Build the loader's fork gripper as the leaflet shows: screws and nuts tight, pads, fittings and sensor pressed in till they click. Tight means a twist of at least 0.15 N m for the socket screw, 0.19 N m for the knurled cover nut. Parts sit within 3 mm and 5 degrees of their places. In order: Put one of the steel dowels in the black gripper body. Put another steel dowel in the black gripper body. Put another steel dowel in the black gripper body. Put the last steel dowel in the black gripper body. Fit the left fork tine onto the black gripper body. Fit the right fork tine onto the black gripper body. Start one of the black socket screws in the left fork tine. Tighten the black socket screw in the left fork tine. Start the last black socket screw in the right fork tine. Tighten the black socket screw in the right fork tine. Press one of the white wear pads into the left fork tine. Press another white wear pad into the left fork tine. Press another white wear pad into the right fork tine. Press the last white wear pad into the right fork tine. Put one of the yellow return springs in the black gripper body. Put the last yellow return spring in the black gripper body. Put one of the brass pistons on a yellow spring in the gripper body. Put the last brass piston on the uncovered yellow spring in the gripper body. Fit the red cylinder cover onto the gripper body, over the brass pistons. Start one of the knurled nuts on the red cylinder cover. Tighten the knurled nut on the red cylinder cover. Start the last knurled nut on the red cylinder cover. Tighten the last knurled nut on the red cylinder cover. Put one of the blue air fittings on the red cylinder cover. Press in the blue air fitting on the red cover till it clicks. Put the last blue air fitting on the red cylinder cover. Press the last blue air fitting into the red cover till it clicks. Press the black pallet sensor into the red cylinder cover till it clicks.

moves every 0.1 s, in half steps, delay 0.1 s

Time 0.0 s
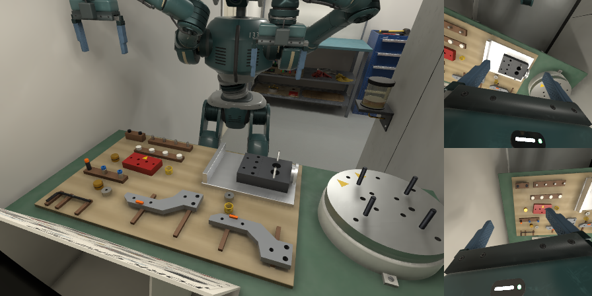C533 R418540435500600500599500487110e480518461 L539550416500600500599500488110e603506455

hold
B501502499
B505505497
B511511495
B517517492
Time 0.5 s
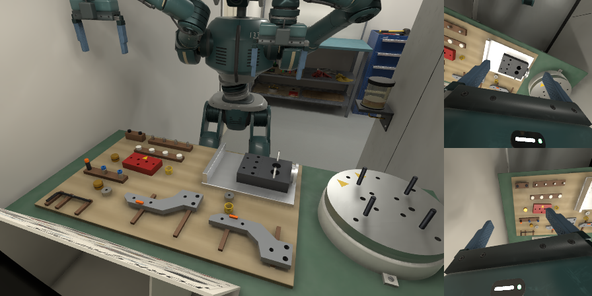C533 R419540434500600500599500486110e481518459 L540550414500600500599500487110e604506452

B522522489
B526526487
B530530486
B533533484
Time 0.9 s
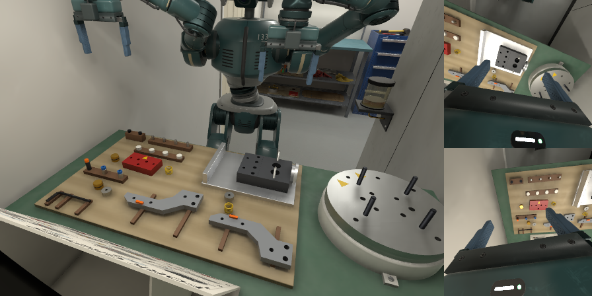C533 R424540426500600500599500483110e488518448 L545550401500600500599500484110e610506437

B536535483
B536536482
B537537482
B537537482
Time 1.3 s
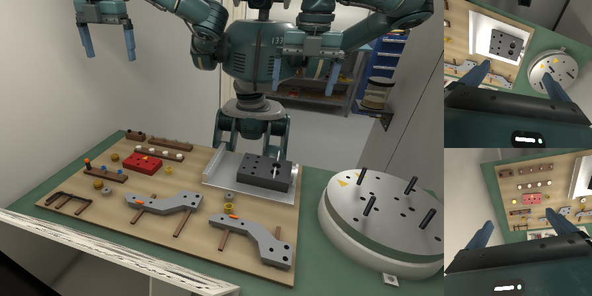C533 R432540413500600500597500478110e496518433 L551550382500600500598500478110e618506415

B535534483
B533533483
B530530485
B526526487
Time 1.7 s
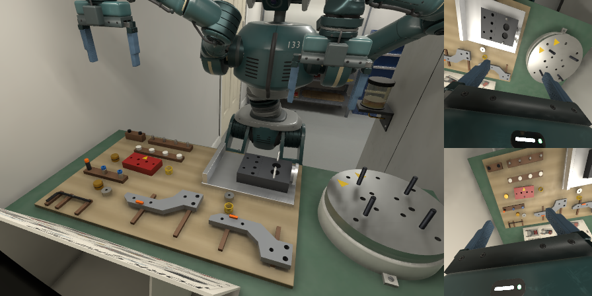C533 R438540402500600500596500473110e503518418 L555550365500600500596500474110e624506395

B521521490
B517517492
B512512494
B506506497
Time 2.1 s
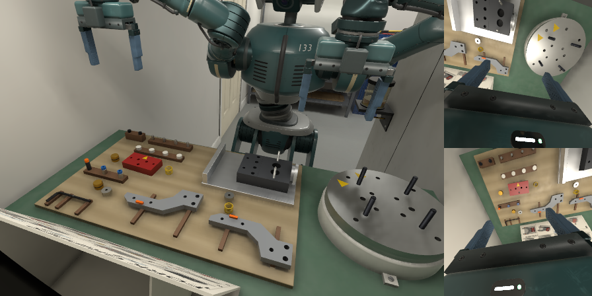C533 R441540395500600500596500471110e507518410 L558550355500600500596500471110e627506384

hold
hold
hold
hold
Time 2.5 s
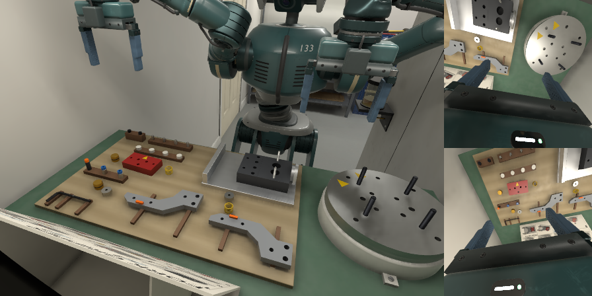C533 R441540395500600500596500470110e507518410 L557550355500600500596500471110e627506383

hold
hold
R496500504502500502500
R490498508504500504500
R482496516506500508500
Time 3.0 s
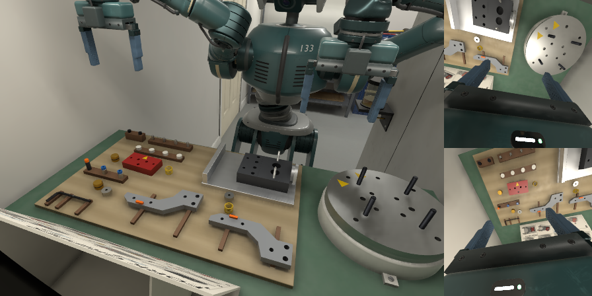C533 R441540395499600501596501470110e507518410 L558550355500600500596500471110e627506383

R476496522510500510500
R470494528512500514500
R464490536516498516500
R460486544520498518500e494500500
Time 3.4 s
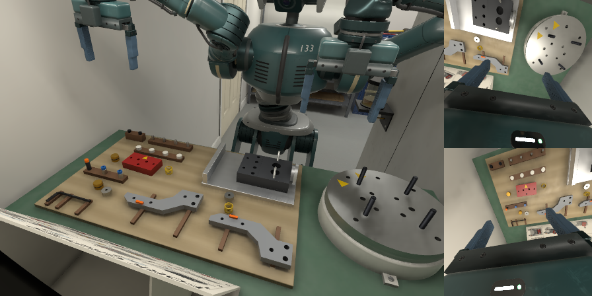C533 R434538402489599510595513472110e505519409 L558550355500600500596500471110e627506383

R454480552524498522500
R452472558528498524500
R448466566534496524500
R446456574540494526500
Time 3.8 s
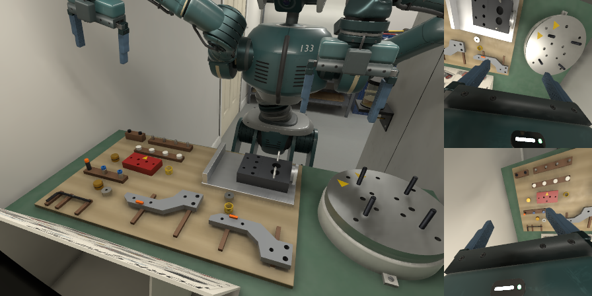C533 R426534412475593526592531477110e502520409 L558550355500600500596500471110e627506383

R444440582550492528500
R450428580558490528500
R458426558560486526500e484542488
R470432532560482522500e486554486
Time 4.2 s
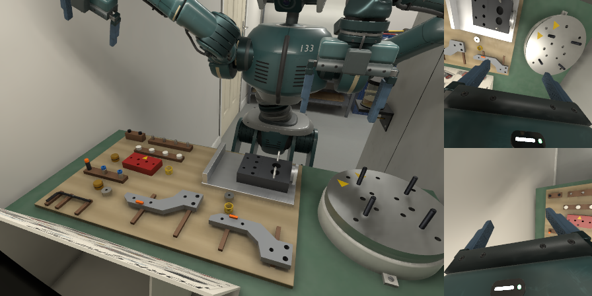C533 R414521428456572554585553499110e499526407 L558550355500600500596500471110e627506383

R480438508560480516500e482566486
R488442488560478512500e482570488
R496444472562478512500e490578492
R504446456566478512500e490582494
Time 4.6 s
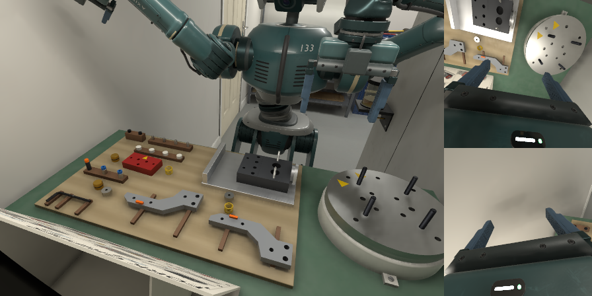C533 R410508429440538570576555535110e496540404 L557550355500600500596500471110e627506383

R514446440572480510500e492584500
R524448424578482510500e490586504
R536456408580484512500e494590510
R542466402578486514500e486590516
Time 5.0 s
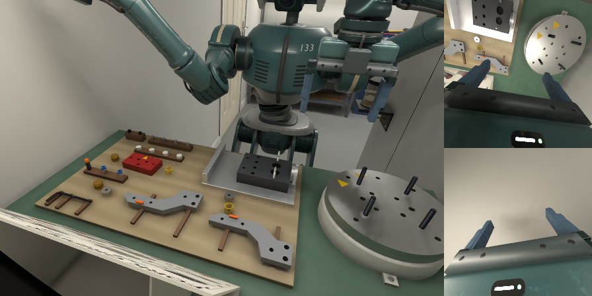C533 R414496416428495569565531569110e494558405 L558550355500600500596500471110e627506383

R540470412570488522500e472590524
R528468442552486536500e448592536
R518458478530478548500e420580546
R518448500514470554500e406564554
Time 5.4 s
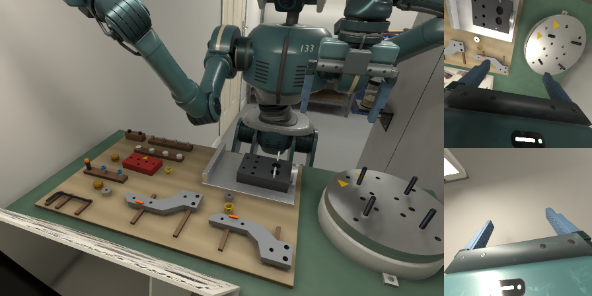C533 R421489400428452550553508584110e484577412 L558550355500600500596500471110e627506383

R532448498510462556500e404552560
R554456480516456556500e406544568
R576470460524450556500e408540578
R596490444532444554500e412532586
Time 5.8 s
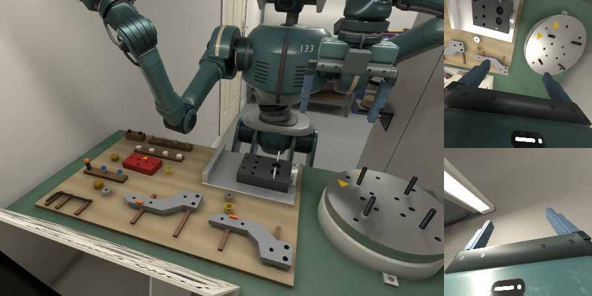C533 R430479397443422524521514597110e464586426 L558550355500600500596500471110e627506383

R614518430540440552500e416524594
R632550418548436548500e418514600
R640586416556434542500e424504602
R646622422564430536500e430494606
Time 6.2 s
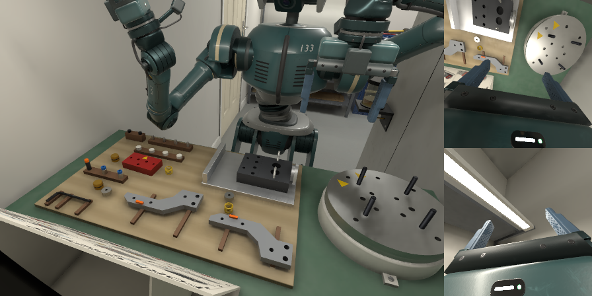C533 R456485382475406478476484596110e448590446 L557550355500600500596500471110e627506383

R648660436574428530500e434484610
R644688460578430524500e440472608
R638712490584430516500e448462604
R630726526592432506500e454450604
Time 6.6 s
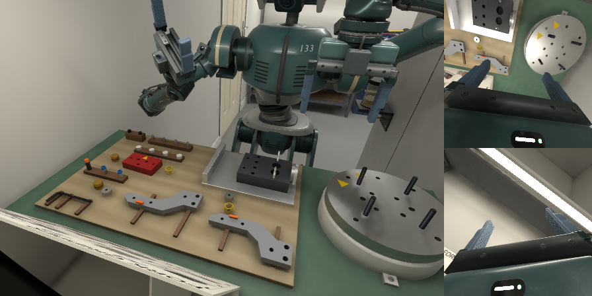C533 R487520370517431430444434550110e435585469 L558550355500600500596500471110e627506383

R620724566596434496500e460438596
R610690600600430482500e464424582
R594624608596430470500e470418554
R576550594578436474500
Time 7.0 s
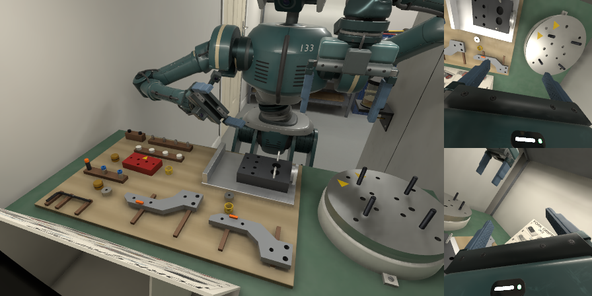C533 R512563386556485419434433466110e428571486 L558550355500600500596500471110e627506383

R560504576548442494500
R548496566518446518500
R538510562496448538500
R526526558482450552500
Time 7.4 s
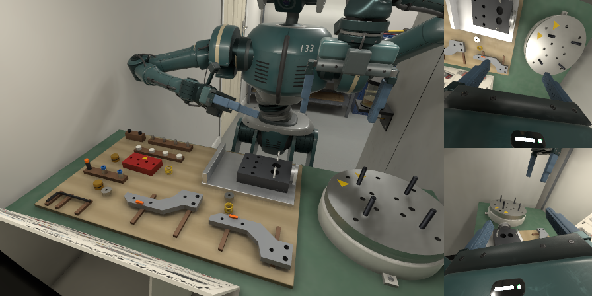C533 R524567403584508447458449425110e425561486 L558550355500600500596500471110e627506383

R510540552476452556500
R496548548476454556500
R482550544478456556500e496482486
R468550538482460556500e496476486
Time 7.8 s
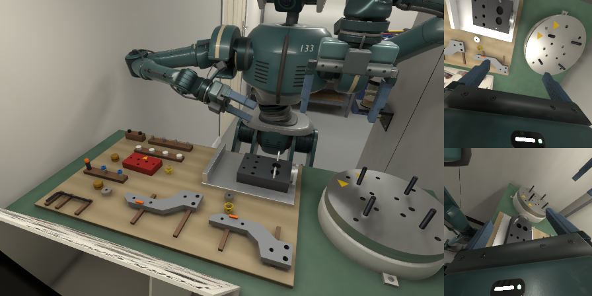C533 R526576414589537474508430429110e425558483 L557550355500600500596500471110e627506383

R456550532486464556500e496476488
R448548526488468554500e500482486
R440542522490470552500e500484488
R436536518492474550500e500484490
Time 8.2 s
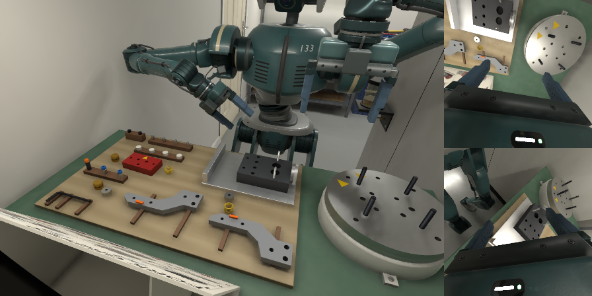C533 R515588421570571490556437446110e424553481 L557550355500600500596500471110e627506383

R432528512494476548500e498486492
R430520508496480544500e500484492
R430516508498482542500e498484496
R432510506498486540500e498484498
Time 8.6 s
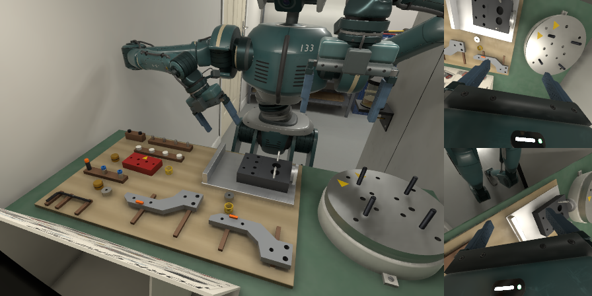C533 R502592423547588496579456458110e424550480 L557550355500600500596500471110e627506383

R436504504500488538500e498488494
R440500504500490534500e500488494
R446498504500492530500e500488496
R450496504502492526500e498490498
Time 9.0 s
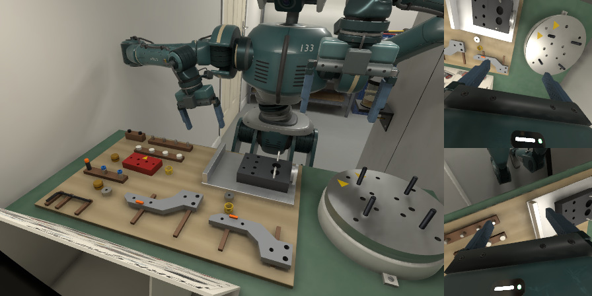C533 R488593424522597498591478466110e424547480 L558550355500600500596500471110e627506383

R456494502502494524500e500492496
R462492502502496520500e502492498
R470492502502498516500
R476494502500498514500
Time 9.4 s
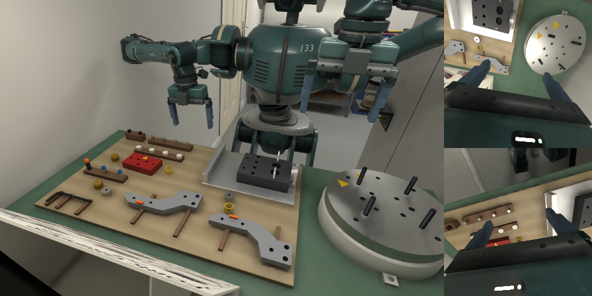C533 R479592425507600500595493469110e424546479 L558550355500600500596500471110e627506383

R482496500500498510500
R488498502500498506500
hold
hold
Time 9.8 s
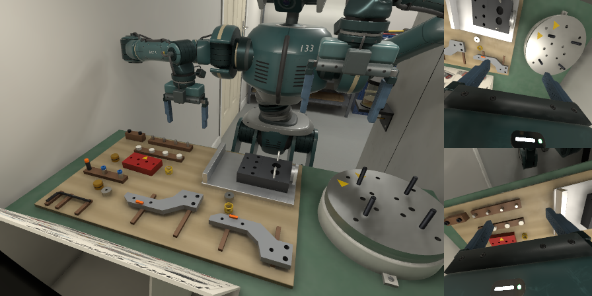C533 R476591425500600500595500470110e424546479 L557550355500600500596500471110e627506383

hold
R500514500502500500460
R500530500502500500460
R500546500500500500460
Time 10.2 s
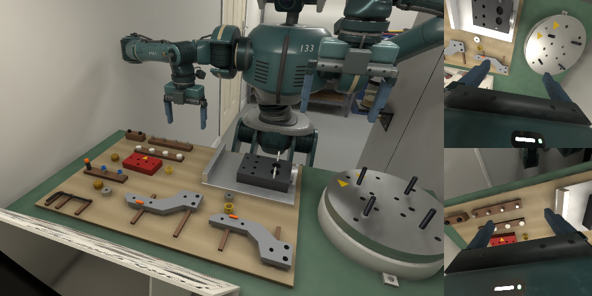C533 R476594425500600501595500470096e424546479 L558550355500600500596500471110e627506383

R500554502500500502460
R500550502500500502460
R500536500500500500460
R500518500500500500460
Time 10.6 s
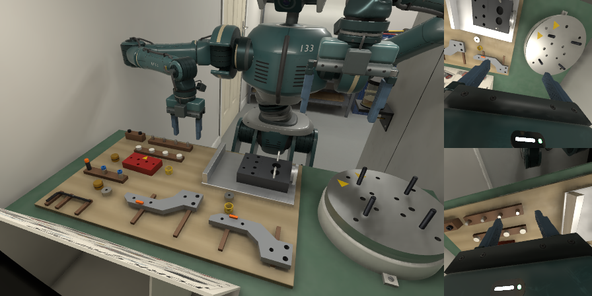C533 R476604425500600500595501470060e424549479 L557550355500600500596500471110e627506383

R500506502500500500464
R500500500
hold
hold
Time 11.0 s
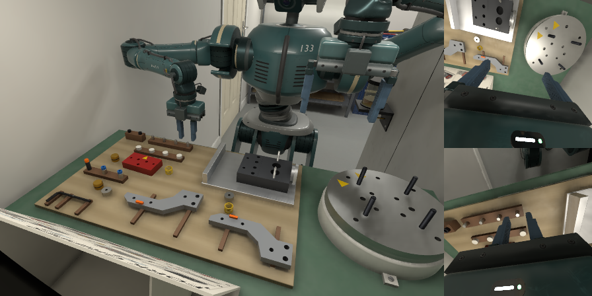C533 R476604425500600500595501470024e424549480 L558550355500600500596500471110e627506383

R500500500
R500508500
R498520502
R498528502
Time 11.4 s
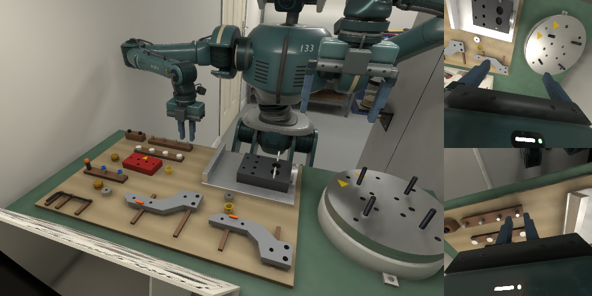C533 R476606425500600500595501470024e424550480 L558550355500600500596500471110e627506383

R498530502
R500524502
hold
R500502500
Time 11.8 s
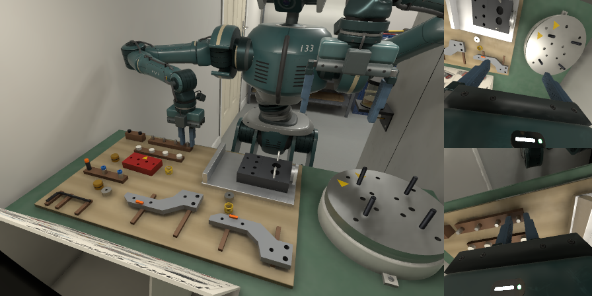C533 R475611425500600501595500470024e424551480 L558550355500600500596500471110e627506383

hold
R500500500498500498476
hold
R500500500500500500500
hold
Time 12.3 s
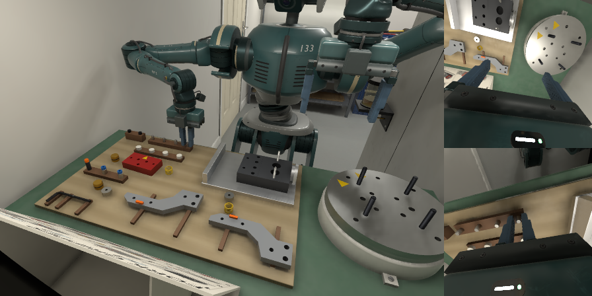C533 R475611425500600500595500470009e424551481 L558550355500600500596500471110e627506383

hold
hold
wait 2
R502478500
R506456496
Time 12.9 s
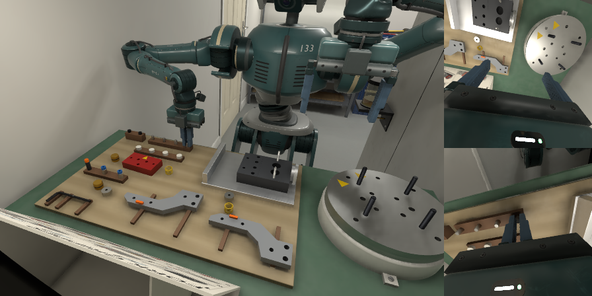C533 R476609425500600500595500470008e424551481 L557550355500600500596500471110e627506383

R532444484e502480452
R564448470e506484412
R588462460e520490376
R600482456
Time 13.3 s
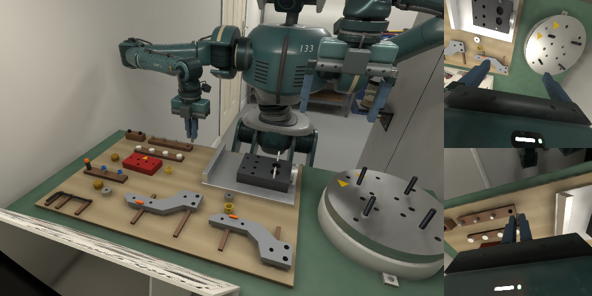C533 R487599420500600500595500470008e426548464 L558550355500600500596500471110e627506383

R604490452
R606488450
R604488452
R604490452e578490394
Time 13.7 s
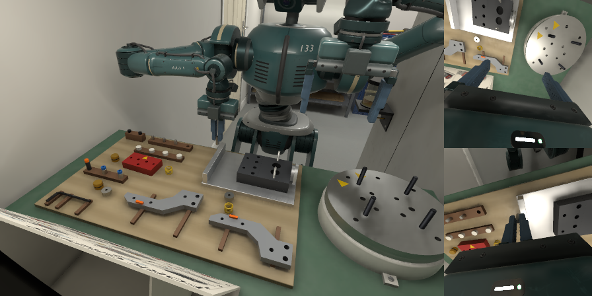C533 R506597411500600501595501470008e439548436 L557550355500600500596500471110e627506383

R604490452e586490404
R600492452e588490418
R576506464
R548518478
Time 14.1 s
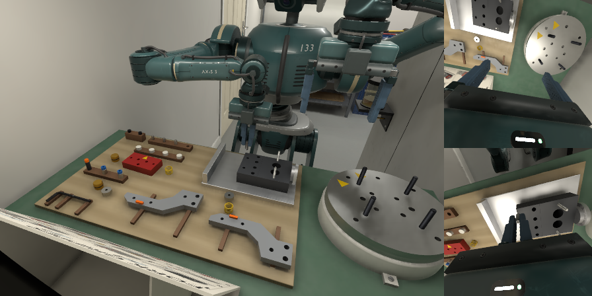C533 R529596401499600501595501470008e456546419 L558550355500600500596500471110e627506383

R524516488
hold
hold
hold
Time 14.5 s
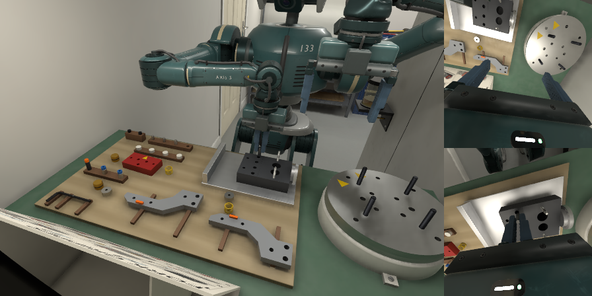C533 R532598399500600500595500470008e459547417 L557550355500600500596500471110e627506383

hold
hold
R498502504
R498502508
R498506506
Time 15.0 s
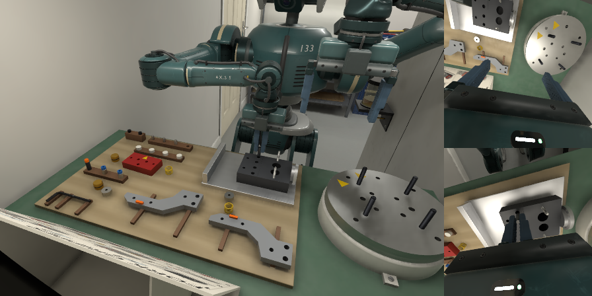C533 R532598400500600500596500470008e458547417 L557550355500600500596500471110e627506383

R500510502
R500512500
R500512500
R500512500
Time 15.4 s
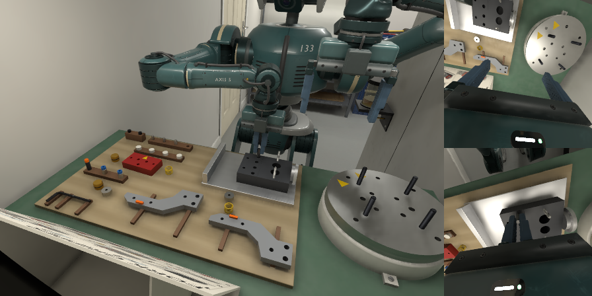C533 R532600400500600500595500470008e458548417 L558550355500600500596500471110e627506383

R500512500
R500512500
R500512500
R500512500
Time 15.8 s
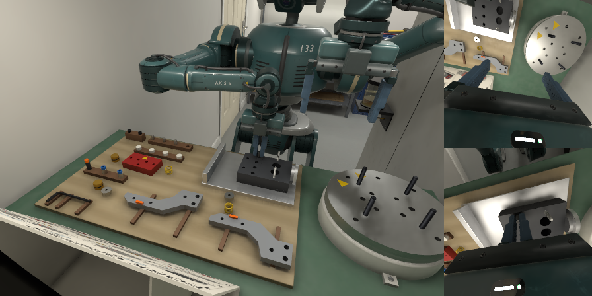C533 R532603400500600500595500470008e458550417 L558550355500600500596500471110e627506383

hold
hold
R498502502500500500510 L508510490500492500500
R498498502 L516522476500482500500
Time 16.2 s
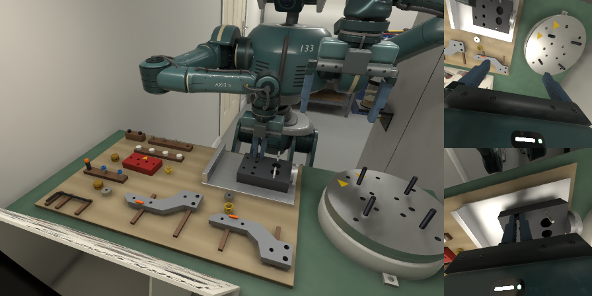C533 R532603400501600500595500470008e458550417 L558551355500600500596500473110e627506383

R498482502 L524536462500472500500
R494462502 L528544454500466500500
R464458514 L534548448500462500500
R430468528500500500505 L534548448500460500500
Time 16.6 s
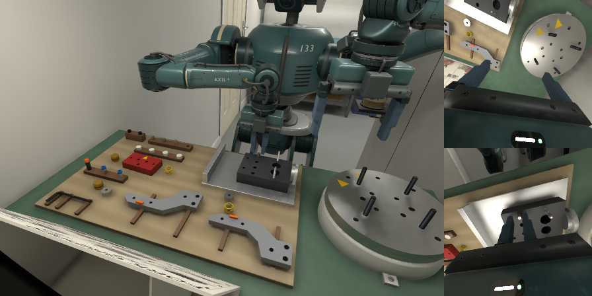C533 R529597402500600500595500470018e455547419 L564560345500600500600500496110e630511381

R408488538 L532548450500462500500
R400502544 L530552452500464500500
R398508544e418500600 L524554464500474500500e506518494
R398508544 L512548482500486500500
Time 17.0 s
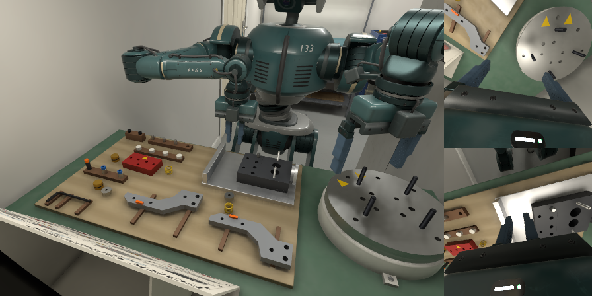C533 R508597410500600500595499470023e438547437 L571571336500600501598500521110e632515379

R396508544 L504528494498494500500
R396510544
R398510544
R398510544 L500500500500500500500
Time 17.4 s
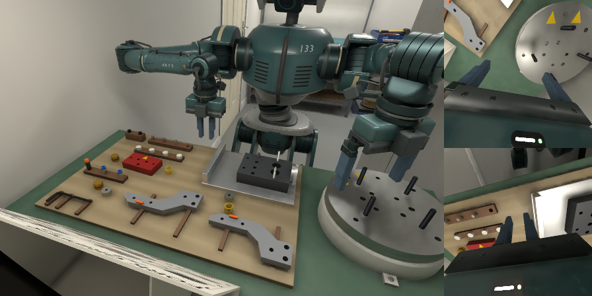C533 R486599420501600500595499470023e426548465 L571574335500600500597500524110e632517379

R400510544
R402512542
R426520530
R452526520
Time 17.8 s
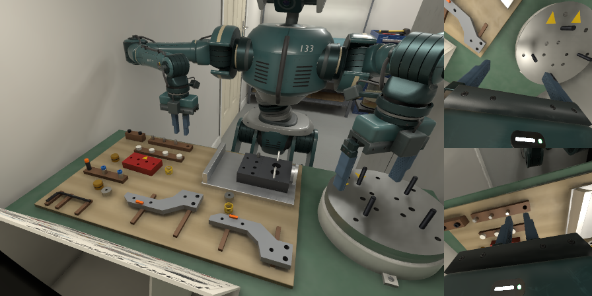C533 R467601428501600500595499470023e425548490 L571574335500600500597500524110e632517379

R478520508
hold
R500500500
hold
R500502500
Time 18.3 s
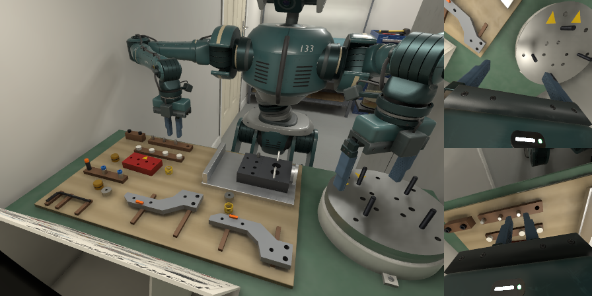C533 R464604429500600500595500470023e425548493 L571574335500600500597500524110e632517379

R502514500
R502526500
R502532500
R502530500
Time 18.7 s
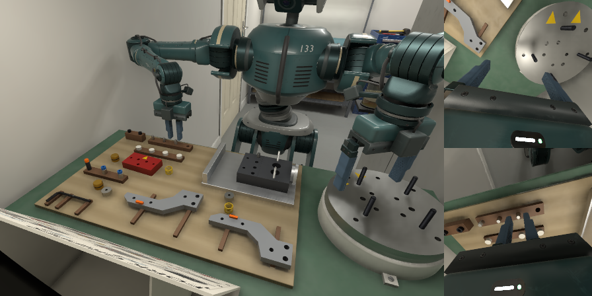C533 R465608429500600500595500470023e425549493 L571574335500600500597500524110e632517379

R500518498
hold
R500500500
R500500502500500500477
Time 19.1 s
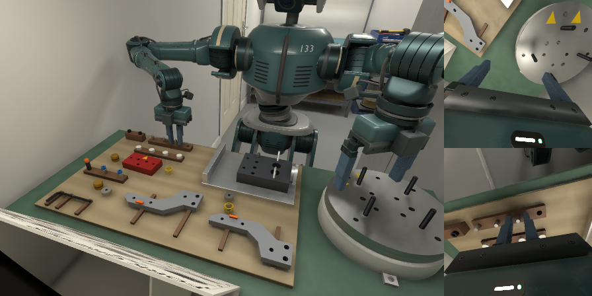C533 R465611429500600500595500470023e425549492 L571574335500600500597500524110e632517379

hold
R500500500
hold
hold
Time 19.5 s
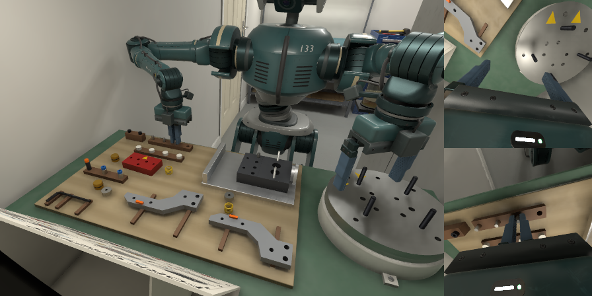C533 R465611429500600500595500470008e425549492 L571574335500600500597500524110e632517379

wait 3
R500478500
R506456496
R532444482
R560446468e494492418
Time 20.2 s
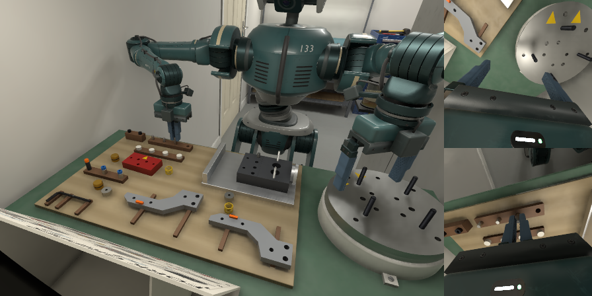C533 R466605428500600500595500470008e424549489 L571574335500600500597500524110e632517379

R582462456e498492386
R594482448e510494366
R602492444e524498356
R602490446e540500362
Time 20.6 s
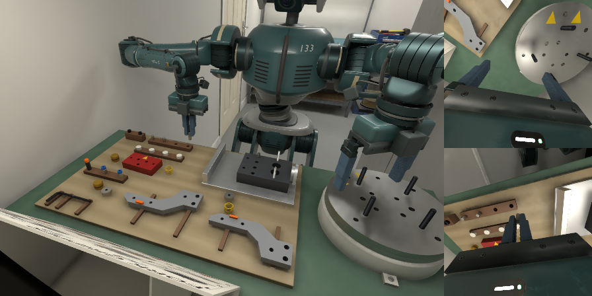C533 R484598419499600500595501470008e427547462 L571574335500600500597500524110e632517379

R602490446e552500368
R600492446e560498380
R600492444e570494386
R602490444
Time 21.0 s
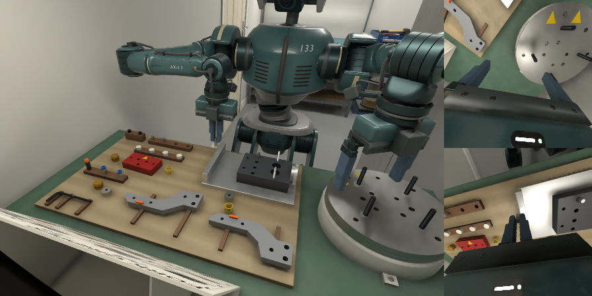C533 R508596406500600501595501470008e439547435 L571574335500600500597500524110e632516379

R600492446
R594496450498500500500
R572508460
R548518474
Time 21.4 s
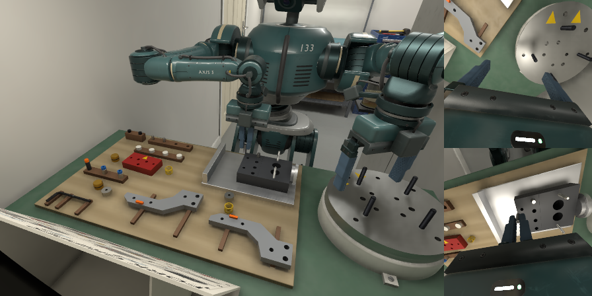C533 R526595396499600500595501470008e456546419 L571574335500600500597500524110e632516379

R522516488 L500498500
R506506496
hold
hold
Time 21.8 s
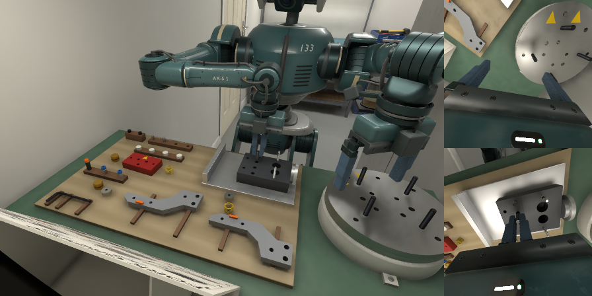C533 R530597394500600500595500470008e459547417 L571574335500600500597500524110e632516379

hold
R500504500
R500510500
R500512500
R500512500
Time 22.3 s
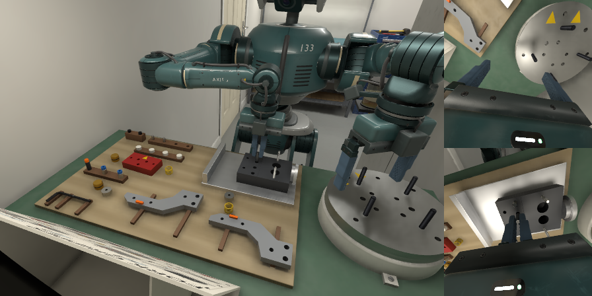C533 R530599394500600500595500470008e458548417 L571574335500600500597500524110e632516379

R500512500
R498512500
R500512500
R500512500
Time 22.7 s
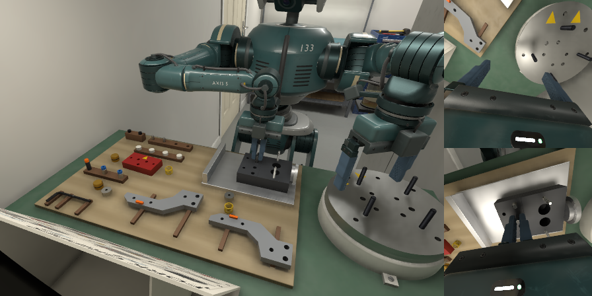C533 R530601394500600500595500470008e458550417 L571574335500600500597500524110e632516379

R500512500
R500510500
R500508500
hold
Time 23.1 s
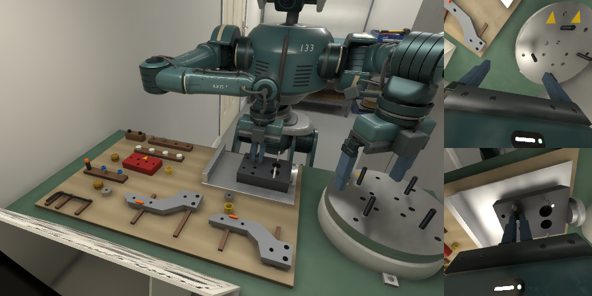C533 R530603394500600500595500470008e458551417 L571574335500600500597500524110e632516379

hold
R500500500
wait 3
R500500500500500500510
hold
hold
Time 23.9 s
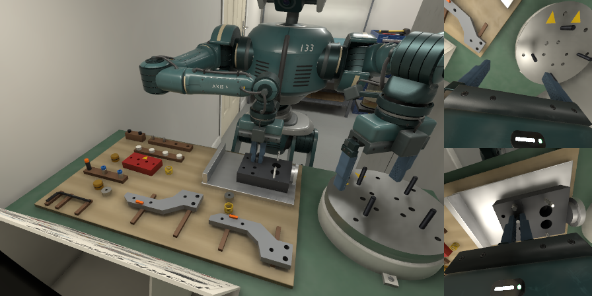C533 R530603394500600500595500470019e458551417 L571574335500600500597500524110e632516379

hold
R500496500
R498480500
R492464504
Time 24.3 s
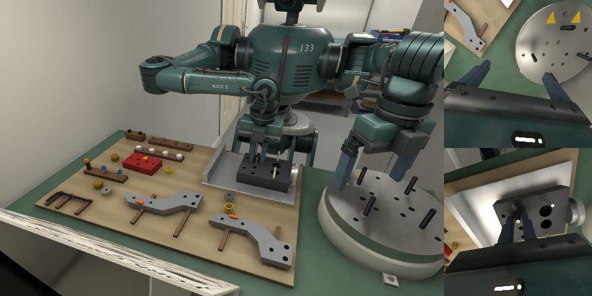C533 R530602394500600500595500470018e458550417 L571574335500600500597500524110e632516379

R464462518
R432470534500500500506
R410486546
R402500550
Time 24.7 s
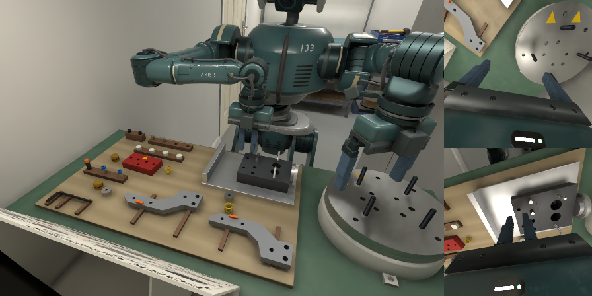C533 R518595400500600499595500470024e447547426 L571574335500600500597500524110e632516379

R400508550502500500500
R402510550
R400508550
R398508550e442494624
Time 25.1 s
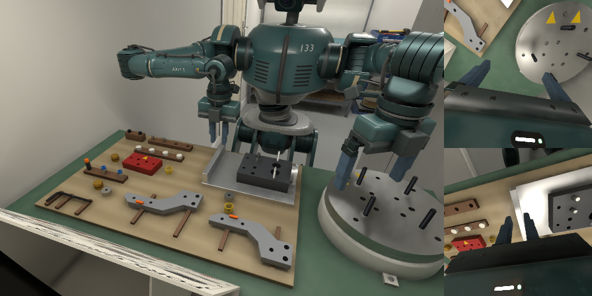C533 R494597412500600500595500470024e431549449 L571574335500600500597500524110e632516379

R400508550
R400508552
R400506550
R400508550
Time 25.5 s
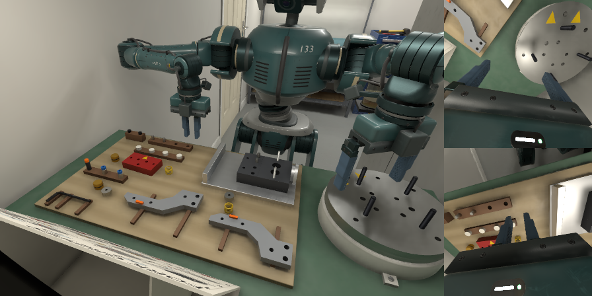C533 R472599422500600500595500470024e424548477 L571574335500600500597500524110e632517379

R400510550
R406512546
R428518536
R454526524
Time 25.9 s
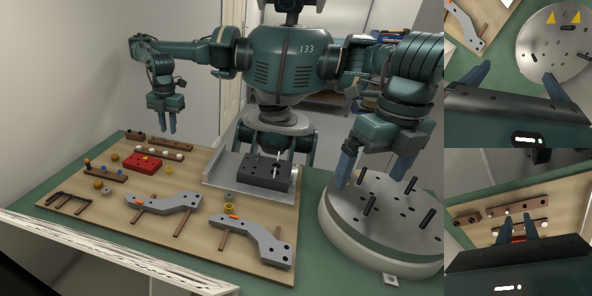C533 R456601431500600500595500470024e426547500 L571574335500600500597500524110e632517379

R478520510
hold
hold
hold
hold
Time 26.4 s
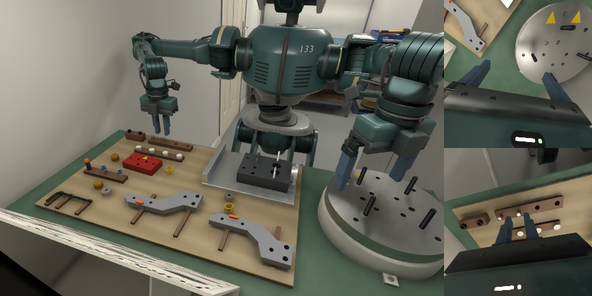C533 R454604432500600500595500470024e427547502 L571574335500600500597500524110e632517379

R502512500
R504526500
R504532502
R502530502
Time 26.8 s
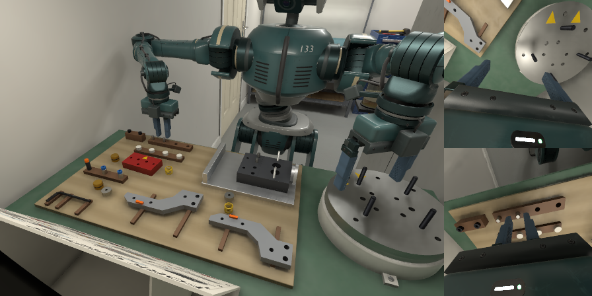C533 R454609432500600500595500470024e427547502 L571574335500600500597500524110e632517379

R500518500
hold
hold
R500500500500500498476
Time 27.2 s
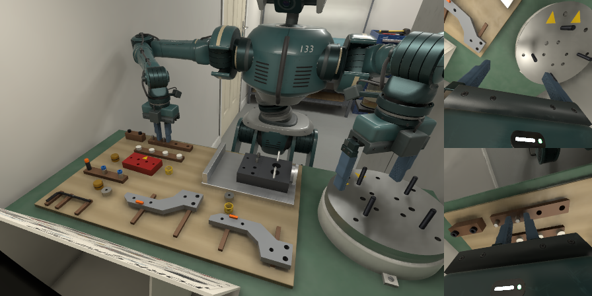C533 R454611432500600500595500470024e427548501 L571574335500600500597500524110e632517379

hold
R500500500500500500500
hold
hold
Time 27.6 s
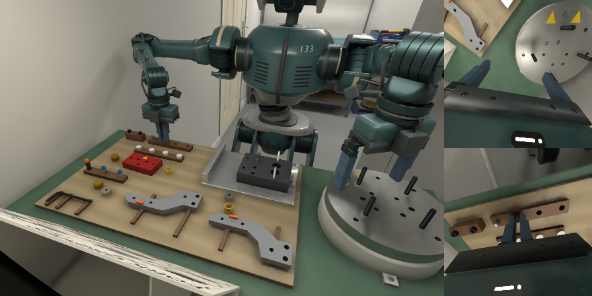C533 R454611432500600500595500470009e427548502 L571574335500600500597500524110e632517379

hold
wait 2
R500478500
R506456498
R530444482
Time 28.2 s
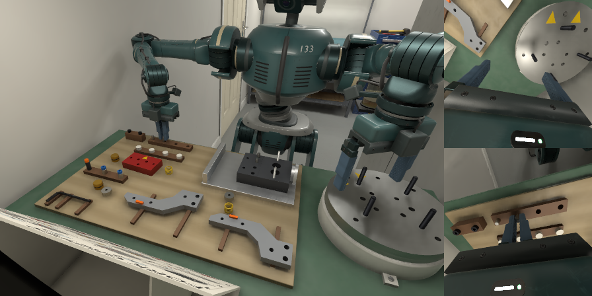C533 R455606432500600500595500470008e427547502 L571574335500600500597500524110e632517379

R558446464e486498430
R580464448e482500396
R594482442e492502372
R600492440e500504366
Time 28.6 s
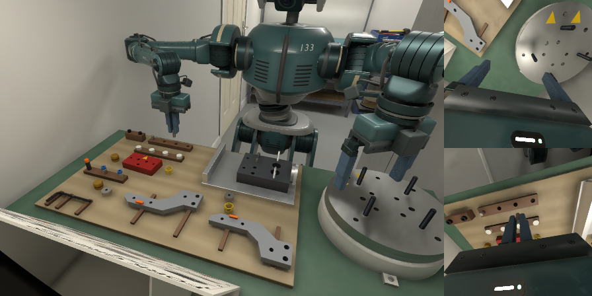C533 R470598422500600500595500470008e424547482 L571574335500600500597500524110e632516379

R600492440
R598492440
R600492438
R598492440
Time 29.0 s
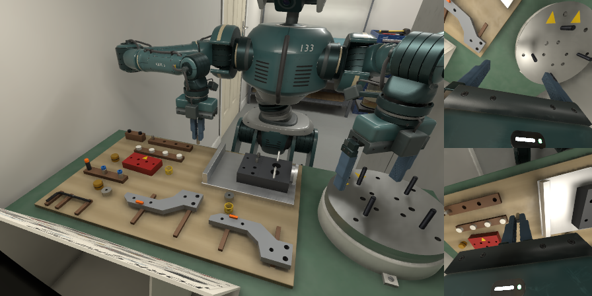C533 R494596408500600501595500470009e430548453 L571574335500600500597500524110e632516379

R598492440
R598492438e568492394
R598492440e578488402
R598492440e582490410
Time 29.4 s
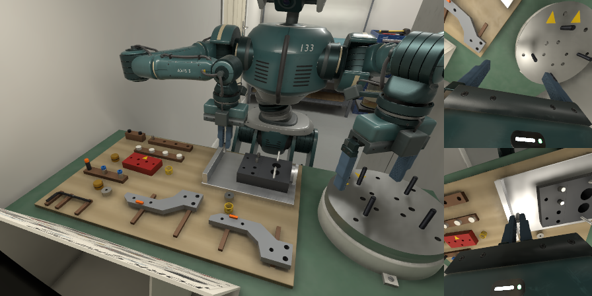C533 R515595396500600501595500470009e444547429 L571574335500600500597500524110e632516379

R592496442e582496426
R572508456
R546520472
R520518486
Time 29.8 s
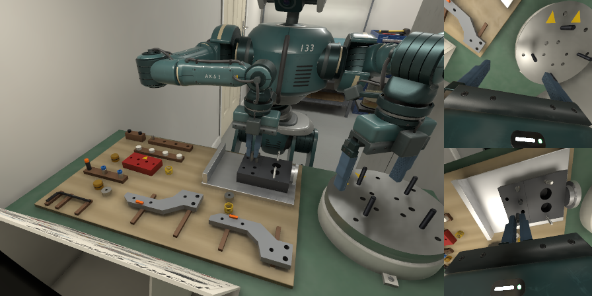C533 R528596388500600501595500470009e458547417 L571574335500600500597500524110e632516379

hold
R500500498
hold
R500500500
R500504500
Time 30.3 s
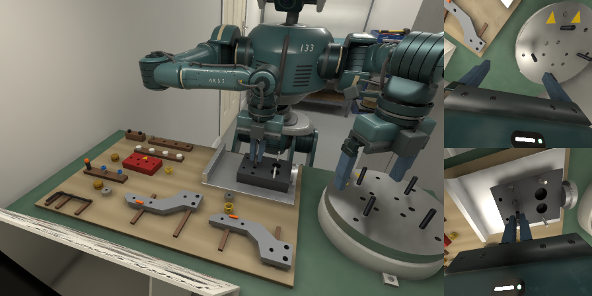C533 R528597387501600500595499470009e459548417 L571574335500600500597500524110e632516379

R498508500
R498512500
R498512500
R500512500
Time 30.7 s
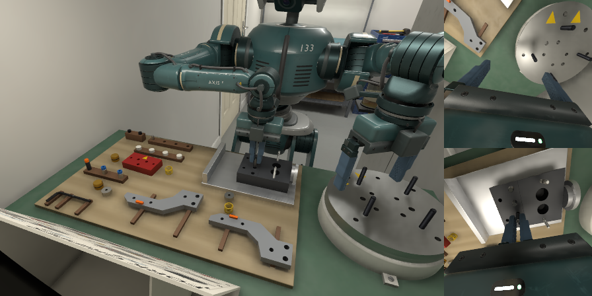C533 R528599387501600500595499470009e459549417 L571574335500600500597500524110e632516379

R500512500
R500512500
R500512500
R500512500
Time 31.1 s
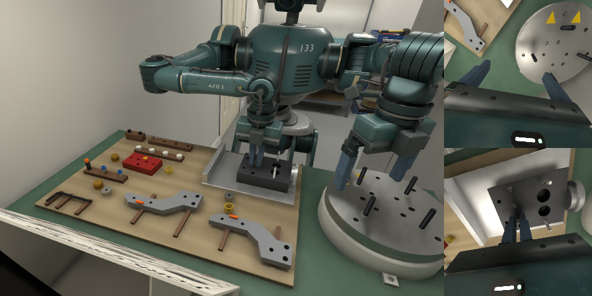C533 R528602387501600500595499470009e459550417 L571574335500600500597500524110e632516379

R500512500
R500508500
hold
R500502500
hold
R500502500500500500510
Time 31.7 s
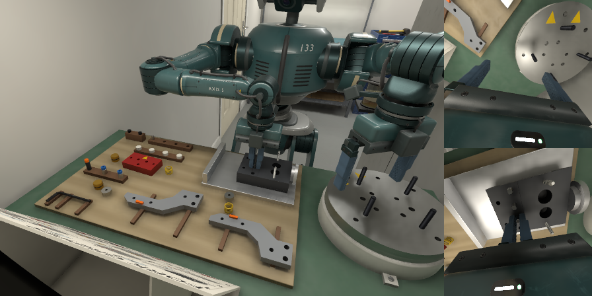C533 R528603387501600500595499470009e459551417 L571574335500600500597500524110e632516379

hold
hold
hold
hold
R500486500
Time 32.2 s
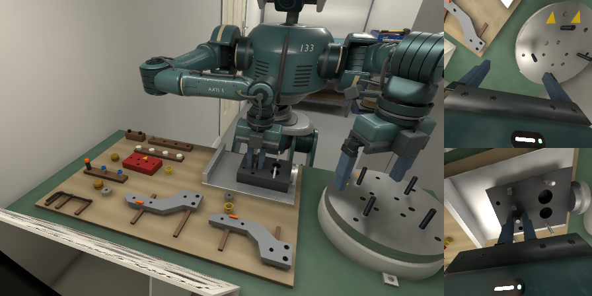C533 R528603387501600500595499470019e459551417 L571574335500600500597500524110e632516379

R498466500
R478458512
R444464532500500500505
R418478546
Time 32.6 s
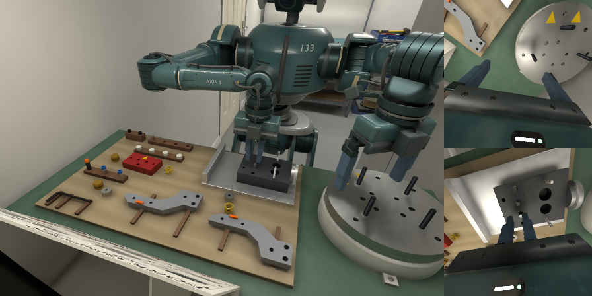C533 R523596390501600500595499470020e454548421 L571574335500600500597500524110e632516379

R406496554e418492576
R402506556
R402506558
R402506558
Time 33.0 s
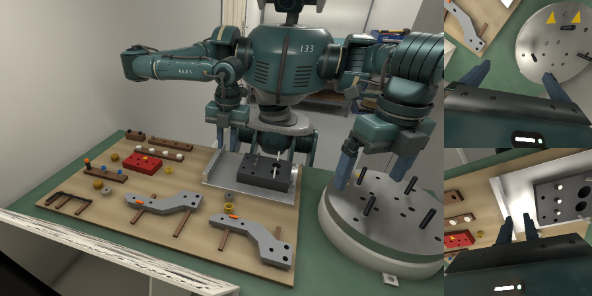C533 R502596401501600500595499470024e437548439 L571574335500600500597500524110e632517379

R402508556
R402508556
R402506556
R402506556
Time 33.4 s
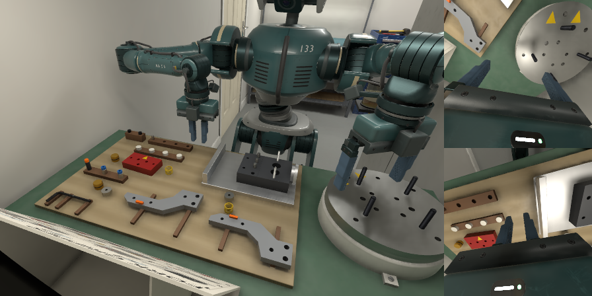C533 R482597413501600500596499470024e426549464 L571574335500600500597500524110e632517379

R402506556
R404506554
R402508556
R402508556
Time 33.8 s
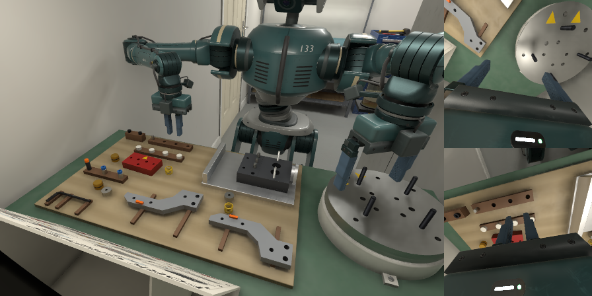C533 R461599425501600500596499470024e425548491 L571574335500600500597500524110e632517379

R402508554500500502500
R420514544
R446524530
R472524516
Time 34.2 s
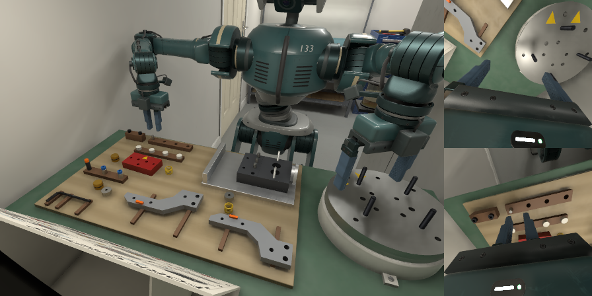C533 R445602434500600500596499471024e429546508 L571574335500600500597500524110e632517379

R488512506
hold
hold
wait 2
R502514502
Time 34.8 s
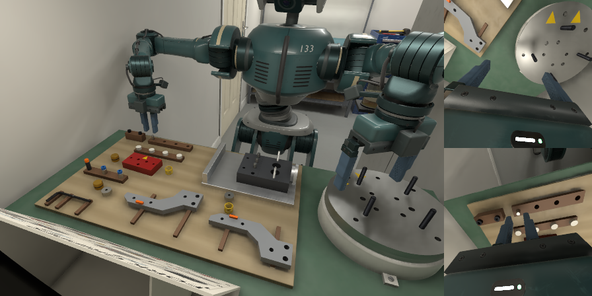C533 R443604435500600500596500470024e429545509 L571574335500600500597500524110e632517379

R504528504
R504534502502500500500
R502532502
R500520500
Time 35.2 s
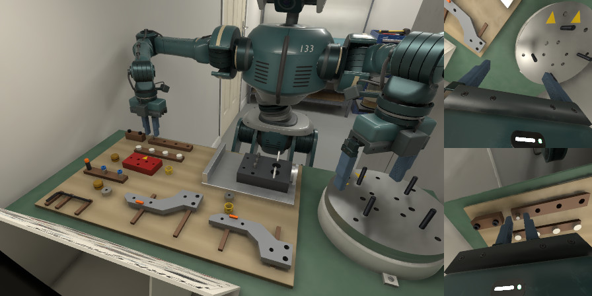C533 R444609435500600501596500470024e429546508 L571574335500600500597500524110e632517379

hold
hold
R500500500500500500476
hold
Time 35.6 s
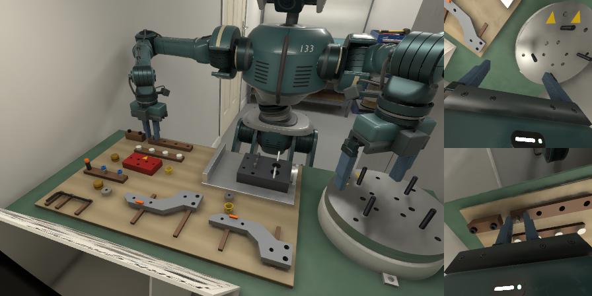C533 R444611435500600501596500470022e429546508 L571574335500600500597500524110e632517379

hold
hold
hold
hold
R500478500
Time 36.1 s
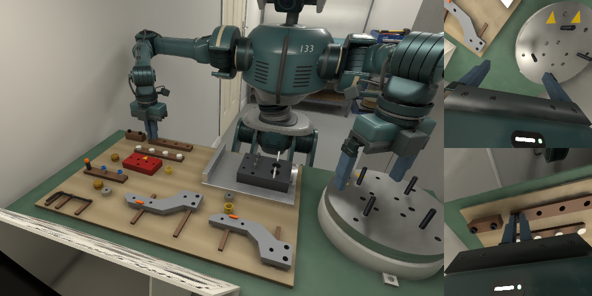C533 R444611435500600501596500470008e429546508 L571574335500600500597500524110e632517379

R506456496
R530444480
R558448460
R580466446
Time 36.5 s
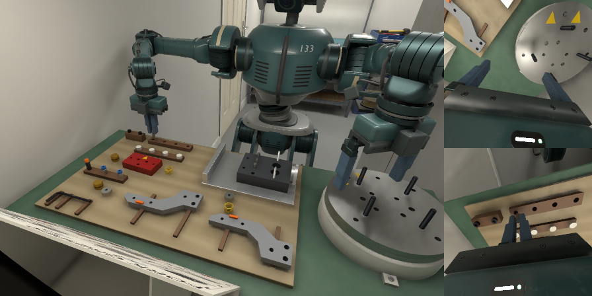C533 R448602433500600500596500470008e427546503 L571574335500600500597500524110e632517379

R592484440e480506392 Le500500498
R596492436e486502380
R598492434e496502372
R598496436e508506370
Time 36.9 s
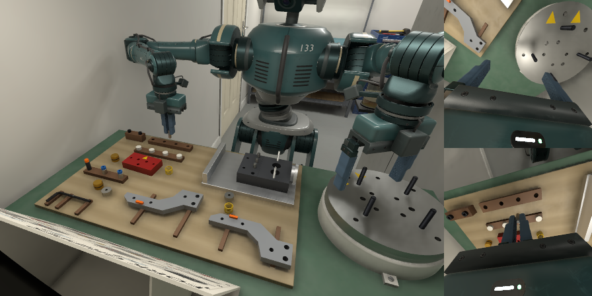C533 R467598420499600501596501470008e424548478 L571574335500600500597500524110e632516379

R596494436e520502372
R596494436
R598494436
R598494436
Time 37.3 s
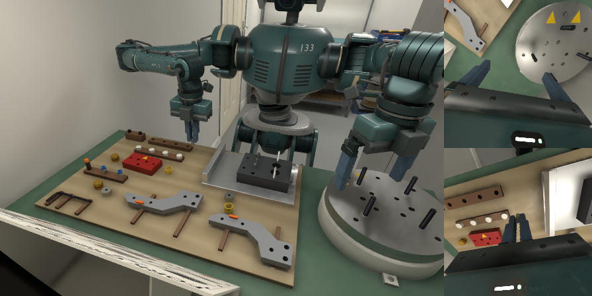C533 R487597407500600501596501470008e431548450 L571574335500600500597500524110e632516379

R596492436
R596492438e568492400 L500500500
R596494438498498500500
R596494436
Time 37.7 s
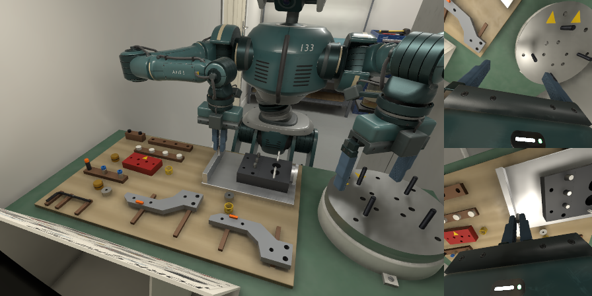C533 R508595393500600501596501470008e445547428 L571574335500600500597500524110e632517379

R590496438
R568510454
R546520470
R520516484
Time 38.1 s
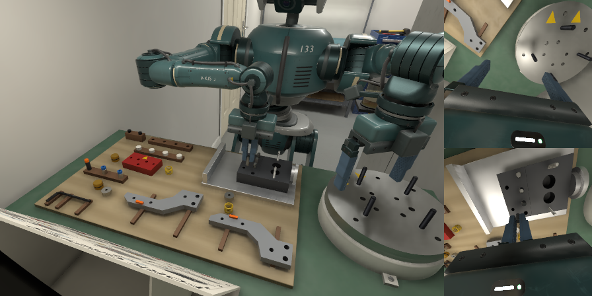C533 R525596382499600501596501471008e459548417 L571574335500600500597500524110e632517379

R506506494
hold
hold
R498500500
R496504500
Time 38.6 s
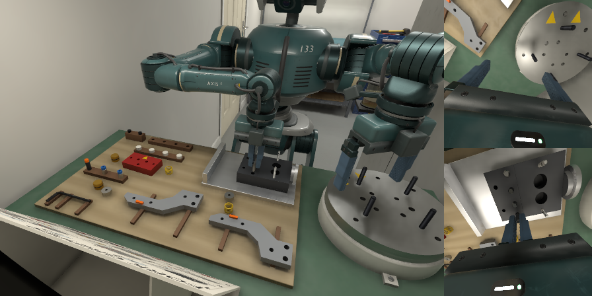C533 R526598381500600501596500471008e460548416 L571574335500600500597500524110e632517379

R496506500
R496508500
R498510498
R500512500
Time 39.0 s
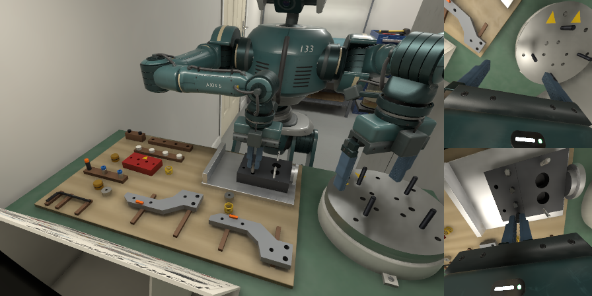C533 R526599381500600501596500471008e460549416 L571574335500600500597500524110e632517379

R502512500
R500516500
R500500500
hold
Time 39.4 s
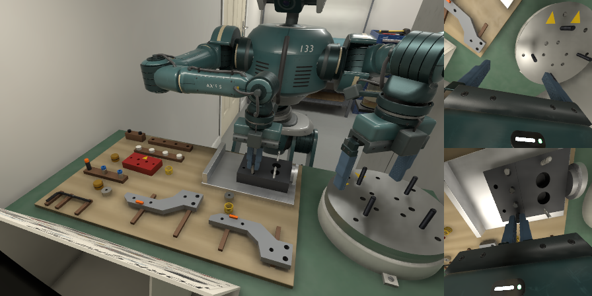C533 R526599381500600500596500471008e460549416 L571574335500600500597500524110e632517379

hold
hold
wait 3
R500504500
R502510498
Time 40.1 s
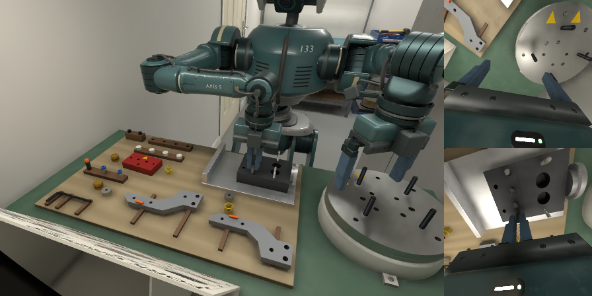C533 R526599381500600501596500471008e460549416 L571574335500600500597500524110e632517379

R502514498
R500500498
R500500500
hold
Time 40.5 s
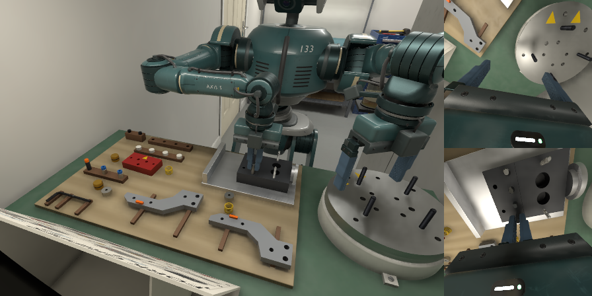C533 R526599381500600501596500471008e460550416 L571574335500600500597500524110e632517379

hold
hold
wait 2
R500494500
R500488500
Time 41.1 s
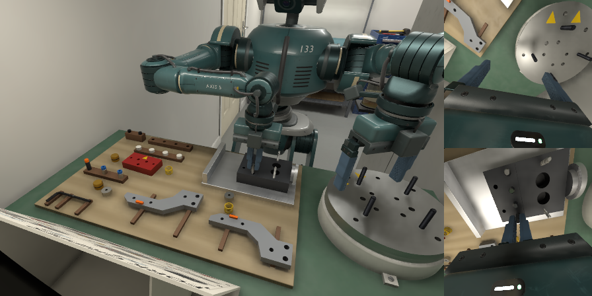C533 R526599381500600501596500471008e460549416 L571574335500600500597500524110e632517379

R500490500
R500496500
hold
hold
R500502500
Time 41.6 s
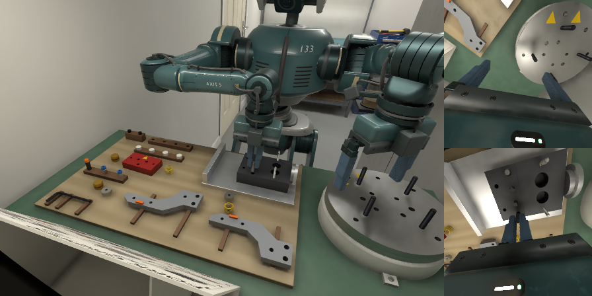C533 R526598381500600501596500471008e460549416 L571574335500600500597500524110e632517379

R502504500
R502508502
R502510502
R500512500
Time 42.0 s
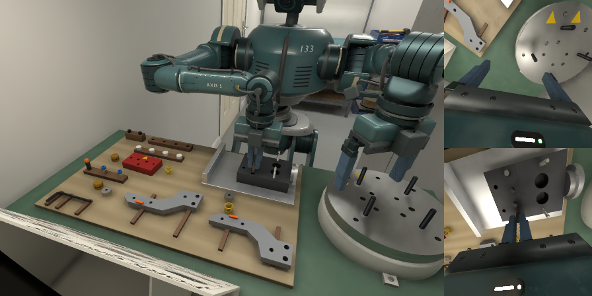C533 R526599381500600501596500471008e460550416 L571574335500600500597500524110e632517379

R500512500
R500516500
R500500498
hold
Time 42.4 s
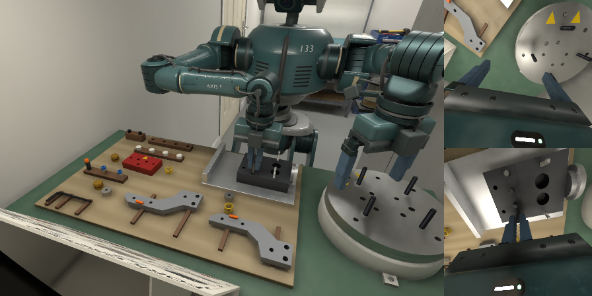C533 R526599381500600501596500471008e460550416 L571574335500600500597500524110e632517379

hold
hold
hold
R500500500
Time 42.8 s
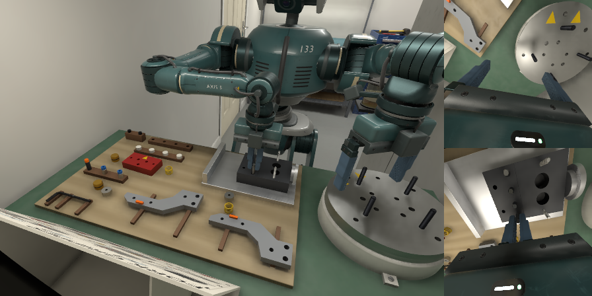C533 R526599381500600501596500471008e460550416 L571574335500600500597500524110e632517379

hold
R500502502
R500508502
R500512502
R500516502
R500514502
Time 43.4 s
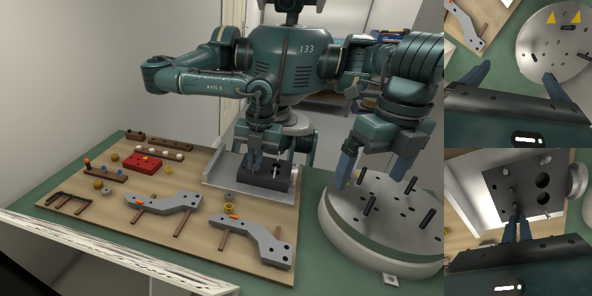C533 R526601381500600500596500471008e460551416 L571574335500600500597500524110e632517379

R500512502500500500500
R500512502
R500510502
R500506502
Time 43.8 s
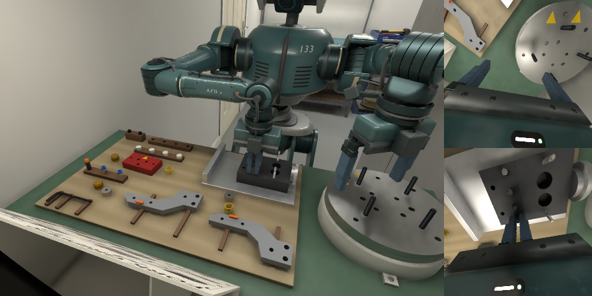C533 R526603381500600500596500471008e460552416 L571574335500600500597500524110e632517379

hold
hold
R500500500500500500500
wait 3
R500500500500500500510
hold
hold
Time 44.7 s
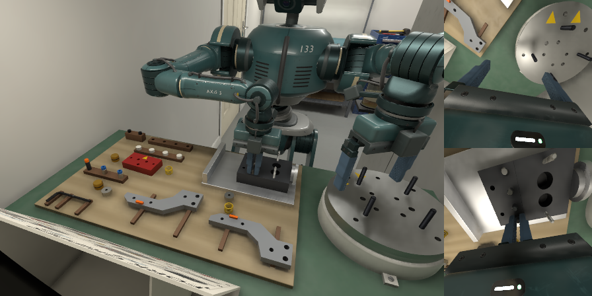C533 R526603381500600499596500471014e460552416 L571574335500600500597500524110e632517379

hold
R500498500
R500482500
R496464500502504500500
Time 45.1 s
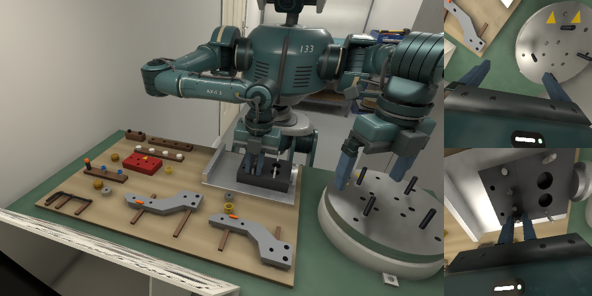C533 R526602381500600500596500471018e460551416 L571574335500600500597500524110e632517379

R472462490502514500500
R442474476500526500533
R424490466500534500500
R420504464500538500500
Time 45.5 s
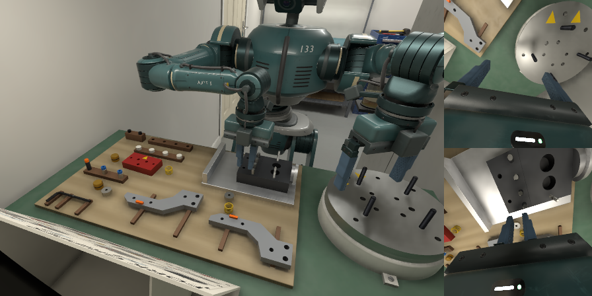C533 R516596377500600500590500455028e455549420 L571574335500600500597500524110e632517379

R418512462500540500500
R416514462498540502500
R416514462498538502500
R418512464498538502500e482498516
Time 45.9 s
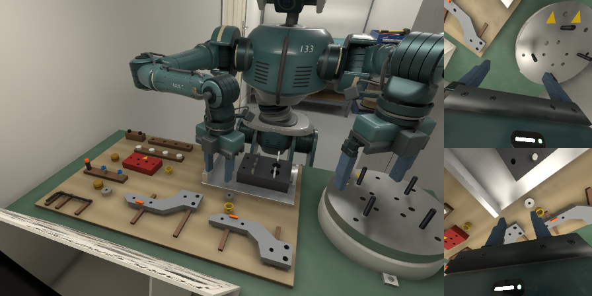C533 R498599369499600500573500432051e449550425 L571574335500600500597500524110e632517379

R418512464500538500500e482496518
R416512464500540500500
R418514464498540502500
R420514464498536502500
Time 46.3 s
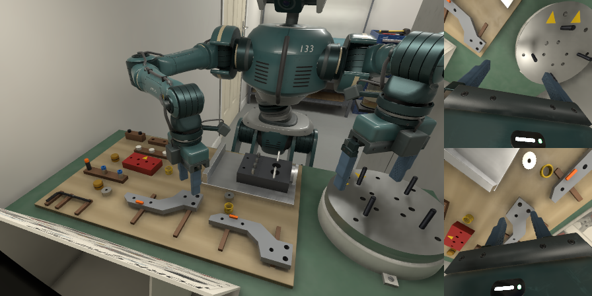C533 R481602361499600500551500414051e446550427 L571574335500600500597500524110e632517379

R438522472498528500500
R458528482500520500500
R480522492500510502500
hold
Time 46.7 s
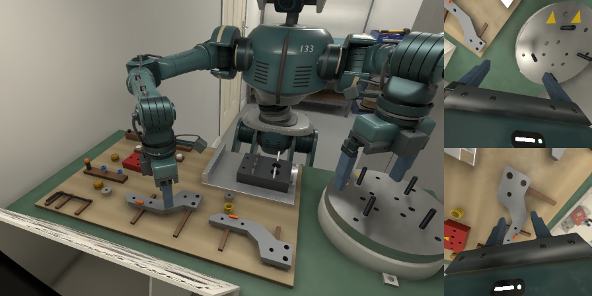C533 R471606356499600500536501407051e446552427 L571574335500600500597500524110e632517379

hold
R500500500
R500502500
R504512500500498498500
R506524500
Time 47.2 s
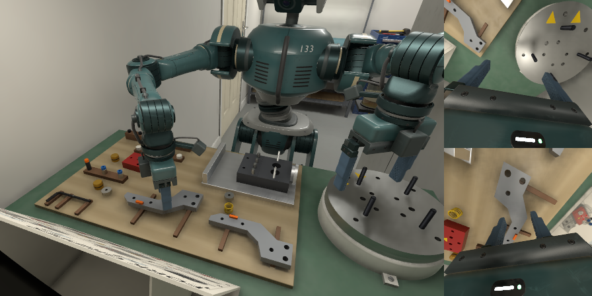C533 R471607356499600500537500407051e446553427 L571574335500600500597500524110e632517379

R506530500500498498500
R502528500
R500518500
hold
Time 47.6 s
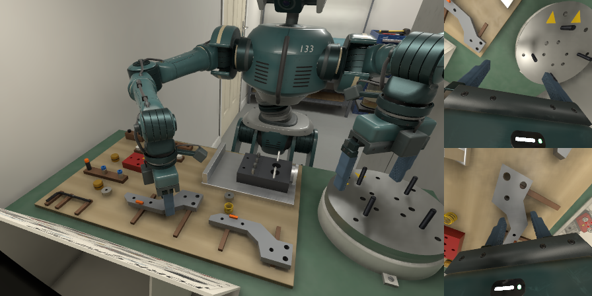C533 R472613356500600500538500407051e447556427 L571574335500600500597500524110e632517379

hold
R500500500500500500460
R500500500500500500460
R500500500500500500460
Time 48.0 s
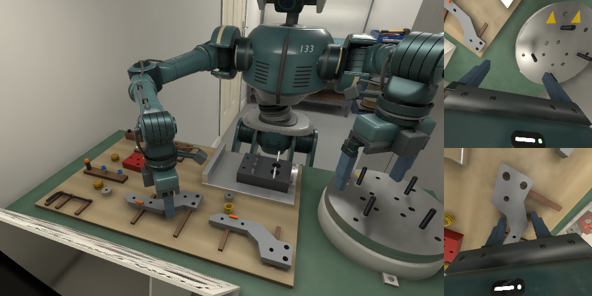C533 R472613356500600500538500407045e447556427 L571574335500600500597500524110e632517379

R500500500500500500460
hold
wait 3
R502478502
R508454506
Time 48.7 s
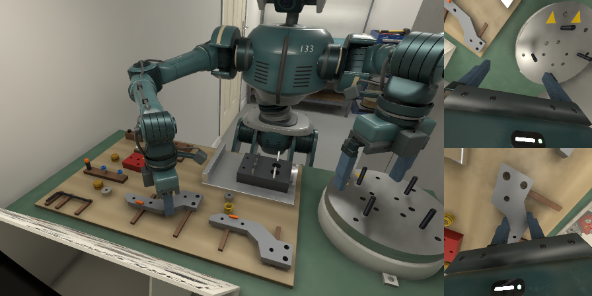C533 R472613357500600500538500407037e447555428 L571574335500600500597500524110e632517379

R528434516e494468502
R550432530500502500500e492468506
R570450544e492478508
R582470554
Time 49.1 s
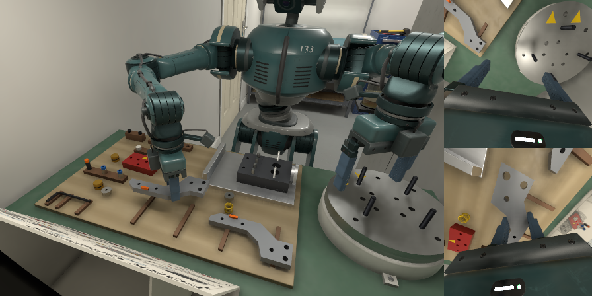C533 R479600361500600499537499407037e445550429 L571574335500600500597500524110e632517379

R590482556
R592484556500502498500
R590486556
R586490554
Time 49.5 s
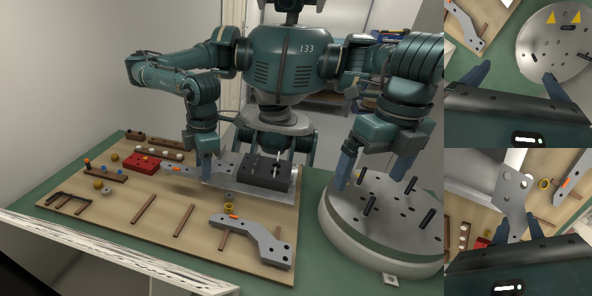C533 R498596373500600499536499407037e446549427 L571574335500600500597500524110e632517379

R566502542502500500500e516500484
R540514526e510500490
R518514512
hold
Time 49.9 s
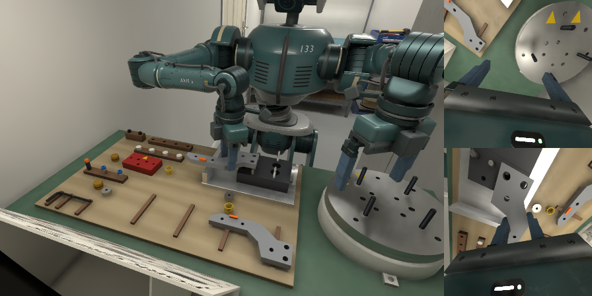C533 R510598381500600500536500407037e449550425 L571574335500600500597500524110e632517379

hold
R500498500
hold
R500502500
R500506498
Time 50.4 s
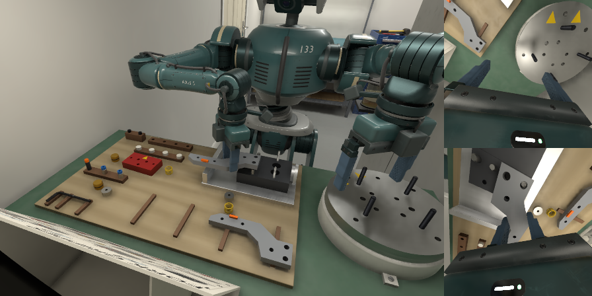C533 R510598381500600500536500407037e449550425 L571574335500600500597500524110e632517379

R500510498
R500510500
R500510500
R500510500
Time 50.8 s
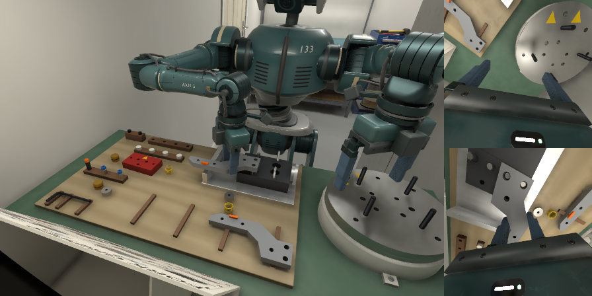C533 R510601381500600500536500407037e449551425 L571574335500600500597500524110e632517379

R500512500
R500512500
R500510500
R500506500
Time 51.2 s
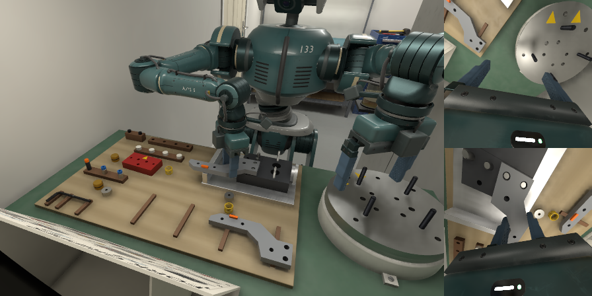C533 R510603381500600500536500407037e449552425 L571574335500600500597500524110e632517379

hold
hold
R500498500
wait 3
R500500500500500500510 L492504500500482500460
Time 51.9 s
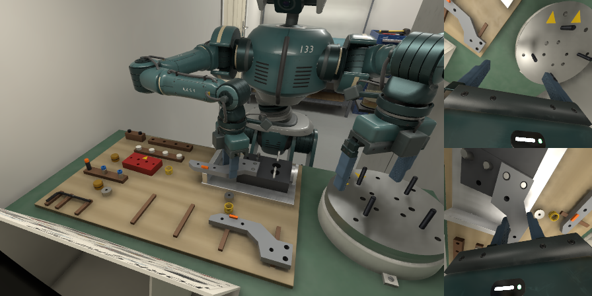C533 R510603381500600500536500407037e449553425 L571574335500600500597500524110e632517379

R500496500500500500508 L484510500500462500460
R498478500 L474516502500442500460
R494456502 L466518502500428500500
R470436508 L464520502500422500500
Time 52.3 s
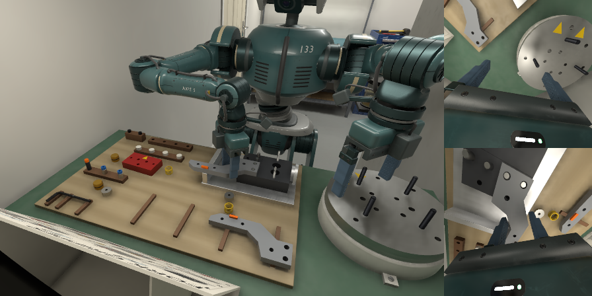C533 R510599381500600500536500407045e449550425 L566577335500600500581500559108e628517378

R444428514 L464522502500420500460e466492496
R416444518 L464522502500418500460e464490498
R400470522500498500500 L464520500500420500461
R392486526 L464520500500420500500
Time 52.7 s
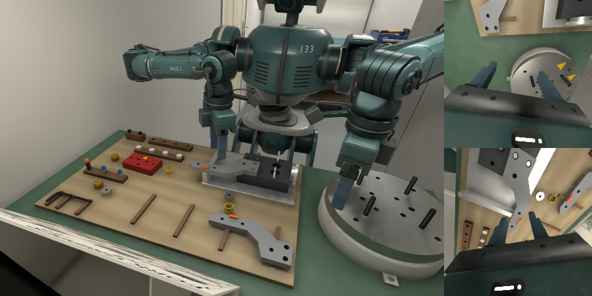C533 R496588384500600500536500407045e439546435 L560581336500600500541500591077e620516377

R392488526502498500500 L464520502500418500500
R390490526502498500500 L464520502498418500500
R392490524e464492576 L464522502500420500500
R392490526500498500500 L464522502500418500500
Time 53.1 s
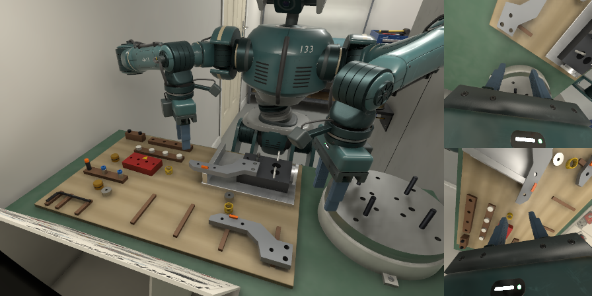C533 R473585389501600500538500407045e430546452 L552585336500600500484500599051e613516376

R398492524 L466522502500418500500e458494502
R420506518 L464520502500418500500e462502500
R448518512 L464520500498418500500e468514496
R476516504502498502500 L464522500500420500500
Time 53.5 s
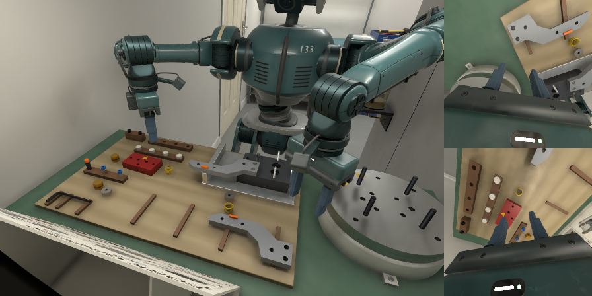C533 R453586394501600500539499408045e426546463 L543591336500600500425501567051e604517376

L464522502500420500500
R500500500 L464520502500418500500e466516498
L464520502498418500500e468518498
L464522502500418500500
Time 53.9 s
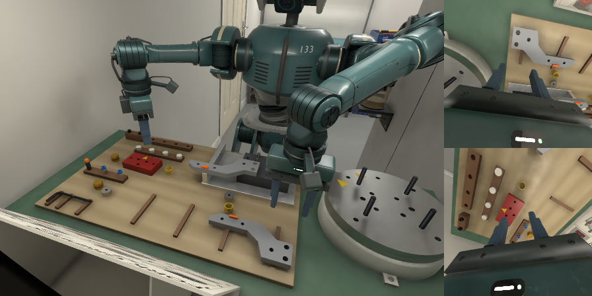C533 R452587394500600500540500408045e426546463 L537594337500600500402500521051e597520376

L464522500500420500500e464520502
L466524500500420500500e468526500
L466526502500424500500
L474534502500442500500
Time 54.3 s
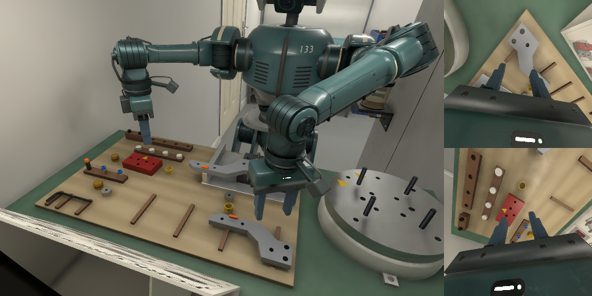C533 R453587394500600500539500408045e426546463 L529599337500600500407500463051e589525376

L484540500498466500500
L494530500500484500500
hold
hold
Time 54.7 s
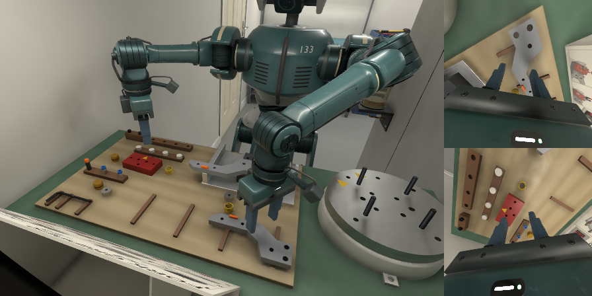C533 R453587394500600500539500408045e426546463 L526606337500600500418500443051e586528376

hold
L498516496
L494532492e494530496
L494540492e496540494
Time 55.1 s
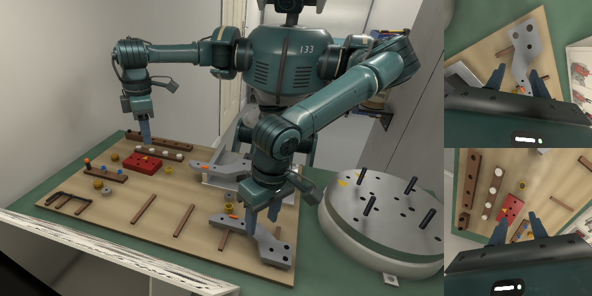C533 R453587394500600500539500408045e426546463 L526609336500600500418500443051e586531376

L498534496
L500522500
L500508500
hold
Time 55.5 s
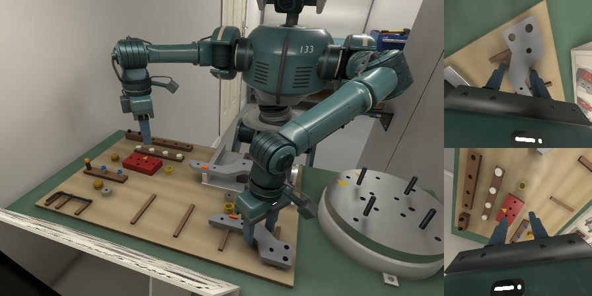C533 R453587394500600500539500408045e426546463 L525614336500600500418500443051e585535375

L500500500500498502460
L500500500500498502460
L500498500500500500460
L500498500500500500463
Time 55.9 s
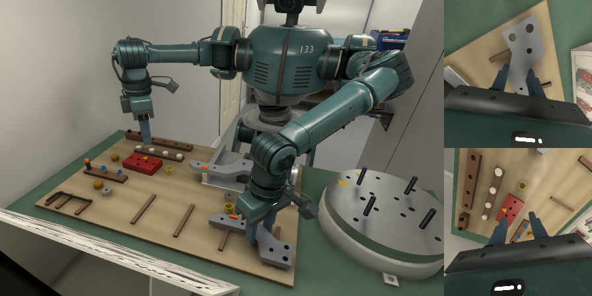C533 R453587394500600500539500408045e426546463 L525614336500600500418500443037e585535375

hold
hold
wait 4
L500476502
L500452506
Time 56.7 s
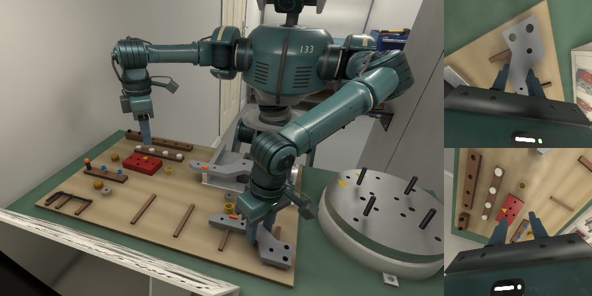C533 R453587394500600500539500408045e426546463 L525614336500600500418500443036e586534375

L498430526
L498426552500502498500
L496440578
L494462596500500500500
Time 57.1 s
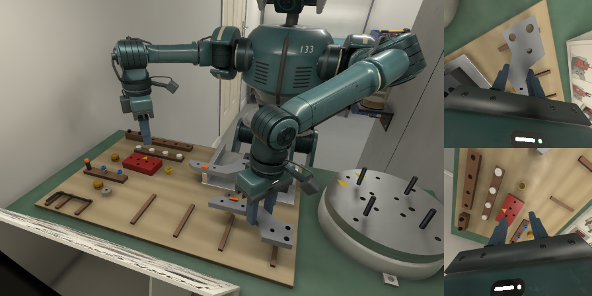C533 R453587394500600500539500408045e426546463 L525600343500600499418500443036e590522377

L494478604
L494482604
L494484606
L492484606
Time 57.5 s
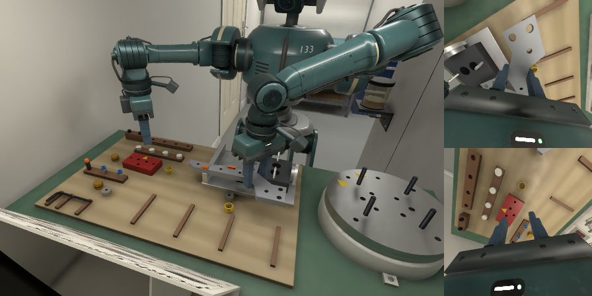C533 R453587394500600500539500408045e426546463 L523595365499600499418499443036e593513380

L492484606
L494484604500500498500
L494482604
L494486604
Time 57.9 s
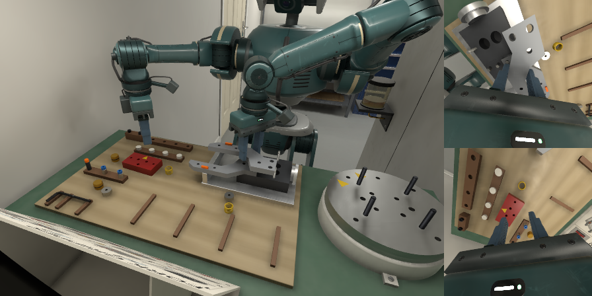C533 R453587394500600500539500408045e426546463 L521591390500600499418500443036e590505386

L494498600
L494514590
L496530558
L498538526
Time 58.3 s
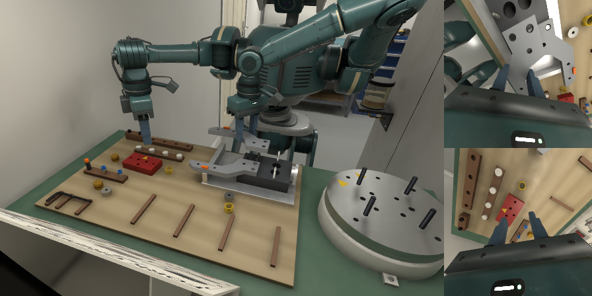C533 R453587394500600500539500408045e426546463 L520594408500600499418499443036e583501391

L500528508
hold
hold
hold
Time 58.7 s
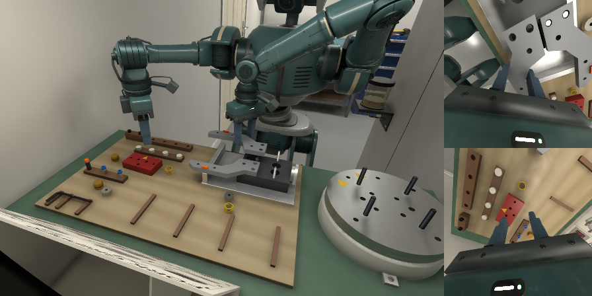C533 R453587394500600500539500408045e426546463 L520597409500600500418500443036e582503391

L500498498
hold
L500500498
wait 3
L498500500
L494500498
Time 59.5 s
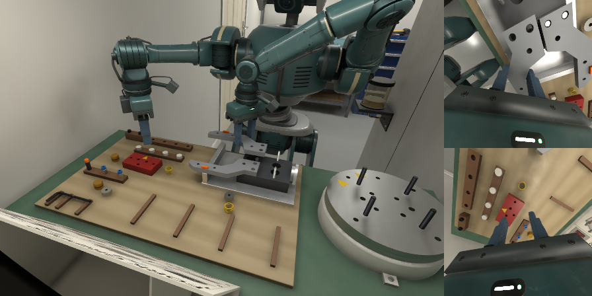C533 R453587394500600500539500408045e426546463 L520598409500600500418500443036e581503391

L490502498
L488504498
L490506500
L496506500
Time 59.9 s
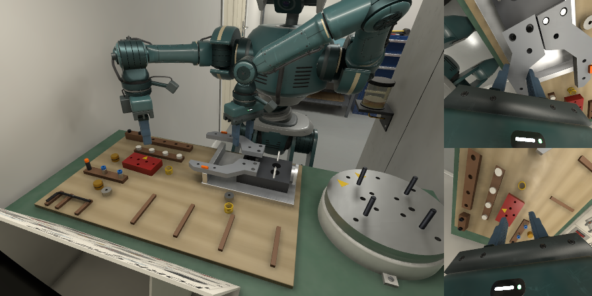C533 R453587394500600500539500408045e426546463 L518599408500600500418500443036e580504391

L500508500
L500510500
L500510500
L500510500
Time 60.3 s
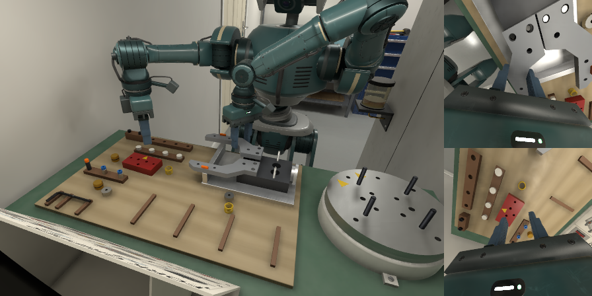C533 R453587394500600500539500408045e426546463 L518601408500600500418500443036e579505391

L502510500
L500510500
L500510500
L500510500
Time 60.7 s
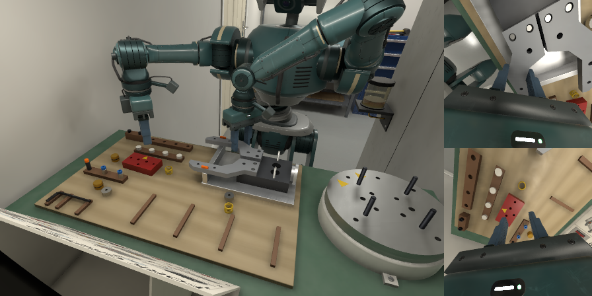C533 R453587394500600500539500408045e426546463 L518603408500600500418500443036e578506391

L500506500
L500504500
hold
hold
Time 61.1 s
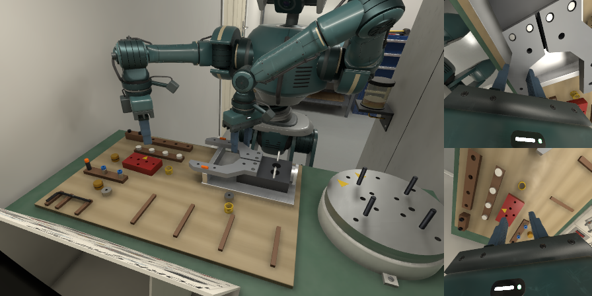C533 R453587394500600500539500408045e426546463 L518604408499600500418499443036e578506390

L500498500500500500500
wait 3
R492504516500484500482 L500500500500500500510
R484508534500466500500 L500498500500500500508
R476514554498446500500 L500480500500500498500
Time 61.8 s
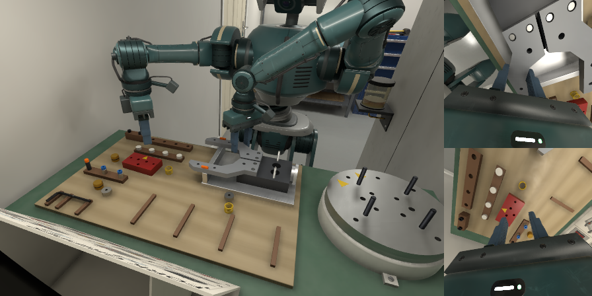C533 R451587396500600501546500411038e426547466 L518604408499600500418499443042e578506390

R470516566500430500500 L502458498
R466518574500424500500 L506432490
R466518576500422500500 L514414482500502500500
R468518576500420500500 L526410466500504500500
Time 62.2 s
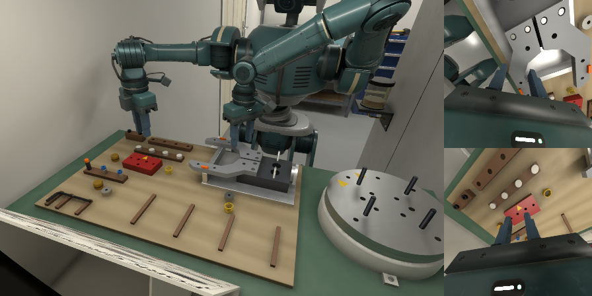C533 R445591410500600499583500444027e424548484 L519593407500600500418500443044e584501391

R468518576502420500500 L536420450500506500500
R466520576502420500500 L548438434500506500500
R466520576500422500500 L554458424500506498500
R466520574500422500500 L558476418500506498500
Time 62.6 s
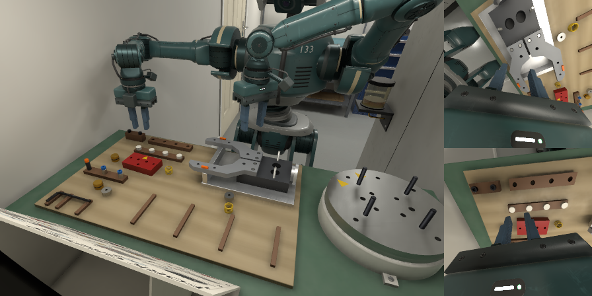C533 R438595426500600500600500499027e427547503 L527578395499600500416499446044e600498388

R468524570500426500500 L560486414500506500500
R478534550502446500500e518496552 L560492414500506500500
R486538530502468500500e512502530 L560494414500506500500
R494526512500486500500 L558494414500506500500
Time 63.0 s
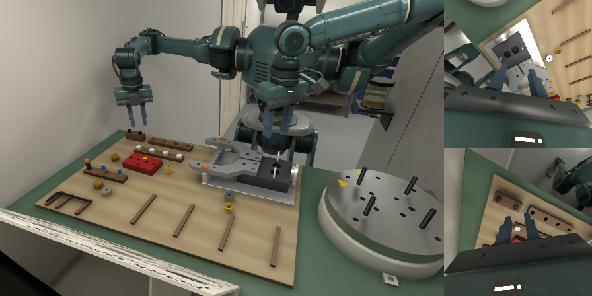C533 R432601438500600500590500543027e431545514 L540575377500600500413500450044e614502384

L560492414500506500500
L562492414498508500500
L560492414498508498500
L560492414500506498500
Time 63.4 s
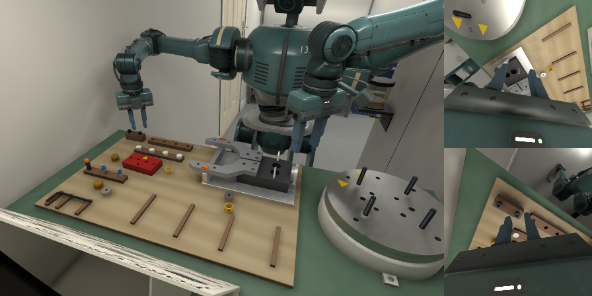C533 R432603439500600500589500546027e432545515 L553574359499600500411499455044e625507382

L558494414500506500500
L558496416500506500500e522514496
L556498420498506500500
L542508440498504500500
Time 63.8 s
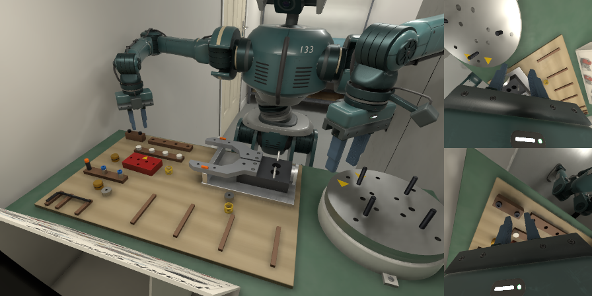C533 R432603439500600500589500546027e432545515 L567572339500600500409500459044e629511381

L526518462
L510514484500502500500
L502506496
L500500500
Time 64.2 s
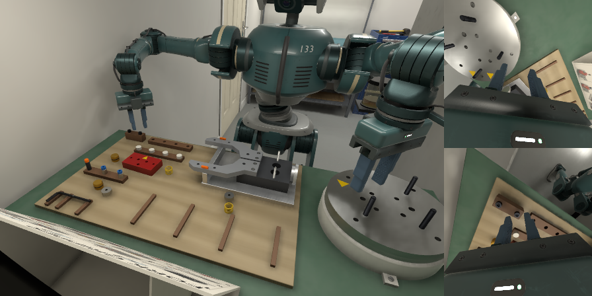C533 R432603439500600500589500546027e431545515 L571575334500600500408500461044e630514380

hold
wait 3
L498500502
hold
hold
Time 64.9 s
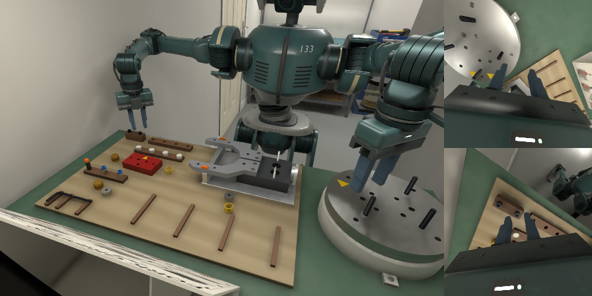C533 R432603439500600500589500546027e431545515 L571575334500600500408500461044e630514380

hold
R498510500500498500500
R496522500502498502500
R496528500
R498524500500498500500
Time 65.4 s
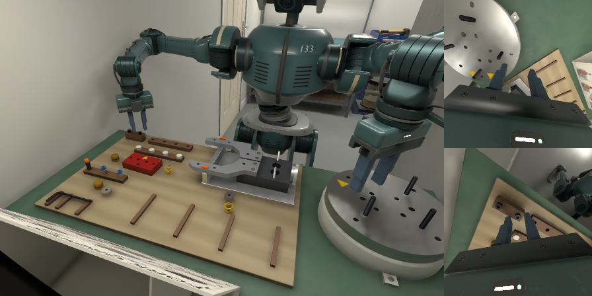C533 R431607439500600501589500547027e431545514 L571575334500600500408500461044e630514380

R500514500
R500504500500500500500
hold
R500500500500500500473
hold
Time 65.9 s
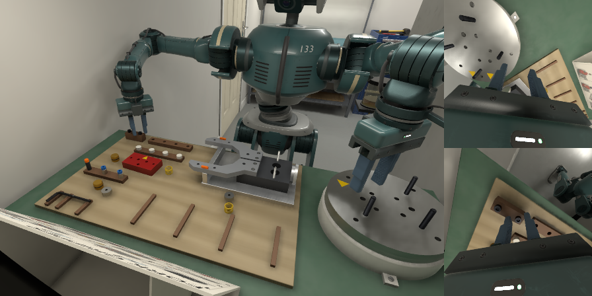C533 R431608439500600500588500547027e431545514 L571575334500600500408500461044e630514380

hold
hold
hold
hold
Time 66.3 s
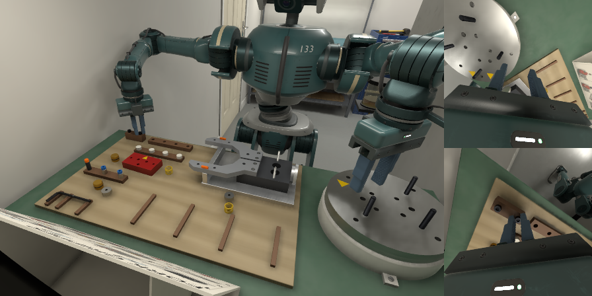C533 R431609439500600500588500547012e431545514 L571575334500600500408500461044e630514380

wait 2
R500480500
R502460498500498500500
R514442490500486500500
R530436482500470500500
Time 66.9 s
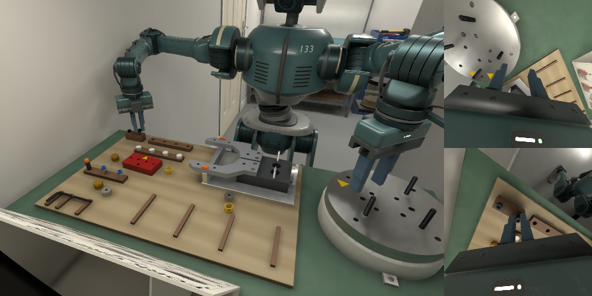C533 R432603439500600500587500549012e431545514 L571575334500600500408500461044e630514380

R548454470500450500500
R564478462500432500500
R572494458502424500500
R572496458502422498500
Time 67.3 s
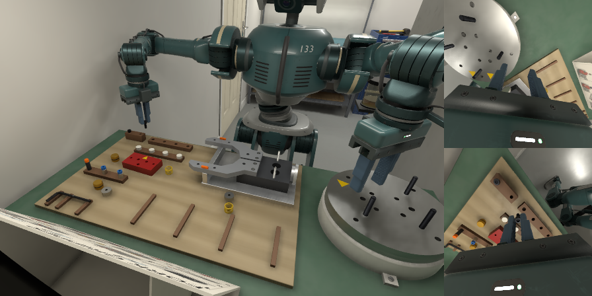C533 R443595432499600500561500579012e427546504 L571575334500600500408500461044e630514380

R572496458500422498500
R572496458500424498500
R572496456500424500500
R572496456500424500500e492502414
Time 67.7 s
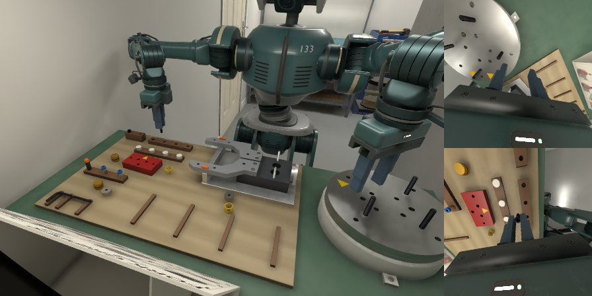C533 R458594424500600501509499600012e424548488 L571575334500600500408500461044e630513380

R570496458500424500500e500496416 Le500498502
R570494458498426498500
R572496458500424498500
R572496458500424498500
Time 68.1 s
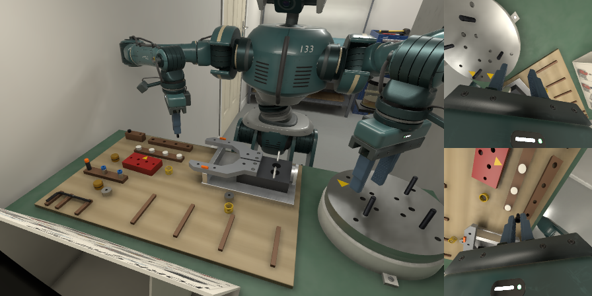C533 R473593415500600500455500589012e425548469 L571575334500600500408500461044e630513380

R572496458500424500500
R572494458500422500500
R572496458500422500500e534496412
R570496456500424498500e536492420
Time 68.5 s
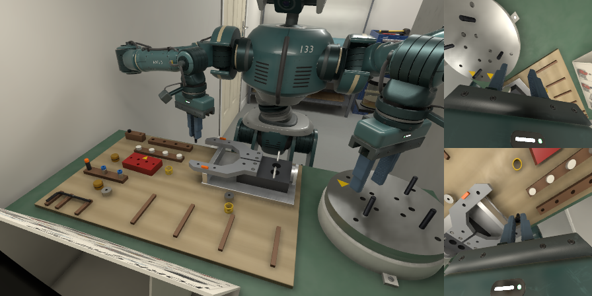C533 R488592406499600501414499551012e431549449 L571575334500600500408500461044e630513380

R572496456498424498500
R572496458500424498500
R572494458500424500500
R572494458500424500500
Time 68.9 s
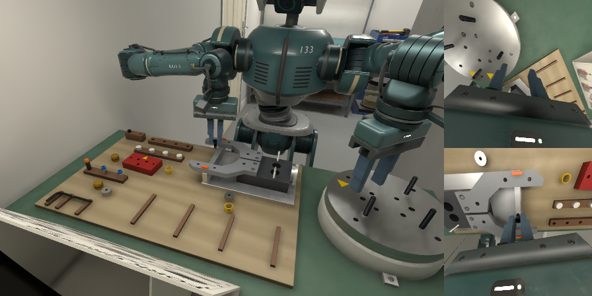C533 R503591397500600501400500497012e441548433 L571575334500600500408500461044e630513380

R570496460498424498500
R566500462498428498500
R550512470500444500500
R532522480500464500500
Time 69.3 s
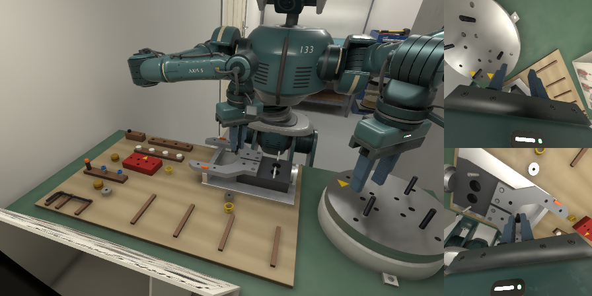C533 R519591388499600501417500444012e453549421 L571575334500600500408500461044e630513380

R516516490500482498500 L500500500
hold
R500500500
hold
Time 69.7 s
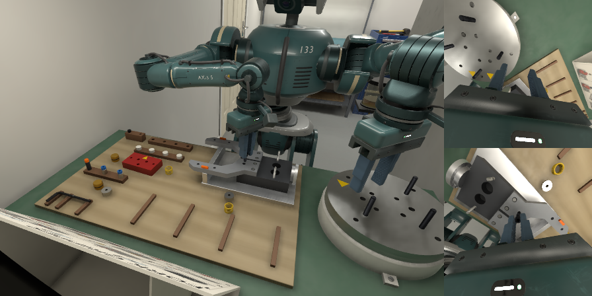C533 R521593387500600500422500437012e454550420 L571575334500600500408500461044e630513380

hold
R498502498
R496504498
R496508498
R498510500
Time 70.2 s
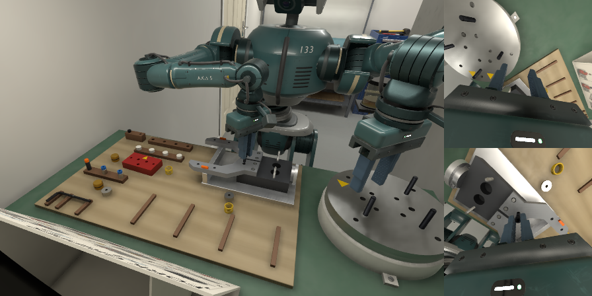C533 R520594386500600500422500437012e454550420 L571575334500600500408500461044e630513380

R500512500
R500512500
R500512500
R500512500
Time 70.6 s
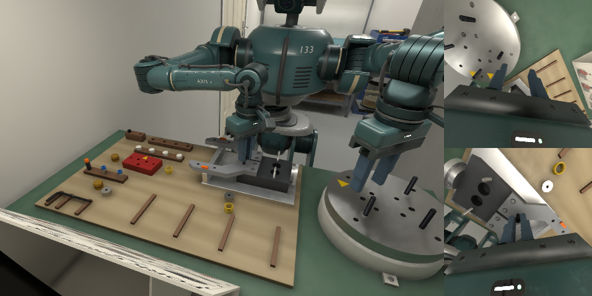C533 R520597386500600501422500437012e454552421 L571575334500600500408500461044e630513380

R500512500
R500510500
R500508500e500496500
hold
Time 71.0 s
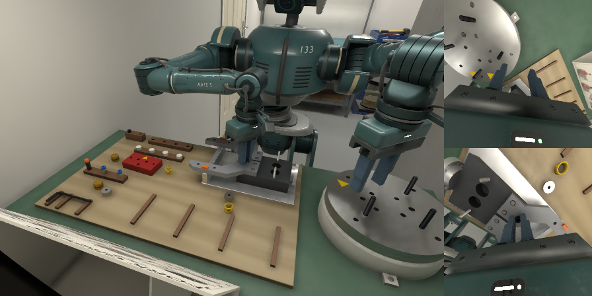C533 R520599386500600500422500437012e454552421 L571575334500600500408500461044e630513380

hold
R498504500500508502500
R498504500500546502500
R498504500500588500500
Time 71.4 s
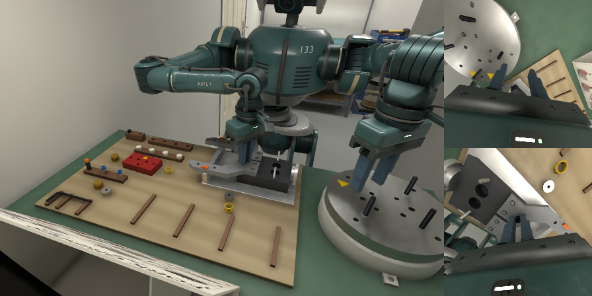C533 R520599386500600500415500448012e454552421 L571575334500600500408500461044e630513380

R498504500500610500500
R500504500500614502500
R500504500500614502500e500502500
R500504500500614500500
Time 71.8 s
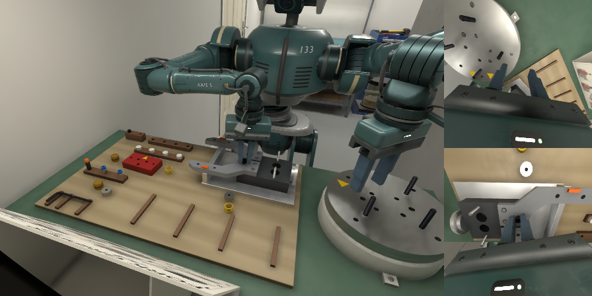C533 R520599386500600500406500535012e454553421 L571575334500600500408500461044e630513380

R500504500500614500500
R500504500500614500500
R502504500498614500500e500500500
R502502500498616502500
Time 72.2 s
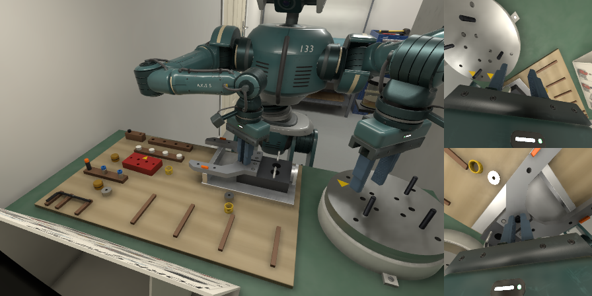C533 R520599386500600500453500588012e454553421 L571575334500600500408500461044e630513380

R502502500500616500500
R502502500500614500500
R502502498500614500500
R502502498498614500500e500502500
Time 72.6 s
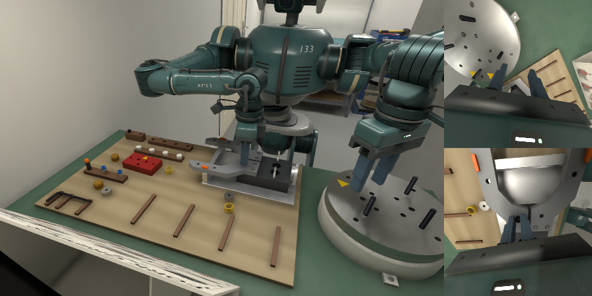C533 R520599387499600501534500594012e454554421 L571575334500600500408500461044e630513380

R502502498498614500500
R502502498498614500500
R502502498498616500500
R502502498498614500500e500500500
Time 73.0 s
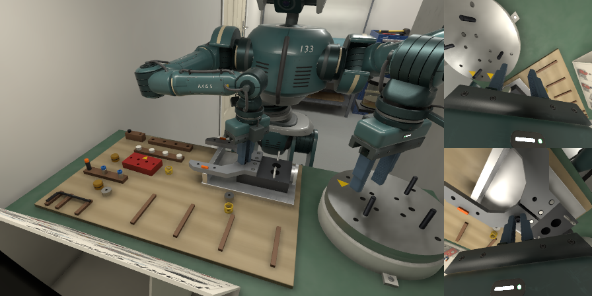C533 R520599387499600500592500539012e454555421 L571575334500600500408500461044e630513380

R500502496498614500500
R500502496498614500500
R500502496498616500500
R500502496498614500500
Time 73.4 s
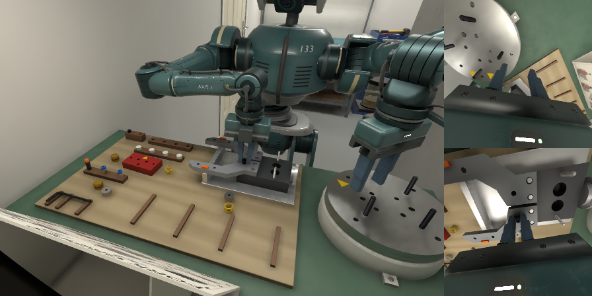C533 R520599387500600501591500459012e454556421 L571575334500600500408500461044e630513380

R500502496498614500500e500502500
R498502498498616500500
R498502498498616502500
R498502498498608502500
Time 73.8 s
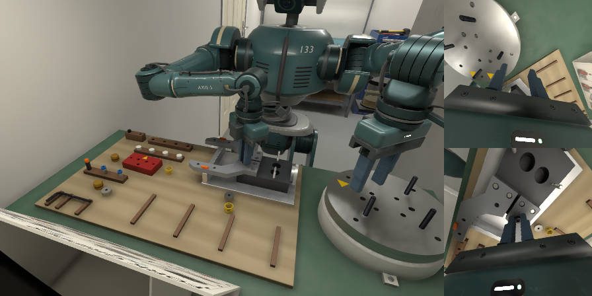C533 R520599387500600500531500405012e454557421 L571575334500600500408500461044e630513380

R498502498500568500500
R498502498500526500500
hold
hold
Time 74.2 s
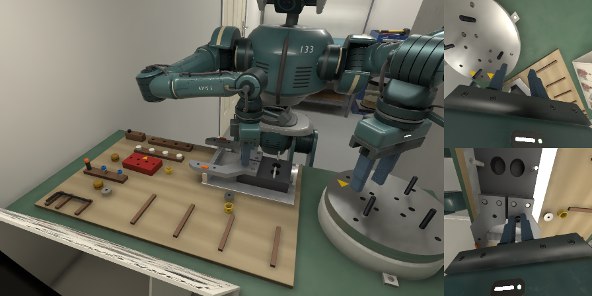C533 R520599387500600500501500400012e455558421 L571575334500600500408500461044e630513380

R498502498500500500510
R498502498500500502508
hold
hold
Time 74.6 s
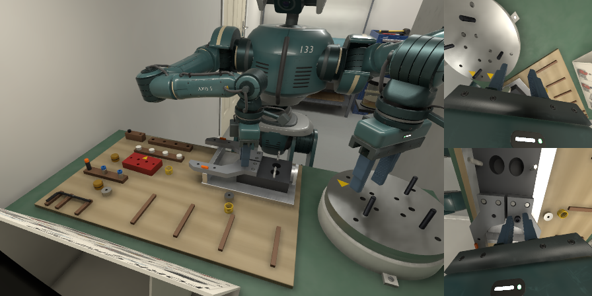C533 R520599386499600501501501400020e455558421 L571575334500600500408500461044e630513380

hold
R500496502
R500494502498492500500
R500496500498456500500
R500498500500416500500e498488500
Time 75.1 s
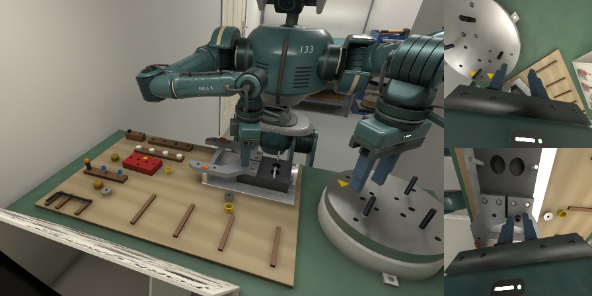C533 R520598387499600500507500400020e455557421 L571575334500600500408500461044e630513380

R500500500502394500500
R500500500502390500500
R500500500502390500500
R500500500500390500500
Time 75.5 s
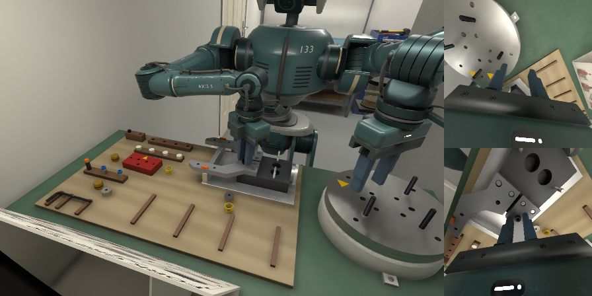C533 R520598387499600500573500432020e454556421 L571575334500600500408500461044e630513380

R500500500500390500500
R498500500502390500500e498488500
R498500500502390500500
R500500500500388500500
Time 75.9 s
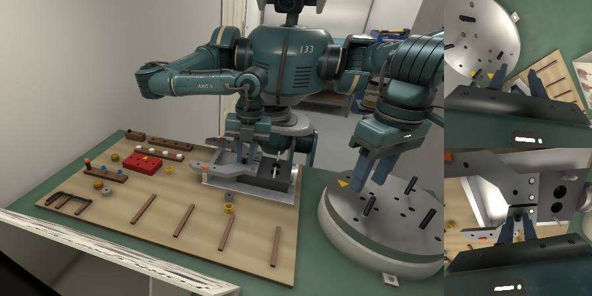C533 R520598387500600500600500506020e454554421 L571575334500600500408500461044e630514380

R500500500500390500500
R500500500500390500500
R500500500502390500500
R500500500500390500500
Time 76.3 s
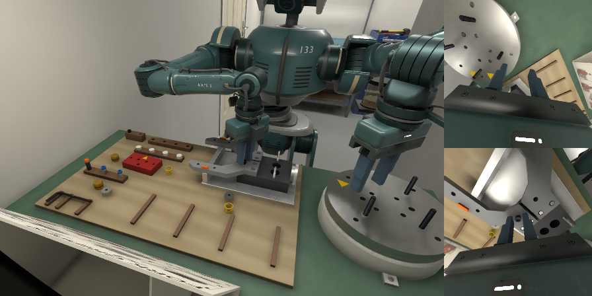C533 R520598387500600500565500576020e454554421 L571575334500600500408500461044e630513380

R500500500500388502500e502490498
R500500500500388502500
R500500500502390500500
R500500500502390500500
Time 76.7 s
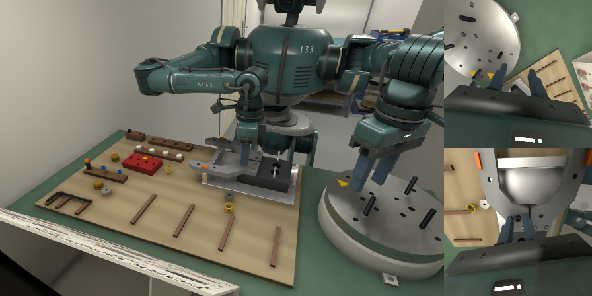C533 R520598387499600500490500599020e454553421 L571575334500600500408500461044e630513380

R500500500500390500500
R500500500500390500500
R500500500500390500500
R500500500500390500500e500494500
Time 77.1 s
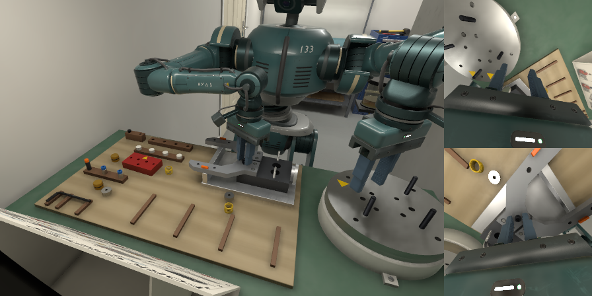C533 R520598387500600500421500561020e454553421 L571575334500600500408500461044e630513380

R500500500500390500500
R500500500502390500500
R500500500502390500500
R500500500500398500500
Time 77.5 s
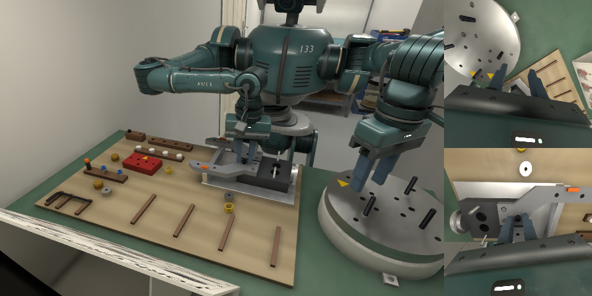C533 R520598387500600500401500486020e454553421 L571575334500600500408500461044e630513380

R500500500500434500500
hold
hold
R500500500500500500480
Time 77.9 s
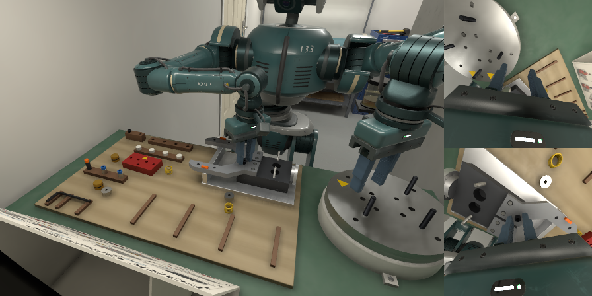C533 R520598387500600500414500449020e454553421 L571575334500600500408500461044e630513380

hold
hold
hold
hold
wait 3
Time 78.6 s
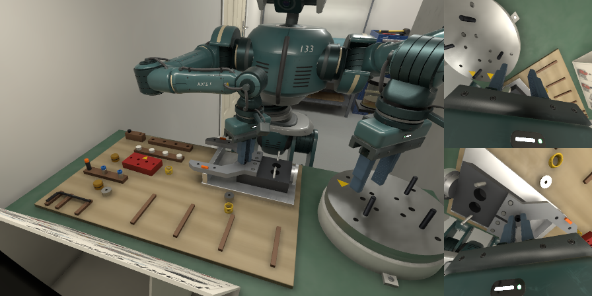C533 R520598387500600500414500449012e454553421 L571575334500600500408500461044e630513380

R500500500500508500500e502492498
R500500500500546500500
R500500500498586500500
R500500500498606500500
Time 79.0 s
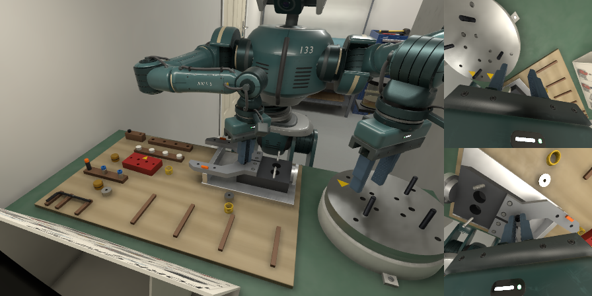C533 R520598387500600500402500478011e454552421 L571575334500600500408500461044e630514380

R500500500500610500500
R500500500500610500500
R500500500500610500500e500496500
R500500500498612500500
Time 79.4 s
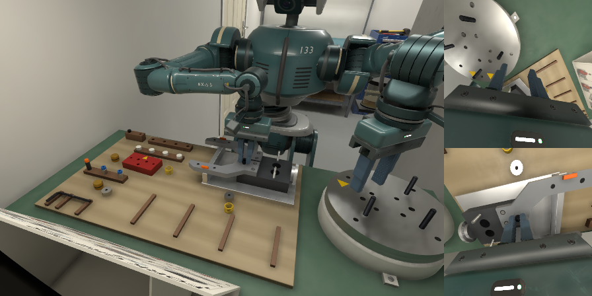C533 R520599387500600500411500546011e454553421 L571575334500600500408500461044e630513380

R500500500498610500500
R500498500500610500500
R500498500500610500500
R500498500498610500500
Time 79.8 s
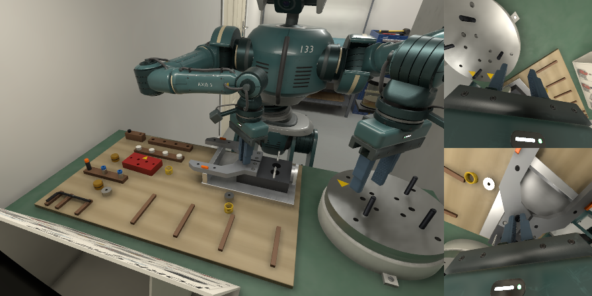C533 R520599387500600500472500596011e454554421 L571575334500600500408500461044e630513380

R500498500498610500500e500498500
R500498500500612500500
R500498500500610500500
R500498500498610500500
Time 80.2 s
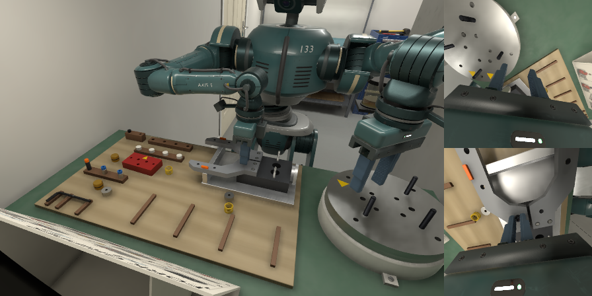C533 R520599387500600500550500587011e454554421 L571575334500600500408500461044e630513380

R500498500498612500500
R500498500498610500500e496498502
R500498500498610500500
R500498500498610500500
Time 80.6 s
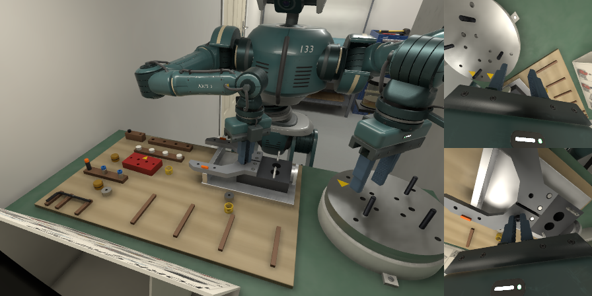C533 R520599387499600500597501525011e454554421 L571575334500600500408500461044e630513380

R500498500500612500500
R500498500500610498500
R500498500498610500500e496498502
R500498500498612500500
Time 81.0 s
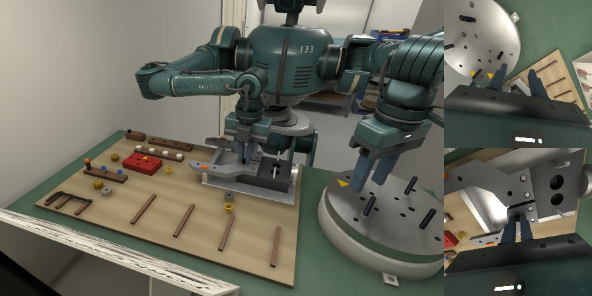C533 R520599387500600500585500447011e454556421 L571575334500600500408500461044e630513380

R500498500498610500500
R500498500498610500500
R500498500498604500500
R500498500498566500500
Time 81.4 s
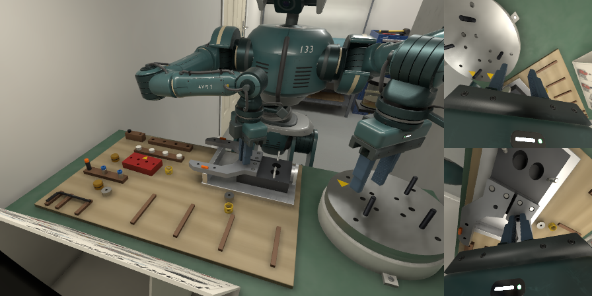C533 R520599387499600500520500402011e454557421 L571575334500600500408500461044e630513380

R500498500500524500500
hold
hold
hold
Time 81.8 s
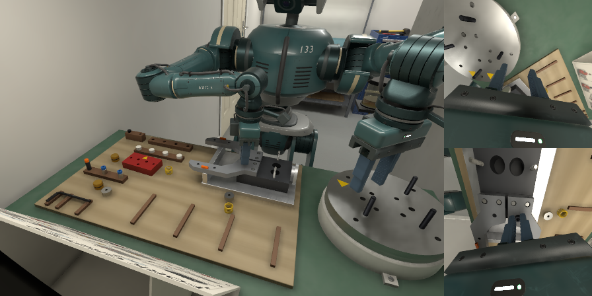C533 R520599387500600500501500400011e455557421 L571575334500600500408500461044e630513380

hold
R500496500
hold
hold
R500496500500500500510
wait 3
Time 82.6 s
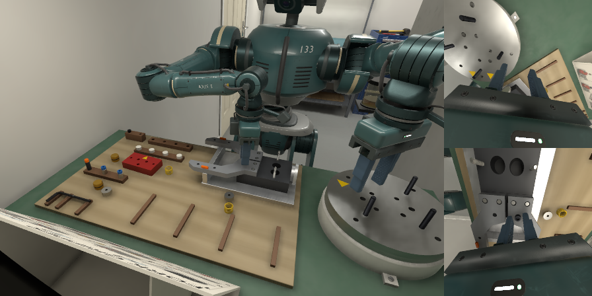C533 R520598387500600500501500400021e455557421 L571575334500600500408500461044e630513380

R500500500500476500500
R500500500500434500500
R500500500500402500500e498488500
R500502500500390500500
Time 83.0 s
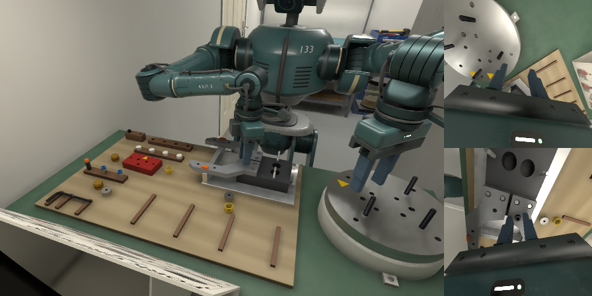C533 R520598387500600500541500409021e454556421 L571575334500600500408500461044e630513380

R500500500500388500500
R500500502502390500500
R500500500502390500500
R500500500502390500500
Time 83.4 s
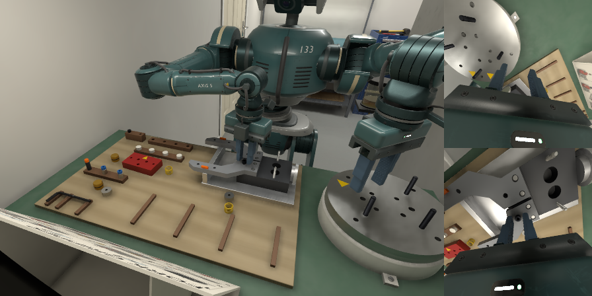C533 R520598387500600500594500467021e454555421 L571575334500600500408500461044e630513380

R500500500500390500500
R500500500500390500500e498490500
R500500500500390502500
R500500500500392502500
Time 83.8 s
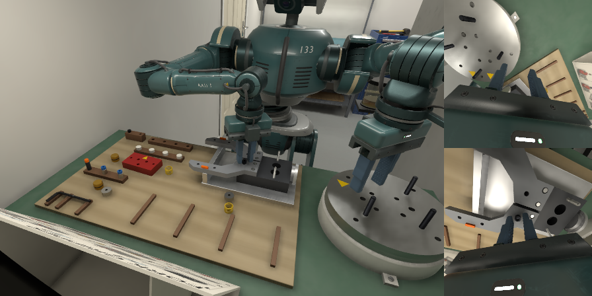C533 R520598387500600500589500545021e454554421 L571575334500600500408500461044e630514380

R500500500500390500500
R498500500502388500500
R500500500502390500500
R500500500500390500500e500492500
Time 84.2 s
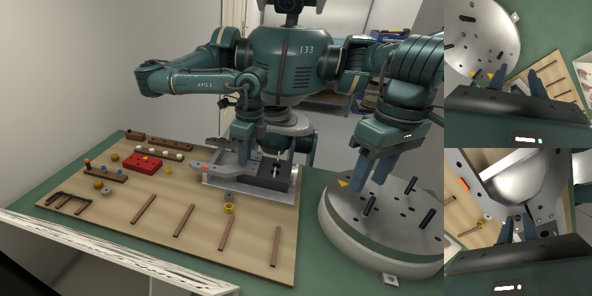C533 R520598387500600500530500595021e454554421 L571575334500600500408500461044e630514380

R500500500500388500500
R500498500500388500500
R500500500500390500500
R500500500500390500500
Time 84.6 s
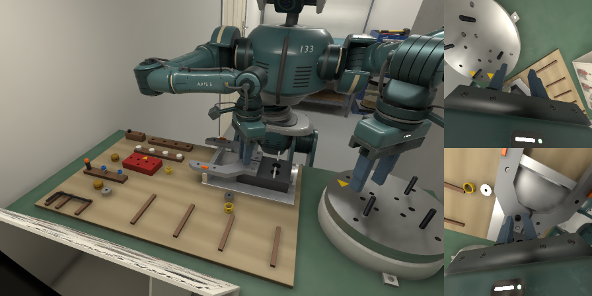C533 R520598387500600500452500588021e454553421 L571575334500600500408500461044e630513380

R500500500500390502500
R500500500500390502500
R500500500502390500500e502492498
R500500500502388500500
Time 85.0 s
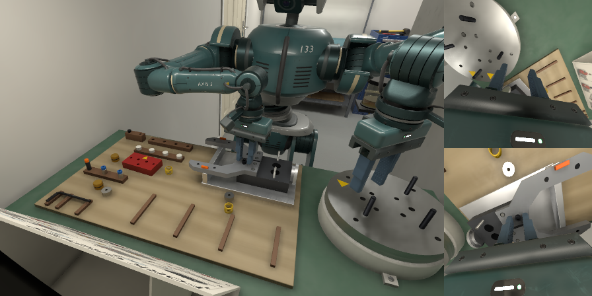C533 R520598387499600500403499526021e454553421 L571575334500600500408500461044e630513380

R500500498500390500500
R500500500500390500500
R500500500500412500500
R500500500500456500500
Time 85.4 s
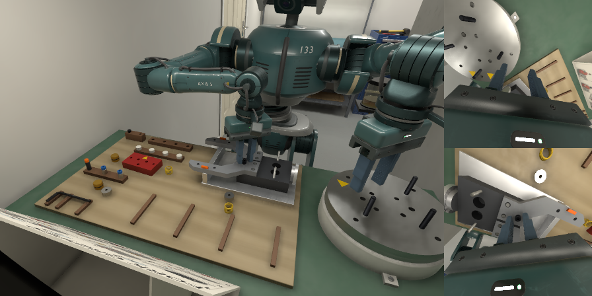C533 R520598387499600500411499454021e454552421 L571575334500600500408500461044e630514380

hold
hold
R500500500500500500479
hold
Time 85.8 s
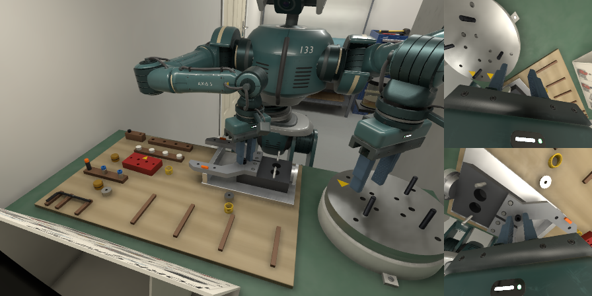C533 R520598387499600500414499449016e454552421 L571575334500600500408500461044e630514380

hold
hold
R500502500500524500500
R500502500500568500500e500496500
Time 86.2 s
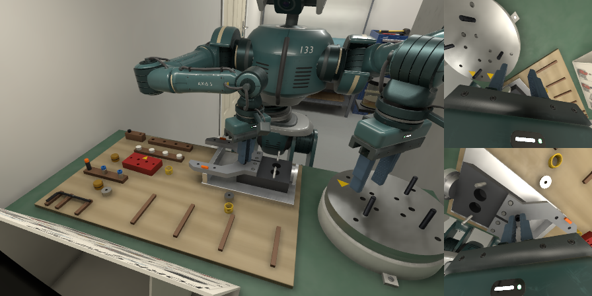C533 R520598387499600500411499454010e454553421 L571575334500600500408500461044e630514380

R500502500500600500500
R500500500500610500500
R500500500498608500500
R500500500498610500500
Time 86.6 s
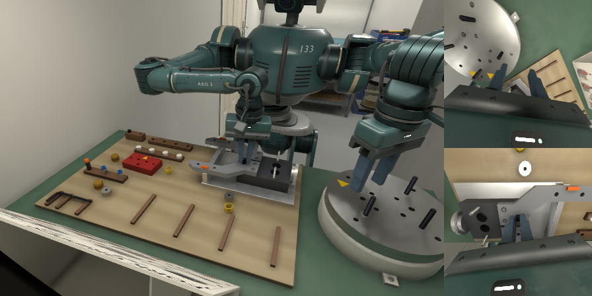C533 R520598387499600500404499527010e454553421 L571575334500600500408500461044e630513380

R500500500498612500500e496498502
R500500500500612500500
R500500500500610500500
R500500500498610500500
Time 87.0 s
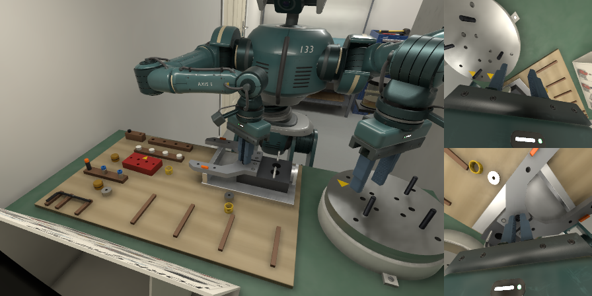C533 R520598387499600500453500588010e454553421 L571575334500600500408500461044e630513380

R500500500498610500500
R500500500498612500500
R500500500500612498500e500498500
R500500500498610498500
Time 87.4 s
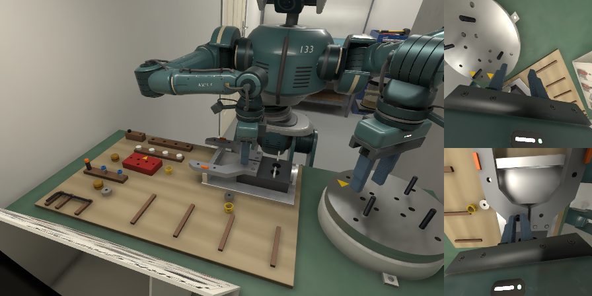C533 R520598387500600500531500595010e454554421 L571575334500600500408500461044e630513380

R500500500498610500500
R500500500500610500500
R500500500500610500500
R500500500500610500500
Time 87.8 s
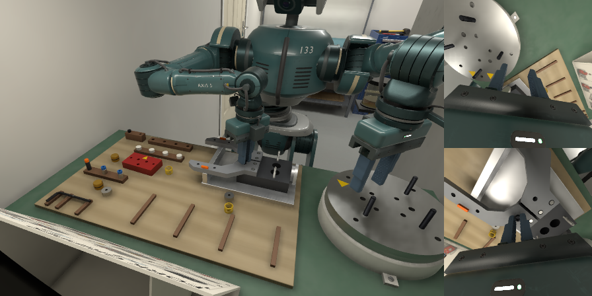C533 R520598387500600500590500543010e454555421 L571575334500600500408500461044e630514380

R500500500498610500500
R500500500498612500500e500496500
R500500500498610500500
R500500500500610500500
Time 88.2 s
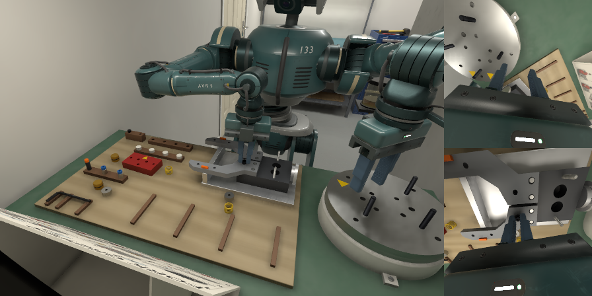C533 R520598387499600500594500465010e454555421 L571575334500600500408500461044e630513380

R500500500500612500500
R500500500498610500500
R500500500498610500500
R500500500498610500500
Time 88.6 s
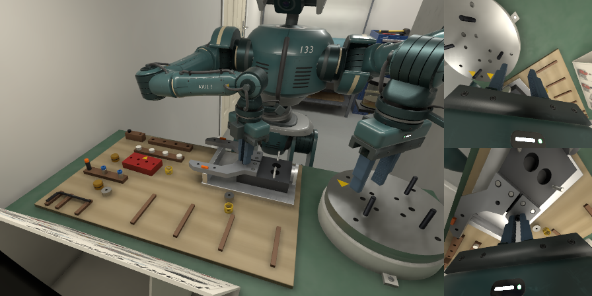C533 R520598387499600500540500408010e454557421 L571575334500600500408500461044e630513380

R500500500498586500500e498502502
R500500500500544500500
R500500500500512500500
hold
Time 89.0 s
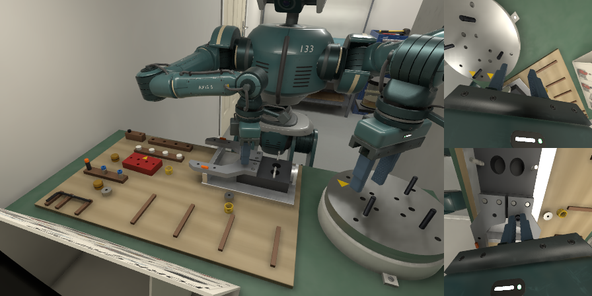C533 R520598387499600500501500400010e455557421 L571575334500600500408500461044e630513380

hold
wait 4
R500502500500500500510
hold
hold
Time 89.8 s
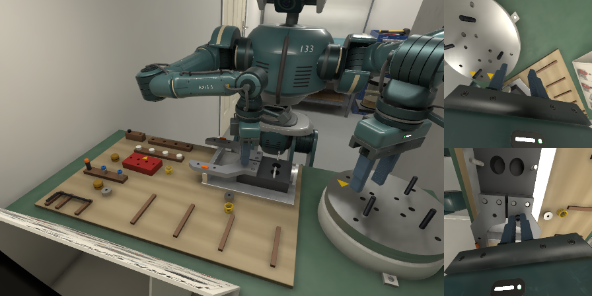C533 R520599387499600500501500400020e455557421 L571575334500600500408500461044e630513380

hold
R500500500500476500500
R500500500500434500500
R500498500500402500500
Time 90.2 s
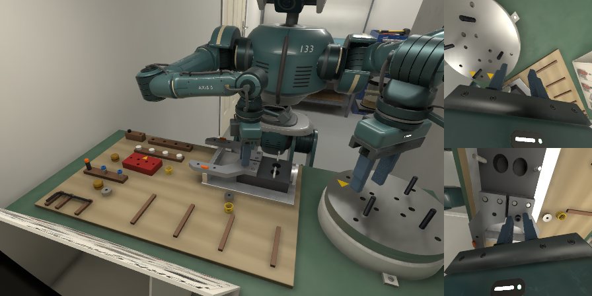C533 R520599387499600500522500403020e454557421 L571575334500600500408500461044e630513380

R500498500502390500500
R500500500502390500500e498492500
R500500500500390500500
R498500500500390500500
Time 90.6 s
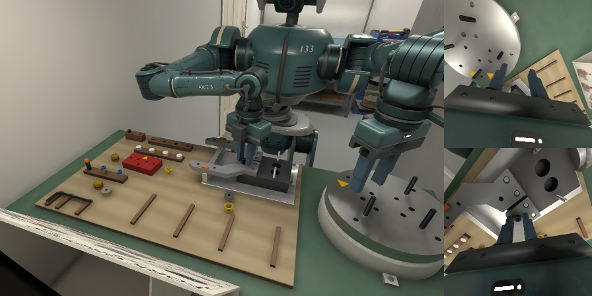C533 R520599387500600500585500448020e454556421 L571575334500600500408500461044e630513380

R500500500502390500500
R500500500502388500500
R500500500500390500500e498488500
R500500500500390500500
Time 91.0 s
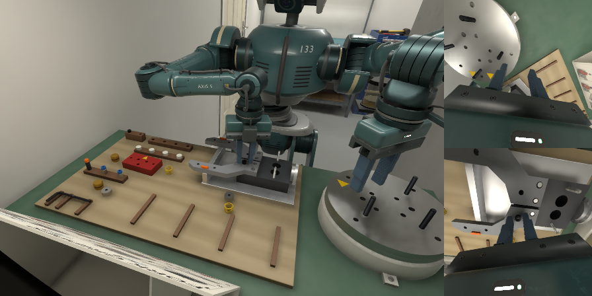C533 R520599387500600500597500526020e454555421 L571575334500600500408500461044e630513380

R500500500500388500500
R500500500500390500500
R500500500500390500500
R500500500502390502500
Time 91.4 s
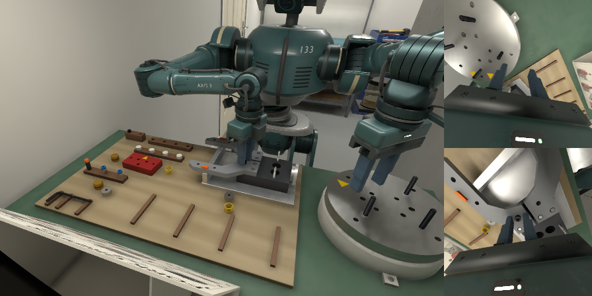C533 R520599387500600500548500588020e454554421 L571575334500600500408500461044e630513380

R500500500502390502500
R500500500500388500500e500494500
R500500500500388500500
R498500500500390500500
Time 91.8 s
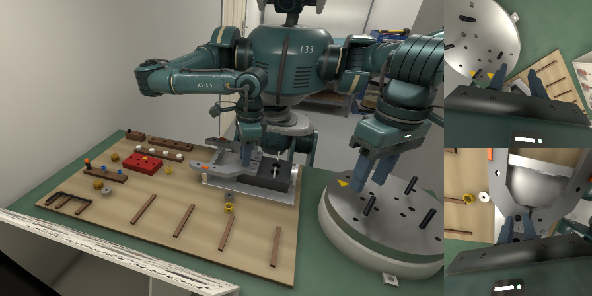C533 R520599387500600500470500595020e454553421 L571575334500600500408500461044e630513380

R500500500500390500500
R500500500500390500500
R500500500502390500500e502492498
R500500500502390500500
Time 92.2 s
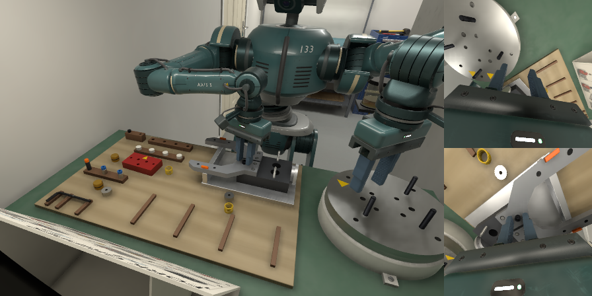C533 R520599387500600500411500545020e454553421 L571575334500600500408500461044e630513380

R500500498500388500500
R500500500500388500500
R500500500500390500500
R500500500500414500500
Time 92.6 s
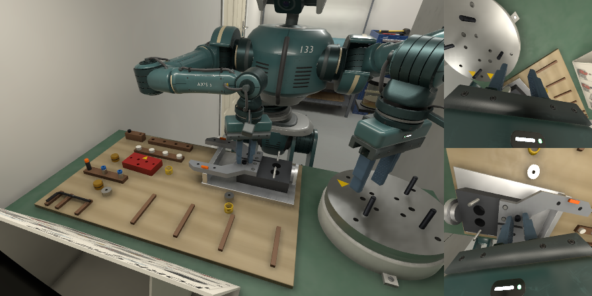C533 R520599387500600500406500466020e454553421 L571575334500600500408500461044e630513380

R500500500500456500500
hold
hold
R500500500500500500480
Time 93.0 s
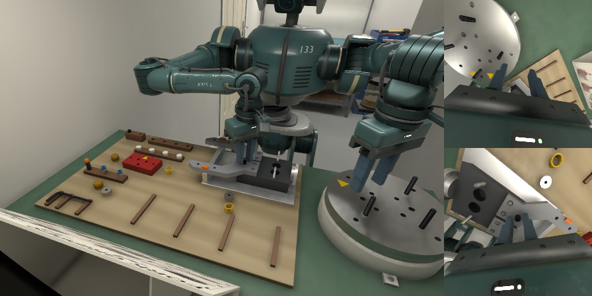C533 R520599387500600500414500449020e454553421 L571575334500600500408500461044e630513380

hold
R500502500
hold
R500502500500526500500e500496500
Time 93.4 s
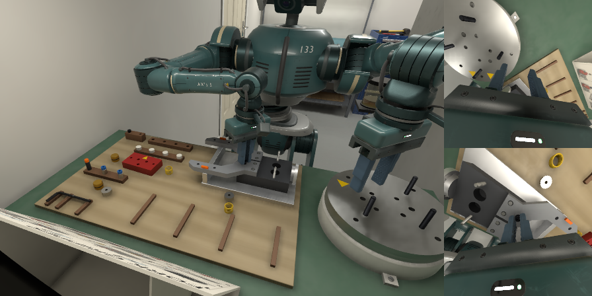C533 R520599387500600500414500449011e454553421 L571575334500600500408500461044e630513380

R500502500500568500500
R500502500500598500500
R500502500500610500500
R500502500498610500500e500500500
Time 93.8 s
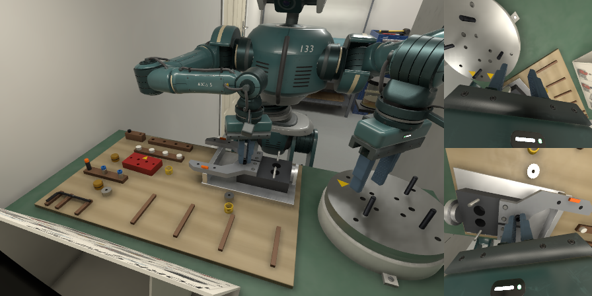C533 R520599387500600500402500518010e454553421 L571575334500600500408500461044e630513380

R500502500498610500500
R500502500500610500500
R500500500500610500500
R500500500500610500500e500502500
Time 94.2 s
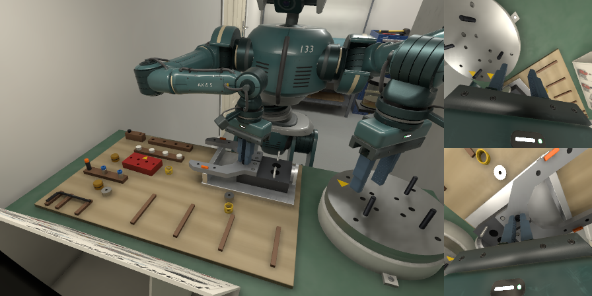C533 R520599387500600500444500583010e454553421 L571575334500600500408500461044e630513380

R500500500500610500500
R500500500498612500500
R500500500498610500500
R498500500500610500500e500498500
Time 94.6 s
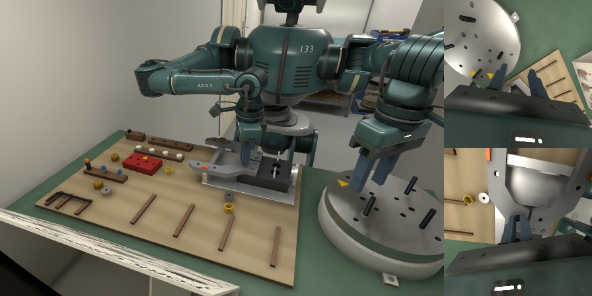C533 R520599387500600500512500599010e454554421 L571575334500600500408500461044e630513380

R498500500500610500500
R500500500500610500500
R500500500498612500500
R500500500498610500500
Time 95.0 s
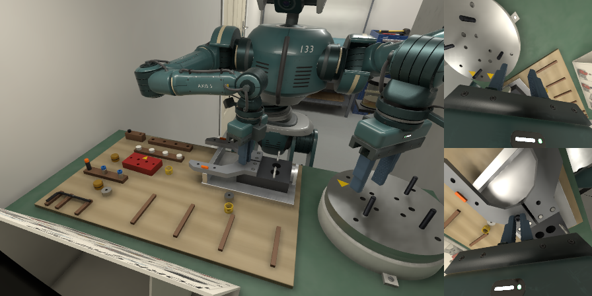C533 R520599387500600500580500561010e454555421 L571575334500600500408500461044e630513380

R500500500498610500500e500500500
R500500500500610500500
R500500500500612500500
R500500500498610500500
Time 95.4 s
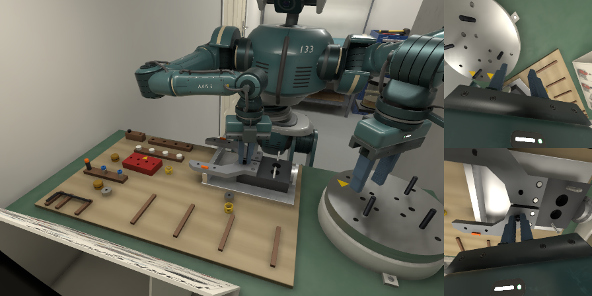C533 R520599387500600500597500475010e454556421 L571575334500600500408500461044e630513380

R500500500498610500500
R500500500498612500500e500500500
R500500500500610500500
R500500500498610500500
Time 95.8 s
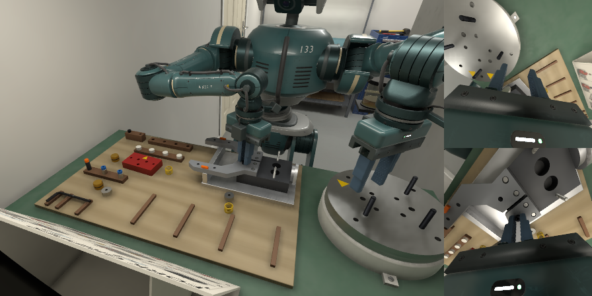C533 R520599387499600500557500418010e454556421 L571575334500600500408500461044e630513380

R500500500498610500500
R500500500498586500500
R500500500500544498500
hold
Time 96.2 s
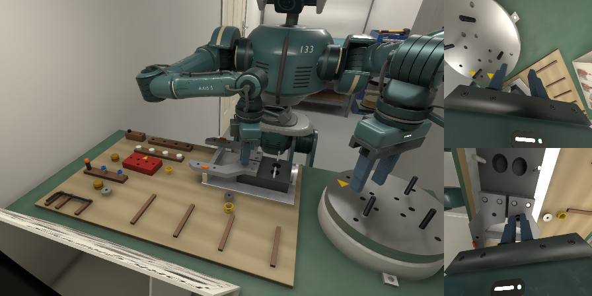C533 R520599387500600500501500400010e455558421 L571575334500600500408500461044e630513380

hold
R500500500500500500510
hold
hold
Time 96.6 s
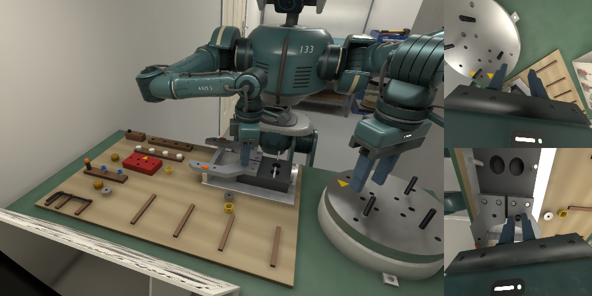C533 R520599387500600500501500400020e454558421 L571575334500600500408500461044e630513380

hold
R500500500500492500500
R500500500500454500500
R500500500500414500500e498490500
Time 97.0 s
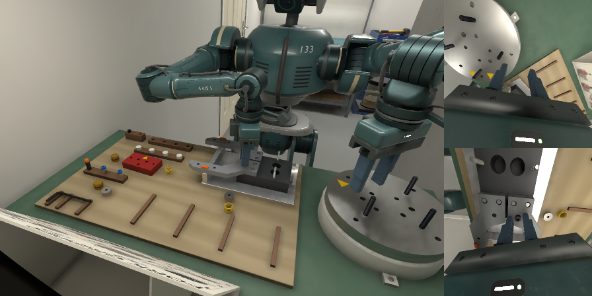C533 R520599387500600500514500401020e454558421 L571575334500600500408500461044e630513380

R500500500500394500500
R500500500500390500500
R500500500500390500500
R500500500500390502500
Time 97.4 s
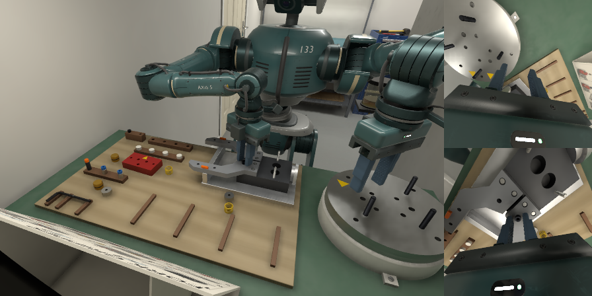C533 R520599387500600500580500440020e454557421 L571575334500600500408500461044e630513380

R500500500502390502500
R500498500502390500500e498488500
R500500500502388500500
R500500500500390500500
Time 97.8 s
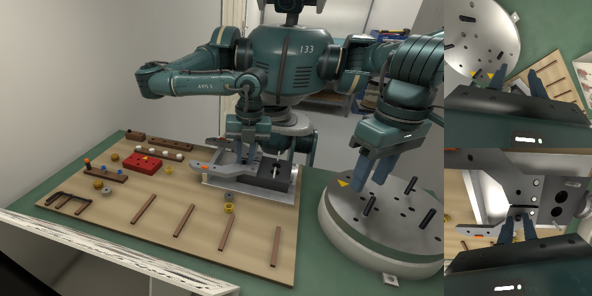C533 R520599387500600500599500516020e454555421 L571575334500600500408500461044e630513380

R500500500500390500500
R500500500500390500500
R500500500502390500500
R500500500502388500500
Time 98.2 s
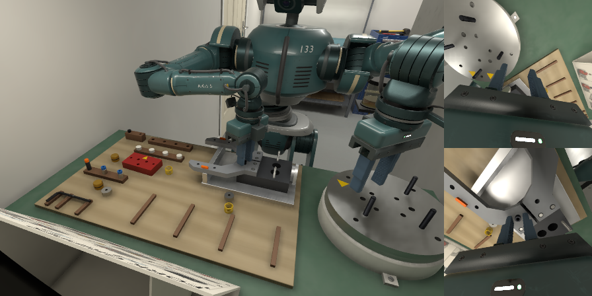C533 R520599387500600500557500582020e454555421 L571575334500600500408500461044e630513380

R500500500500390500500e498488500
R500500500500390500500
R500500500500390502500
R500500500500388500500
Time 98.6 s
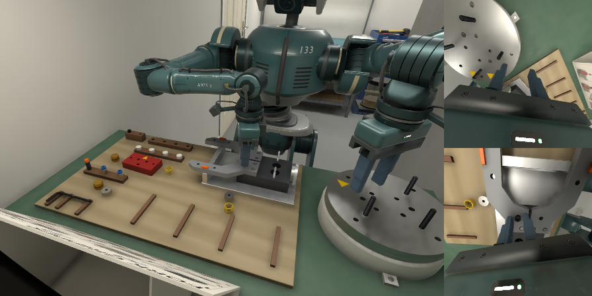C533 R520599387500600500480500598020e454553421 L571575334500600500408500461044e630514380

R500500500500388500500
R500500500500390500500
R500500500500390500500
R500500500502392500500e500494500
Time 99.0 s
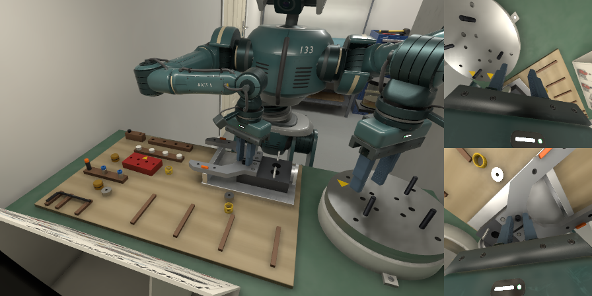C533 R520599387500600500415500553020e454553421 L571575334500600500408500461044e630514380

R500500500502390500500
R500500500500390500500
R500500500500388500500
R500500500500398500500
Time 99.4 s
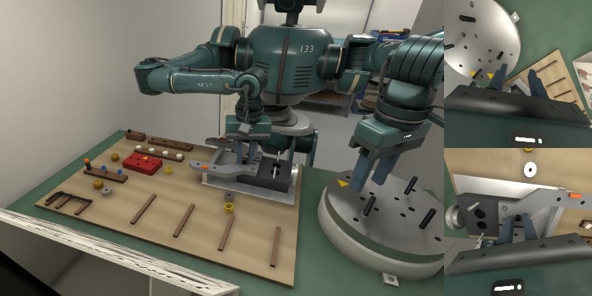C533 R520599387500600500403500476020e454553421 L571575334500600500408500461044e630513380

R500500500500434500500
R500500500500474500500
hold
R500500500500500500480
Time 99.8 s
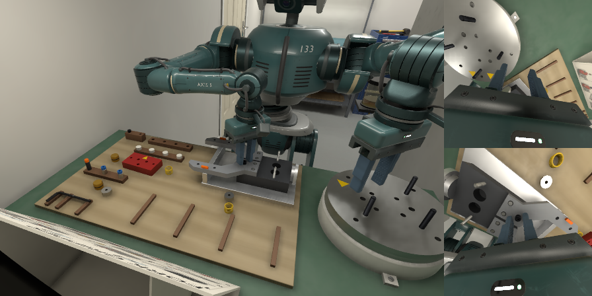C533 R520599387500600500414500449020e454553421 L571575334500600500408500461044e630513380

hold
R500502500
hold
hold
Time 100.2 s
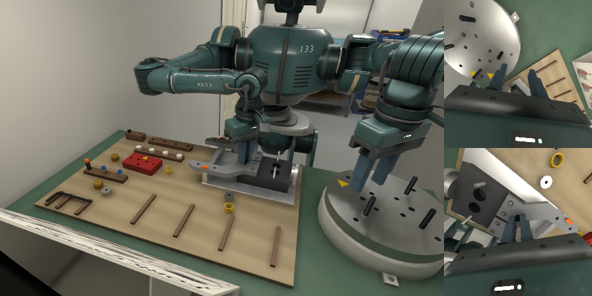C533 R520599387500600500414500449010e454553421 L571575334500600500408500461044e630513380

hold
R500502500500546500500e500496500
R500502500500590500500
R500502500500610500500
R500502500498610500500
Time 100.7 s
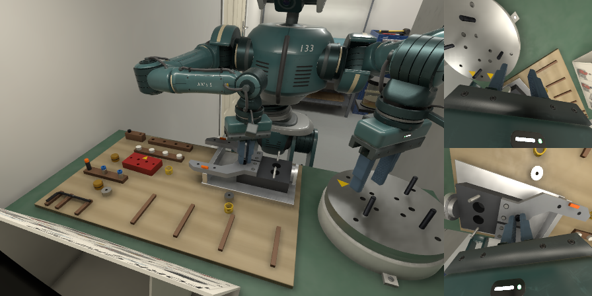C533 R520599387500600500400500498010e454553421 L571575334500600500408500461044e630513380

R500502500498610500500e500502500
R500502500500610500500
R500502500500610500500
R500502500500610500500
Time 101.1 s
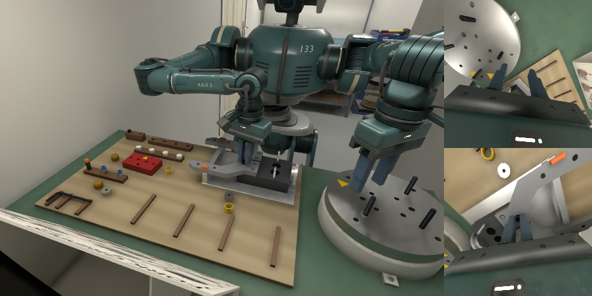C533 R520599387500600500429500570010e454553421 L571575334500600500408500461044e630513380

R500502500500612500500e500502500
R500502500498612500500
R500502500498610500500
R500502500500610500500
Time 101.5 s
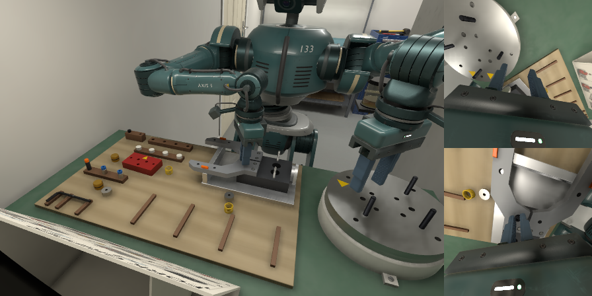C533 R520599387499600500502501600010e454554421 L571575334500600500408500461044e630513380

R500500500500610500500e496500502
R500500500500610500500
R500500500498610500500
R500500500498610500500
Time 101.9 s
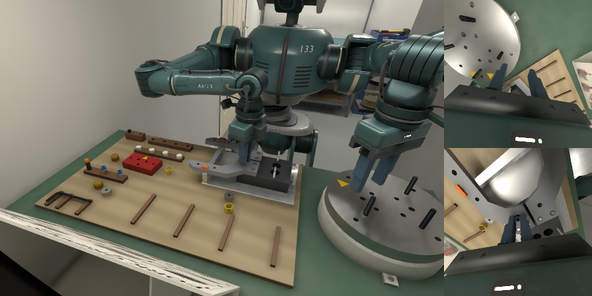C533 R520599387499600500580501560010e454555421 L571575334500600500408500461044e630513380

R500500500498612500500
R500500500498610500500e496500502
R500500500498612500500
R500500500500610500500
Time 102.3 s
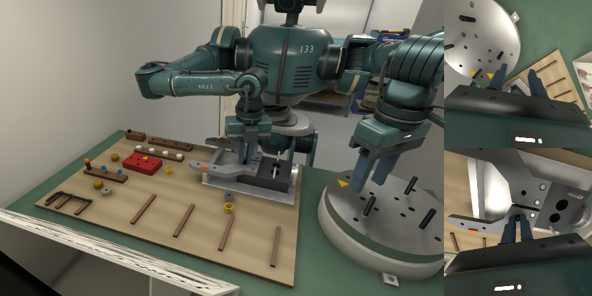C533 R520599387499600500600501495010e454555421 L571575334500600500408500461044e630513380

R500500500500610498500
R500500500498610500500
R500500500498614500500e500500500
R500500500500468500500
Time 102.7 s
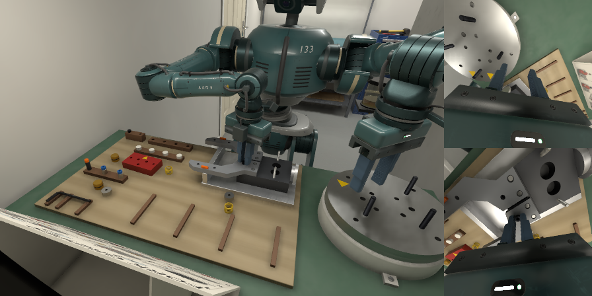C533 R520599387499600500566500425012e454557421 L571575334500600500408500461044e630513380

hold
hold
hold
hold
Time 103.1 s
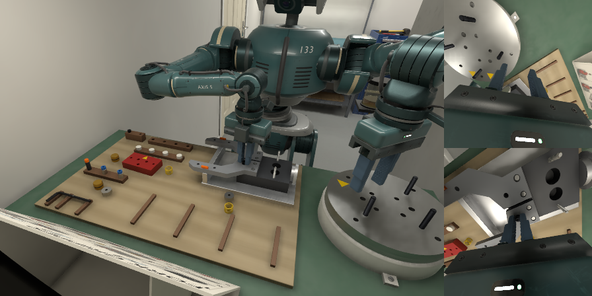C533 R520599387500600500588500452011e454556421 L571575334500600500408500461044e630513380

R500500500502514500500
R500500500500530500500
R500500500500538500500
R500500500500486500500
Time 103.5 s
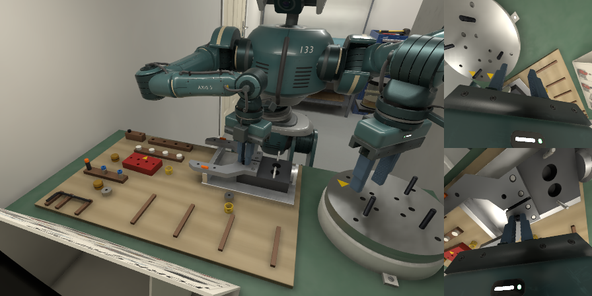C533 R520599387500600500579500438011e454556421 L571575334500600500408500461044e630513380

hold
hold
hold
hold
R500500500500500500510
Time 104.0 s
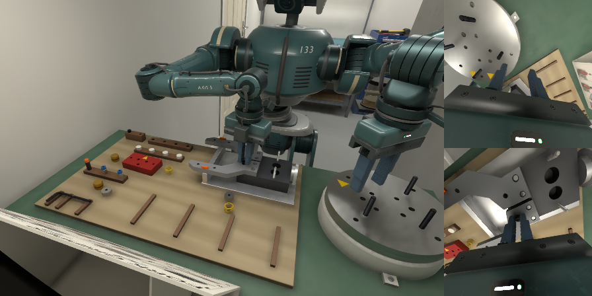C533 R520599387500600500586500449011e454556421 L571575334500600500408500461044e630513380

hold
hold
hold
R500490500
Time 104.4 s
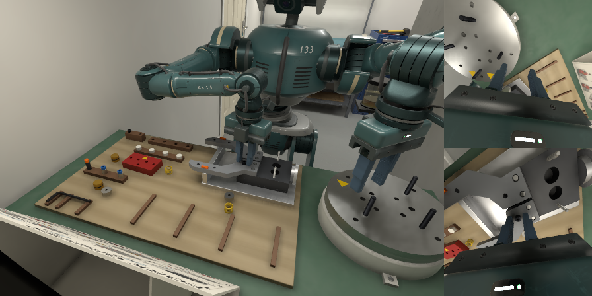C533 R520599387500600500586500449021e454556421 L571575334500600500408500461044e630513380

R500470500e502476496
R482460510500488500500e482452510
R454462526500466500500e456456534
R428476540500446500506
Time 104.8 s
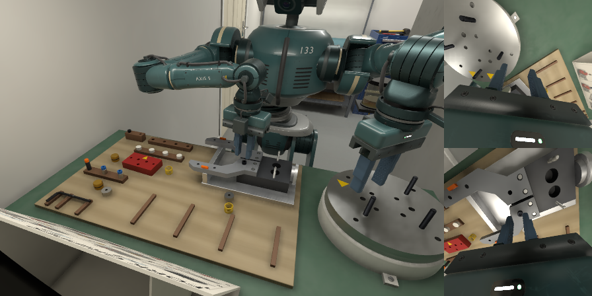C533 R516592389500600500591500459021e450549424 L571575334500600500408500461044e630514380

R414494548502436500500
R410508552502432500500
R408508554502430500500
R406508554500430500500
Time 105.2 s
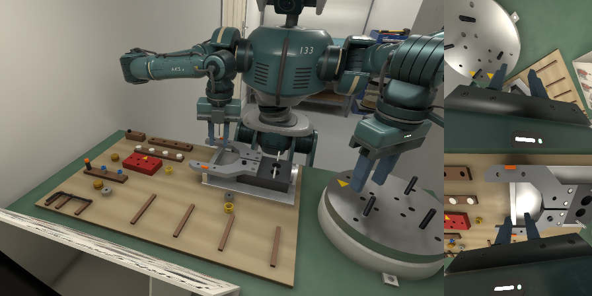C533 R497592399500600500600500506027e436551441 L571575334500600500408500461044e630514380

R406510554502430500500
R408508552502430500500
R408508552502430500500
R408508552500430500500
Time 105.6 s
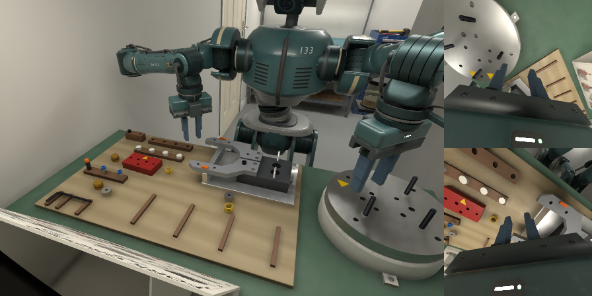C533 R477594411500600500584499554027e426552465 L571575334500600500408500461044e630514380

R408508554500430500500
R408508552500430502500
R406508552500428502500
R406508552500428500500
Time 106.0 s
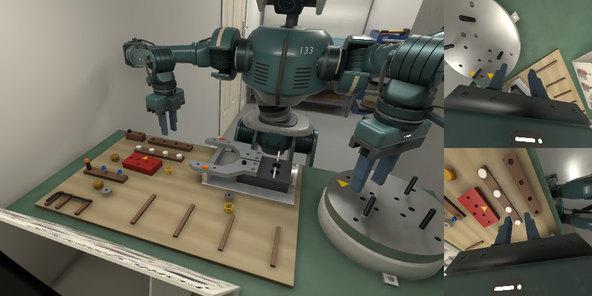C533 R458596422500600500546500589027e424550489 L571575334500600500408500461044e630514380

R406510554500430500500
R408508552500430500500
R408508552500430502500
R408510552500428502500
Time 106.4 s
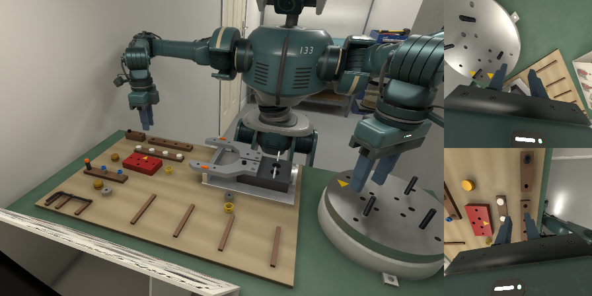C533 R438598433501600500498500600027e429546508 L571575334500600500408500461044e630514380

R408512552500430502500
R422516546500440500500e518494542
R448524532500458500500
R472522514500478502500
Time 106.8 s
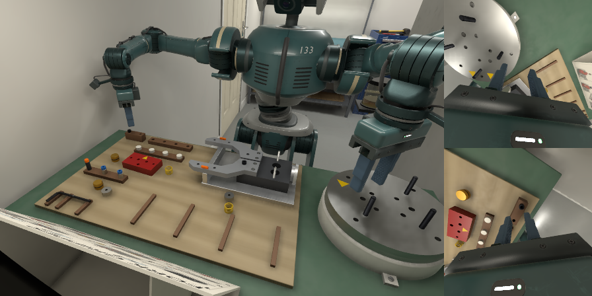C533 R422601442501600500457501590027e433544517 L571575334500600500408500461044e630513380

R488512506502492502500
hold
hold
hold
hold
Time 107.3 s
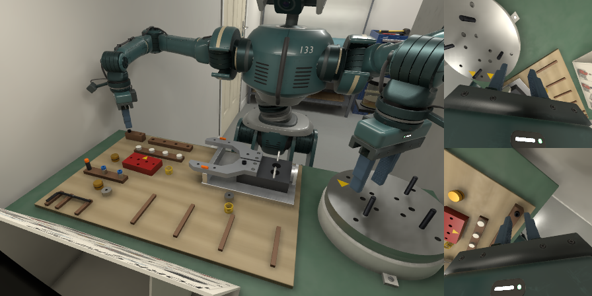C533 R421603443500600501454500589027e433544517 L571575334500600500408500461044e630514380

R502512498
R500524496498498500500
R500528496
R500524498
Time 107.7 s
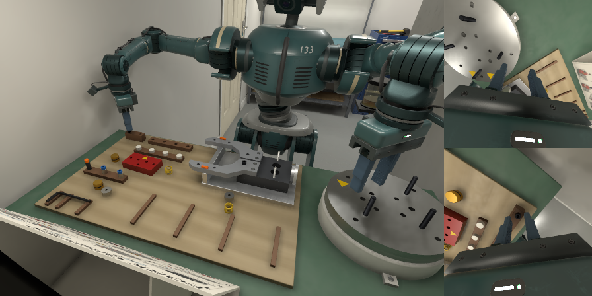C533 R421606442500600500453500588027e432544516 L571575334500600500408500461044e630514380

R500516500
hold
hold
R500500500500500500473
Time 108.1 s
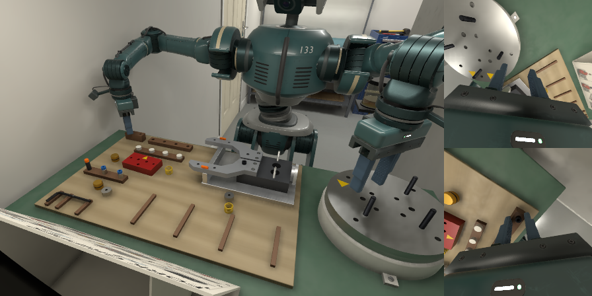C533 R421609442500600500453500588027e432544516 L571575334500600500408500461044e630514380

hold
hold
hold
hold
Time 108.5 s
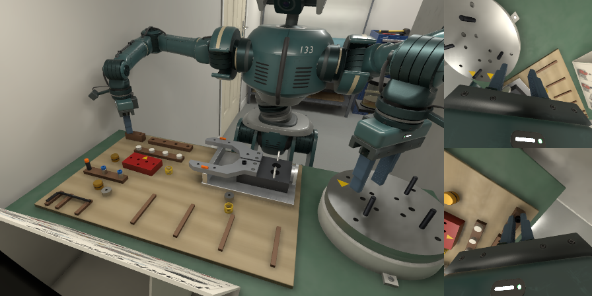C533 R421609442500600500453500588012e432544516 L571575334500600500408500461044e630514380

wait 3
R500480500
R504458498
R518442492500492500500
R538438484500480500500
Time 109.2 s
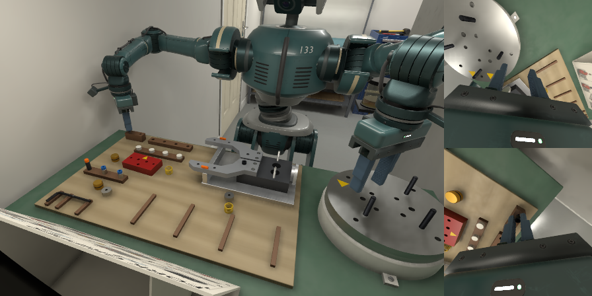C533 R421603442500600500453500588012e432544516 L571575334500600500408500461044e630514380

R564454472500464500500
R588476462502452500500
R600492456502448498500
R602496456500448498500
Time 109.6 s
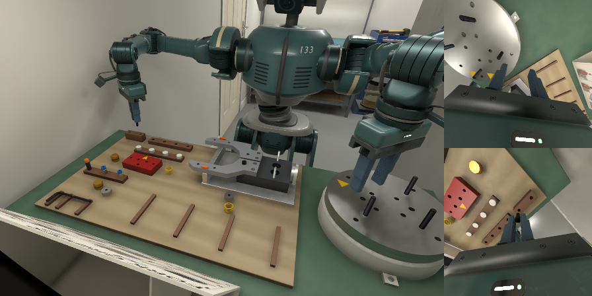C533 R439595434500600500427500568012e429545509 L571575334500600500408500461044e630514380

R602496456500446498500
R600494458500446500500
R600494456500446500500e480514404
R600494458500448500500e488508394
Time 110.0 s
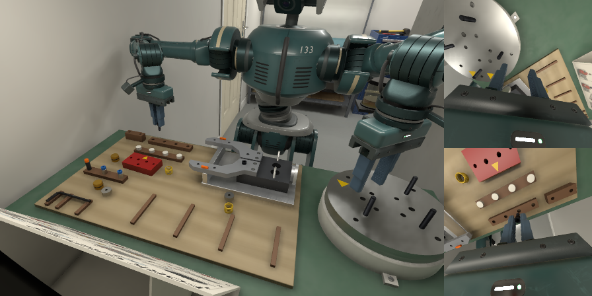C533 R460593425499600500406499535012e425549491 L571575334500600500408500461044e630513380

R600494456500448498500
R602494456500446498500
R600494456500446498500
R602494458500446500500
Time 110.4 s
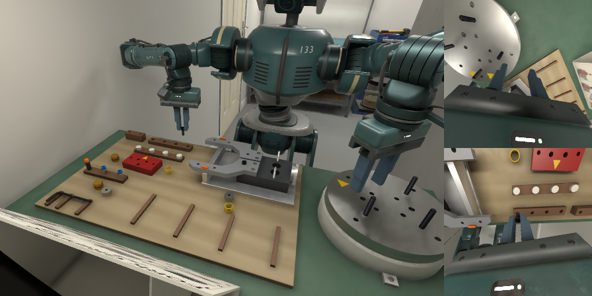C533 R479592417500600500400500501012e426551465 L571575334500600500408500461044e630513380

R600494458500448500500
R600494458500448498500e550500384
R600494456500446498500e560492390
R602496456498446500500
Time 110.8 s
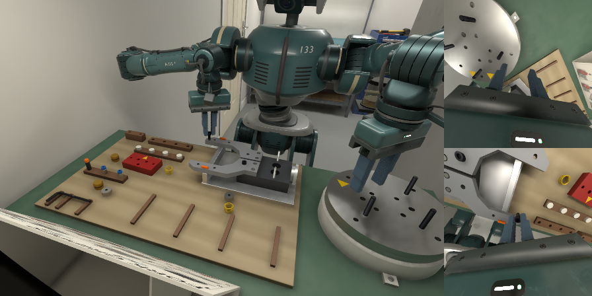C533 R503591407500600501409500458012e437551439 L571575334500600500408500461044e630513380

R600496458498448500500
R594498460500452498500
R570510470500464498500
R544520482498476498500
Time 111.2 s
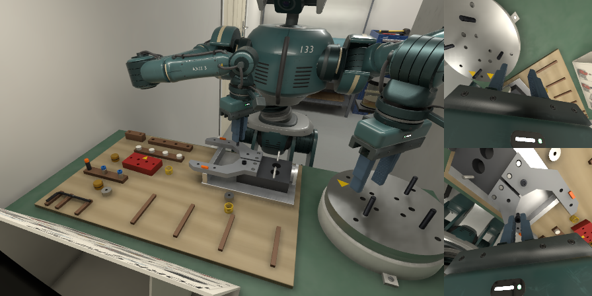C533 R522591400499600501429500430012e452551422 L571575334500600500408500461044e630513380

R520518492498488498500
hold
R500500498500500500500
hold
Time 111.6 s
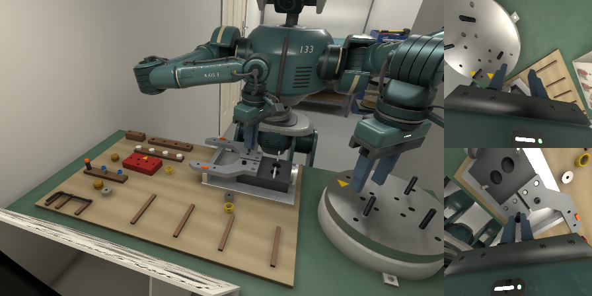C533 R524593399500600500432500426012e454552421 L571575334500600500408500461044e630513380

hold
R498500500
R496502502
R496506502
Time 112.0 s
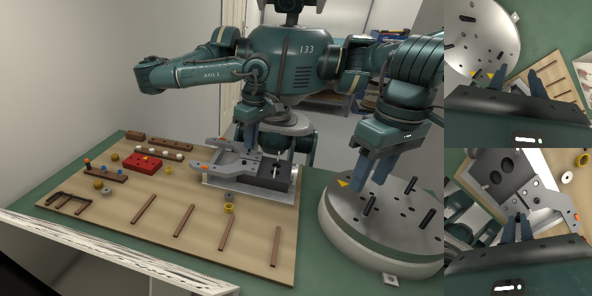C533 R524593398500600500432500426012e453552421 L571575334500600500408500461044e630513380

R496510500
R498512500
R500512500
R500512502
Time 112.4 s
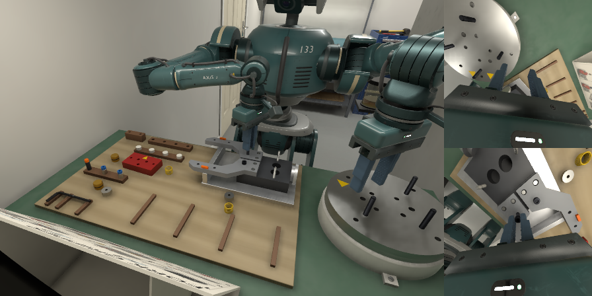C533 R524596398500600500432500426012e453554422 L571575334500600500408500461044e630513380

R500512500
R500512500
R500512500
R500512500
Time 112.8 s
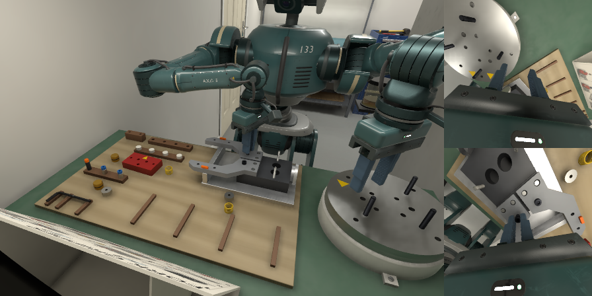C533 R524598399500600500432500426012e453555422 L571575334500600500408500461044e630513380

R500508500
hold
hold
R500504500500546500500
R500504500500592500500
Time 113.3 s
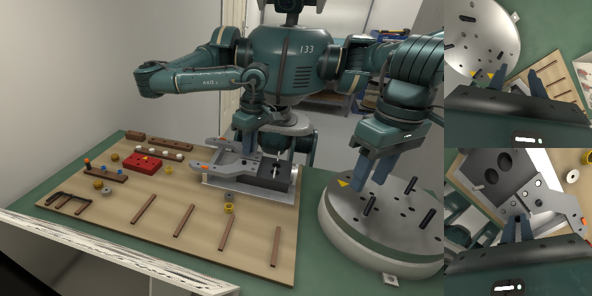C533 R524599399500600500424500435012e453555422 L571575334500600500408500461044e630513380

R500504500500612500500e500502500
R500504500500614500500
R498504500500614500500
R498504500500614500500
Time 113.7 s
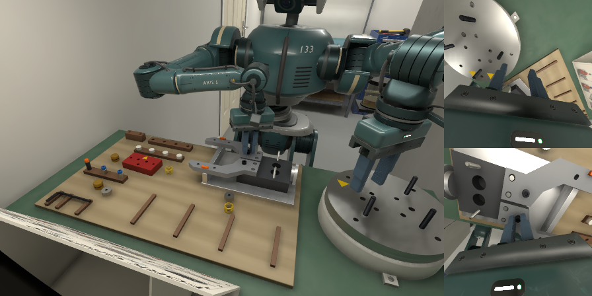C533 R524599399500600500400500499012e453556422 L571575334500600500408500461044e630513380

R498504500500616500500
R498504500500616500500e500498500
R498502500500616502500
R498502500500614502500
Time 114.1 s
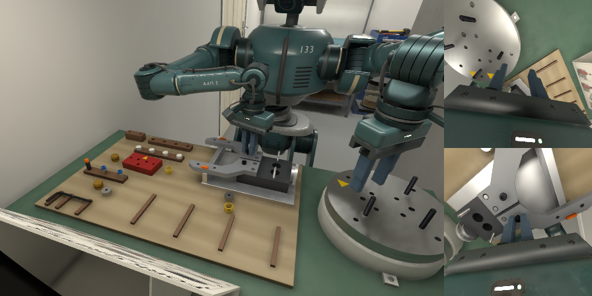C533 R524599399500600500440500580012e453556422 L571575334500600500408500461044e630514380

R498502500500614500500
R498502500500614500500
R498502500500614500500
R498502500500614500500e502500500
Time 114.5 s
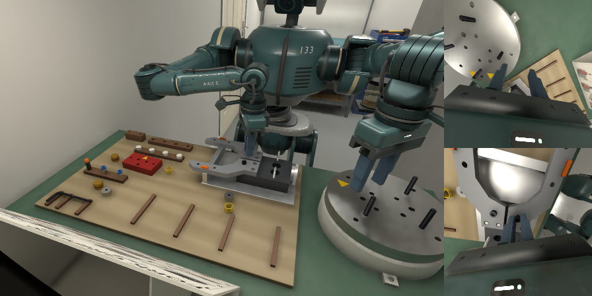C533 R524599399500600500519500598012e453557422 L571575334500600500408500461044e630514380

R498502500500612500500e498478500
R498502500500614500500
R498502500500614500500e500492500
R498502500500614500500
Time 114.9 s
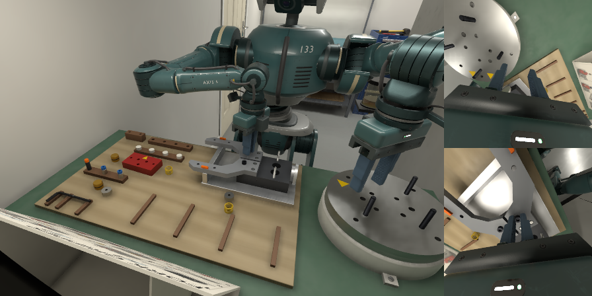C533 R524599398500600500579500562012e453555422 L571575334500600500408500461044e630513380

R498502500500614500500
R498502500500614500500e500500500
R498502500500614500500
R498502500500612500500
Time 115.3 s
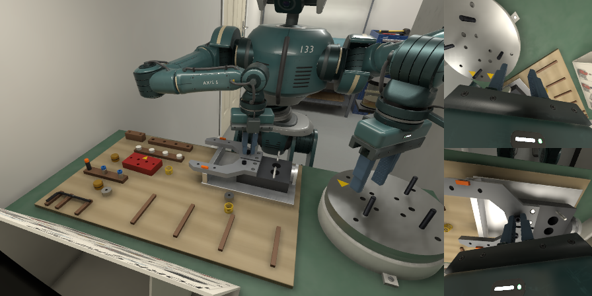C533 R524599398500600500596500473012e453555422 L571575334500600500408500461044e630514380

R498502500500612500500
R500502500500614500500
R500502500500614500500
R500502500500604500500e500498500
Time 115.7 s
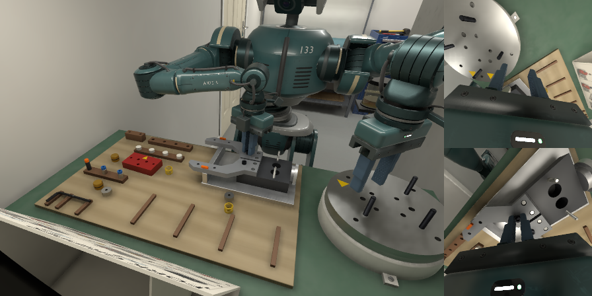C533 R524599398500600500554500416012e453556422 L571575334500600500408500461044e630514380

R500502500500566500500
R500502500500528500500
hold
hold
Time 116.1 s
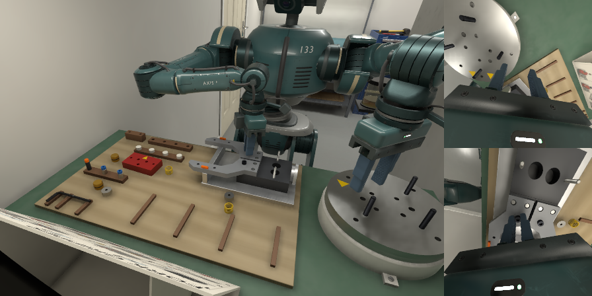C533 R524599399500600500517500401012e453556422 L571575334500600500408500461044e630513380

R500502500500498500510
R500502500500498500508
hold
hold
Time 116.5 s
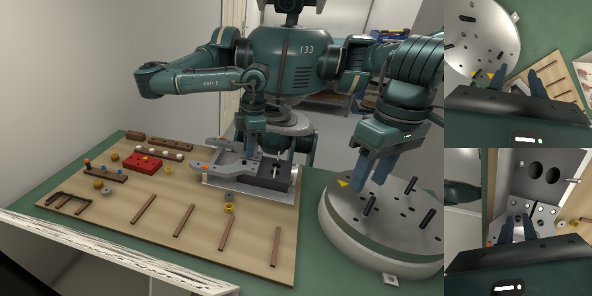C533 R524599399500600500517500402020e453556422 L571575334500600500408500461044e630513380

R500498500
R500496500
R500494500500494500500
R500494500500456500500
R500498500500414500500
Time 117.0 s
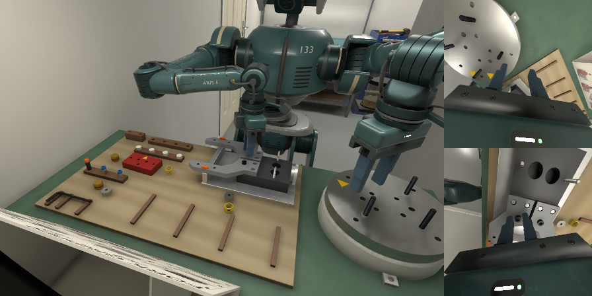C533 R524599399500600500522500402020e453555422 L571575334500600500408500461044e630513380

R500500500500394500500
R500500500500390500500
R500500500502390500500
R500500500502388500500
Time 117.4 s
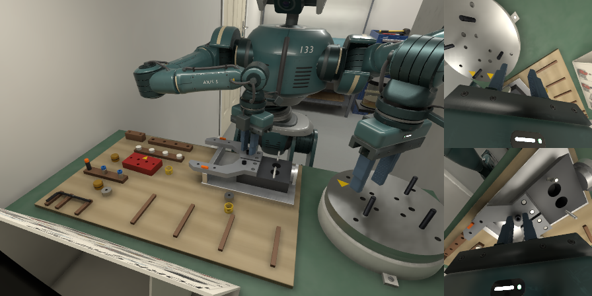C533 R524598399500600500583500444020e453555422 L571575334500600500408500461044e630513380

R502500500500388500500
R500500500500390500500e498490500
R500500500500388500500
R500500500500390500500
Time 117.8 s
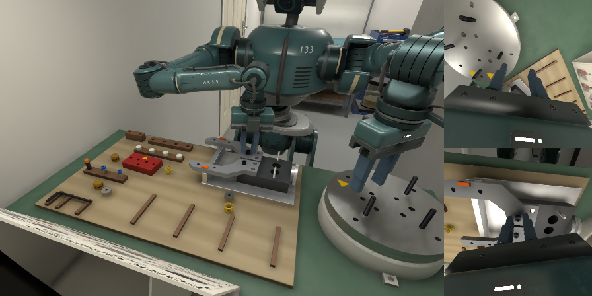C533 R524598399500600500598500522020e453554422 L571575334500600500408500461044e630514380

R500500500500390500500
R500500500502390500500
R500500500502390500500
R500500500500390500500
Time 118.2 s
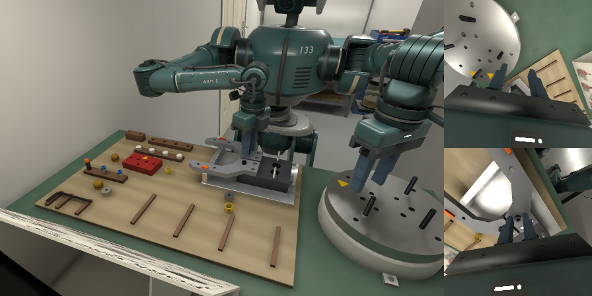C533 R524598399500600501552500586020e453554422 L571575334500600500408500461044e630514380

R500500500500390500500
R500500500500388500500e500494500
R500500500500390500500
R500500500500390500500
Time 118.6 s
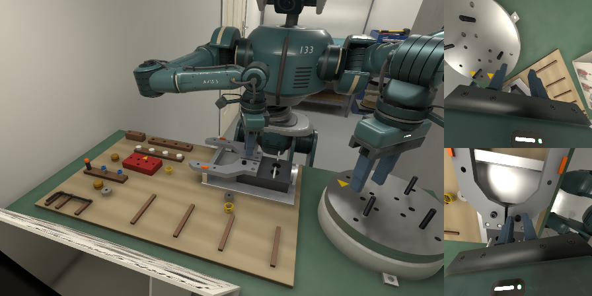C533 R524598398500600500465500594020e453554422 L571575334500600500408500461044e630513380

R500502500500388500500
R500500500500390500500
R500500500500392500500
R500500500502390500500
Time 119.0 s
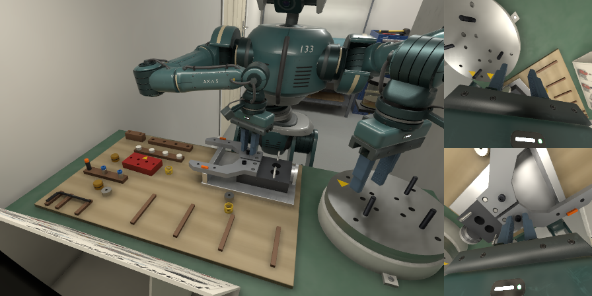C533 R524598399500600500408500539020e453554422 L571575334500600500408500461044e630513380

R500500500502390500500
R500500500500390500500e498490500
R500500500500390500500
R500500500500396500500
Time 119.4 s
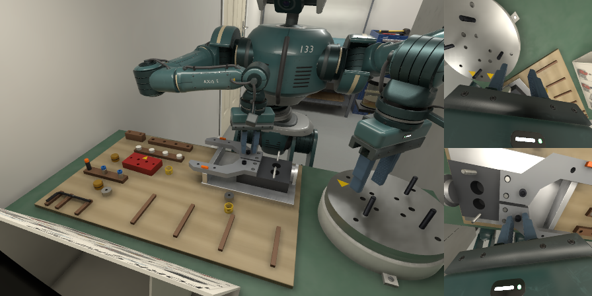C533 R524599399499600500408499461020e453553421 L571575334500600500408500461044e630514380

R500498498500434498500
hold
R500500500
R500500500500500500480
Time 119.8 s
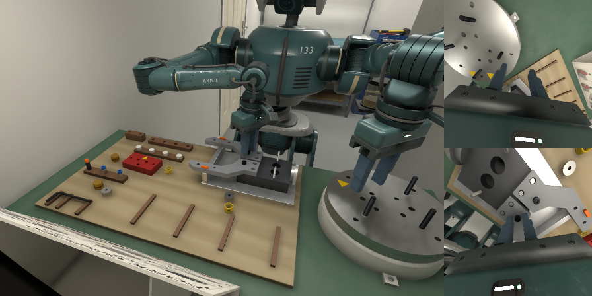C533 R524598398500600500423500436020e453553422 L571575334500600500408500461044e630514380

R500500500
hold
hold
R500500500500508500500
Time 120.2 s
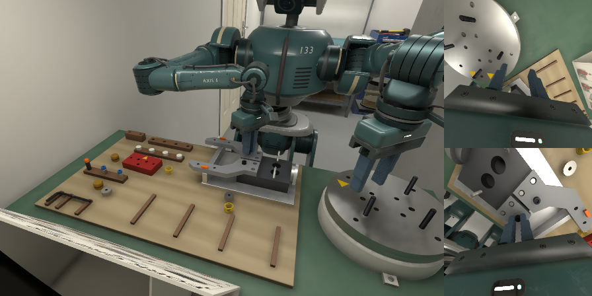C533 R524598399500600500424500435011e453553422 L571575334500600500408500461044e630514380

R500500500500546500500
R500500500500586500500
R500500500500606502500
R500500500500608502500
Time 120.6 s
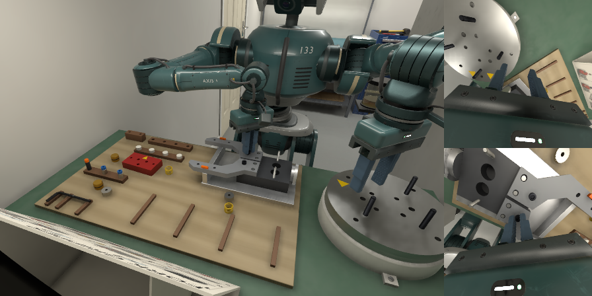C533 R524598399500600500404500472010e453554422 L571575334500600500408500461044e630514380

R500500500500610500500
R500500500498610500500e496496502
R500500500498610502500
R500500500500610502500
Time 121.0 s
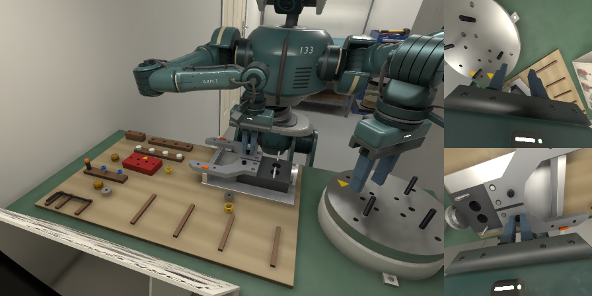C533 R524598399500600500413500550010e453553422 L571575334500600500408500461044e630514380

R500500500500610500500
R500500500500610500500
R500500500500610500500
R500500500500610500500
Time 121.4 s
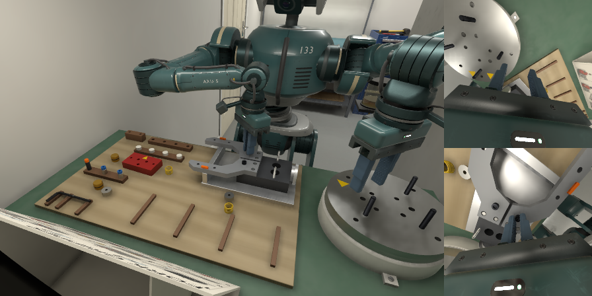C533 R524598399500600500476500597010e453554422 L571575334500600500408500461044e630514380

R500500500500610500500e500496500
R500500500500612500500
R500500500498612500500
R500500500500612500500
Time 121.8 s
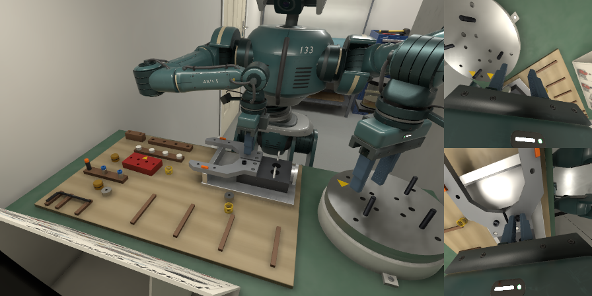C533 R524598399500600500561500579010e453554422 L571575334500600500408500461044e630514380

R500500500500610500500
R500500500500610500500
R500500500500610500500
R500498500500612502500e502496498
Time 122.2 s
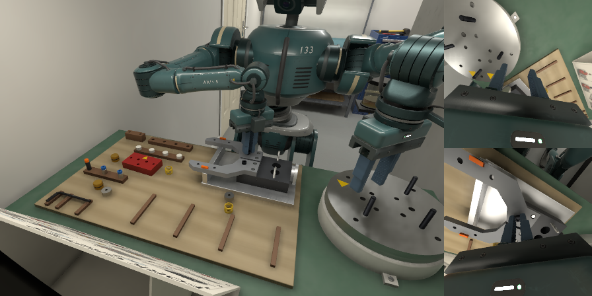C533 R524598399500600500598500520010e453555422 L571575334500600500408500461044e630514380

R500498500500610502500
R500498500498612500500
R500498500498612500500
R500498500500610500500
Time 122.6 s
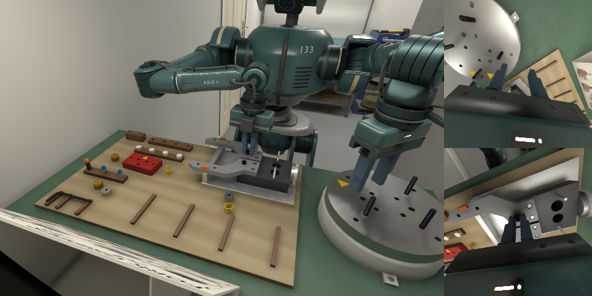C533 R524599399500600500582500443010e453556422 L571575334500600500408500461044e630513380

R500498500500610500500e500500500
R500498500500604500500
R500498500500566502500
hold
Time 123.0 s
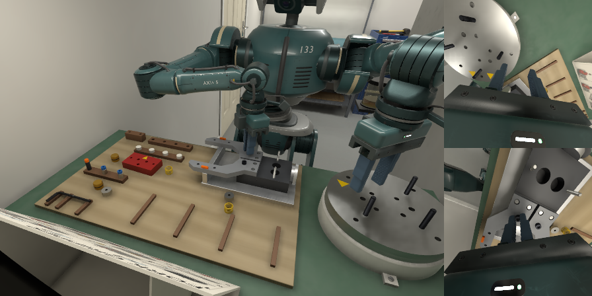C533 R524599399500600500521500402010e453556422 L571575334500600500408500461044e630513380

R500498500500504500500
hold
R500498500500500500510
hold
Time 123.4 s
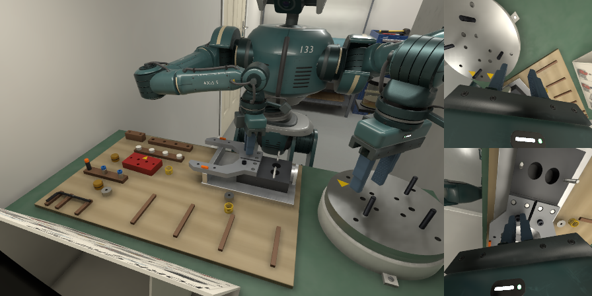C533 R524599399500600500517500401010e453556422 L571575334500600500408500461044e630513380

hold
hold
R500502500500492500500
R500502500500456500500
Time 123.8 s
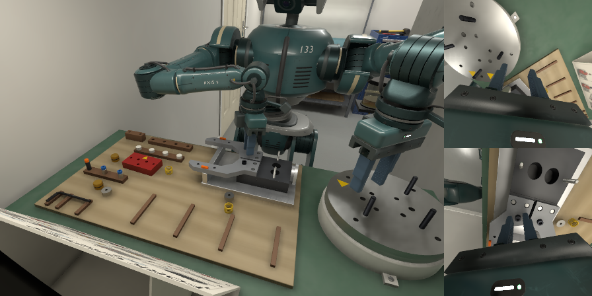C533 R524598398500600500518500402020e453556421 L571575334500600500408500461044e630513380

R500500500500414500500
R500500500500394500500
R500500500500390500500e498490500
R500500500500388500500
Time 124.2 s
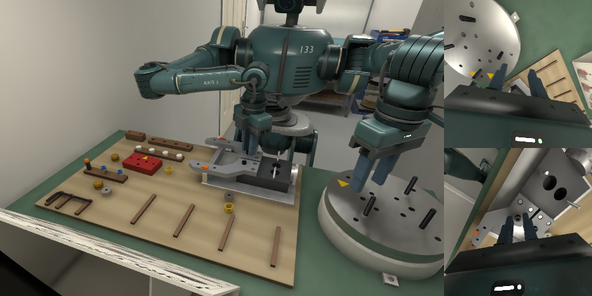C533 R524598398500600500571500429020e453555421 L571575334500600500408500461044e630513380

R500498500502390500500
R500500500502388500500
R500500500500388500500
R500500500500388500500
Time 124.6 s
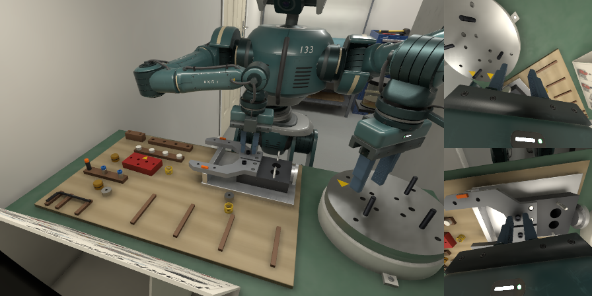C533 R524598398500600500600500502020e453555421 L571575334500600500408500461044e630513380

R500500500500390500500
R500500500502390500500
R500500500502388500500
R500500500500388500500e500494500
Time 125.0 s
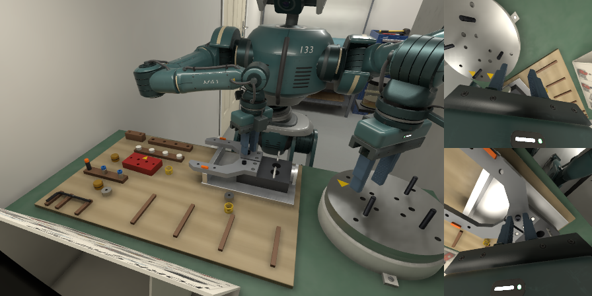C533 R524598398500600500568500573020e453555421 L571575334500600500408500461044e630513380

R500500500500390500500
R500500500500390500500
R500500500502390500500
R500500500500388500500
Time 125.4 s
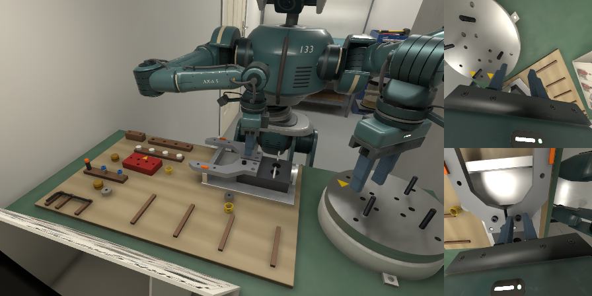C533 R524598398500600500484500599020e453554421 L571575334500600500408500461044e630513380

R500500500500390500500
R500500500500388500500
R500500500502390500500e498492500
R500500500500390500500
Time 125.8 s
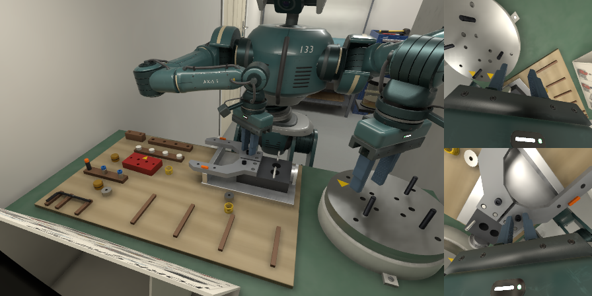C533 R524598398500600500424500565020e453554421 L571575334500600500408500461044e630513380

R498500500500390500500
R500500500500390500500
R500500500502390500500
R500500500502390500500
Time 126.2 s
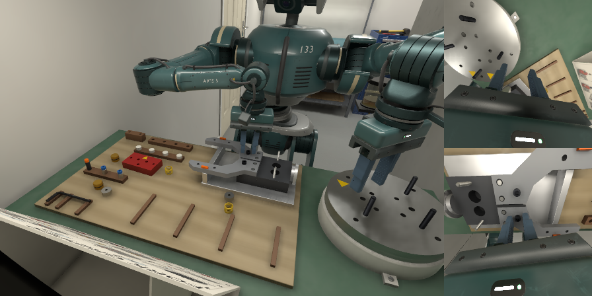C533 R524598398500600500401500490020e453553421 L571575334500600500408500461044e630513380

R500500500500396500480
R500500500500436498500
R500502500500484500500
R500502500500542500500
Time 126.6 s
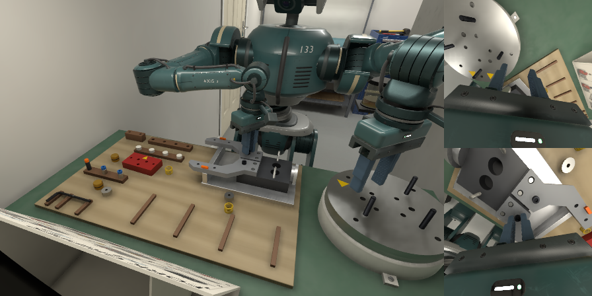C533 R524598399500600500423500437011e453554422 L571575334500600500408500461044e630513380

R500502500500586500500e500498500
R500502500500606500500
R500502500500610500500
R500502500500612500500
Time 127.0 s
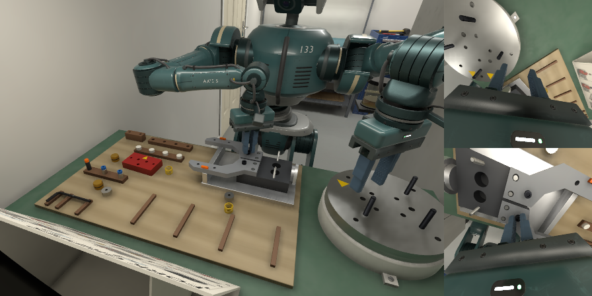C533 R524598399500600500400500492010e453554422 L571575334500600500408500461044e630513380

R500502500498610500500
R500502500498610502500e498498500
R500502500500610500500
R500502500500610500500
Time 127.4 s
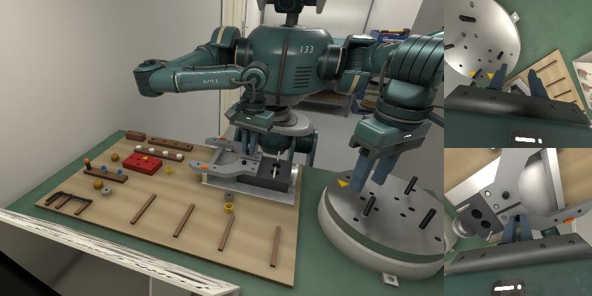C533 R524598399500600500425500566010e453554422 L571575334500600500408500461044e630513380

R500502500500612500500
R500502500500610500500e500498500
R500502500500610500500
R500502500500610500500
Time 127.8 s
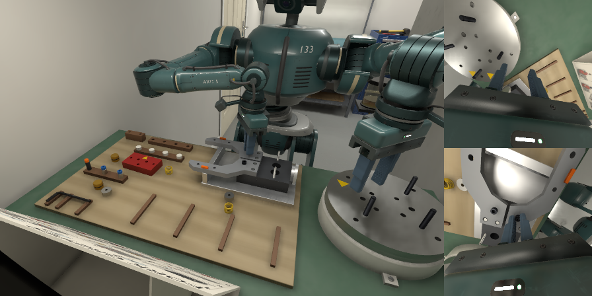C533 R524598399500600500495500600010e453554422 L571575334500600500408500461044e630513380

R500500500500612500500
R500500500500612500500
R500500500500612500500
R500500500500610502500e502498498
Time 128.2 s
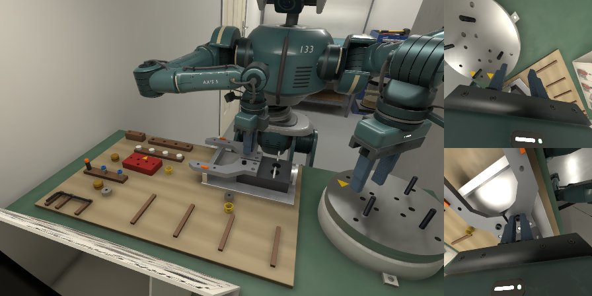C533 R524599399500600500569500572010e453555422 L571575334500600500408500461044e630513380

R500500500500610502500
R500500500500610500500
R500500500498612500500
R500500500498612500500
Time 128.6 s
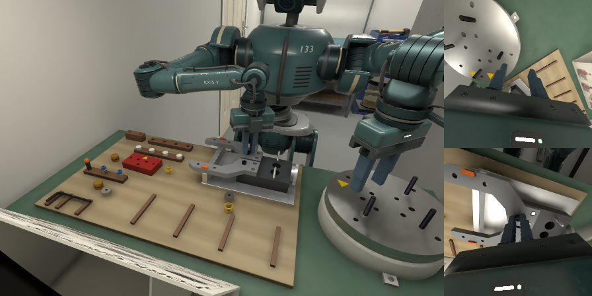C533 R524599399500600500600500490010e453555422 L571575334500600500408500461044e630513380

R500500500498610500500e500498500
R500500500500608500500
R500500500500612500500
R500500500500612500500
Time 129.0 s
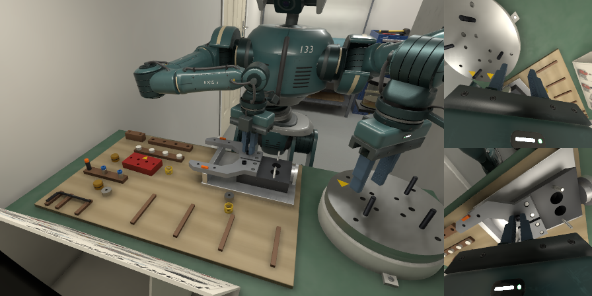C533 R524599399500600500570500429010e453556422 L571575334500600500408500461044e630513380

R500500500500604500500
R500500500500566500500
hold
hold
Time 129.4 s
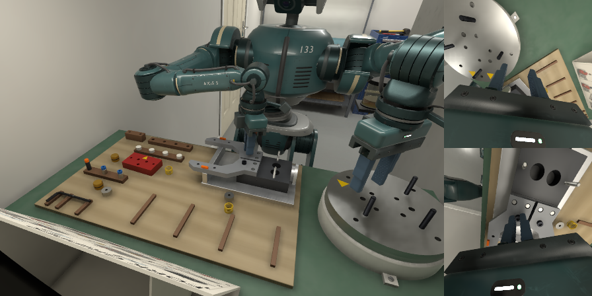C533 R524599399500600500517500401010e453557422 L571575334500600500408500461044e630513380

hold
R500500500500500500510
hold
hold
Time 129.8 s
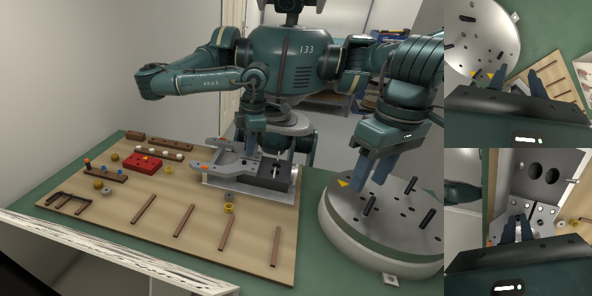C533 R524599399500600500517500401020e453557422 L571575334500600500408500461044e630513380

hold
R500500500500476500500
R500500500500434500500e498490500
R500500500500402500500
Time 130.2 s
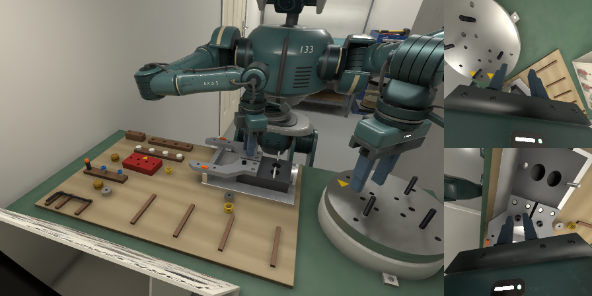C533 R524599399500600500538500407020e453556422 L571575334500600500408500461044e630513380

R498500500500390500500
R500500500500388500500
R500500500500390500500
R500500500500390500500
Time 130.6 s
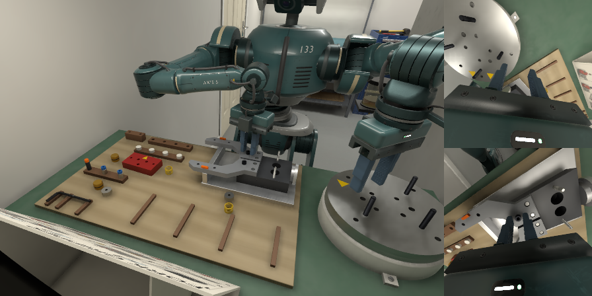C533 R524599399500600500593500463020e453555422 L571575334500600500408500461044e630513380

R500500500502392500500
R500500500502390500500
R500500500500390500500
R500500500500390500500
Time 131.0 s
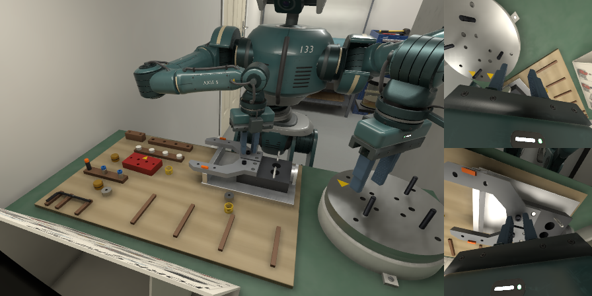C533 R524599399500600500591500541020e453555422 L571575334500600500408500461044e630513380

R500500500500388500500e498490500
R500500500500390500500
R500500500502390500500
R500500500502390500500
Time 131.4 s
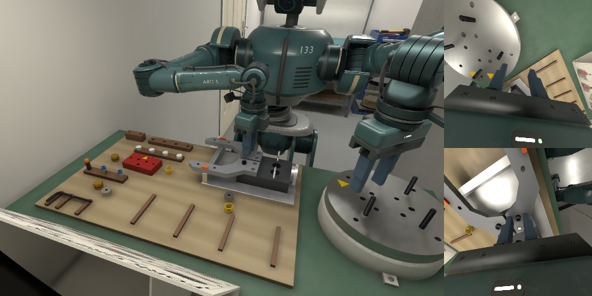C533 R524599399500600500534500594020e453554422 L571575334500600500408500461044e630514380

R500500500500390500500
R500500500500390500500
R500500500500388500500
R500500500500390500500
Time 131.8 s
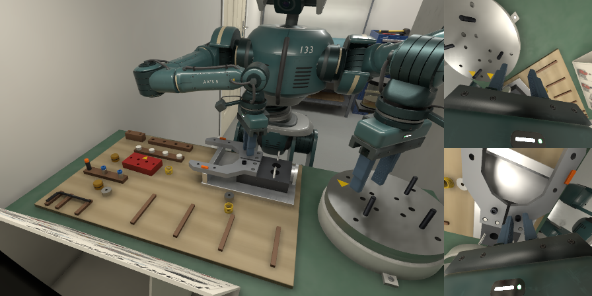C533 R524599399500600500455500589020e453554422 L571575334500600500408500461044e630514380

R500500500500390500500
R500500500500390500500e500494500
R500500500502388500500
R500500500502390500500
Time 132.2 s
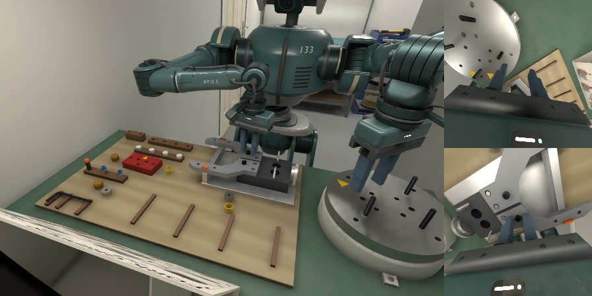C533 R524599398500600500405500530020e453554422 L571575334500600500408500461044e630513380

R500500500500390500500
R500500500500390500500
R500500500500388500500
R500500500500412500480
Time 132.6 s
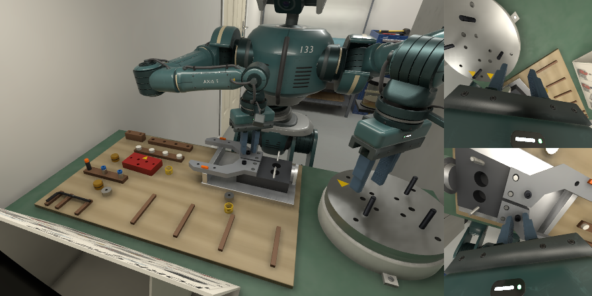C533 R524599399499600500412499452020e453554421 L571575334500600500408500461044e630513380

R500502500500456498500
R500502500500512500500e500496500
R500502500500566500500
R500502500500600500500
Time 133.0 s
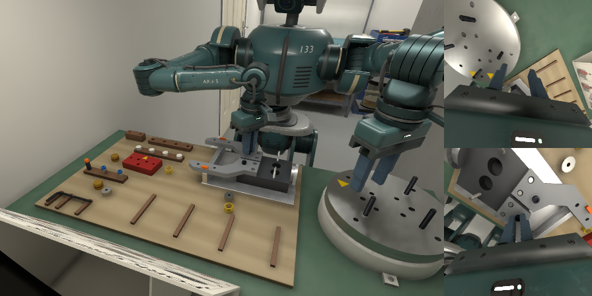C533 R524599399500600500412500453011e453553422 L571575334500600500408500461044e630513380

R500502500500612500500
R500502500500612500500e500498500
R500502500500612500500
R500502500500610500500
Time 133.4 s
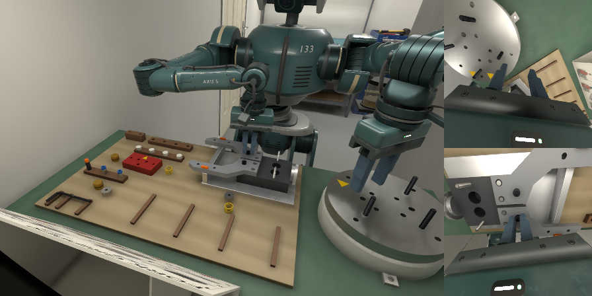C533 R524599399500600500405500532010e453554422 L571575334500600500408500461044e630513380

R500502500500610500500
R500502500500610500500
R500502500500610502500
R500502500500610502500e502496498
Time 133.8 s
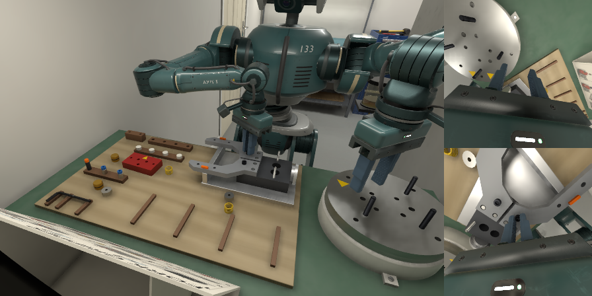C533 R524599399500600500457500590010e453555422 L571575334500600500408500461044e630513380

R500502500498610500500
R500500500498610500500
R500500500500610500500
R500500500500612500500
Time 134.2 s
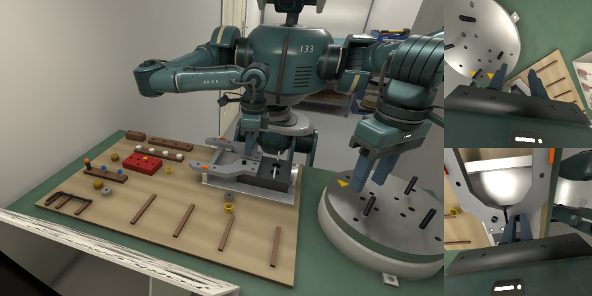C533 R524599399500600500535500594010e453555422 L571575334500600500408500461044e630513380

R500500500500610500500
R500500500500610500500e498496500
R500500500500610500500
R500500500500612500500
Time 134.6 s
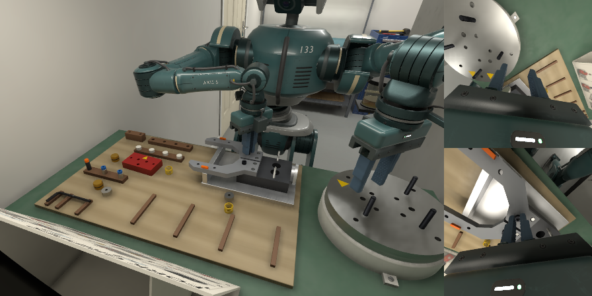C533 R524599399500600500592500539010e453555422 L571575334500600500408500461044e630514380

R500500500498610500500
R500500500498610502500
R500500500500612502500
R500500500500610500500
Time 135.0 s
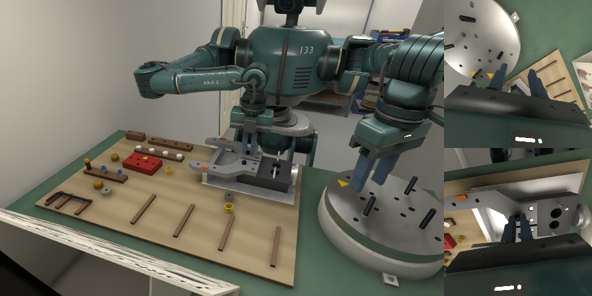C533 R524599399500600500588501452010e453556421 L571575334500600500408500461044e630514380

R500500500500610500500
R500500500500610500500
R500500500498610500500e496496502
R500500500498588500500
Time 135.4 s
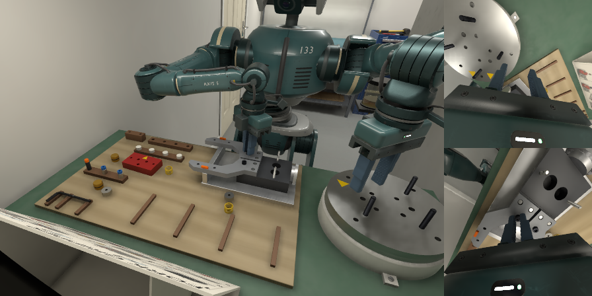C533 R524599399500600500536500407010e453556422 L571575334500600500408500461044e630514380

R500500500500544500500
hold
hold
R500500500500500500510
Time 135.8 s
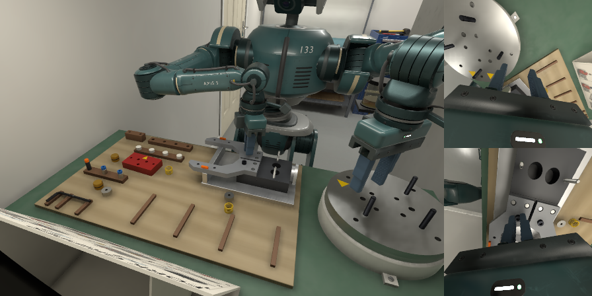C533 R524599399500600500517500401010e453556422 L571575334500600500408500461044e630514380

hold
hold
hold
R500500500500492500500
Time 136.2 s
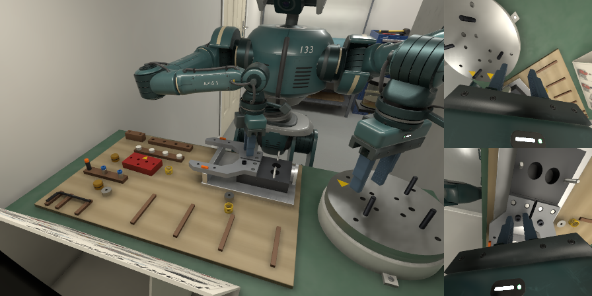C533 R524599399500600500517500401020e453556422 L571575334500600500408500461044e630513380

R500500500500454500500
R500500500500414500500
R500500500500394500500
R500500500500390500500
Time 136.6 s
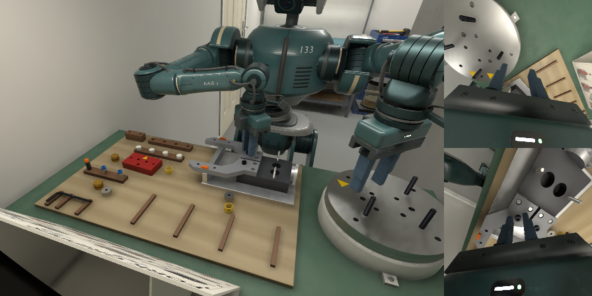C533 R524599399500600500563500422020e453556422 L571575334500600500408500461044e630513380

R500500500502390500500
R500500500502390500500
R500500500500390500500
R500500500500388500500
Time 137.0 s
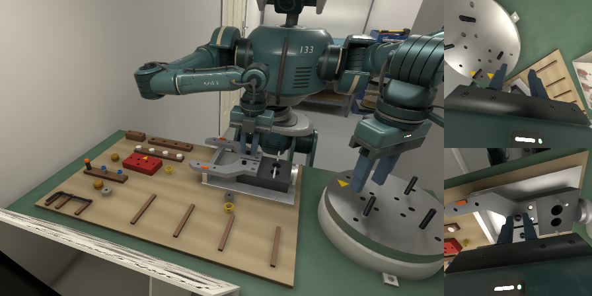C533 R524599399500600500600500492020e453556422 L571575334500600500408500461044e630513380

R500500500500390500500e498488500
R500500500500390500500
R500500500502390500500
R500500500502390500500
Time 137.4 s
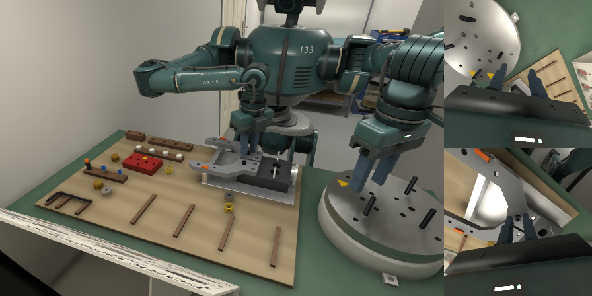C533 R524599399500600500575500566020e453555422 L571575334500600500408500461044e630514380

R500500500500390500500
R500500500500388500500
R500500500500390500500
R500500500500390500500
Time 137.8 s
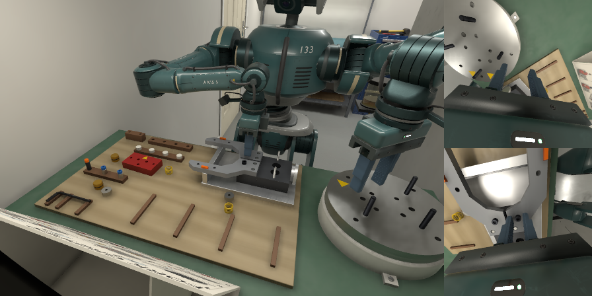C533 R524599399500600500504500600020e453555422 L571575334500600500408500461044e630513380

R500500500500390500500
R500500500500390500500
R500500500502390500500e498492500
R500500500502390500500
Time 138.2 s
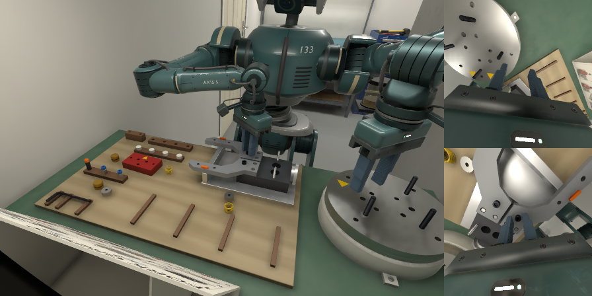C533 R524599399500600500431500572020e453554422 L571575334500600500408500461044e630513380

R500500500500390500500
R500500500500390500500
R500500500500388500500
R500500500500390500500
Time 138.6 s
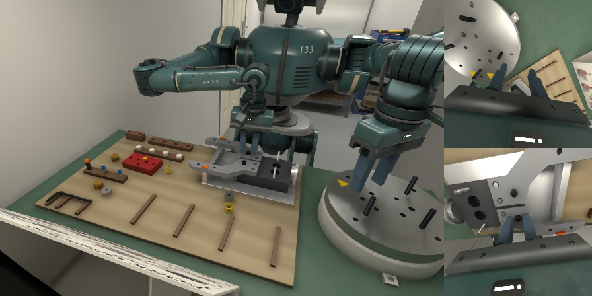C533 R524599399499600500400499500020e453554421 L571575334500600500408500461044e630513380

R500500500500390498500
R500500500502396500480
R500500500500432500500
R500502500
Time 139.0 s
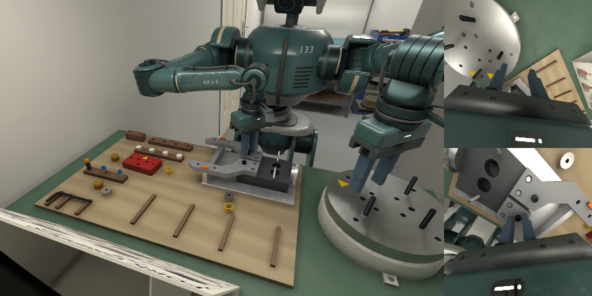C533 R524599399500600500423500436011e453554421 L571575334500600500408500461044e630513380

hold
hold
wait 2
R500502500500544500500e500496500
R500502500500590500500
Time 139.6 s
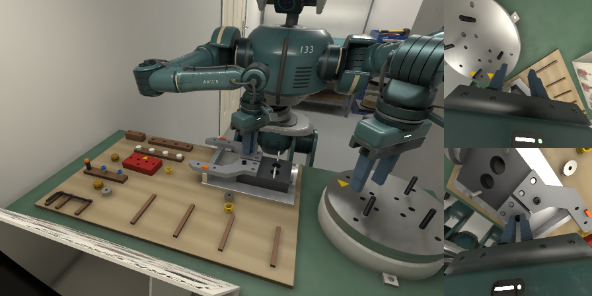C533 R524599399500600500422500438010e453554422 L571575334500600500408500461044e630513380

R500502500500610500500
R500502500500608500500
R500502500500612500500e498496500
R500502500500612500500
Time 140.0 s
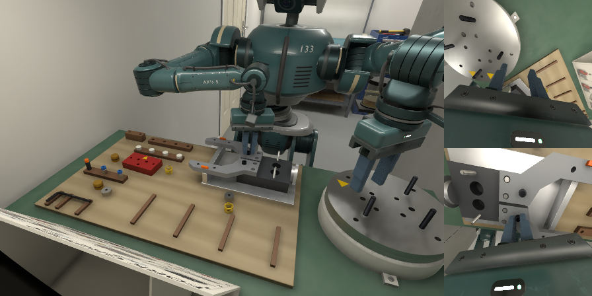C533 R524599399500600500402500521010e453554422 L571575334500600500408500461044e630514380

R500502500500610500500
R500500500500612500500
R500500500500612500500
R500500500500610502500
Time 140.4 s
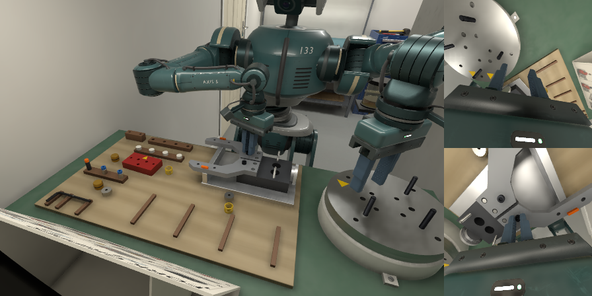C533 R524599399500600500440500580010e453554422 L571575334500600500408500461044e630514380

R500500500500610502500
R500500500498610500500
R500500500498612500500
R500500500500612500500
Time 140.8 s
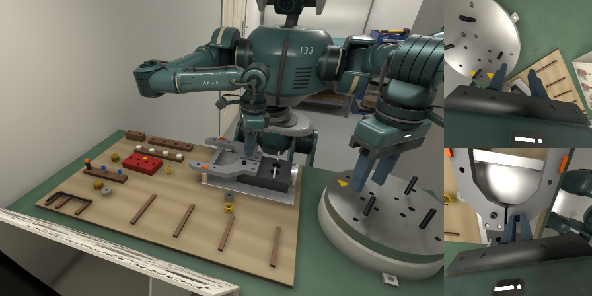C533 R524599399500600500515500599010e453555422 L571575334500600500408500461044e630514380

R500500500500612500500
R500500500500610500500e500494500
R500500500500610500500
R500500500500610500500
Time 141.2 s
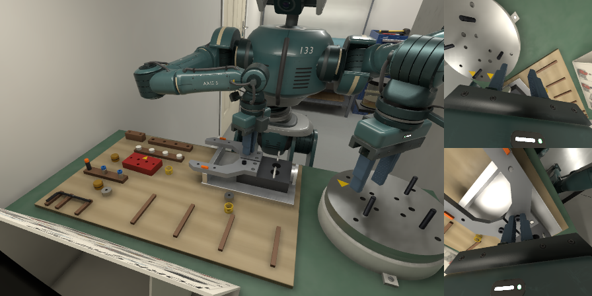C533 R524599399500600500582500558010e453555422 L571575334500600500408500461044e630513380

R500500500500610500500
R500500500500610502500
R500500500500610502500
R500500500498612500500
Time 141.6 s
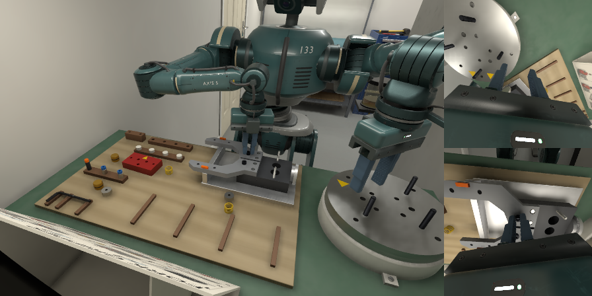C533 R524599399500600501598500481010e453556422 L571575334500600500408500461044e630514380

R500500500498610500500
R500500500500612500500
R500500500500612500500e500498500
R500500500500490500500
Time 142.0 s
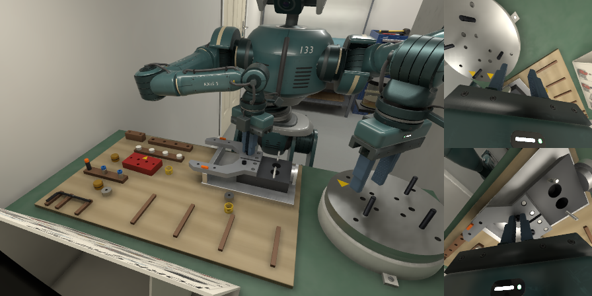C533 R524599399500600500555500416011e453557422 L571575334500600500408500461044e630514380

hold
hold
hold
hold
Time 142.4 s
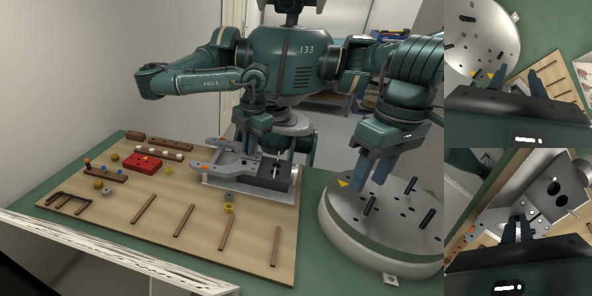C533 R524599399500600500566500425011e453556422 L571575334500600500408500461044e630513380

R500500500500516500500
R500500500500532500500
R500500500500540500500
R500500500500486500500
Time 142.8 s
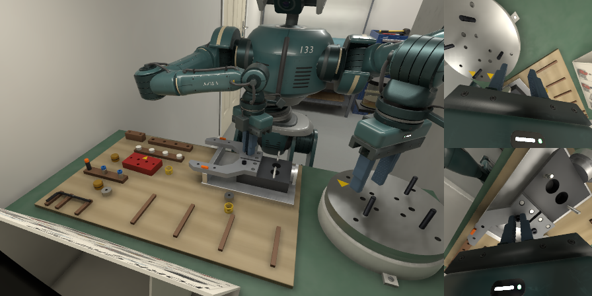C533 R524599399500600500556500417011e453557422 L571575334500600500408500461044e630513380

hold
hold
hold
hold
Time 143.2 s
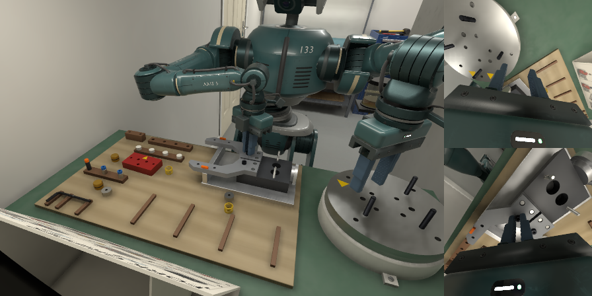C533 R524599399500600500564500423011e453557422 L571575334500600500408500461044e630513380

R500500500500500500510
hold
hold
hold
R500488500
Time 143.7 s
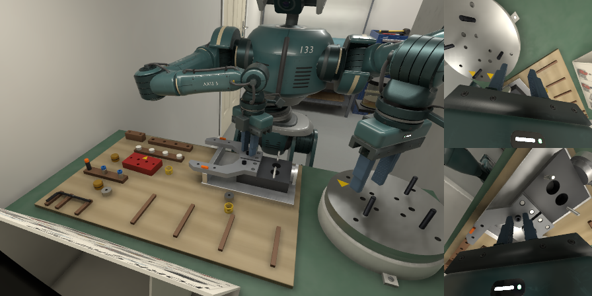C533 R524599399500600500564500423021e453557422 L571575334500600500408500461044e630513380

R498468500e498472498
R480462504500488500500e480454512
R446472512500468500500e454464538
R418490518500452500511e436490562
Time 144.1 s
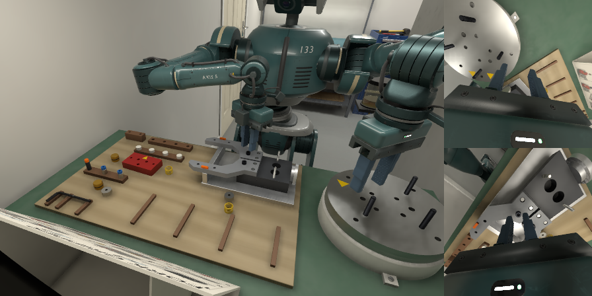C533 R521593399500600500568500427021e449550425 L571575334500600500408500461044e630513380

R406508520502444500500e434506574
R402516520502442500500
R400522522500442500500
R402520520500442500500
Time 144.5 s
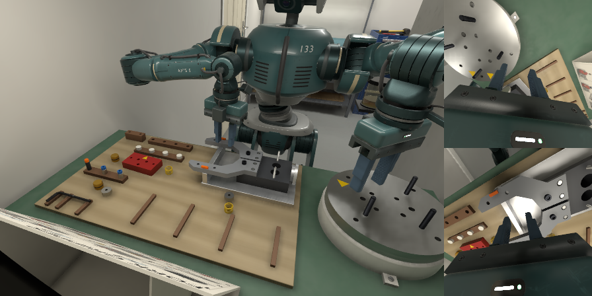C533 R501595403501600500591500460032e435552443 L571575334500600500408500461044e630513380

R402522520500440502500
R402522520500440502500
R404524522500442502500
R418532518500452502500
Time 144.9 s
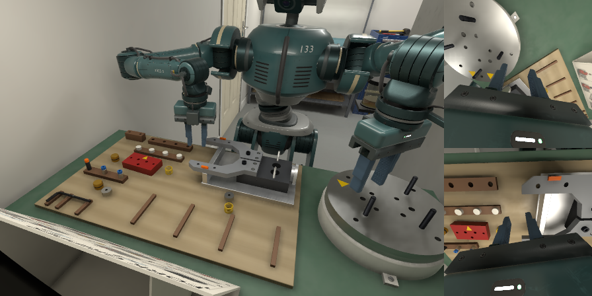C533 R480600408500600500600500501032e426553463 L571575334500600500408500461044e630513380

R448540510500468500500
R476534506502484500500
R492516502
R498504500500498502500
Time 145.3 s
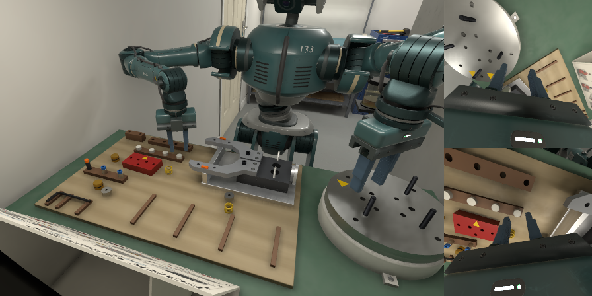C533 R471607410500600501598500521032e425554470 L571575334500600500408500461044e630513380

hold
hold
R502510500
R502522500
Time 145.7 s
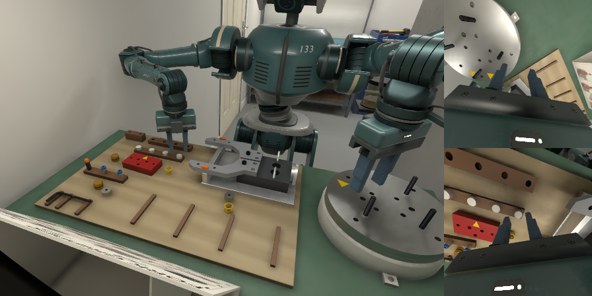C533 R471607410500600500598500522032e425554470 L571575334500600500408500461044e630513380

R502528500
R500524500
R500514500
hold
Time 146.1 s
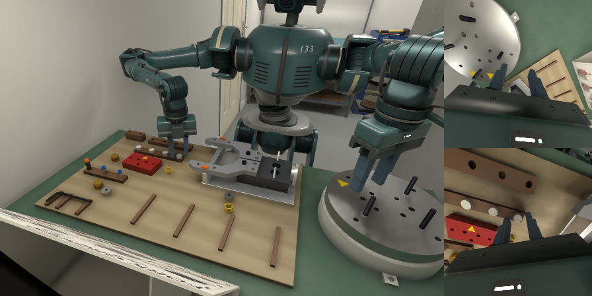C533 R471612410500600500598500522032e425556470 L571575334500600500408500461044e630513380

hold
R500500500498500500468
hold
hold
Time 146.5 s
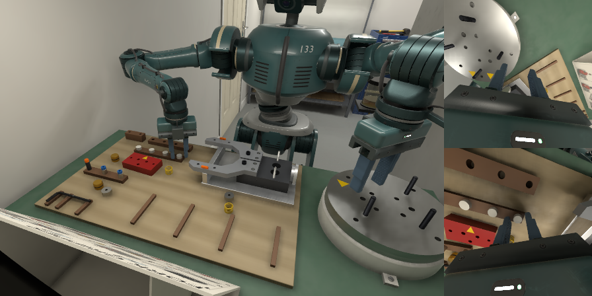C533 R471612410500600499598500522021e425556470 L571575334500600500408500461044e630513380

hold
hold
hold
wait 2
R500478500
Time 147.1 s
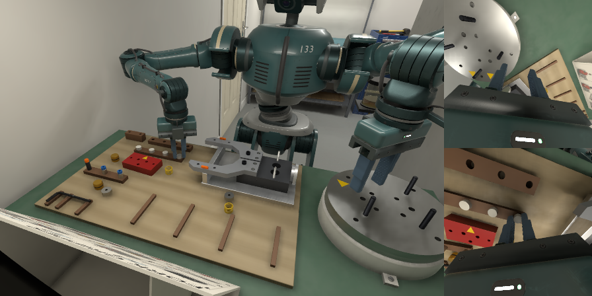C533 R471612410500600500598500522016e425556470 L571575334500600500408500461044e630513380

R504454496500496498500
R516432484500482498500
R532426468502468500500e510476442
R552438448502450502500
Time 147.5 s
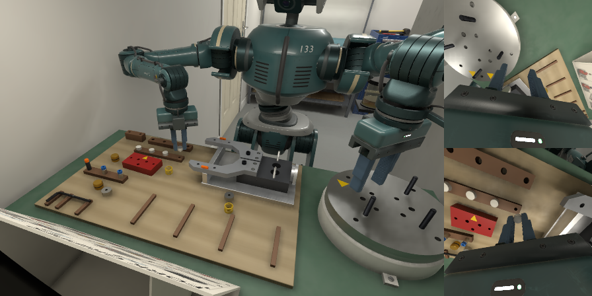C533 R475598405500600500593500538016e426553464 L571575334500600500408500461044e630513380

R566460434500434500500
R570478430500426500500
R572484428500426500500
R572486428498428500500
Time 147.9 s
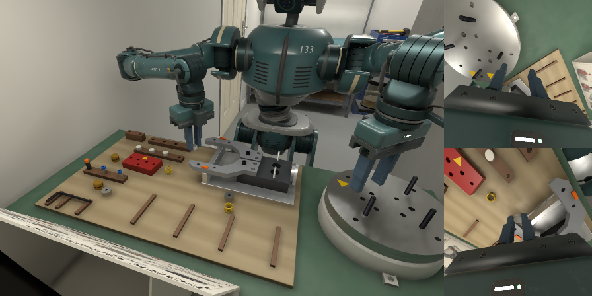C533 R488593392500600501566500575016e434551443 L571575334500600500408500461044e630513380

R568490432498430500500
R550504450498446500500
R532516468498466500500e524500470
R514516486500484500500
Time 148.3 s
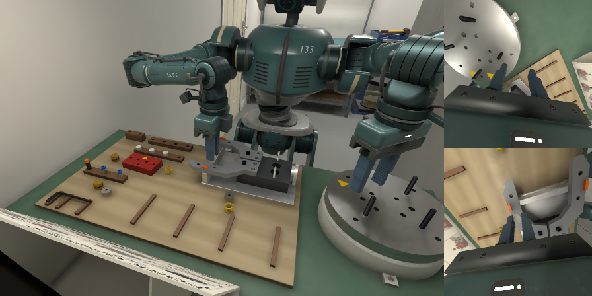C533 R500594381500600500530500595016e444551430 L571575334500600500408500461044e630514380

hold
hold
R500500500
hold
R500504500
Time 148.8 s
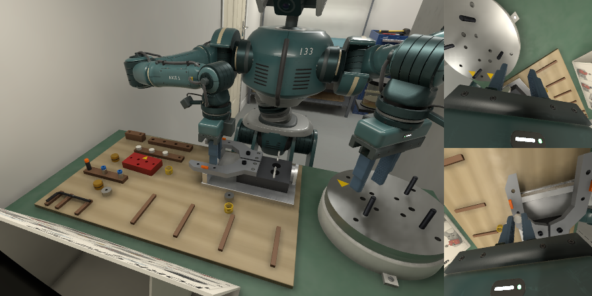C533 R500594381500600500529500596016e444551429 L571575334500600500408500461044e630514380

R500510502
R498512502
R498512500
R498512500
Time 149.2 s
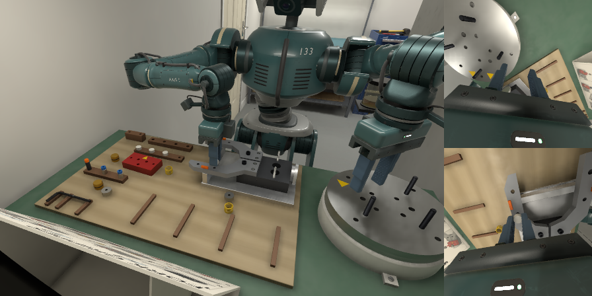C533 R500596381500600500529500596016e444552430 L571575334500600500408500461044e630514380

R500512500
R500512500
R500512500
R500510500
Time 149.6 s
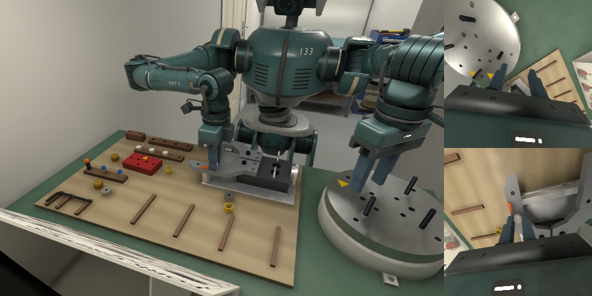C533 R500599381500600500529500596016e444553430 L571575334500600500408500461044e630514380

hold
hold
R500508500
R500514500
R500518500
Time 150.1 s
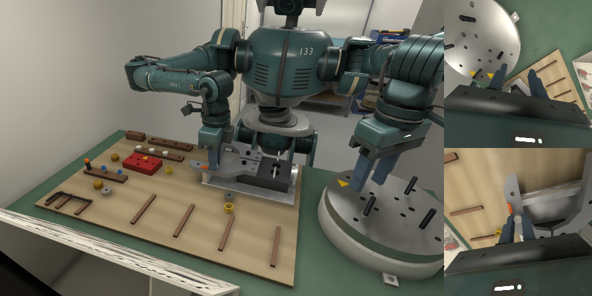C533 R500599381500600500529500596016e444554430 L571575334500600500408500461044e630514380

R500522500
hold
hold
R500512500
R500504500
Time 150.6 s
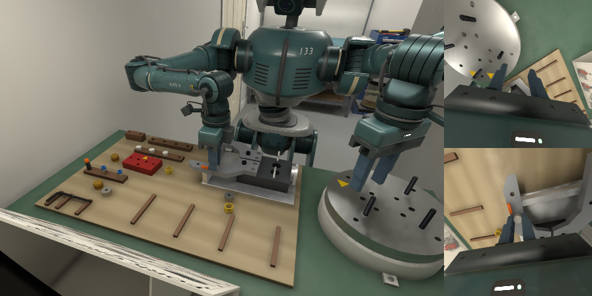C533 R500600381500600500529500596016e444554430 L571575334500600500408500461044e630514380

R500502500500500498500
hold
R500502500500500500500
hold
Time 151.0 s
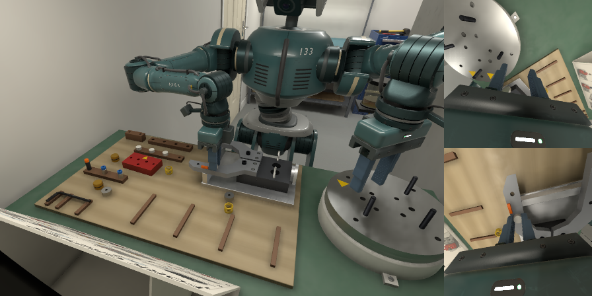C533 R500600381500600500529500596016e444554430 L571575334500600500408500461044e630514380

hold
R500500500
R500496500
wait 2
R500498500
R500500500500500500510
hold
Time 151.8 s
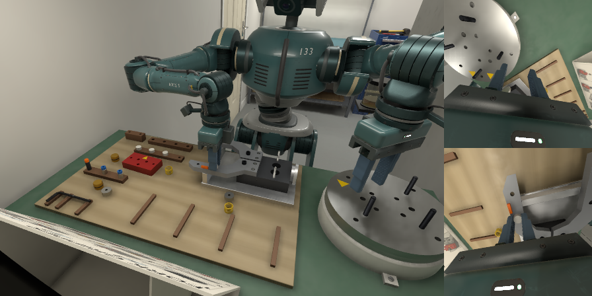C533 R500600381500600500529500596023e444554430 L571575334500600500408500461044e630514380

hold
hold
R500498500
R500482500
R496466504
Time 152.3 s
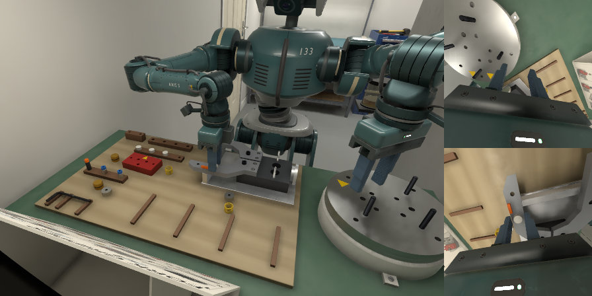C533 R500598381500600500529500596026e444553430 L571575334500600500408500461044e630514380

R476464520
R450474540500500500506
R432496554
R424514560
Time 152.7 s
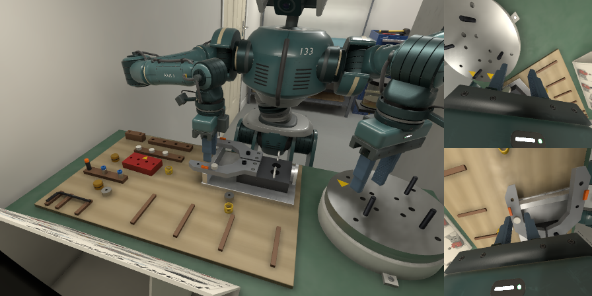C533 R493593386500600499529501596032e437552439 L571575334500600500408500461044e630514380

R422524564e448504596
R422522562
R422522564
R422524562
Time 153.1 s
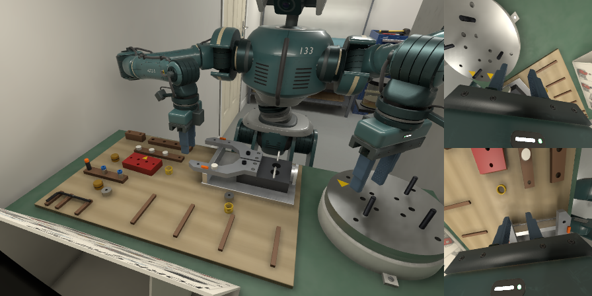C533 R474598401500600499529501596032e427552460 L571575334500600500408500461044e630514380

R424526560500502498500
R432528556
R452532540
R474534522
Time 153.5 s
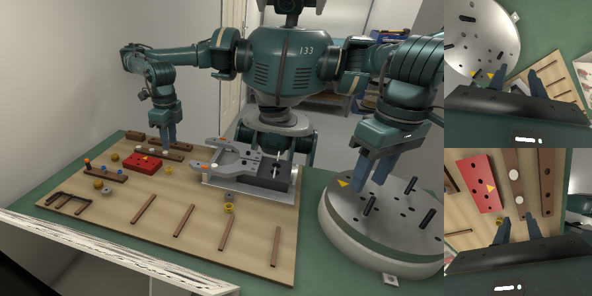C533 R460604413501600499530501595032e424552479 L571575334500600500408500461044e630514380

R488524508
R496508502502500502500
hold
hold
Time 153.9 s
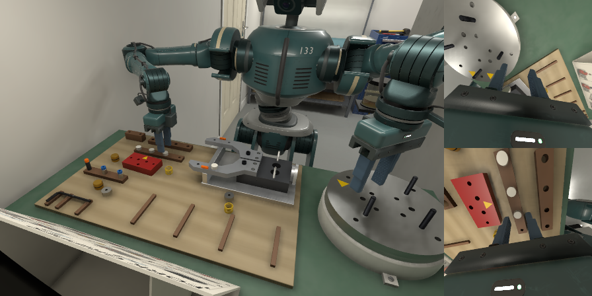C533 R459607414500600500530500595032e424553481 L571575334500600500408500461044e630514380

R500512498
R498522498500498500500
R500526500
R500522500
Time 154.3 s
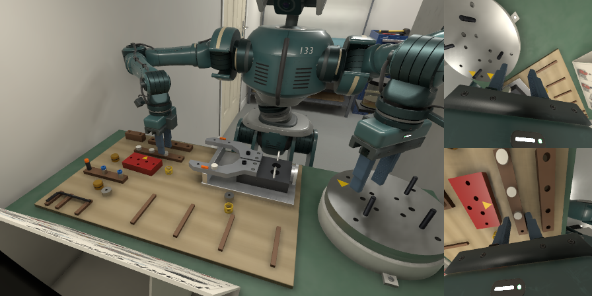C533 R459610413500600500529500596032e424554480 L571575334500600500408500461044e630514380

R500514500
hold
hold
R500500500500500500468
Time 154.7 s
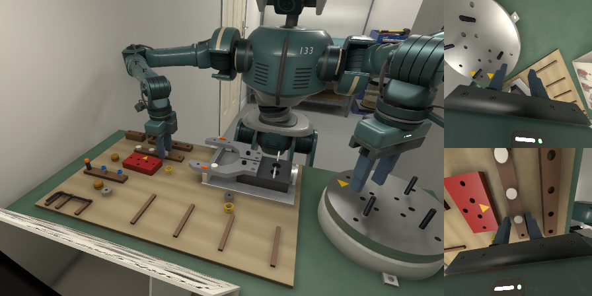C533 R459612413500600500529500596032e424554480 L571575334500600500408500461044e630514380

hold
hold
hold
hold
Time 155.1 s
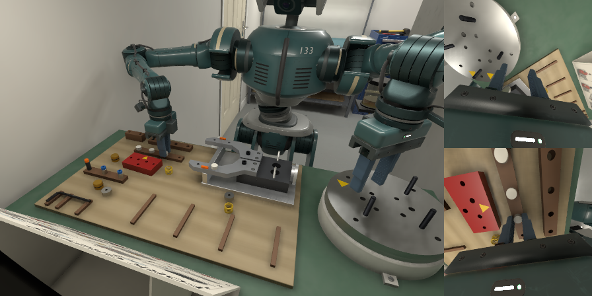C533 R459612413500600500529500596016e424554480 L571575334500600500408500461044e630514380

hold
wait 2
R500478500
R504456496
R516434484
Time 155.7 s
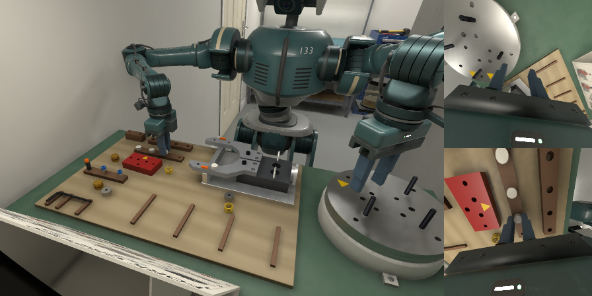C533 R459608413500600500529500596016e424553480 L571575334500600500408500461044e630514380

R532426468
R550440450e506488422
R566460438
R572476430
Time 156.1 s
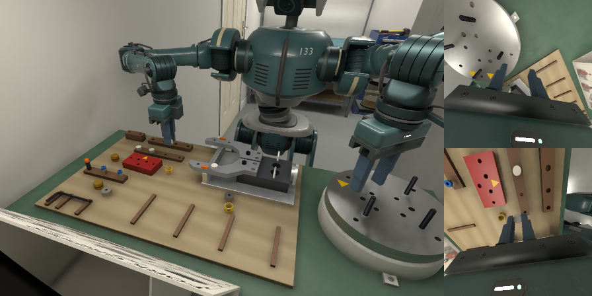C533 R469596404500600500529500596016e426551465 L571575334500600500408500461044e630515380

R574482428
R574488428
R568492434
R552504450
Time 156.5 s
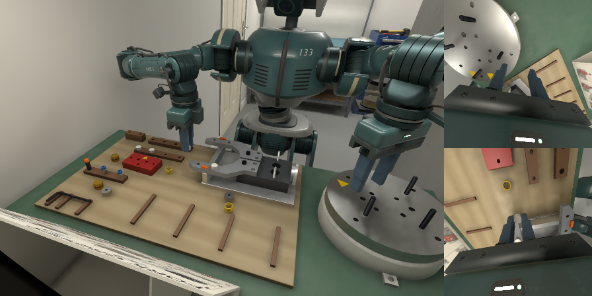C533 R484592389500600501529499596016e434551443 L571575334500600500408500461044e630515381

R532516468
R514514486
R504506496
hold
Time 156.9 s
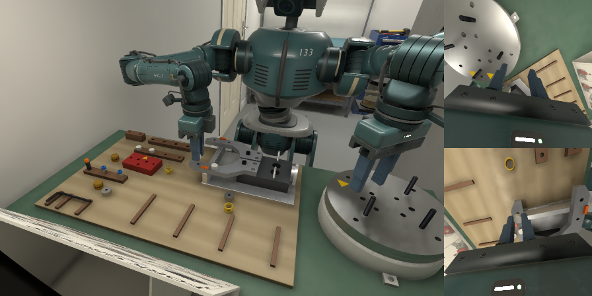C533 R489595385500600500529500596016e437552439 L571575334500600500408500461044e630515381

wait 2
R500504500
R500510500
R500512500
R500512500
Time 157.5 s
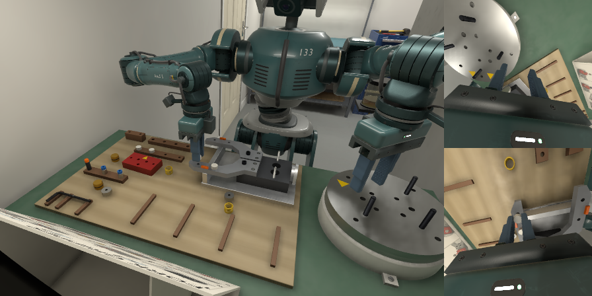C533 R489596385500600500529500596016e437553439 L571575334500600500408500461044e630515380

R500512500
R498512500
R498512500
R500512502
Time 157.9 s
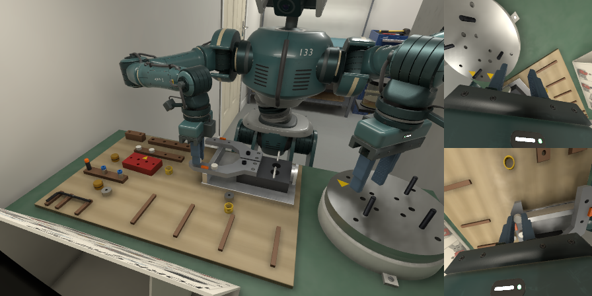C533 R488598385501600500529500596016e437554439 L571575334500600500408500461044e630515381

hold
R500504500
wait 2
R500508500
R500514500
R500518500
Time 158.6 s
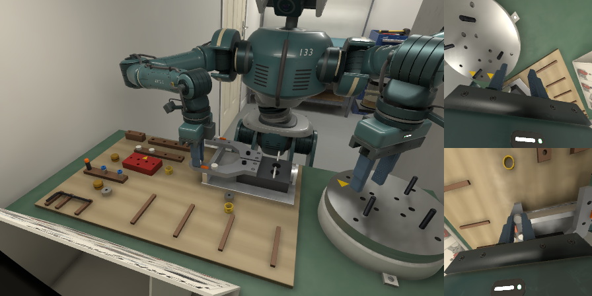C533 R489599385500600500529500596016e437555439 L571575334500600500408500461044e630515380

R500522500
hold
hold
R500512500
R500504500
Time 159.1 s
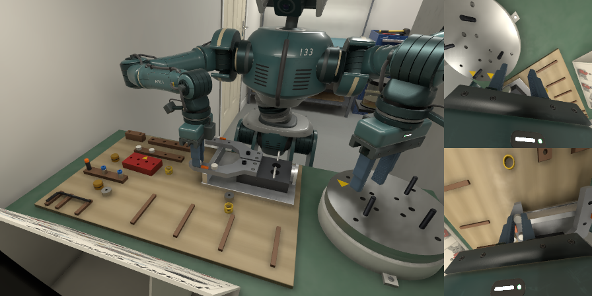C533 R489600385500600500529500596016e437555439 L571575334500600500408500461044e630515380

hold
R500502500
hold
hold
R500500500
R500496500
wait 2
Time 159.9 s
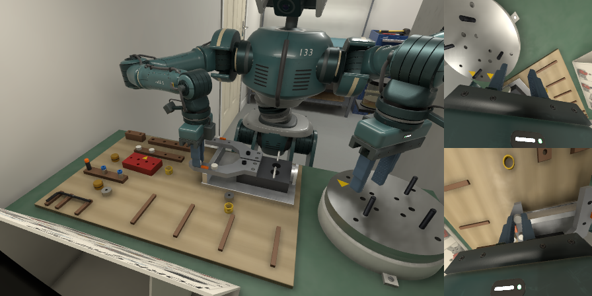C533 R489600385501600500529500596016e437555439 L571575334500600500408500461044e630515381

R500498500
R500500500500500500510
hold
hold
hold
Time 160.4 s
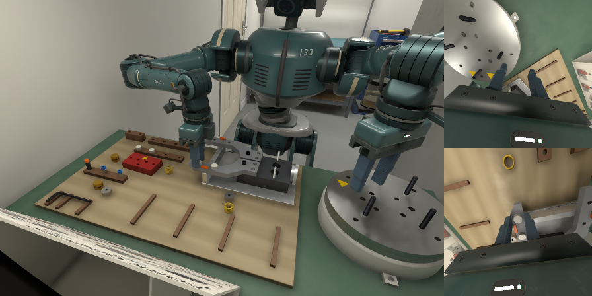C533 R489600385501600500529500596026e437555439 L571575334500600500408500461044e630515381

R500498500
R500482500e498484502
R496466504
R474464520
R448478540500500500506
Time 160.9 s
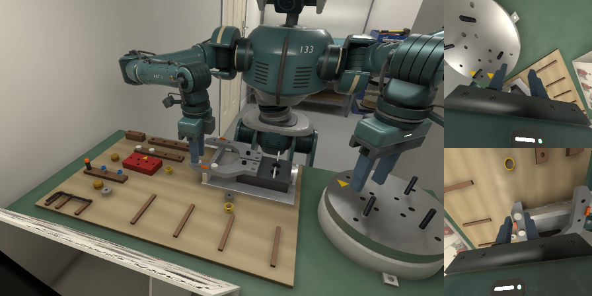C533 R485594387500600500529500596026e436551441 L571575334500600500408500461044e630513380

R430496554
R424512560
R422520562
R422522562
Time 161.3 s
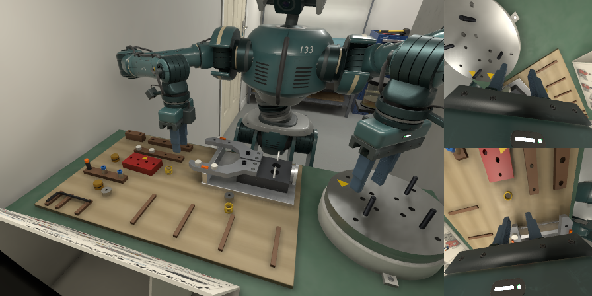C533 R471595398501600499529500596032e427552459 L571575334500600500408500461044e630514380

R422522562502500502500
R420522562
R422524562
R428528558
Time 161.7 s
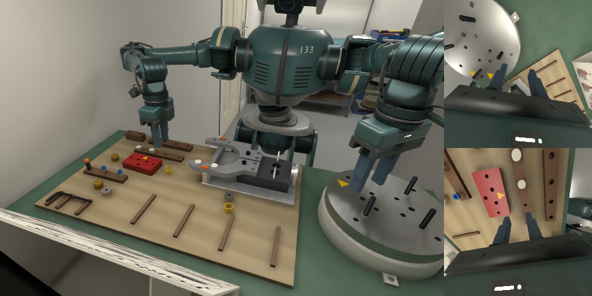C533 R454600411500600500529500596032e424551480 L571575334500600500408500461044e630514380

R448532540
R472534522
R488522508
hold
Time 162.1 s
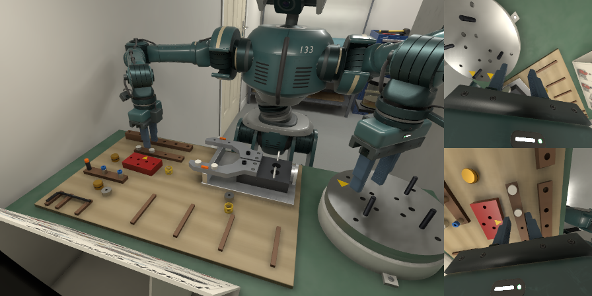C533 R447606417500600500529500596032e424551489 L571575334500600500408500461044e630514380

R500500500
hold
R500502500
R500512500
R500522500500502500500
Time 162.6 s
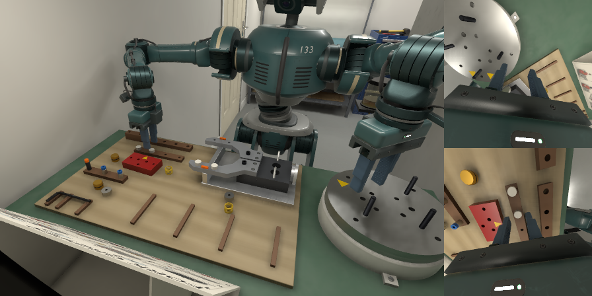C533 R447607417500600500529500596032e424551489 L571575334500600500408500461044e630514380

R500528500
R500526500
R500514500
hold
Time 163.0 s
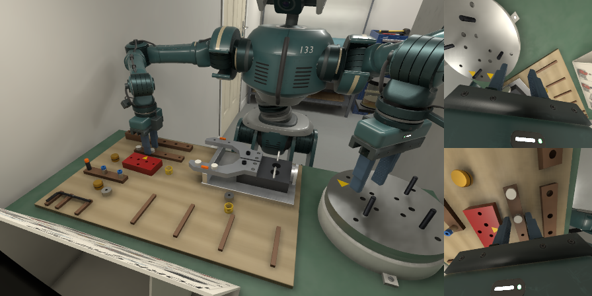C533 R447612417500600500530500595032e424552489 L571575334500600500408500461044e630514380

hold
R500500500500500500468
hold
hold
hold
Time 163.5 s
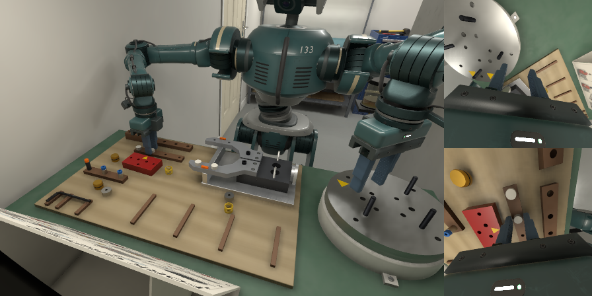C533 R447612417500600500530500595017e424552489 L571575334500600500408500461044e630514380

hold
hold
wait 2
R502480500
R506456500
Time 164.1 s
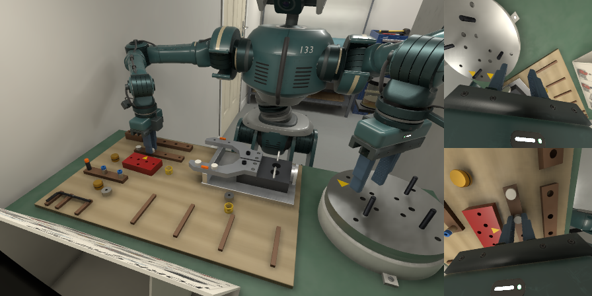C533 R447611417500600500530500595016e424552489 L571575334500600500408500461044e630514380

R524434498
R544428496
R572442496
R592464494
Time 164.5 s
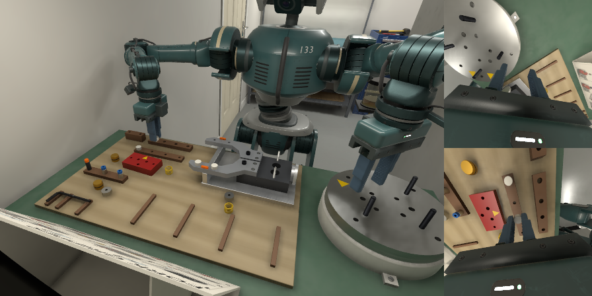C533 R459596417499600500530500595016e424551484 L571575334500600500408500461044e630514380

R600482494
R602488494e504502426
R604490496
R606490494
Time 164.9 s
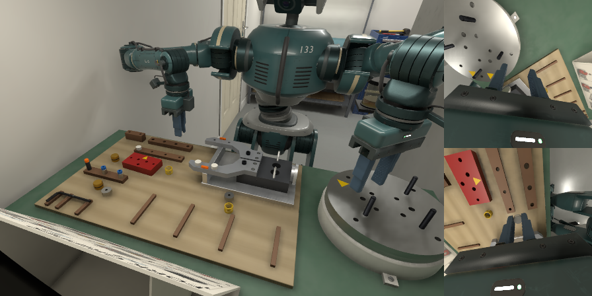C533 R480594416499600500530500595016e425551468 L571575334500600500408500461044e630513380

R604492494
R604492494
R604492496e544494396
R596494496
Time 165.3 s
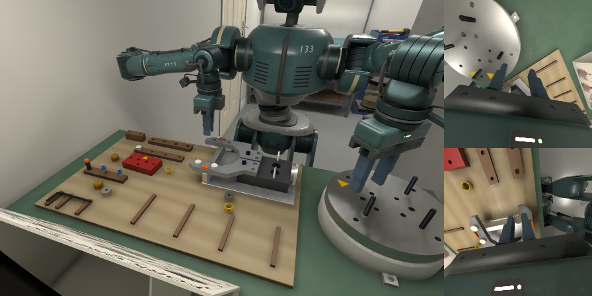C533 R499592415499600500530500595016e433552446 L571575334500600500408500461044e630513380

R572508496
R546518498
R520516500
R506506500
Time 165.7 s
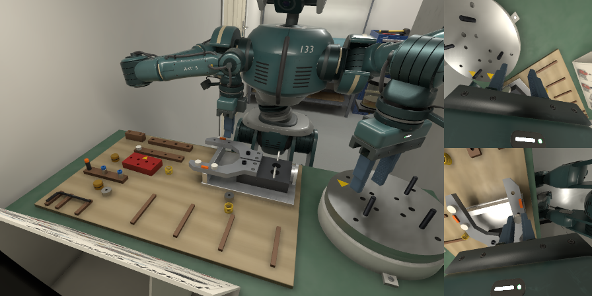C533 R510595414500600500530500595016e439553436 L571575334500600500408500461044e630513380

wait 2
R500502500
R498508500
R498512500
R498512502
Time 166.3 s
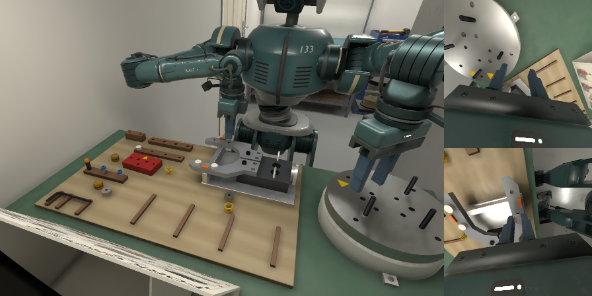C533 R510596414500600500530500595016e439554436 L571575334500600500408500461044e630513380

R498512502
R500512500
R500512500
R500512500
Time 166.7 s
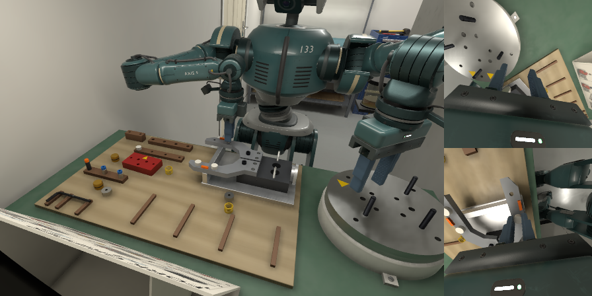C533 R510598414500600500530500595016e439555436 L571575334500600500408500461044e630513380

R500510500
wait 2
R500508500
R500514500
R500518500
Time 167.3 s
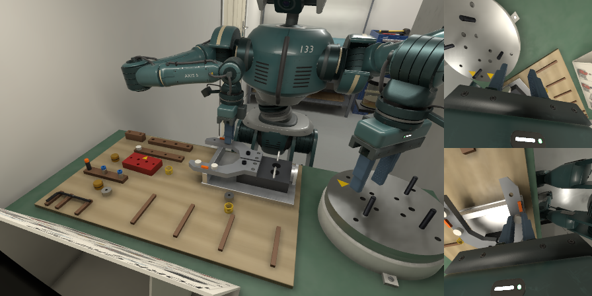C533 R510599415500600500530500595016e439556437 L571575334500600500408500461044e630513380

R500520500
R500520500
hold
R500512500
R500504500
R500502500
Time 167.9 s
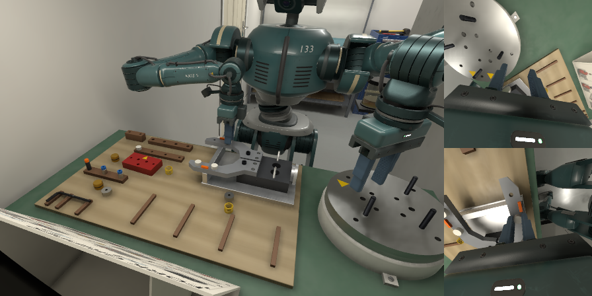C533 R510600415500600500530500595016e439556437 L571575334500600500408500461044e630513380

hold
hold
hold
R500498500
R500496500
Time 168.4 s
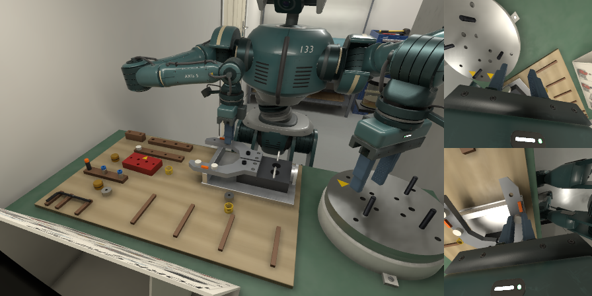C533 R510600415500600500530500595016e439556437 L571575334500600500408500461044e630513380

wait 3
R500498500500498500510
hold
R500500500500500500500
hold
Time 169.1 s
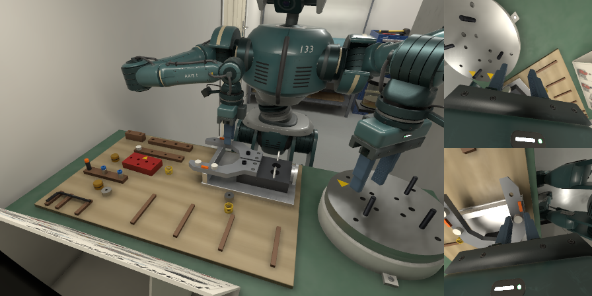C533 R510599414500600500529500596026e439556437 L571575334500600500408500461044e630513380

R500498500
R500482500
R494466500
R466464502
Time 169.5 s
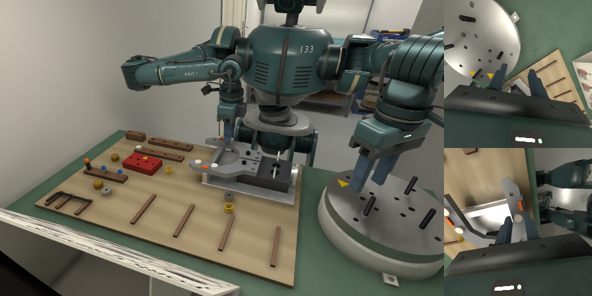C533 R510596414500600500530500596026e439554437 L571575334500600500408500461044e630513380

R434472506500500500506
R412490508
R402508508
R398516508
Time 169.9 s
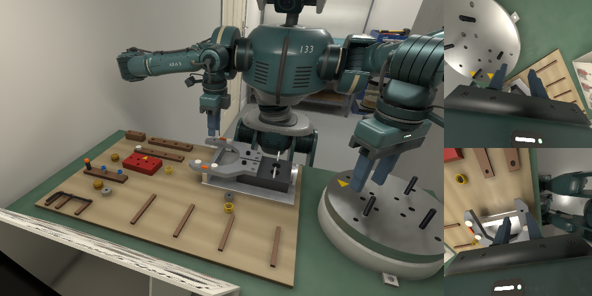C533 R493593416500600500530500596032e429553454 L571575334500600500408500461044e630513380

R398516510
R398516510500500500500
R398516508
R396516508
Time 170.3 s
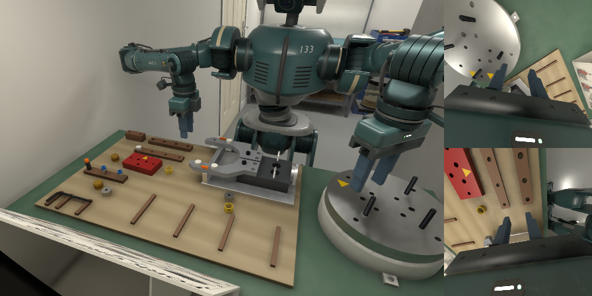C533 R468597418501600500530500596032e424552476 L571575334500600500408500461044e630513380

R400516508
R398516508
R398516508
R400518510
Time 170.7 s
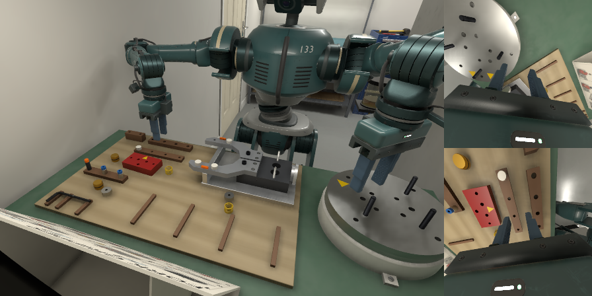C533 R450600419501600500530500596032e425550490 L571575334500600500408500461044e630513380

R408522510
R434530506
R464532502
R486522500
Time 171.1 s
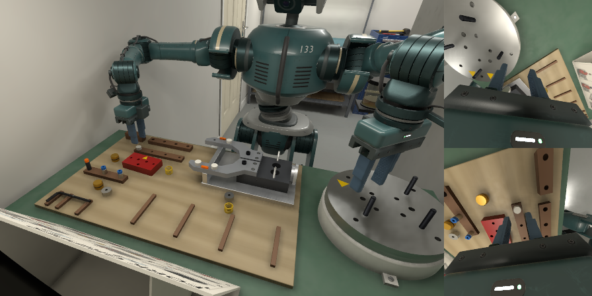C533 R435606420501600500529500596032e425549495 L571575334500600500408500461044e630513380

hold
R500500500
hold
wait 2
R502512502500498500500
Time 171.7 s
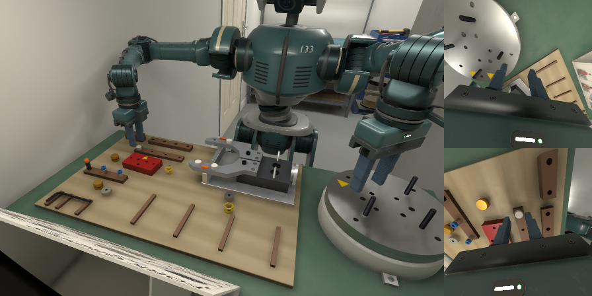C533 R435607420500600500530500596032e425549495 L571575334500600500408500461044e630513380

R502522504
R500526504
R500524500
R500516500
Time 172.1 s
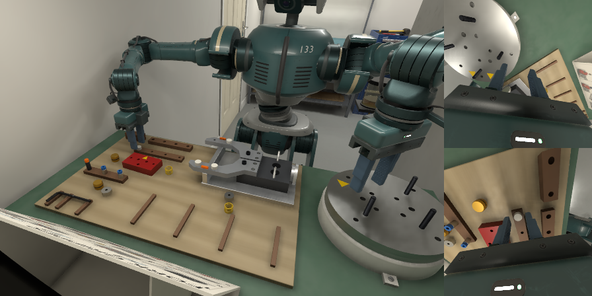C533 R435611421500600500529500596032e425550495 L571575334500600500408500461044e630513380

hold
hold
R500500500500500500468
hold
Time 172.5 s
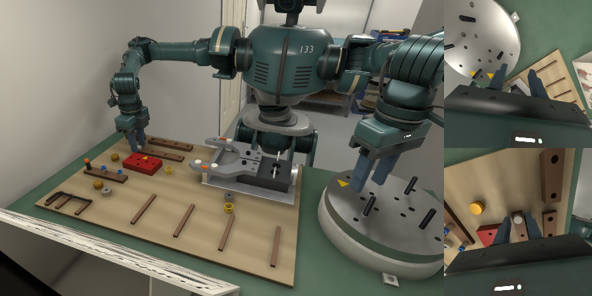C533 R435612421500600500529500596031e425550495 L571575334500600500408500461044e630513380

hold
hold
hold
hold
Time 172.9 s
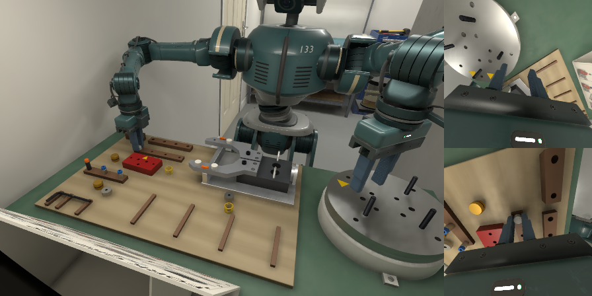C533 R435612421500600500529500596016e425550495 L571575334500600500408500461044e630513380

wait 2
R502478500
R506454500
R524434498
R546428498
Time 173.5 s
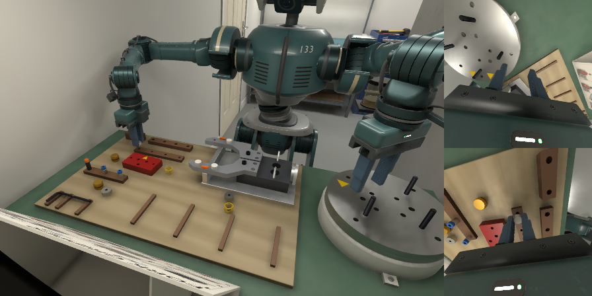C533 R437604421500600500529500596016e425549495 L571575334500600500408500461044e630513380

R572442496
R592466494
R602484494e494504450
R604490494e494502444
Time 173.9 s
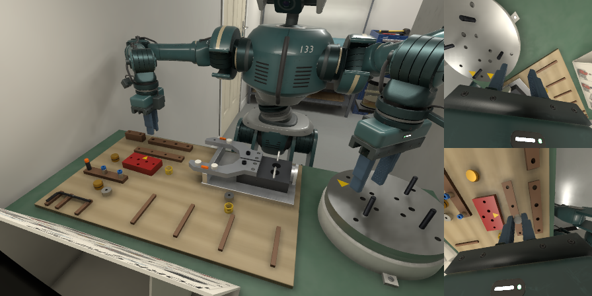C533 R455595420500600500529500596016e424550488 L571575334500600500408500461044e630513380

R604490496
R604490496
R604490494
R604492494
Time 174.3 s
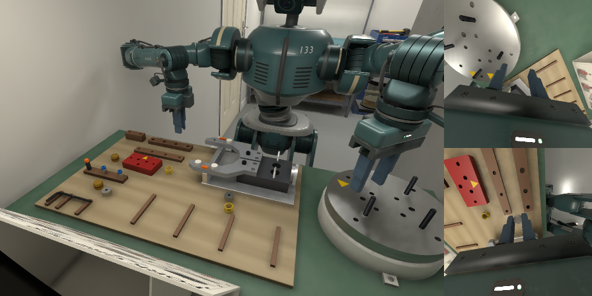C533 R480593419500600500529500596016e425551472 L571575334500600500408500461044e630514380

R604492494
R596496496
R572508498
R546518498
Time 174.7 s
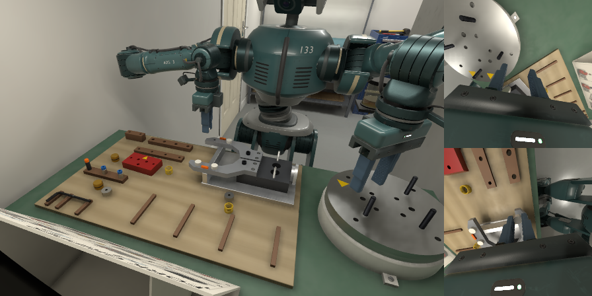C533 R496593418500600500529500596016e430553452 L571575334500600500408500461044e630514380

R522514500
hold
R500502500
hold
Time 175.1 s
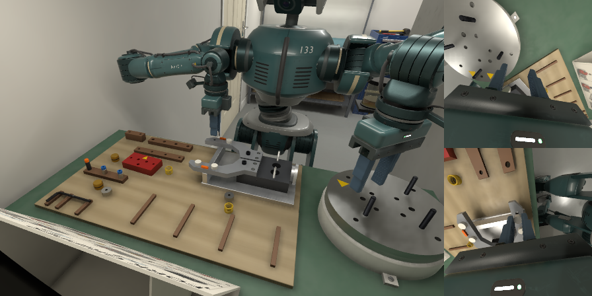C533 R499595418500600500529500596016e431554449 L571575334500600500408500461044e630514380

hold
R498504500
R498508498
R496512498
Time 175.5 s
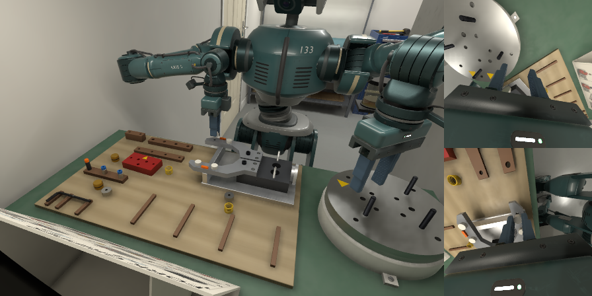C533 R499596418500600500529500596016e431554450 L571575334500600500408500461044e630514380

R496512498
R498512500
R500512500
R502512500e498498502
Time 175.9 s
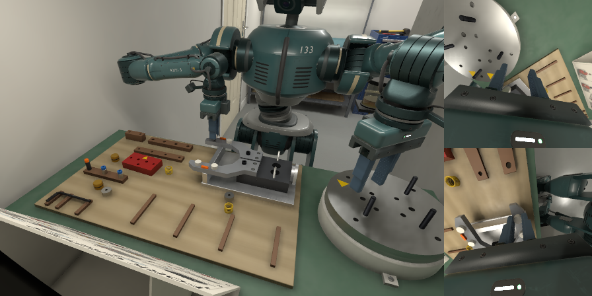C533 R498598418500600500529500596016e431556450 L571575334500600500408500461044e630514380

R500512500
R498510500
hold
hold
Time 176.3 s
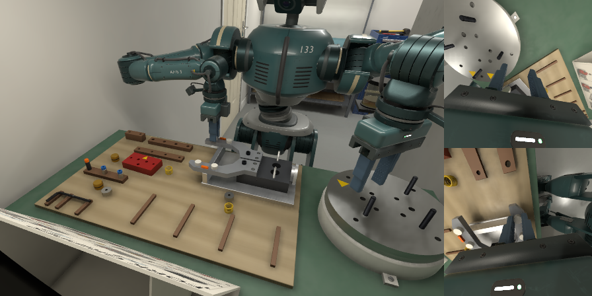C533 R498600418501600500529500596016e431555451 L571575334500600500408500461044e630513380

R498510500
R498516500
R498520500
R498522500
hold
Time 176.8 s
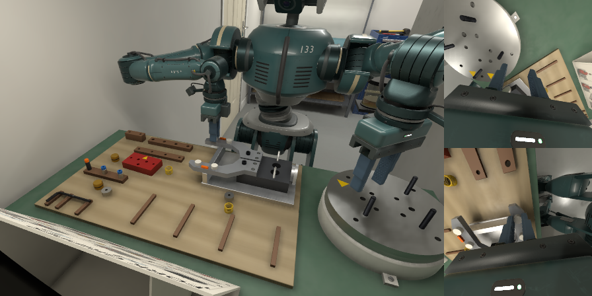C533 R498600418500600499529500596016e431556451 L571575334500600500408500461044e630513380

R498520500
R498510500
R498502500
hold
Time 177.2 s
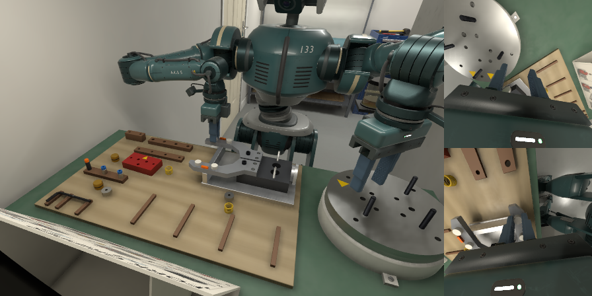C533 R498600418501600500529500596016e431556451 L571575334500600500408500461044e630514380

hold
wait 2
R498498500
R498494500
hold
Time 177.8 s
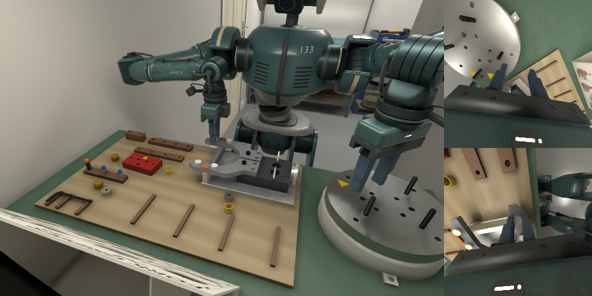C533 R498600418501600500529500596016e431556451 L571575334500600500408500461044e630513380

hold
R498496500
R498498500500500502510
hold
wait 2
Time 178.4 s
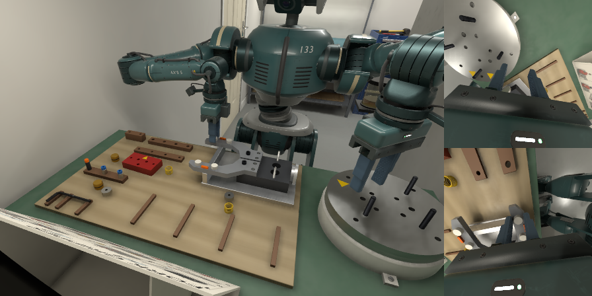C533 R498600418500600500529500596026e431556450 L571575334500600500408500461044e630513380

R500496500
R500478498
R502460492500496500500
R508460462500476500500
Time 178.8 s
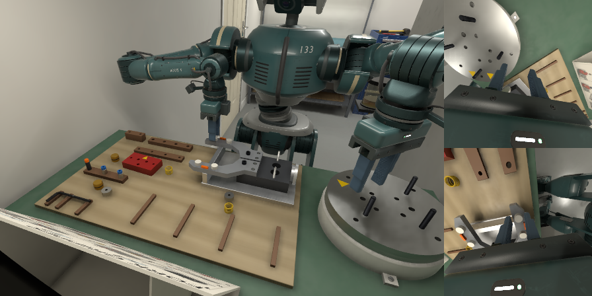C533 R498596417500600500528500596026e431554449 L571575334500600500408500461044e630513380

R514474430500456500510
R516492410502446500500
R516504402500442500500
R516510402500440500500
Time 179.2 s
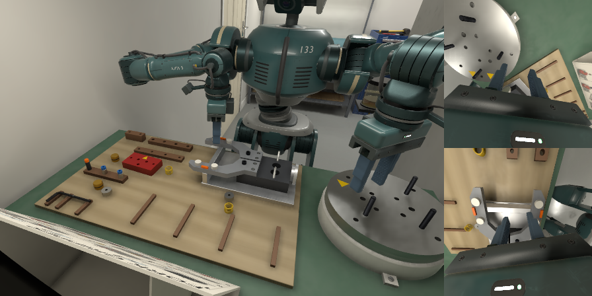C533 R501593400500600501492499600036e438553437 L571575334500600500408500461044e630513380

R518512402500440500500
R518512402498440500500
R516512402498440500500e548494450
R516510402498440500500e550492452
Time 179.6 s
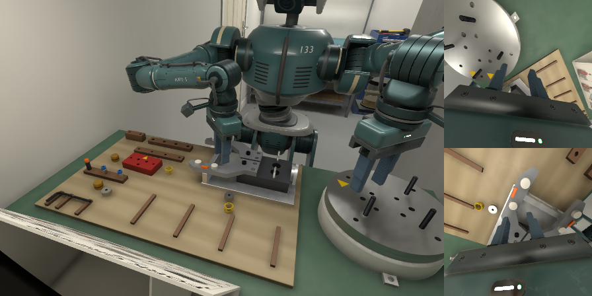C533 R506595377500600501445499584036e448553426 L571575334500600500408500461044e630513380

R516512402498442500500e556494452
R516528406498444500500e556500456
R514542416498448500500
R508552444498466500500
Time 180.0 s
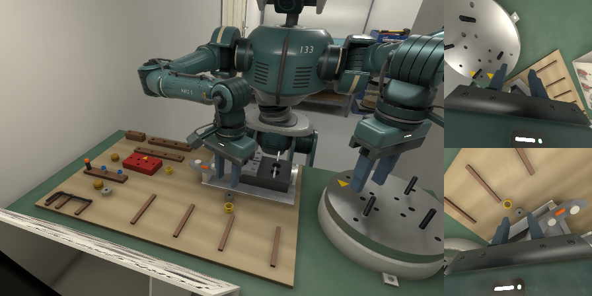C533 R509600360500600502419499559036e460553416 L571575334500600500408500461044e630514380

R504550472498484500500
R500534492
R498514498
R500502500498500500500
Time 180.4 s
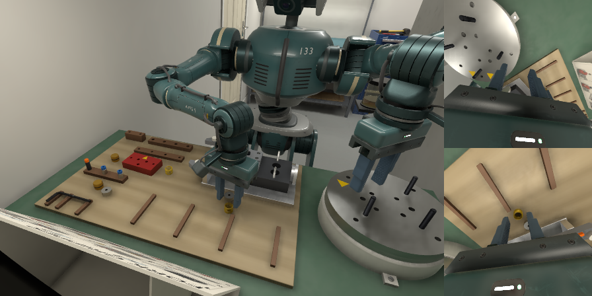C533 R509607356500600501415499553036e463556415 L571575334500600500408500461044e630514380

hold
R500502500
R500510502
R502520504498500500500
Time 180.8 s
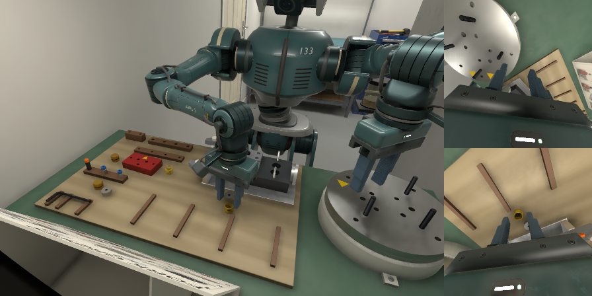C533 R510608357500600500415500553036e462557415 L571575334500600500408500461044e630514380

R502526504
R500524502
R500514500
hold
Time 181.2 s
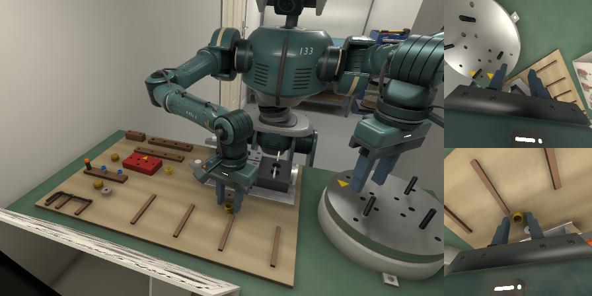C533 R510612357500600500415500553036e462559416 L571575334500600500408500461044e630514380

hold
R500500500500500500464
hold
hold
hold
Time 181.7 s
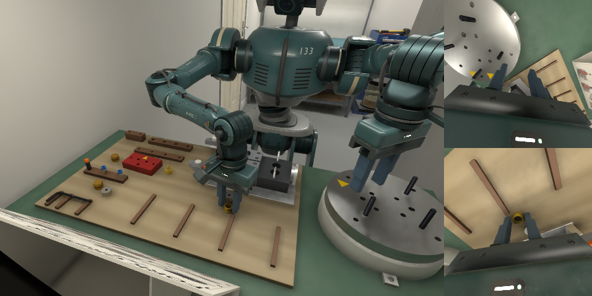C533 R510612357500600500415500553022e462559416 L571575334500600500408500461044e630514380

hold
hold
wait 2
R502480500
R506458504
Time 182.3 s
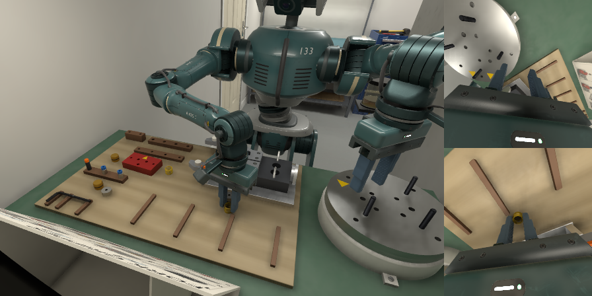C533 R510611357500600500415500553021e462559416 L571575334500600500408500461044e630514380

R520436514500496500500
R534426526500492500500
R550430540500488500500
R562444552502484500500
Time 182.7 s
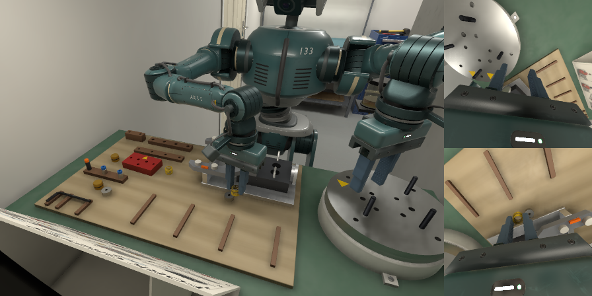C533 R518596364500600499412500548021e463553415 L571575334500600500408500461044e630514380

R570452556502482500500e520476488
R572456556502484500500e524470486
R572464556500484500500e524458488
R574480558500482500500e530464486
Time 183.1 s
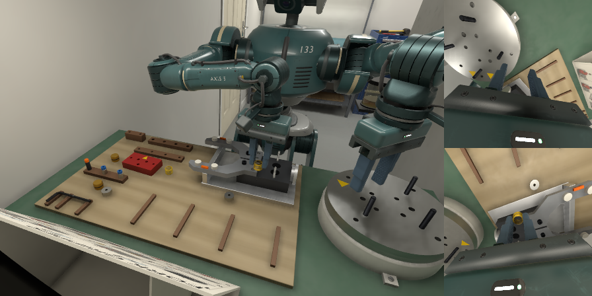C533 R531588374500600499407500538021e467546412 L571575334500600500408500461044e630513380

R562516550502484500500
R546552538502490498500
R526562520502494498500
R510550508
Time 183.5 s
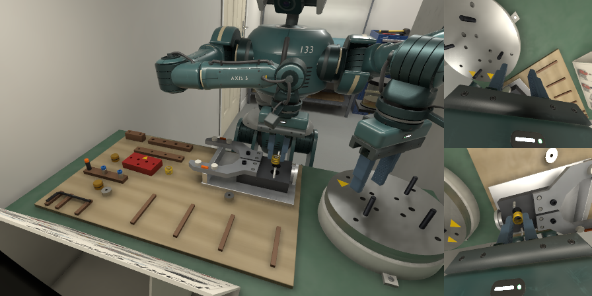C533 R541595382500600500404500530021e472549410 L571575334500600500408500461044e630513380

R502528502
hold
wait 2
R498502498
R498506498
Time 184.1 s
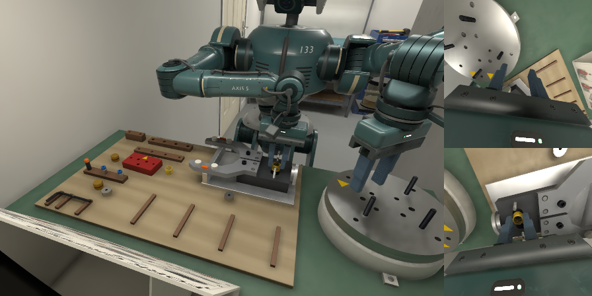C533 R542599383500600500404500529021e471551410 L571575334500600500408500461044e630513380

R498510498
R500512498
R500512498
R500512500
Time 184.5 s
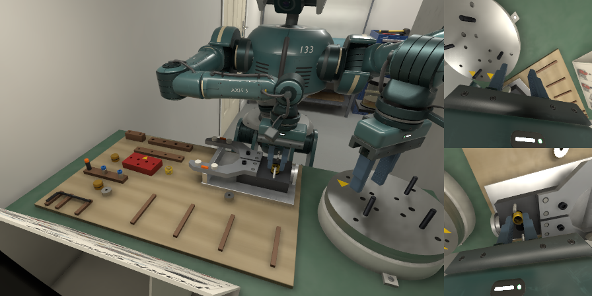C533 R541601382500600500404500529021e471552410 L571575334500600500408500461044e630513380

R500512500
R500510500
R500508500
hold
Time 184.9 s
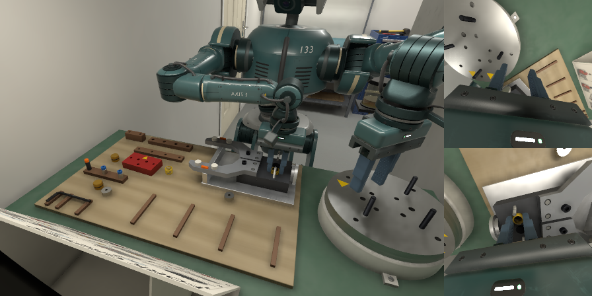C533 R541603382500600500404500529021e471553410 L571575334500600500408500461044e630513380

hold
hold
R500498500498500500510
R500498500498500500509
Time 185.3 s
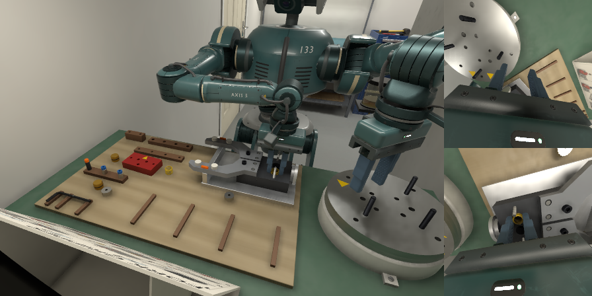C533 R541604382500600500404500529021e471553410 L571575334500600500408500461044e630513380

R500500500500500500500
hold
hold
hold
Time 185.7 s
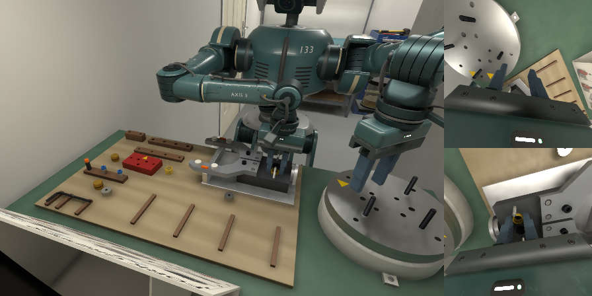C533 R541604382500600500404500529030e471553410 L571575334500600500408500461044e630513380

hold
hold
R500494500
R498476500
R488458502
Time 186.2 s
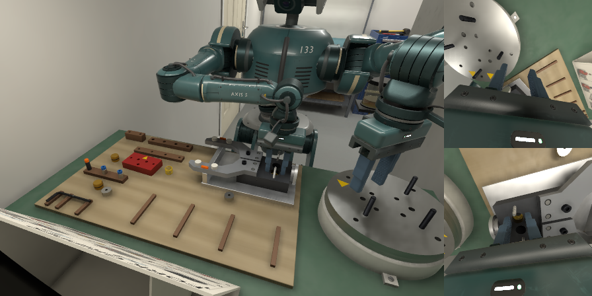C533 R541602382500600500404500529030e471552410 L571575334500600500408500461044e630513380

R456456506
R424466512500500500506
R402482514e420490546
R394494516e416496556
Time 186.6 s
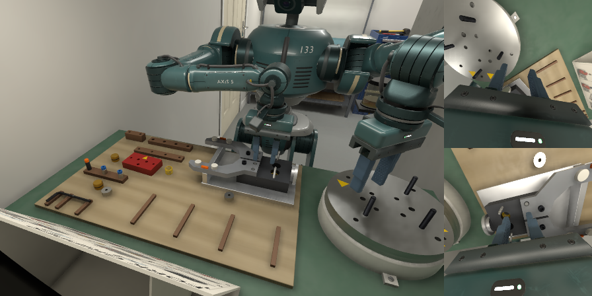C533 R527594384500600499404500529036e459549416 L571575334500600500408500461044e630513380

R392500516e416498564
R392500516
R392500516
R392498516
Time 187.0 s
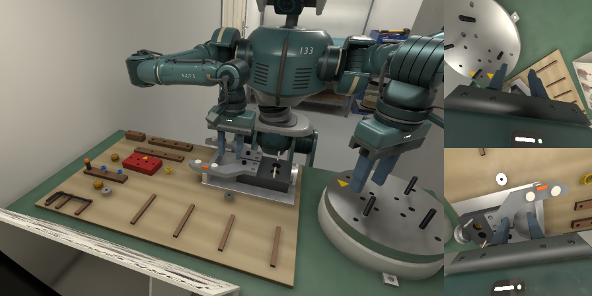C533 R504594387500600499404501529036e443549431 L571575334500600500408500461044e630514380

R392500516
R394500516
R392502516
R394510514e464498574
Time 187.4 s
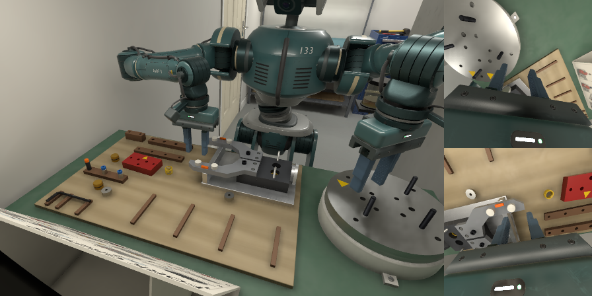C533 R481594391500600499404501529036e432550447 L571575334500600500408500461044e630514380

R406532514e474506564
R428552512e482512550
R458558506
R482546502
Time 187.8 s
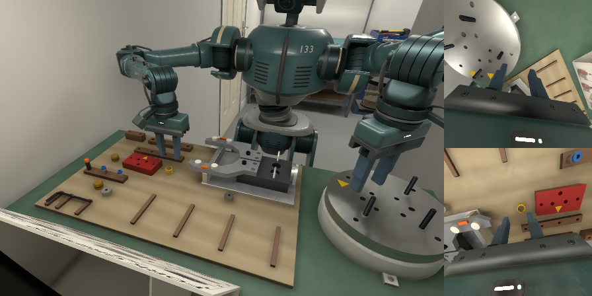C533 R466604393500600500404500529036e428552458 L571575334500600500408500461044e630514380

R496524500
hold
hold
R502510500502500500500
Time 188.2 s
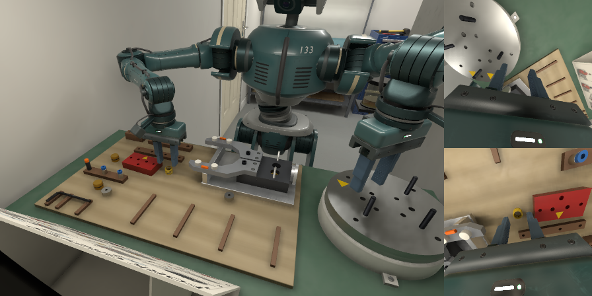C533 R465607393500600499404500529036e428553459 L571575334500600500408500461044e630514380

R502522500
R500528498
R500526498
R500514500
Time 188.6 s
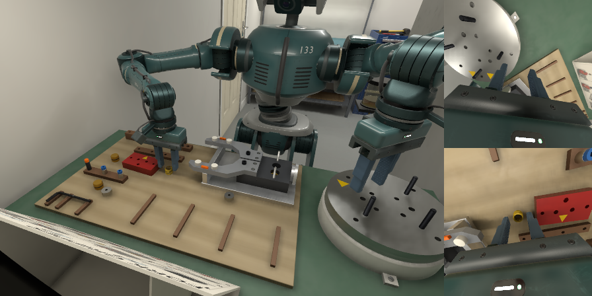C533 R466612393500600500404500529036e428555458 L571575334500600500408500461044e630514380

hold
R500500500500500502500
R500500500500500502464
hold
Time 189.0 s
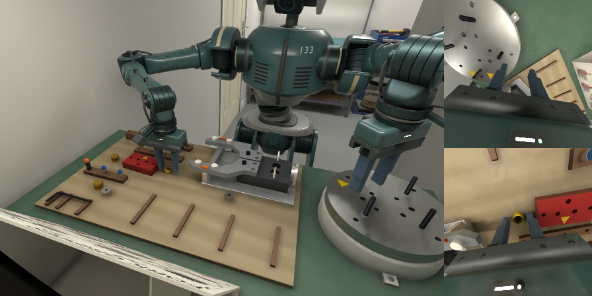C533 R466612393499600500404499529031e428555458 L571575334500600500408500461044e630514380

hold
R500500500
hold
hold
R502476500
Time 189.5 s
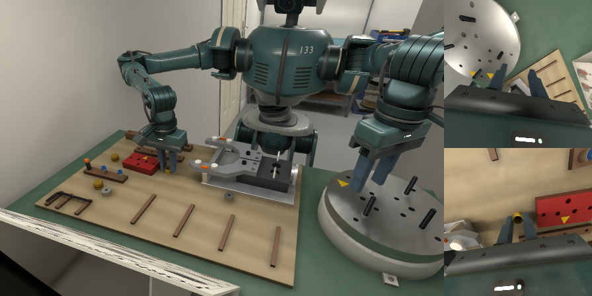C533 R466612393499600500404499529021e428555458 L571575334500600500408500461044e630514380

R508450498
R528426498
R552420498
R578434496
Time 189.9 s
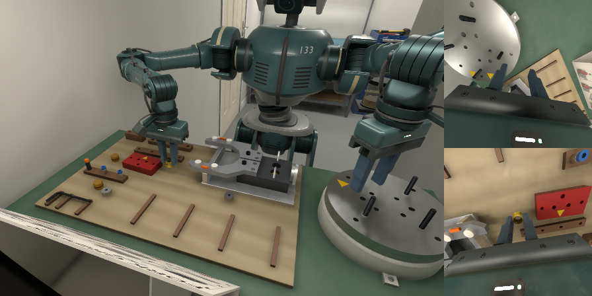C533 R471599393499600500404499529021e429551454 L571575334500600500408500461044e630514380

R598460494e528480436 Le500500500
R610480496
R614490496
R614494496500500498500
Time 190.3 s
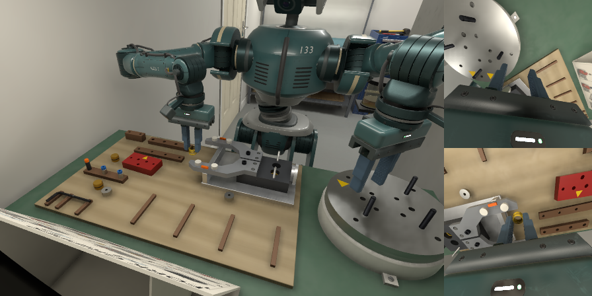C533 R490593392499600500404499529021e437549439 L571575334500600500408500461044e630514380

R612494494
R612494494e566492424
R614492494e570488430
R614492496e580488432
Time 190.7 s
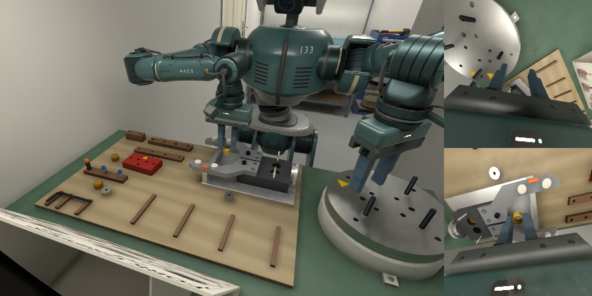C533 R514592391499600501404499529021e450547423 L571575334500600500408500461044e630514380

R612496496e588494436
R608508496e586498446
R598520496
R566534498
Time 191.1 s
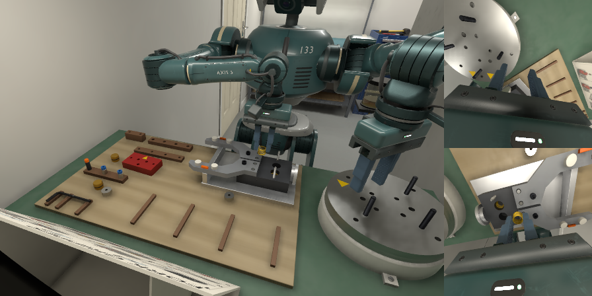C533 R537592390499600501404499529021e469547411 L571575334500600500408500461044e630514380

R530542498
R506532500
hold
hold
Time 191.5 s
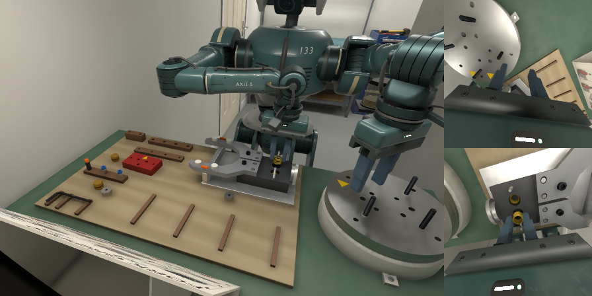C533 R544599390500600501404500530021e472550410 L570575334500600500408500461044e630514380

hold
R500500500
R500504500
R500510500
R498512500
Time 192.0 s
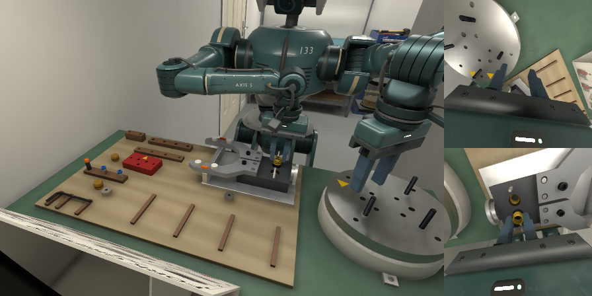C533 R544599390500600501404500529021e472550410 L571575334500600500408500461044e630514380

R498512500
R500512500
R500512500
R500512500
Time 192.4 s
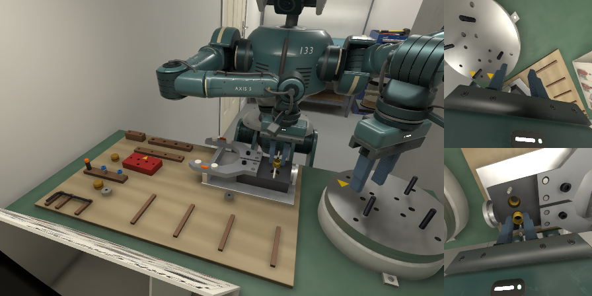C533 R544602390500600500404500529021e471552410 L571575334500600500408500461044e630514380

R500510500
R500506500
hold
hold
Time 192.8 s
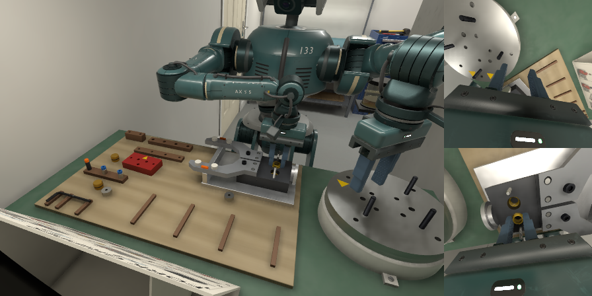C533 R544604390500600501404500529021e471553410 L571575334500600500408500461044e630514380

R500500500500500500510
R500500500500500500509
hold
hold
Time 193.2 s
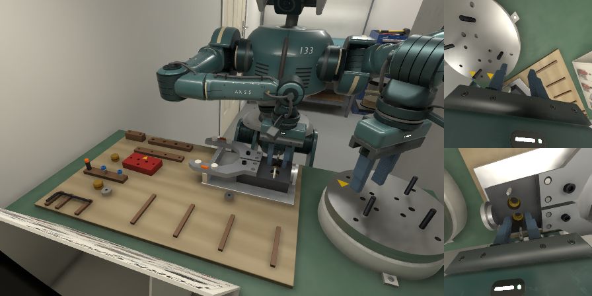C533 R544604390500600501404500529030e471553410 L571575334500600500408500461044e630514380

R500498500
R500482500
R498464500
R484452502
R462448504500502500508
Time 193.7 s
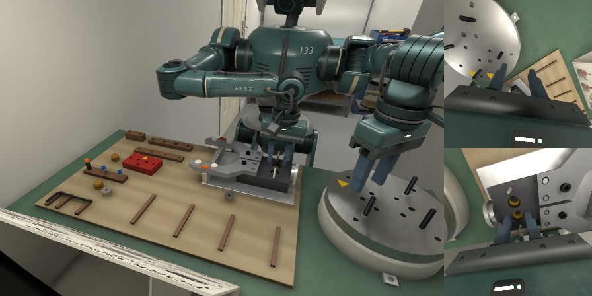C533 R543599390500600500404500529030e470550411 L571575334500600500408500461044e630514380

R430468510500504500500
R404492514500506500500
R392508516502506500500e410504560
R392508514502506500500e412502568
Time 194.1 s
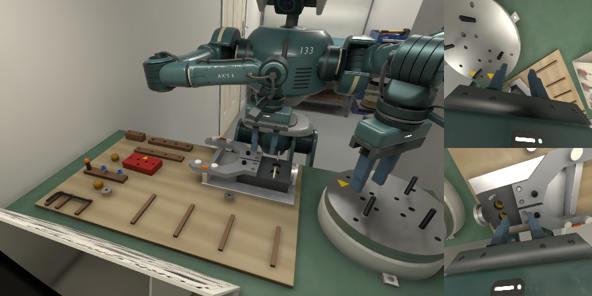C533 R527594392500600500405500532038e455548420 L571575334500600500408500461044e630514380

R392510514500506500500
R390510516500508502500
R390510516500508502500
R392508516500506500500
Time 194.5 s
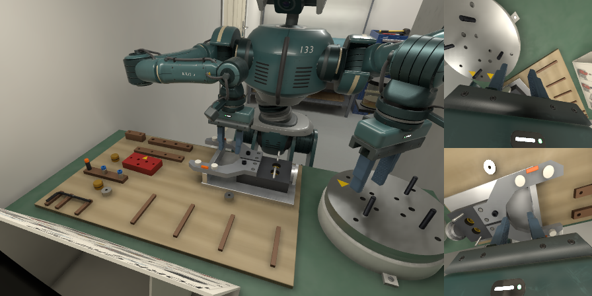C533 R504595395500600500407500537038e439550436 L571575334500600500408500461044e630513380

R390508516500506500500
R390510516502506502500
R392510514502506502500
R392508514500508500500e472494580
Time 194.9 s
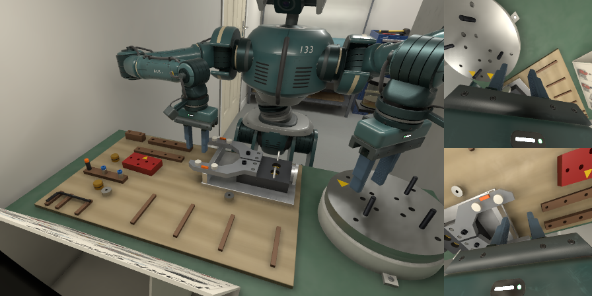C533 R478598399500600501409500542038e429551455 L571575334500600500408500461044e630513380

R390508516500508500500
R392508516500506500500
R392510514500506502500
R392510514500506502500
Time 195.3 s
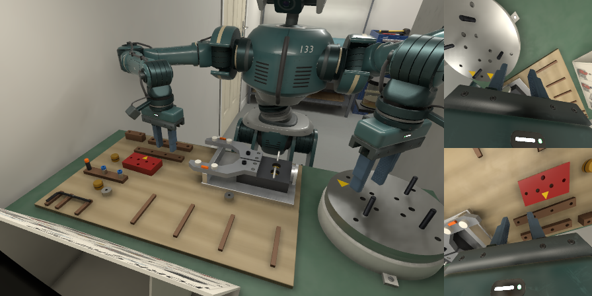C533 R458599402500600501411500546038e425550470 L571575334500600500408500461044e630513380

R390510516500508500500
R390510516500508500500
R392510514500506502500
R398512514500506502500
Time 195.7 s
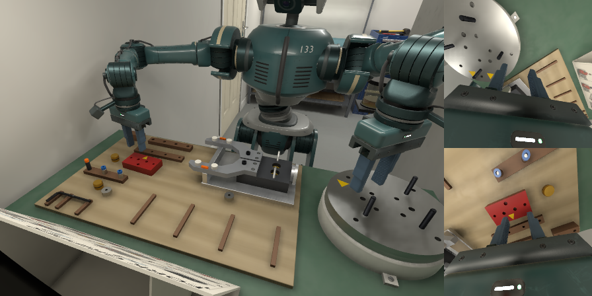C533 R435601405500600501414500550038e424550479 L571575334500600500408500461044e630513380

R420518512
R450526508
R476520502498502502500
hold
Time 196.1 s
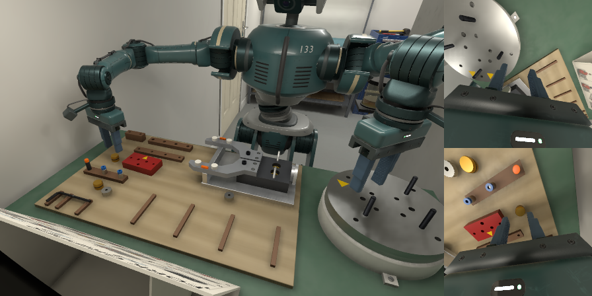C533 R420606407500600501415500552038e424551482 L571575334500600500408500461044e630513380

R500500500
R502500500500500500500
hold
R502512500
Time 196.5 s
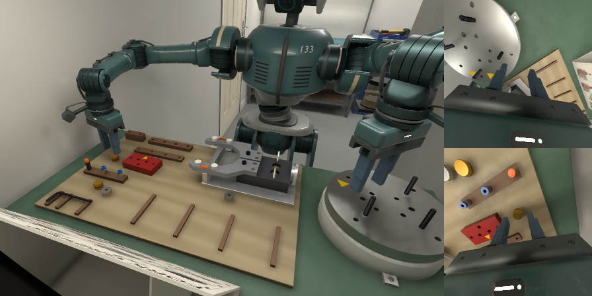C533 R420606407500600500415500553038e424551482 L571575334500600500408500461044e630513380

R504524502
R504530502
R502530502
R500520500
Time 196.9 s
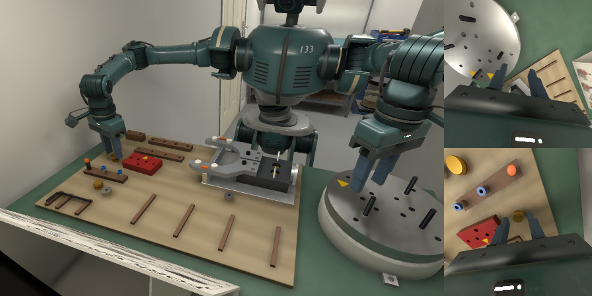C533 R420612407500600500415500553038e424552482 L571575334500600500408500461044e630513380

hold
R500500500
R500500500502500500462
hold
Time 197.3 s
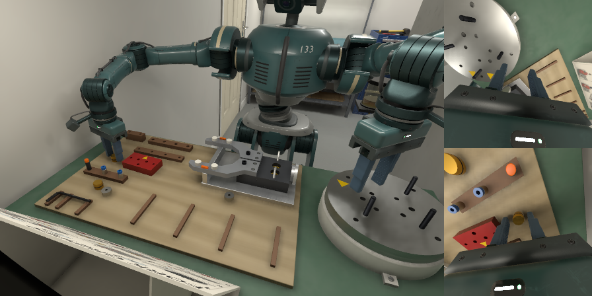C533 R420613407500600501415499553038e424552482 L571575334500600500408500461044e630513380

R500500500
hold
hold
hold
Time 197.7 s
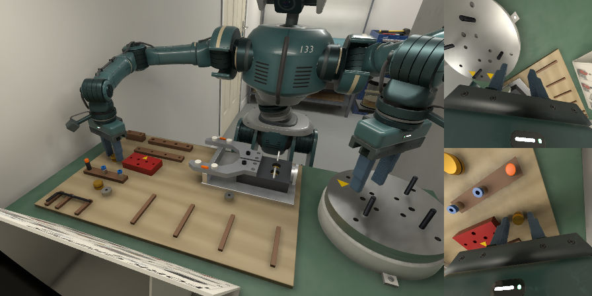C533 R420613407500600501415499553028e424552482 L571575334500600500408500461044e630513380

hold
hold
hold
hold
R502478500
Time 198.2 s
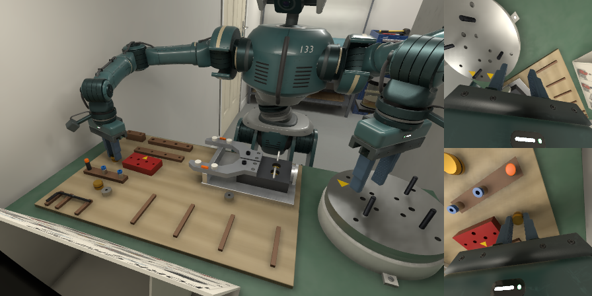C533 R420613407500600501415499553023e424552482 L571575334500600500408500461044e630513380

R510454498
R536440492498498500500e498484494
R566442486500496500500e498482486
R588460480500494500500
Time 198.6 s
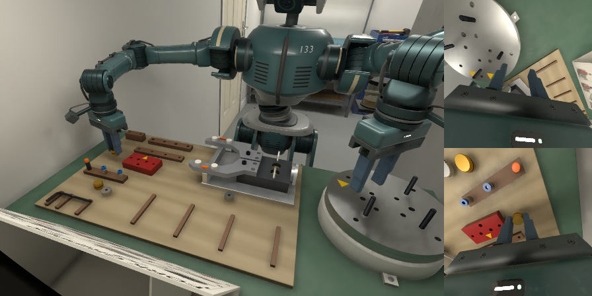C533 R425603406500600500415500552023e424550481 L571575334500600500408500461044e630514380

R602480478500494498500
R606490478500494498500
R606490478500494498500
R606490478500494500500
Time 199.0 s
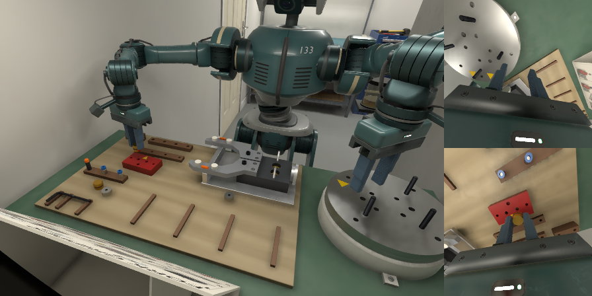C533 R449598401500600500412500548023e425550472 L571575334500600500408500461044e630514380

R606490478502492500500
R606490478500492500500
R606488478500494498500e520496428
R606488478500494498500e528490420
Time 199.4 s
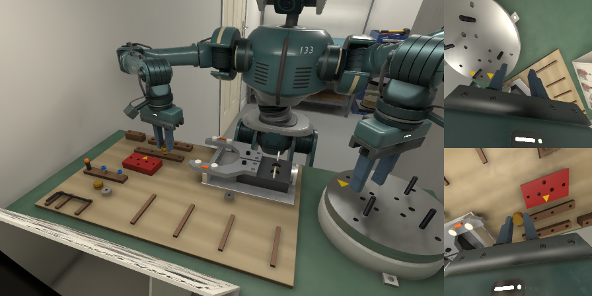C533 R469597397499600500410499544023e428550457 L571575334500600500408500461044e630513380

R608490476500494500500
R606492478500494500500
R606488478500492498500
R606488478500492498500
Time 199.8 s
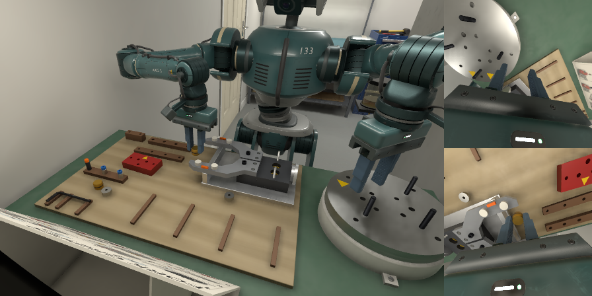C533 R492595393500600501408499540023e437549439 L571575334500600500408500461044e630514380

R606490478500494500500
R604490478498494500500
R604490478498494500500
R606490478500494498500e580486434
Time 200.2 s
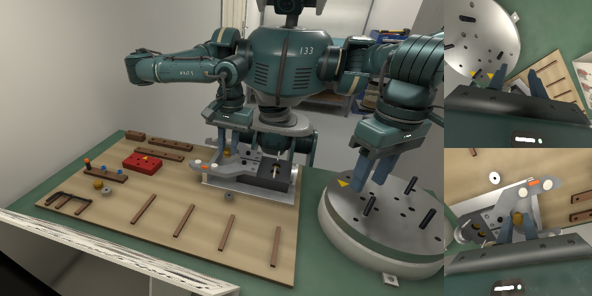C533 R514592388500600500406500535023e451548423 L571575334500600500408500461044e630514380

R606492478500494498500
R600504478498492500500
R590520482498494500500
R560536488
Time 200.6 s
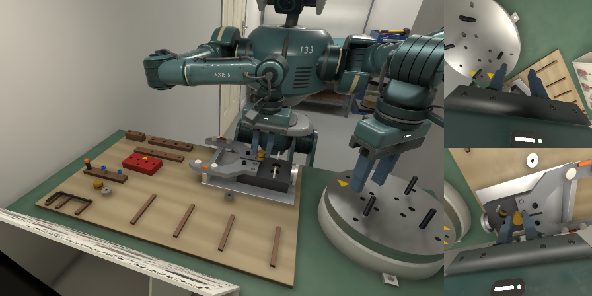C533 R536592384499600500405499530023e469547411 L571575334500600500408500461044e630514380

R528542496500498498500
R506528498
hold
hold
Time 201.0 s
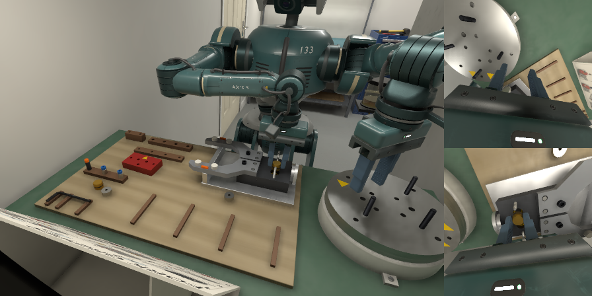C533 R542599382500600501404500529023e472550410 L571575334500600500408500461044e630514380

hold
R498502500
R498506500
R498510502
R498510502
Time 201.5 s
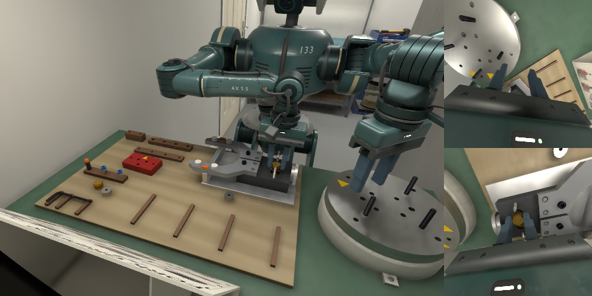C533 R541600383500600500404500529023e471551410 L571575334500600500408500461044e630514380

R500508500
R500506500
R500504500
R500504500
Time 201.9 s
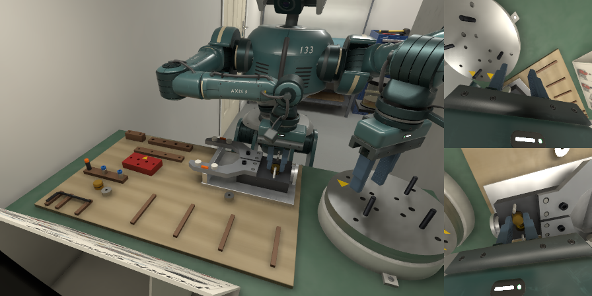C533 R541601383500600501404500529023e471552410 L571575334500600500408500461044e630514380

R500504500
R500504500
R500504500
R500508500
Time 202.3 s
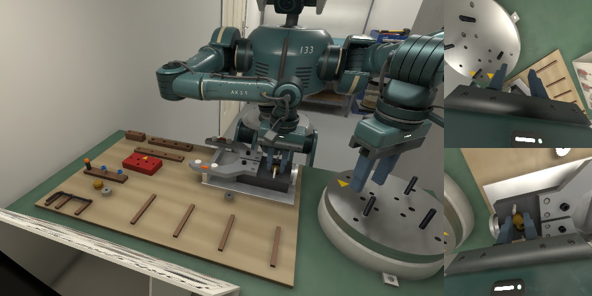C533 R541602383500600501404500529023e471552410 L571575334500600500408500461044e630514380

R500510500
R500508500
R500504500
hold
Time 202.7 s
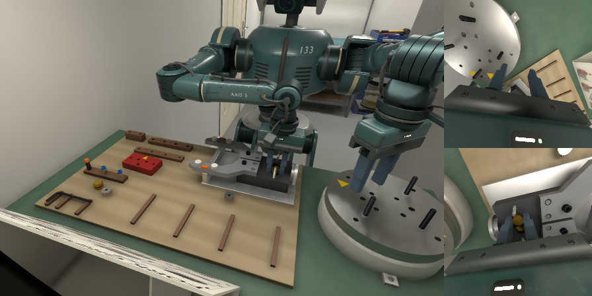C533 R541604383500600501404500529023e471553410 L571575334500600500408500461044e630514380

R500500500
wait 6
R500502500
R500502500500500500510
R500504500
hold
hold
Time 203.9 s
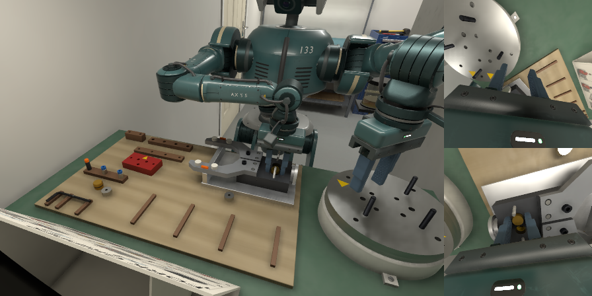C533 R541604383500600500404500529032e471553410 L571575334500600500408500461044e630514380

R500498500
R500482500
R498462500
R482448498500506500500
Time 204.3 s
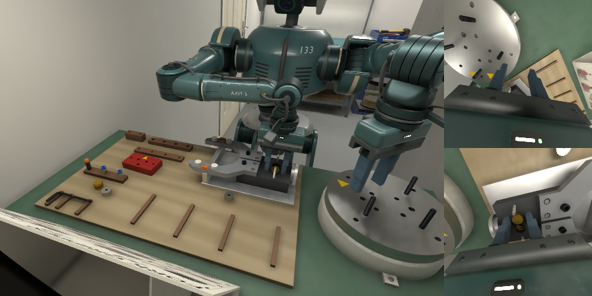C533 R541600383500600500404500529033e471551410 L571575334500600500408500461044e630514380

R460448498500514500505
R430468496500522500500
R406492494500528500500
R392506492500534500500
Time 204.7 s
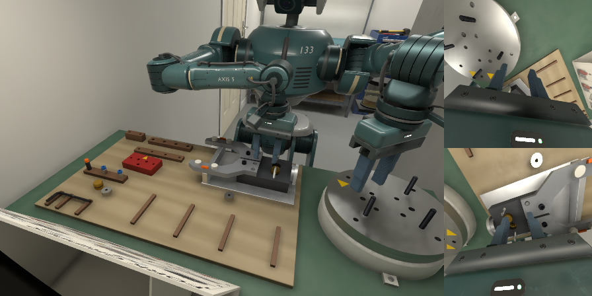C533 R528593382500600500410500543038e461549416 L571575334500600500408500461044e630514380

R392508494500534500500
R392508496502534502500e434502554
R392508494502534502500e442500554
R392508494500534502500e444496556
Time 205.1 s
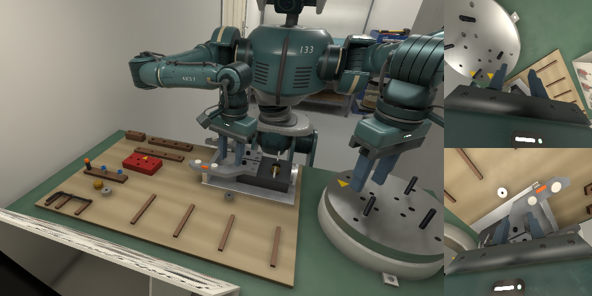C533 R505595380500600501423500564038e446550427 L571575334500600500408500461044e630513380

R392508494500534500500
R392504494500534500500
R392504494500534502500
R392508494500534502500
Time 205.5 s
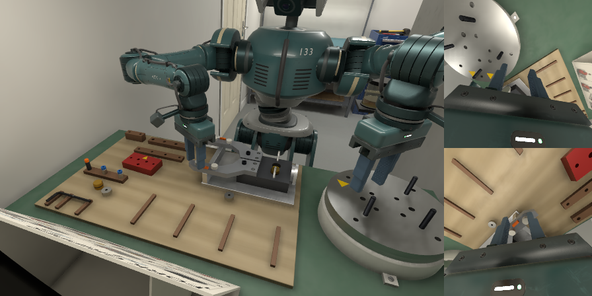C533 R482596379500600500442500581038e437550439 L571575334500600500408500461044e630514380

R394508494500532500500
R392506494500532500500
R392506494500534502500e482498536
R392508494500534502500e486492528
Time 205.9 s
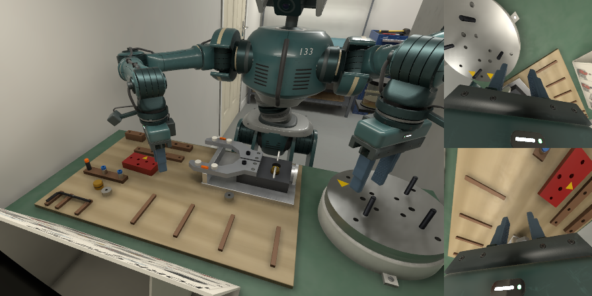C533 R459598377500600501463500593038e432551447 L571575334500600500408500461044e630514380

R392508494498534502500
R392508494498534502500
R394506494500534500500
R396512494500532500500
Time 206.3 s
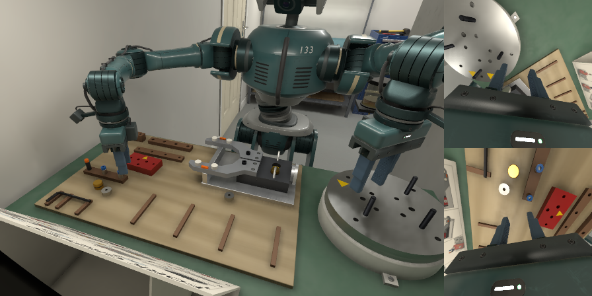C533 R433599376501600500491500600038e430550451 L571575334500600500408500461044e630514380

R402518494500530502500
R432530496500520502500
R466536498500510502500
R488526498498504502500
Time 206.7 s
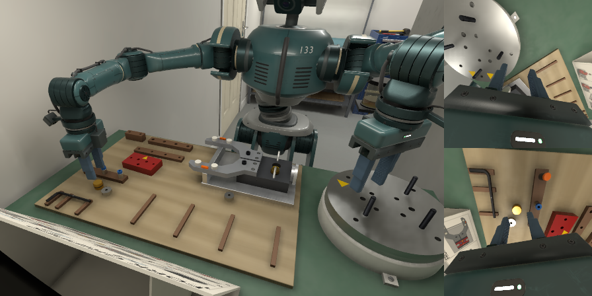C533 R421605375500600501503499600038e431552450 L571575334500600500408500461044e630514380

hold
hold
hold
hold
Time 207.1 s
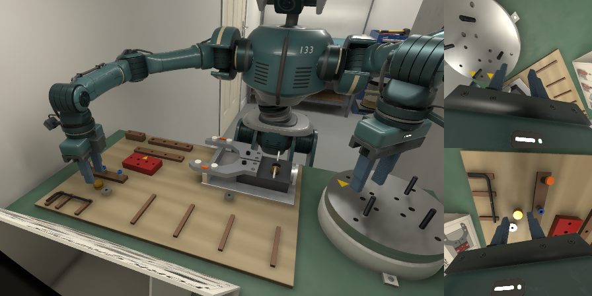C533 R421606375500600500504500600038e431553450 L571575334500600500408500461044e630514380

R506514498502500500500
R510526496502498498500
R508532496
R502528498500500500500
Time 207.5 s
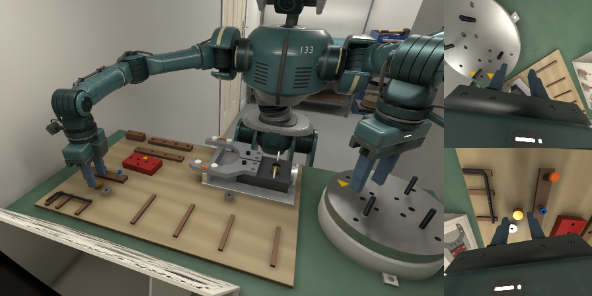C533 R422610374500600501503499600038e432555449 L571575334500600500408500461044e630514380

R500518500
hold
hold
R500500500500500500462
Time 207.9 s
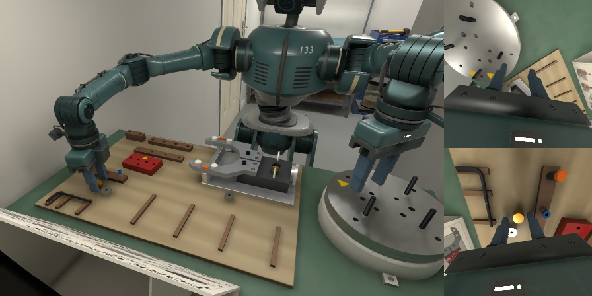C533 R422613374500600501504499600038e432556449 L571575334500600500408500461044e630514380

hold
hold
hold
hold
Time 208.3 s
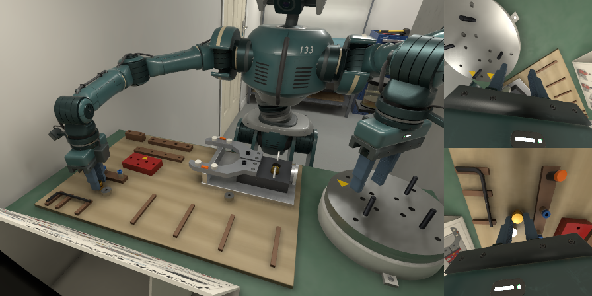C533 R422613374500600501504499600023e432556449 L571575334500600500408500461044e630514380

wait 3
R502476500
R510452502500496500500e496476502
R538438504500488500500e494470508
R568442508500480500500
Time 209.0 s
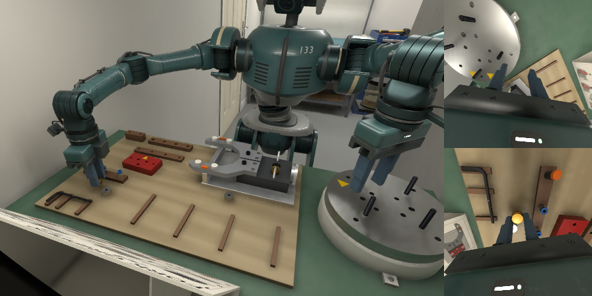C533 R426605375500600500500500600023e431552450 L571575334500600500408500461044e630514380

R594456510500472500500
R604474512500468498500
R610484514502466498500
R612486514502466498500
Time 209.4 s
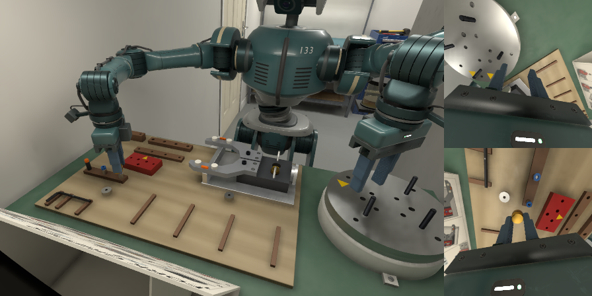C533 R443598377500600500481500598023e430550451 L571575334500600500408500461044e630514380

R612486514500466498500e508496482
R610486514500466498500e512492474
R612486514500466498500e516494468
R612486512502464500500e522492458
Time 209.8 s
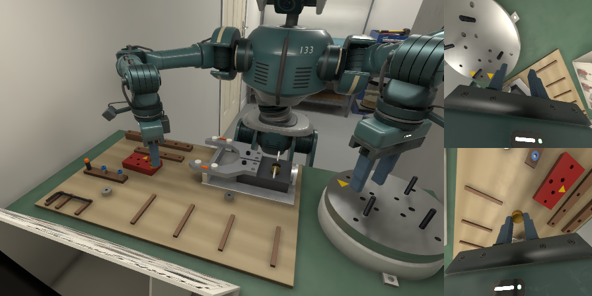C533 R467595380500600500457500590023e433549446 L571575334500600500408500461044e630514380

R610484512500466500500
R610484514500466498500
R610484514500466498500
R610486514500466500500
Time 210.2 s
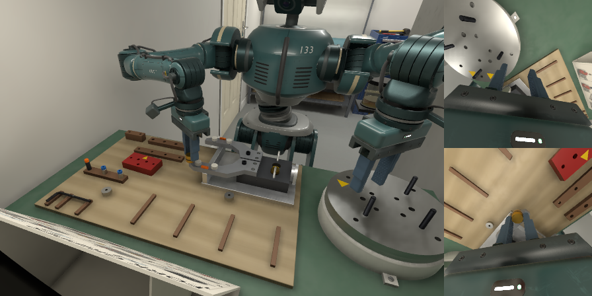C533 R493592384500600500433500574023e439548435 L571575334500600500408500461044e630514380

R610486514500466500500
R610484512500466498500
R610484512500466498500e562486442
R610484514500466500500e572480442
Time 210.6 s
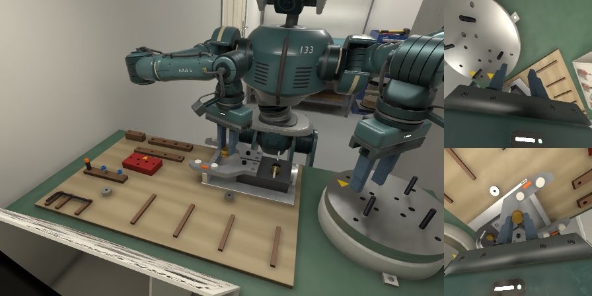C533 R514589386500600500418500558023e452546422 L571575334500600500408500461044e630513380

R608486514500466500500
R606490512500468498500
R594516512500472498500
R574546510500478500500
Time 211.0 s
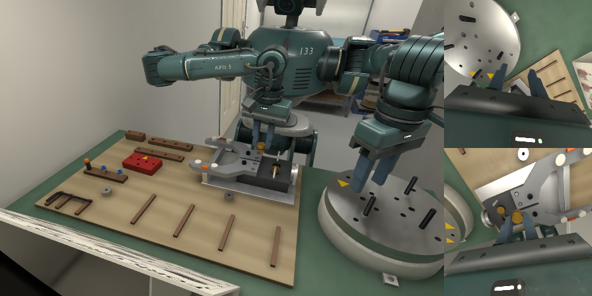C533 R536587389500600500407500537023e468545412 L571575334500600500408500461044e630514380

R540560506500488500500
R514554502
R500532502500498498500
R498510500
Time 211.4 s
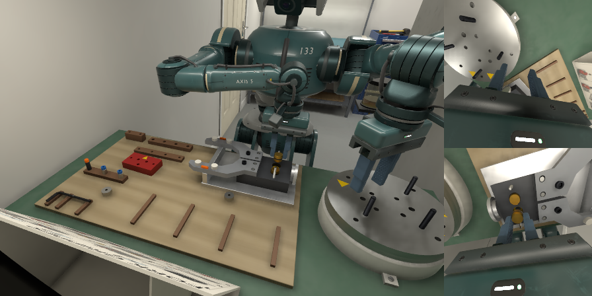C533 R544598390500600501404500529023e471551410 L571575334500600500408500461044e630514380

R500500500
hold
R500500500
R500504500
R500510498
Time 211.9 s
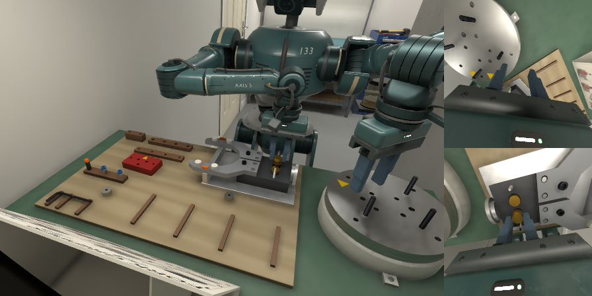C533 R544599390500600501404500529023e471551410 L571575334500600500408500461044e630514380

R500512498
R498510498
R498508500
hold
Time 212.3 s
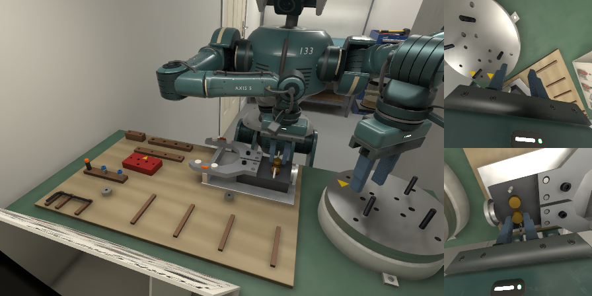C533 R544601390500600501404500529023e471552410 L571575334500600500408500461044e630514380

R500504500
R500500500
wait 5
R500494500
R500488500
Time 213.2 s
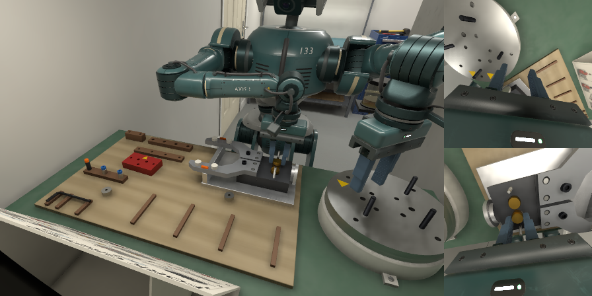C533 R544601390500600501404500529023e471552410 L571575334500600500408500461044e630514380

hold
hold
hold
hold
R500504500
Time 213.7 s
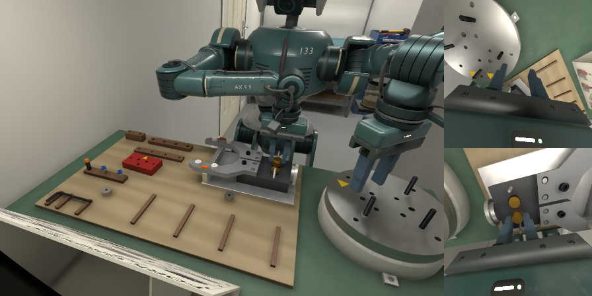C533 R544600390500600501404500529023e471551410 L571575334500600500408500461044e630514380

R500506500
R500508500
R500506500
R500506500
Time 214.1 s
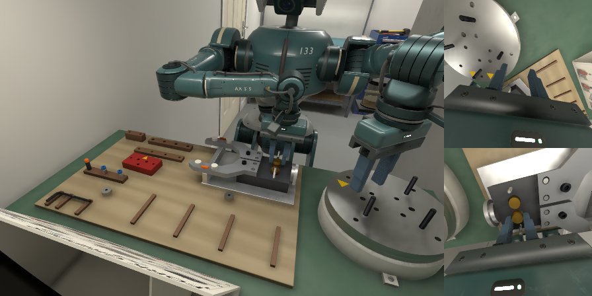C533 R544601390500600500404500529023e471552410 L571575334500600500408500461044e630514380

R500504500
R500500500
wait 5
R500494500
R500488500
hold
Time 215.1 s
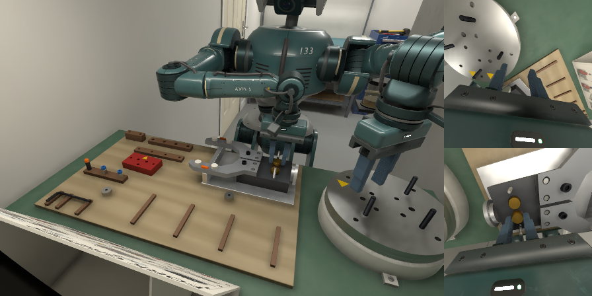C533 R544600390500600501404500529023e471552410 L571575334500600500408500461044e630514380

hold
hold
R500500500494500502500
R500500500486500504500
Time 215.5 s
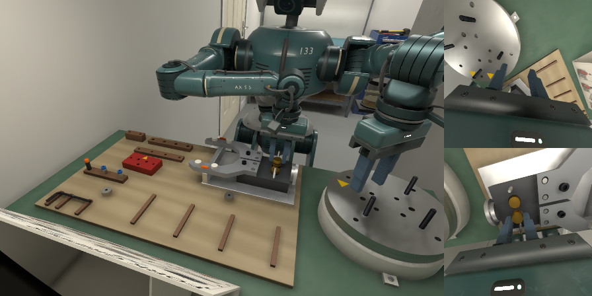C533 R544600390500600500404500529023e471551410 L571575334500600500408500461044e630514380

R500498500478500506500
R500498498472500508500
R500498500468500510500
R500498500468500510500
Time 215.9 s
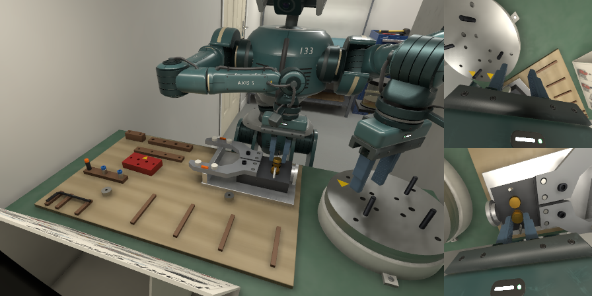C533 R544600390495598483404500529023e472548410 L571575334500600500408500461044e630514380

R500496500468500510500
R500498500470502510500
R500498500476502508500
R500498500484500506500
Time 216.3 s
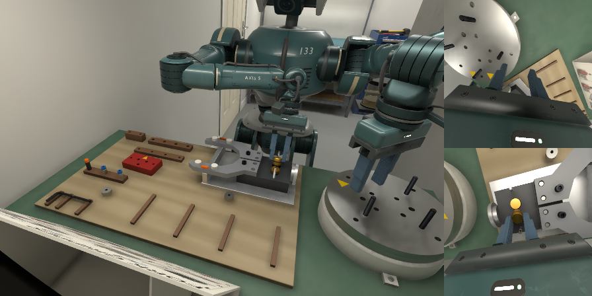C533 R544599390488592461404500530023e475545409 L571575334500600500408500461044e630514380

R500498500492500504500
hold
hold
hold
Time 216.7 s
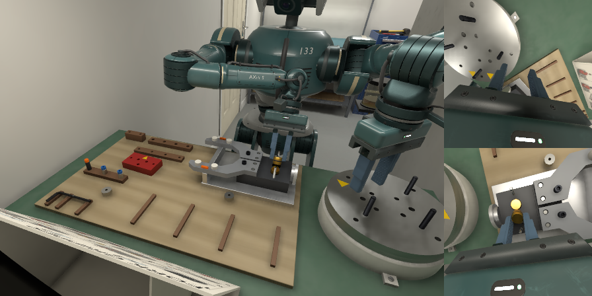C533 R544599390486589457404500530023e476545408 L571575334500600500408500461044e630514380

R500502500
R500508502
R498512502
R498510500
R500508500
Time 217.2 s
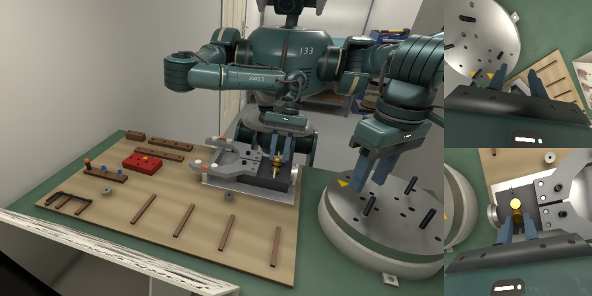C533 R544601390486589457404500530023e476546408 L571575334500600500408500461044e630514380

R500506500
R500504500
R500504500
R500504500
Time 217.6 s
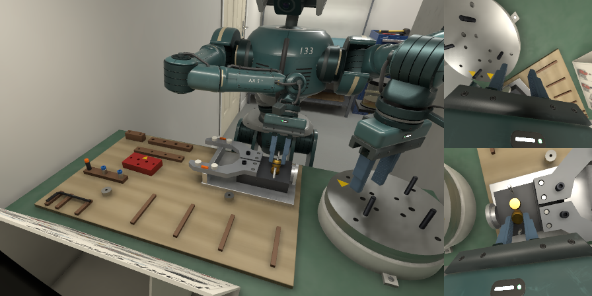C533 R544602390486589457404500530023e476546408 L571575334500600500408500461044e630514380

R500504500
R500504500
hold
R500500500
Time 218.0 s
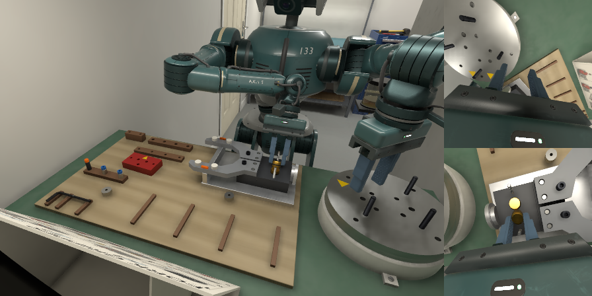C533 R544602390486589456405500530023e476547408 L571575334500600500408500461044e630514380

hold
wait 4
R500498500
R500490502
R502482506504500498500
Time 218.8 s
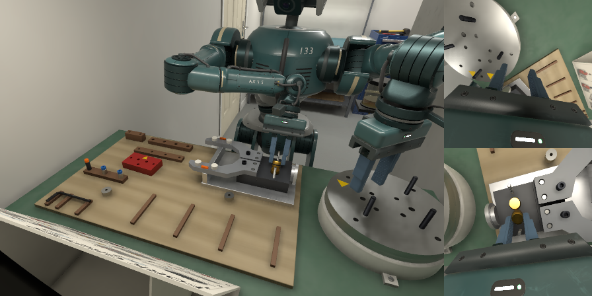C533 R544602390486589457404500530023e476546408 L571575334500600500408500461044e630514380

R502486504516500494500
R500494500526500492500
R500498500532500490500
R500498500534500488500
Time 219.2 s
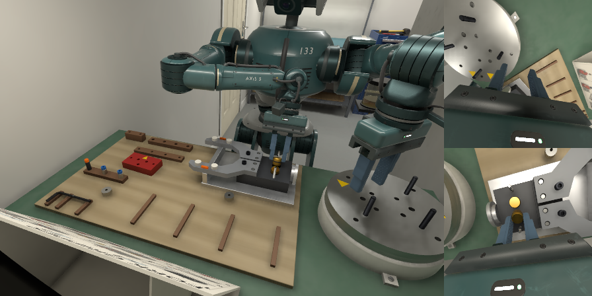C533 R544600391491596472404500530023e473547409 L571575334500600500408500461044e630514380

R500498500534500488500
R498498500532500488500
R500498500526500490500
R500498500520500494500
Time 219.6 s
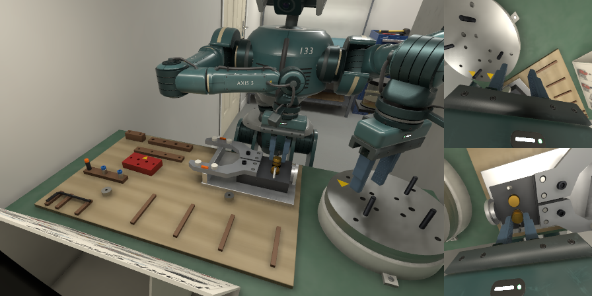C533 R544599391499600495404501529023e471551410 L571575334500600500408500461044e630514380

hold
hold
hold
R500502502
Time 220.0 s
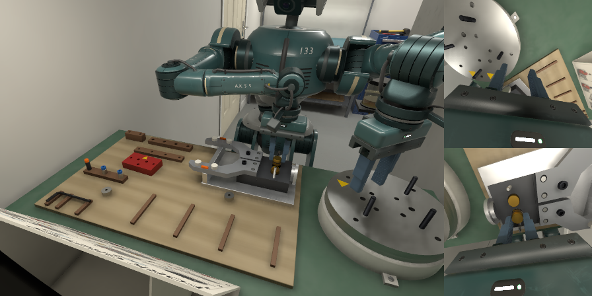C533 R544599391500600499404500529023e471551410 L571575334500600500408500461044e630514380

R502506504
R502508504
R502510502
R500508500
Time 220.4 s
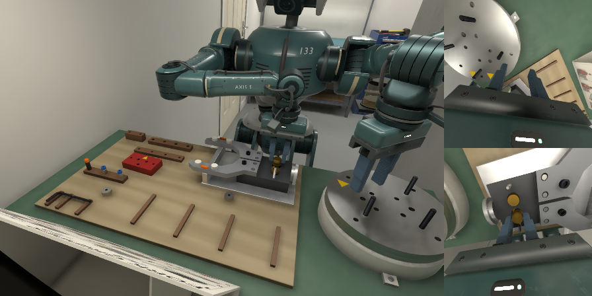C533 R544601391500600499404500529023e471552410 L571575334500600500408500461044e630514380

R500506500
R500504500
R500504500
R500504500
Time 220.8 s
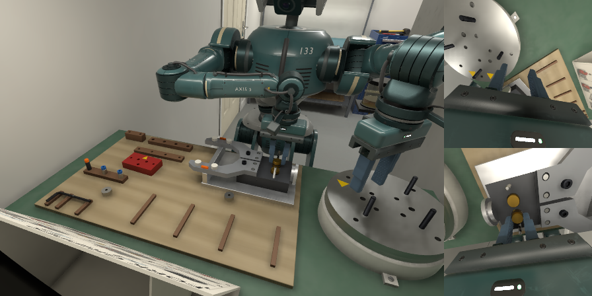C533 R544602391500600499404500529023e471553410 L571575334500600500408500461044e630514380

R500504500
R500506500
R500508500
R500510500
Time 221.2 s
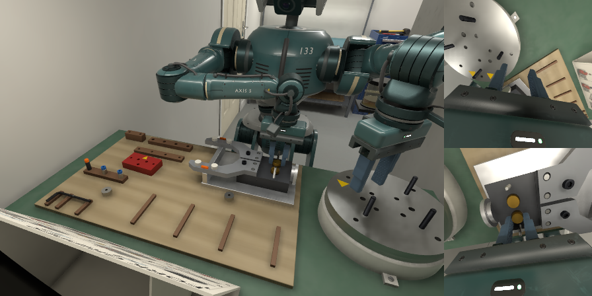C533 R544603391500600499404500529023e471554410 L571575334500600500408500461044e630514380

hold
R500500500
hold
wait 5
R500502500500500500510
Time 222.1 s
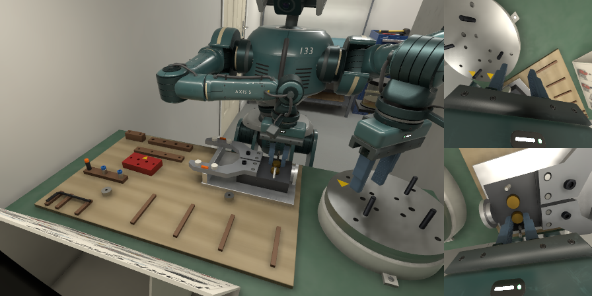C533 R544604391500600499404500529023e471554410 L571575334500600500408500461044e630514380

R500504500500500500509
hold
hold
R500498500
R498482500
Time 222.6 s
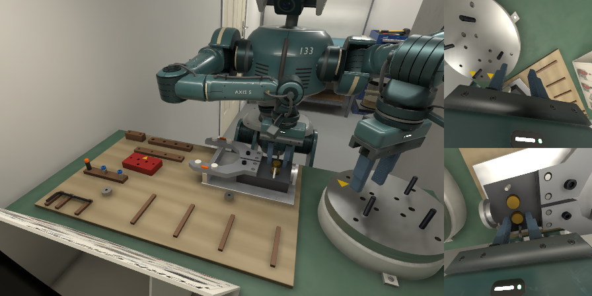C533 R544604391500600499404500529032e471554410 L571575334500600500408500461044e630514380

R492462500500502500500
R464456504500516500500
R432464506502532500540
R406480508502544498500
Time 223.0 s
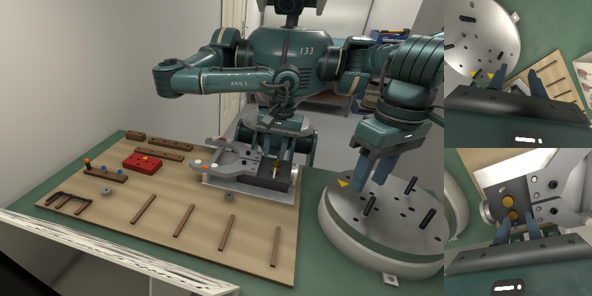C533 R537596392500600499408500540037e465550413 L571575334500600500408500461044e630514380

R396496510500550500500
R394502510500552500500
R394502508502550500500
R390502508502550500500
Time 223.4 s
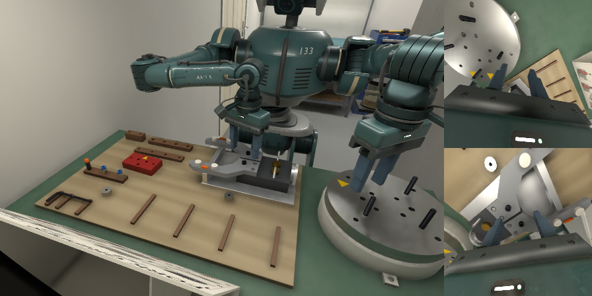C533 R514595394501600500429501571072e447551427 L571575334500600500408500461044e630514380

R390502510500550502500e436496576
R392502510500552502500e438494582
R394502510500550500500e448496582
R392502510502550500500
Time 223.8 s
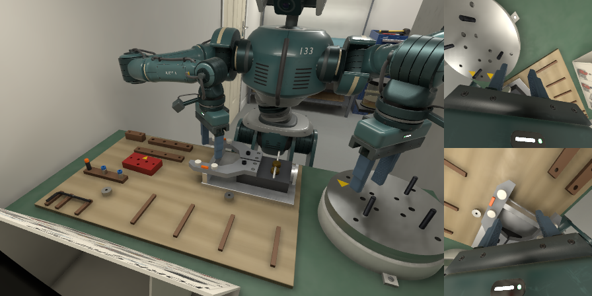C533 R489596396501600499464501593072e434551444 L571575334500600500408500461044e630514380

R392502510502550500500
R392502510502552502500
R392502508500552502500
R392502508500550502500
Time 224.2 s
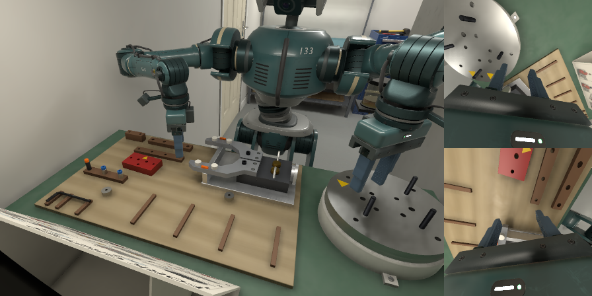C533 R469596397500600500496500600072e427551460 L571575334500600500408500461044e630514380

R392504510500550500500
R398516510500546500500
R410530508500542502500
R442542506500528502500
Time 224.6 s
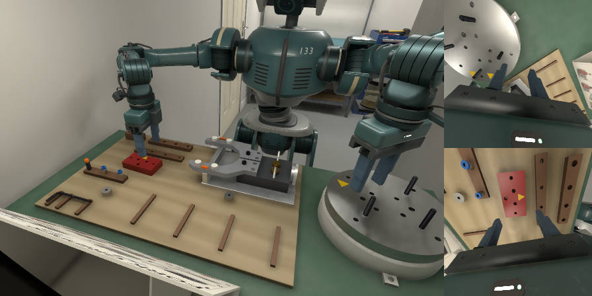C533 R447600399501600500530500595072e425552471 L571575334500600500408500461044e630514380

R474544502500512502500e498500512
R492530500500504500500e500500502
hold
hold
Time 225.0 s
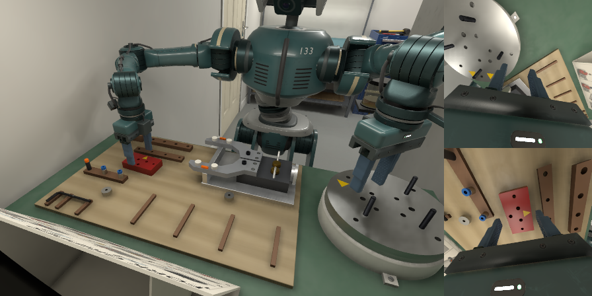C533 R444606399500600500536500593072e425552472 L571575334500600500408500461044e630514380

hold
hold
R502514502
R502528504500498502500
R502534504
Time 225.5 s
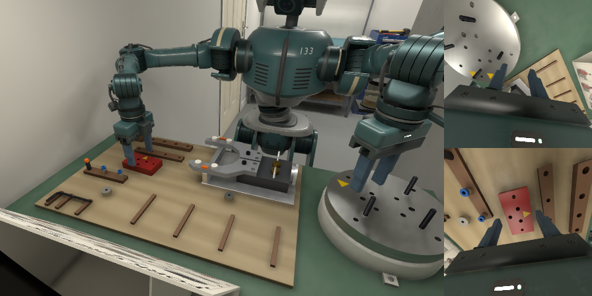C533 R444609400500600500536500593072e425553473 L571575334500600500408500461044e630514380

R500530500
R500520500
hold
hold
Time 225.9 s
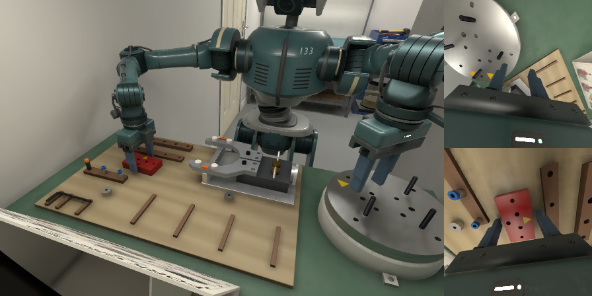C533 R444613400500600500535500594072e425554473 L571575334500600500408500461044e630514380

R500500500500500500460
R500500500500500500460
R500500500500500500460
R500500500500500500460
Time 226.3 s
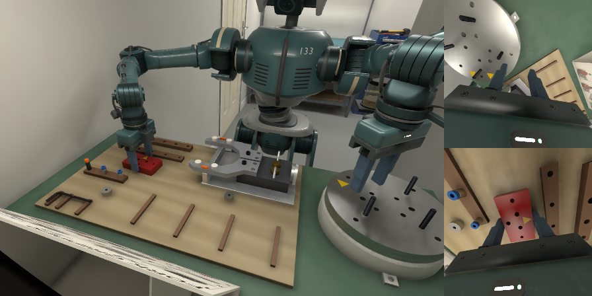C533 R444613400500600500535500594058e425554473 L571575334500600500408500461044e630514380

R500500500500500500490
R500500500500500500490
R500500500500500500490
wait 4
R502478500
R506452498500498500500
R520424494500490500500
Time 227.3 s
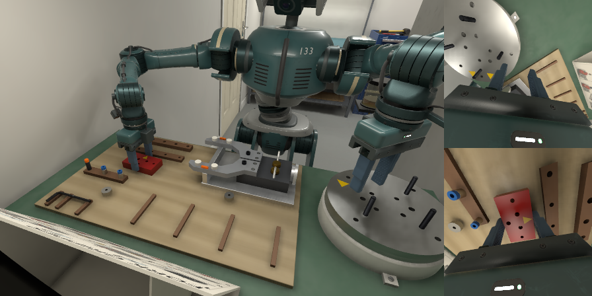C533 R444610400500600500535500594058e425553472 L571575334500600500408500461044e630514380

R540412494500482500500
R568424490500470500500
R588448486500458500500e508482450
R602470484500452498500
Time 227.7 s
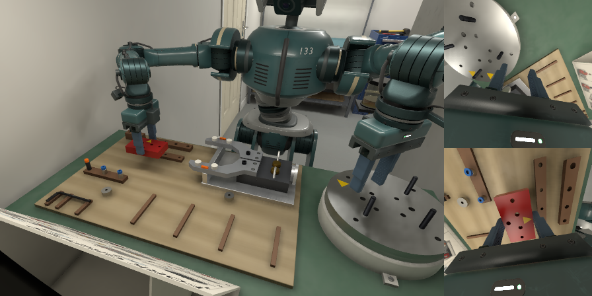C533 R455595398499600500519500598058e426550465 L571575334500600500408500461044e630514380

R606484486500450498500
R608492486500448500500
R608492484500448500500
R608492484500448500500
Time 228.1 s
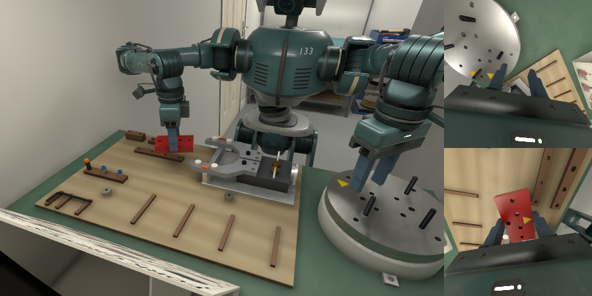C533 R477592395499600500481500598058e431549450 L571575334500600500408500461044e630514380

R608492484500450498500e542492420
R608492484500448498500
R606492484500450500500
R608492486500450500500
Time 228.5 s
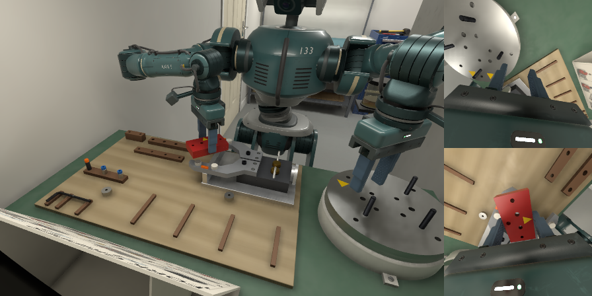C533 R500590392500600500446500584058e441548433 L571575334500600500408500461044e630514380

R608492486500450500500
R606492486500448498500
R606492484500448498500e582492436
R606494484500450500500e582490444
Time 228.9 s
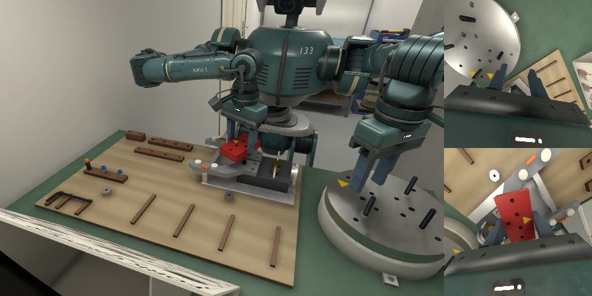C533 R522589389500600501419499559058e457547418 L571575334500600500408500461044e630514380

R602498486500452500500e582490452
R576510490500464500500
R548516492500478498500
R520512496498490498500
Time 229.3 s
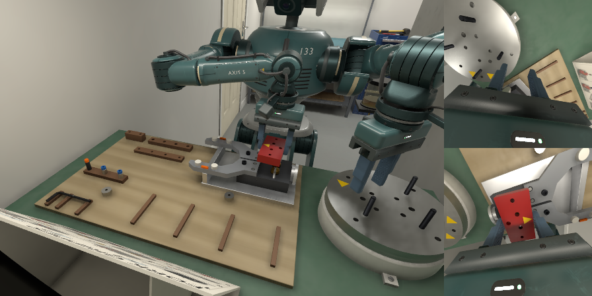C533 R541590387499600501405499532058e472547410 L571575334500600500408500461044e630514380

R506506500
hold
hold
hold
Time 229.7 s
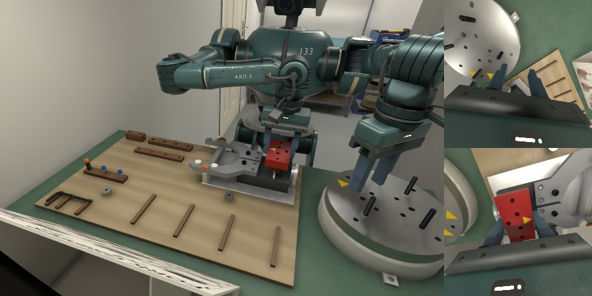C533 R543592386500600500404500529058e472548410 L571575334500600500408500461044e630514380

R498500500
R498502500
R498506500
R500508500
R500510500
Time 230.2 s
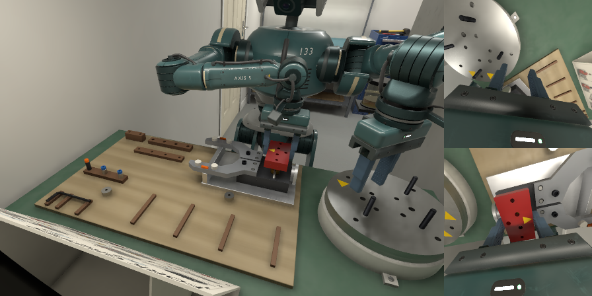C533 R542593386500600500404500529058e472548410 L571575334500600500408500461044e630514380

R500510500
R500510500
R500510500
R500510500
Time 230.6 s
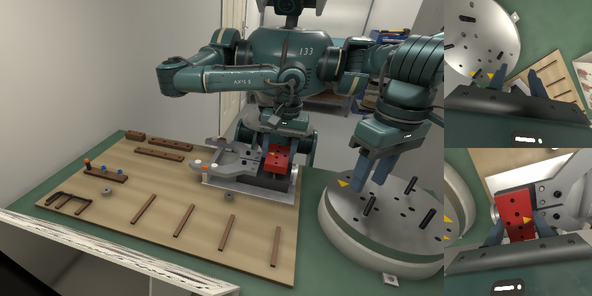C533 R543596386500600500404500529058e472550410 L571575334500600500408500461044e630514380

R500510500
R500510502
R500510502
R500510500
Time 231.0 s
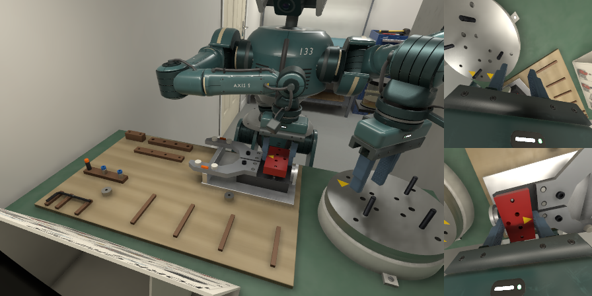C533 R543598386500600500404500529058e471551410 L571575334500600500408500461044e630514380

R500510500
R500508500
R500508500
R500510500
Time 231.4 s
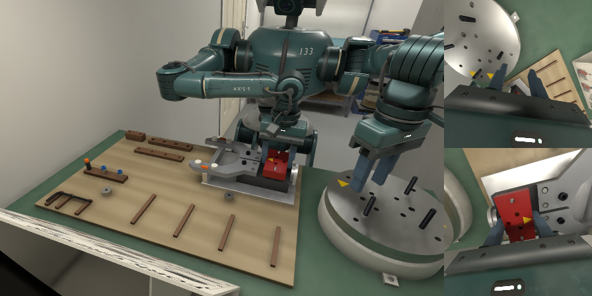C533 R543600386500600500404500529058e471553410 L571575334500600500408500461044e630514380

R500510500
hold
hold
R500498500500500500500
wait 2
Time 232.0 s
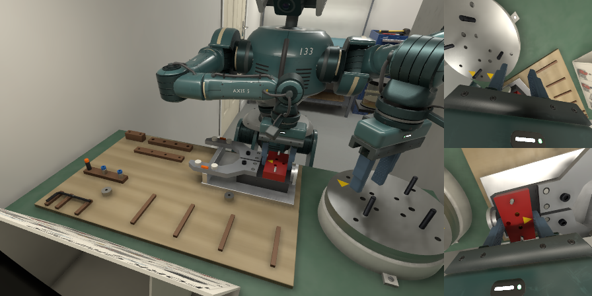C533 R543601386500600500404500529058e471553410 L571575334500600500408500461044e630514380

hold
R500500500500500500510
R500500500500500500506
hold
R500486500
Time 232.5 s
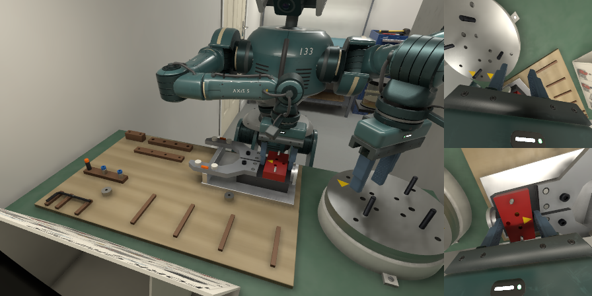C533 R543601386500600500404500529064e471553410 L571575334500600500408500461044e630514380

R496468498502498502500
R476454486502494500500
R452450472500490500475
R430472460500486500500
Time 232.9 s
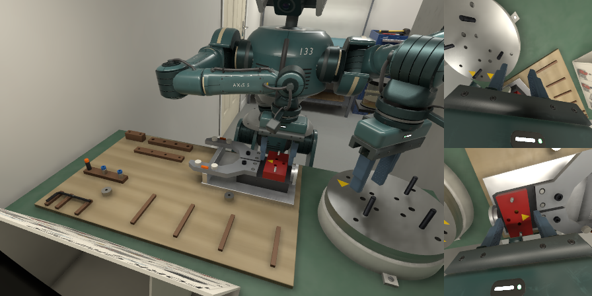C533 R538593384500600500403500525055e468549411 L571575334500600500408500461044e630514380

R418502452500482500500
R414522448502480500500
R414526450500480500500
R422538454500482500500
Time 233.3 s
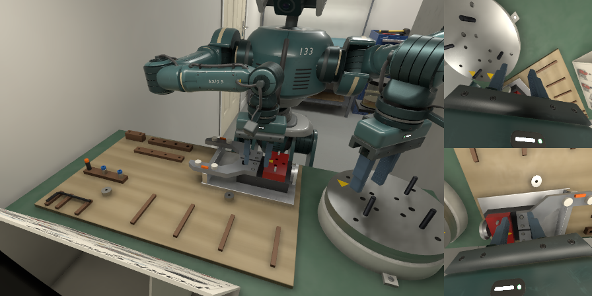C533 R522595374500600501401500514039e459551416 L571575334500600500408500461044e630514380

R432552460500486500500
R454554474500490500500
R478548488
R494530496498498502500
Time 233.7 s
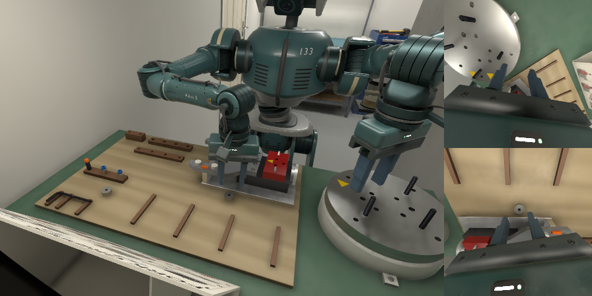C533 R510605367501600501400500504039e456556419 L571575334500600500408500461044e630514380

R498512500
hold
hold
R502512500e500498500
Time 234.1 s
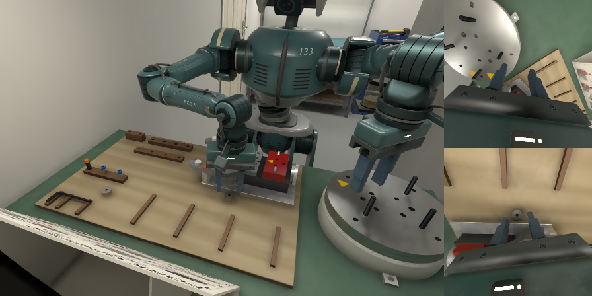C533 R510607367500600500400500504039e456557419 L571575334500600500408500461044e630514380

R504526500
R504532500
R502528500
R500518500500500498500
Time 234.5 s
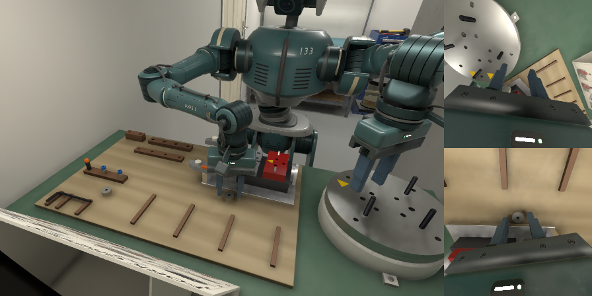C533 R510613367500600500400500504039e456558419 L571575334500600500408500461044e630514380

hold
hold
R500500500500500500461
hold
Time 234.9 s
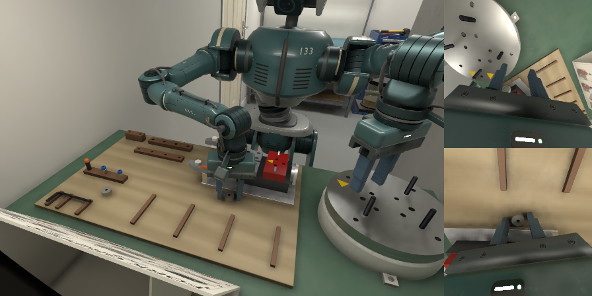C533 R510614367500600500400500504038e456559420 L571575334500600500408500461044e630514380

hold
hold
hold
hold
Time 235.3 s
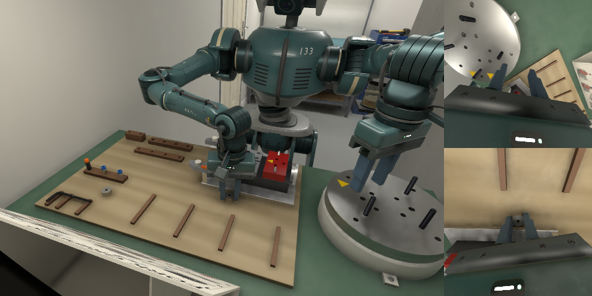C533 R510614367500600500400500504024e456559420 L571575334500600500408500461044e630514380

R502474500
R504446500500498500500
R516416504500490500500
R528406508500482500500
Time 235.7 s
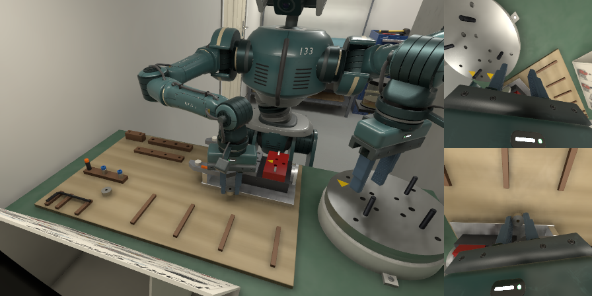C533 R511604367500600500400500501024e456555419 L571575334500600500408500461044e630514380

R542424512500472500500
R552452516500464500500
R556474518500460500500
R554484518500460500500e530486482 Le498500500
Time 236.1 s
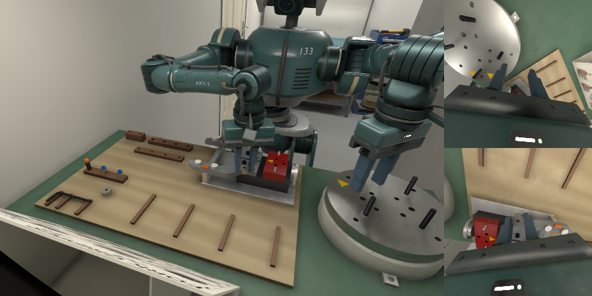C533 R521592370500600500403500477023e462549415 L571575334500600500408500461044e630514380

R556488518500460500500e532488482
R556490518500462500500e534492482
R556490518500462500500e536492482
R552492516500462498500
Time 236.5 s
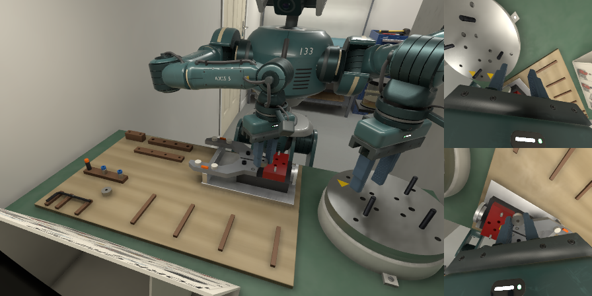C533 R533590374500600500413500450023e469547411 L571575334500600500408500461044e630514380

R542504512500470498500
R528518508500480500500
R514516504
hold
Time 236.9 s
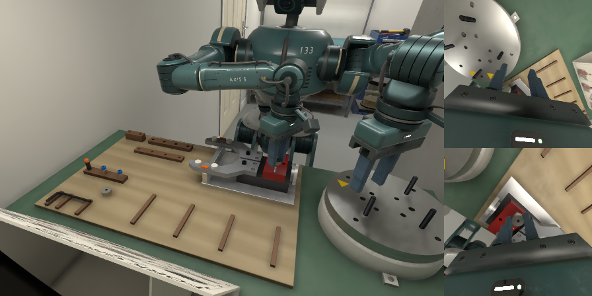C533 R540592376500600500422500437024e473548410 L571575334500600500408500461044e630514380

hold
hold
R498502500
R498506502
R498510502
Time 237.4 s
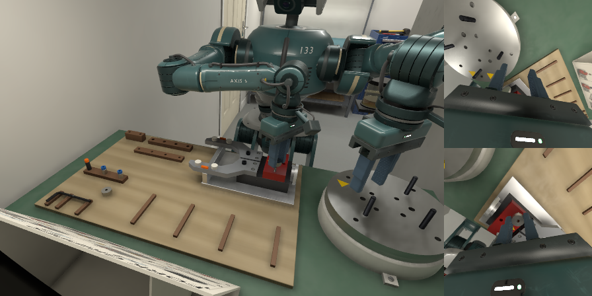C533 R540593377500600500422500437024e472548410 L571575334500600500408500461044e630514380

R498510500
R500512500
R500512500
R500512500
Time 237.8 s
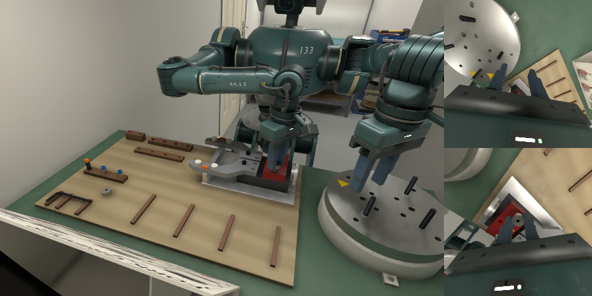C533 R539595377500600500422500437024e472550410 L571575334500600500408500461044e630514380

R500512500
hold
hold
R500504500500544500500
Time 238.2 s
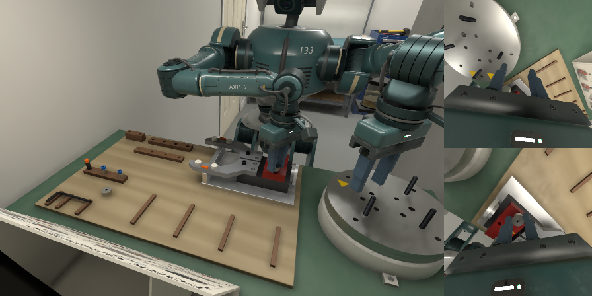C533 R540596376500600500422500437023e472550410 L571575334500600500408500461044e630514380

R500504500500590500500
R500504500500612500500e498496500
R500504500500614500500
R500504500502614500500
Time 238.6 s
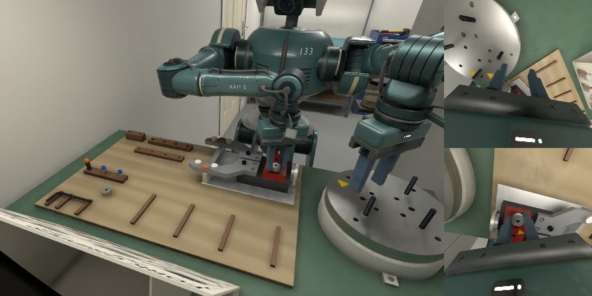C533 R540596376500600500400500504023e472550410 L571575334500600500408500461044e630515381

R500504500502614500500
R500504500500616500500
R500504500500614500500
R498504500500614500500
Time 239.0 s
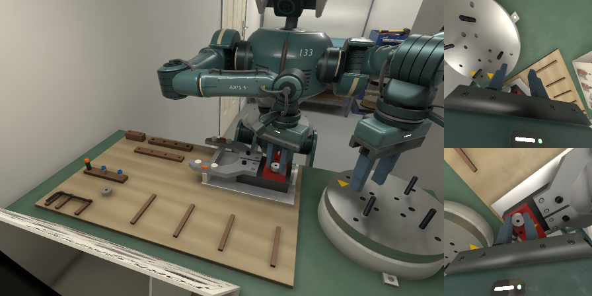C533 R540596376500600500435500576023e472551410 L571575334500600500408500461044e630515381

R498504500500616500500e500498500
R500502500500614500500
R500502500500614500500
R500502500500614500500
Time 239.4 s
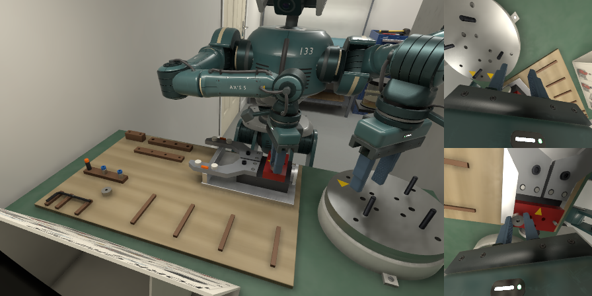C533 R540596376500600500512500599023e472551410 L571575334500600500408500461044e630514380

R498502500500614500500
R498502502500614500500e500502500
R498502502500614500500
R500502502500614500500
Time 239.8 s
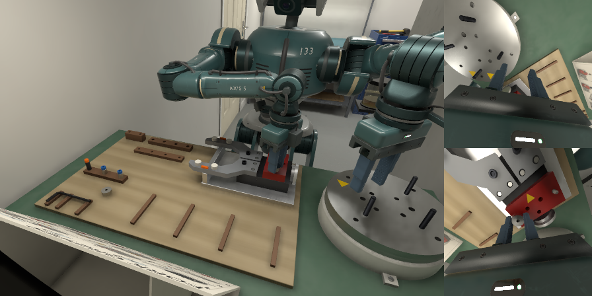C533 R540596376500600500581500559023e472552410 L571575334500600500408500461044e630514380

R500502502500614500500e500502500
R500502502500614500500
R500502502502612500500
R500502502502614500500e500502500
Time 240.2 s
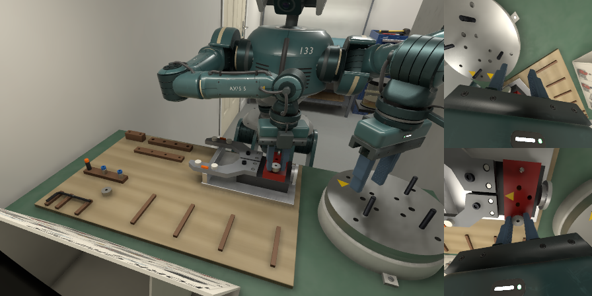C533 R540596376500600500598500480023e473553410 L571575334500600500408500461044e630514380

R500502502500612500500
R500502502500612500500
R500502502500614500500
R500502502500614500500e500502500
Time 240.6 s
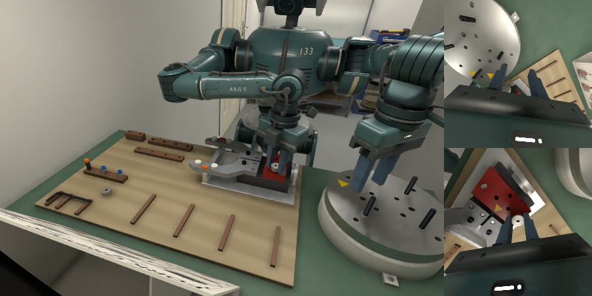C533 R540596376500600500551500414023e473554410 L571575334500600500408500461044e630514380

R500502502500604500500
R500502502500568500500
hold
R500502500500504500500
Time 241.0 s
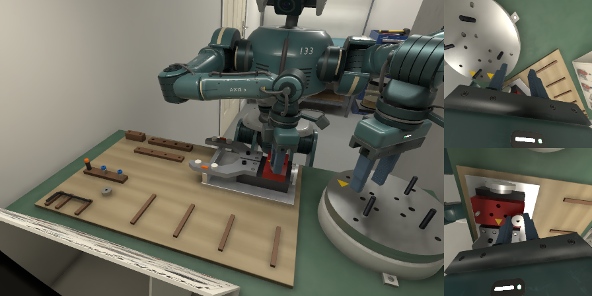C533 R540596376500600500503500400023e473554410 L571575334500600500408500461044e630514380

hold
R500502502500500500510
R500502502500500500509
hold
hold
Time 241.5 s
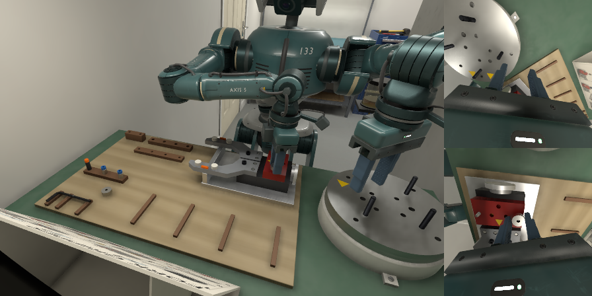C533 R539597377500600500503500400032e473554410 L571575334500600500408500461044e630514380

R500500498500492500500
R500500498500454500500
R500500500500412500500
R500500500500388500500
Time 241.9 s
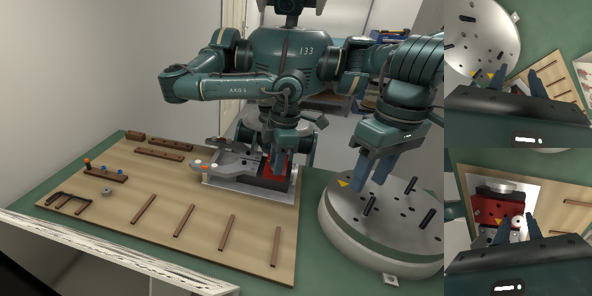C533 R540597377500600500525500403032e473554410 L571575334500600500408500461044e630514380

R500500500500386500500e498490500
R500500500502386500500
R500498500502386500500
R500500500500388500500
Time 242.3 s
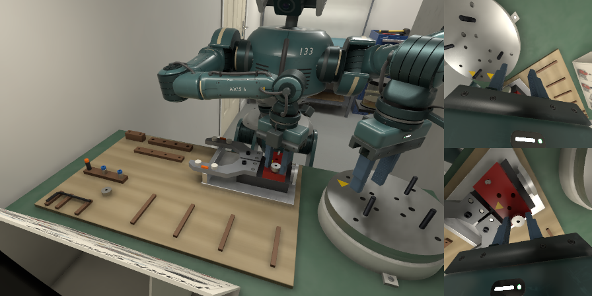C533 R539597377500600500588500453032e473553410 L571575334500600500408500461044e630514380

R500500500500386500500
R500500500500386500500
R500500500500386500500e498490500
R500500500500386500500
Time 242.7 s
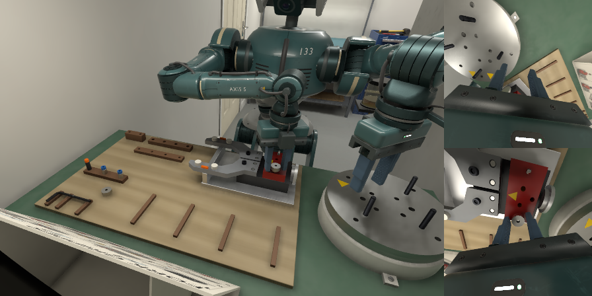C533 R540597377500600500594500533032e472552410 L571575334500600500408500461044e630514381

R498500500500386500500
R500500500500386500500
R500500500500386500500
R502500500500384500500
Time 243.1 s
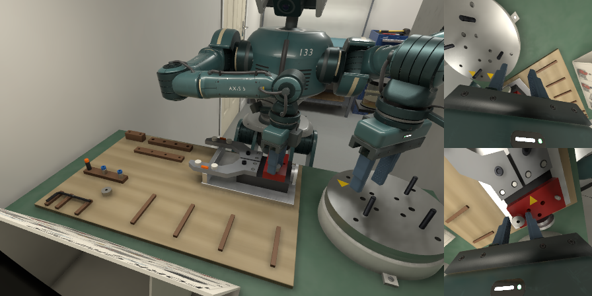C533 R539597377500600500540500592032e472552410 L571575334500600500408500461044e630514381

R500500500500386500500e500494500
R500500500500388500500
R500500500500388500500
R500502500500388500500
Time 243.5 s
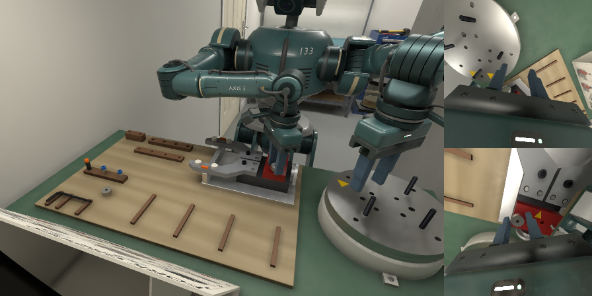C533 R539597377500600500450500587032e472551410 L571575334500600500408500461044e630514380

R500500500500386500500
R500498500500386500500e500494500
R500498500500386500500
R500500500500384500500
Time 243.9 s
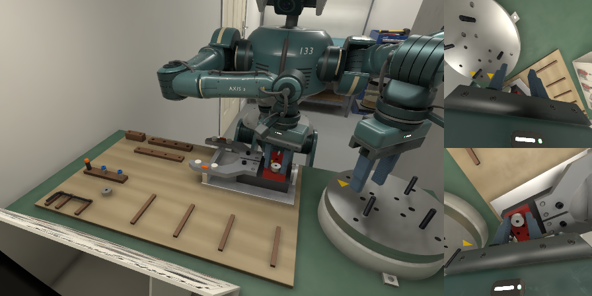C533 R539596377500600500405500531032e472551410 L571575334500600500408500461044e630513380

R500502500500386500500
R500500500500386500500
R500500500500394500468e498492500
R500500500500432500500
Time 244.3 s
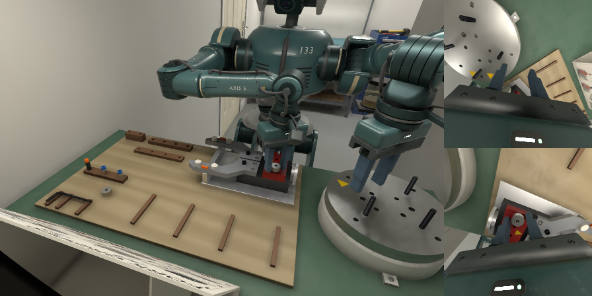C533 R539597377500600500413500451032e472550410 L571575334500600500408500461044e630514380

R500498500500482500500
R500498500500542500500
R500498500500588500500
R500498500500610500500
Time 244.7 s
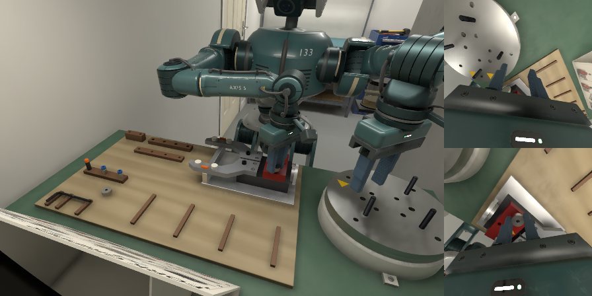C533 R539597377500600500412500453024e472551410 L571575334500600500408500461044e630514381

R500498500500614500500
R500498500500614500500e500496500
R500498500500614500500
R498498500500614500500
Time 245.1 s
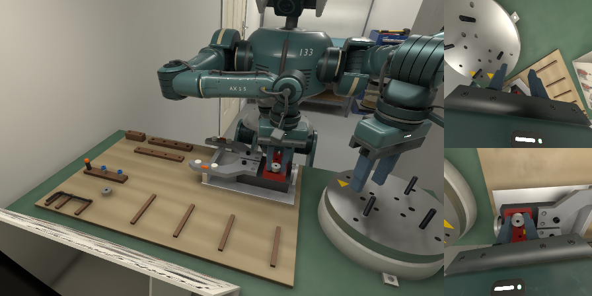C533 R540597377500600501405500532024e472551410 L571575334500600500408500461044e630514380

R498498500500614502500
R498498500500614502500
R498498500500614500500e500498500
R498498500500614502500
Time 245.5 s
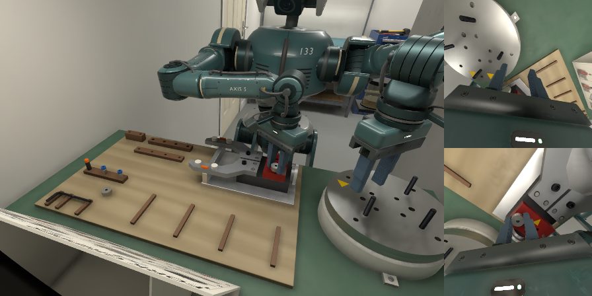C533 R540597377501600501470500596024e472552410 L571575334500600500408500461044e630514380

R498498500500612502500
R498498500500614502500e500500500
R498498500500614500500
R498498502500614500500
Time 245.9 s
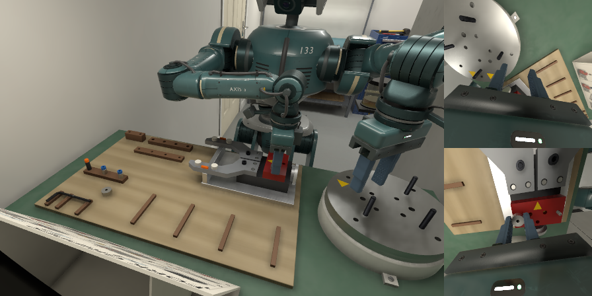C533 R540597376500600500540499591024e472552410 L571575334500600500408500461044e630514380

R498498502500614502500e500498500
R498496502500612502500
R498496502500614502500
R498496502500614500500
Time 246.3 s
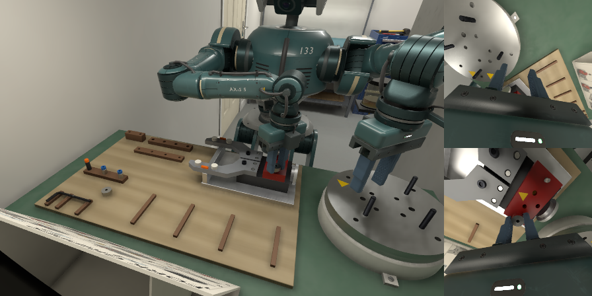C533 R540597376500600500598500522024e473552410 L571575334500600500408500461044e630514380

R498496502500614500500e498494500
R500496502500614502500
R500496502500614502500
R500496502500614500500
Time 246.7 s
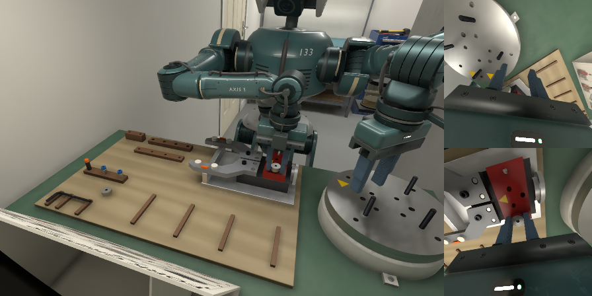C533 R539597376500600500587500451024e473553410 L571575334500600500408500461044e630514381

R500496502500612500500
R500496502500614500500
R500496502500606500500e500498500
R500496502500568500500
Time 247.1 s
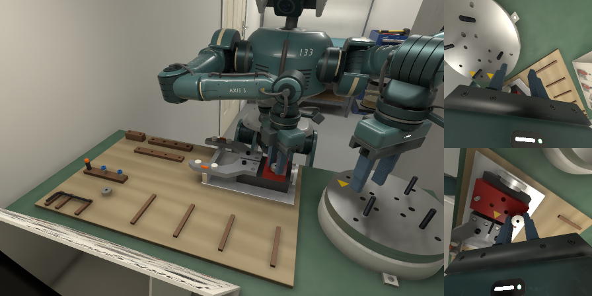C533 R539597376500600500523500403024e473554410 L571575334500600500408500461044e630514381

hold
hold
hold
R500496500500500500510
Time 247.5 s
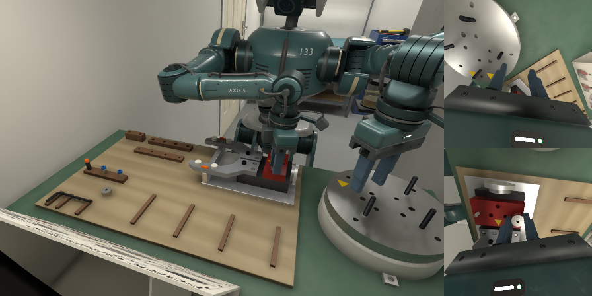C533 R539597376501600500504500400024e472553410 L571575334500600500408500461044e630514381

R500496500500500500508
hold
hold
R500502500500476500500
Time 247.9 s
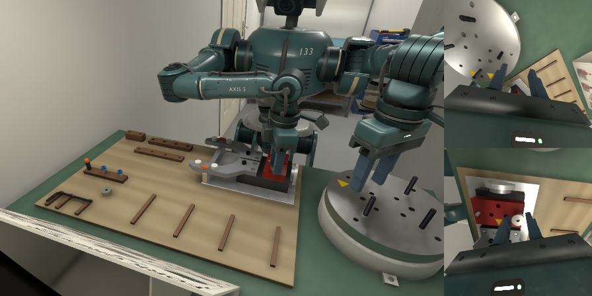C533 R539596376501600500504500400032e472553410 L571575334500600500408500461044e630514381

R500502500500432500500
R500502502500398500500
R500500500500386500500
R500500500500386500500e500494500
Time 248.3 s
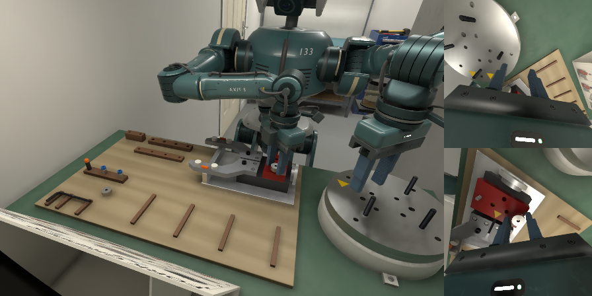C533 R539597377500600500562500422032e472553410 L571575334500600500408500461044e630514381

R500500500500388500500
R500500500500388500500
R500500500502386500500
R500500500500386500500
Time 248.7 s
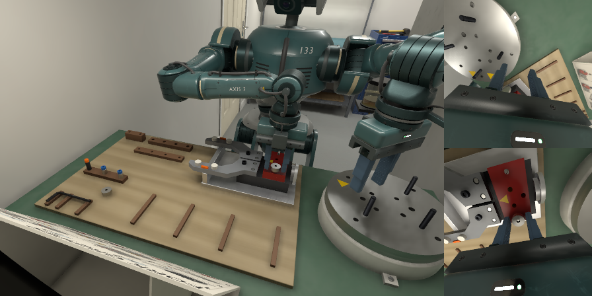C533 R539597377500600501600500492032e473553410 L571575334500600500408500461044e630514380

R500500500500386500500e498490500
R500500500500386500500
R500498500500388500500
R500498500500386500500
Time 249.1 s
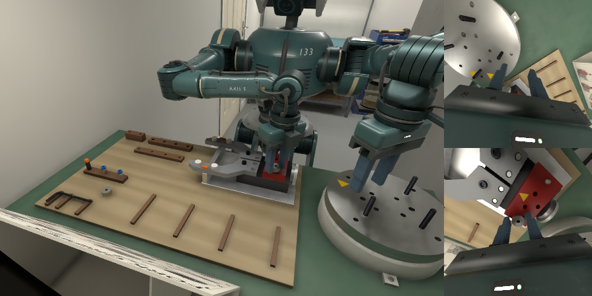C533 R539597377500600500573499568032e472552410 L571575334500600500408500461044e630514381

R500500500500386500500
R500500500500386500500
R500500500500386500500e500496500
R500500500500386500500
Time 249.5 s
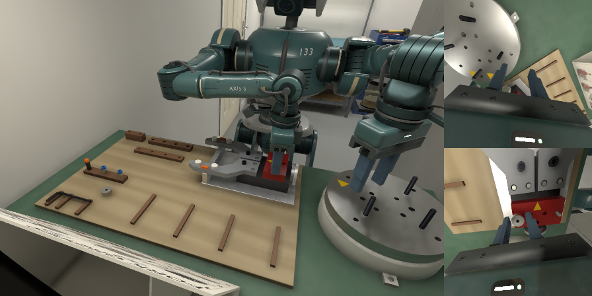C533 R539597377500600500499500600032e472552410 L571575334500600500408500461044e630514380

R500500500500386500500
R500502500500388500500
R500500500500386500500e500496500
R500500500500384500500
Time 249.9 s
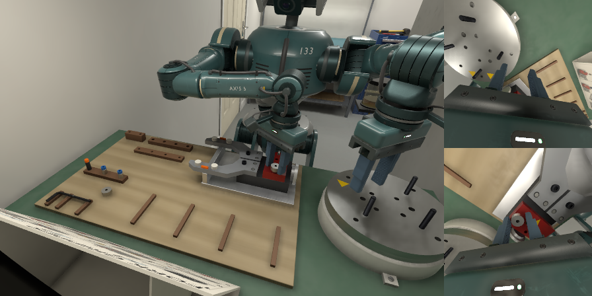C533 R539597377500600500426500567032e472551410 L571575334500600500408500461044e630514380

R500500500500386500500
R500500500502386500500
R500500500500386500500
R500500500500386498500e498492500
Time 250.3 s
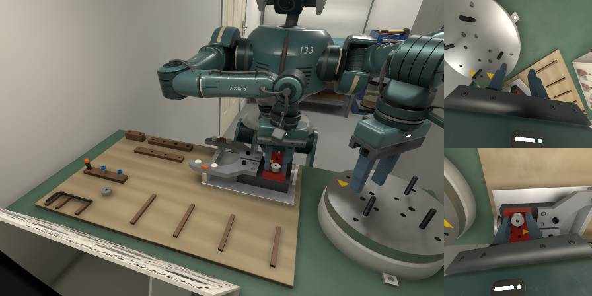C533 R539597377500600500400500490032e472551410 L571575334500600500408500461044e630514380

R500500500500386498500
R500498498500412500500
R500500500500456500500
hold
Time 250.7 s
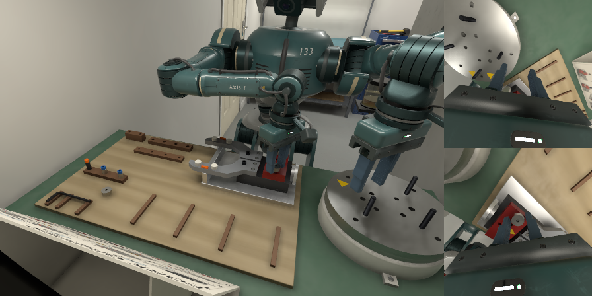C533 R540597377500600500424500435032e472550410 L571575334500600500408500461044e630514380

hold
R500500500500500500468
hold
hold
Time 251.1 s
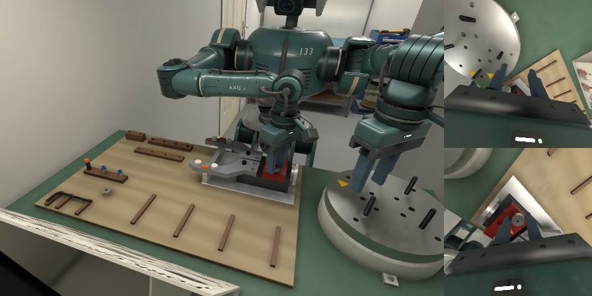C533 R539597377500600500425501434025e472550410 L571575334500600500408500461044e630514380

R500502500
hold
hold
R500502500500526500500
R500502500500570500500
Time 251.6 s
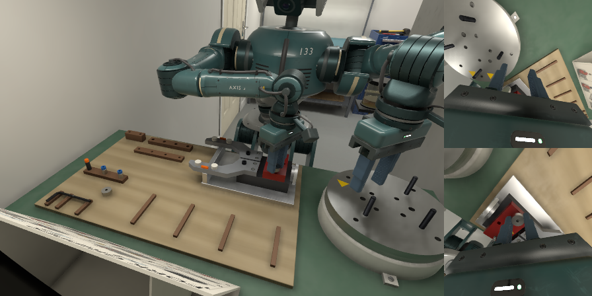C533 R539597377500600500420501440024e472551410 L571575334500600500408500461044e630514380

R500502500500602500500
R500502500500612502500e500496500
R500502500500614502500
R500502500500614500500
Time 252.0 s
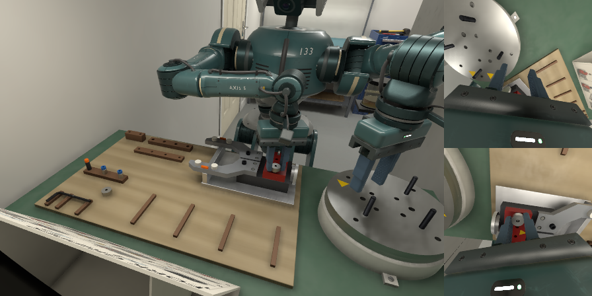C533 R540597377500600500401500513024e472550410 L571575334500600500408500461044e630514380

R498500500500614502500
R498500500500614502500
R498500500500614500500e500500500
R498500500500612500500
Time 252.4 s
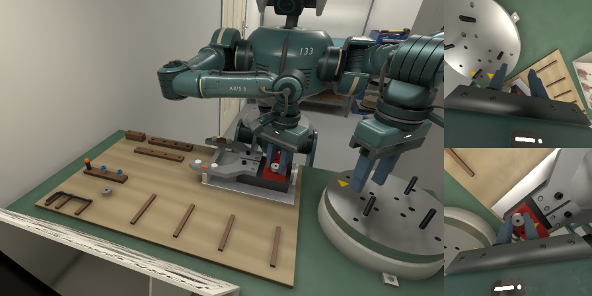C533 R540597377501600500442500581024e472551410 L571575334500600500408500461044e630514380

R498500500500614502500
R498500500500616502500e500500500
R498500500500614500500
R498500500500614500500
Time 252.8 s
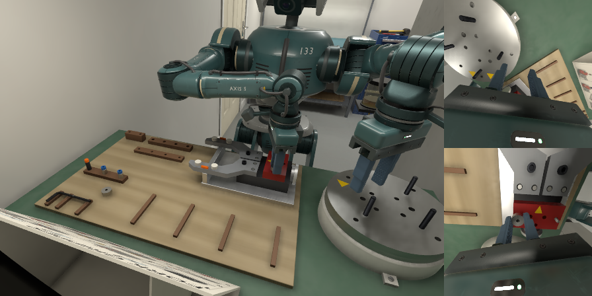C533 R540597376500600500521500598024e472552410 L571575334500600500408500461044e630514380

R498500500500614500500e500500500
R498500502500614500500
R498500502500612500500
R498500502500614500500e500502500
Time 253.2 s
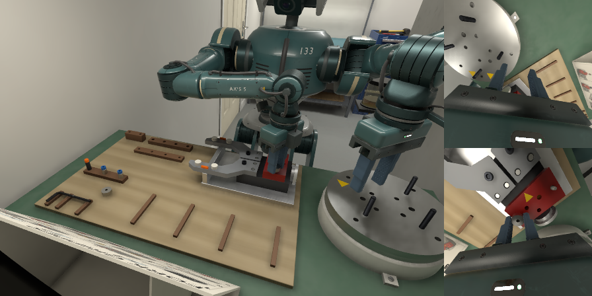C533 R540597376500600500586500550024e472552410 L571575334500600500408500461044e630514380

R498500502500614500500
R498500502502614500500
R500500502502614500500e504500498
R500500502500614500500
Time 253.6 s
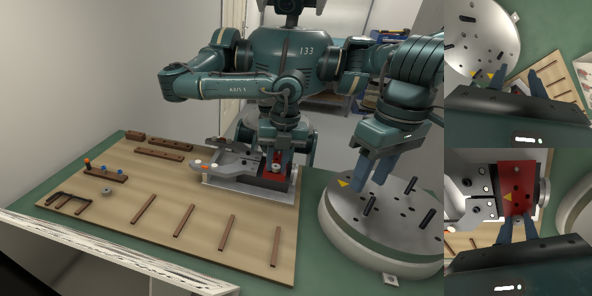C533 R539597376501600500595500470024e472553410 L571575334500600500408500461044e630514380

R500500502500612502500
R500500502500614502500
R500500502500616500500e500500500
R500500502500614500500
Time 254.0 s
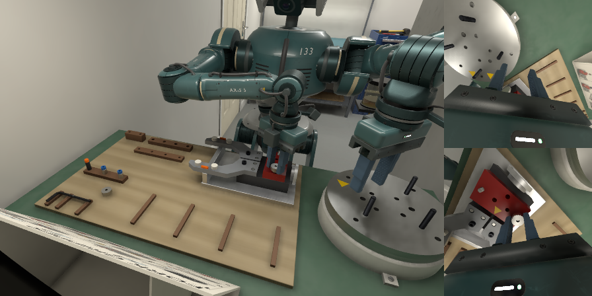C533 R539597376500600500533500406024e473553410 L571575334500600500408500461044e630514380

R500500502500590500500
R500500502500546500500
hold
hold
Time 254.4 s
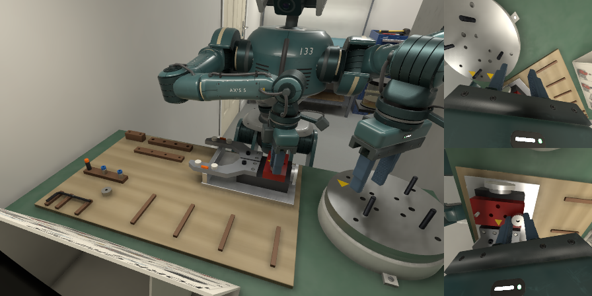C533 R539597376500600500503500400024e473554410 L571575334500600500408500461044e630514380

R500500500500500500510
R500500500500500500508
hold
hold
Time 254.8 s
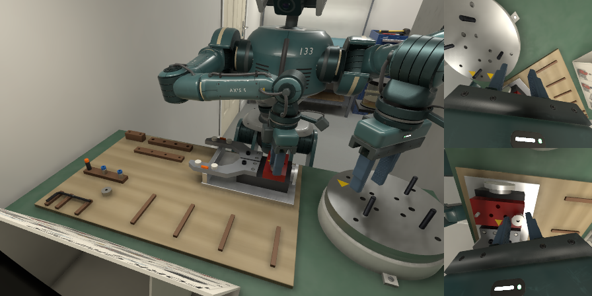C533 R539597377500600500503500400032e473554410 L571575334500600500408500461044e630514380

R500500500500492500500
R500500500500454500500
R500498500500412500500
R500498500500390500500
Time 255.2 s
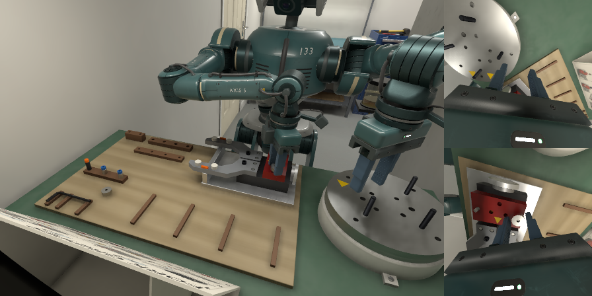C533 R539597377500600500534500406032e473554410 L571575334500600500408500461044e630514380

R500500500500386500500e498492500
R500500500502388500500
R500500500502386500500
R500500500500386500500
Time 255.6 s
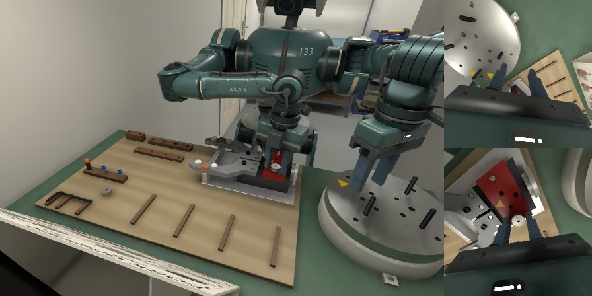C533 R539597377500600501592500462032e473553410 L571575334500600500408500461044e630514380

R500502500500386500500
R500500500500386500500e500494500
R500500500502388500500
R500500500500386500500
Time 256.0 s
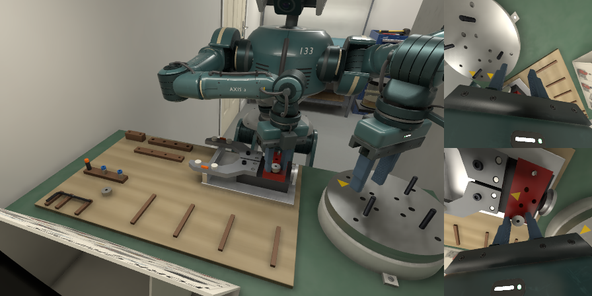C533 R539597377500600500591500542032e473552410 L571575334500600500408500461044e630513380

R500502500500386500500
R500500500500388500500
R500500500502386500500e498490500
R500500500502386500500
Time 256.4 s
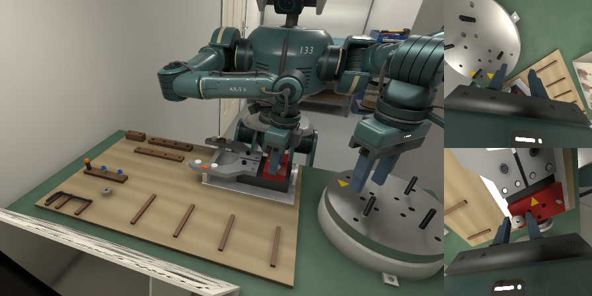C533 R539597377500600501529500596032e472551410 L571575334500600500408500461044e630514380

R500498500500386500500
R500498500500386498500
R500500500500386498500
R500500500500388500500
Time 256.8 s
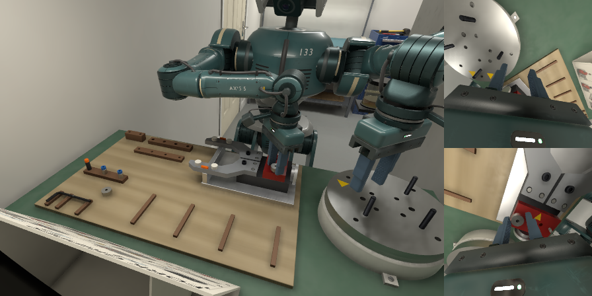C533 R539597377500600501449500586032e472552410 L571575334500600500408500461044e630514381

R500500500500386500500e500494500
R500500500500386500500
R500500500500388500500
R500502500500386500500
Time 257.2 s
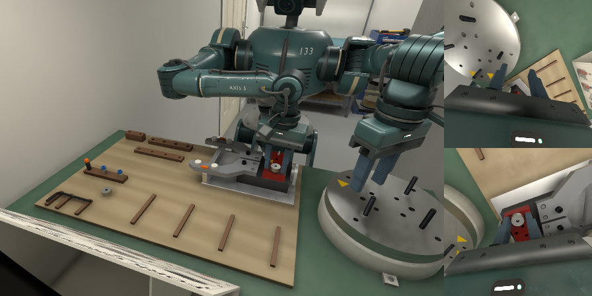C533 R539597377500600500401500511032e472551410 L571575334500600500408500461044e630514380

R500500500500386500500
R500500500500386500500e500496500
R500500500500394498500
R500500500500434498500
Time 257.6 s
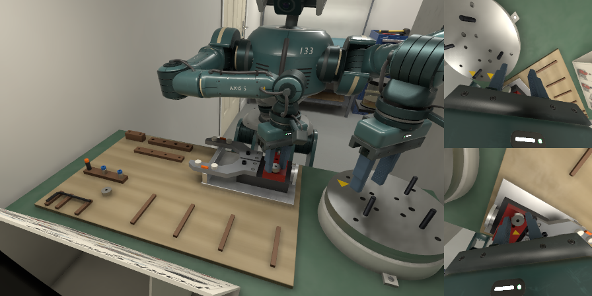C533 R539597377500600500417500444032e472551410 L571575334500600500408500461044e630514380

R500500500500474500500
hold
R500500500500500500468
hold
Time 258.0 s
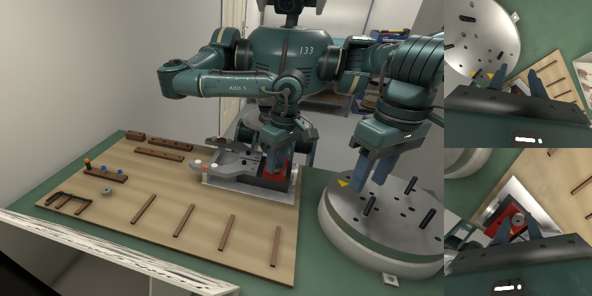C533 R539597377500600500425500434028e472551410 L571575334500600500408500461044e630514380

R500502500
hold
R500502500500508500500
R500502500500546500500
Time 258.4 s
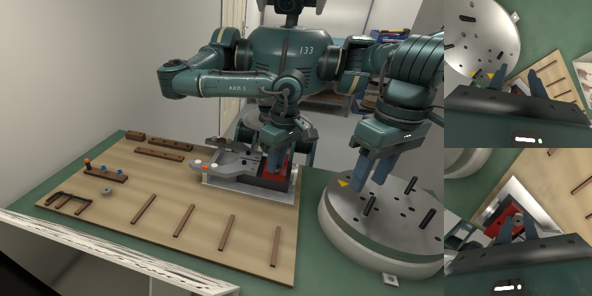C533 R539597377500600500423500436023e472551410 L571575334500600500408500461044e630514380

R500502500500588500500e498494500
R500502500500610500500
R500502500500614500500
R500502500500616500500
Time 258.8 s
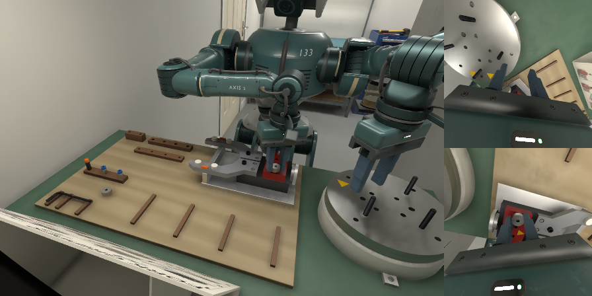C533 R540597377500600500400500502023e472550410 L571575334500600500408500461044e630515381

R500502500500614500500
R498502500500614500500
R498502500500614500500
R498502500500612500500e500498500
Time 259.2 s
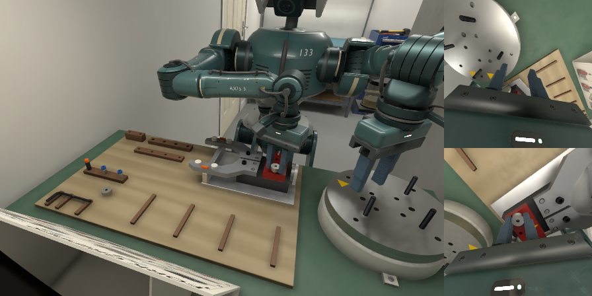C533 R540597377500600500434500575023e472552410 L571575334500600500408500461044e630515381

R498502500500614500500
R498502500500614500500
R498500500500614502500
R498500500500616500500e500500500
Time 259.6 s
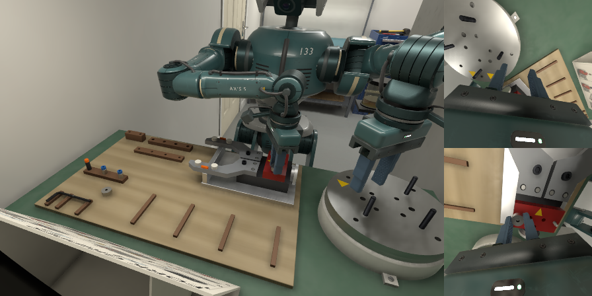C533 R540597376500600500510500599023e472552410 L571575334500600500408500461044e630514380

R498500500500616500500
R498500502500614500500
R498500502500614500500
R498500502500614500500e500500500
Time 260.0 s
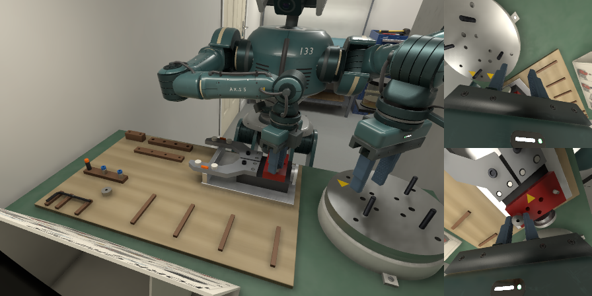C533 R540597376500600500587500550023e472553410 L571575334500600500408500461044e630514380

R498500502500612500500
R498500502500612500500
R498500502500614500500e500502500
R500500502500614500500
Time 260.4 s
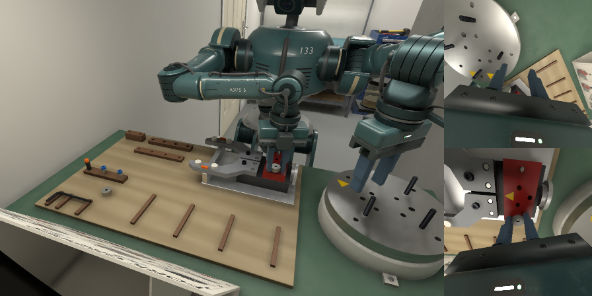C533 R539597376500600500596500470023e472553410 L571575334500600500408500461044e630514380

R500500502500614500500
R500500502500614500500e500502500
R500500502500612500500
R500500502500614500500
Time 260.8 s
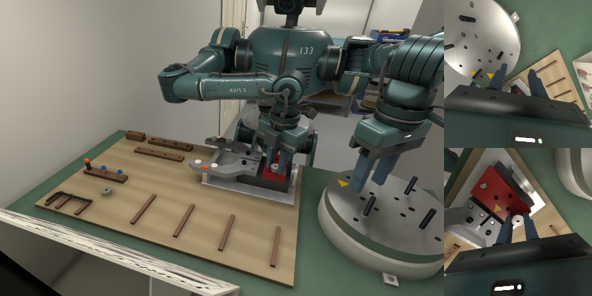C533 R539597376500600500552500415023e473554410 L571575334500600500408500461044e630514380

R500500502500606500500e500502500
R500500502500568500500
hold
R500500500500504500500
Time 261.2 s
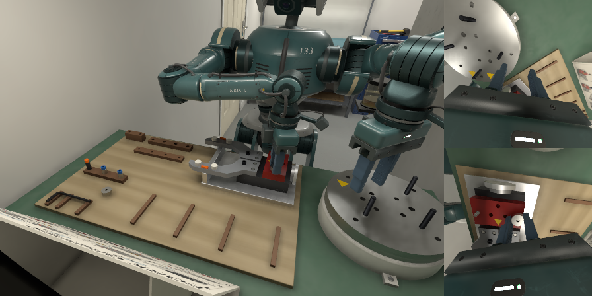C533 R539597376500600500503500400023e473554410 L571575334500600500408500461044e630514380

hold
R500500500500500500510
R500500500500500500509
hold
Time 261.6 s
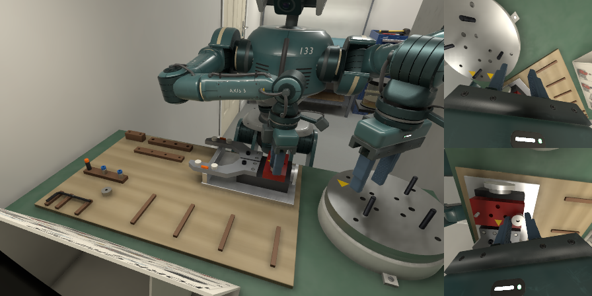C533 R539597377500600500503500400032e473554410 L571575334500600500408500461044e630514380

hold
R500500500500492500500
R500500500500454500500
R500500500500412500500
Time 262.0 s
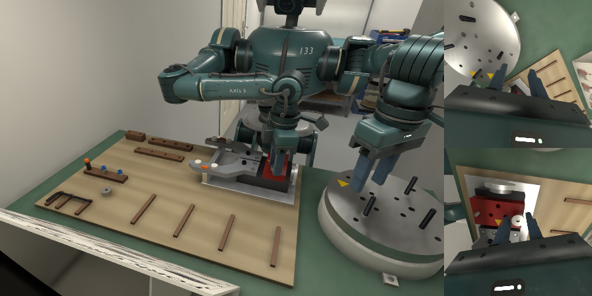C533 R539597377500600500516500401032e473554410 L571575334500600500408500461044e630514380

R500500500500390500500
R500500500500386500500
R500500500500386500500e502490498
R500500500502386500500
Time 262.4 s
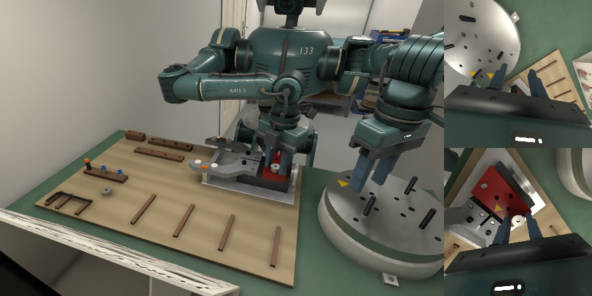C533 R539597376500600500588500453032e473553410 L571575334500600500408500461044e630514380

R500498500502386500500
R500500500500386500500
R500500500500386500500
R500500500500386500500e500494500
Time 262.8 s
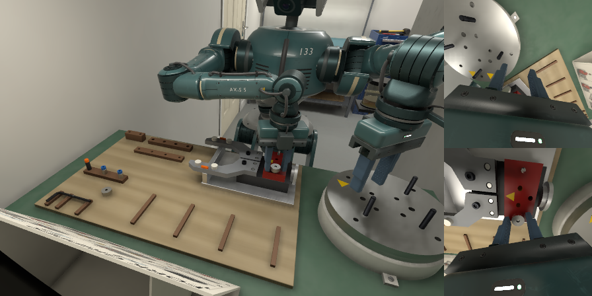C533 R539597377500600500597500523032e473553410 L571575334500600500408500461044e630514381

R500500500500386500500
R500500500500386500500
R500502500502388500500
R500500500502386500500
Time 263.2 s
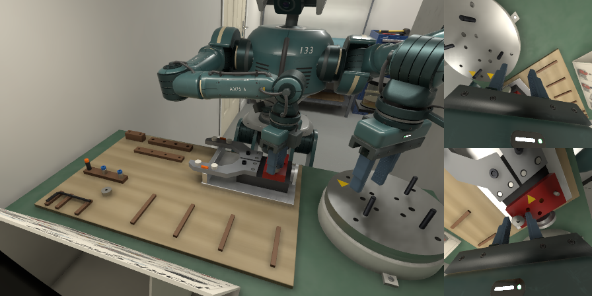C533 R539597376500600501540499592032e473552410 L571575334500600500408500461044e630514380

R500500500500386500500e498490500
R500500500500386500500
R500500500500386500500
R500498500500386498500
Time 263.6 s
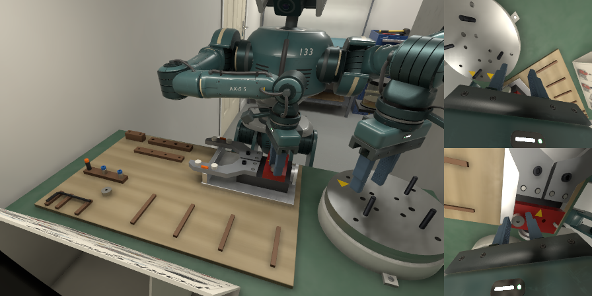C533 R539597376500600500468499595032e472551410 L571575334500600500408500461044e630514381

R500500500500388498500
R500500500500386500500
R500500500500386500500e500496500
R500500500500386500500
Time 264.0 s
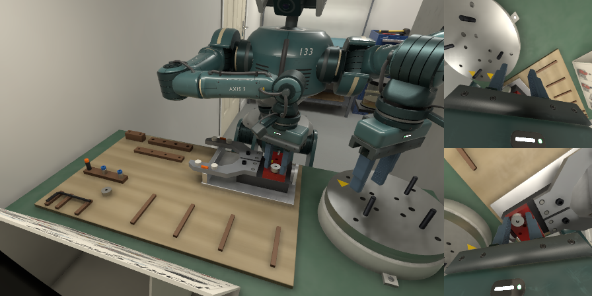C533 R539597377500600500409500541032e472551410 L571575334500600500408500461044e630514380

R500500500500386500500
R500500500500386500500
R500500500500386500500e500496500
R500500500500394500500
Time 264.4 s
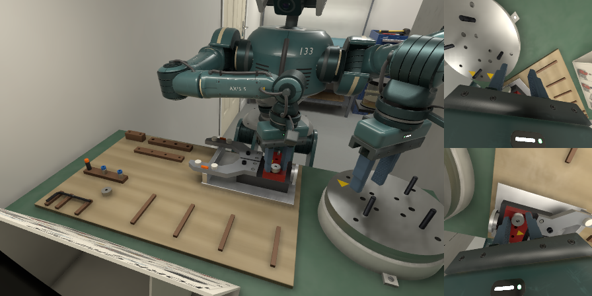C533 R539597377500600500408500460032e472551410 L571575334500600500408500461044e630514380

R500500500500434500500
R500500500500474500500
R500500500
R500500500500500500468
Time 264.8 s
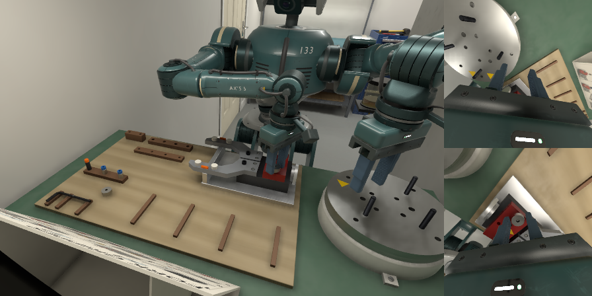C533 R539597377500600500425500434032e472551410 L571575334500600500408500461044e630514380

hold
R500502500
hold
hold
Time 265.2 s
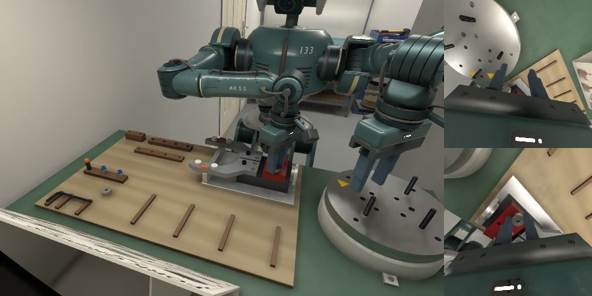C533 R539597377500600500425500434024e472551410 L571575334500600500408500461044e630514380

hold
R500502500500546500500
R500502500500594500500e498496500
R500502500500614500500
R500502500500612500500
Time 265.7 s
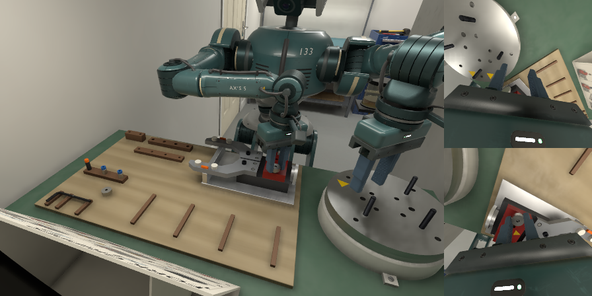C533 R540597377500600500400500491024e472550410 L571575334500600500408500461044e630515381

R500502500500614500500
R500502500500616500500
R500502500500614500500
R498502500500612500500
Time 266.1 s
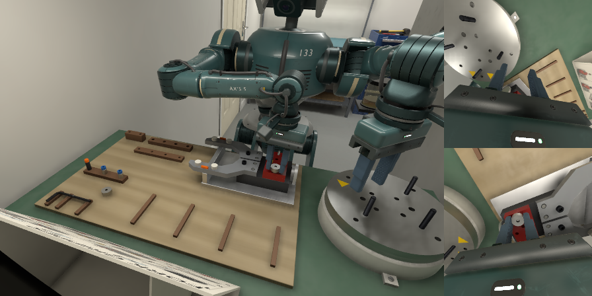C533 R540597377500600500420500560024e472552410 L571575334500600500408500461044e630515381

R498502500500612500500e500498500
R498502500500614502500
R498502500500614502500
R498502500500614500500
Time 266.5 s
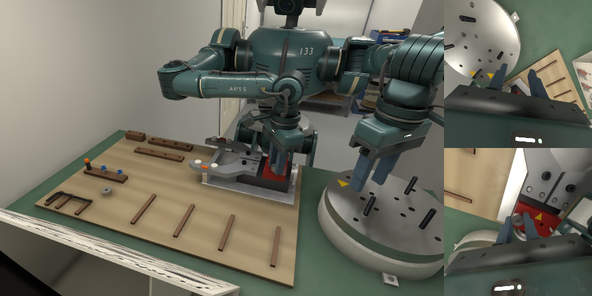C533 R540597376500600500490500599024e472552410 L571575334500600500408500461044e630514380

R498502500500614500500e500502500
R498502500500614502500
R498502500500614502500
R498502502500614500500e500502500
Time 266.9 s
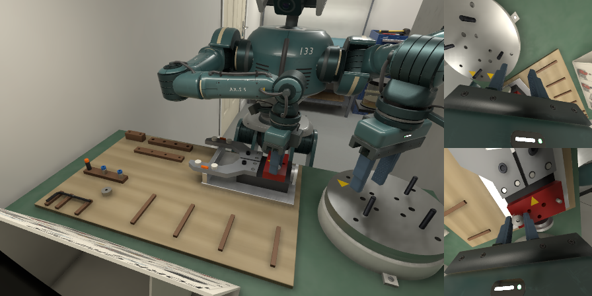C533 R540597376500600500567500575024e473552410 L571575334500600500408500461044e630514380

R498502502500614500500
R498502502500614500500
R498502502500614502500e500502500
R500502502500614502500
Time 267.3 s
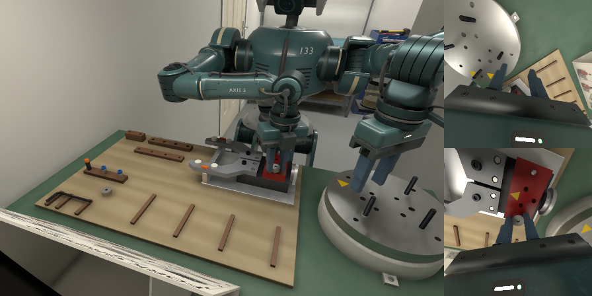C533 R540597377500600500600500501024e472553410 L571575334500600500408500461044e630514380

R500500500500614500500
R500500500500610500500
R500500500500476500500
hold
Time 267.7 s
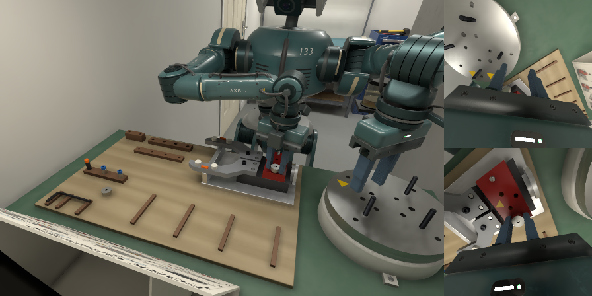C533 R540597377500600500594500465024e473554410 L571575334500600500408500461044e630514380

hold
hold
hold
R500500500500526500500
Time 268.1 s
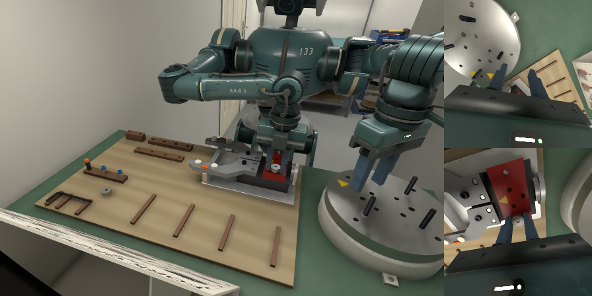C533 R540597377500600500596500471023e473554410 L571575334500600500408500461044e630514380

R500500500500550500500
R500500500500542500500e500498500
hold
hold
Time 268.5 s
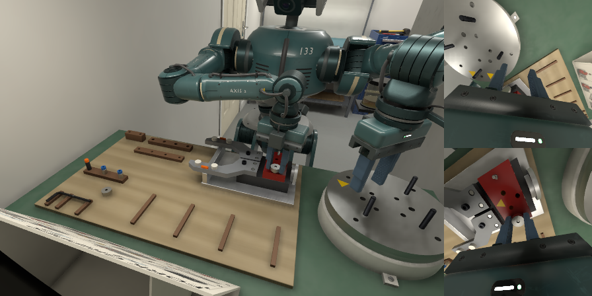C533 R540597377500600500586500450024e473554410 L571575334500600500408500461044e630514380

hold
R500500500500502500510
hold
hold
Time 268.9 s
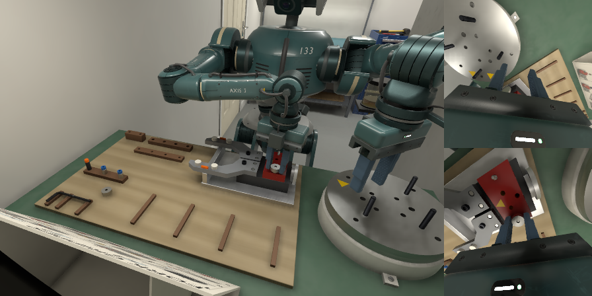C533 R540597377500600500586500449034e473554410 L571575334500600500408500461044e630514380

R500500500
R500496500
R498480500
R492464500500496500500
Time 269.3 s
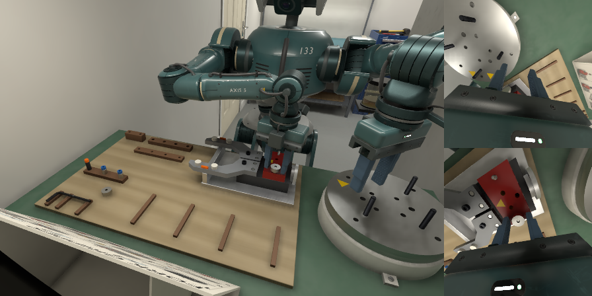C533 R539596377500600500586500449034e473553410 L571575334500600500408500461044e630514380

R464460496500478500500e476472508
R430470494500458500505e448462524
R406488494500444500500e430472536
R398502494500438500500
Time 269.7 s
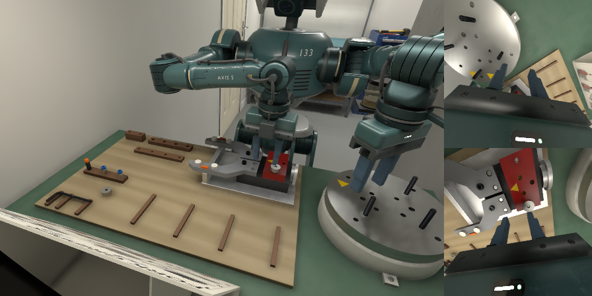C533 R524590375500600500598500479039e463547414 L571575334500600500408500461044e630514381

R394510494502436500500
R394512492502436500500
R392512492500434502500
R392512492500434502500
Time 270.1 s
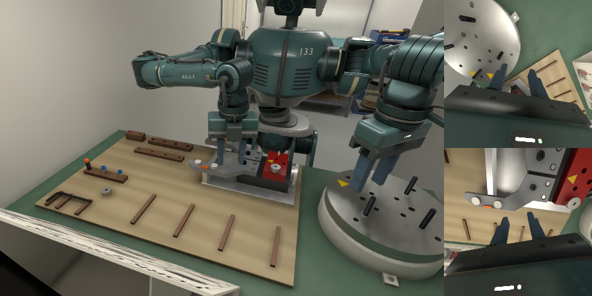C533 R504592374500600500598500519039e449549424 L571575334500600500408500461044e630514380

R392510492500434500500
R394510492500434500500e458500546
R394510494500434502500e462496546
R394510492500434502500
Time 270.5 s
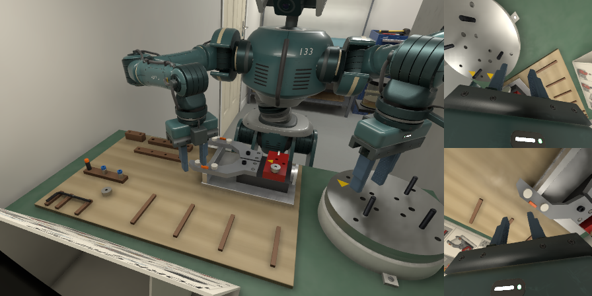C533 R482594372500600500578500563039e440550434 L571575334500600500408500461044e630514380

R394512492500434500500
R392512492500434500500
R392510494500434500500
R394510494500434502500
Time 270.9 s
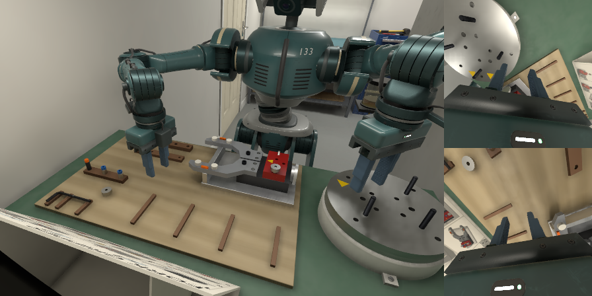C533 R459596371501600500541500591039e435551441 L571575334500600500408500461044e630514380

R394510492500434502500
R394512492500434502500
R398522492500436500500e496496508
R410532494500444500500
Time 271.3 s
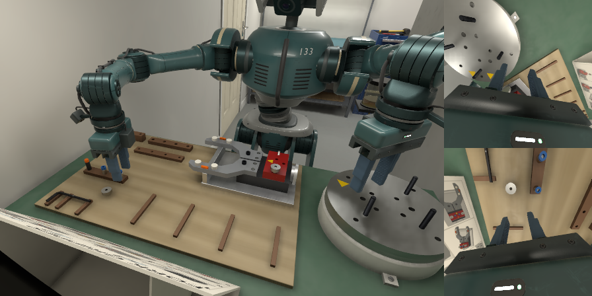C533 R435601369500600500490500599039e434551444 L571575334500600500408500461044e630514381

R442538496500464502500 L500500500
R472542498500482502500
R492530498
R500512498498498500500
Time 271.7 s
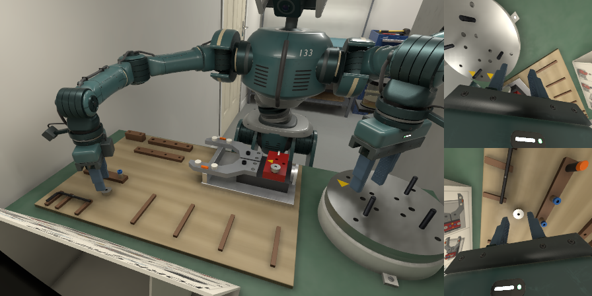C533 R429607368500600501478499598039e434553443 L571575334500600500408500461044e630515381

R502500500
hold
R500502500
R502514502
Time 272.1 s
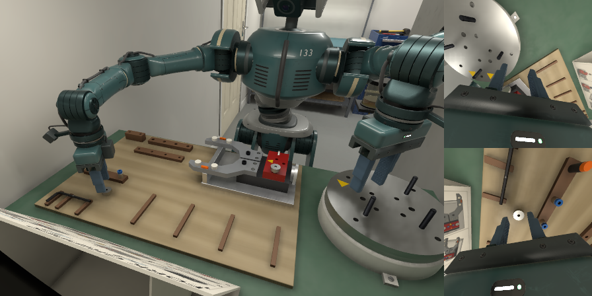C533 R429607368500600500477500597039e434554444 L571575334500600500408500461044e630515381

R504526504
R504532502
R502530502
R500518500502500500500
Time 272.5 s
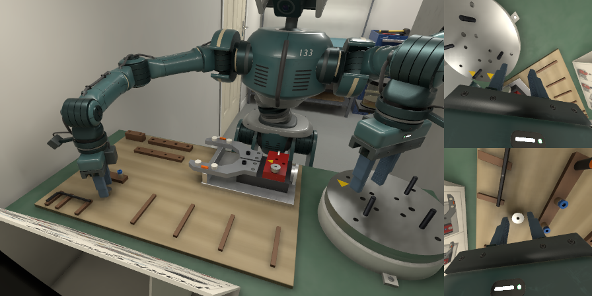C533 R430613369500600500477500597039e434556444 L571575334500600500408500461044e630515381

R500506500
hold
R500500500500500500461
hold
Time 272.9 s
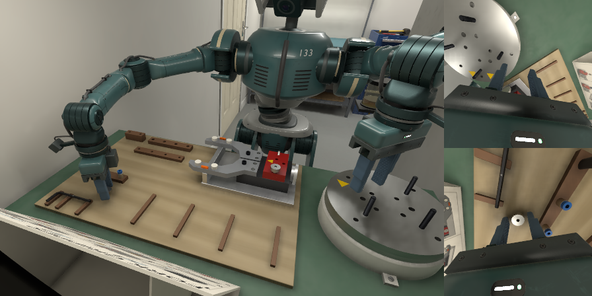C533 R430614369500600501477499597039e434556444 L571575334500600500408500461044e630515381

hold
hold
hold
hold
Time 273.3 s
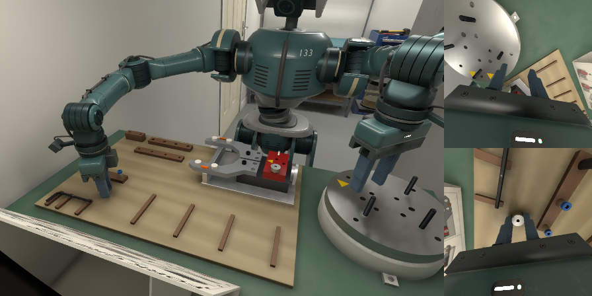C533 R429614369500600501478499597024e434556444 L571575334500600500408500461044e630515381

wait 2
R502476500
R508448502500496500500
R524422506500486500500
R546412510500474500500
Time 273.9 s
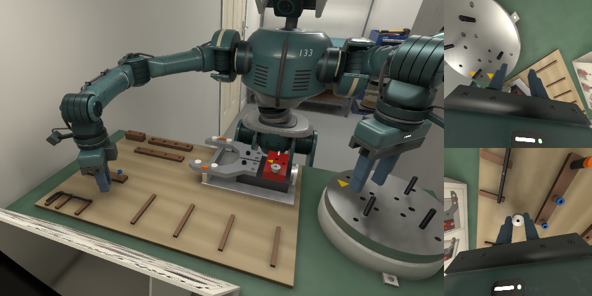C533 R432605369500600500473500596024e434553445 L571575334500600500408500461044e630515381

R572426516500460500500
R594452520500448500500e496478508 Le500500500
R608476524502440498500
R612488526502436498500
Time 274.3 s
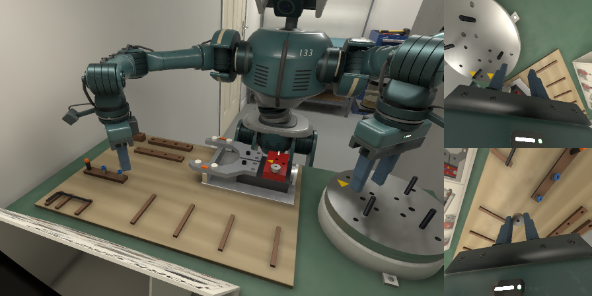C533 R453593374499600500437500578024e433549446 L571575334500600500408500461044e630515381

R612496526502436498500
R614496526502436498500
R616496526502436498500
R614496524500436500500e518494470
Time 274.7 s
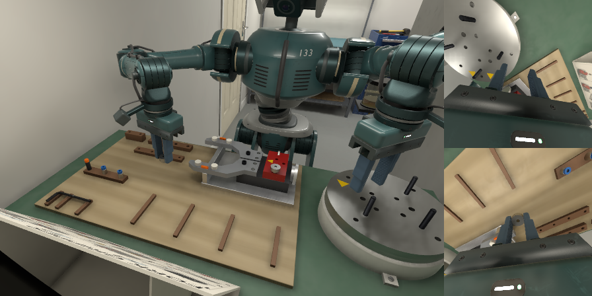C533 R477592380499600500408499540024e435549442 L571575334500600500408500461044e630515381

R614494524500436500500e524492462
R612494526502436498500e530496456
R612494526502436498500e538496450
R612496524500436498500e546492446
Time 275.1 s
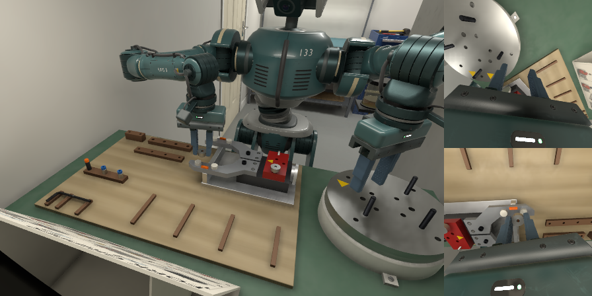C533 R497591385499600501400499500024e441548433 L571575334500600500408500461044e630515381

R614494526500436498500e552492444
R614494526500436500500e558498442
R612494526500436500500e570496440
R612496526500436498500
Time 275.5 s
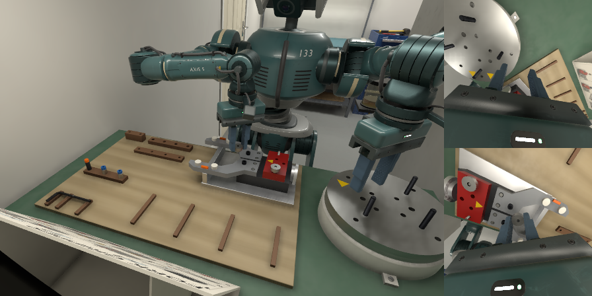C533 R524590391499600500414499449024e454546421 L571575334500600500408500461044e630515381

R612494526502438498500
R606496524502442498500
R584510518500454500500
R552520510498470500500
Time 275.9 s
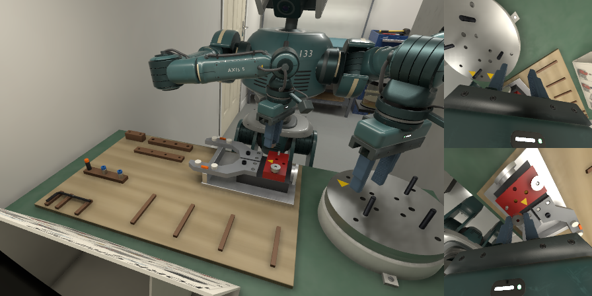C533 R544590396499600500439500421023e470546411 L571575334500600500408500461044e630515381

R524518506500486498500
hold
R500500500500500500500
hold
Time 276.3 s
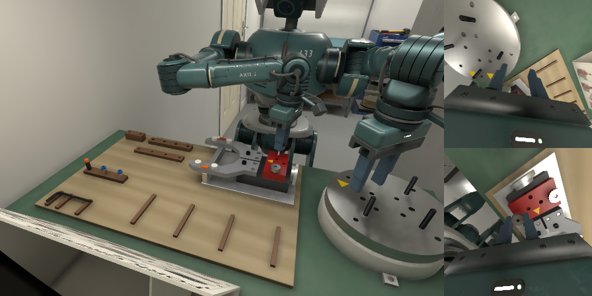C533 R546592396500600500442500418023e472548410 L571575334500600500408500461044e630515381

hold
R498504500
R498506500
R498510500
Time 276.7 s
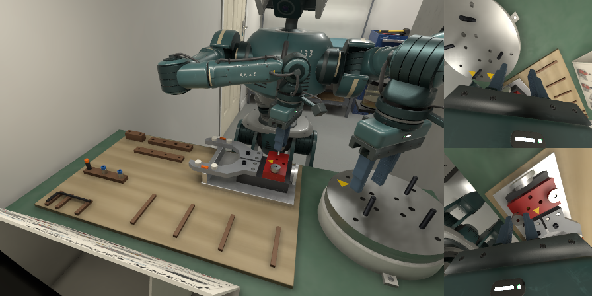C533 R546593396500600500442500418023e472548410 L571575334500600500408500461044e630515381

R500510500
R500512500
R500512500
R500512500
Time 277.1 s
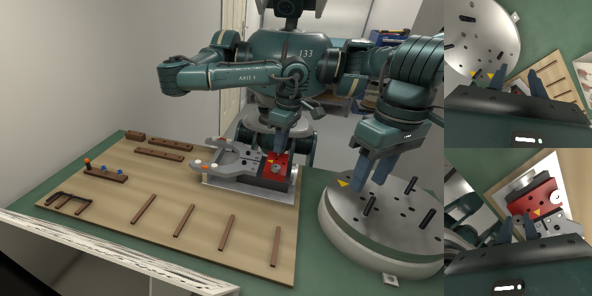C533 R545595396499600500442500418023e472549410 L571575334500600500408500461044e630515381

R500510500
hold
hold
R500502500500546500500
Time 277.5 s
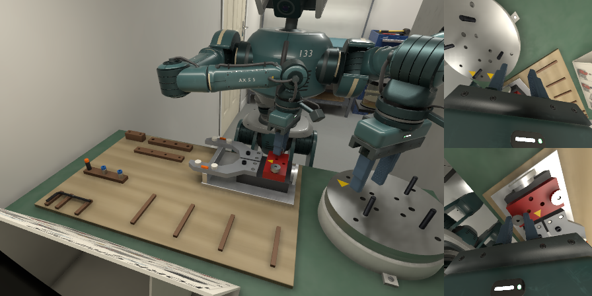C533 R546596396500600500440500420023e472550410 L571575334500600500408500461044e630515381

R500502500500592500500e500496500
R500502500500610500500
R500502500500612500500
R500502500500612500500e500496500
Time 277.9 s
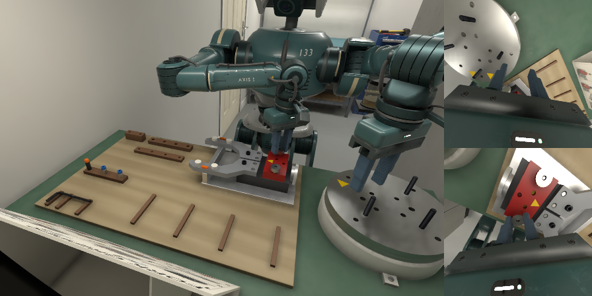C533 R546596396500600501403500477023e472549410 L571575334500600500408500461044e630515381

R500502500498614502500
R500502500498614502500
R500502500500614500500e500494500 Le500500502
R500502500500614500500
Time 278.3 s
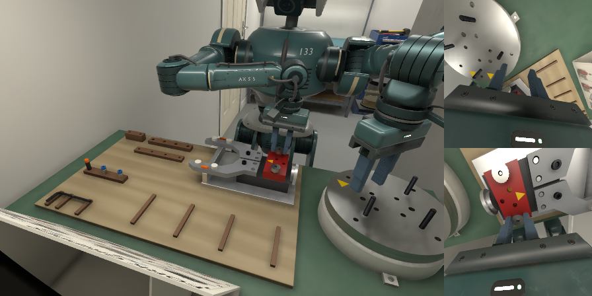C533 R546596396500600500417500556023e472548410 L571575334500600500408500461044e630514381

R500502500500614500500
R500502500500612500500
R500502500500614500500e502494500
R500502500500614500500
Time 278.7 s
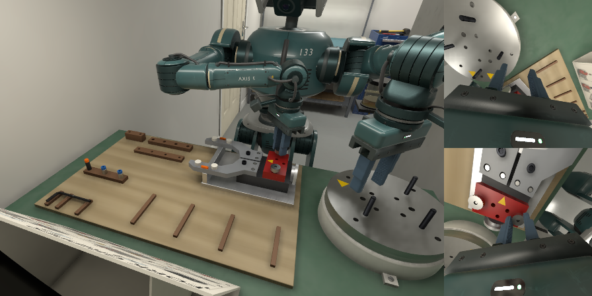C533 R546596396500600500496500600023e472547410 L571575334500600500408500461044e630514381

R500502500500614500500
R500502500500612502500e500492500
R500502500500614502500
R500502500498614502500
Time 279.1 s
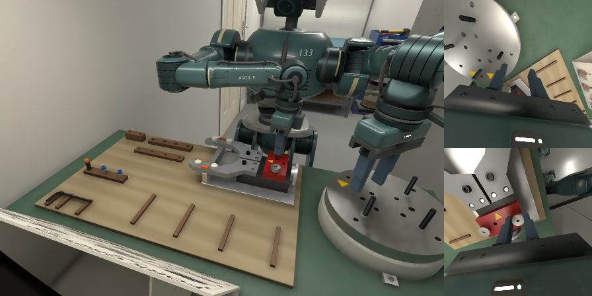C533 R546596396500600501563500578023e472546410 L571575334500600500408500461044e630514381

R500502500498612500500
R500502500498614500500e496490502
R500502500500614500500
R500502500500612500500
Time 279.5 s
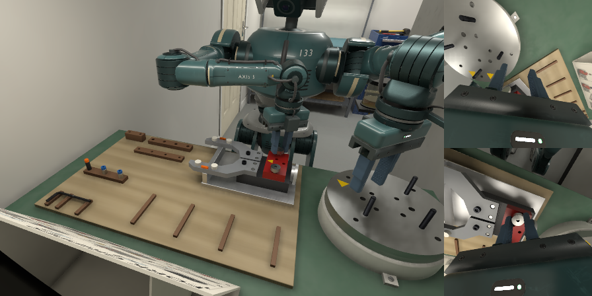C533 R546596396500600500600500497023e472544410 L571575334500600500408500461044e630515381

R500502500500614500500
R500502500500614500500e498488502
R500500500500614500500
R500500500500614502500
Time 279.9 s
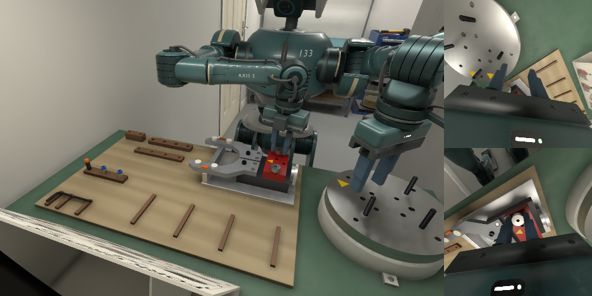C533 R546596396500600501565500424023e471542411 L571575334500600500408500461044e630515381

R500500500500606500500
R500500500500566500500
R500500500500526500500
hold
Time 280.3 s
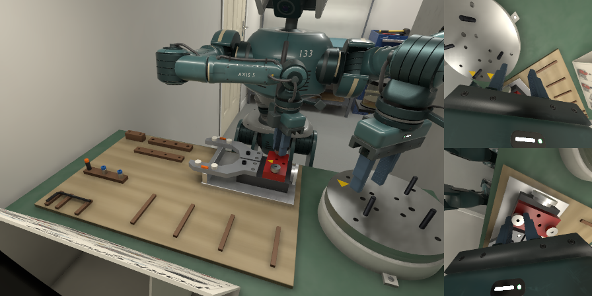C533 R546596396500600501530501405023e472542411 L571575334500600500408500461044e630515381

hold
R500500500500500500510
R500500500500500500509
hold
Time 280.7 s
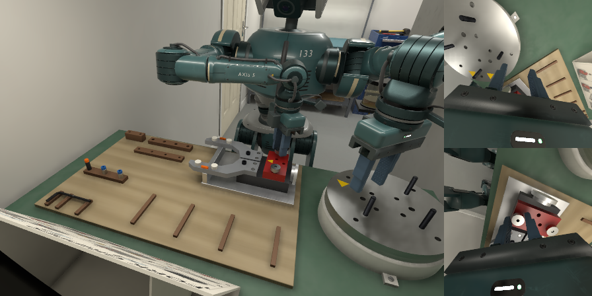C533 R546596396500600501530501405032e471542411 L571575334500600500408500461044e630515381

hold
R500500500500492500500
R500500500500454500500
R500500500500412500500
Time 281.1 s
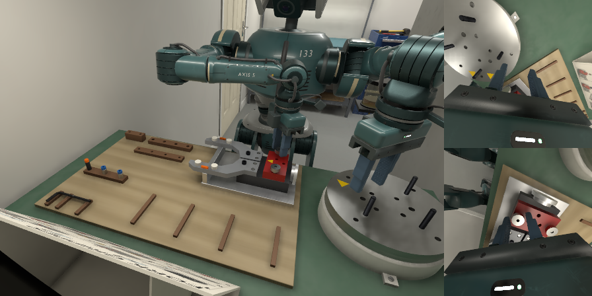C533 R546596396500600501550500413032e471542411 L571575334500600500408500461044e630515381

R500502500500390500500e502506498
R500502500500386500500
R500500500500388500500
R500500500500386500500
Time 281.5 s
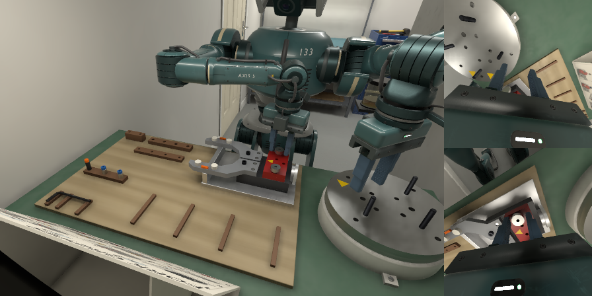C533 R546596396500600500595500468032e471544410 L571575334500600500408500461044e630514381

R500500500500386500500
R500500500502386500500
R500500500502386500500e500500500
R500500500500386500500
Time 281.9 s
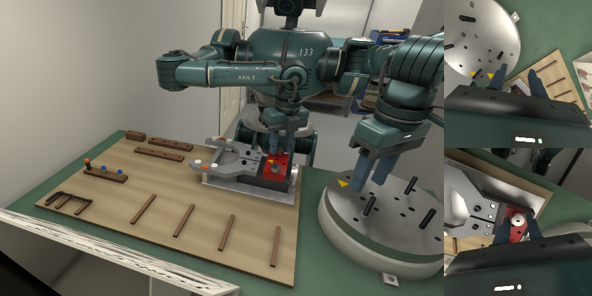C533 R546596396500600501587500549032e472545410 L571575334500600500408500461044e630514381

R498500500500388500500
R498500500500388500500
R500500500500388500500
R502500500500386500500
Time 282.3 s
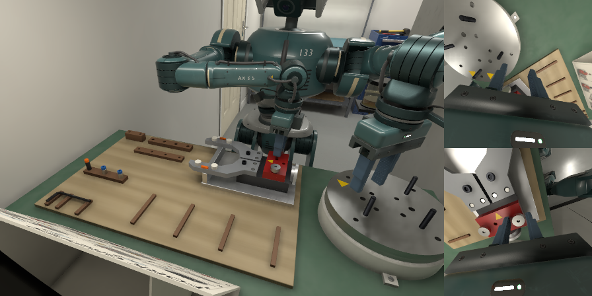C533 R545596396500600500513500599032e471547410 L571575334500600500408500461044e630514381

R502500500500386500500
R500500500500386500500e500502500
R500500500500386500500
R500500500500386500500
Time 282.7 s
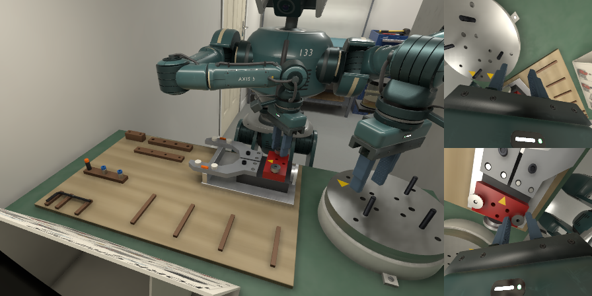C533 R546596396500600500444500583032e472548410 L571575334500600500408500461044e630514381

R500502500502386500500
R500500500502388500500
R500500500500388500500e500500500
R500500500500386500500
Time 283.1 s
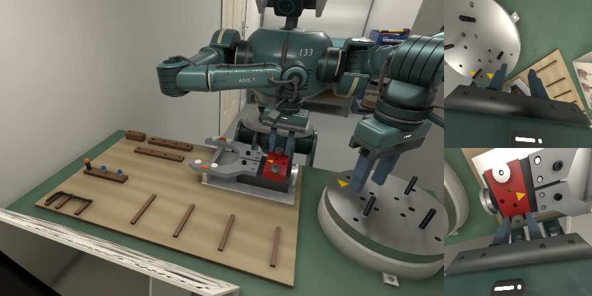C533 R546596396500600501401500515032e472549410 L571575334500600500408500461044e630514381

R500500500500386500500
R500500500500386500500
R500500500500386500500
R500500500502394500468
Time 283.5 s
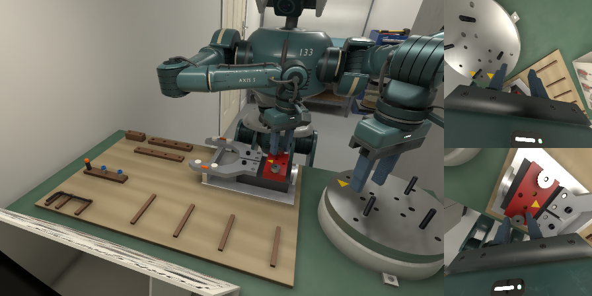C533 R545596396499600500422499437032e472550410 L571575334500600500408500461044e630514381

R500500500502432500500
R500500500500480500500
R500500500498542498500e498492500
R500500500498588498500
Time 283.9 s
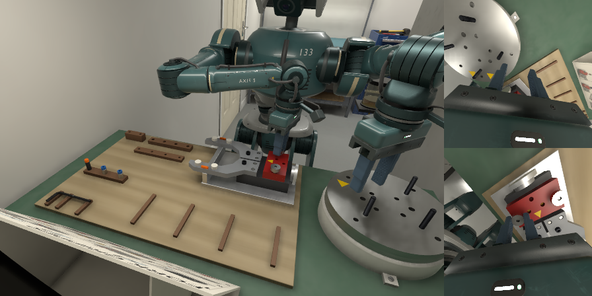C533 R546596396500600500428500431023e472550410 L571575334500600500408500461044e630514381

R500500500498610500500
R500500500500614500500
R500500500500614500500e500494500 Le500500502
R500500500500614500500
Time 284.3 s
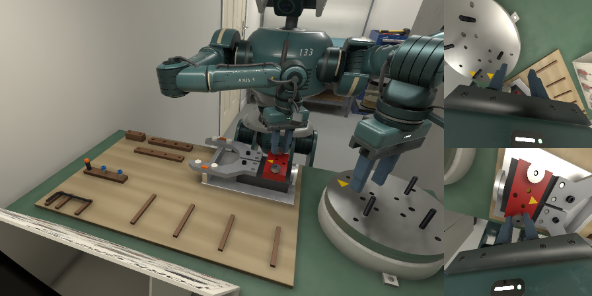C533 R546596396500600500400500496023e472549410 L571575334500600500408500461044e630514381

R500500500500612500500
R500500500498614500500
R500500500498616500500e502490500
R500500500500614500500
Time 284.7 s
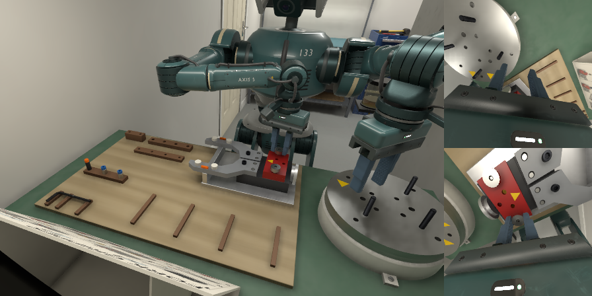C533 R546596396500600500429500571023e472548410 L571575334500600500408500461044e630514381

R500500500500614500500
R500500500500614500500
R500500500500614500500
R500500500498612500500
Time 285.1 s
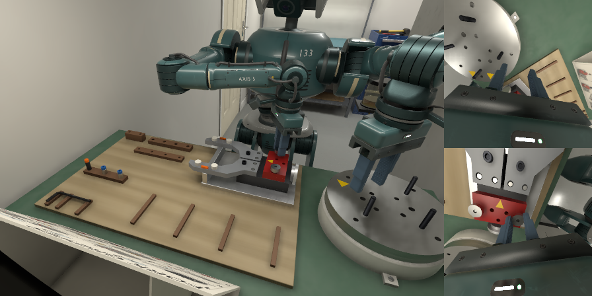C533 R546596396500600500505500600023e472548410 L571575334500600500408500461044e630514381

R500500500498614500500e496486502
R500498500498614500500
R500498500500614500500
R500498500498614500500
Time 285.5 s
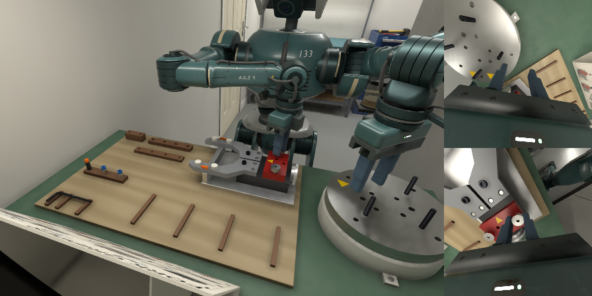C533 R546596396500600500577500564023e472546410 L571575334500600500408500461044e629515381

R500498500498614500500
R500498500498614500500
R500498500500614500500
R500498500500614500500e496486502
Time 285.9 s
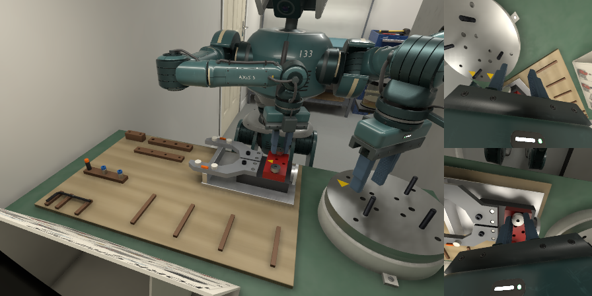C533 R546596396500600500599500487023e472545410 L571575334500600500408500461044e629515381

R500498500498614500500
R500498500498614500500
R500498500500614500500
R500498500500606500500
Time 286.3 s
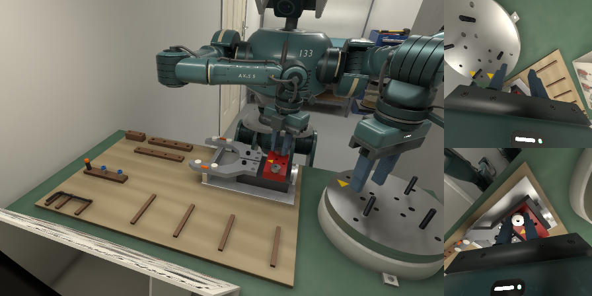C533 R546596396500600500557501418023e472543410 L571575334500600500408500461044e629514381

R500498500498568500500
hold
R500498500500504500500
hold
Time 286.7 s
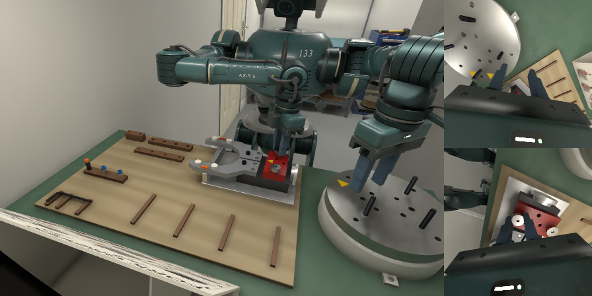C533 R546596396500600500530500405023e472543410 L571575334500600500408500461044e629514381

R500498500500500500510
R500498500500500500509
hold
hold
R500500500500492500500
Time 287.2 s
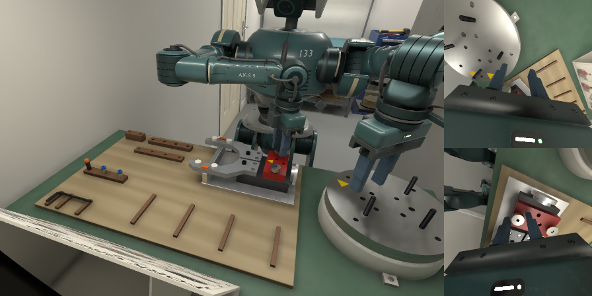C533 R546596396500600500530500405032e472542410 L571575334500600500408500461044e630514381

R500500500500454500500
R500500500500412500500
R500502500500390500500e498504500
R500500500500386500500
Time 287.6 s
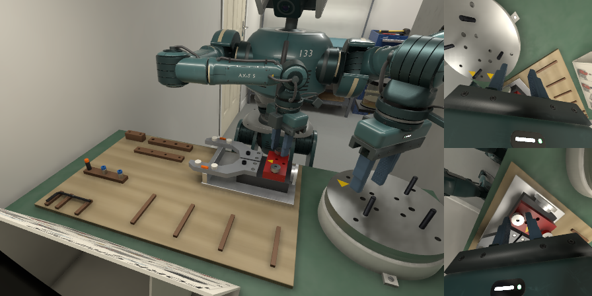C533 R546596396500600500567500425032e472544410 L571575334500600500408500461044e630514381

R500500500500386500500
R500500500502386500500
R500500500502386500500
R500500500500386500500
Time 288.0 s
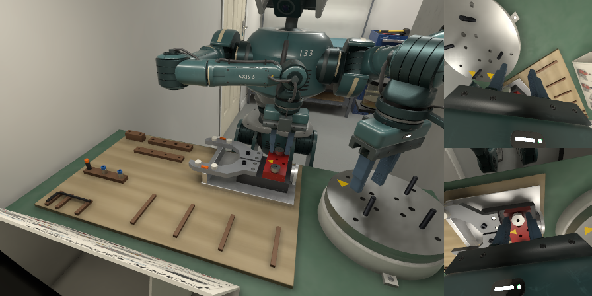C533 R546596396500600500600500499032e471546410 L571575334500600500408500461044e630514381

R500500500500386500500e500500500
R500500500500386500500
R500500500500386502500
R500500500500388502500
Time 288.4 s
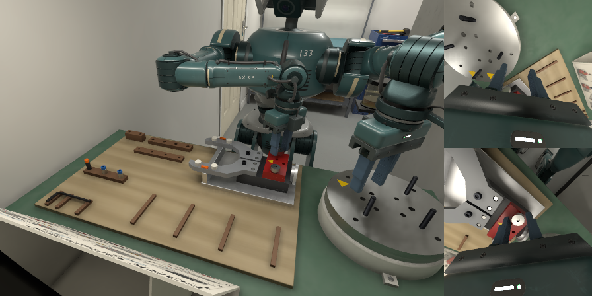C533 R545596396500600500569500573032e472546410 L571575334500600500408500461044e630514381

R500500500500386500500
R500500500500386500500
R500500500500386500500e500502500
R500500500502386500500
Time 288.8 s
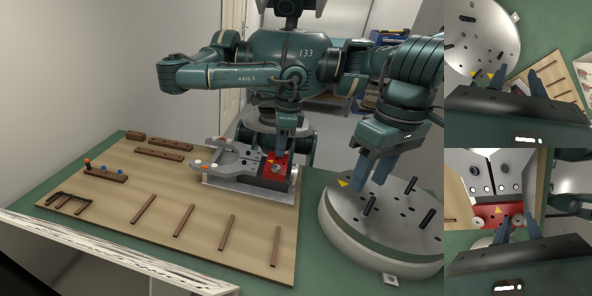C533 R545596396500600500492500600032e472548410 L571575334500600500408500461044e630514381

R500500500502386500500
R500500500500386500500
R500500500500388500500e500498500
R500500500500386500500
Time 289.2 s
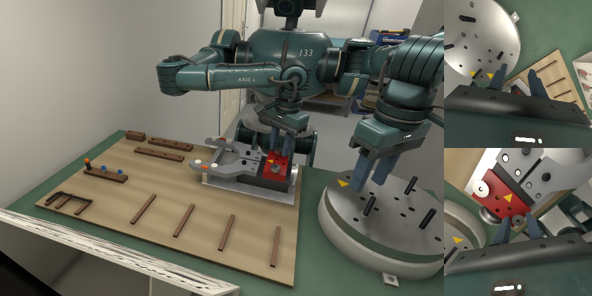C533 R545596396500600500421500562032e472549410 L571575334500600500408500461044e630514381

R500500500500386500500
R500500500500386500500
R500500500500386500500
R500500500500388500500
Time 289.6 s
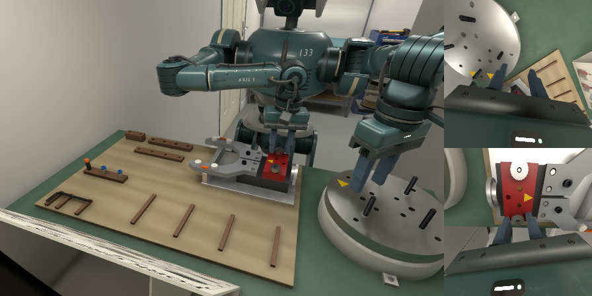C533 R545596396500600500404500474032e472549410 L571575334500600500408500461044e630514381

R500500500500386500500
R500500500500394500500e500498498
R500500500500432500500
R500500500500474500500
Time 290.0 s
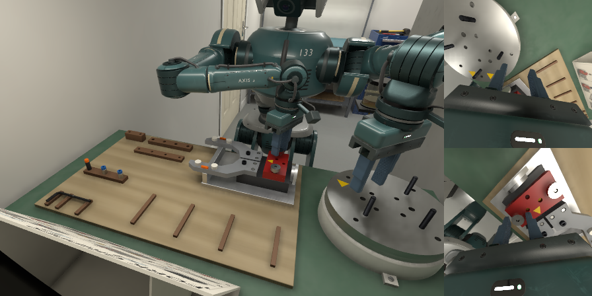C533 R546596396500600500441500420032e472550410 L571575334500600500408500461044e630514381

hold
R500500500500500500468
hold
R500502500
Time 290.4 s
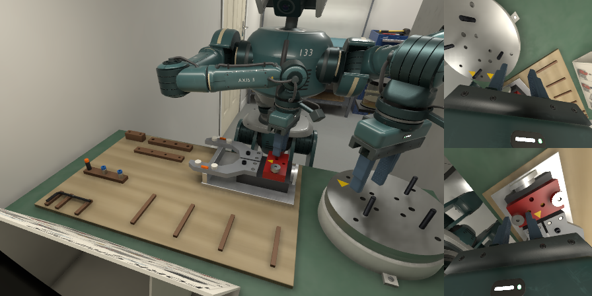C533 R546596396500600500445500417025e472550410 L571575334500600500408500461044e630514381

hold
R500502500500508500500
R500502500500546500500
R500502500500588500500
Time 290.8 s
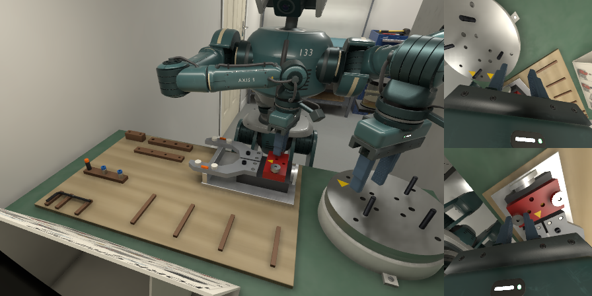C533 R546596396500600500440500420024e472550410 L571575334500600500408500461044e630514381

R500502500500610500500
R500502500500616500500e500496498
R500502500500614500500
R500502500500614500500
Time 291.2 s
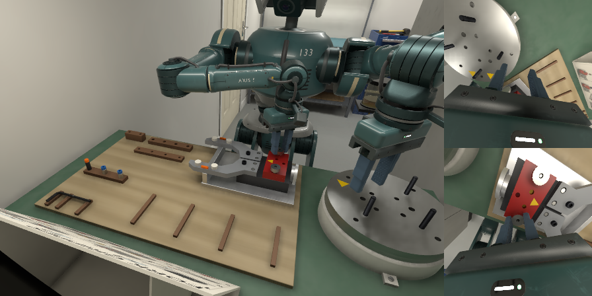C533 R546596396500600500401500486024e472549410 L571575334500600500408500461044e630514381

R500502500498612500500e498494500 Le500500502
R500502500498614500500
R500502500500614500500
R500502500500614500500
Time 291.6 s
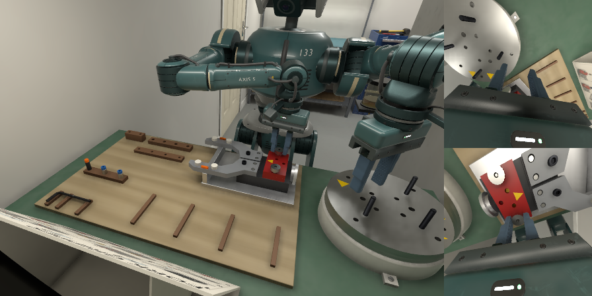C533 R546596396500600500423500563024e472549410 L571575334500600500408500461044e629514381

R500502500500612500500e500494500
R500502500500614500500 Le502506498
R500502500498616500500
R500502500498614500500
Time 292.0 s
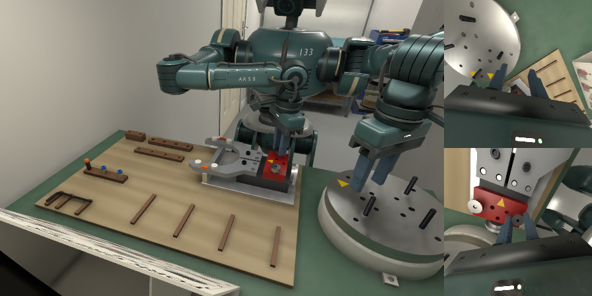C533 R546596396500600500494500600024e472548410 L571575334500600500408500461044e630515381

R500502500498614500500e496488502
R500500500498614500500
R500500500498614500500
R500500500498612500500
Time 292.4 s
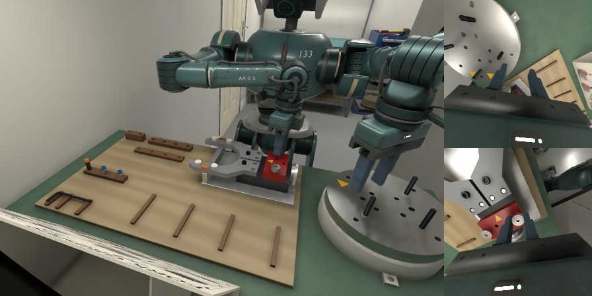C533 R546596396500600500570500571024e472546410 L571575334500600500408500461044e630515381

R500500500498614500500
R500500500498614500500
R500500500498614500500
R500500500500614500500
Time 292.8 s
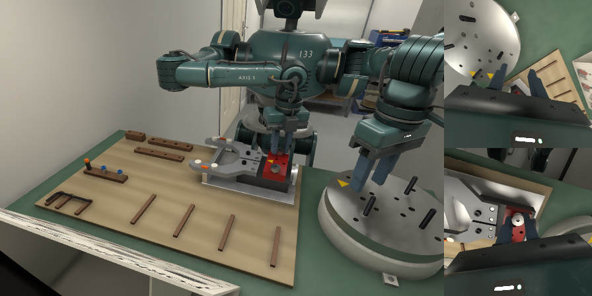C533 R546596396500600500600500497024e472545410 L571575334500600500408500461044e630515381

R500500500500614500500e500490500
R500500500500614500500
R500500500498614500500
R500500500498608500500
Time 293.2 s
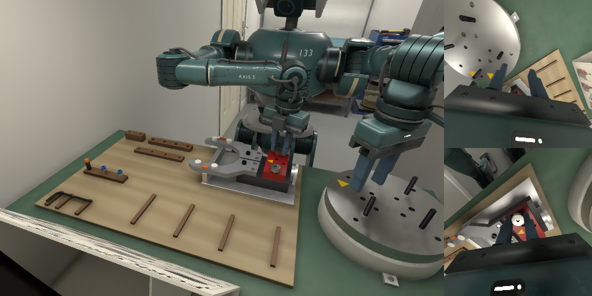C533 R546596396500600500557500418024e472544410 L571575334500600500408500461044e630515381

R500500500500566500500e496490502
R500500500500526500500
hold
hold
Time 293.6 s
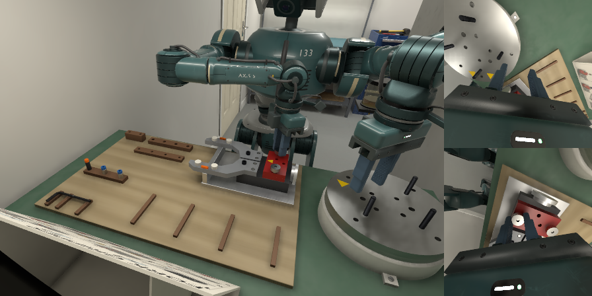C533 R546596396500600500530500405024e472543410 L571575334500600500408500461044e630515381

R500500500500500500510
R500500500500500500508
hold
hold
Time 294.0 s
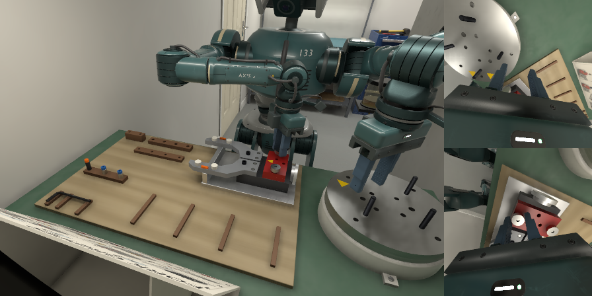C533 R546596396500600500530500405032e472543410 L571575334500600500408500461044e630515381

R500500500500492500500
R500500500500454500500
R500500500500412500500
R500500500500390500500
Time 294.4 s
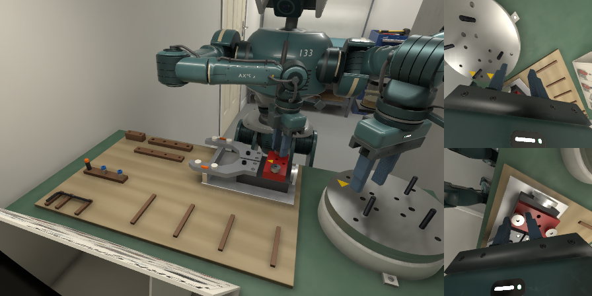C533 R546596396500600500559500419032e472544410 L571575334500600500408500461044e630515381

R500500500500386500500
R500500500500386500500
R500500500500386500500e500502500
R500500500502386500500
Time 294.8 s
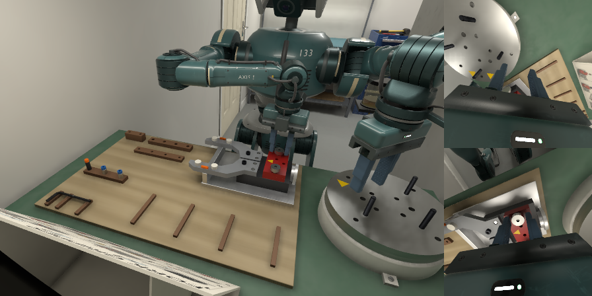C533 R546596396500600500598500478032e471545410 L571575334500600500408500461044e630515381

R500500500502386502500
R500500500500388500500
R500500500500388500500
R500500500500388500500
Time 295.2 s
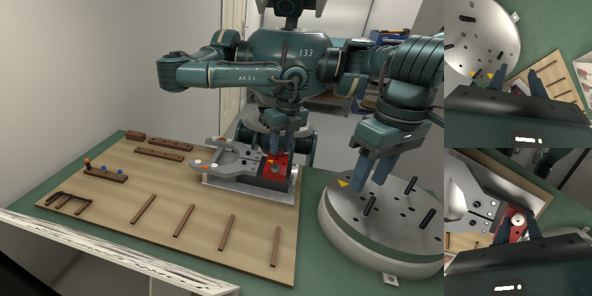C533 R546596396500600500582500557032e471547410 L571575334500600500408500461044e630515381

R500500500500386500500e500502500
R500500500500384500500
R500500500500386502500
R500500500500386502500
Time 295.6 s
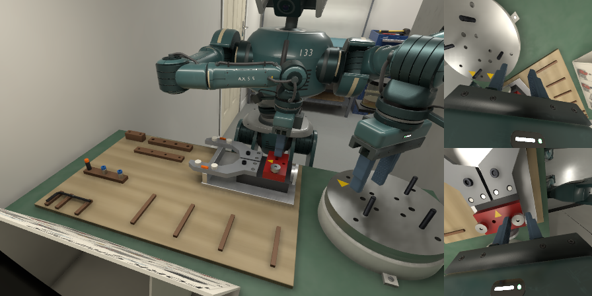C533 R546596396500600500503500600032e472548410 L571575334500600500408500461044e630514381

R500500500500386500500
R500500500502388500500e500502500
R500500500502386500500
R500500500500388500500
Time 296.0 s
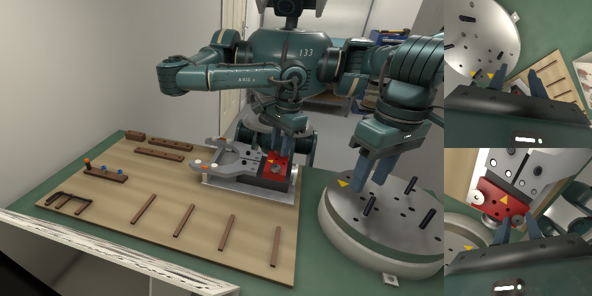C533 R545596396500600500436500577032e472549410 L571575334500600500408500461044e630514381

R500502500500386500500
R500500500500386500500e502496500
R500500500500386500500
R500500500500386500500
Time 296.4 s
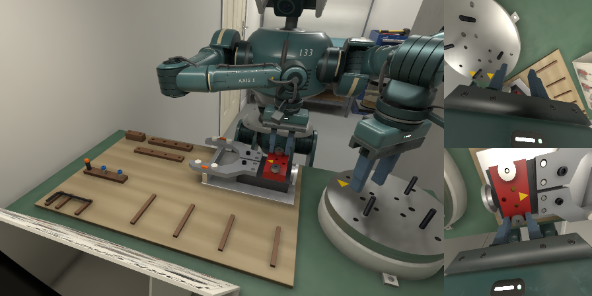C533 R546596396500600500400500505032e472549410 L571575334500600500408500461044e630515381

R500500500500386500500
R500500500500386500500
R500500500502394500500
R500500500502432500500
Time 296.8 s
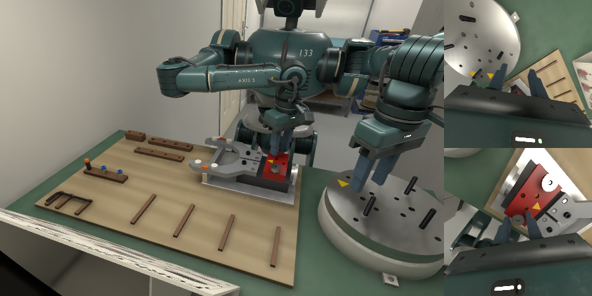C533 R545596396500600500435500424032e472550410 L571575334500600500408500461044e630515381

R500500500500474500500
hold
R500500500500500500468
hold
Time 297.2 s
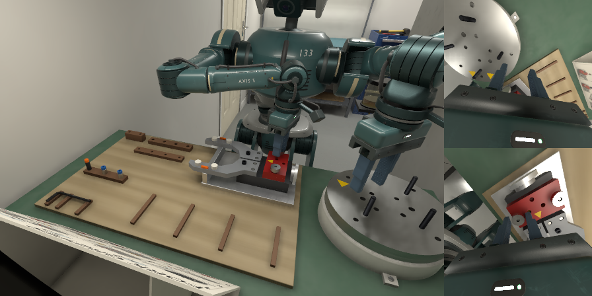C533 R546596396500600500445500417032e472551410 L571575334500600500408500461044e630515381

R500502500
hold
R500502500500508500500
R500502500500546500500
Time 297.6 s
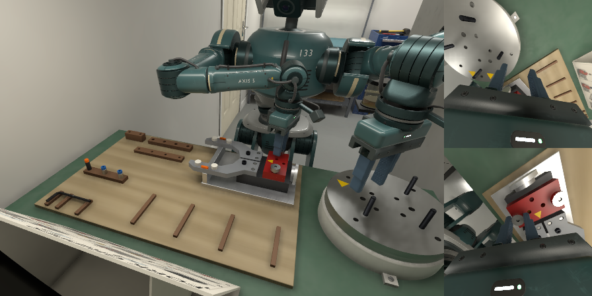C533 R546596396500600500444500417024e472551410 L571575334500600500408500461044e630515381

R500502500500588500500e500494498
R500502500498610500500
R500502500498614500500
R500502500500614500500
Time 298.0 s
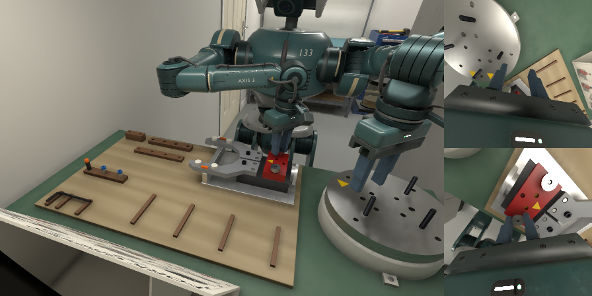C533 R546596396500600500406500466024e472550410 L571575334500600500408500461044e630515381

R500502500500614500500e502494500
R500502500500612500500
R500502500500614500500
R500502500500612500500
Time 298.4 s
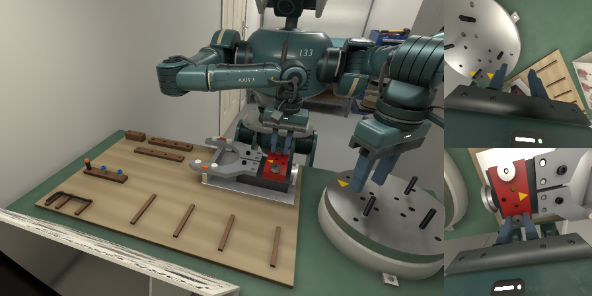C533 R546596396500600500411500546024e472549410 L571575334500600500408500461044e630515381

R500502500500614500500
R500502500500614500500e502490500
R500500500498614500500
R500500500498614500500
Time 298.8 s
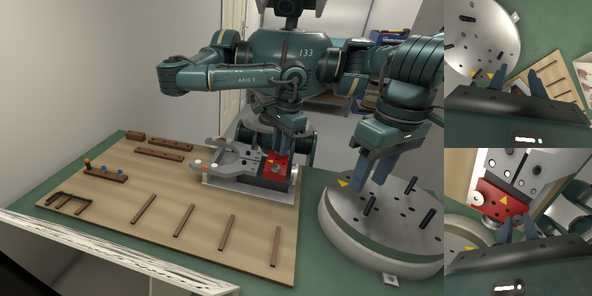C533 R546596396500600500473500596024e472548410 L571575334500600500408500461044e630515381

R500500500498614500500
R500500500500612500500
R500500500498614500500
R500500500498614500500e502490500
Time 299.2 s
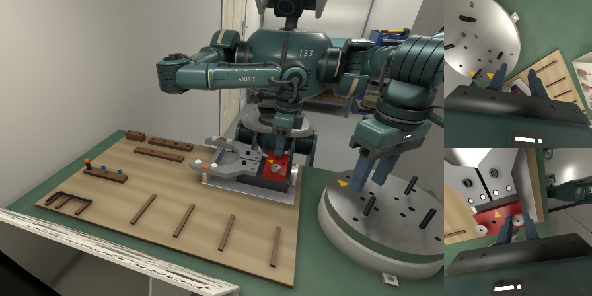C533 R546597396500600500562500578024e472548410 L571575334500600500408500461044e630515381

R500500500500614500500
R500500500500614500500
R500500500500614500500
R500500500498612500500
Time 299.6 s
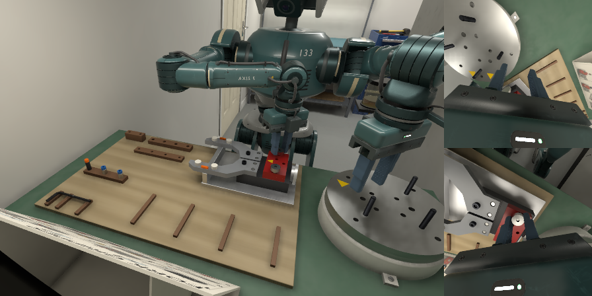C533 R546597396500600500598500518024e472546410 L571575334500600500408500461044e630515381

R500500500498614500500e502490500
R500500500500614500500
R500500500500614500500
R500500500500614500500e498488502
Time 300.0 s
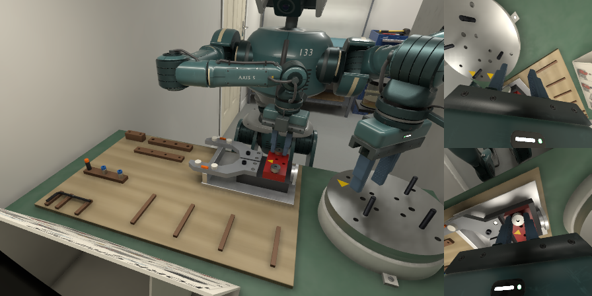C533 R546597396500600500573500431024e472545410 L571575334500600500408500461044e630514381

R500500500498606500500
R500500500498568500500
hold
R500500500500504500500
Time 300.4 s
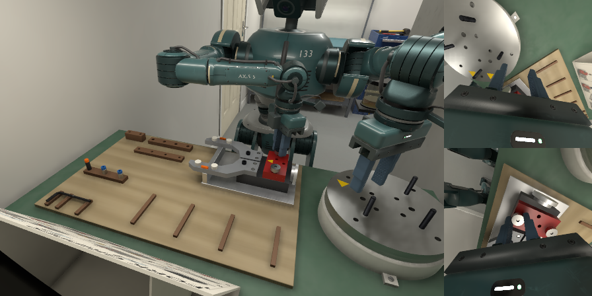C533 R546597396500600500530500405024e472543410 L571575334500600500408500461044e630515381

hold
hold
R500500500500500500510
R500500500500500500508
hold
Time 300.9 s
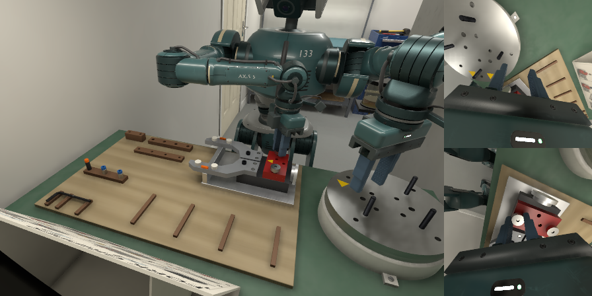C533 R546597396500600500530500405028e472543410 L571575334500600500408500461044e630515381

hold
R500500500500492500500
R500500500500454500500
R500500500500412500500
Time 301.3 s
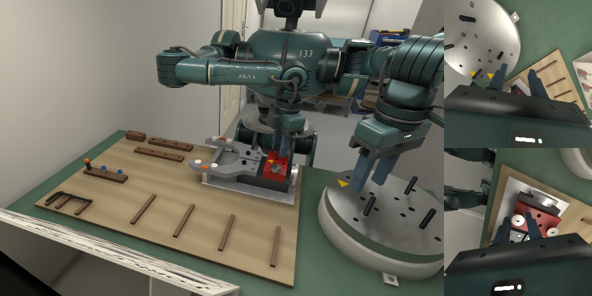C533 R546597396500600500536500407032e472544410 L571575334500600500408500461044e630515381

R500500500500392500500
R500500500500386500500
R500500500500386500500
R500500500502386500500e498502500
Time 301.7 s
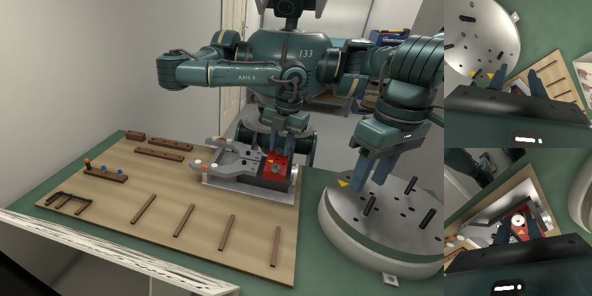C533 R546597396500600500591500458032e471546410 L571575334500600500408500461044e630515381

R500500500502384500500
R500500500500386500500
R500500500500386500500
R500500500500386500500
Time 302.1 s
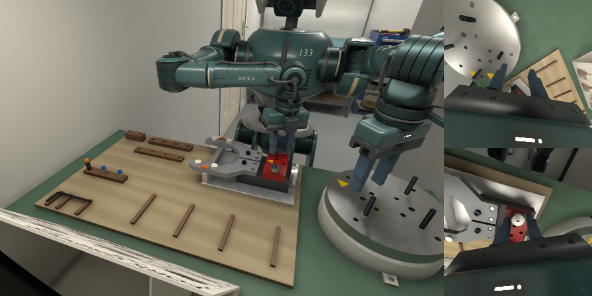C533 R545597396500600500592500539032e471547410 L571575334500600500408500461044e630515381

R500500500500386500500
R500500500500386502500e500496500
R500500500500386502500
R500500500500388500500
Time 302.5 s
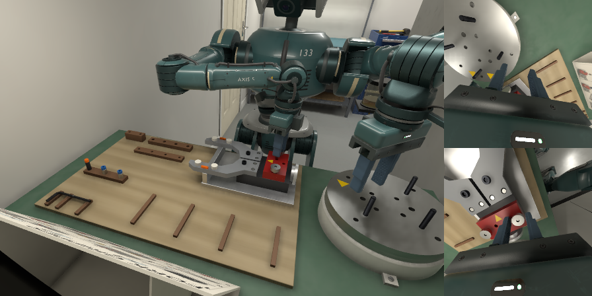C533 R545597396500600500533500594032e472547410 L571575334500600500408500461044e630515381

R500500500502388500500
R500500500500386500500
R500500500500386500500
R500500500500386500500e500498500
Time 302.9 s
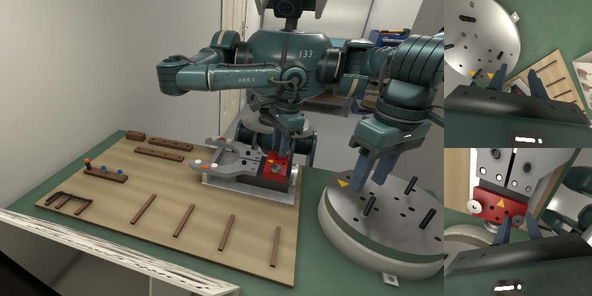C533 R545597396500600500444500583032e472549410 L571575334500600500408500461044e630515381

R500500500500388500500
R500500498500386500500
R500502500500388500500
R500500500500386500500
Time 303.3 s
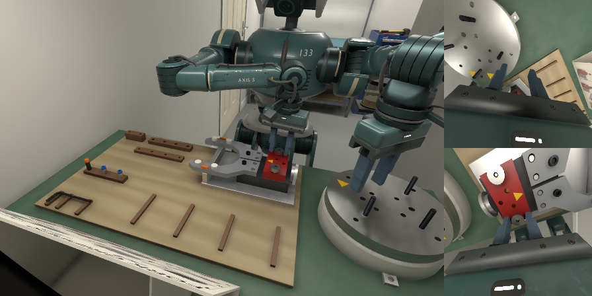C533 R545597396500600500403500525032e472550410 L571575334500600500408500461044e630515381

R500500500500386500500
R500500500500386500500e502498498
R500500500500388502500
R500500500500394502500
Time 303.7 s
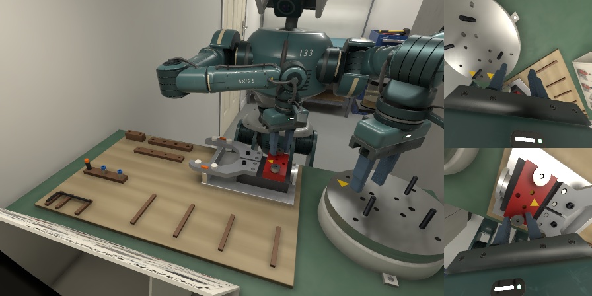C533 R545597396500600500416500446032e472550410 L571575334500600500408500461044e630515381

R500500500500432500500
R500500500500474500500
hold
R500500500500500500468
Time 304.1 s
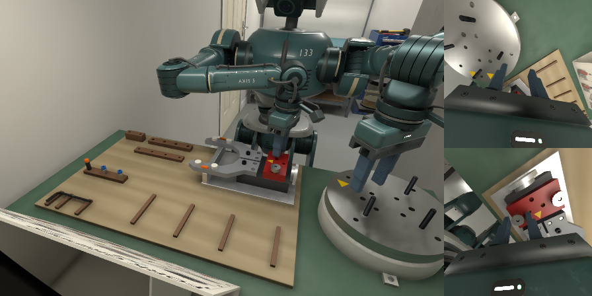C533 R545597396500600500445499416032e472550410 L571575334500600500408500461044e630515381

hold
hold
R500502500
hold
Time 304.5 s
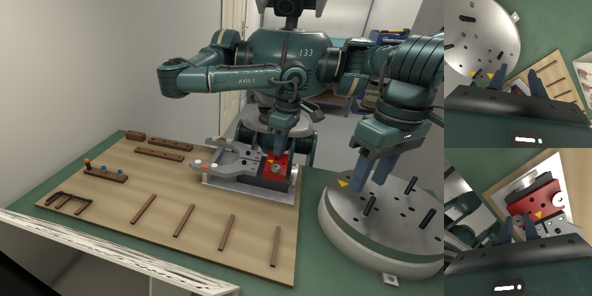C533 R545597396500600499445499417023e472550410 L571575334500600500408500461044e630515381

hold
R500502500500546500500
R500502500500592500500
R500502500500614500500e498496498
R500502500500614500500
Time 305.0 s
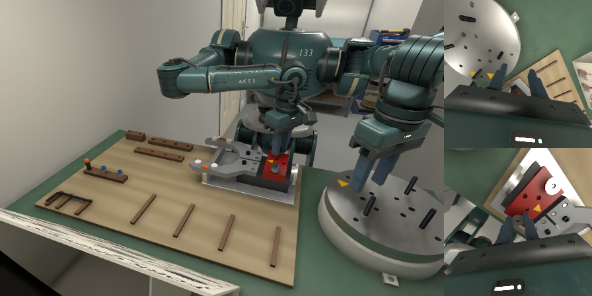C533 R546597396499600500410499455023e472550410 L571575334500600500408500461044e630515381

R500502500500614500500
R500500500498614500500
R500500500498614500500e498496500
R500500500498614500500
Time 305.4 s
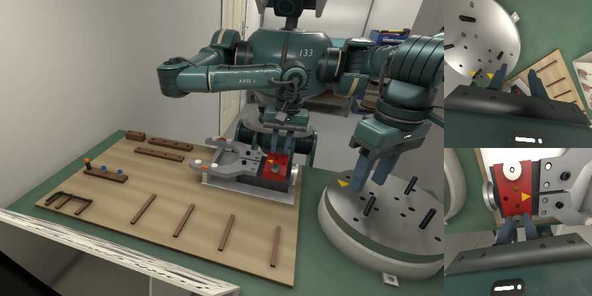C533 R546597396499600500407499536023e472550410 L571575334500600500408500461044e630514381

R500500500498614498500e496492502
R500500500498614498500
R500500500500614500500
R500500500500614500500
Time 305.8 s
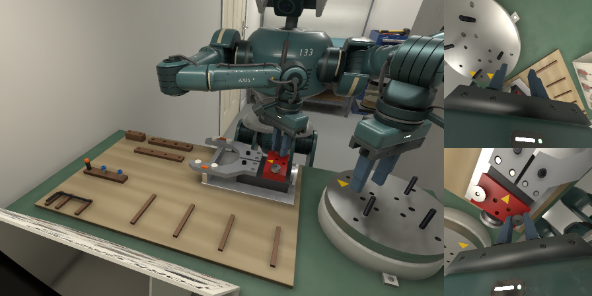C533 R546597396500600500474500596023e472549410 L571575334500600500408500461044e630514381

R500500500500614500500e500496500
R500500500500614500500
R500500500498614500500
R500500500498614500500e496490502
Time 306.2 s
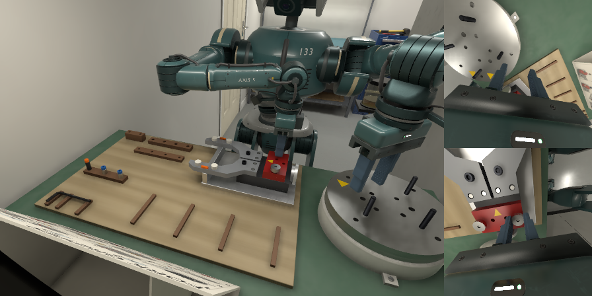C533 R546597396500600500544500590023e472548410 L571575334500600500408500461044e630514381

R500500500498614500500
R500500500500614500500
R500500500500616500500
R500500500498614500500
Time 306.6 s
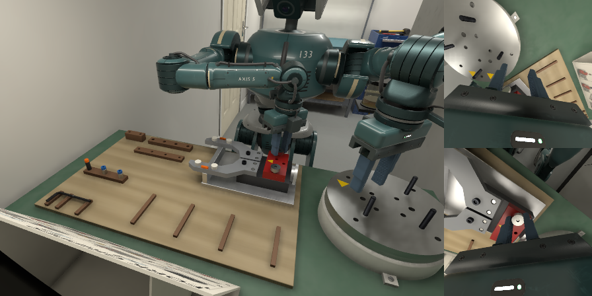C533 R546597396500600500596500528023e472547410 L571575334500600500408500461044e630515381

R500500500498614500500
R500500500500486500500 L500500500
hold
hold
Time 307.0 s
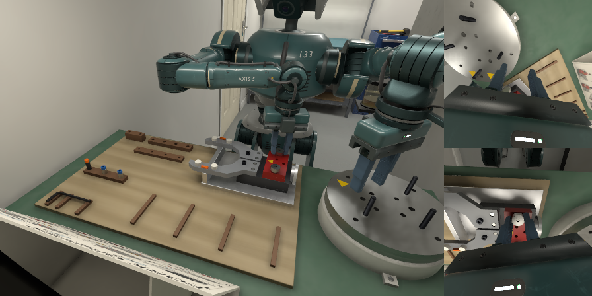C533 R546597396500600500599500513024e472547410 L571575334500600500408500461044e630515381

hold
hold
R500500500500526500500
R500500500500550500500
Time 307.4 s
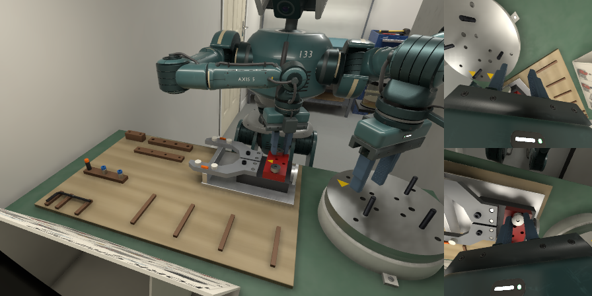C533 R546597396500600500600500507024e472547410 L571575334500600500408500461044e630515381

R500500500500542500500
hold
hold
hold
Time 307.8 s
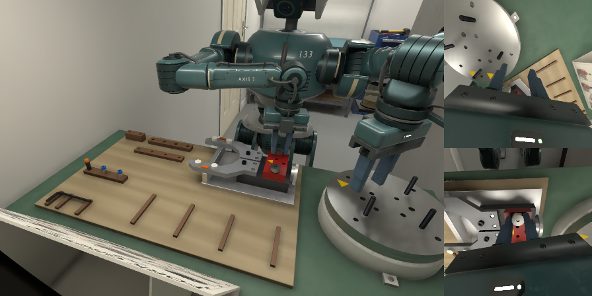C533 R546597396500600500599500490024e472547410 L571575334500600500408500461044e630515381

R500500500500502500510
R500500500500502500509
hold
hold
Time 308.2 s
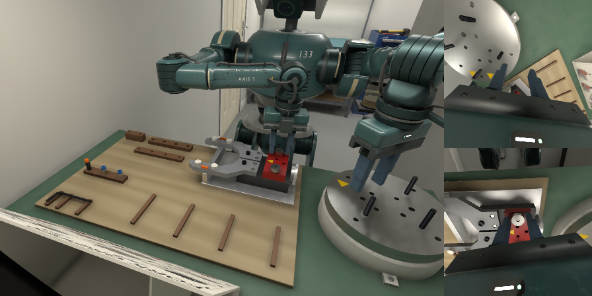C533 R546597396500600500599500489033e472547410 L571575334500600500408500461044e630515381

R500490500
R500470500
R480460498e482474510
R448464494500502500500e458478522
R418478490500504500495e432490536
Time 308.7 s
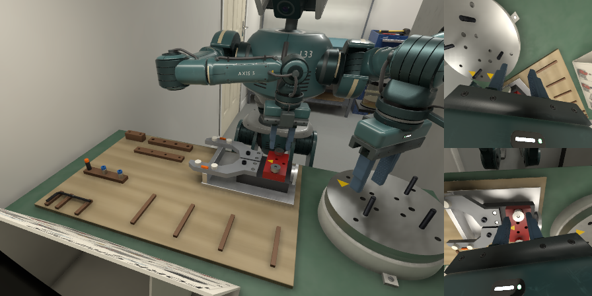C533 R543591396500600500599500489033e468543412 L571575334500600500408500461044e630515381

R402496488500506500500
R396508488
R396512488502504500500
R396510488502506500500
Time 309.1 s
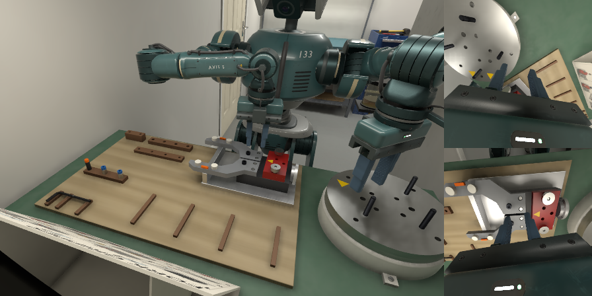C533 R522590393500600500599500486028e451545423 L571575334500600500408500461044e630515381

R394512490500506502500
R396512490500504502500
R396510488500504500500
R396510488500506500500
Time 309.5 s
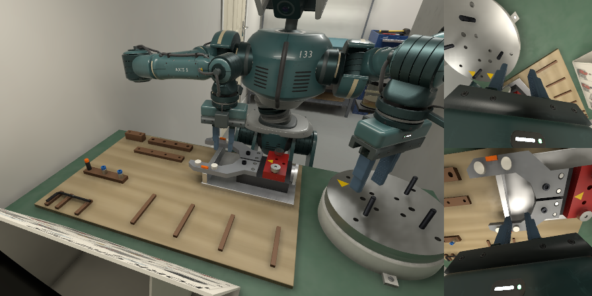C533 R500593391500600500598500482028e438548437 L571575334500600500408500461044e630515381

R396512488500506502500e462500560
R396510488500504502500
R394508486500504500500
R394510488500506500500
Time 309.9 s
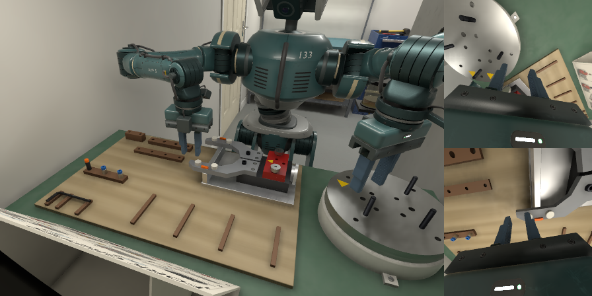C533 R478595388500600500598500478028e431549448 L571575334500600500408500461044e630516381

R394512488500506502500
R396512488500504502500
R396510488500504502500
R398512488500506500500
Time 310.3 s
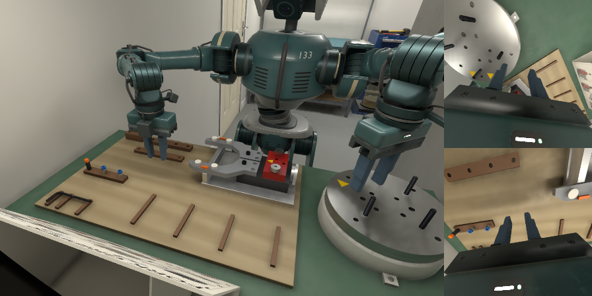C533 R453597385500600501597500475028e429551456 L571575334500600500408500461044e630516381

R398512488500506500500e494500516
R414518490e496498510
R442526494498502502500
R470526498
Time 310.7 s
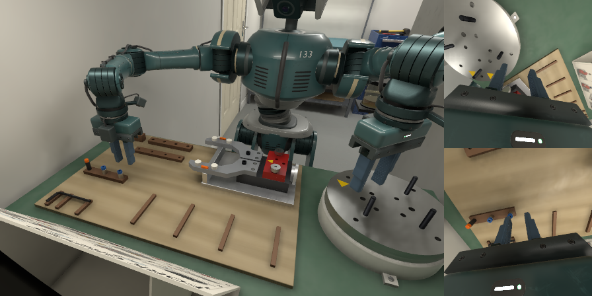C533 R435601383501600500596499472028e428551458 L571575334500600500408500461044e630515381

R488512498
hold
hold
hold
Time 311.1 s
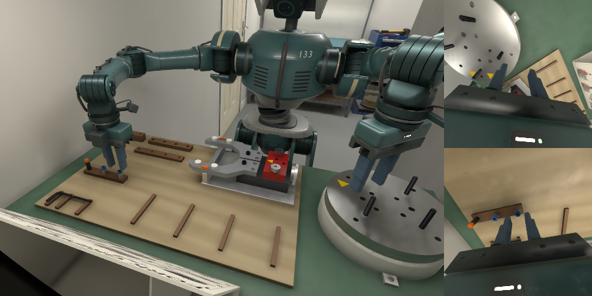C533 R434603383500600500596500471028e428552458 L571575334500600500408500461044e630515381

hold
R502516504500502500500
R502530506
R500538506502502500500
R500532502
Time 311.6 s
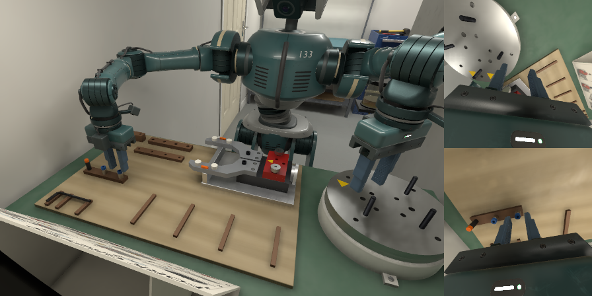C533 R434608384500600500595500470028e428554458 L571575334500600500408500461044e630515381

R500520500
hold
hold
R500500500500500500472
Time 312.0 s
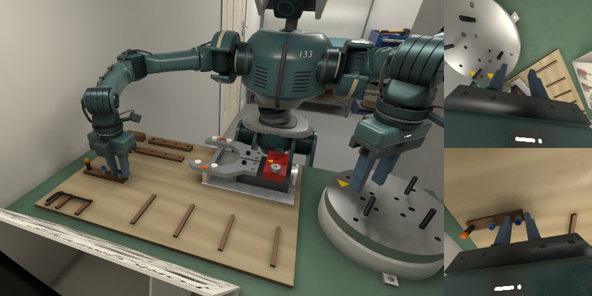C533 R434610384500600501595500470028e428555458 L571575334500600500408500461044e630515381

hold
hold
hold
hold
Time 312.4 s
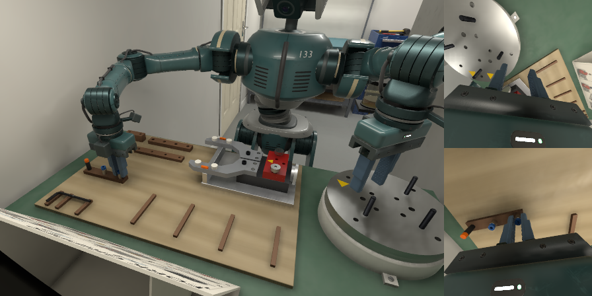C533 R434610384500600501595500470013e428555458 L571575334500600500408500461044e630515381

hold
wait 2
R502476500
R506450500
R528428498
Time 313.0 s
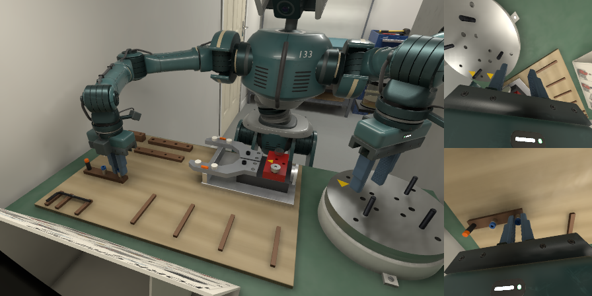C533 R434606383500600501595500470013e428553458 L571575334500600500408500461044e630515381

R556424498
R584444498e508476480
R602470498
R612486498
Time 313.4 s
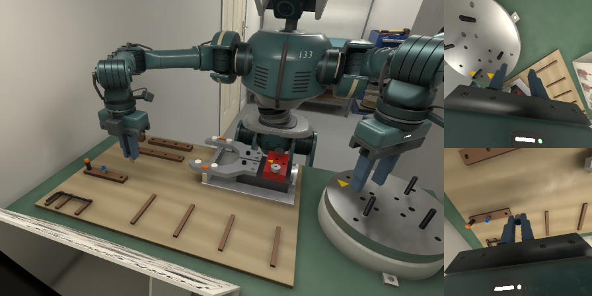C533 R450594383499600501595501470013e429549455 L571575334500600500408500461044e630516381

R614492498
R614496500
R614494498
R612494498e530490446
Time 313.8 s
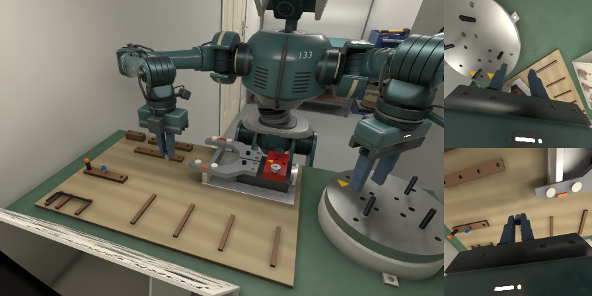C533 R474592383499600501595501470013e433549445 L571575334500600500408500461044e629516381

R614494498e534488444
R614494498e542488440
R614494498
R614494498
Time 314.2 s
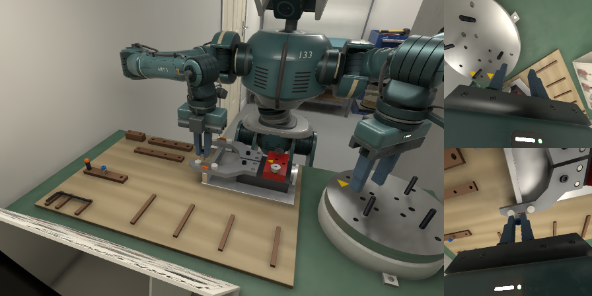C533 R501591383499600501595501470013e442546432 L571575334500600500408500461044e629516381

R614492498
R614492498
R614494498
R614494498
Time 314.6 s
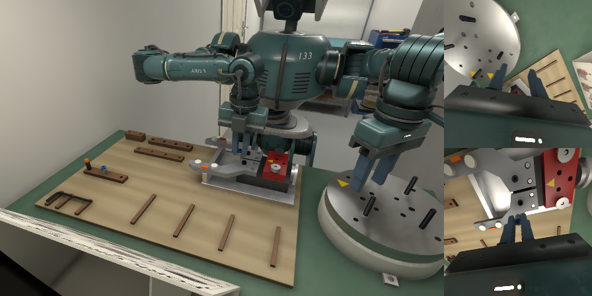C533 R523590383499600501595501470013e457545418 L571575334500600500408500461044e629516381

R606498500498498498500
R582510500
R552520500
R524518498
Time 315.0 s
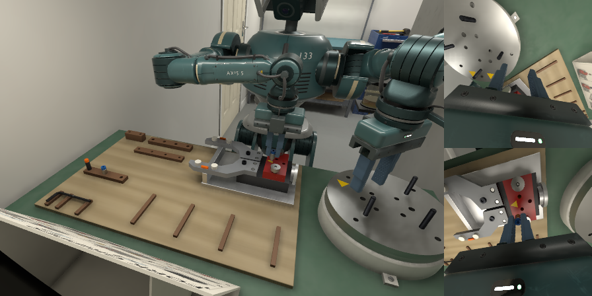C533 R540591383500600501596500471013e471545411 L571575334500600500408500461044e629516381

R508506498500500500500
R500500500
Re498492500
hold
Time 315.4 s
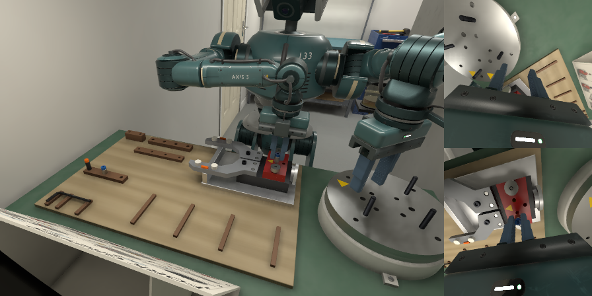C533 R541592383500600501596500471013e471545410 L571575334500600500408500461044e630515381

hold
hold
hold
R500500500
R500504502
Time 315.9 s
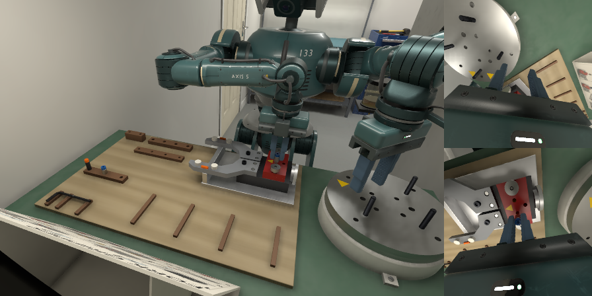C533 R541592383500600500596500471013e471545410 L571575334500600500408500461044e630515381

R500508504
R500512502
R500512500
R500512500
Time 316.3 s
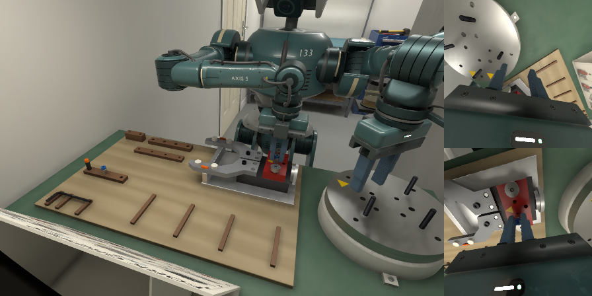C533 R541594383500600501596500471013e471546410 L571575334500600500408500461044e630515381

R500512500
R500514500
hold
hold
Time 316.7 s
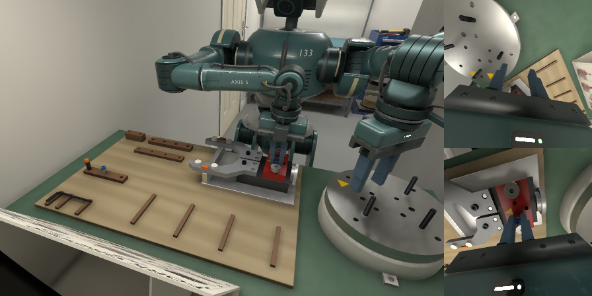C533 R541596383500600500596500471013e471547410 L571575334500600500408500461044e630515381

R500502500500500500510
R500502500500500500507
hold
R500500500
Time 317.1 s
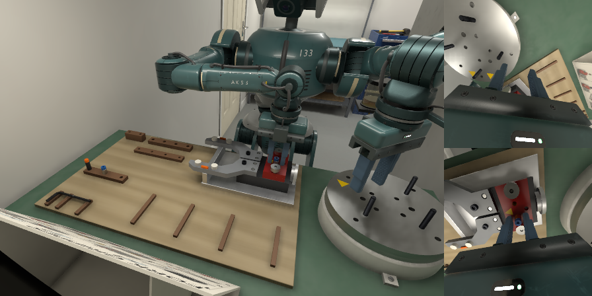C533 R541596383500600500596500471020e471547410 L571575334500600500408500461044e630515381

R500494500
R500476498
R500466498
R500476500
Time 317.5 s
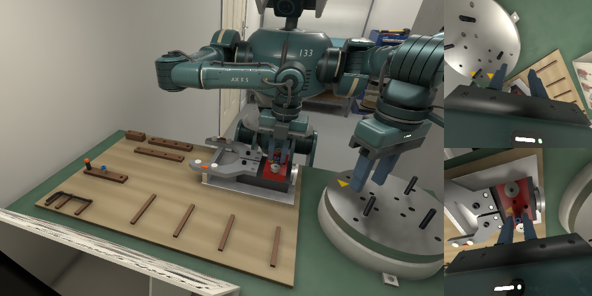C533 R541592383500600500596500471020e471545410 L571575334500600500408500461044e630515381

hold
hold
R500500500500500500480
hold
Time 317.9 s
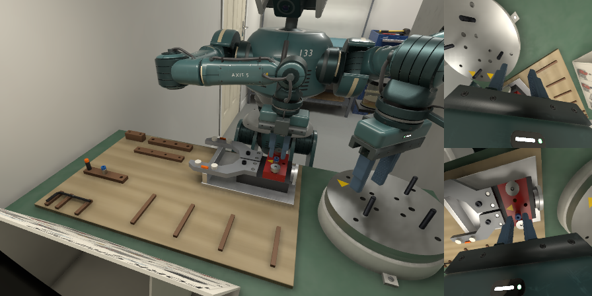C533 R541591383500600500596500471014e471544410 L571575334500600500408500461044e630515381

hold
hold
hold
R500504500
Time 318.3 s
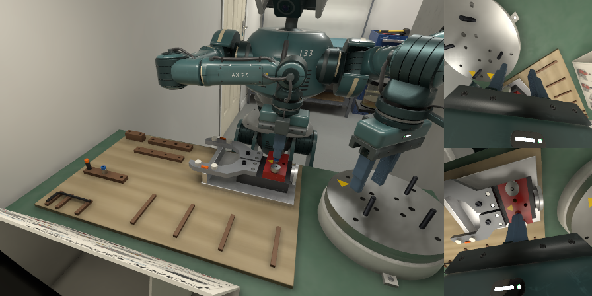C533 R541591383500600500596500471000e471544410 L571575334500600500408500461044e630515381

R500512500
R500520500
R500526500
R498528500
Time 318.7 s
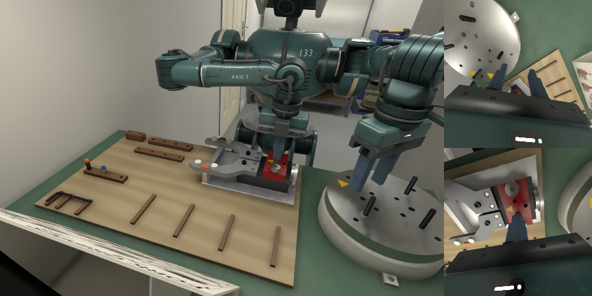C533 R541592383500600500596500471000e471545410 L571575335500600500408500461044e630515381

R498528500
R500514498
R500494498
R500488498
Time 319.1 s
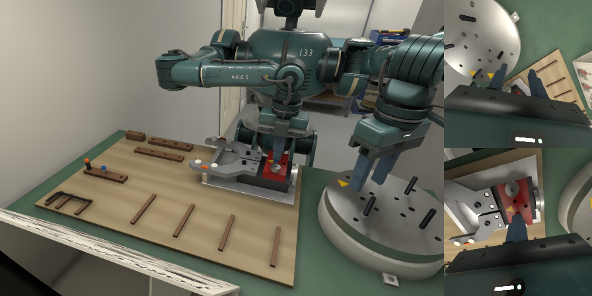C533 R541592383500600501596500471000e471545410 L571575334500600500408500461044e630515381

R500488500
hold
hold
R492478500
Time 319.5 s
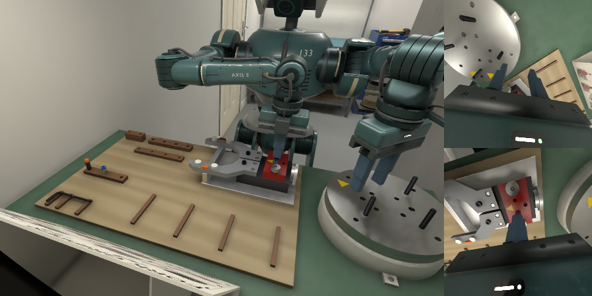C533 R541591383500600500596500471000e471545410 L571575334500600500408500461044e630515381

R478460500500500500528
R444466502
R410488504e428494540
R390502504
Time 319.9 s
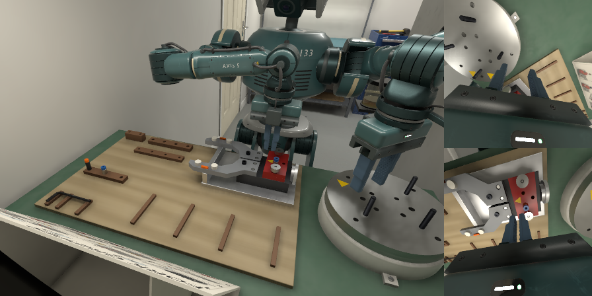C533 R530585383500600500596500471016e462542415 L571575334500600500408500461044e630515381

R386506506
R386508506
R388510506
R388510504
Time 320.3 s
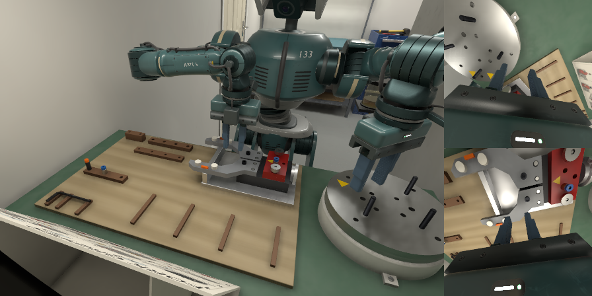C533 R506587384500600500596500471028e446545428 L571575334500600500408500461044e630515381

R386510504
R386510504e448504570
R388508506
R390508506
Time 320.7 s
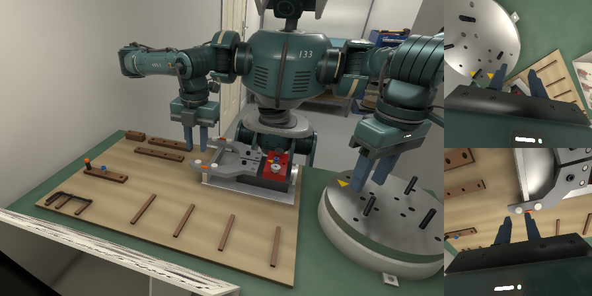C533 R482589385500600500596500471028e435547443 L571575334500600500408500461044e630515381

R388510504
R386510504
R388508504
R386508506
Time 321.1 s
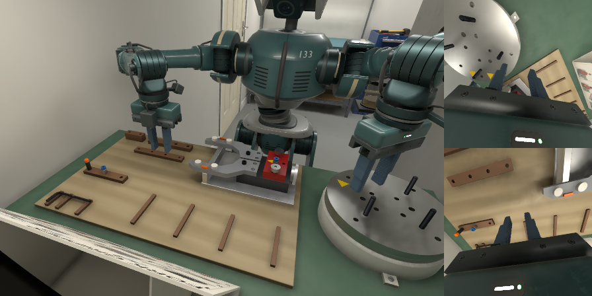C533 R455591386500600500596500471028e429549454 L571575334500600500408500461044e630515381

R388510504
R388510504e490500534
R390512504e494496524
R396522504
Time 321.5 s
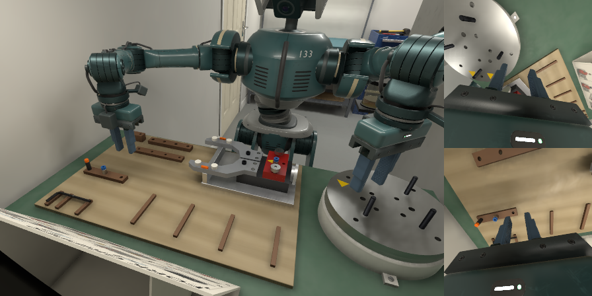C533 R434593387500600500596500471028e427549461 L571575334500600500408500461044e630515381

R408536504
R440548504
R472550502498502502500
R492532500
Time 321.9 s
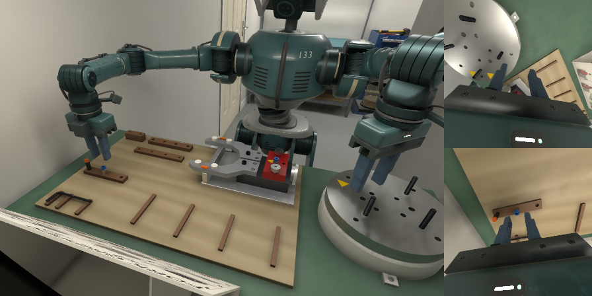C533 R421602387500600500596500470028e426552463 L571575334500600500408500461044e630515381

hold
R500500498500500500500
hold
hold
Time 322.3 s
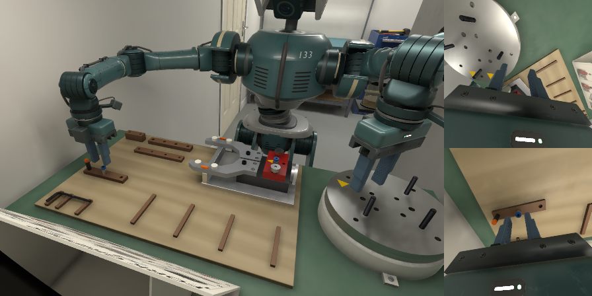C533 R421603387500600500595500470028e426553463 L571575334500600500408500461044e630515381

R502514500
R502528500
R500536500
R500532500
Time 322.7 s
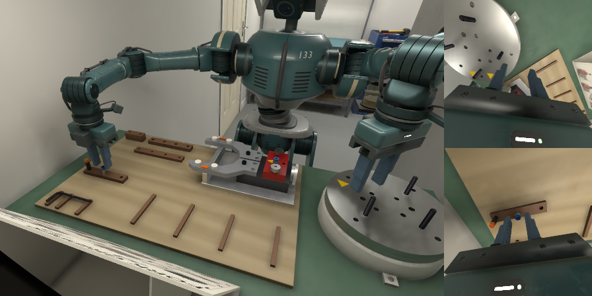C533 R421608387500600500595500470028e426554463 L571575334500600500408500461044e630516381

R500520500500498500500
hold
hold
R500500500500500500472
hold
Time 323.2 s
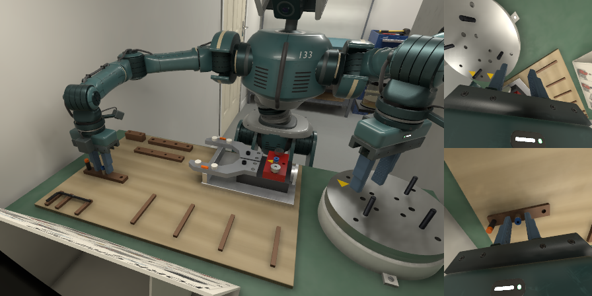C533 R421610387500600500596500471028e426555463 L571575334500600500408500461044e630516381

hold
hold
hold
hold
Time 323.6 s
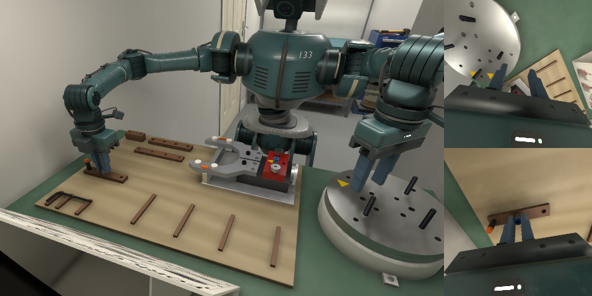C533 R421611387500600500596500471013e426555463 L571575334500600500408500461044e630516381

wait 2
R502478500
R506454500
R524432500e498472498
R548426500
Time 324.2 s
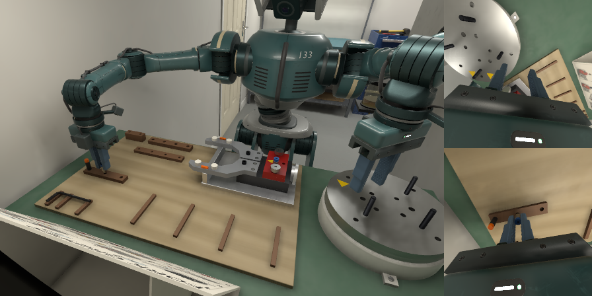C533 R422604387500600500596500471013e426552463 L571575334500600500408500461044e630515381

R574442502
R594468502
R604486502
R608492502
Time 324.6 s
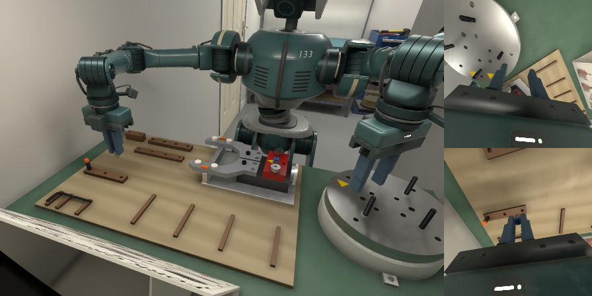C533 R438594388499600500596500471013e427550461 L571575334500600500408500461044e630515381

R610494502
R608496502e512492466
R606496500
R608494502
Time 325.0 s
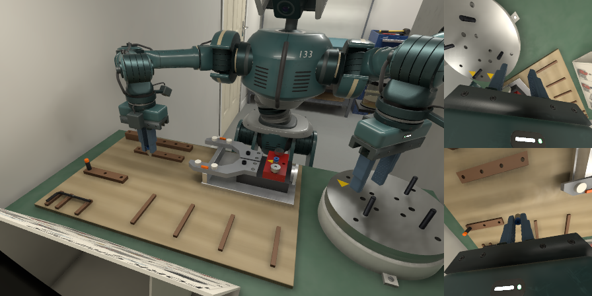C533 R461593388499600500596501471013e429549454 L571575334500600500408500461044e630515381

R608494502
R608496502
R606496502
R608496502
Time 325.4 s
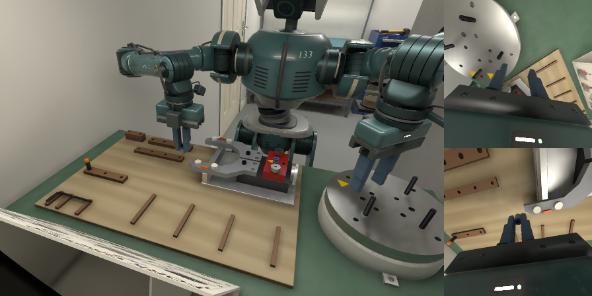C533 R486591389500600500596500471013e435548442 L571575334500600500408500461044e630515381

R608494502e546486434
R606494502
R606494502
R606494502
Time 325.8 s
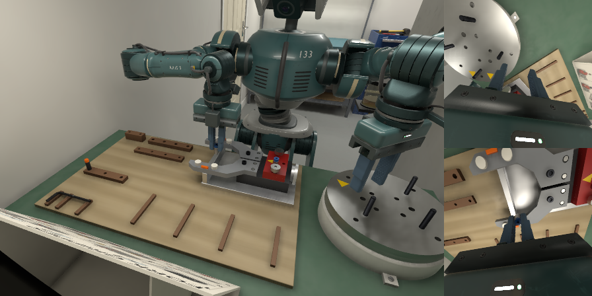C533 R506590390500600500596500471013e446546428 L571575334500600500408500461044e630515381

R606494502
R608494502
R606496502
R600500500e580488454
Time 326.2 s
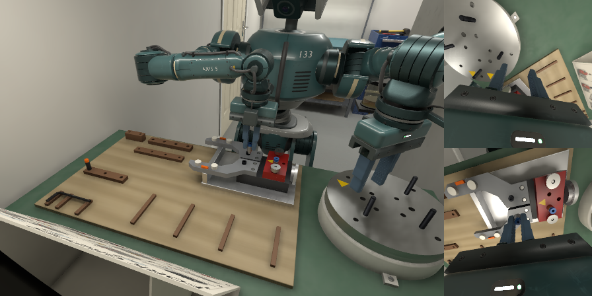C533 R529589390500600500596500471013e462545415 L571575334500600500408500461044e630515381

R576510500
R548520502
R520518502
hold
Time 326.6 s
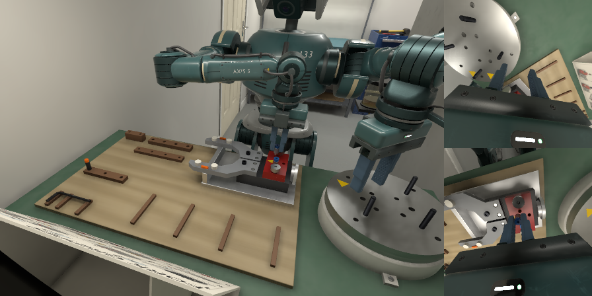C533 R543592390500600500596500471013e471545410 L571575334500600500408500461044e630515381

hold
hold
hold
R498504498
R498508498
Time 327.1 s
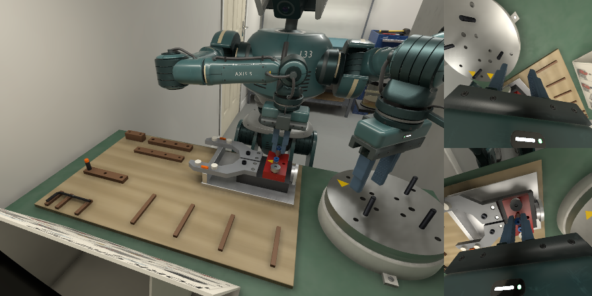C533 R543592390500600500596500471013e471545411 L571575334500600500408500461044e630515381

R498512498
R500512500
R500512500
R500512500
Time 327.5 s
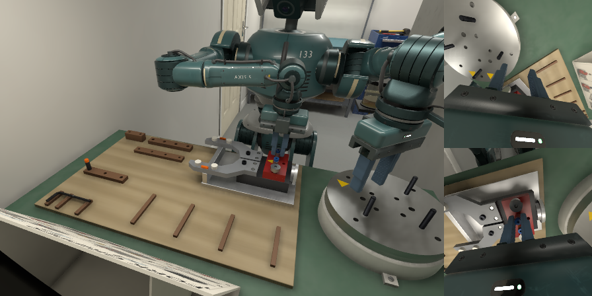C533 R543595390500600500596500471013e471546411 L571575334500600500408500461044e630515381

R500510500
R500506500
hold
hold
R500502500500500500510
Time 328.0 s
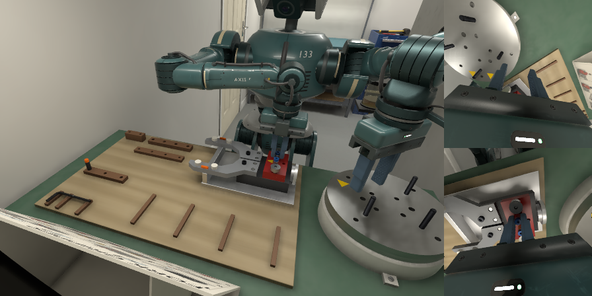C533 R543596390500600500596500471013e471547410 L571575334500600500408500461044e630515381

R500502500500500500507
hold
hold
R500492500
R500474500
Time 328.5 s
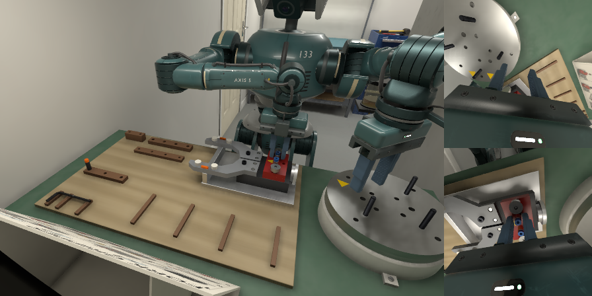C533 R543596390500600500596500471020e471547410 L571575334500600500408500461044e630515381

R500466500
R500476500
hold
hold
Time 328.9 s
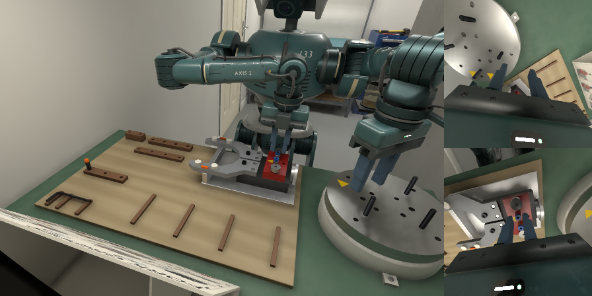C533 R543591390500600500596500471020e471544411 L571575334500600500408500461044e630515381

R500500500500500500480
hold
hold
hold
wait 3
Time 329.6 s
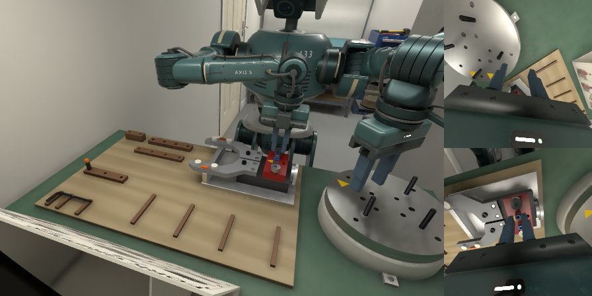C533 R543591390500600500596500471006e471544411 L571575334500600500408500461044e630515381

hold
hold
R500506500
R500514500
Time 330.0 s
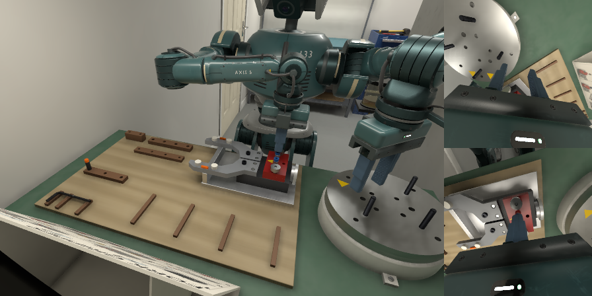C533 R543591390500600500596500471000e471545411 L571575334500600500408500461044e630515381

R500522500
R500526500
R500528500
R500526500
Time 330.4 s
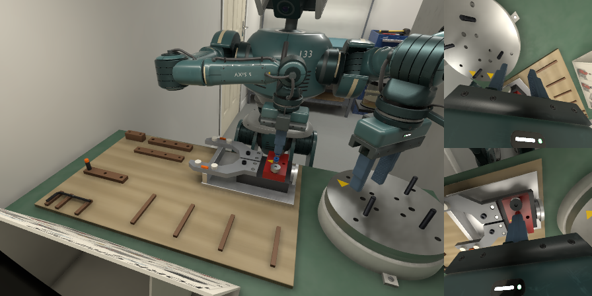C533 R543593390500600499596500471000e471546411 L571575335500600500408500461044e630515381

R500510500
R500492500
R500486500
R500488500
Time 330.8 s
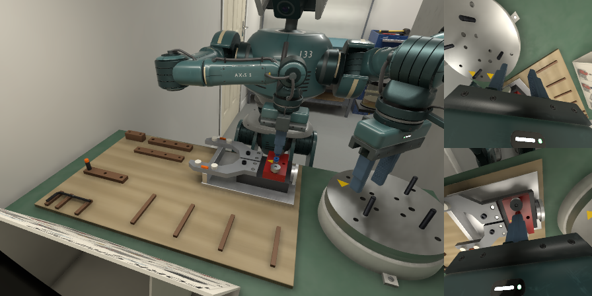C533 R543592390500600500596500471000e471545411 L571575334500600500408500461044e630515381

hold
hold
R492478500
R478460500500500500526
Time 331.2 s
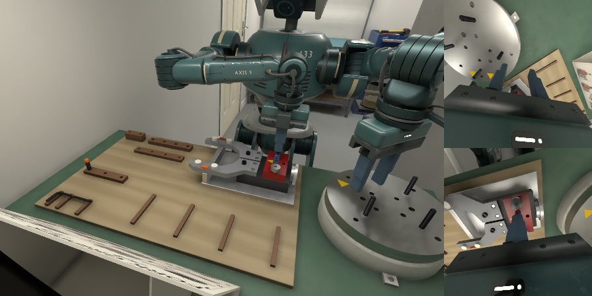C533 R543591390500600500596500471000e471544411 L571575334500600500408500461044e630515381

R442466500500496500500
R408486502500494500500e424496542
R390500502500494500500e412506554
R388506502500494500500e416510560
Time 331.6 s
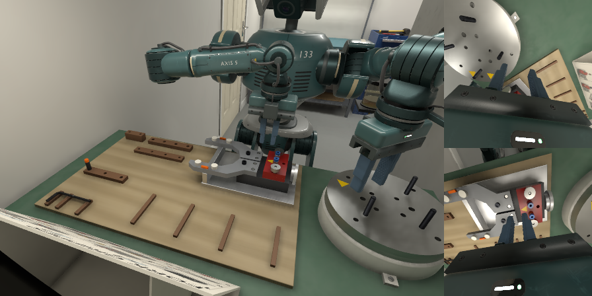C533 R529585390500600500596500474026e457543419 L571575334500600500408500461044e630515381

R386508502502494500500
R386508502502494500500
R386508502500494502500
R388508502500494502500
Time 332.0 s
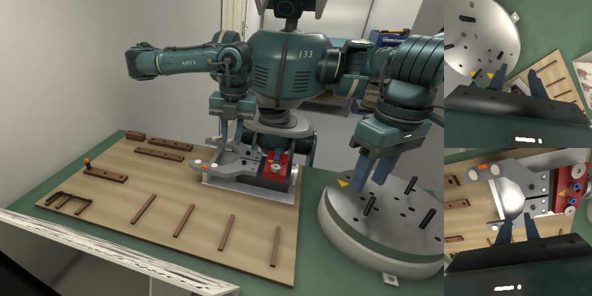C533 R505586390501600500598499478026e441546433 L571575334500600500408500461044e630515381

R388508502500494502500
R388508500500494500500
R386508500500494500500
R386508502500494502500e470504564
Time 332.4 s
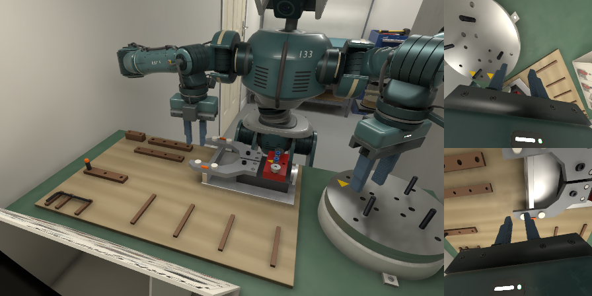C533 R481588391501600500598499482026e432549448 L571575334500600500408500461044e630515381

R386508502500494502500e476500558
R388508502500494500500e480500556
R386508502500494500500
R388508502500494502500
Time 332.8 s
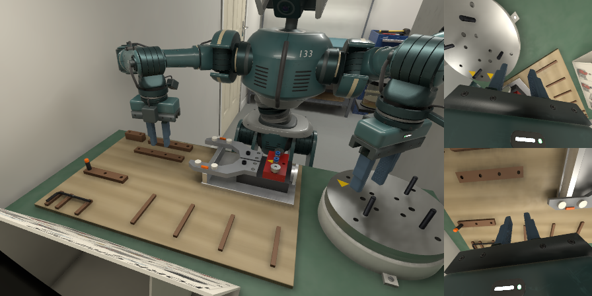C533 R457590391501600500599499487026e427549460 L571575334500600500408500461044e630515381

R388506502500494502500
R386508502500494502500
R388508502500494502500
R388510502500494502500
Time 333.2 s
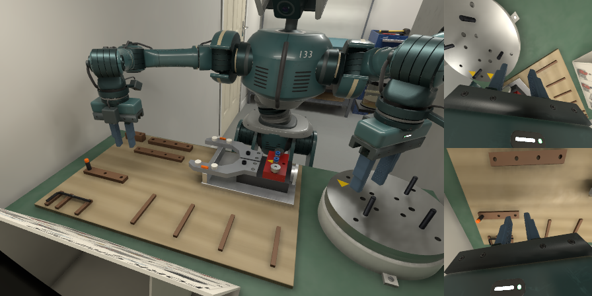C533 R433591391500600500600500491026e426550465 L571575334500600500408500461044e630515381

R388512500500494500500
R396520500500494500500e500498492
R428532500
R464540500
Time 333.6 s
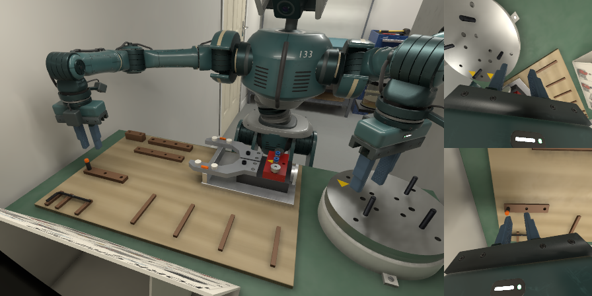C533 R410595391501600500600499495026e426550464 L571575334500600500408500461044e630515381

R488530498
hold
R500500498
hold
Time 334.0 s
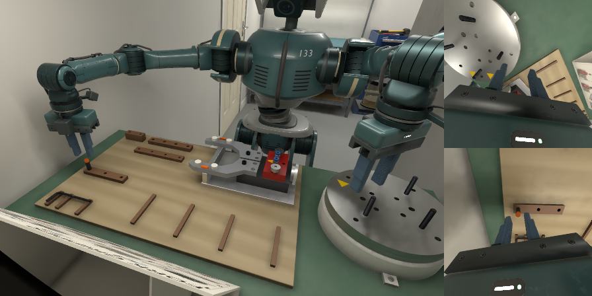C533 R407600391500600500600500496026e426552464 L571575334500600500408500461044e630515381

R500502500
R500516500500498502500
R500532500
R500540500
R500538500
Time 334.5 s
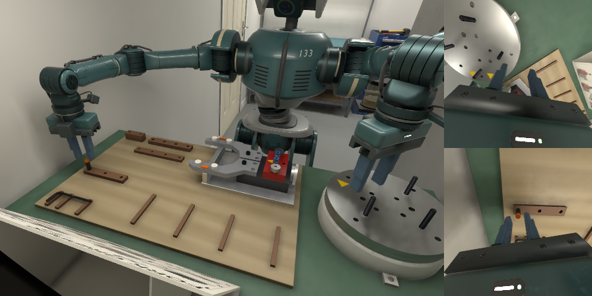C533 R408604391499600500600501496026e426553464 L571575334500600500408500461044e630515381

R500524500
hold
hold
R500500500498498500474
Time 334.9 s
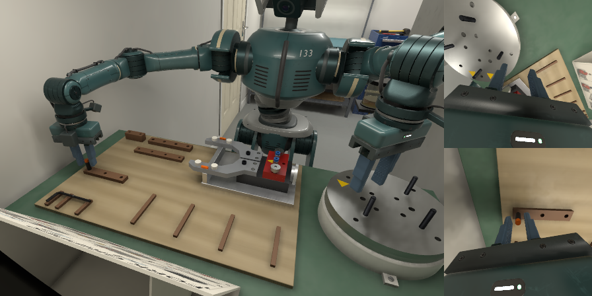C533 R407608391499600500600501496026e426555464 L571575334500600500408500461044e630515381

hold
R500500502500500500500
hold
hold
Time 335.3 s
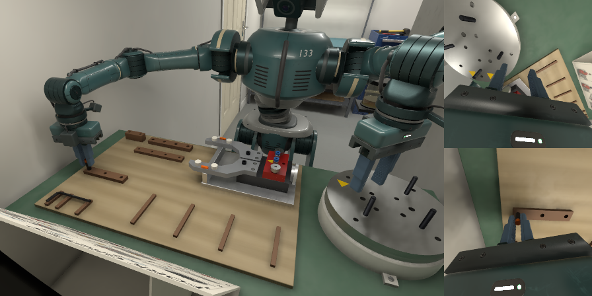C533 R408608391499600500600501497011e426555465 L571575334500600500408500461044e630515381

hold
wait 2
R502476500
R508450498500498500500
R530428498500492500500
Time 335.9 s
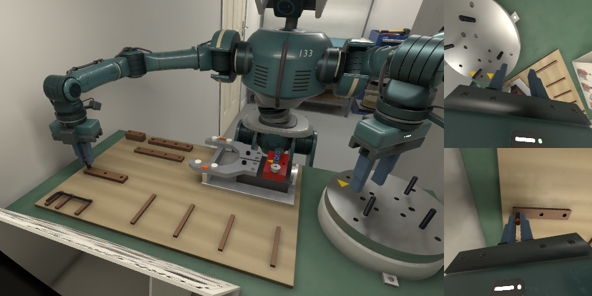C533 R409601391499600500600501498010e426553465 L571575334500600500408500461044e630515381

R554424498500486500500
R582442496500478500500e500480502 Le500500502
R602466494502472498500e502484498
R612484494502470498500
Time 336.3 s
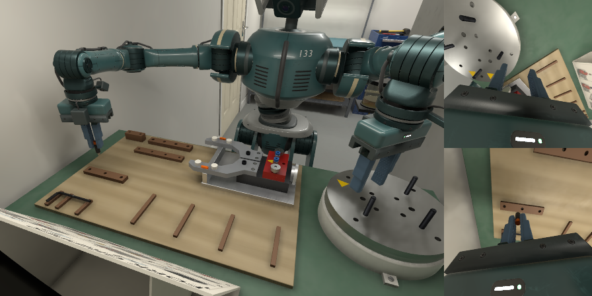C533 R427591390499600500599501515010e426549465 L571575334500600500408500461044e629515381

R616490494500470498500
R616492496500470498500
R614494496502470498500
R614492494502468500500
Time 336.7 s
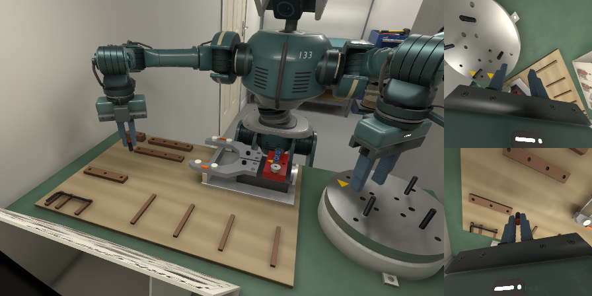C533 R448589390499600500594501534010e427549461 L571575334500600500408500461044e629515381

R616492492500468500500
R614492494500470498500e518490450
R614492496500470498500
R614492496500470498500
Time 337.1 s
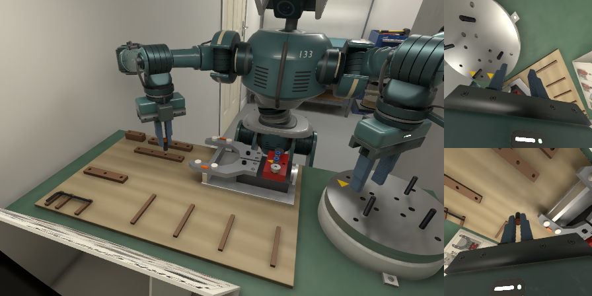C533 R472587389499600500584501554010e431548450 L571575334500600500408500461044e629514381

R614492494500468500500
R612490494500470500500
R612490494500470500500e548488430
R614492494500470498500e556484430
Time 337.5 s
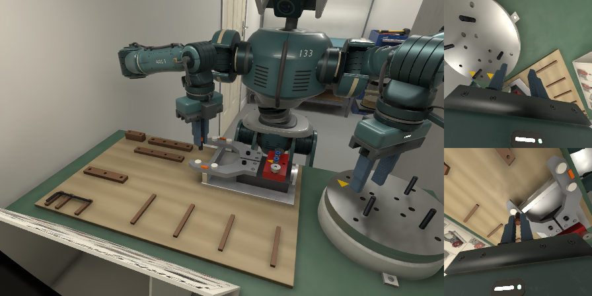C533 R496585388499600500570501572010e440546435 L571575334500600500408500461044e629515381

R614492494500470498500
R614490494500470500500
R614490494500468500500
R614490496500468500500
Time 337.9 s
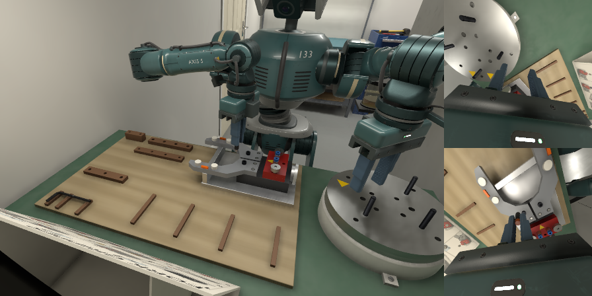C533 R520583387499600500552501586010e455544420 L571575334500600500408500461044e629515381

R612494496500470498500
R610504494500472498500
R600518494500474500500e582500462
R566536498500482500500e552506478
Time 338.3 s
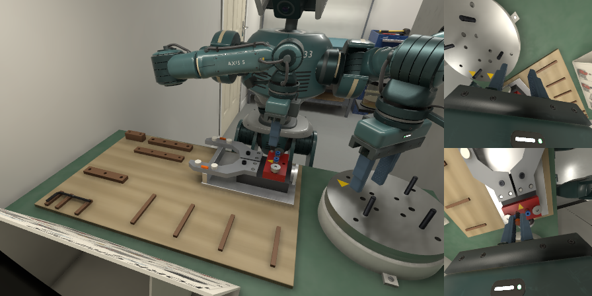C533 R543584386499600500533500594010e473543410 L571575334500600500408500461044e629515381

R530544500498490498500e522520490
R508530500e502516498
R502512500e498508500
hold
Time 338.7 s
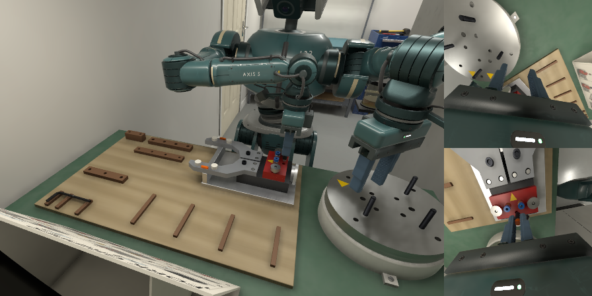C533 R547590386500600500528500596010e476545408 L571575334500600500408500461044e629515381

hold
hold
R498500496
R496500494
R496506494
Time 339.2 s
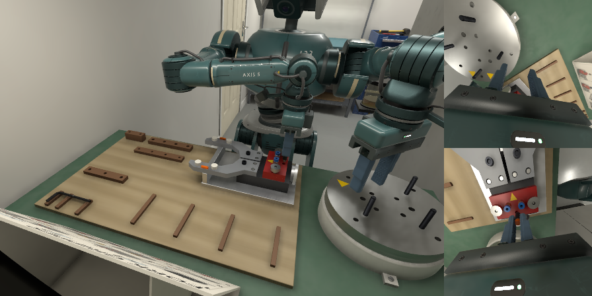C533 R547590385500600500529500596010e476546409 L571575334500600500408500461044e629515381

R498510498
R500512500
R500512502
R500512500
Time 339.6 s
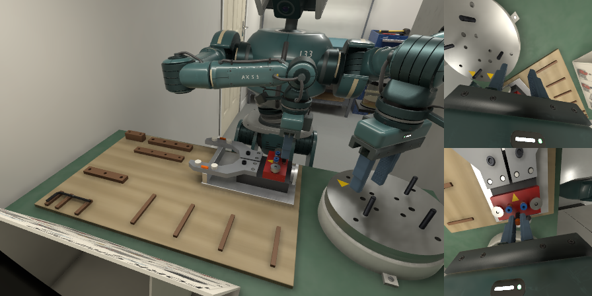C533 R547592385500600500529500596010e476547409 L571575334500600500408500461044e629515381

R500510500
R498506500
hold
hold
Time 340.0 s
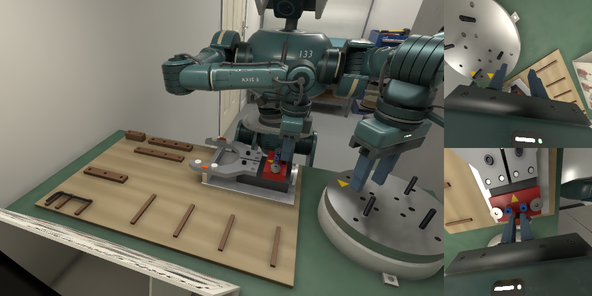C533 R547594385500600499529501596010e475548409 L571575334500600500408500461044e629515381

R498510500
R498516500
R498520500
R498524500502500502500
hold
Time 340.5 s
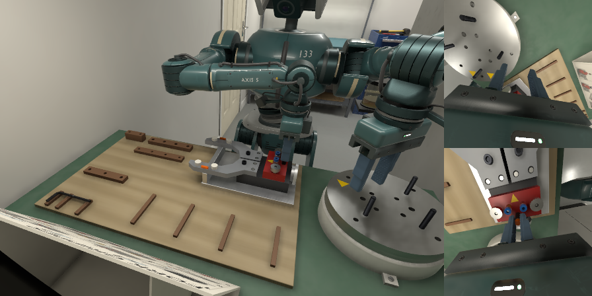C533 R547594385500600499529501596011e476548409 L571575334500600500408500461044e629515381

hold
R498512500
R498506500
R498504500
hold
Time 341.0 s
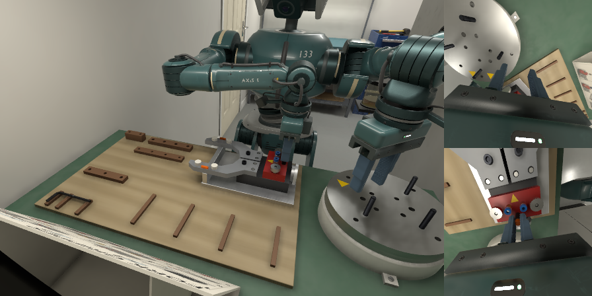C533 R547594385500600500529500596010e476548408 L571575334500600500408500461044e629515381

hold
hold
R498500500
R498496500
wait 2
R498498500
R498500500500500502510
hold
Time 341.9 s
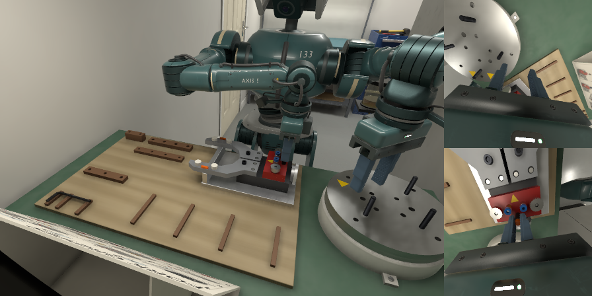C533 R547594385500600500529500596014e476548408 L571575334500600500408500461044e629515381

R500500500500500500500
hold
R500496500
R500480500
R500460498
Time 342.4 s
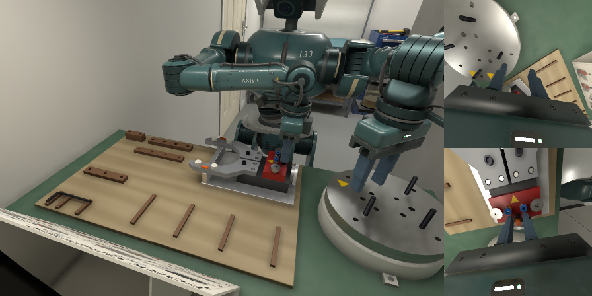C533 R547593385500600500529500596020e476547408 L571575334500600500408500461044e629515381

R506438498
R512418496500500500539e520442500
R526414492e534430500
R538422488e544422504
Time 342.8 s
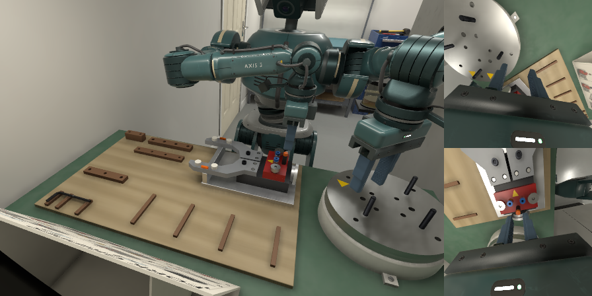C533 R548579384500600500529500596028e480536408 L571575334500600500408500461044e629515381

R538442490e542440504
R528460492
R514480496
hold
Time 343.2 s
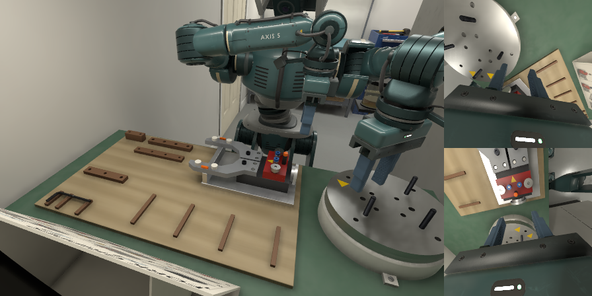C533 R555568382499600500529500596059e487528409 L571575334500600500408500461044e629515381

hold
hold
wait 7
R502500500
hold
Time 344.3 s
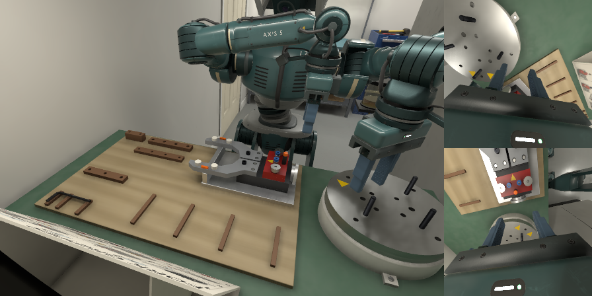C533 R556568382499600500529500596059e487528409 L571575334500600500408500461044e629515381

hold
hold
hold
hold
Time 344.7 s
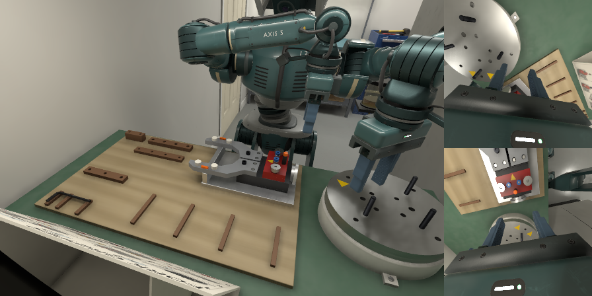C533 R556568382499600500529500596059e487528409 L571575334500600500408500461044e629515381

done
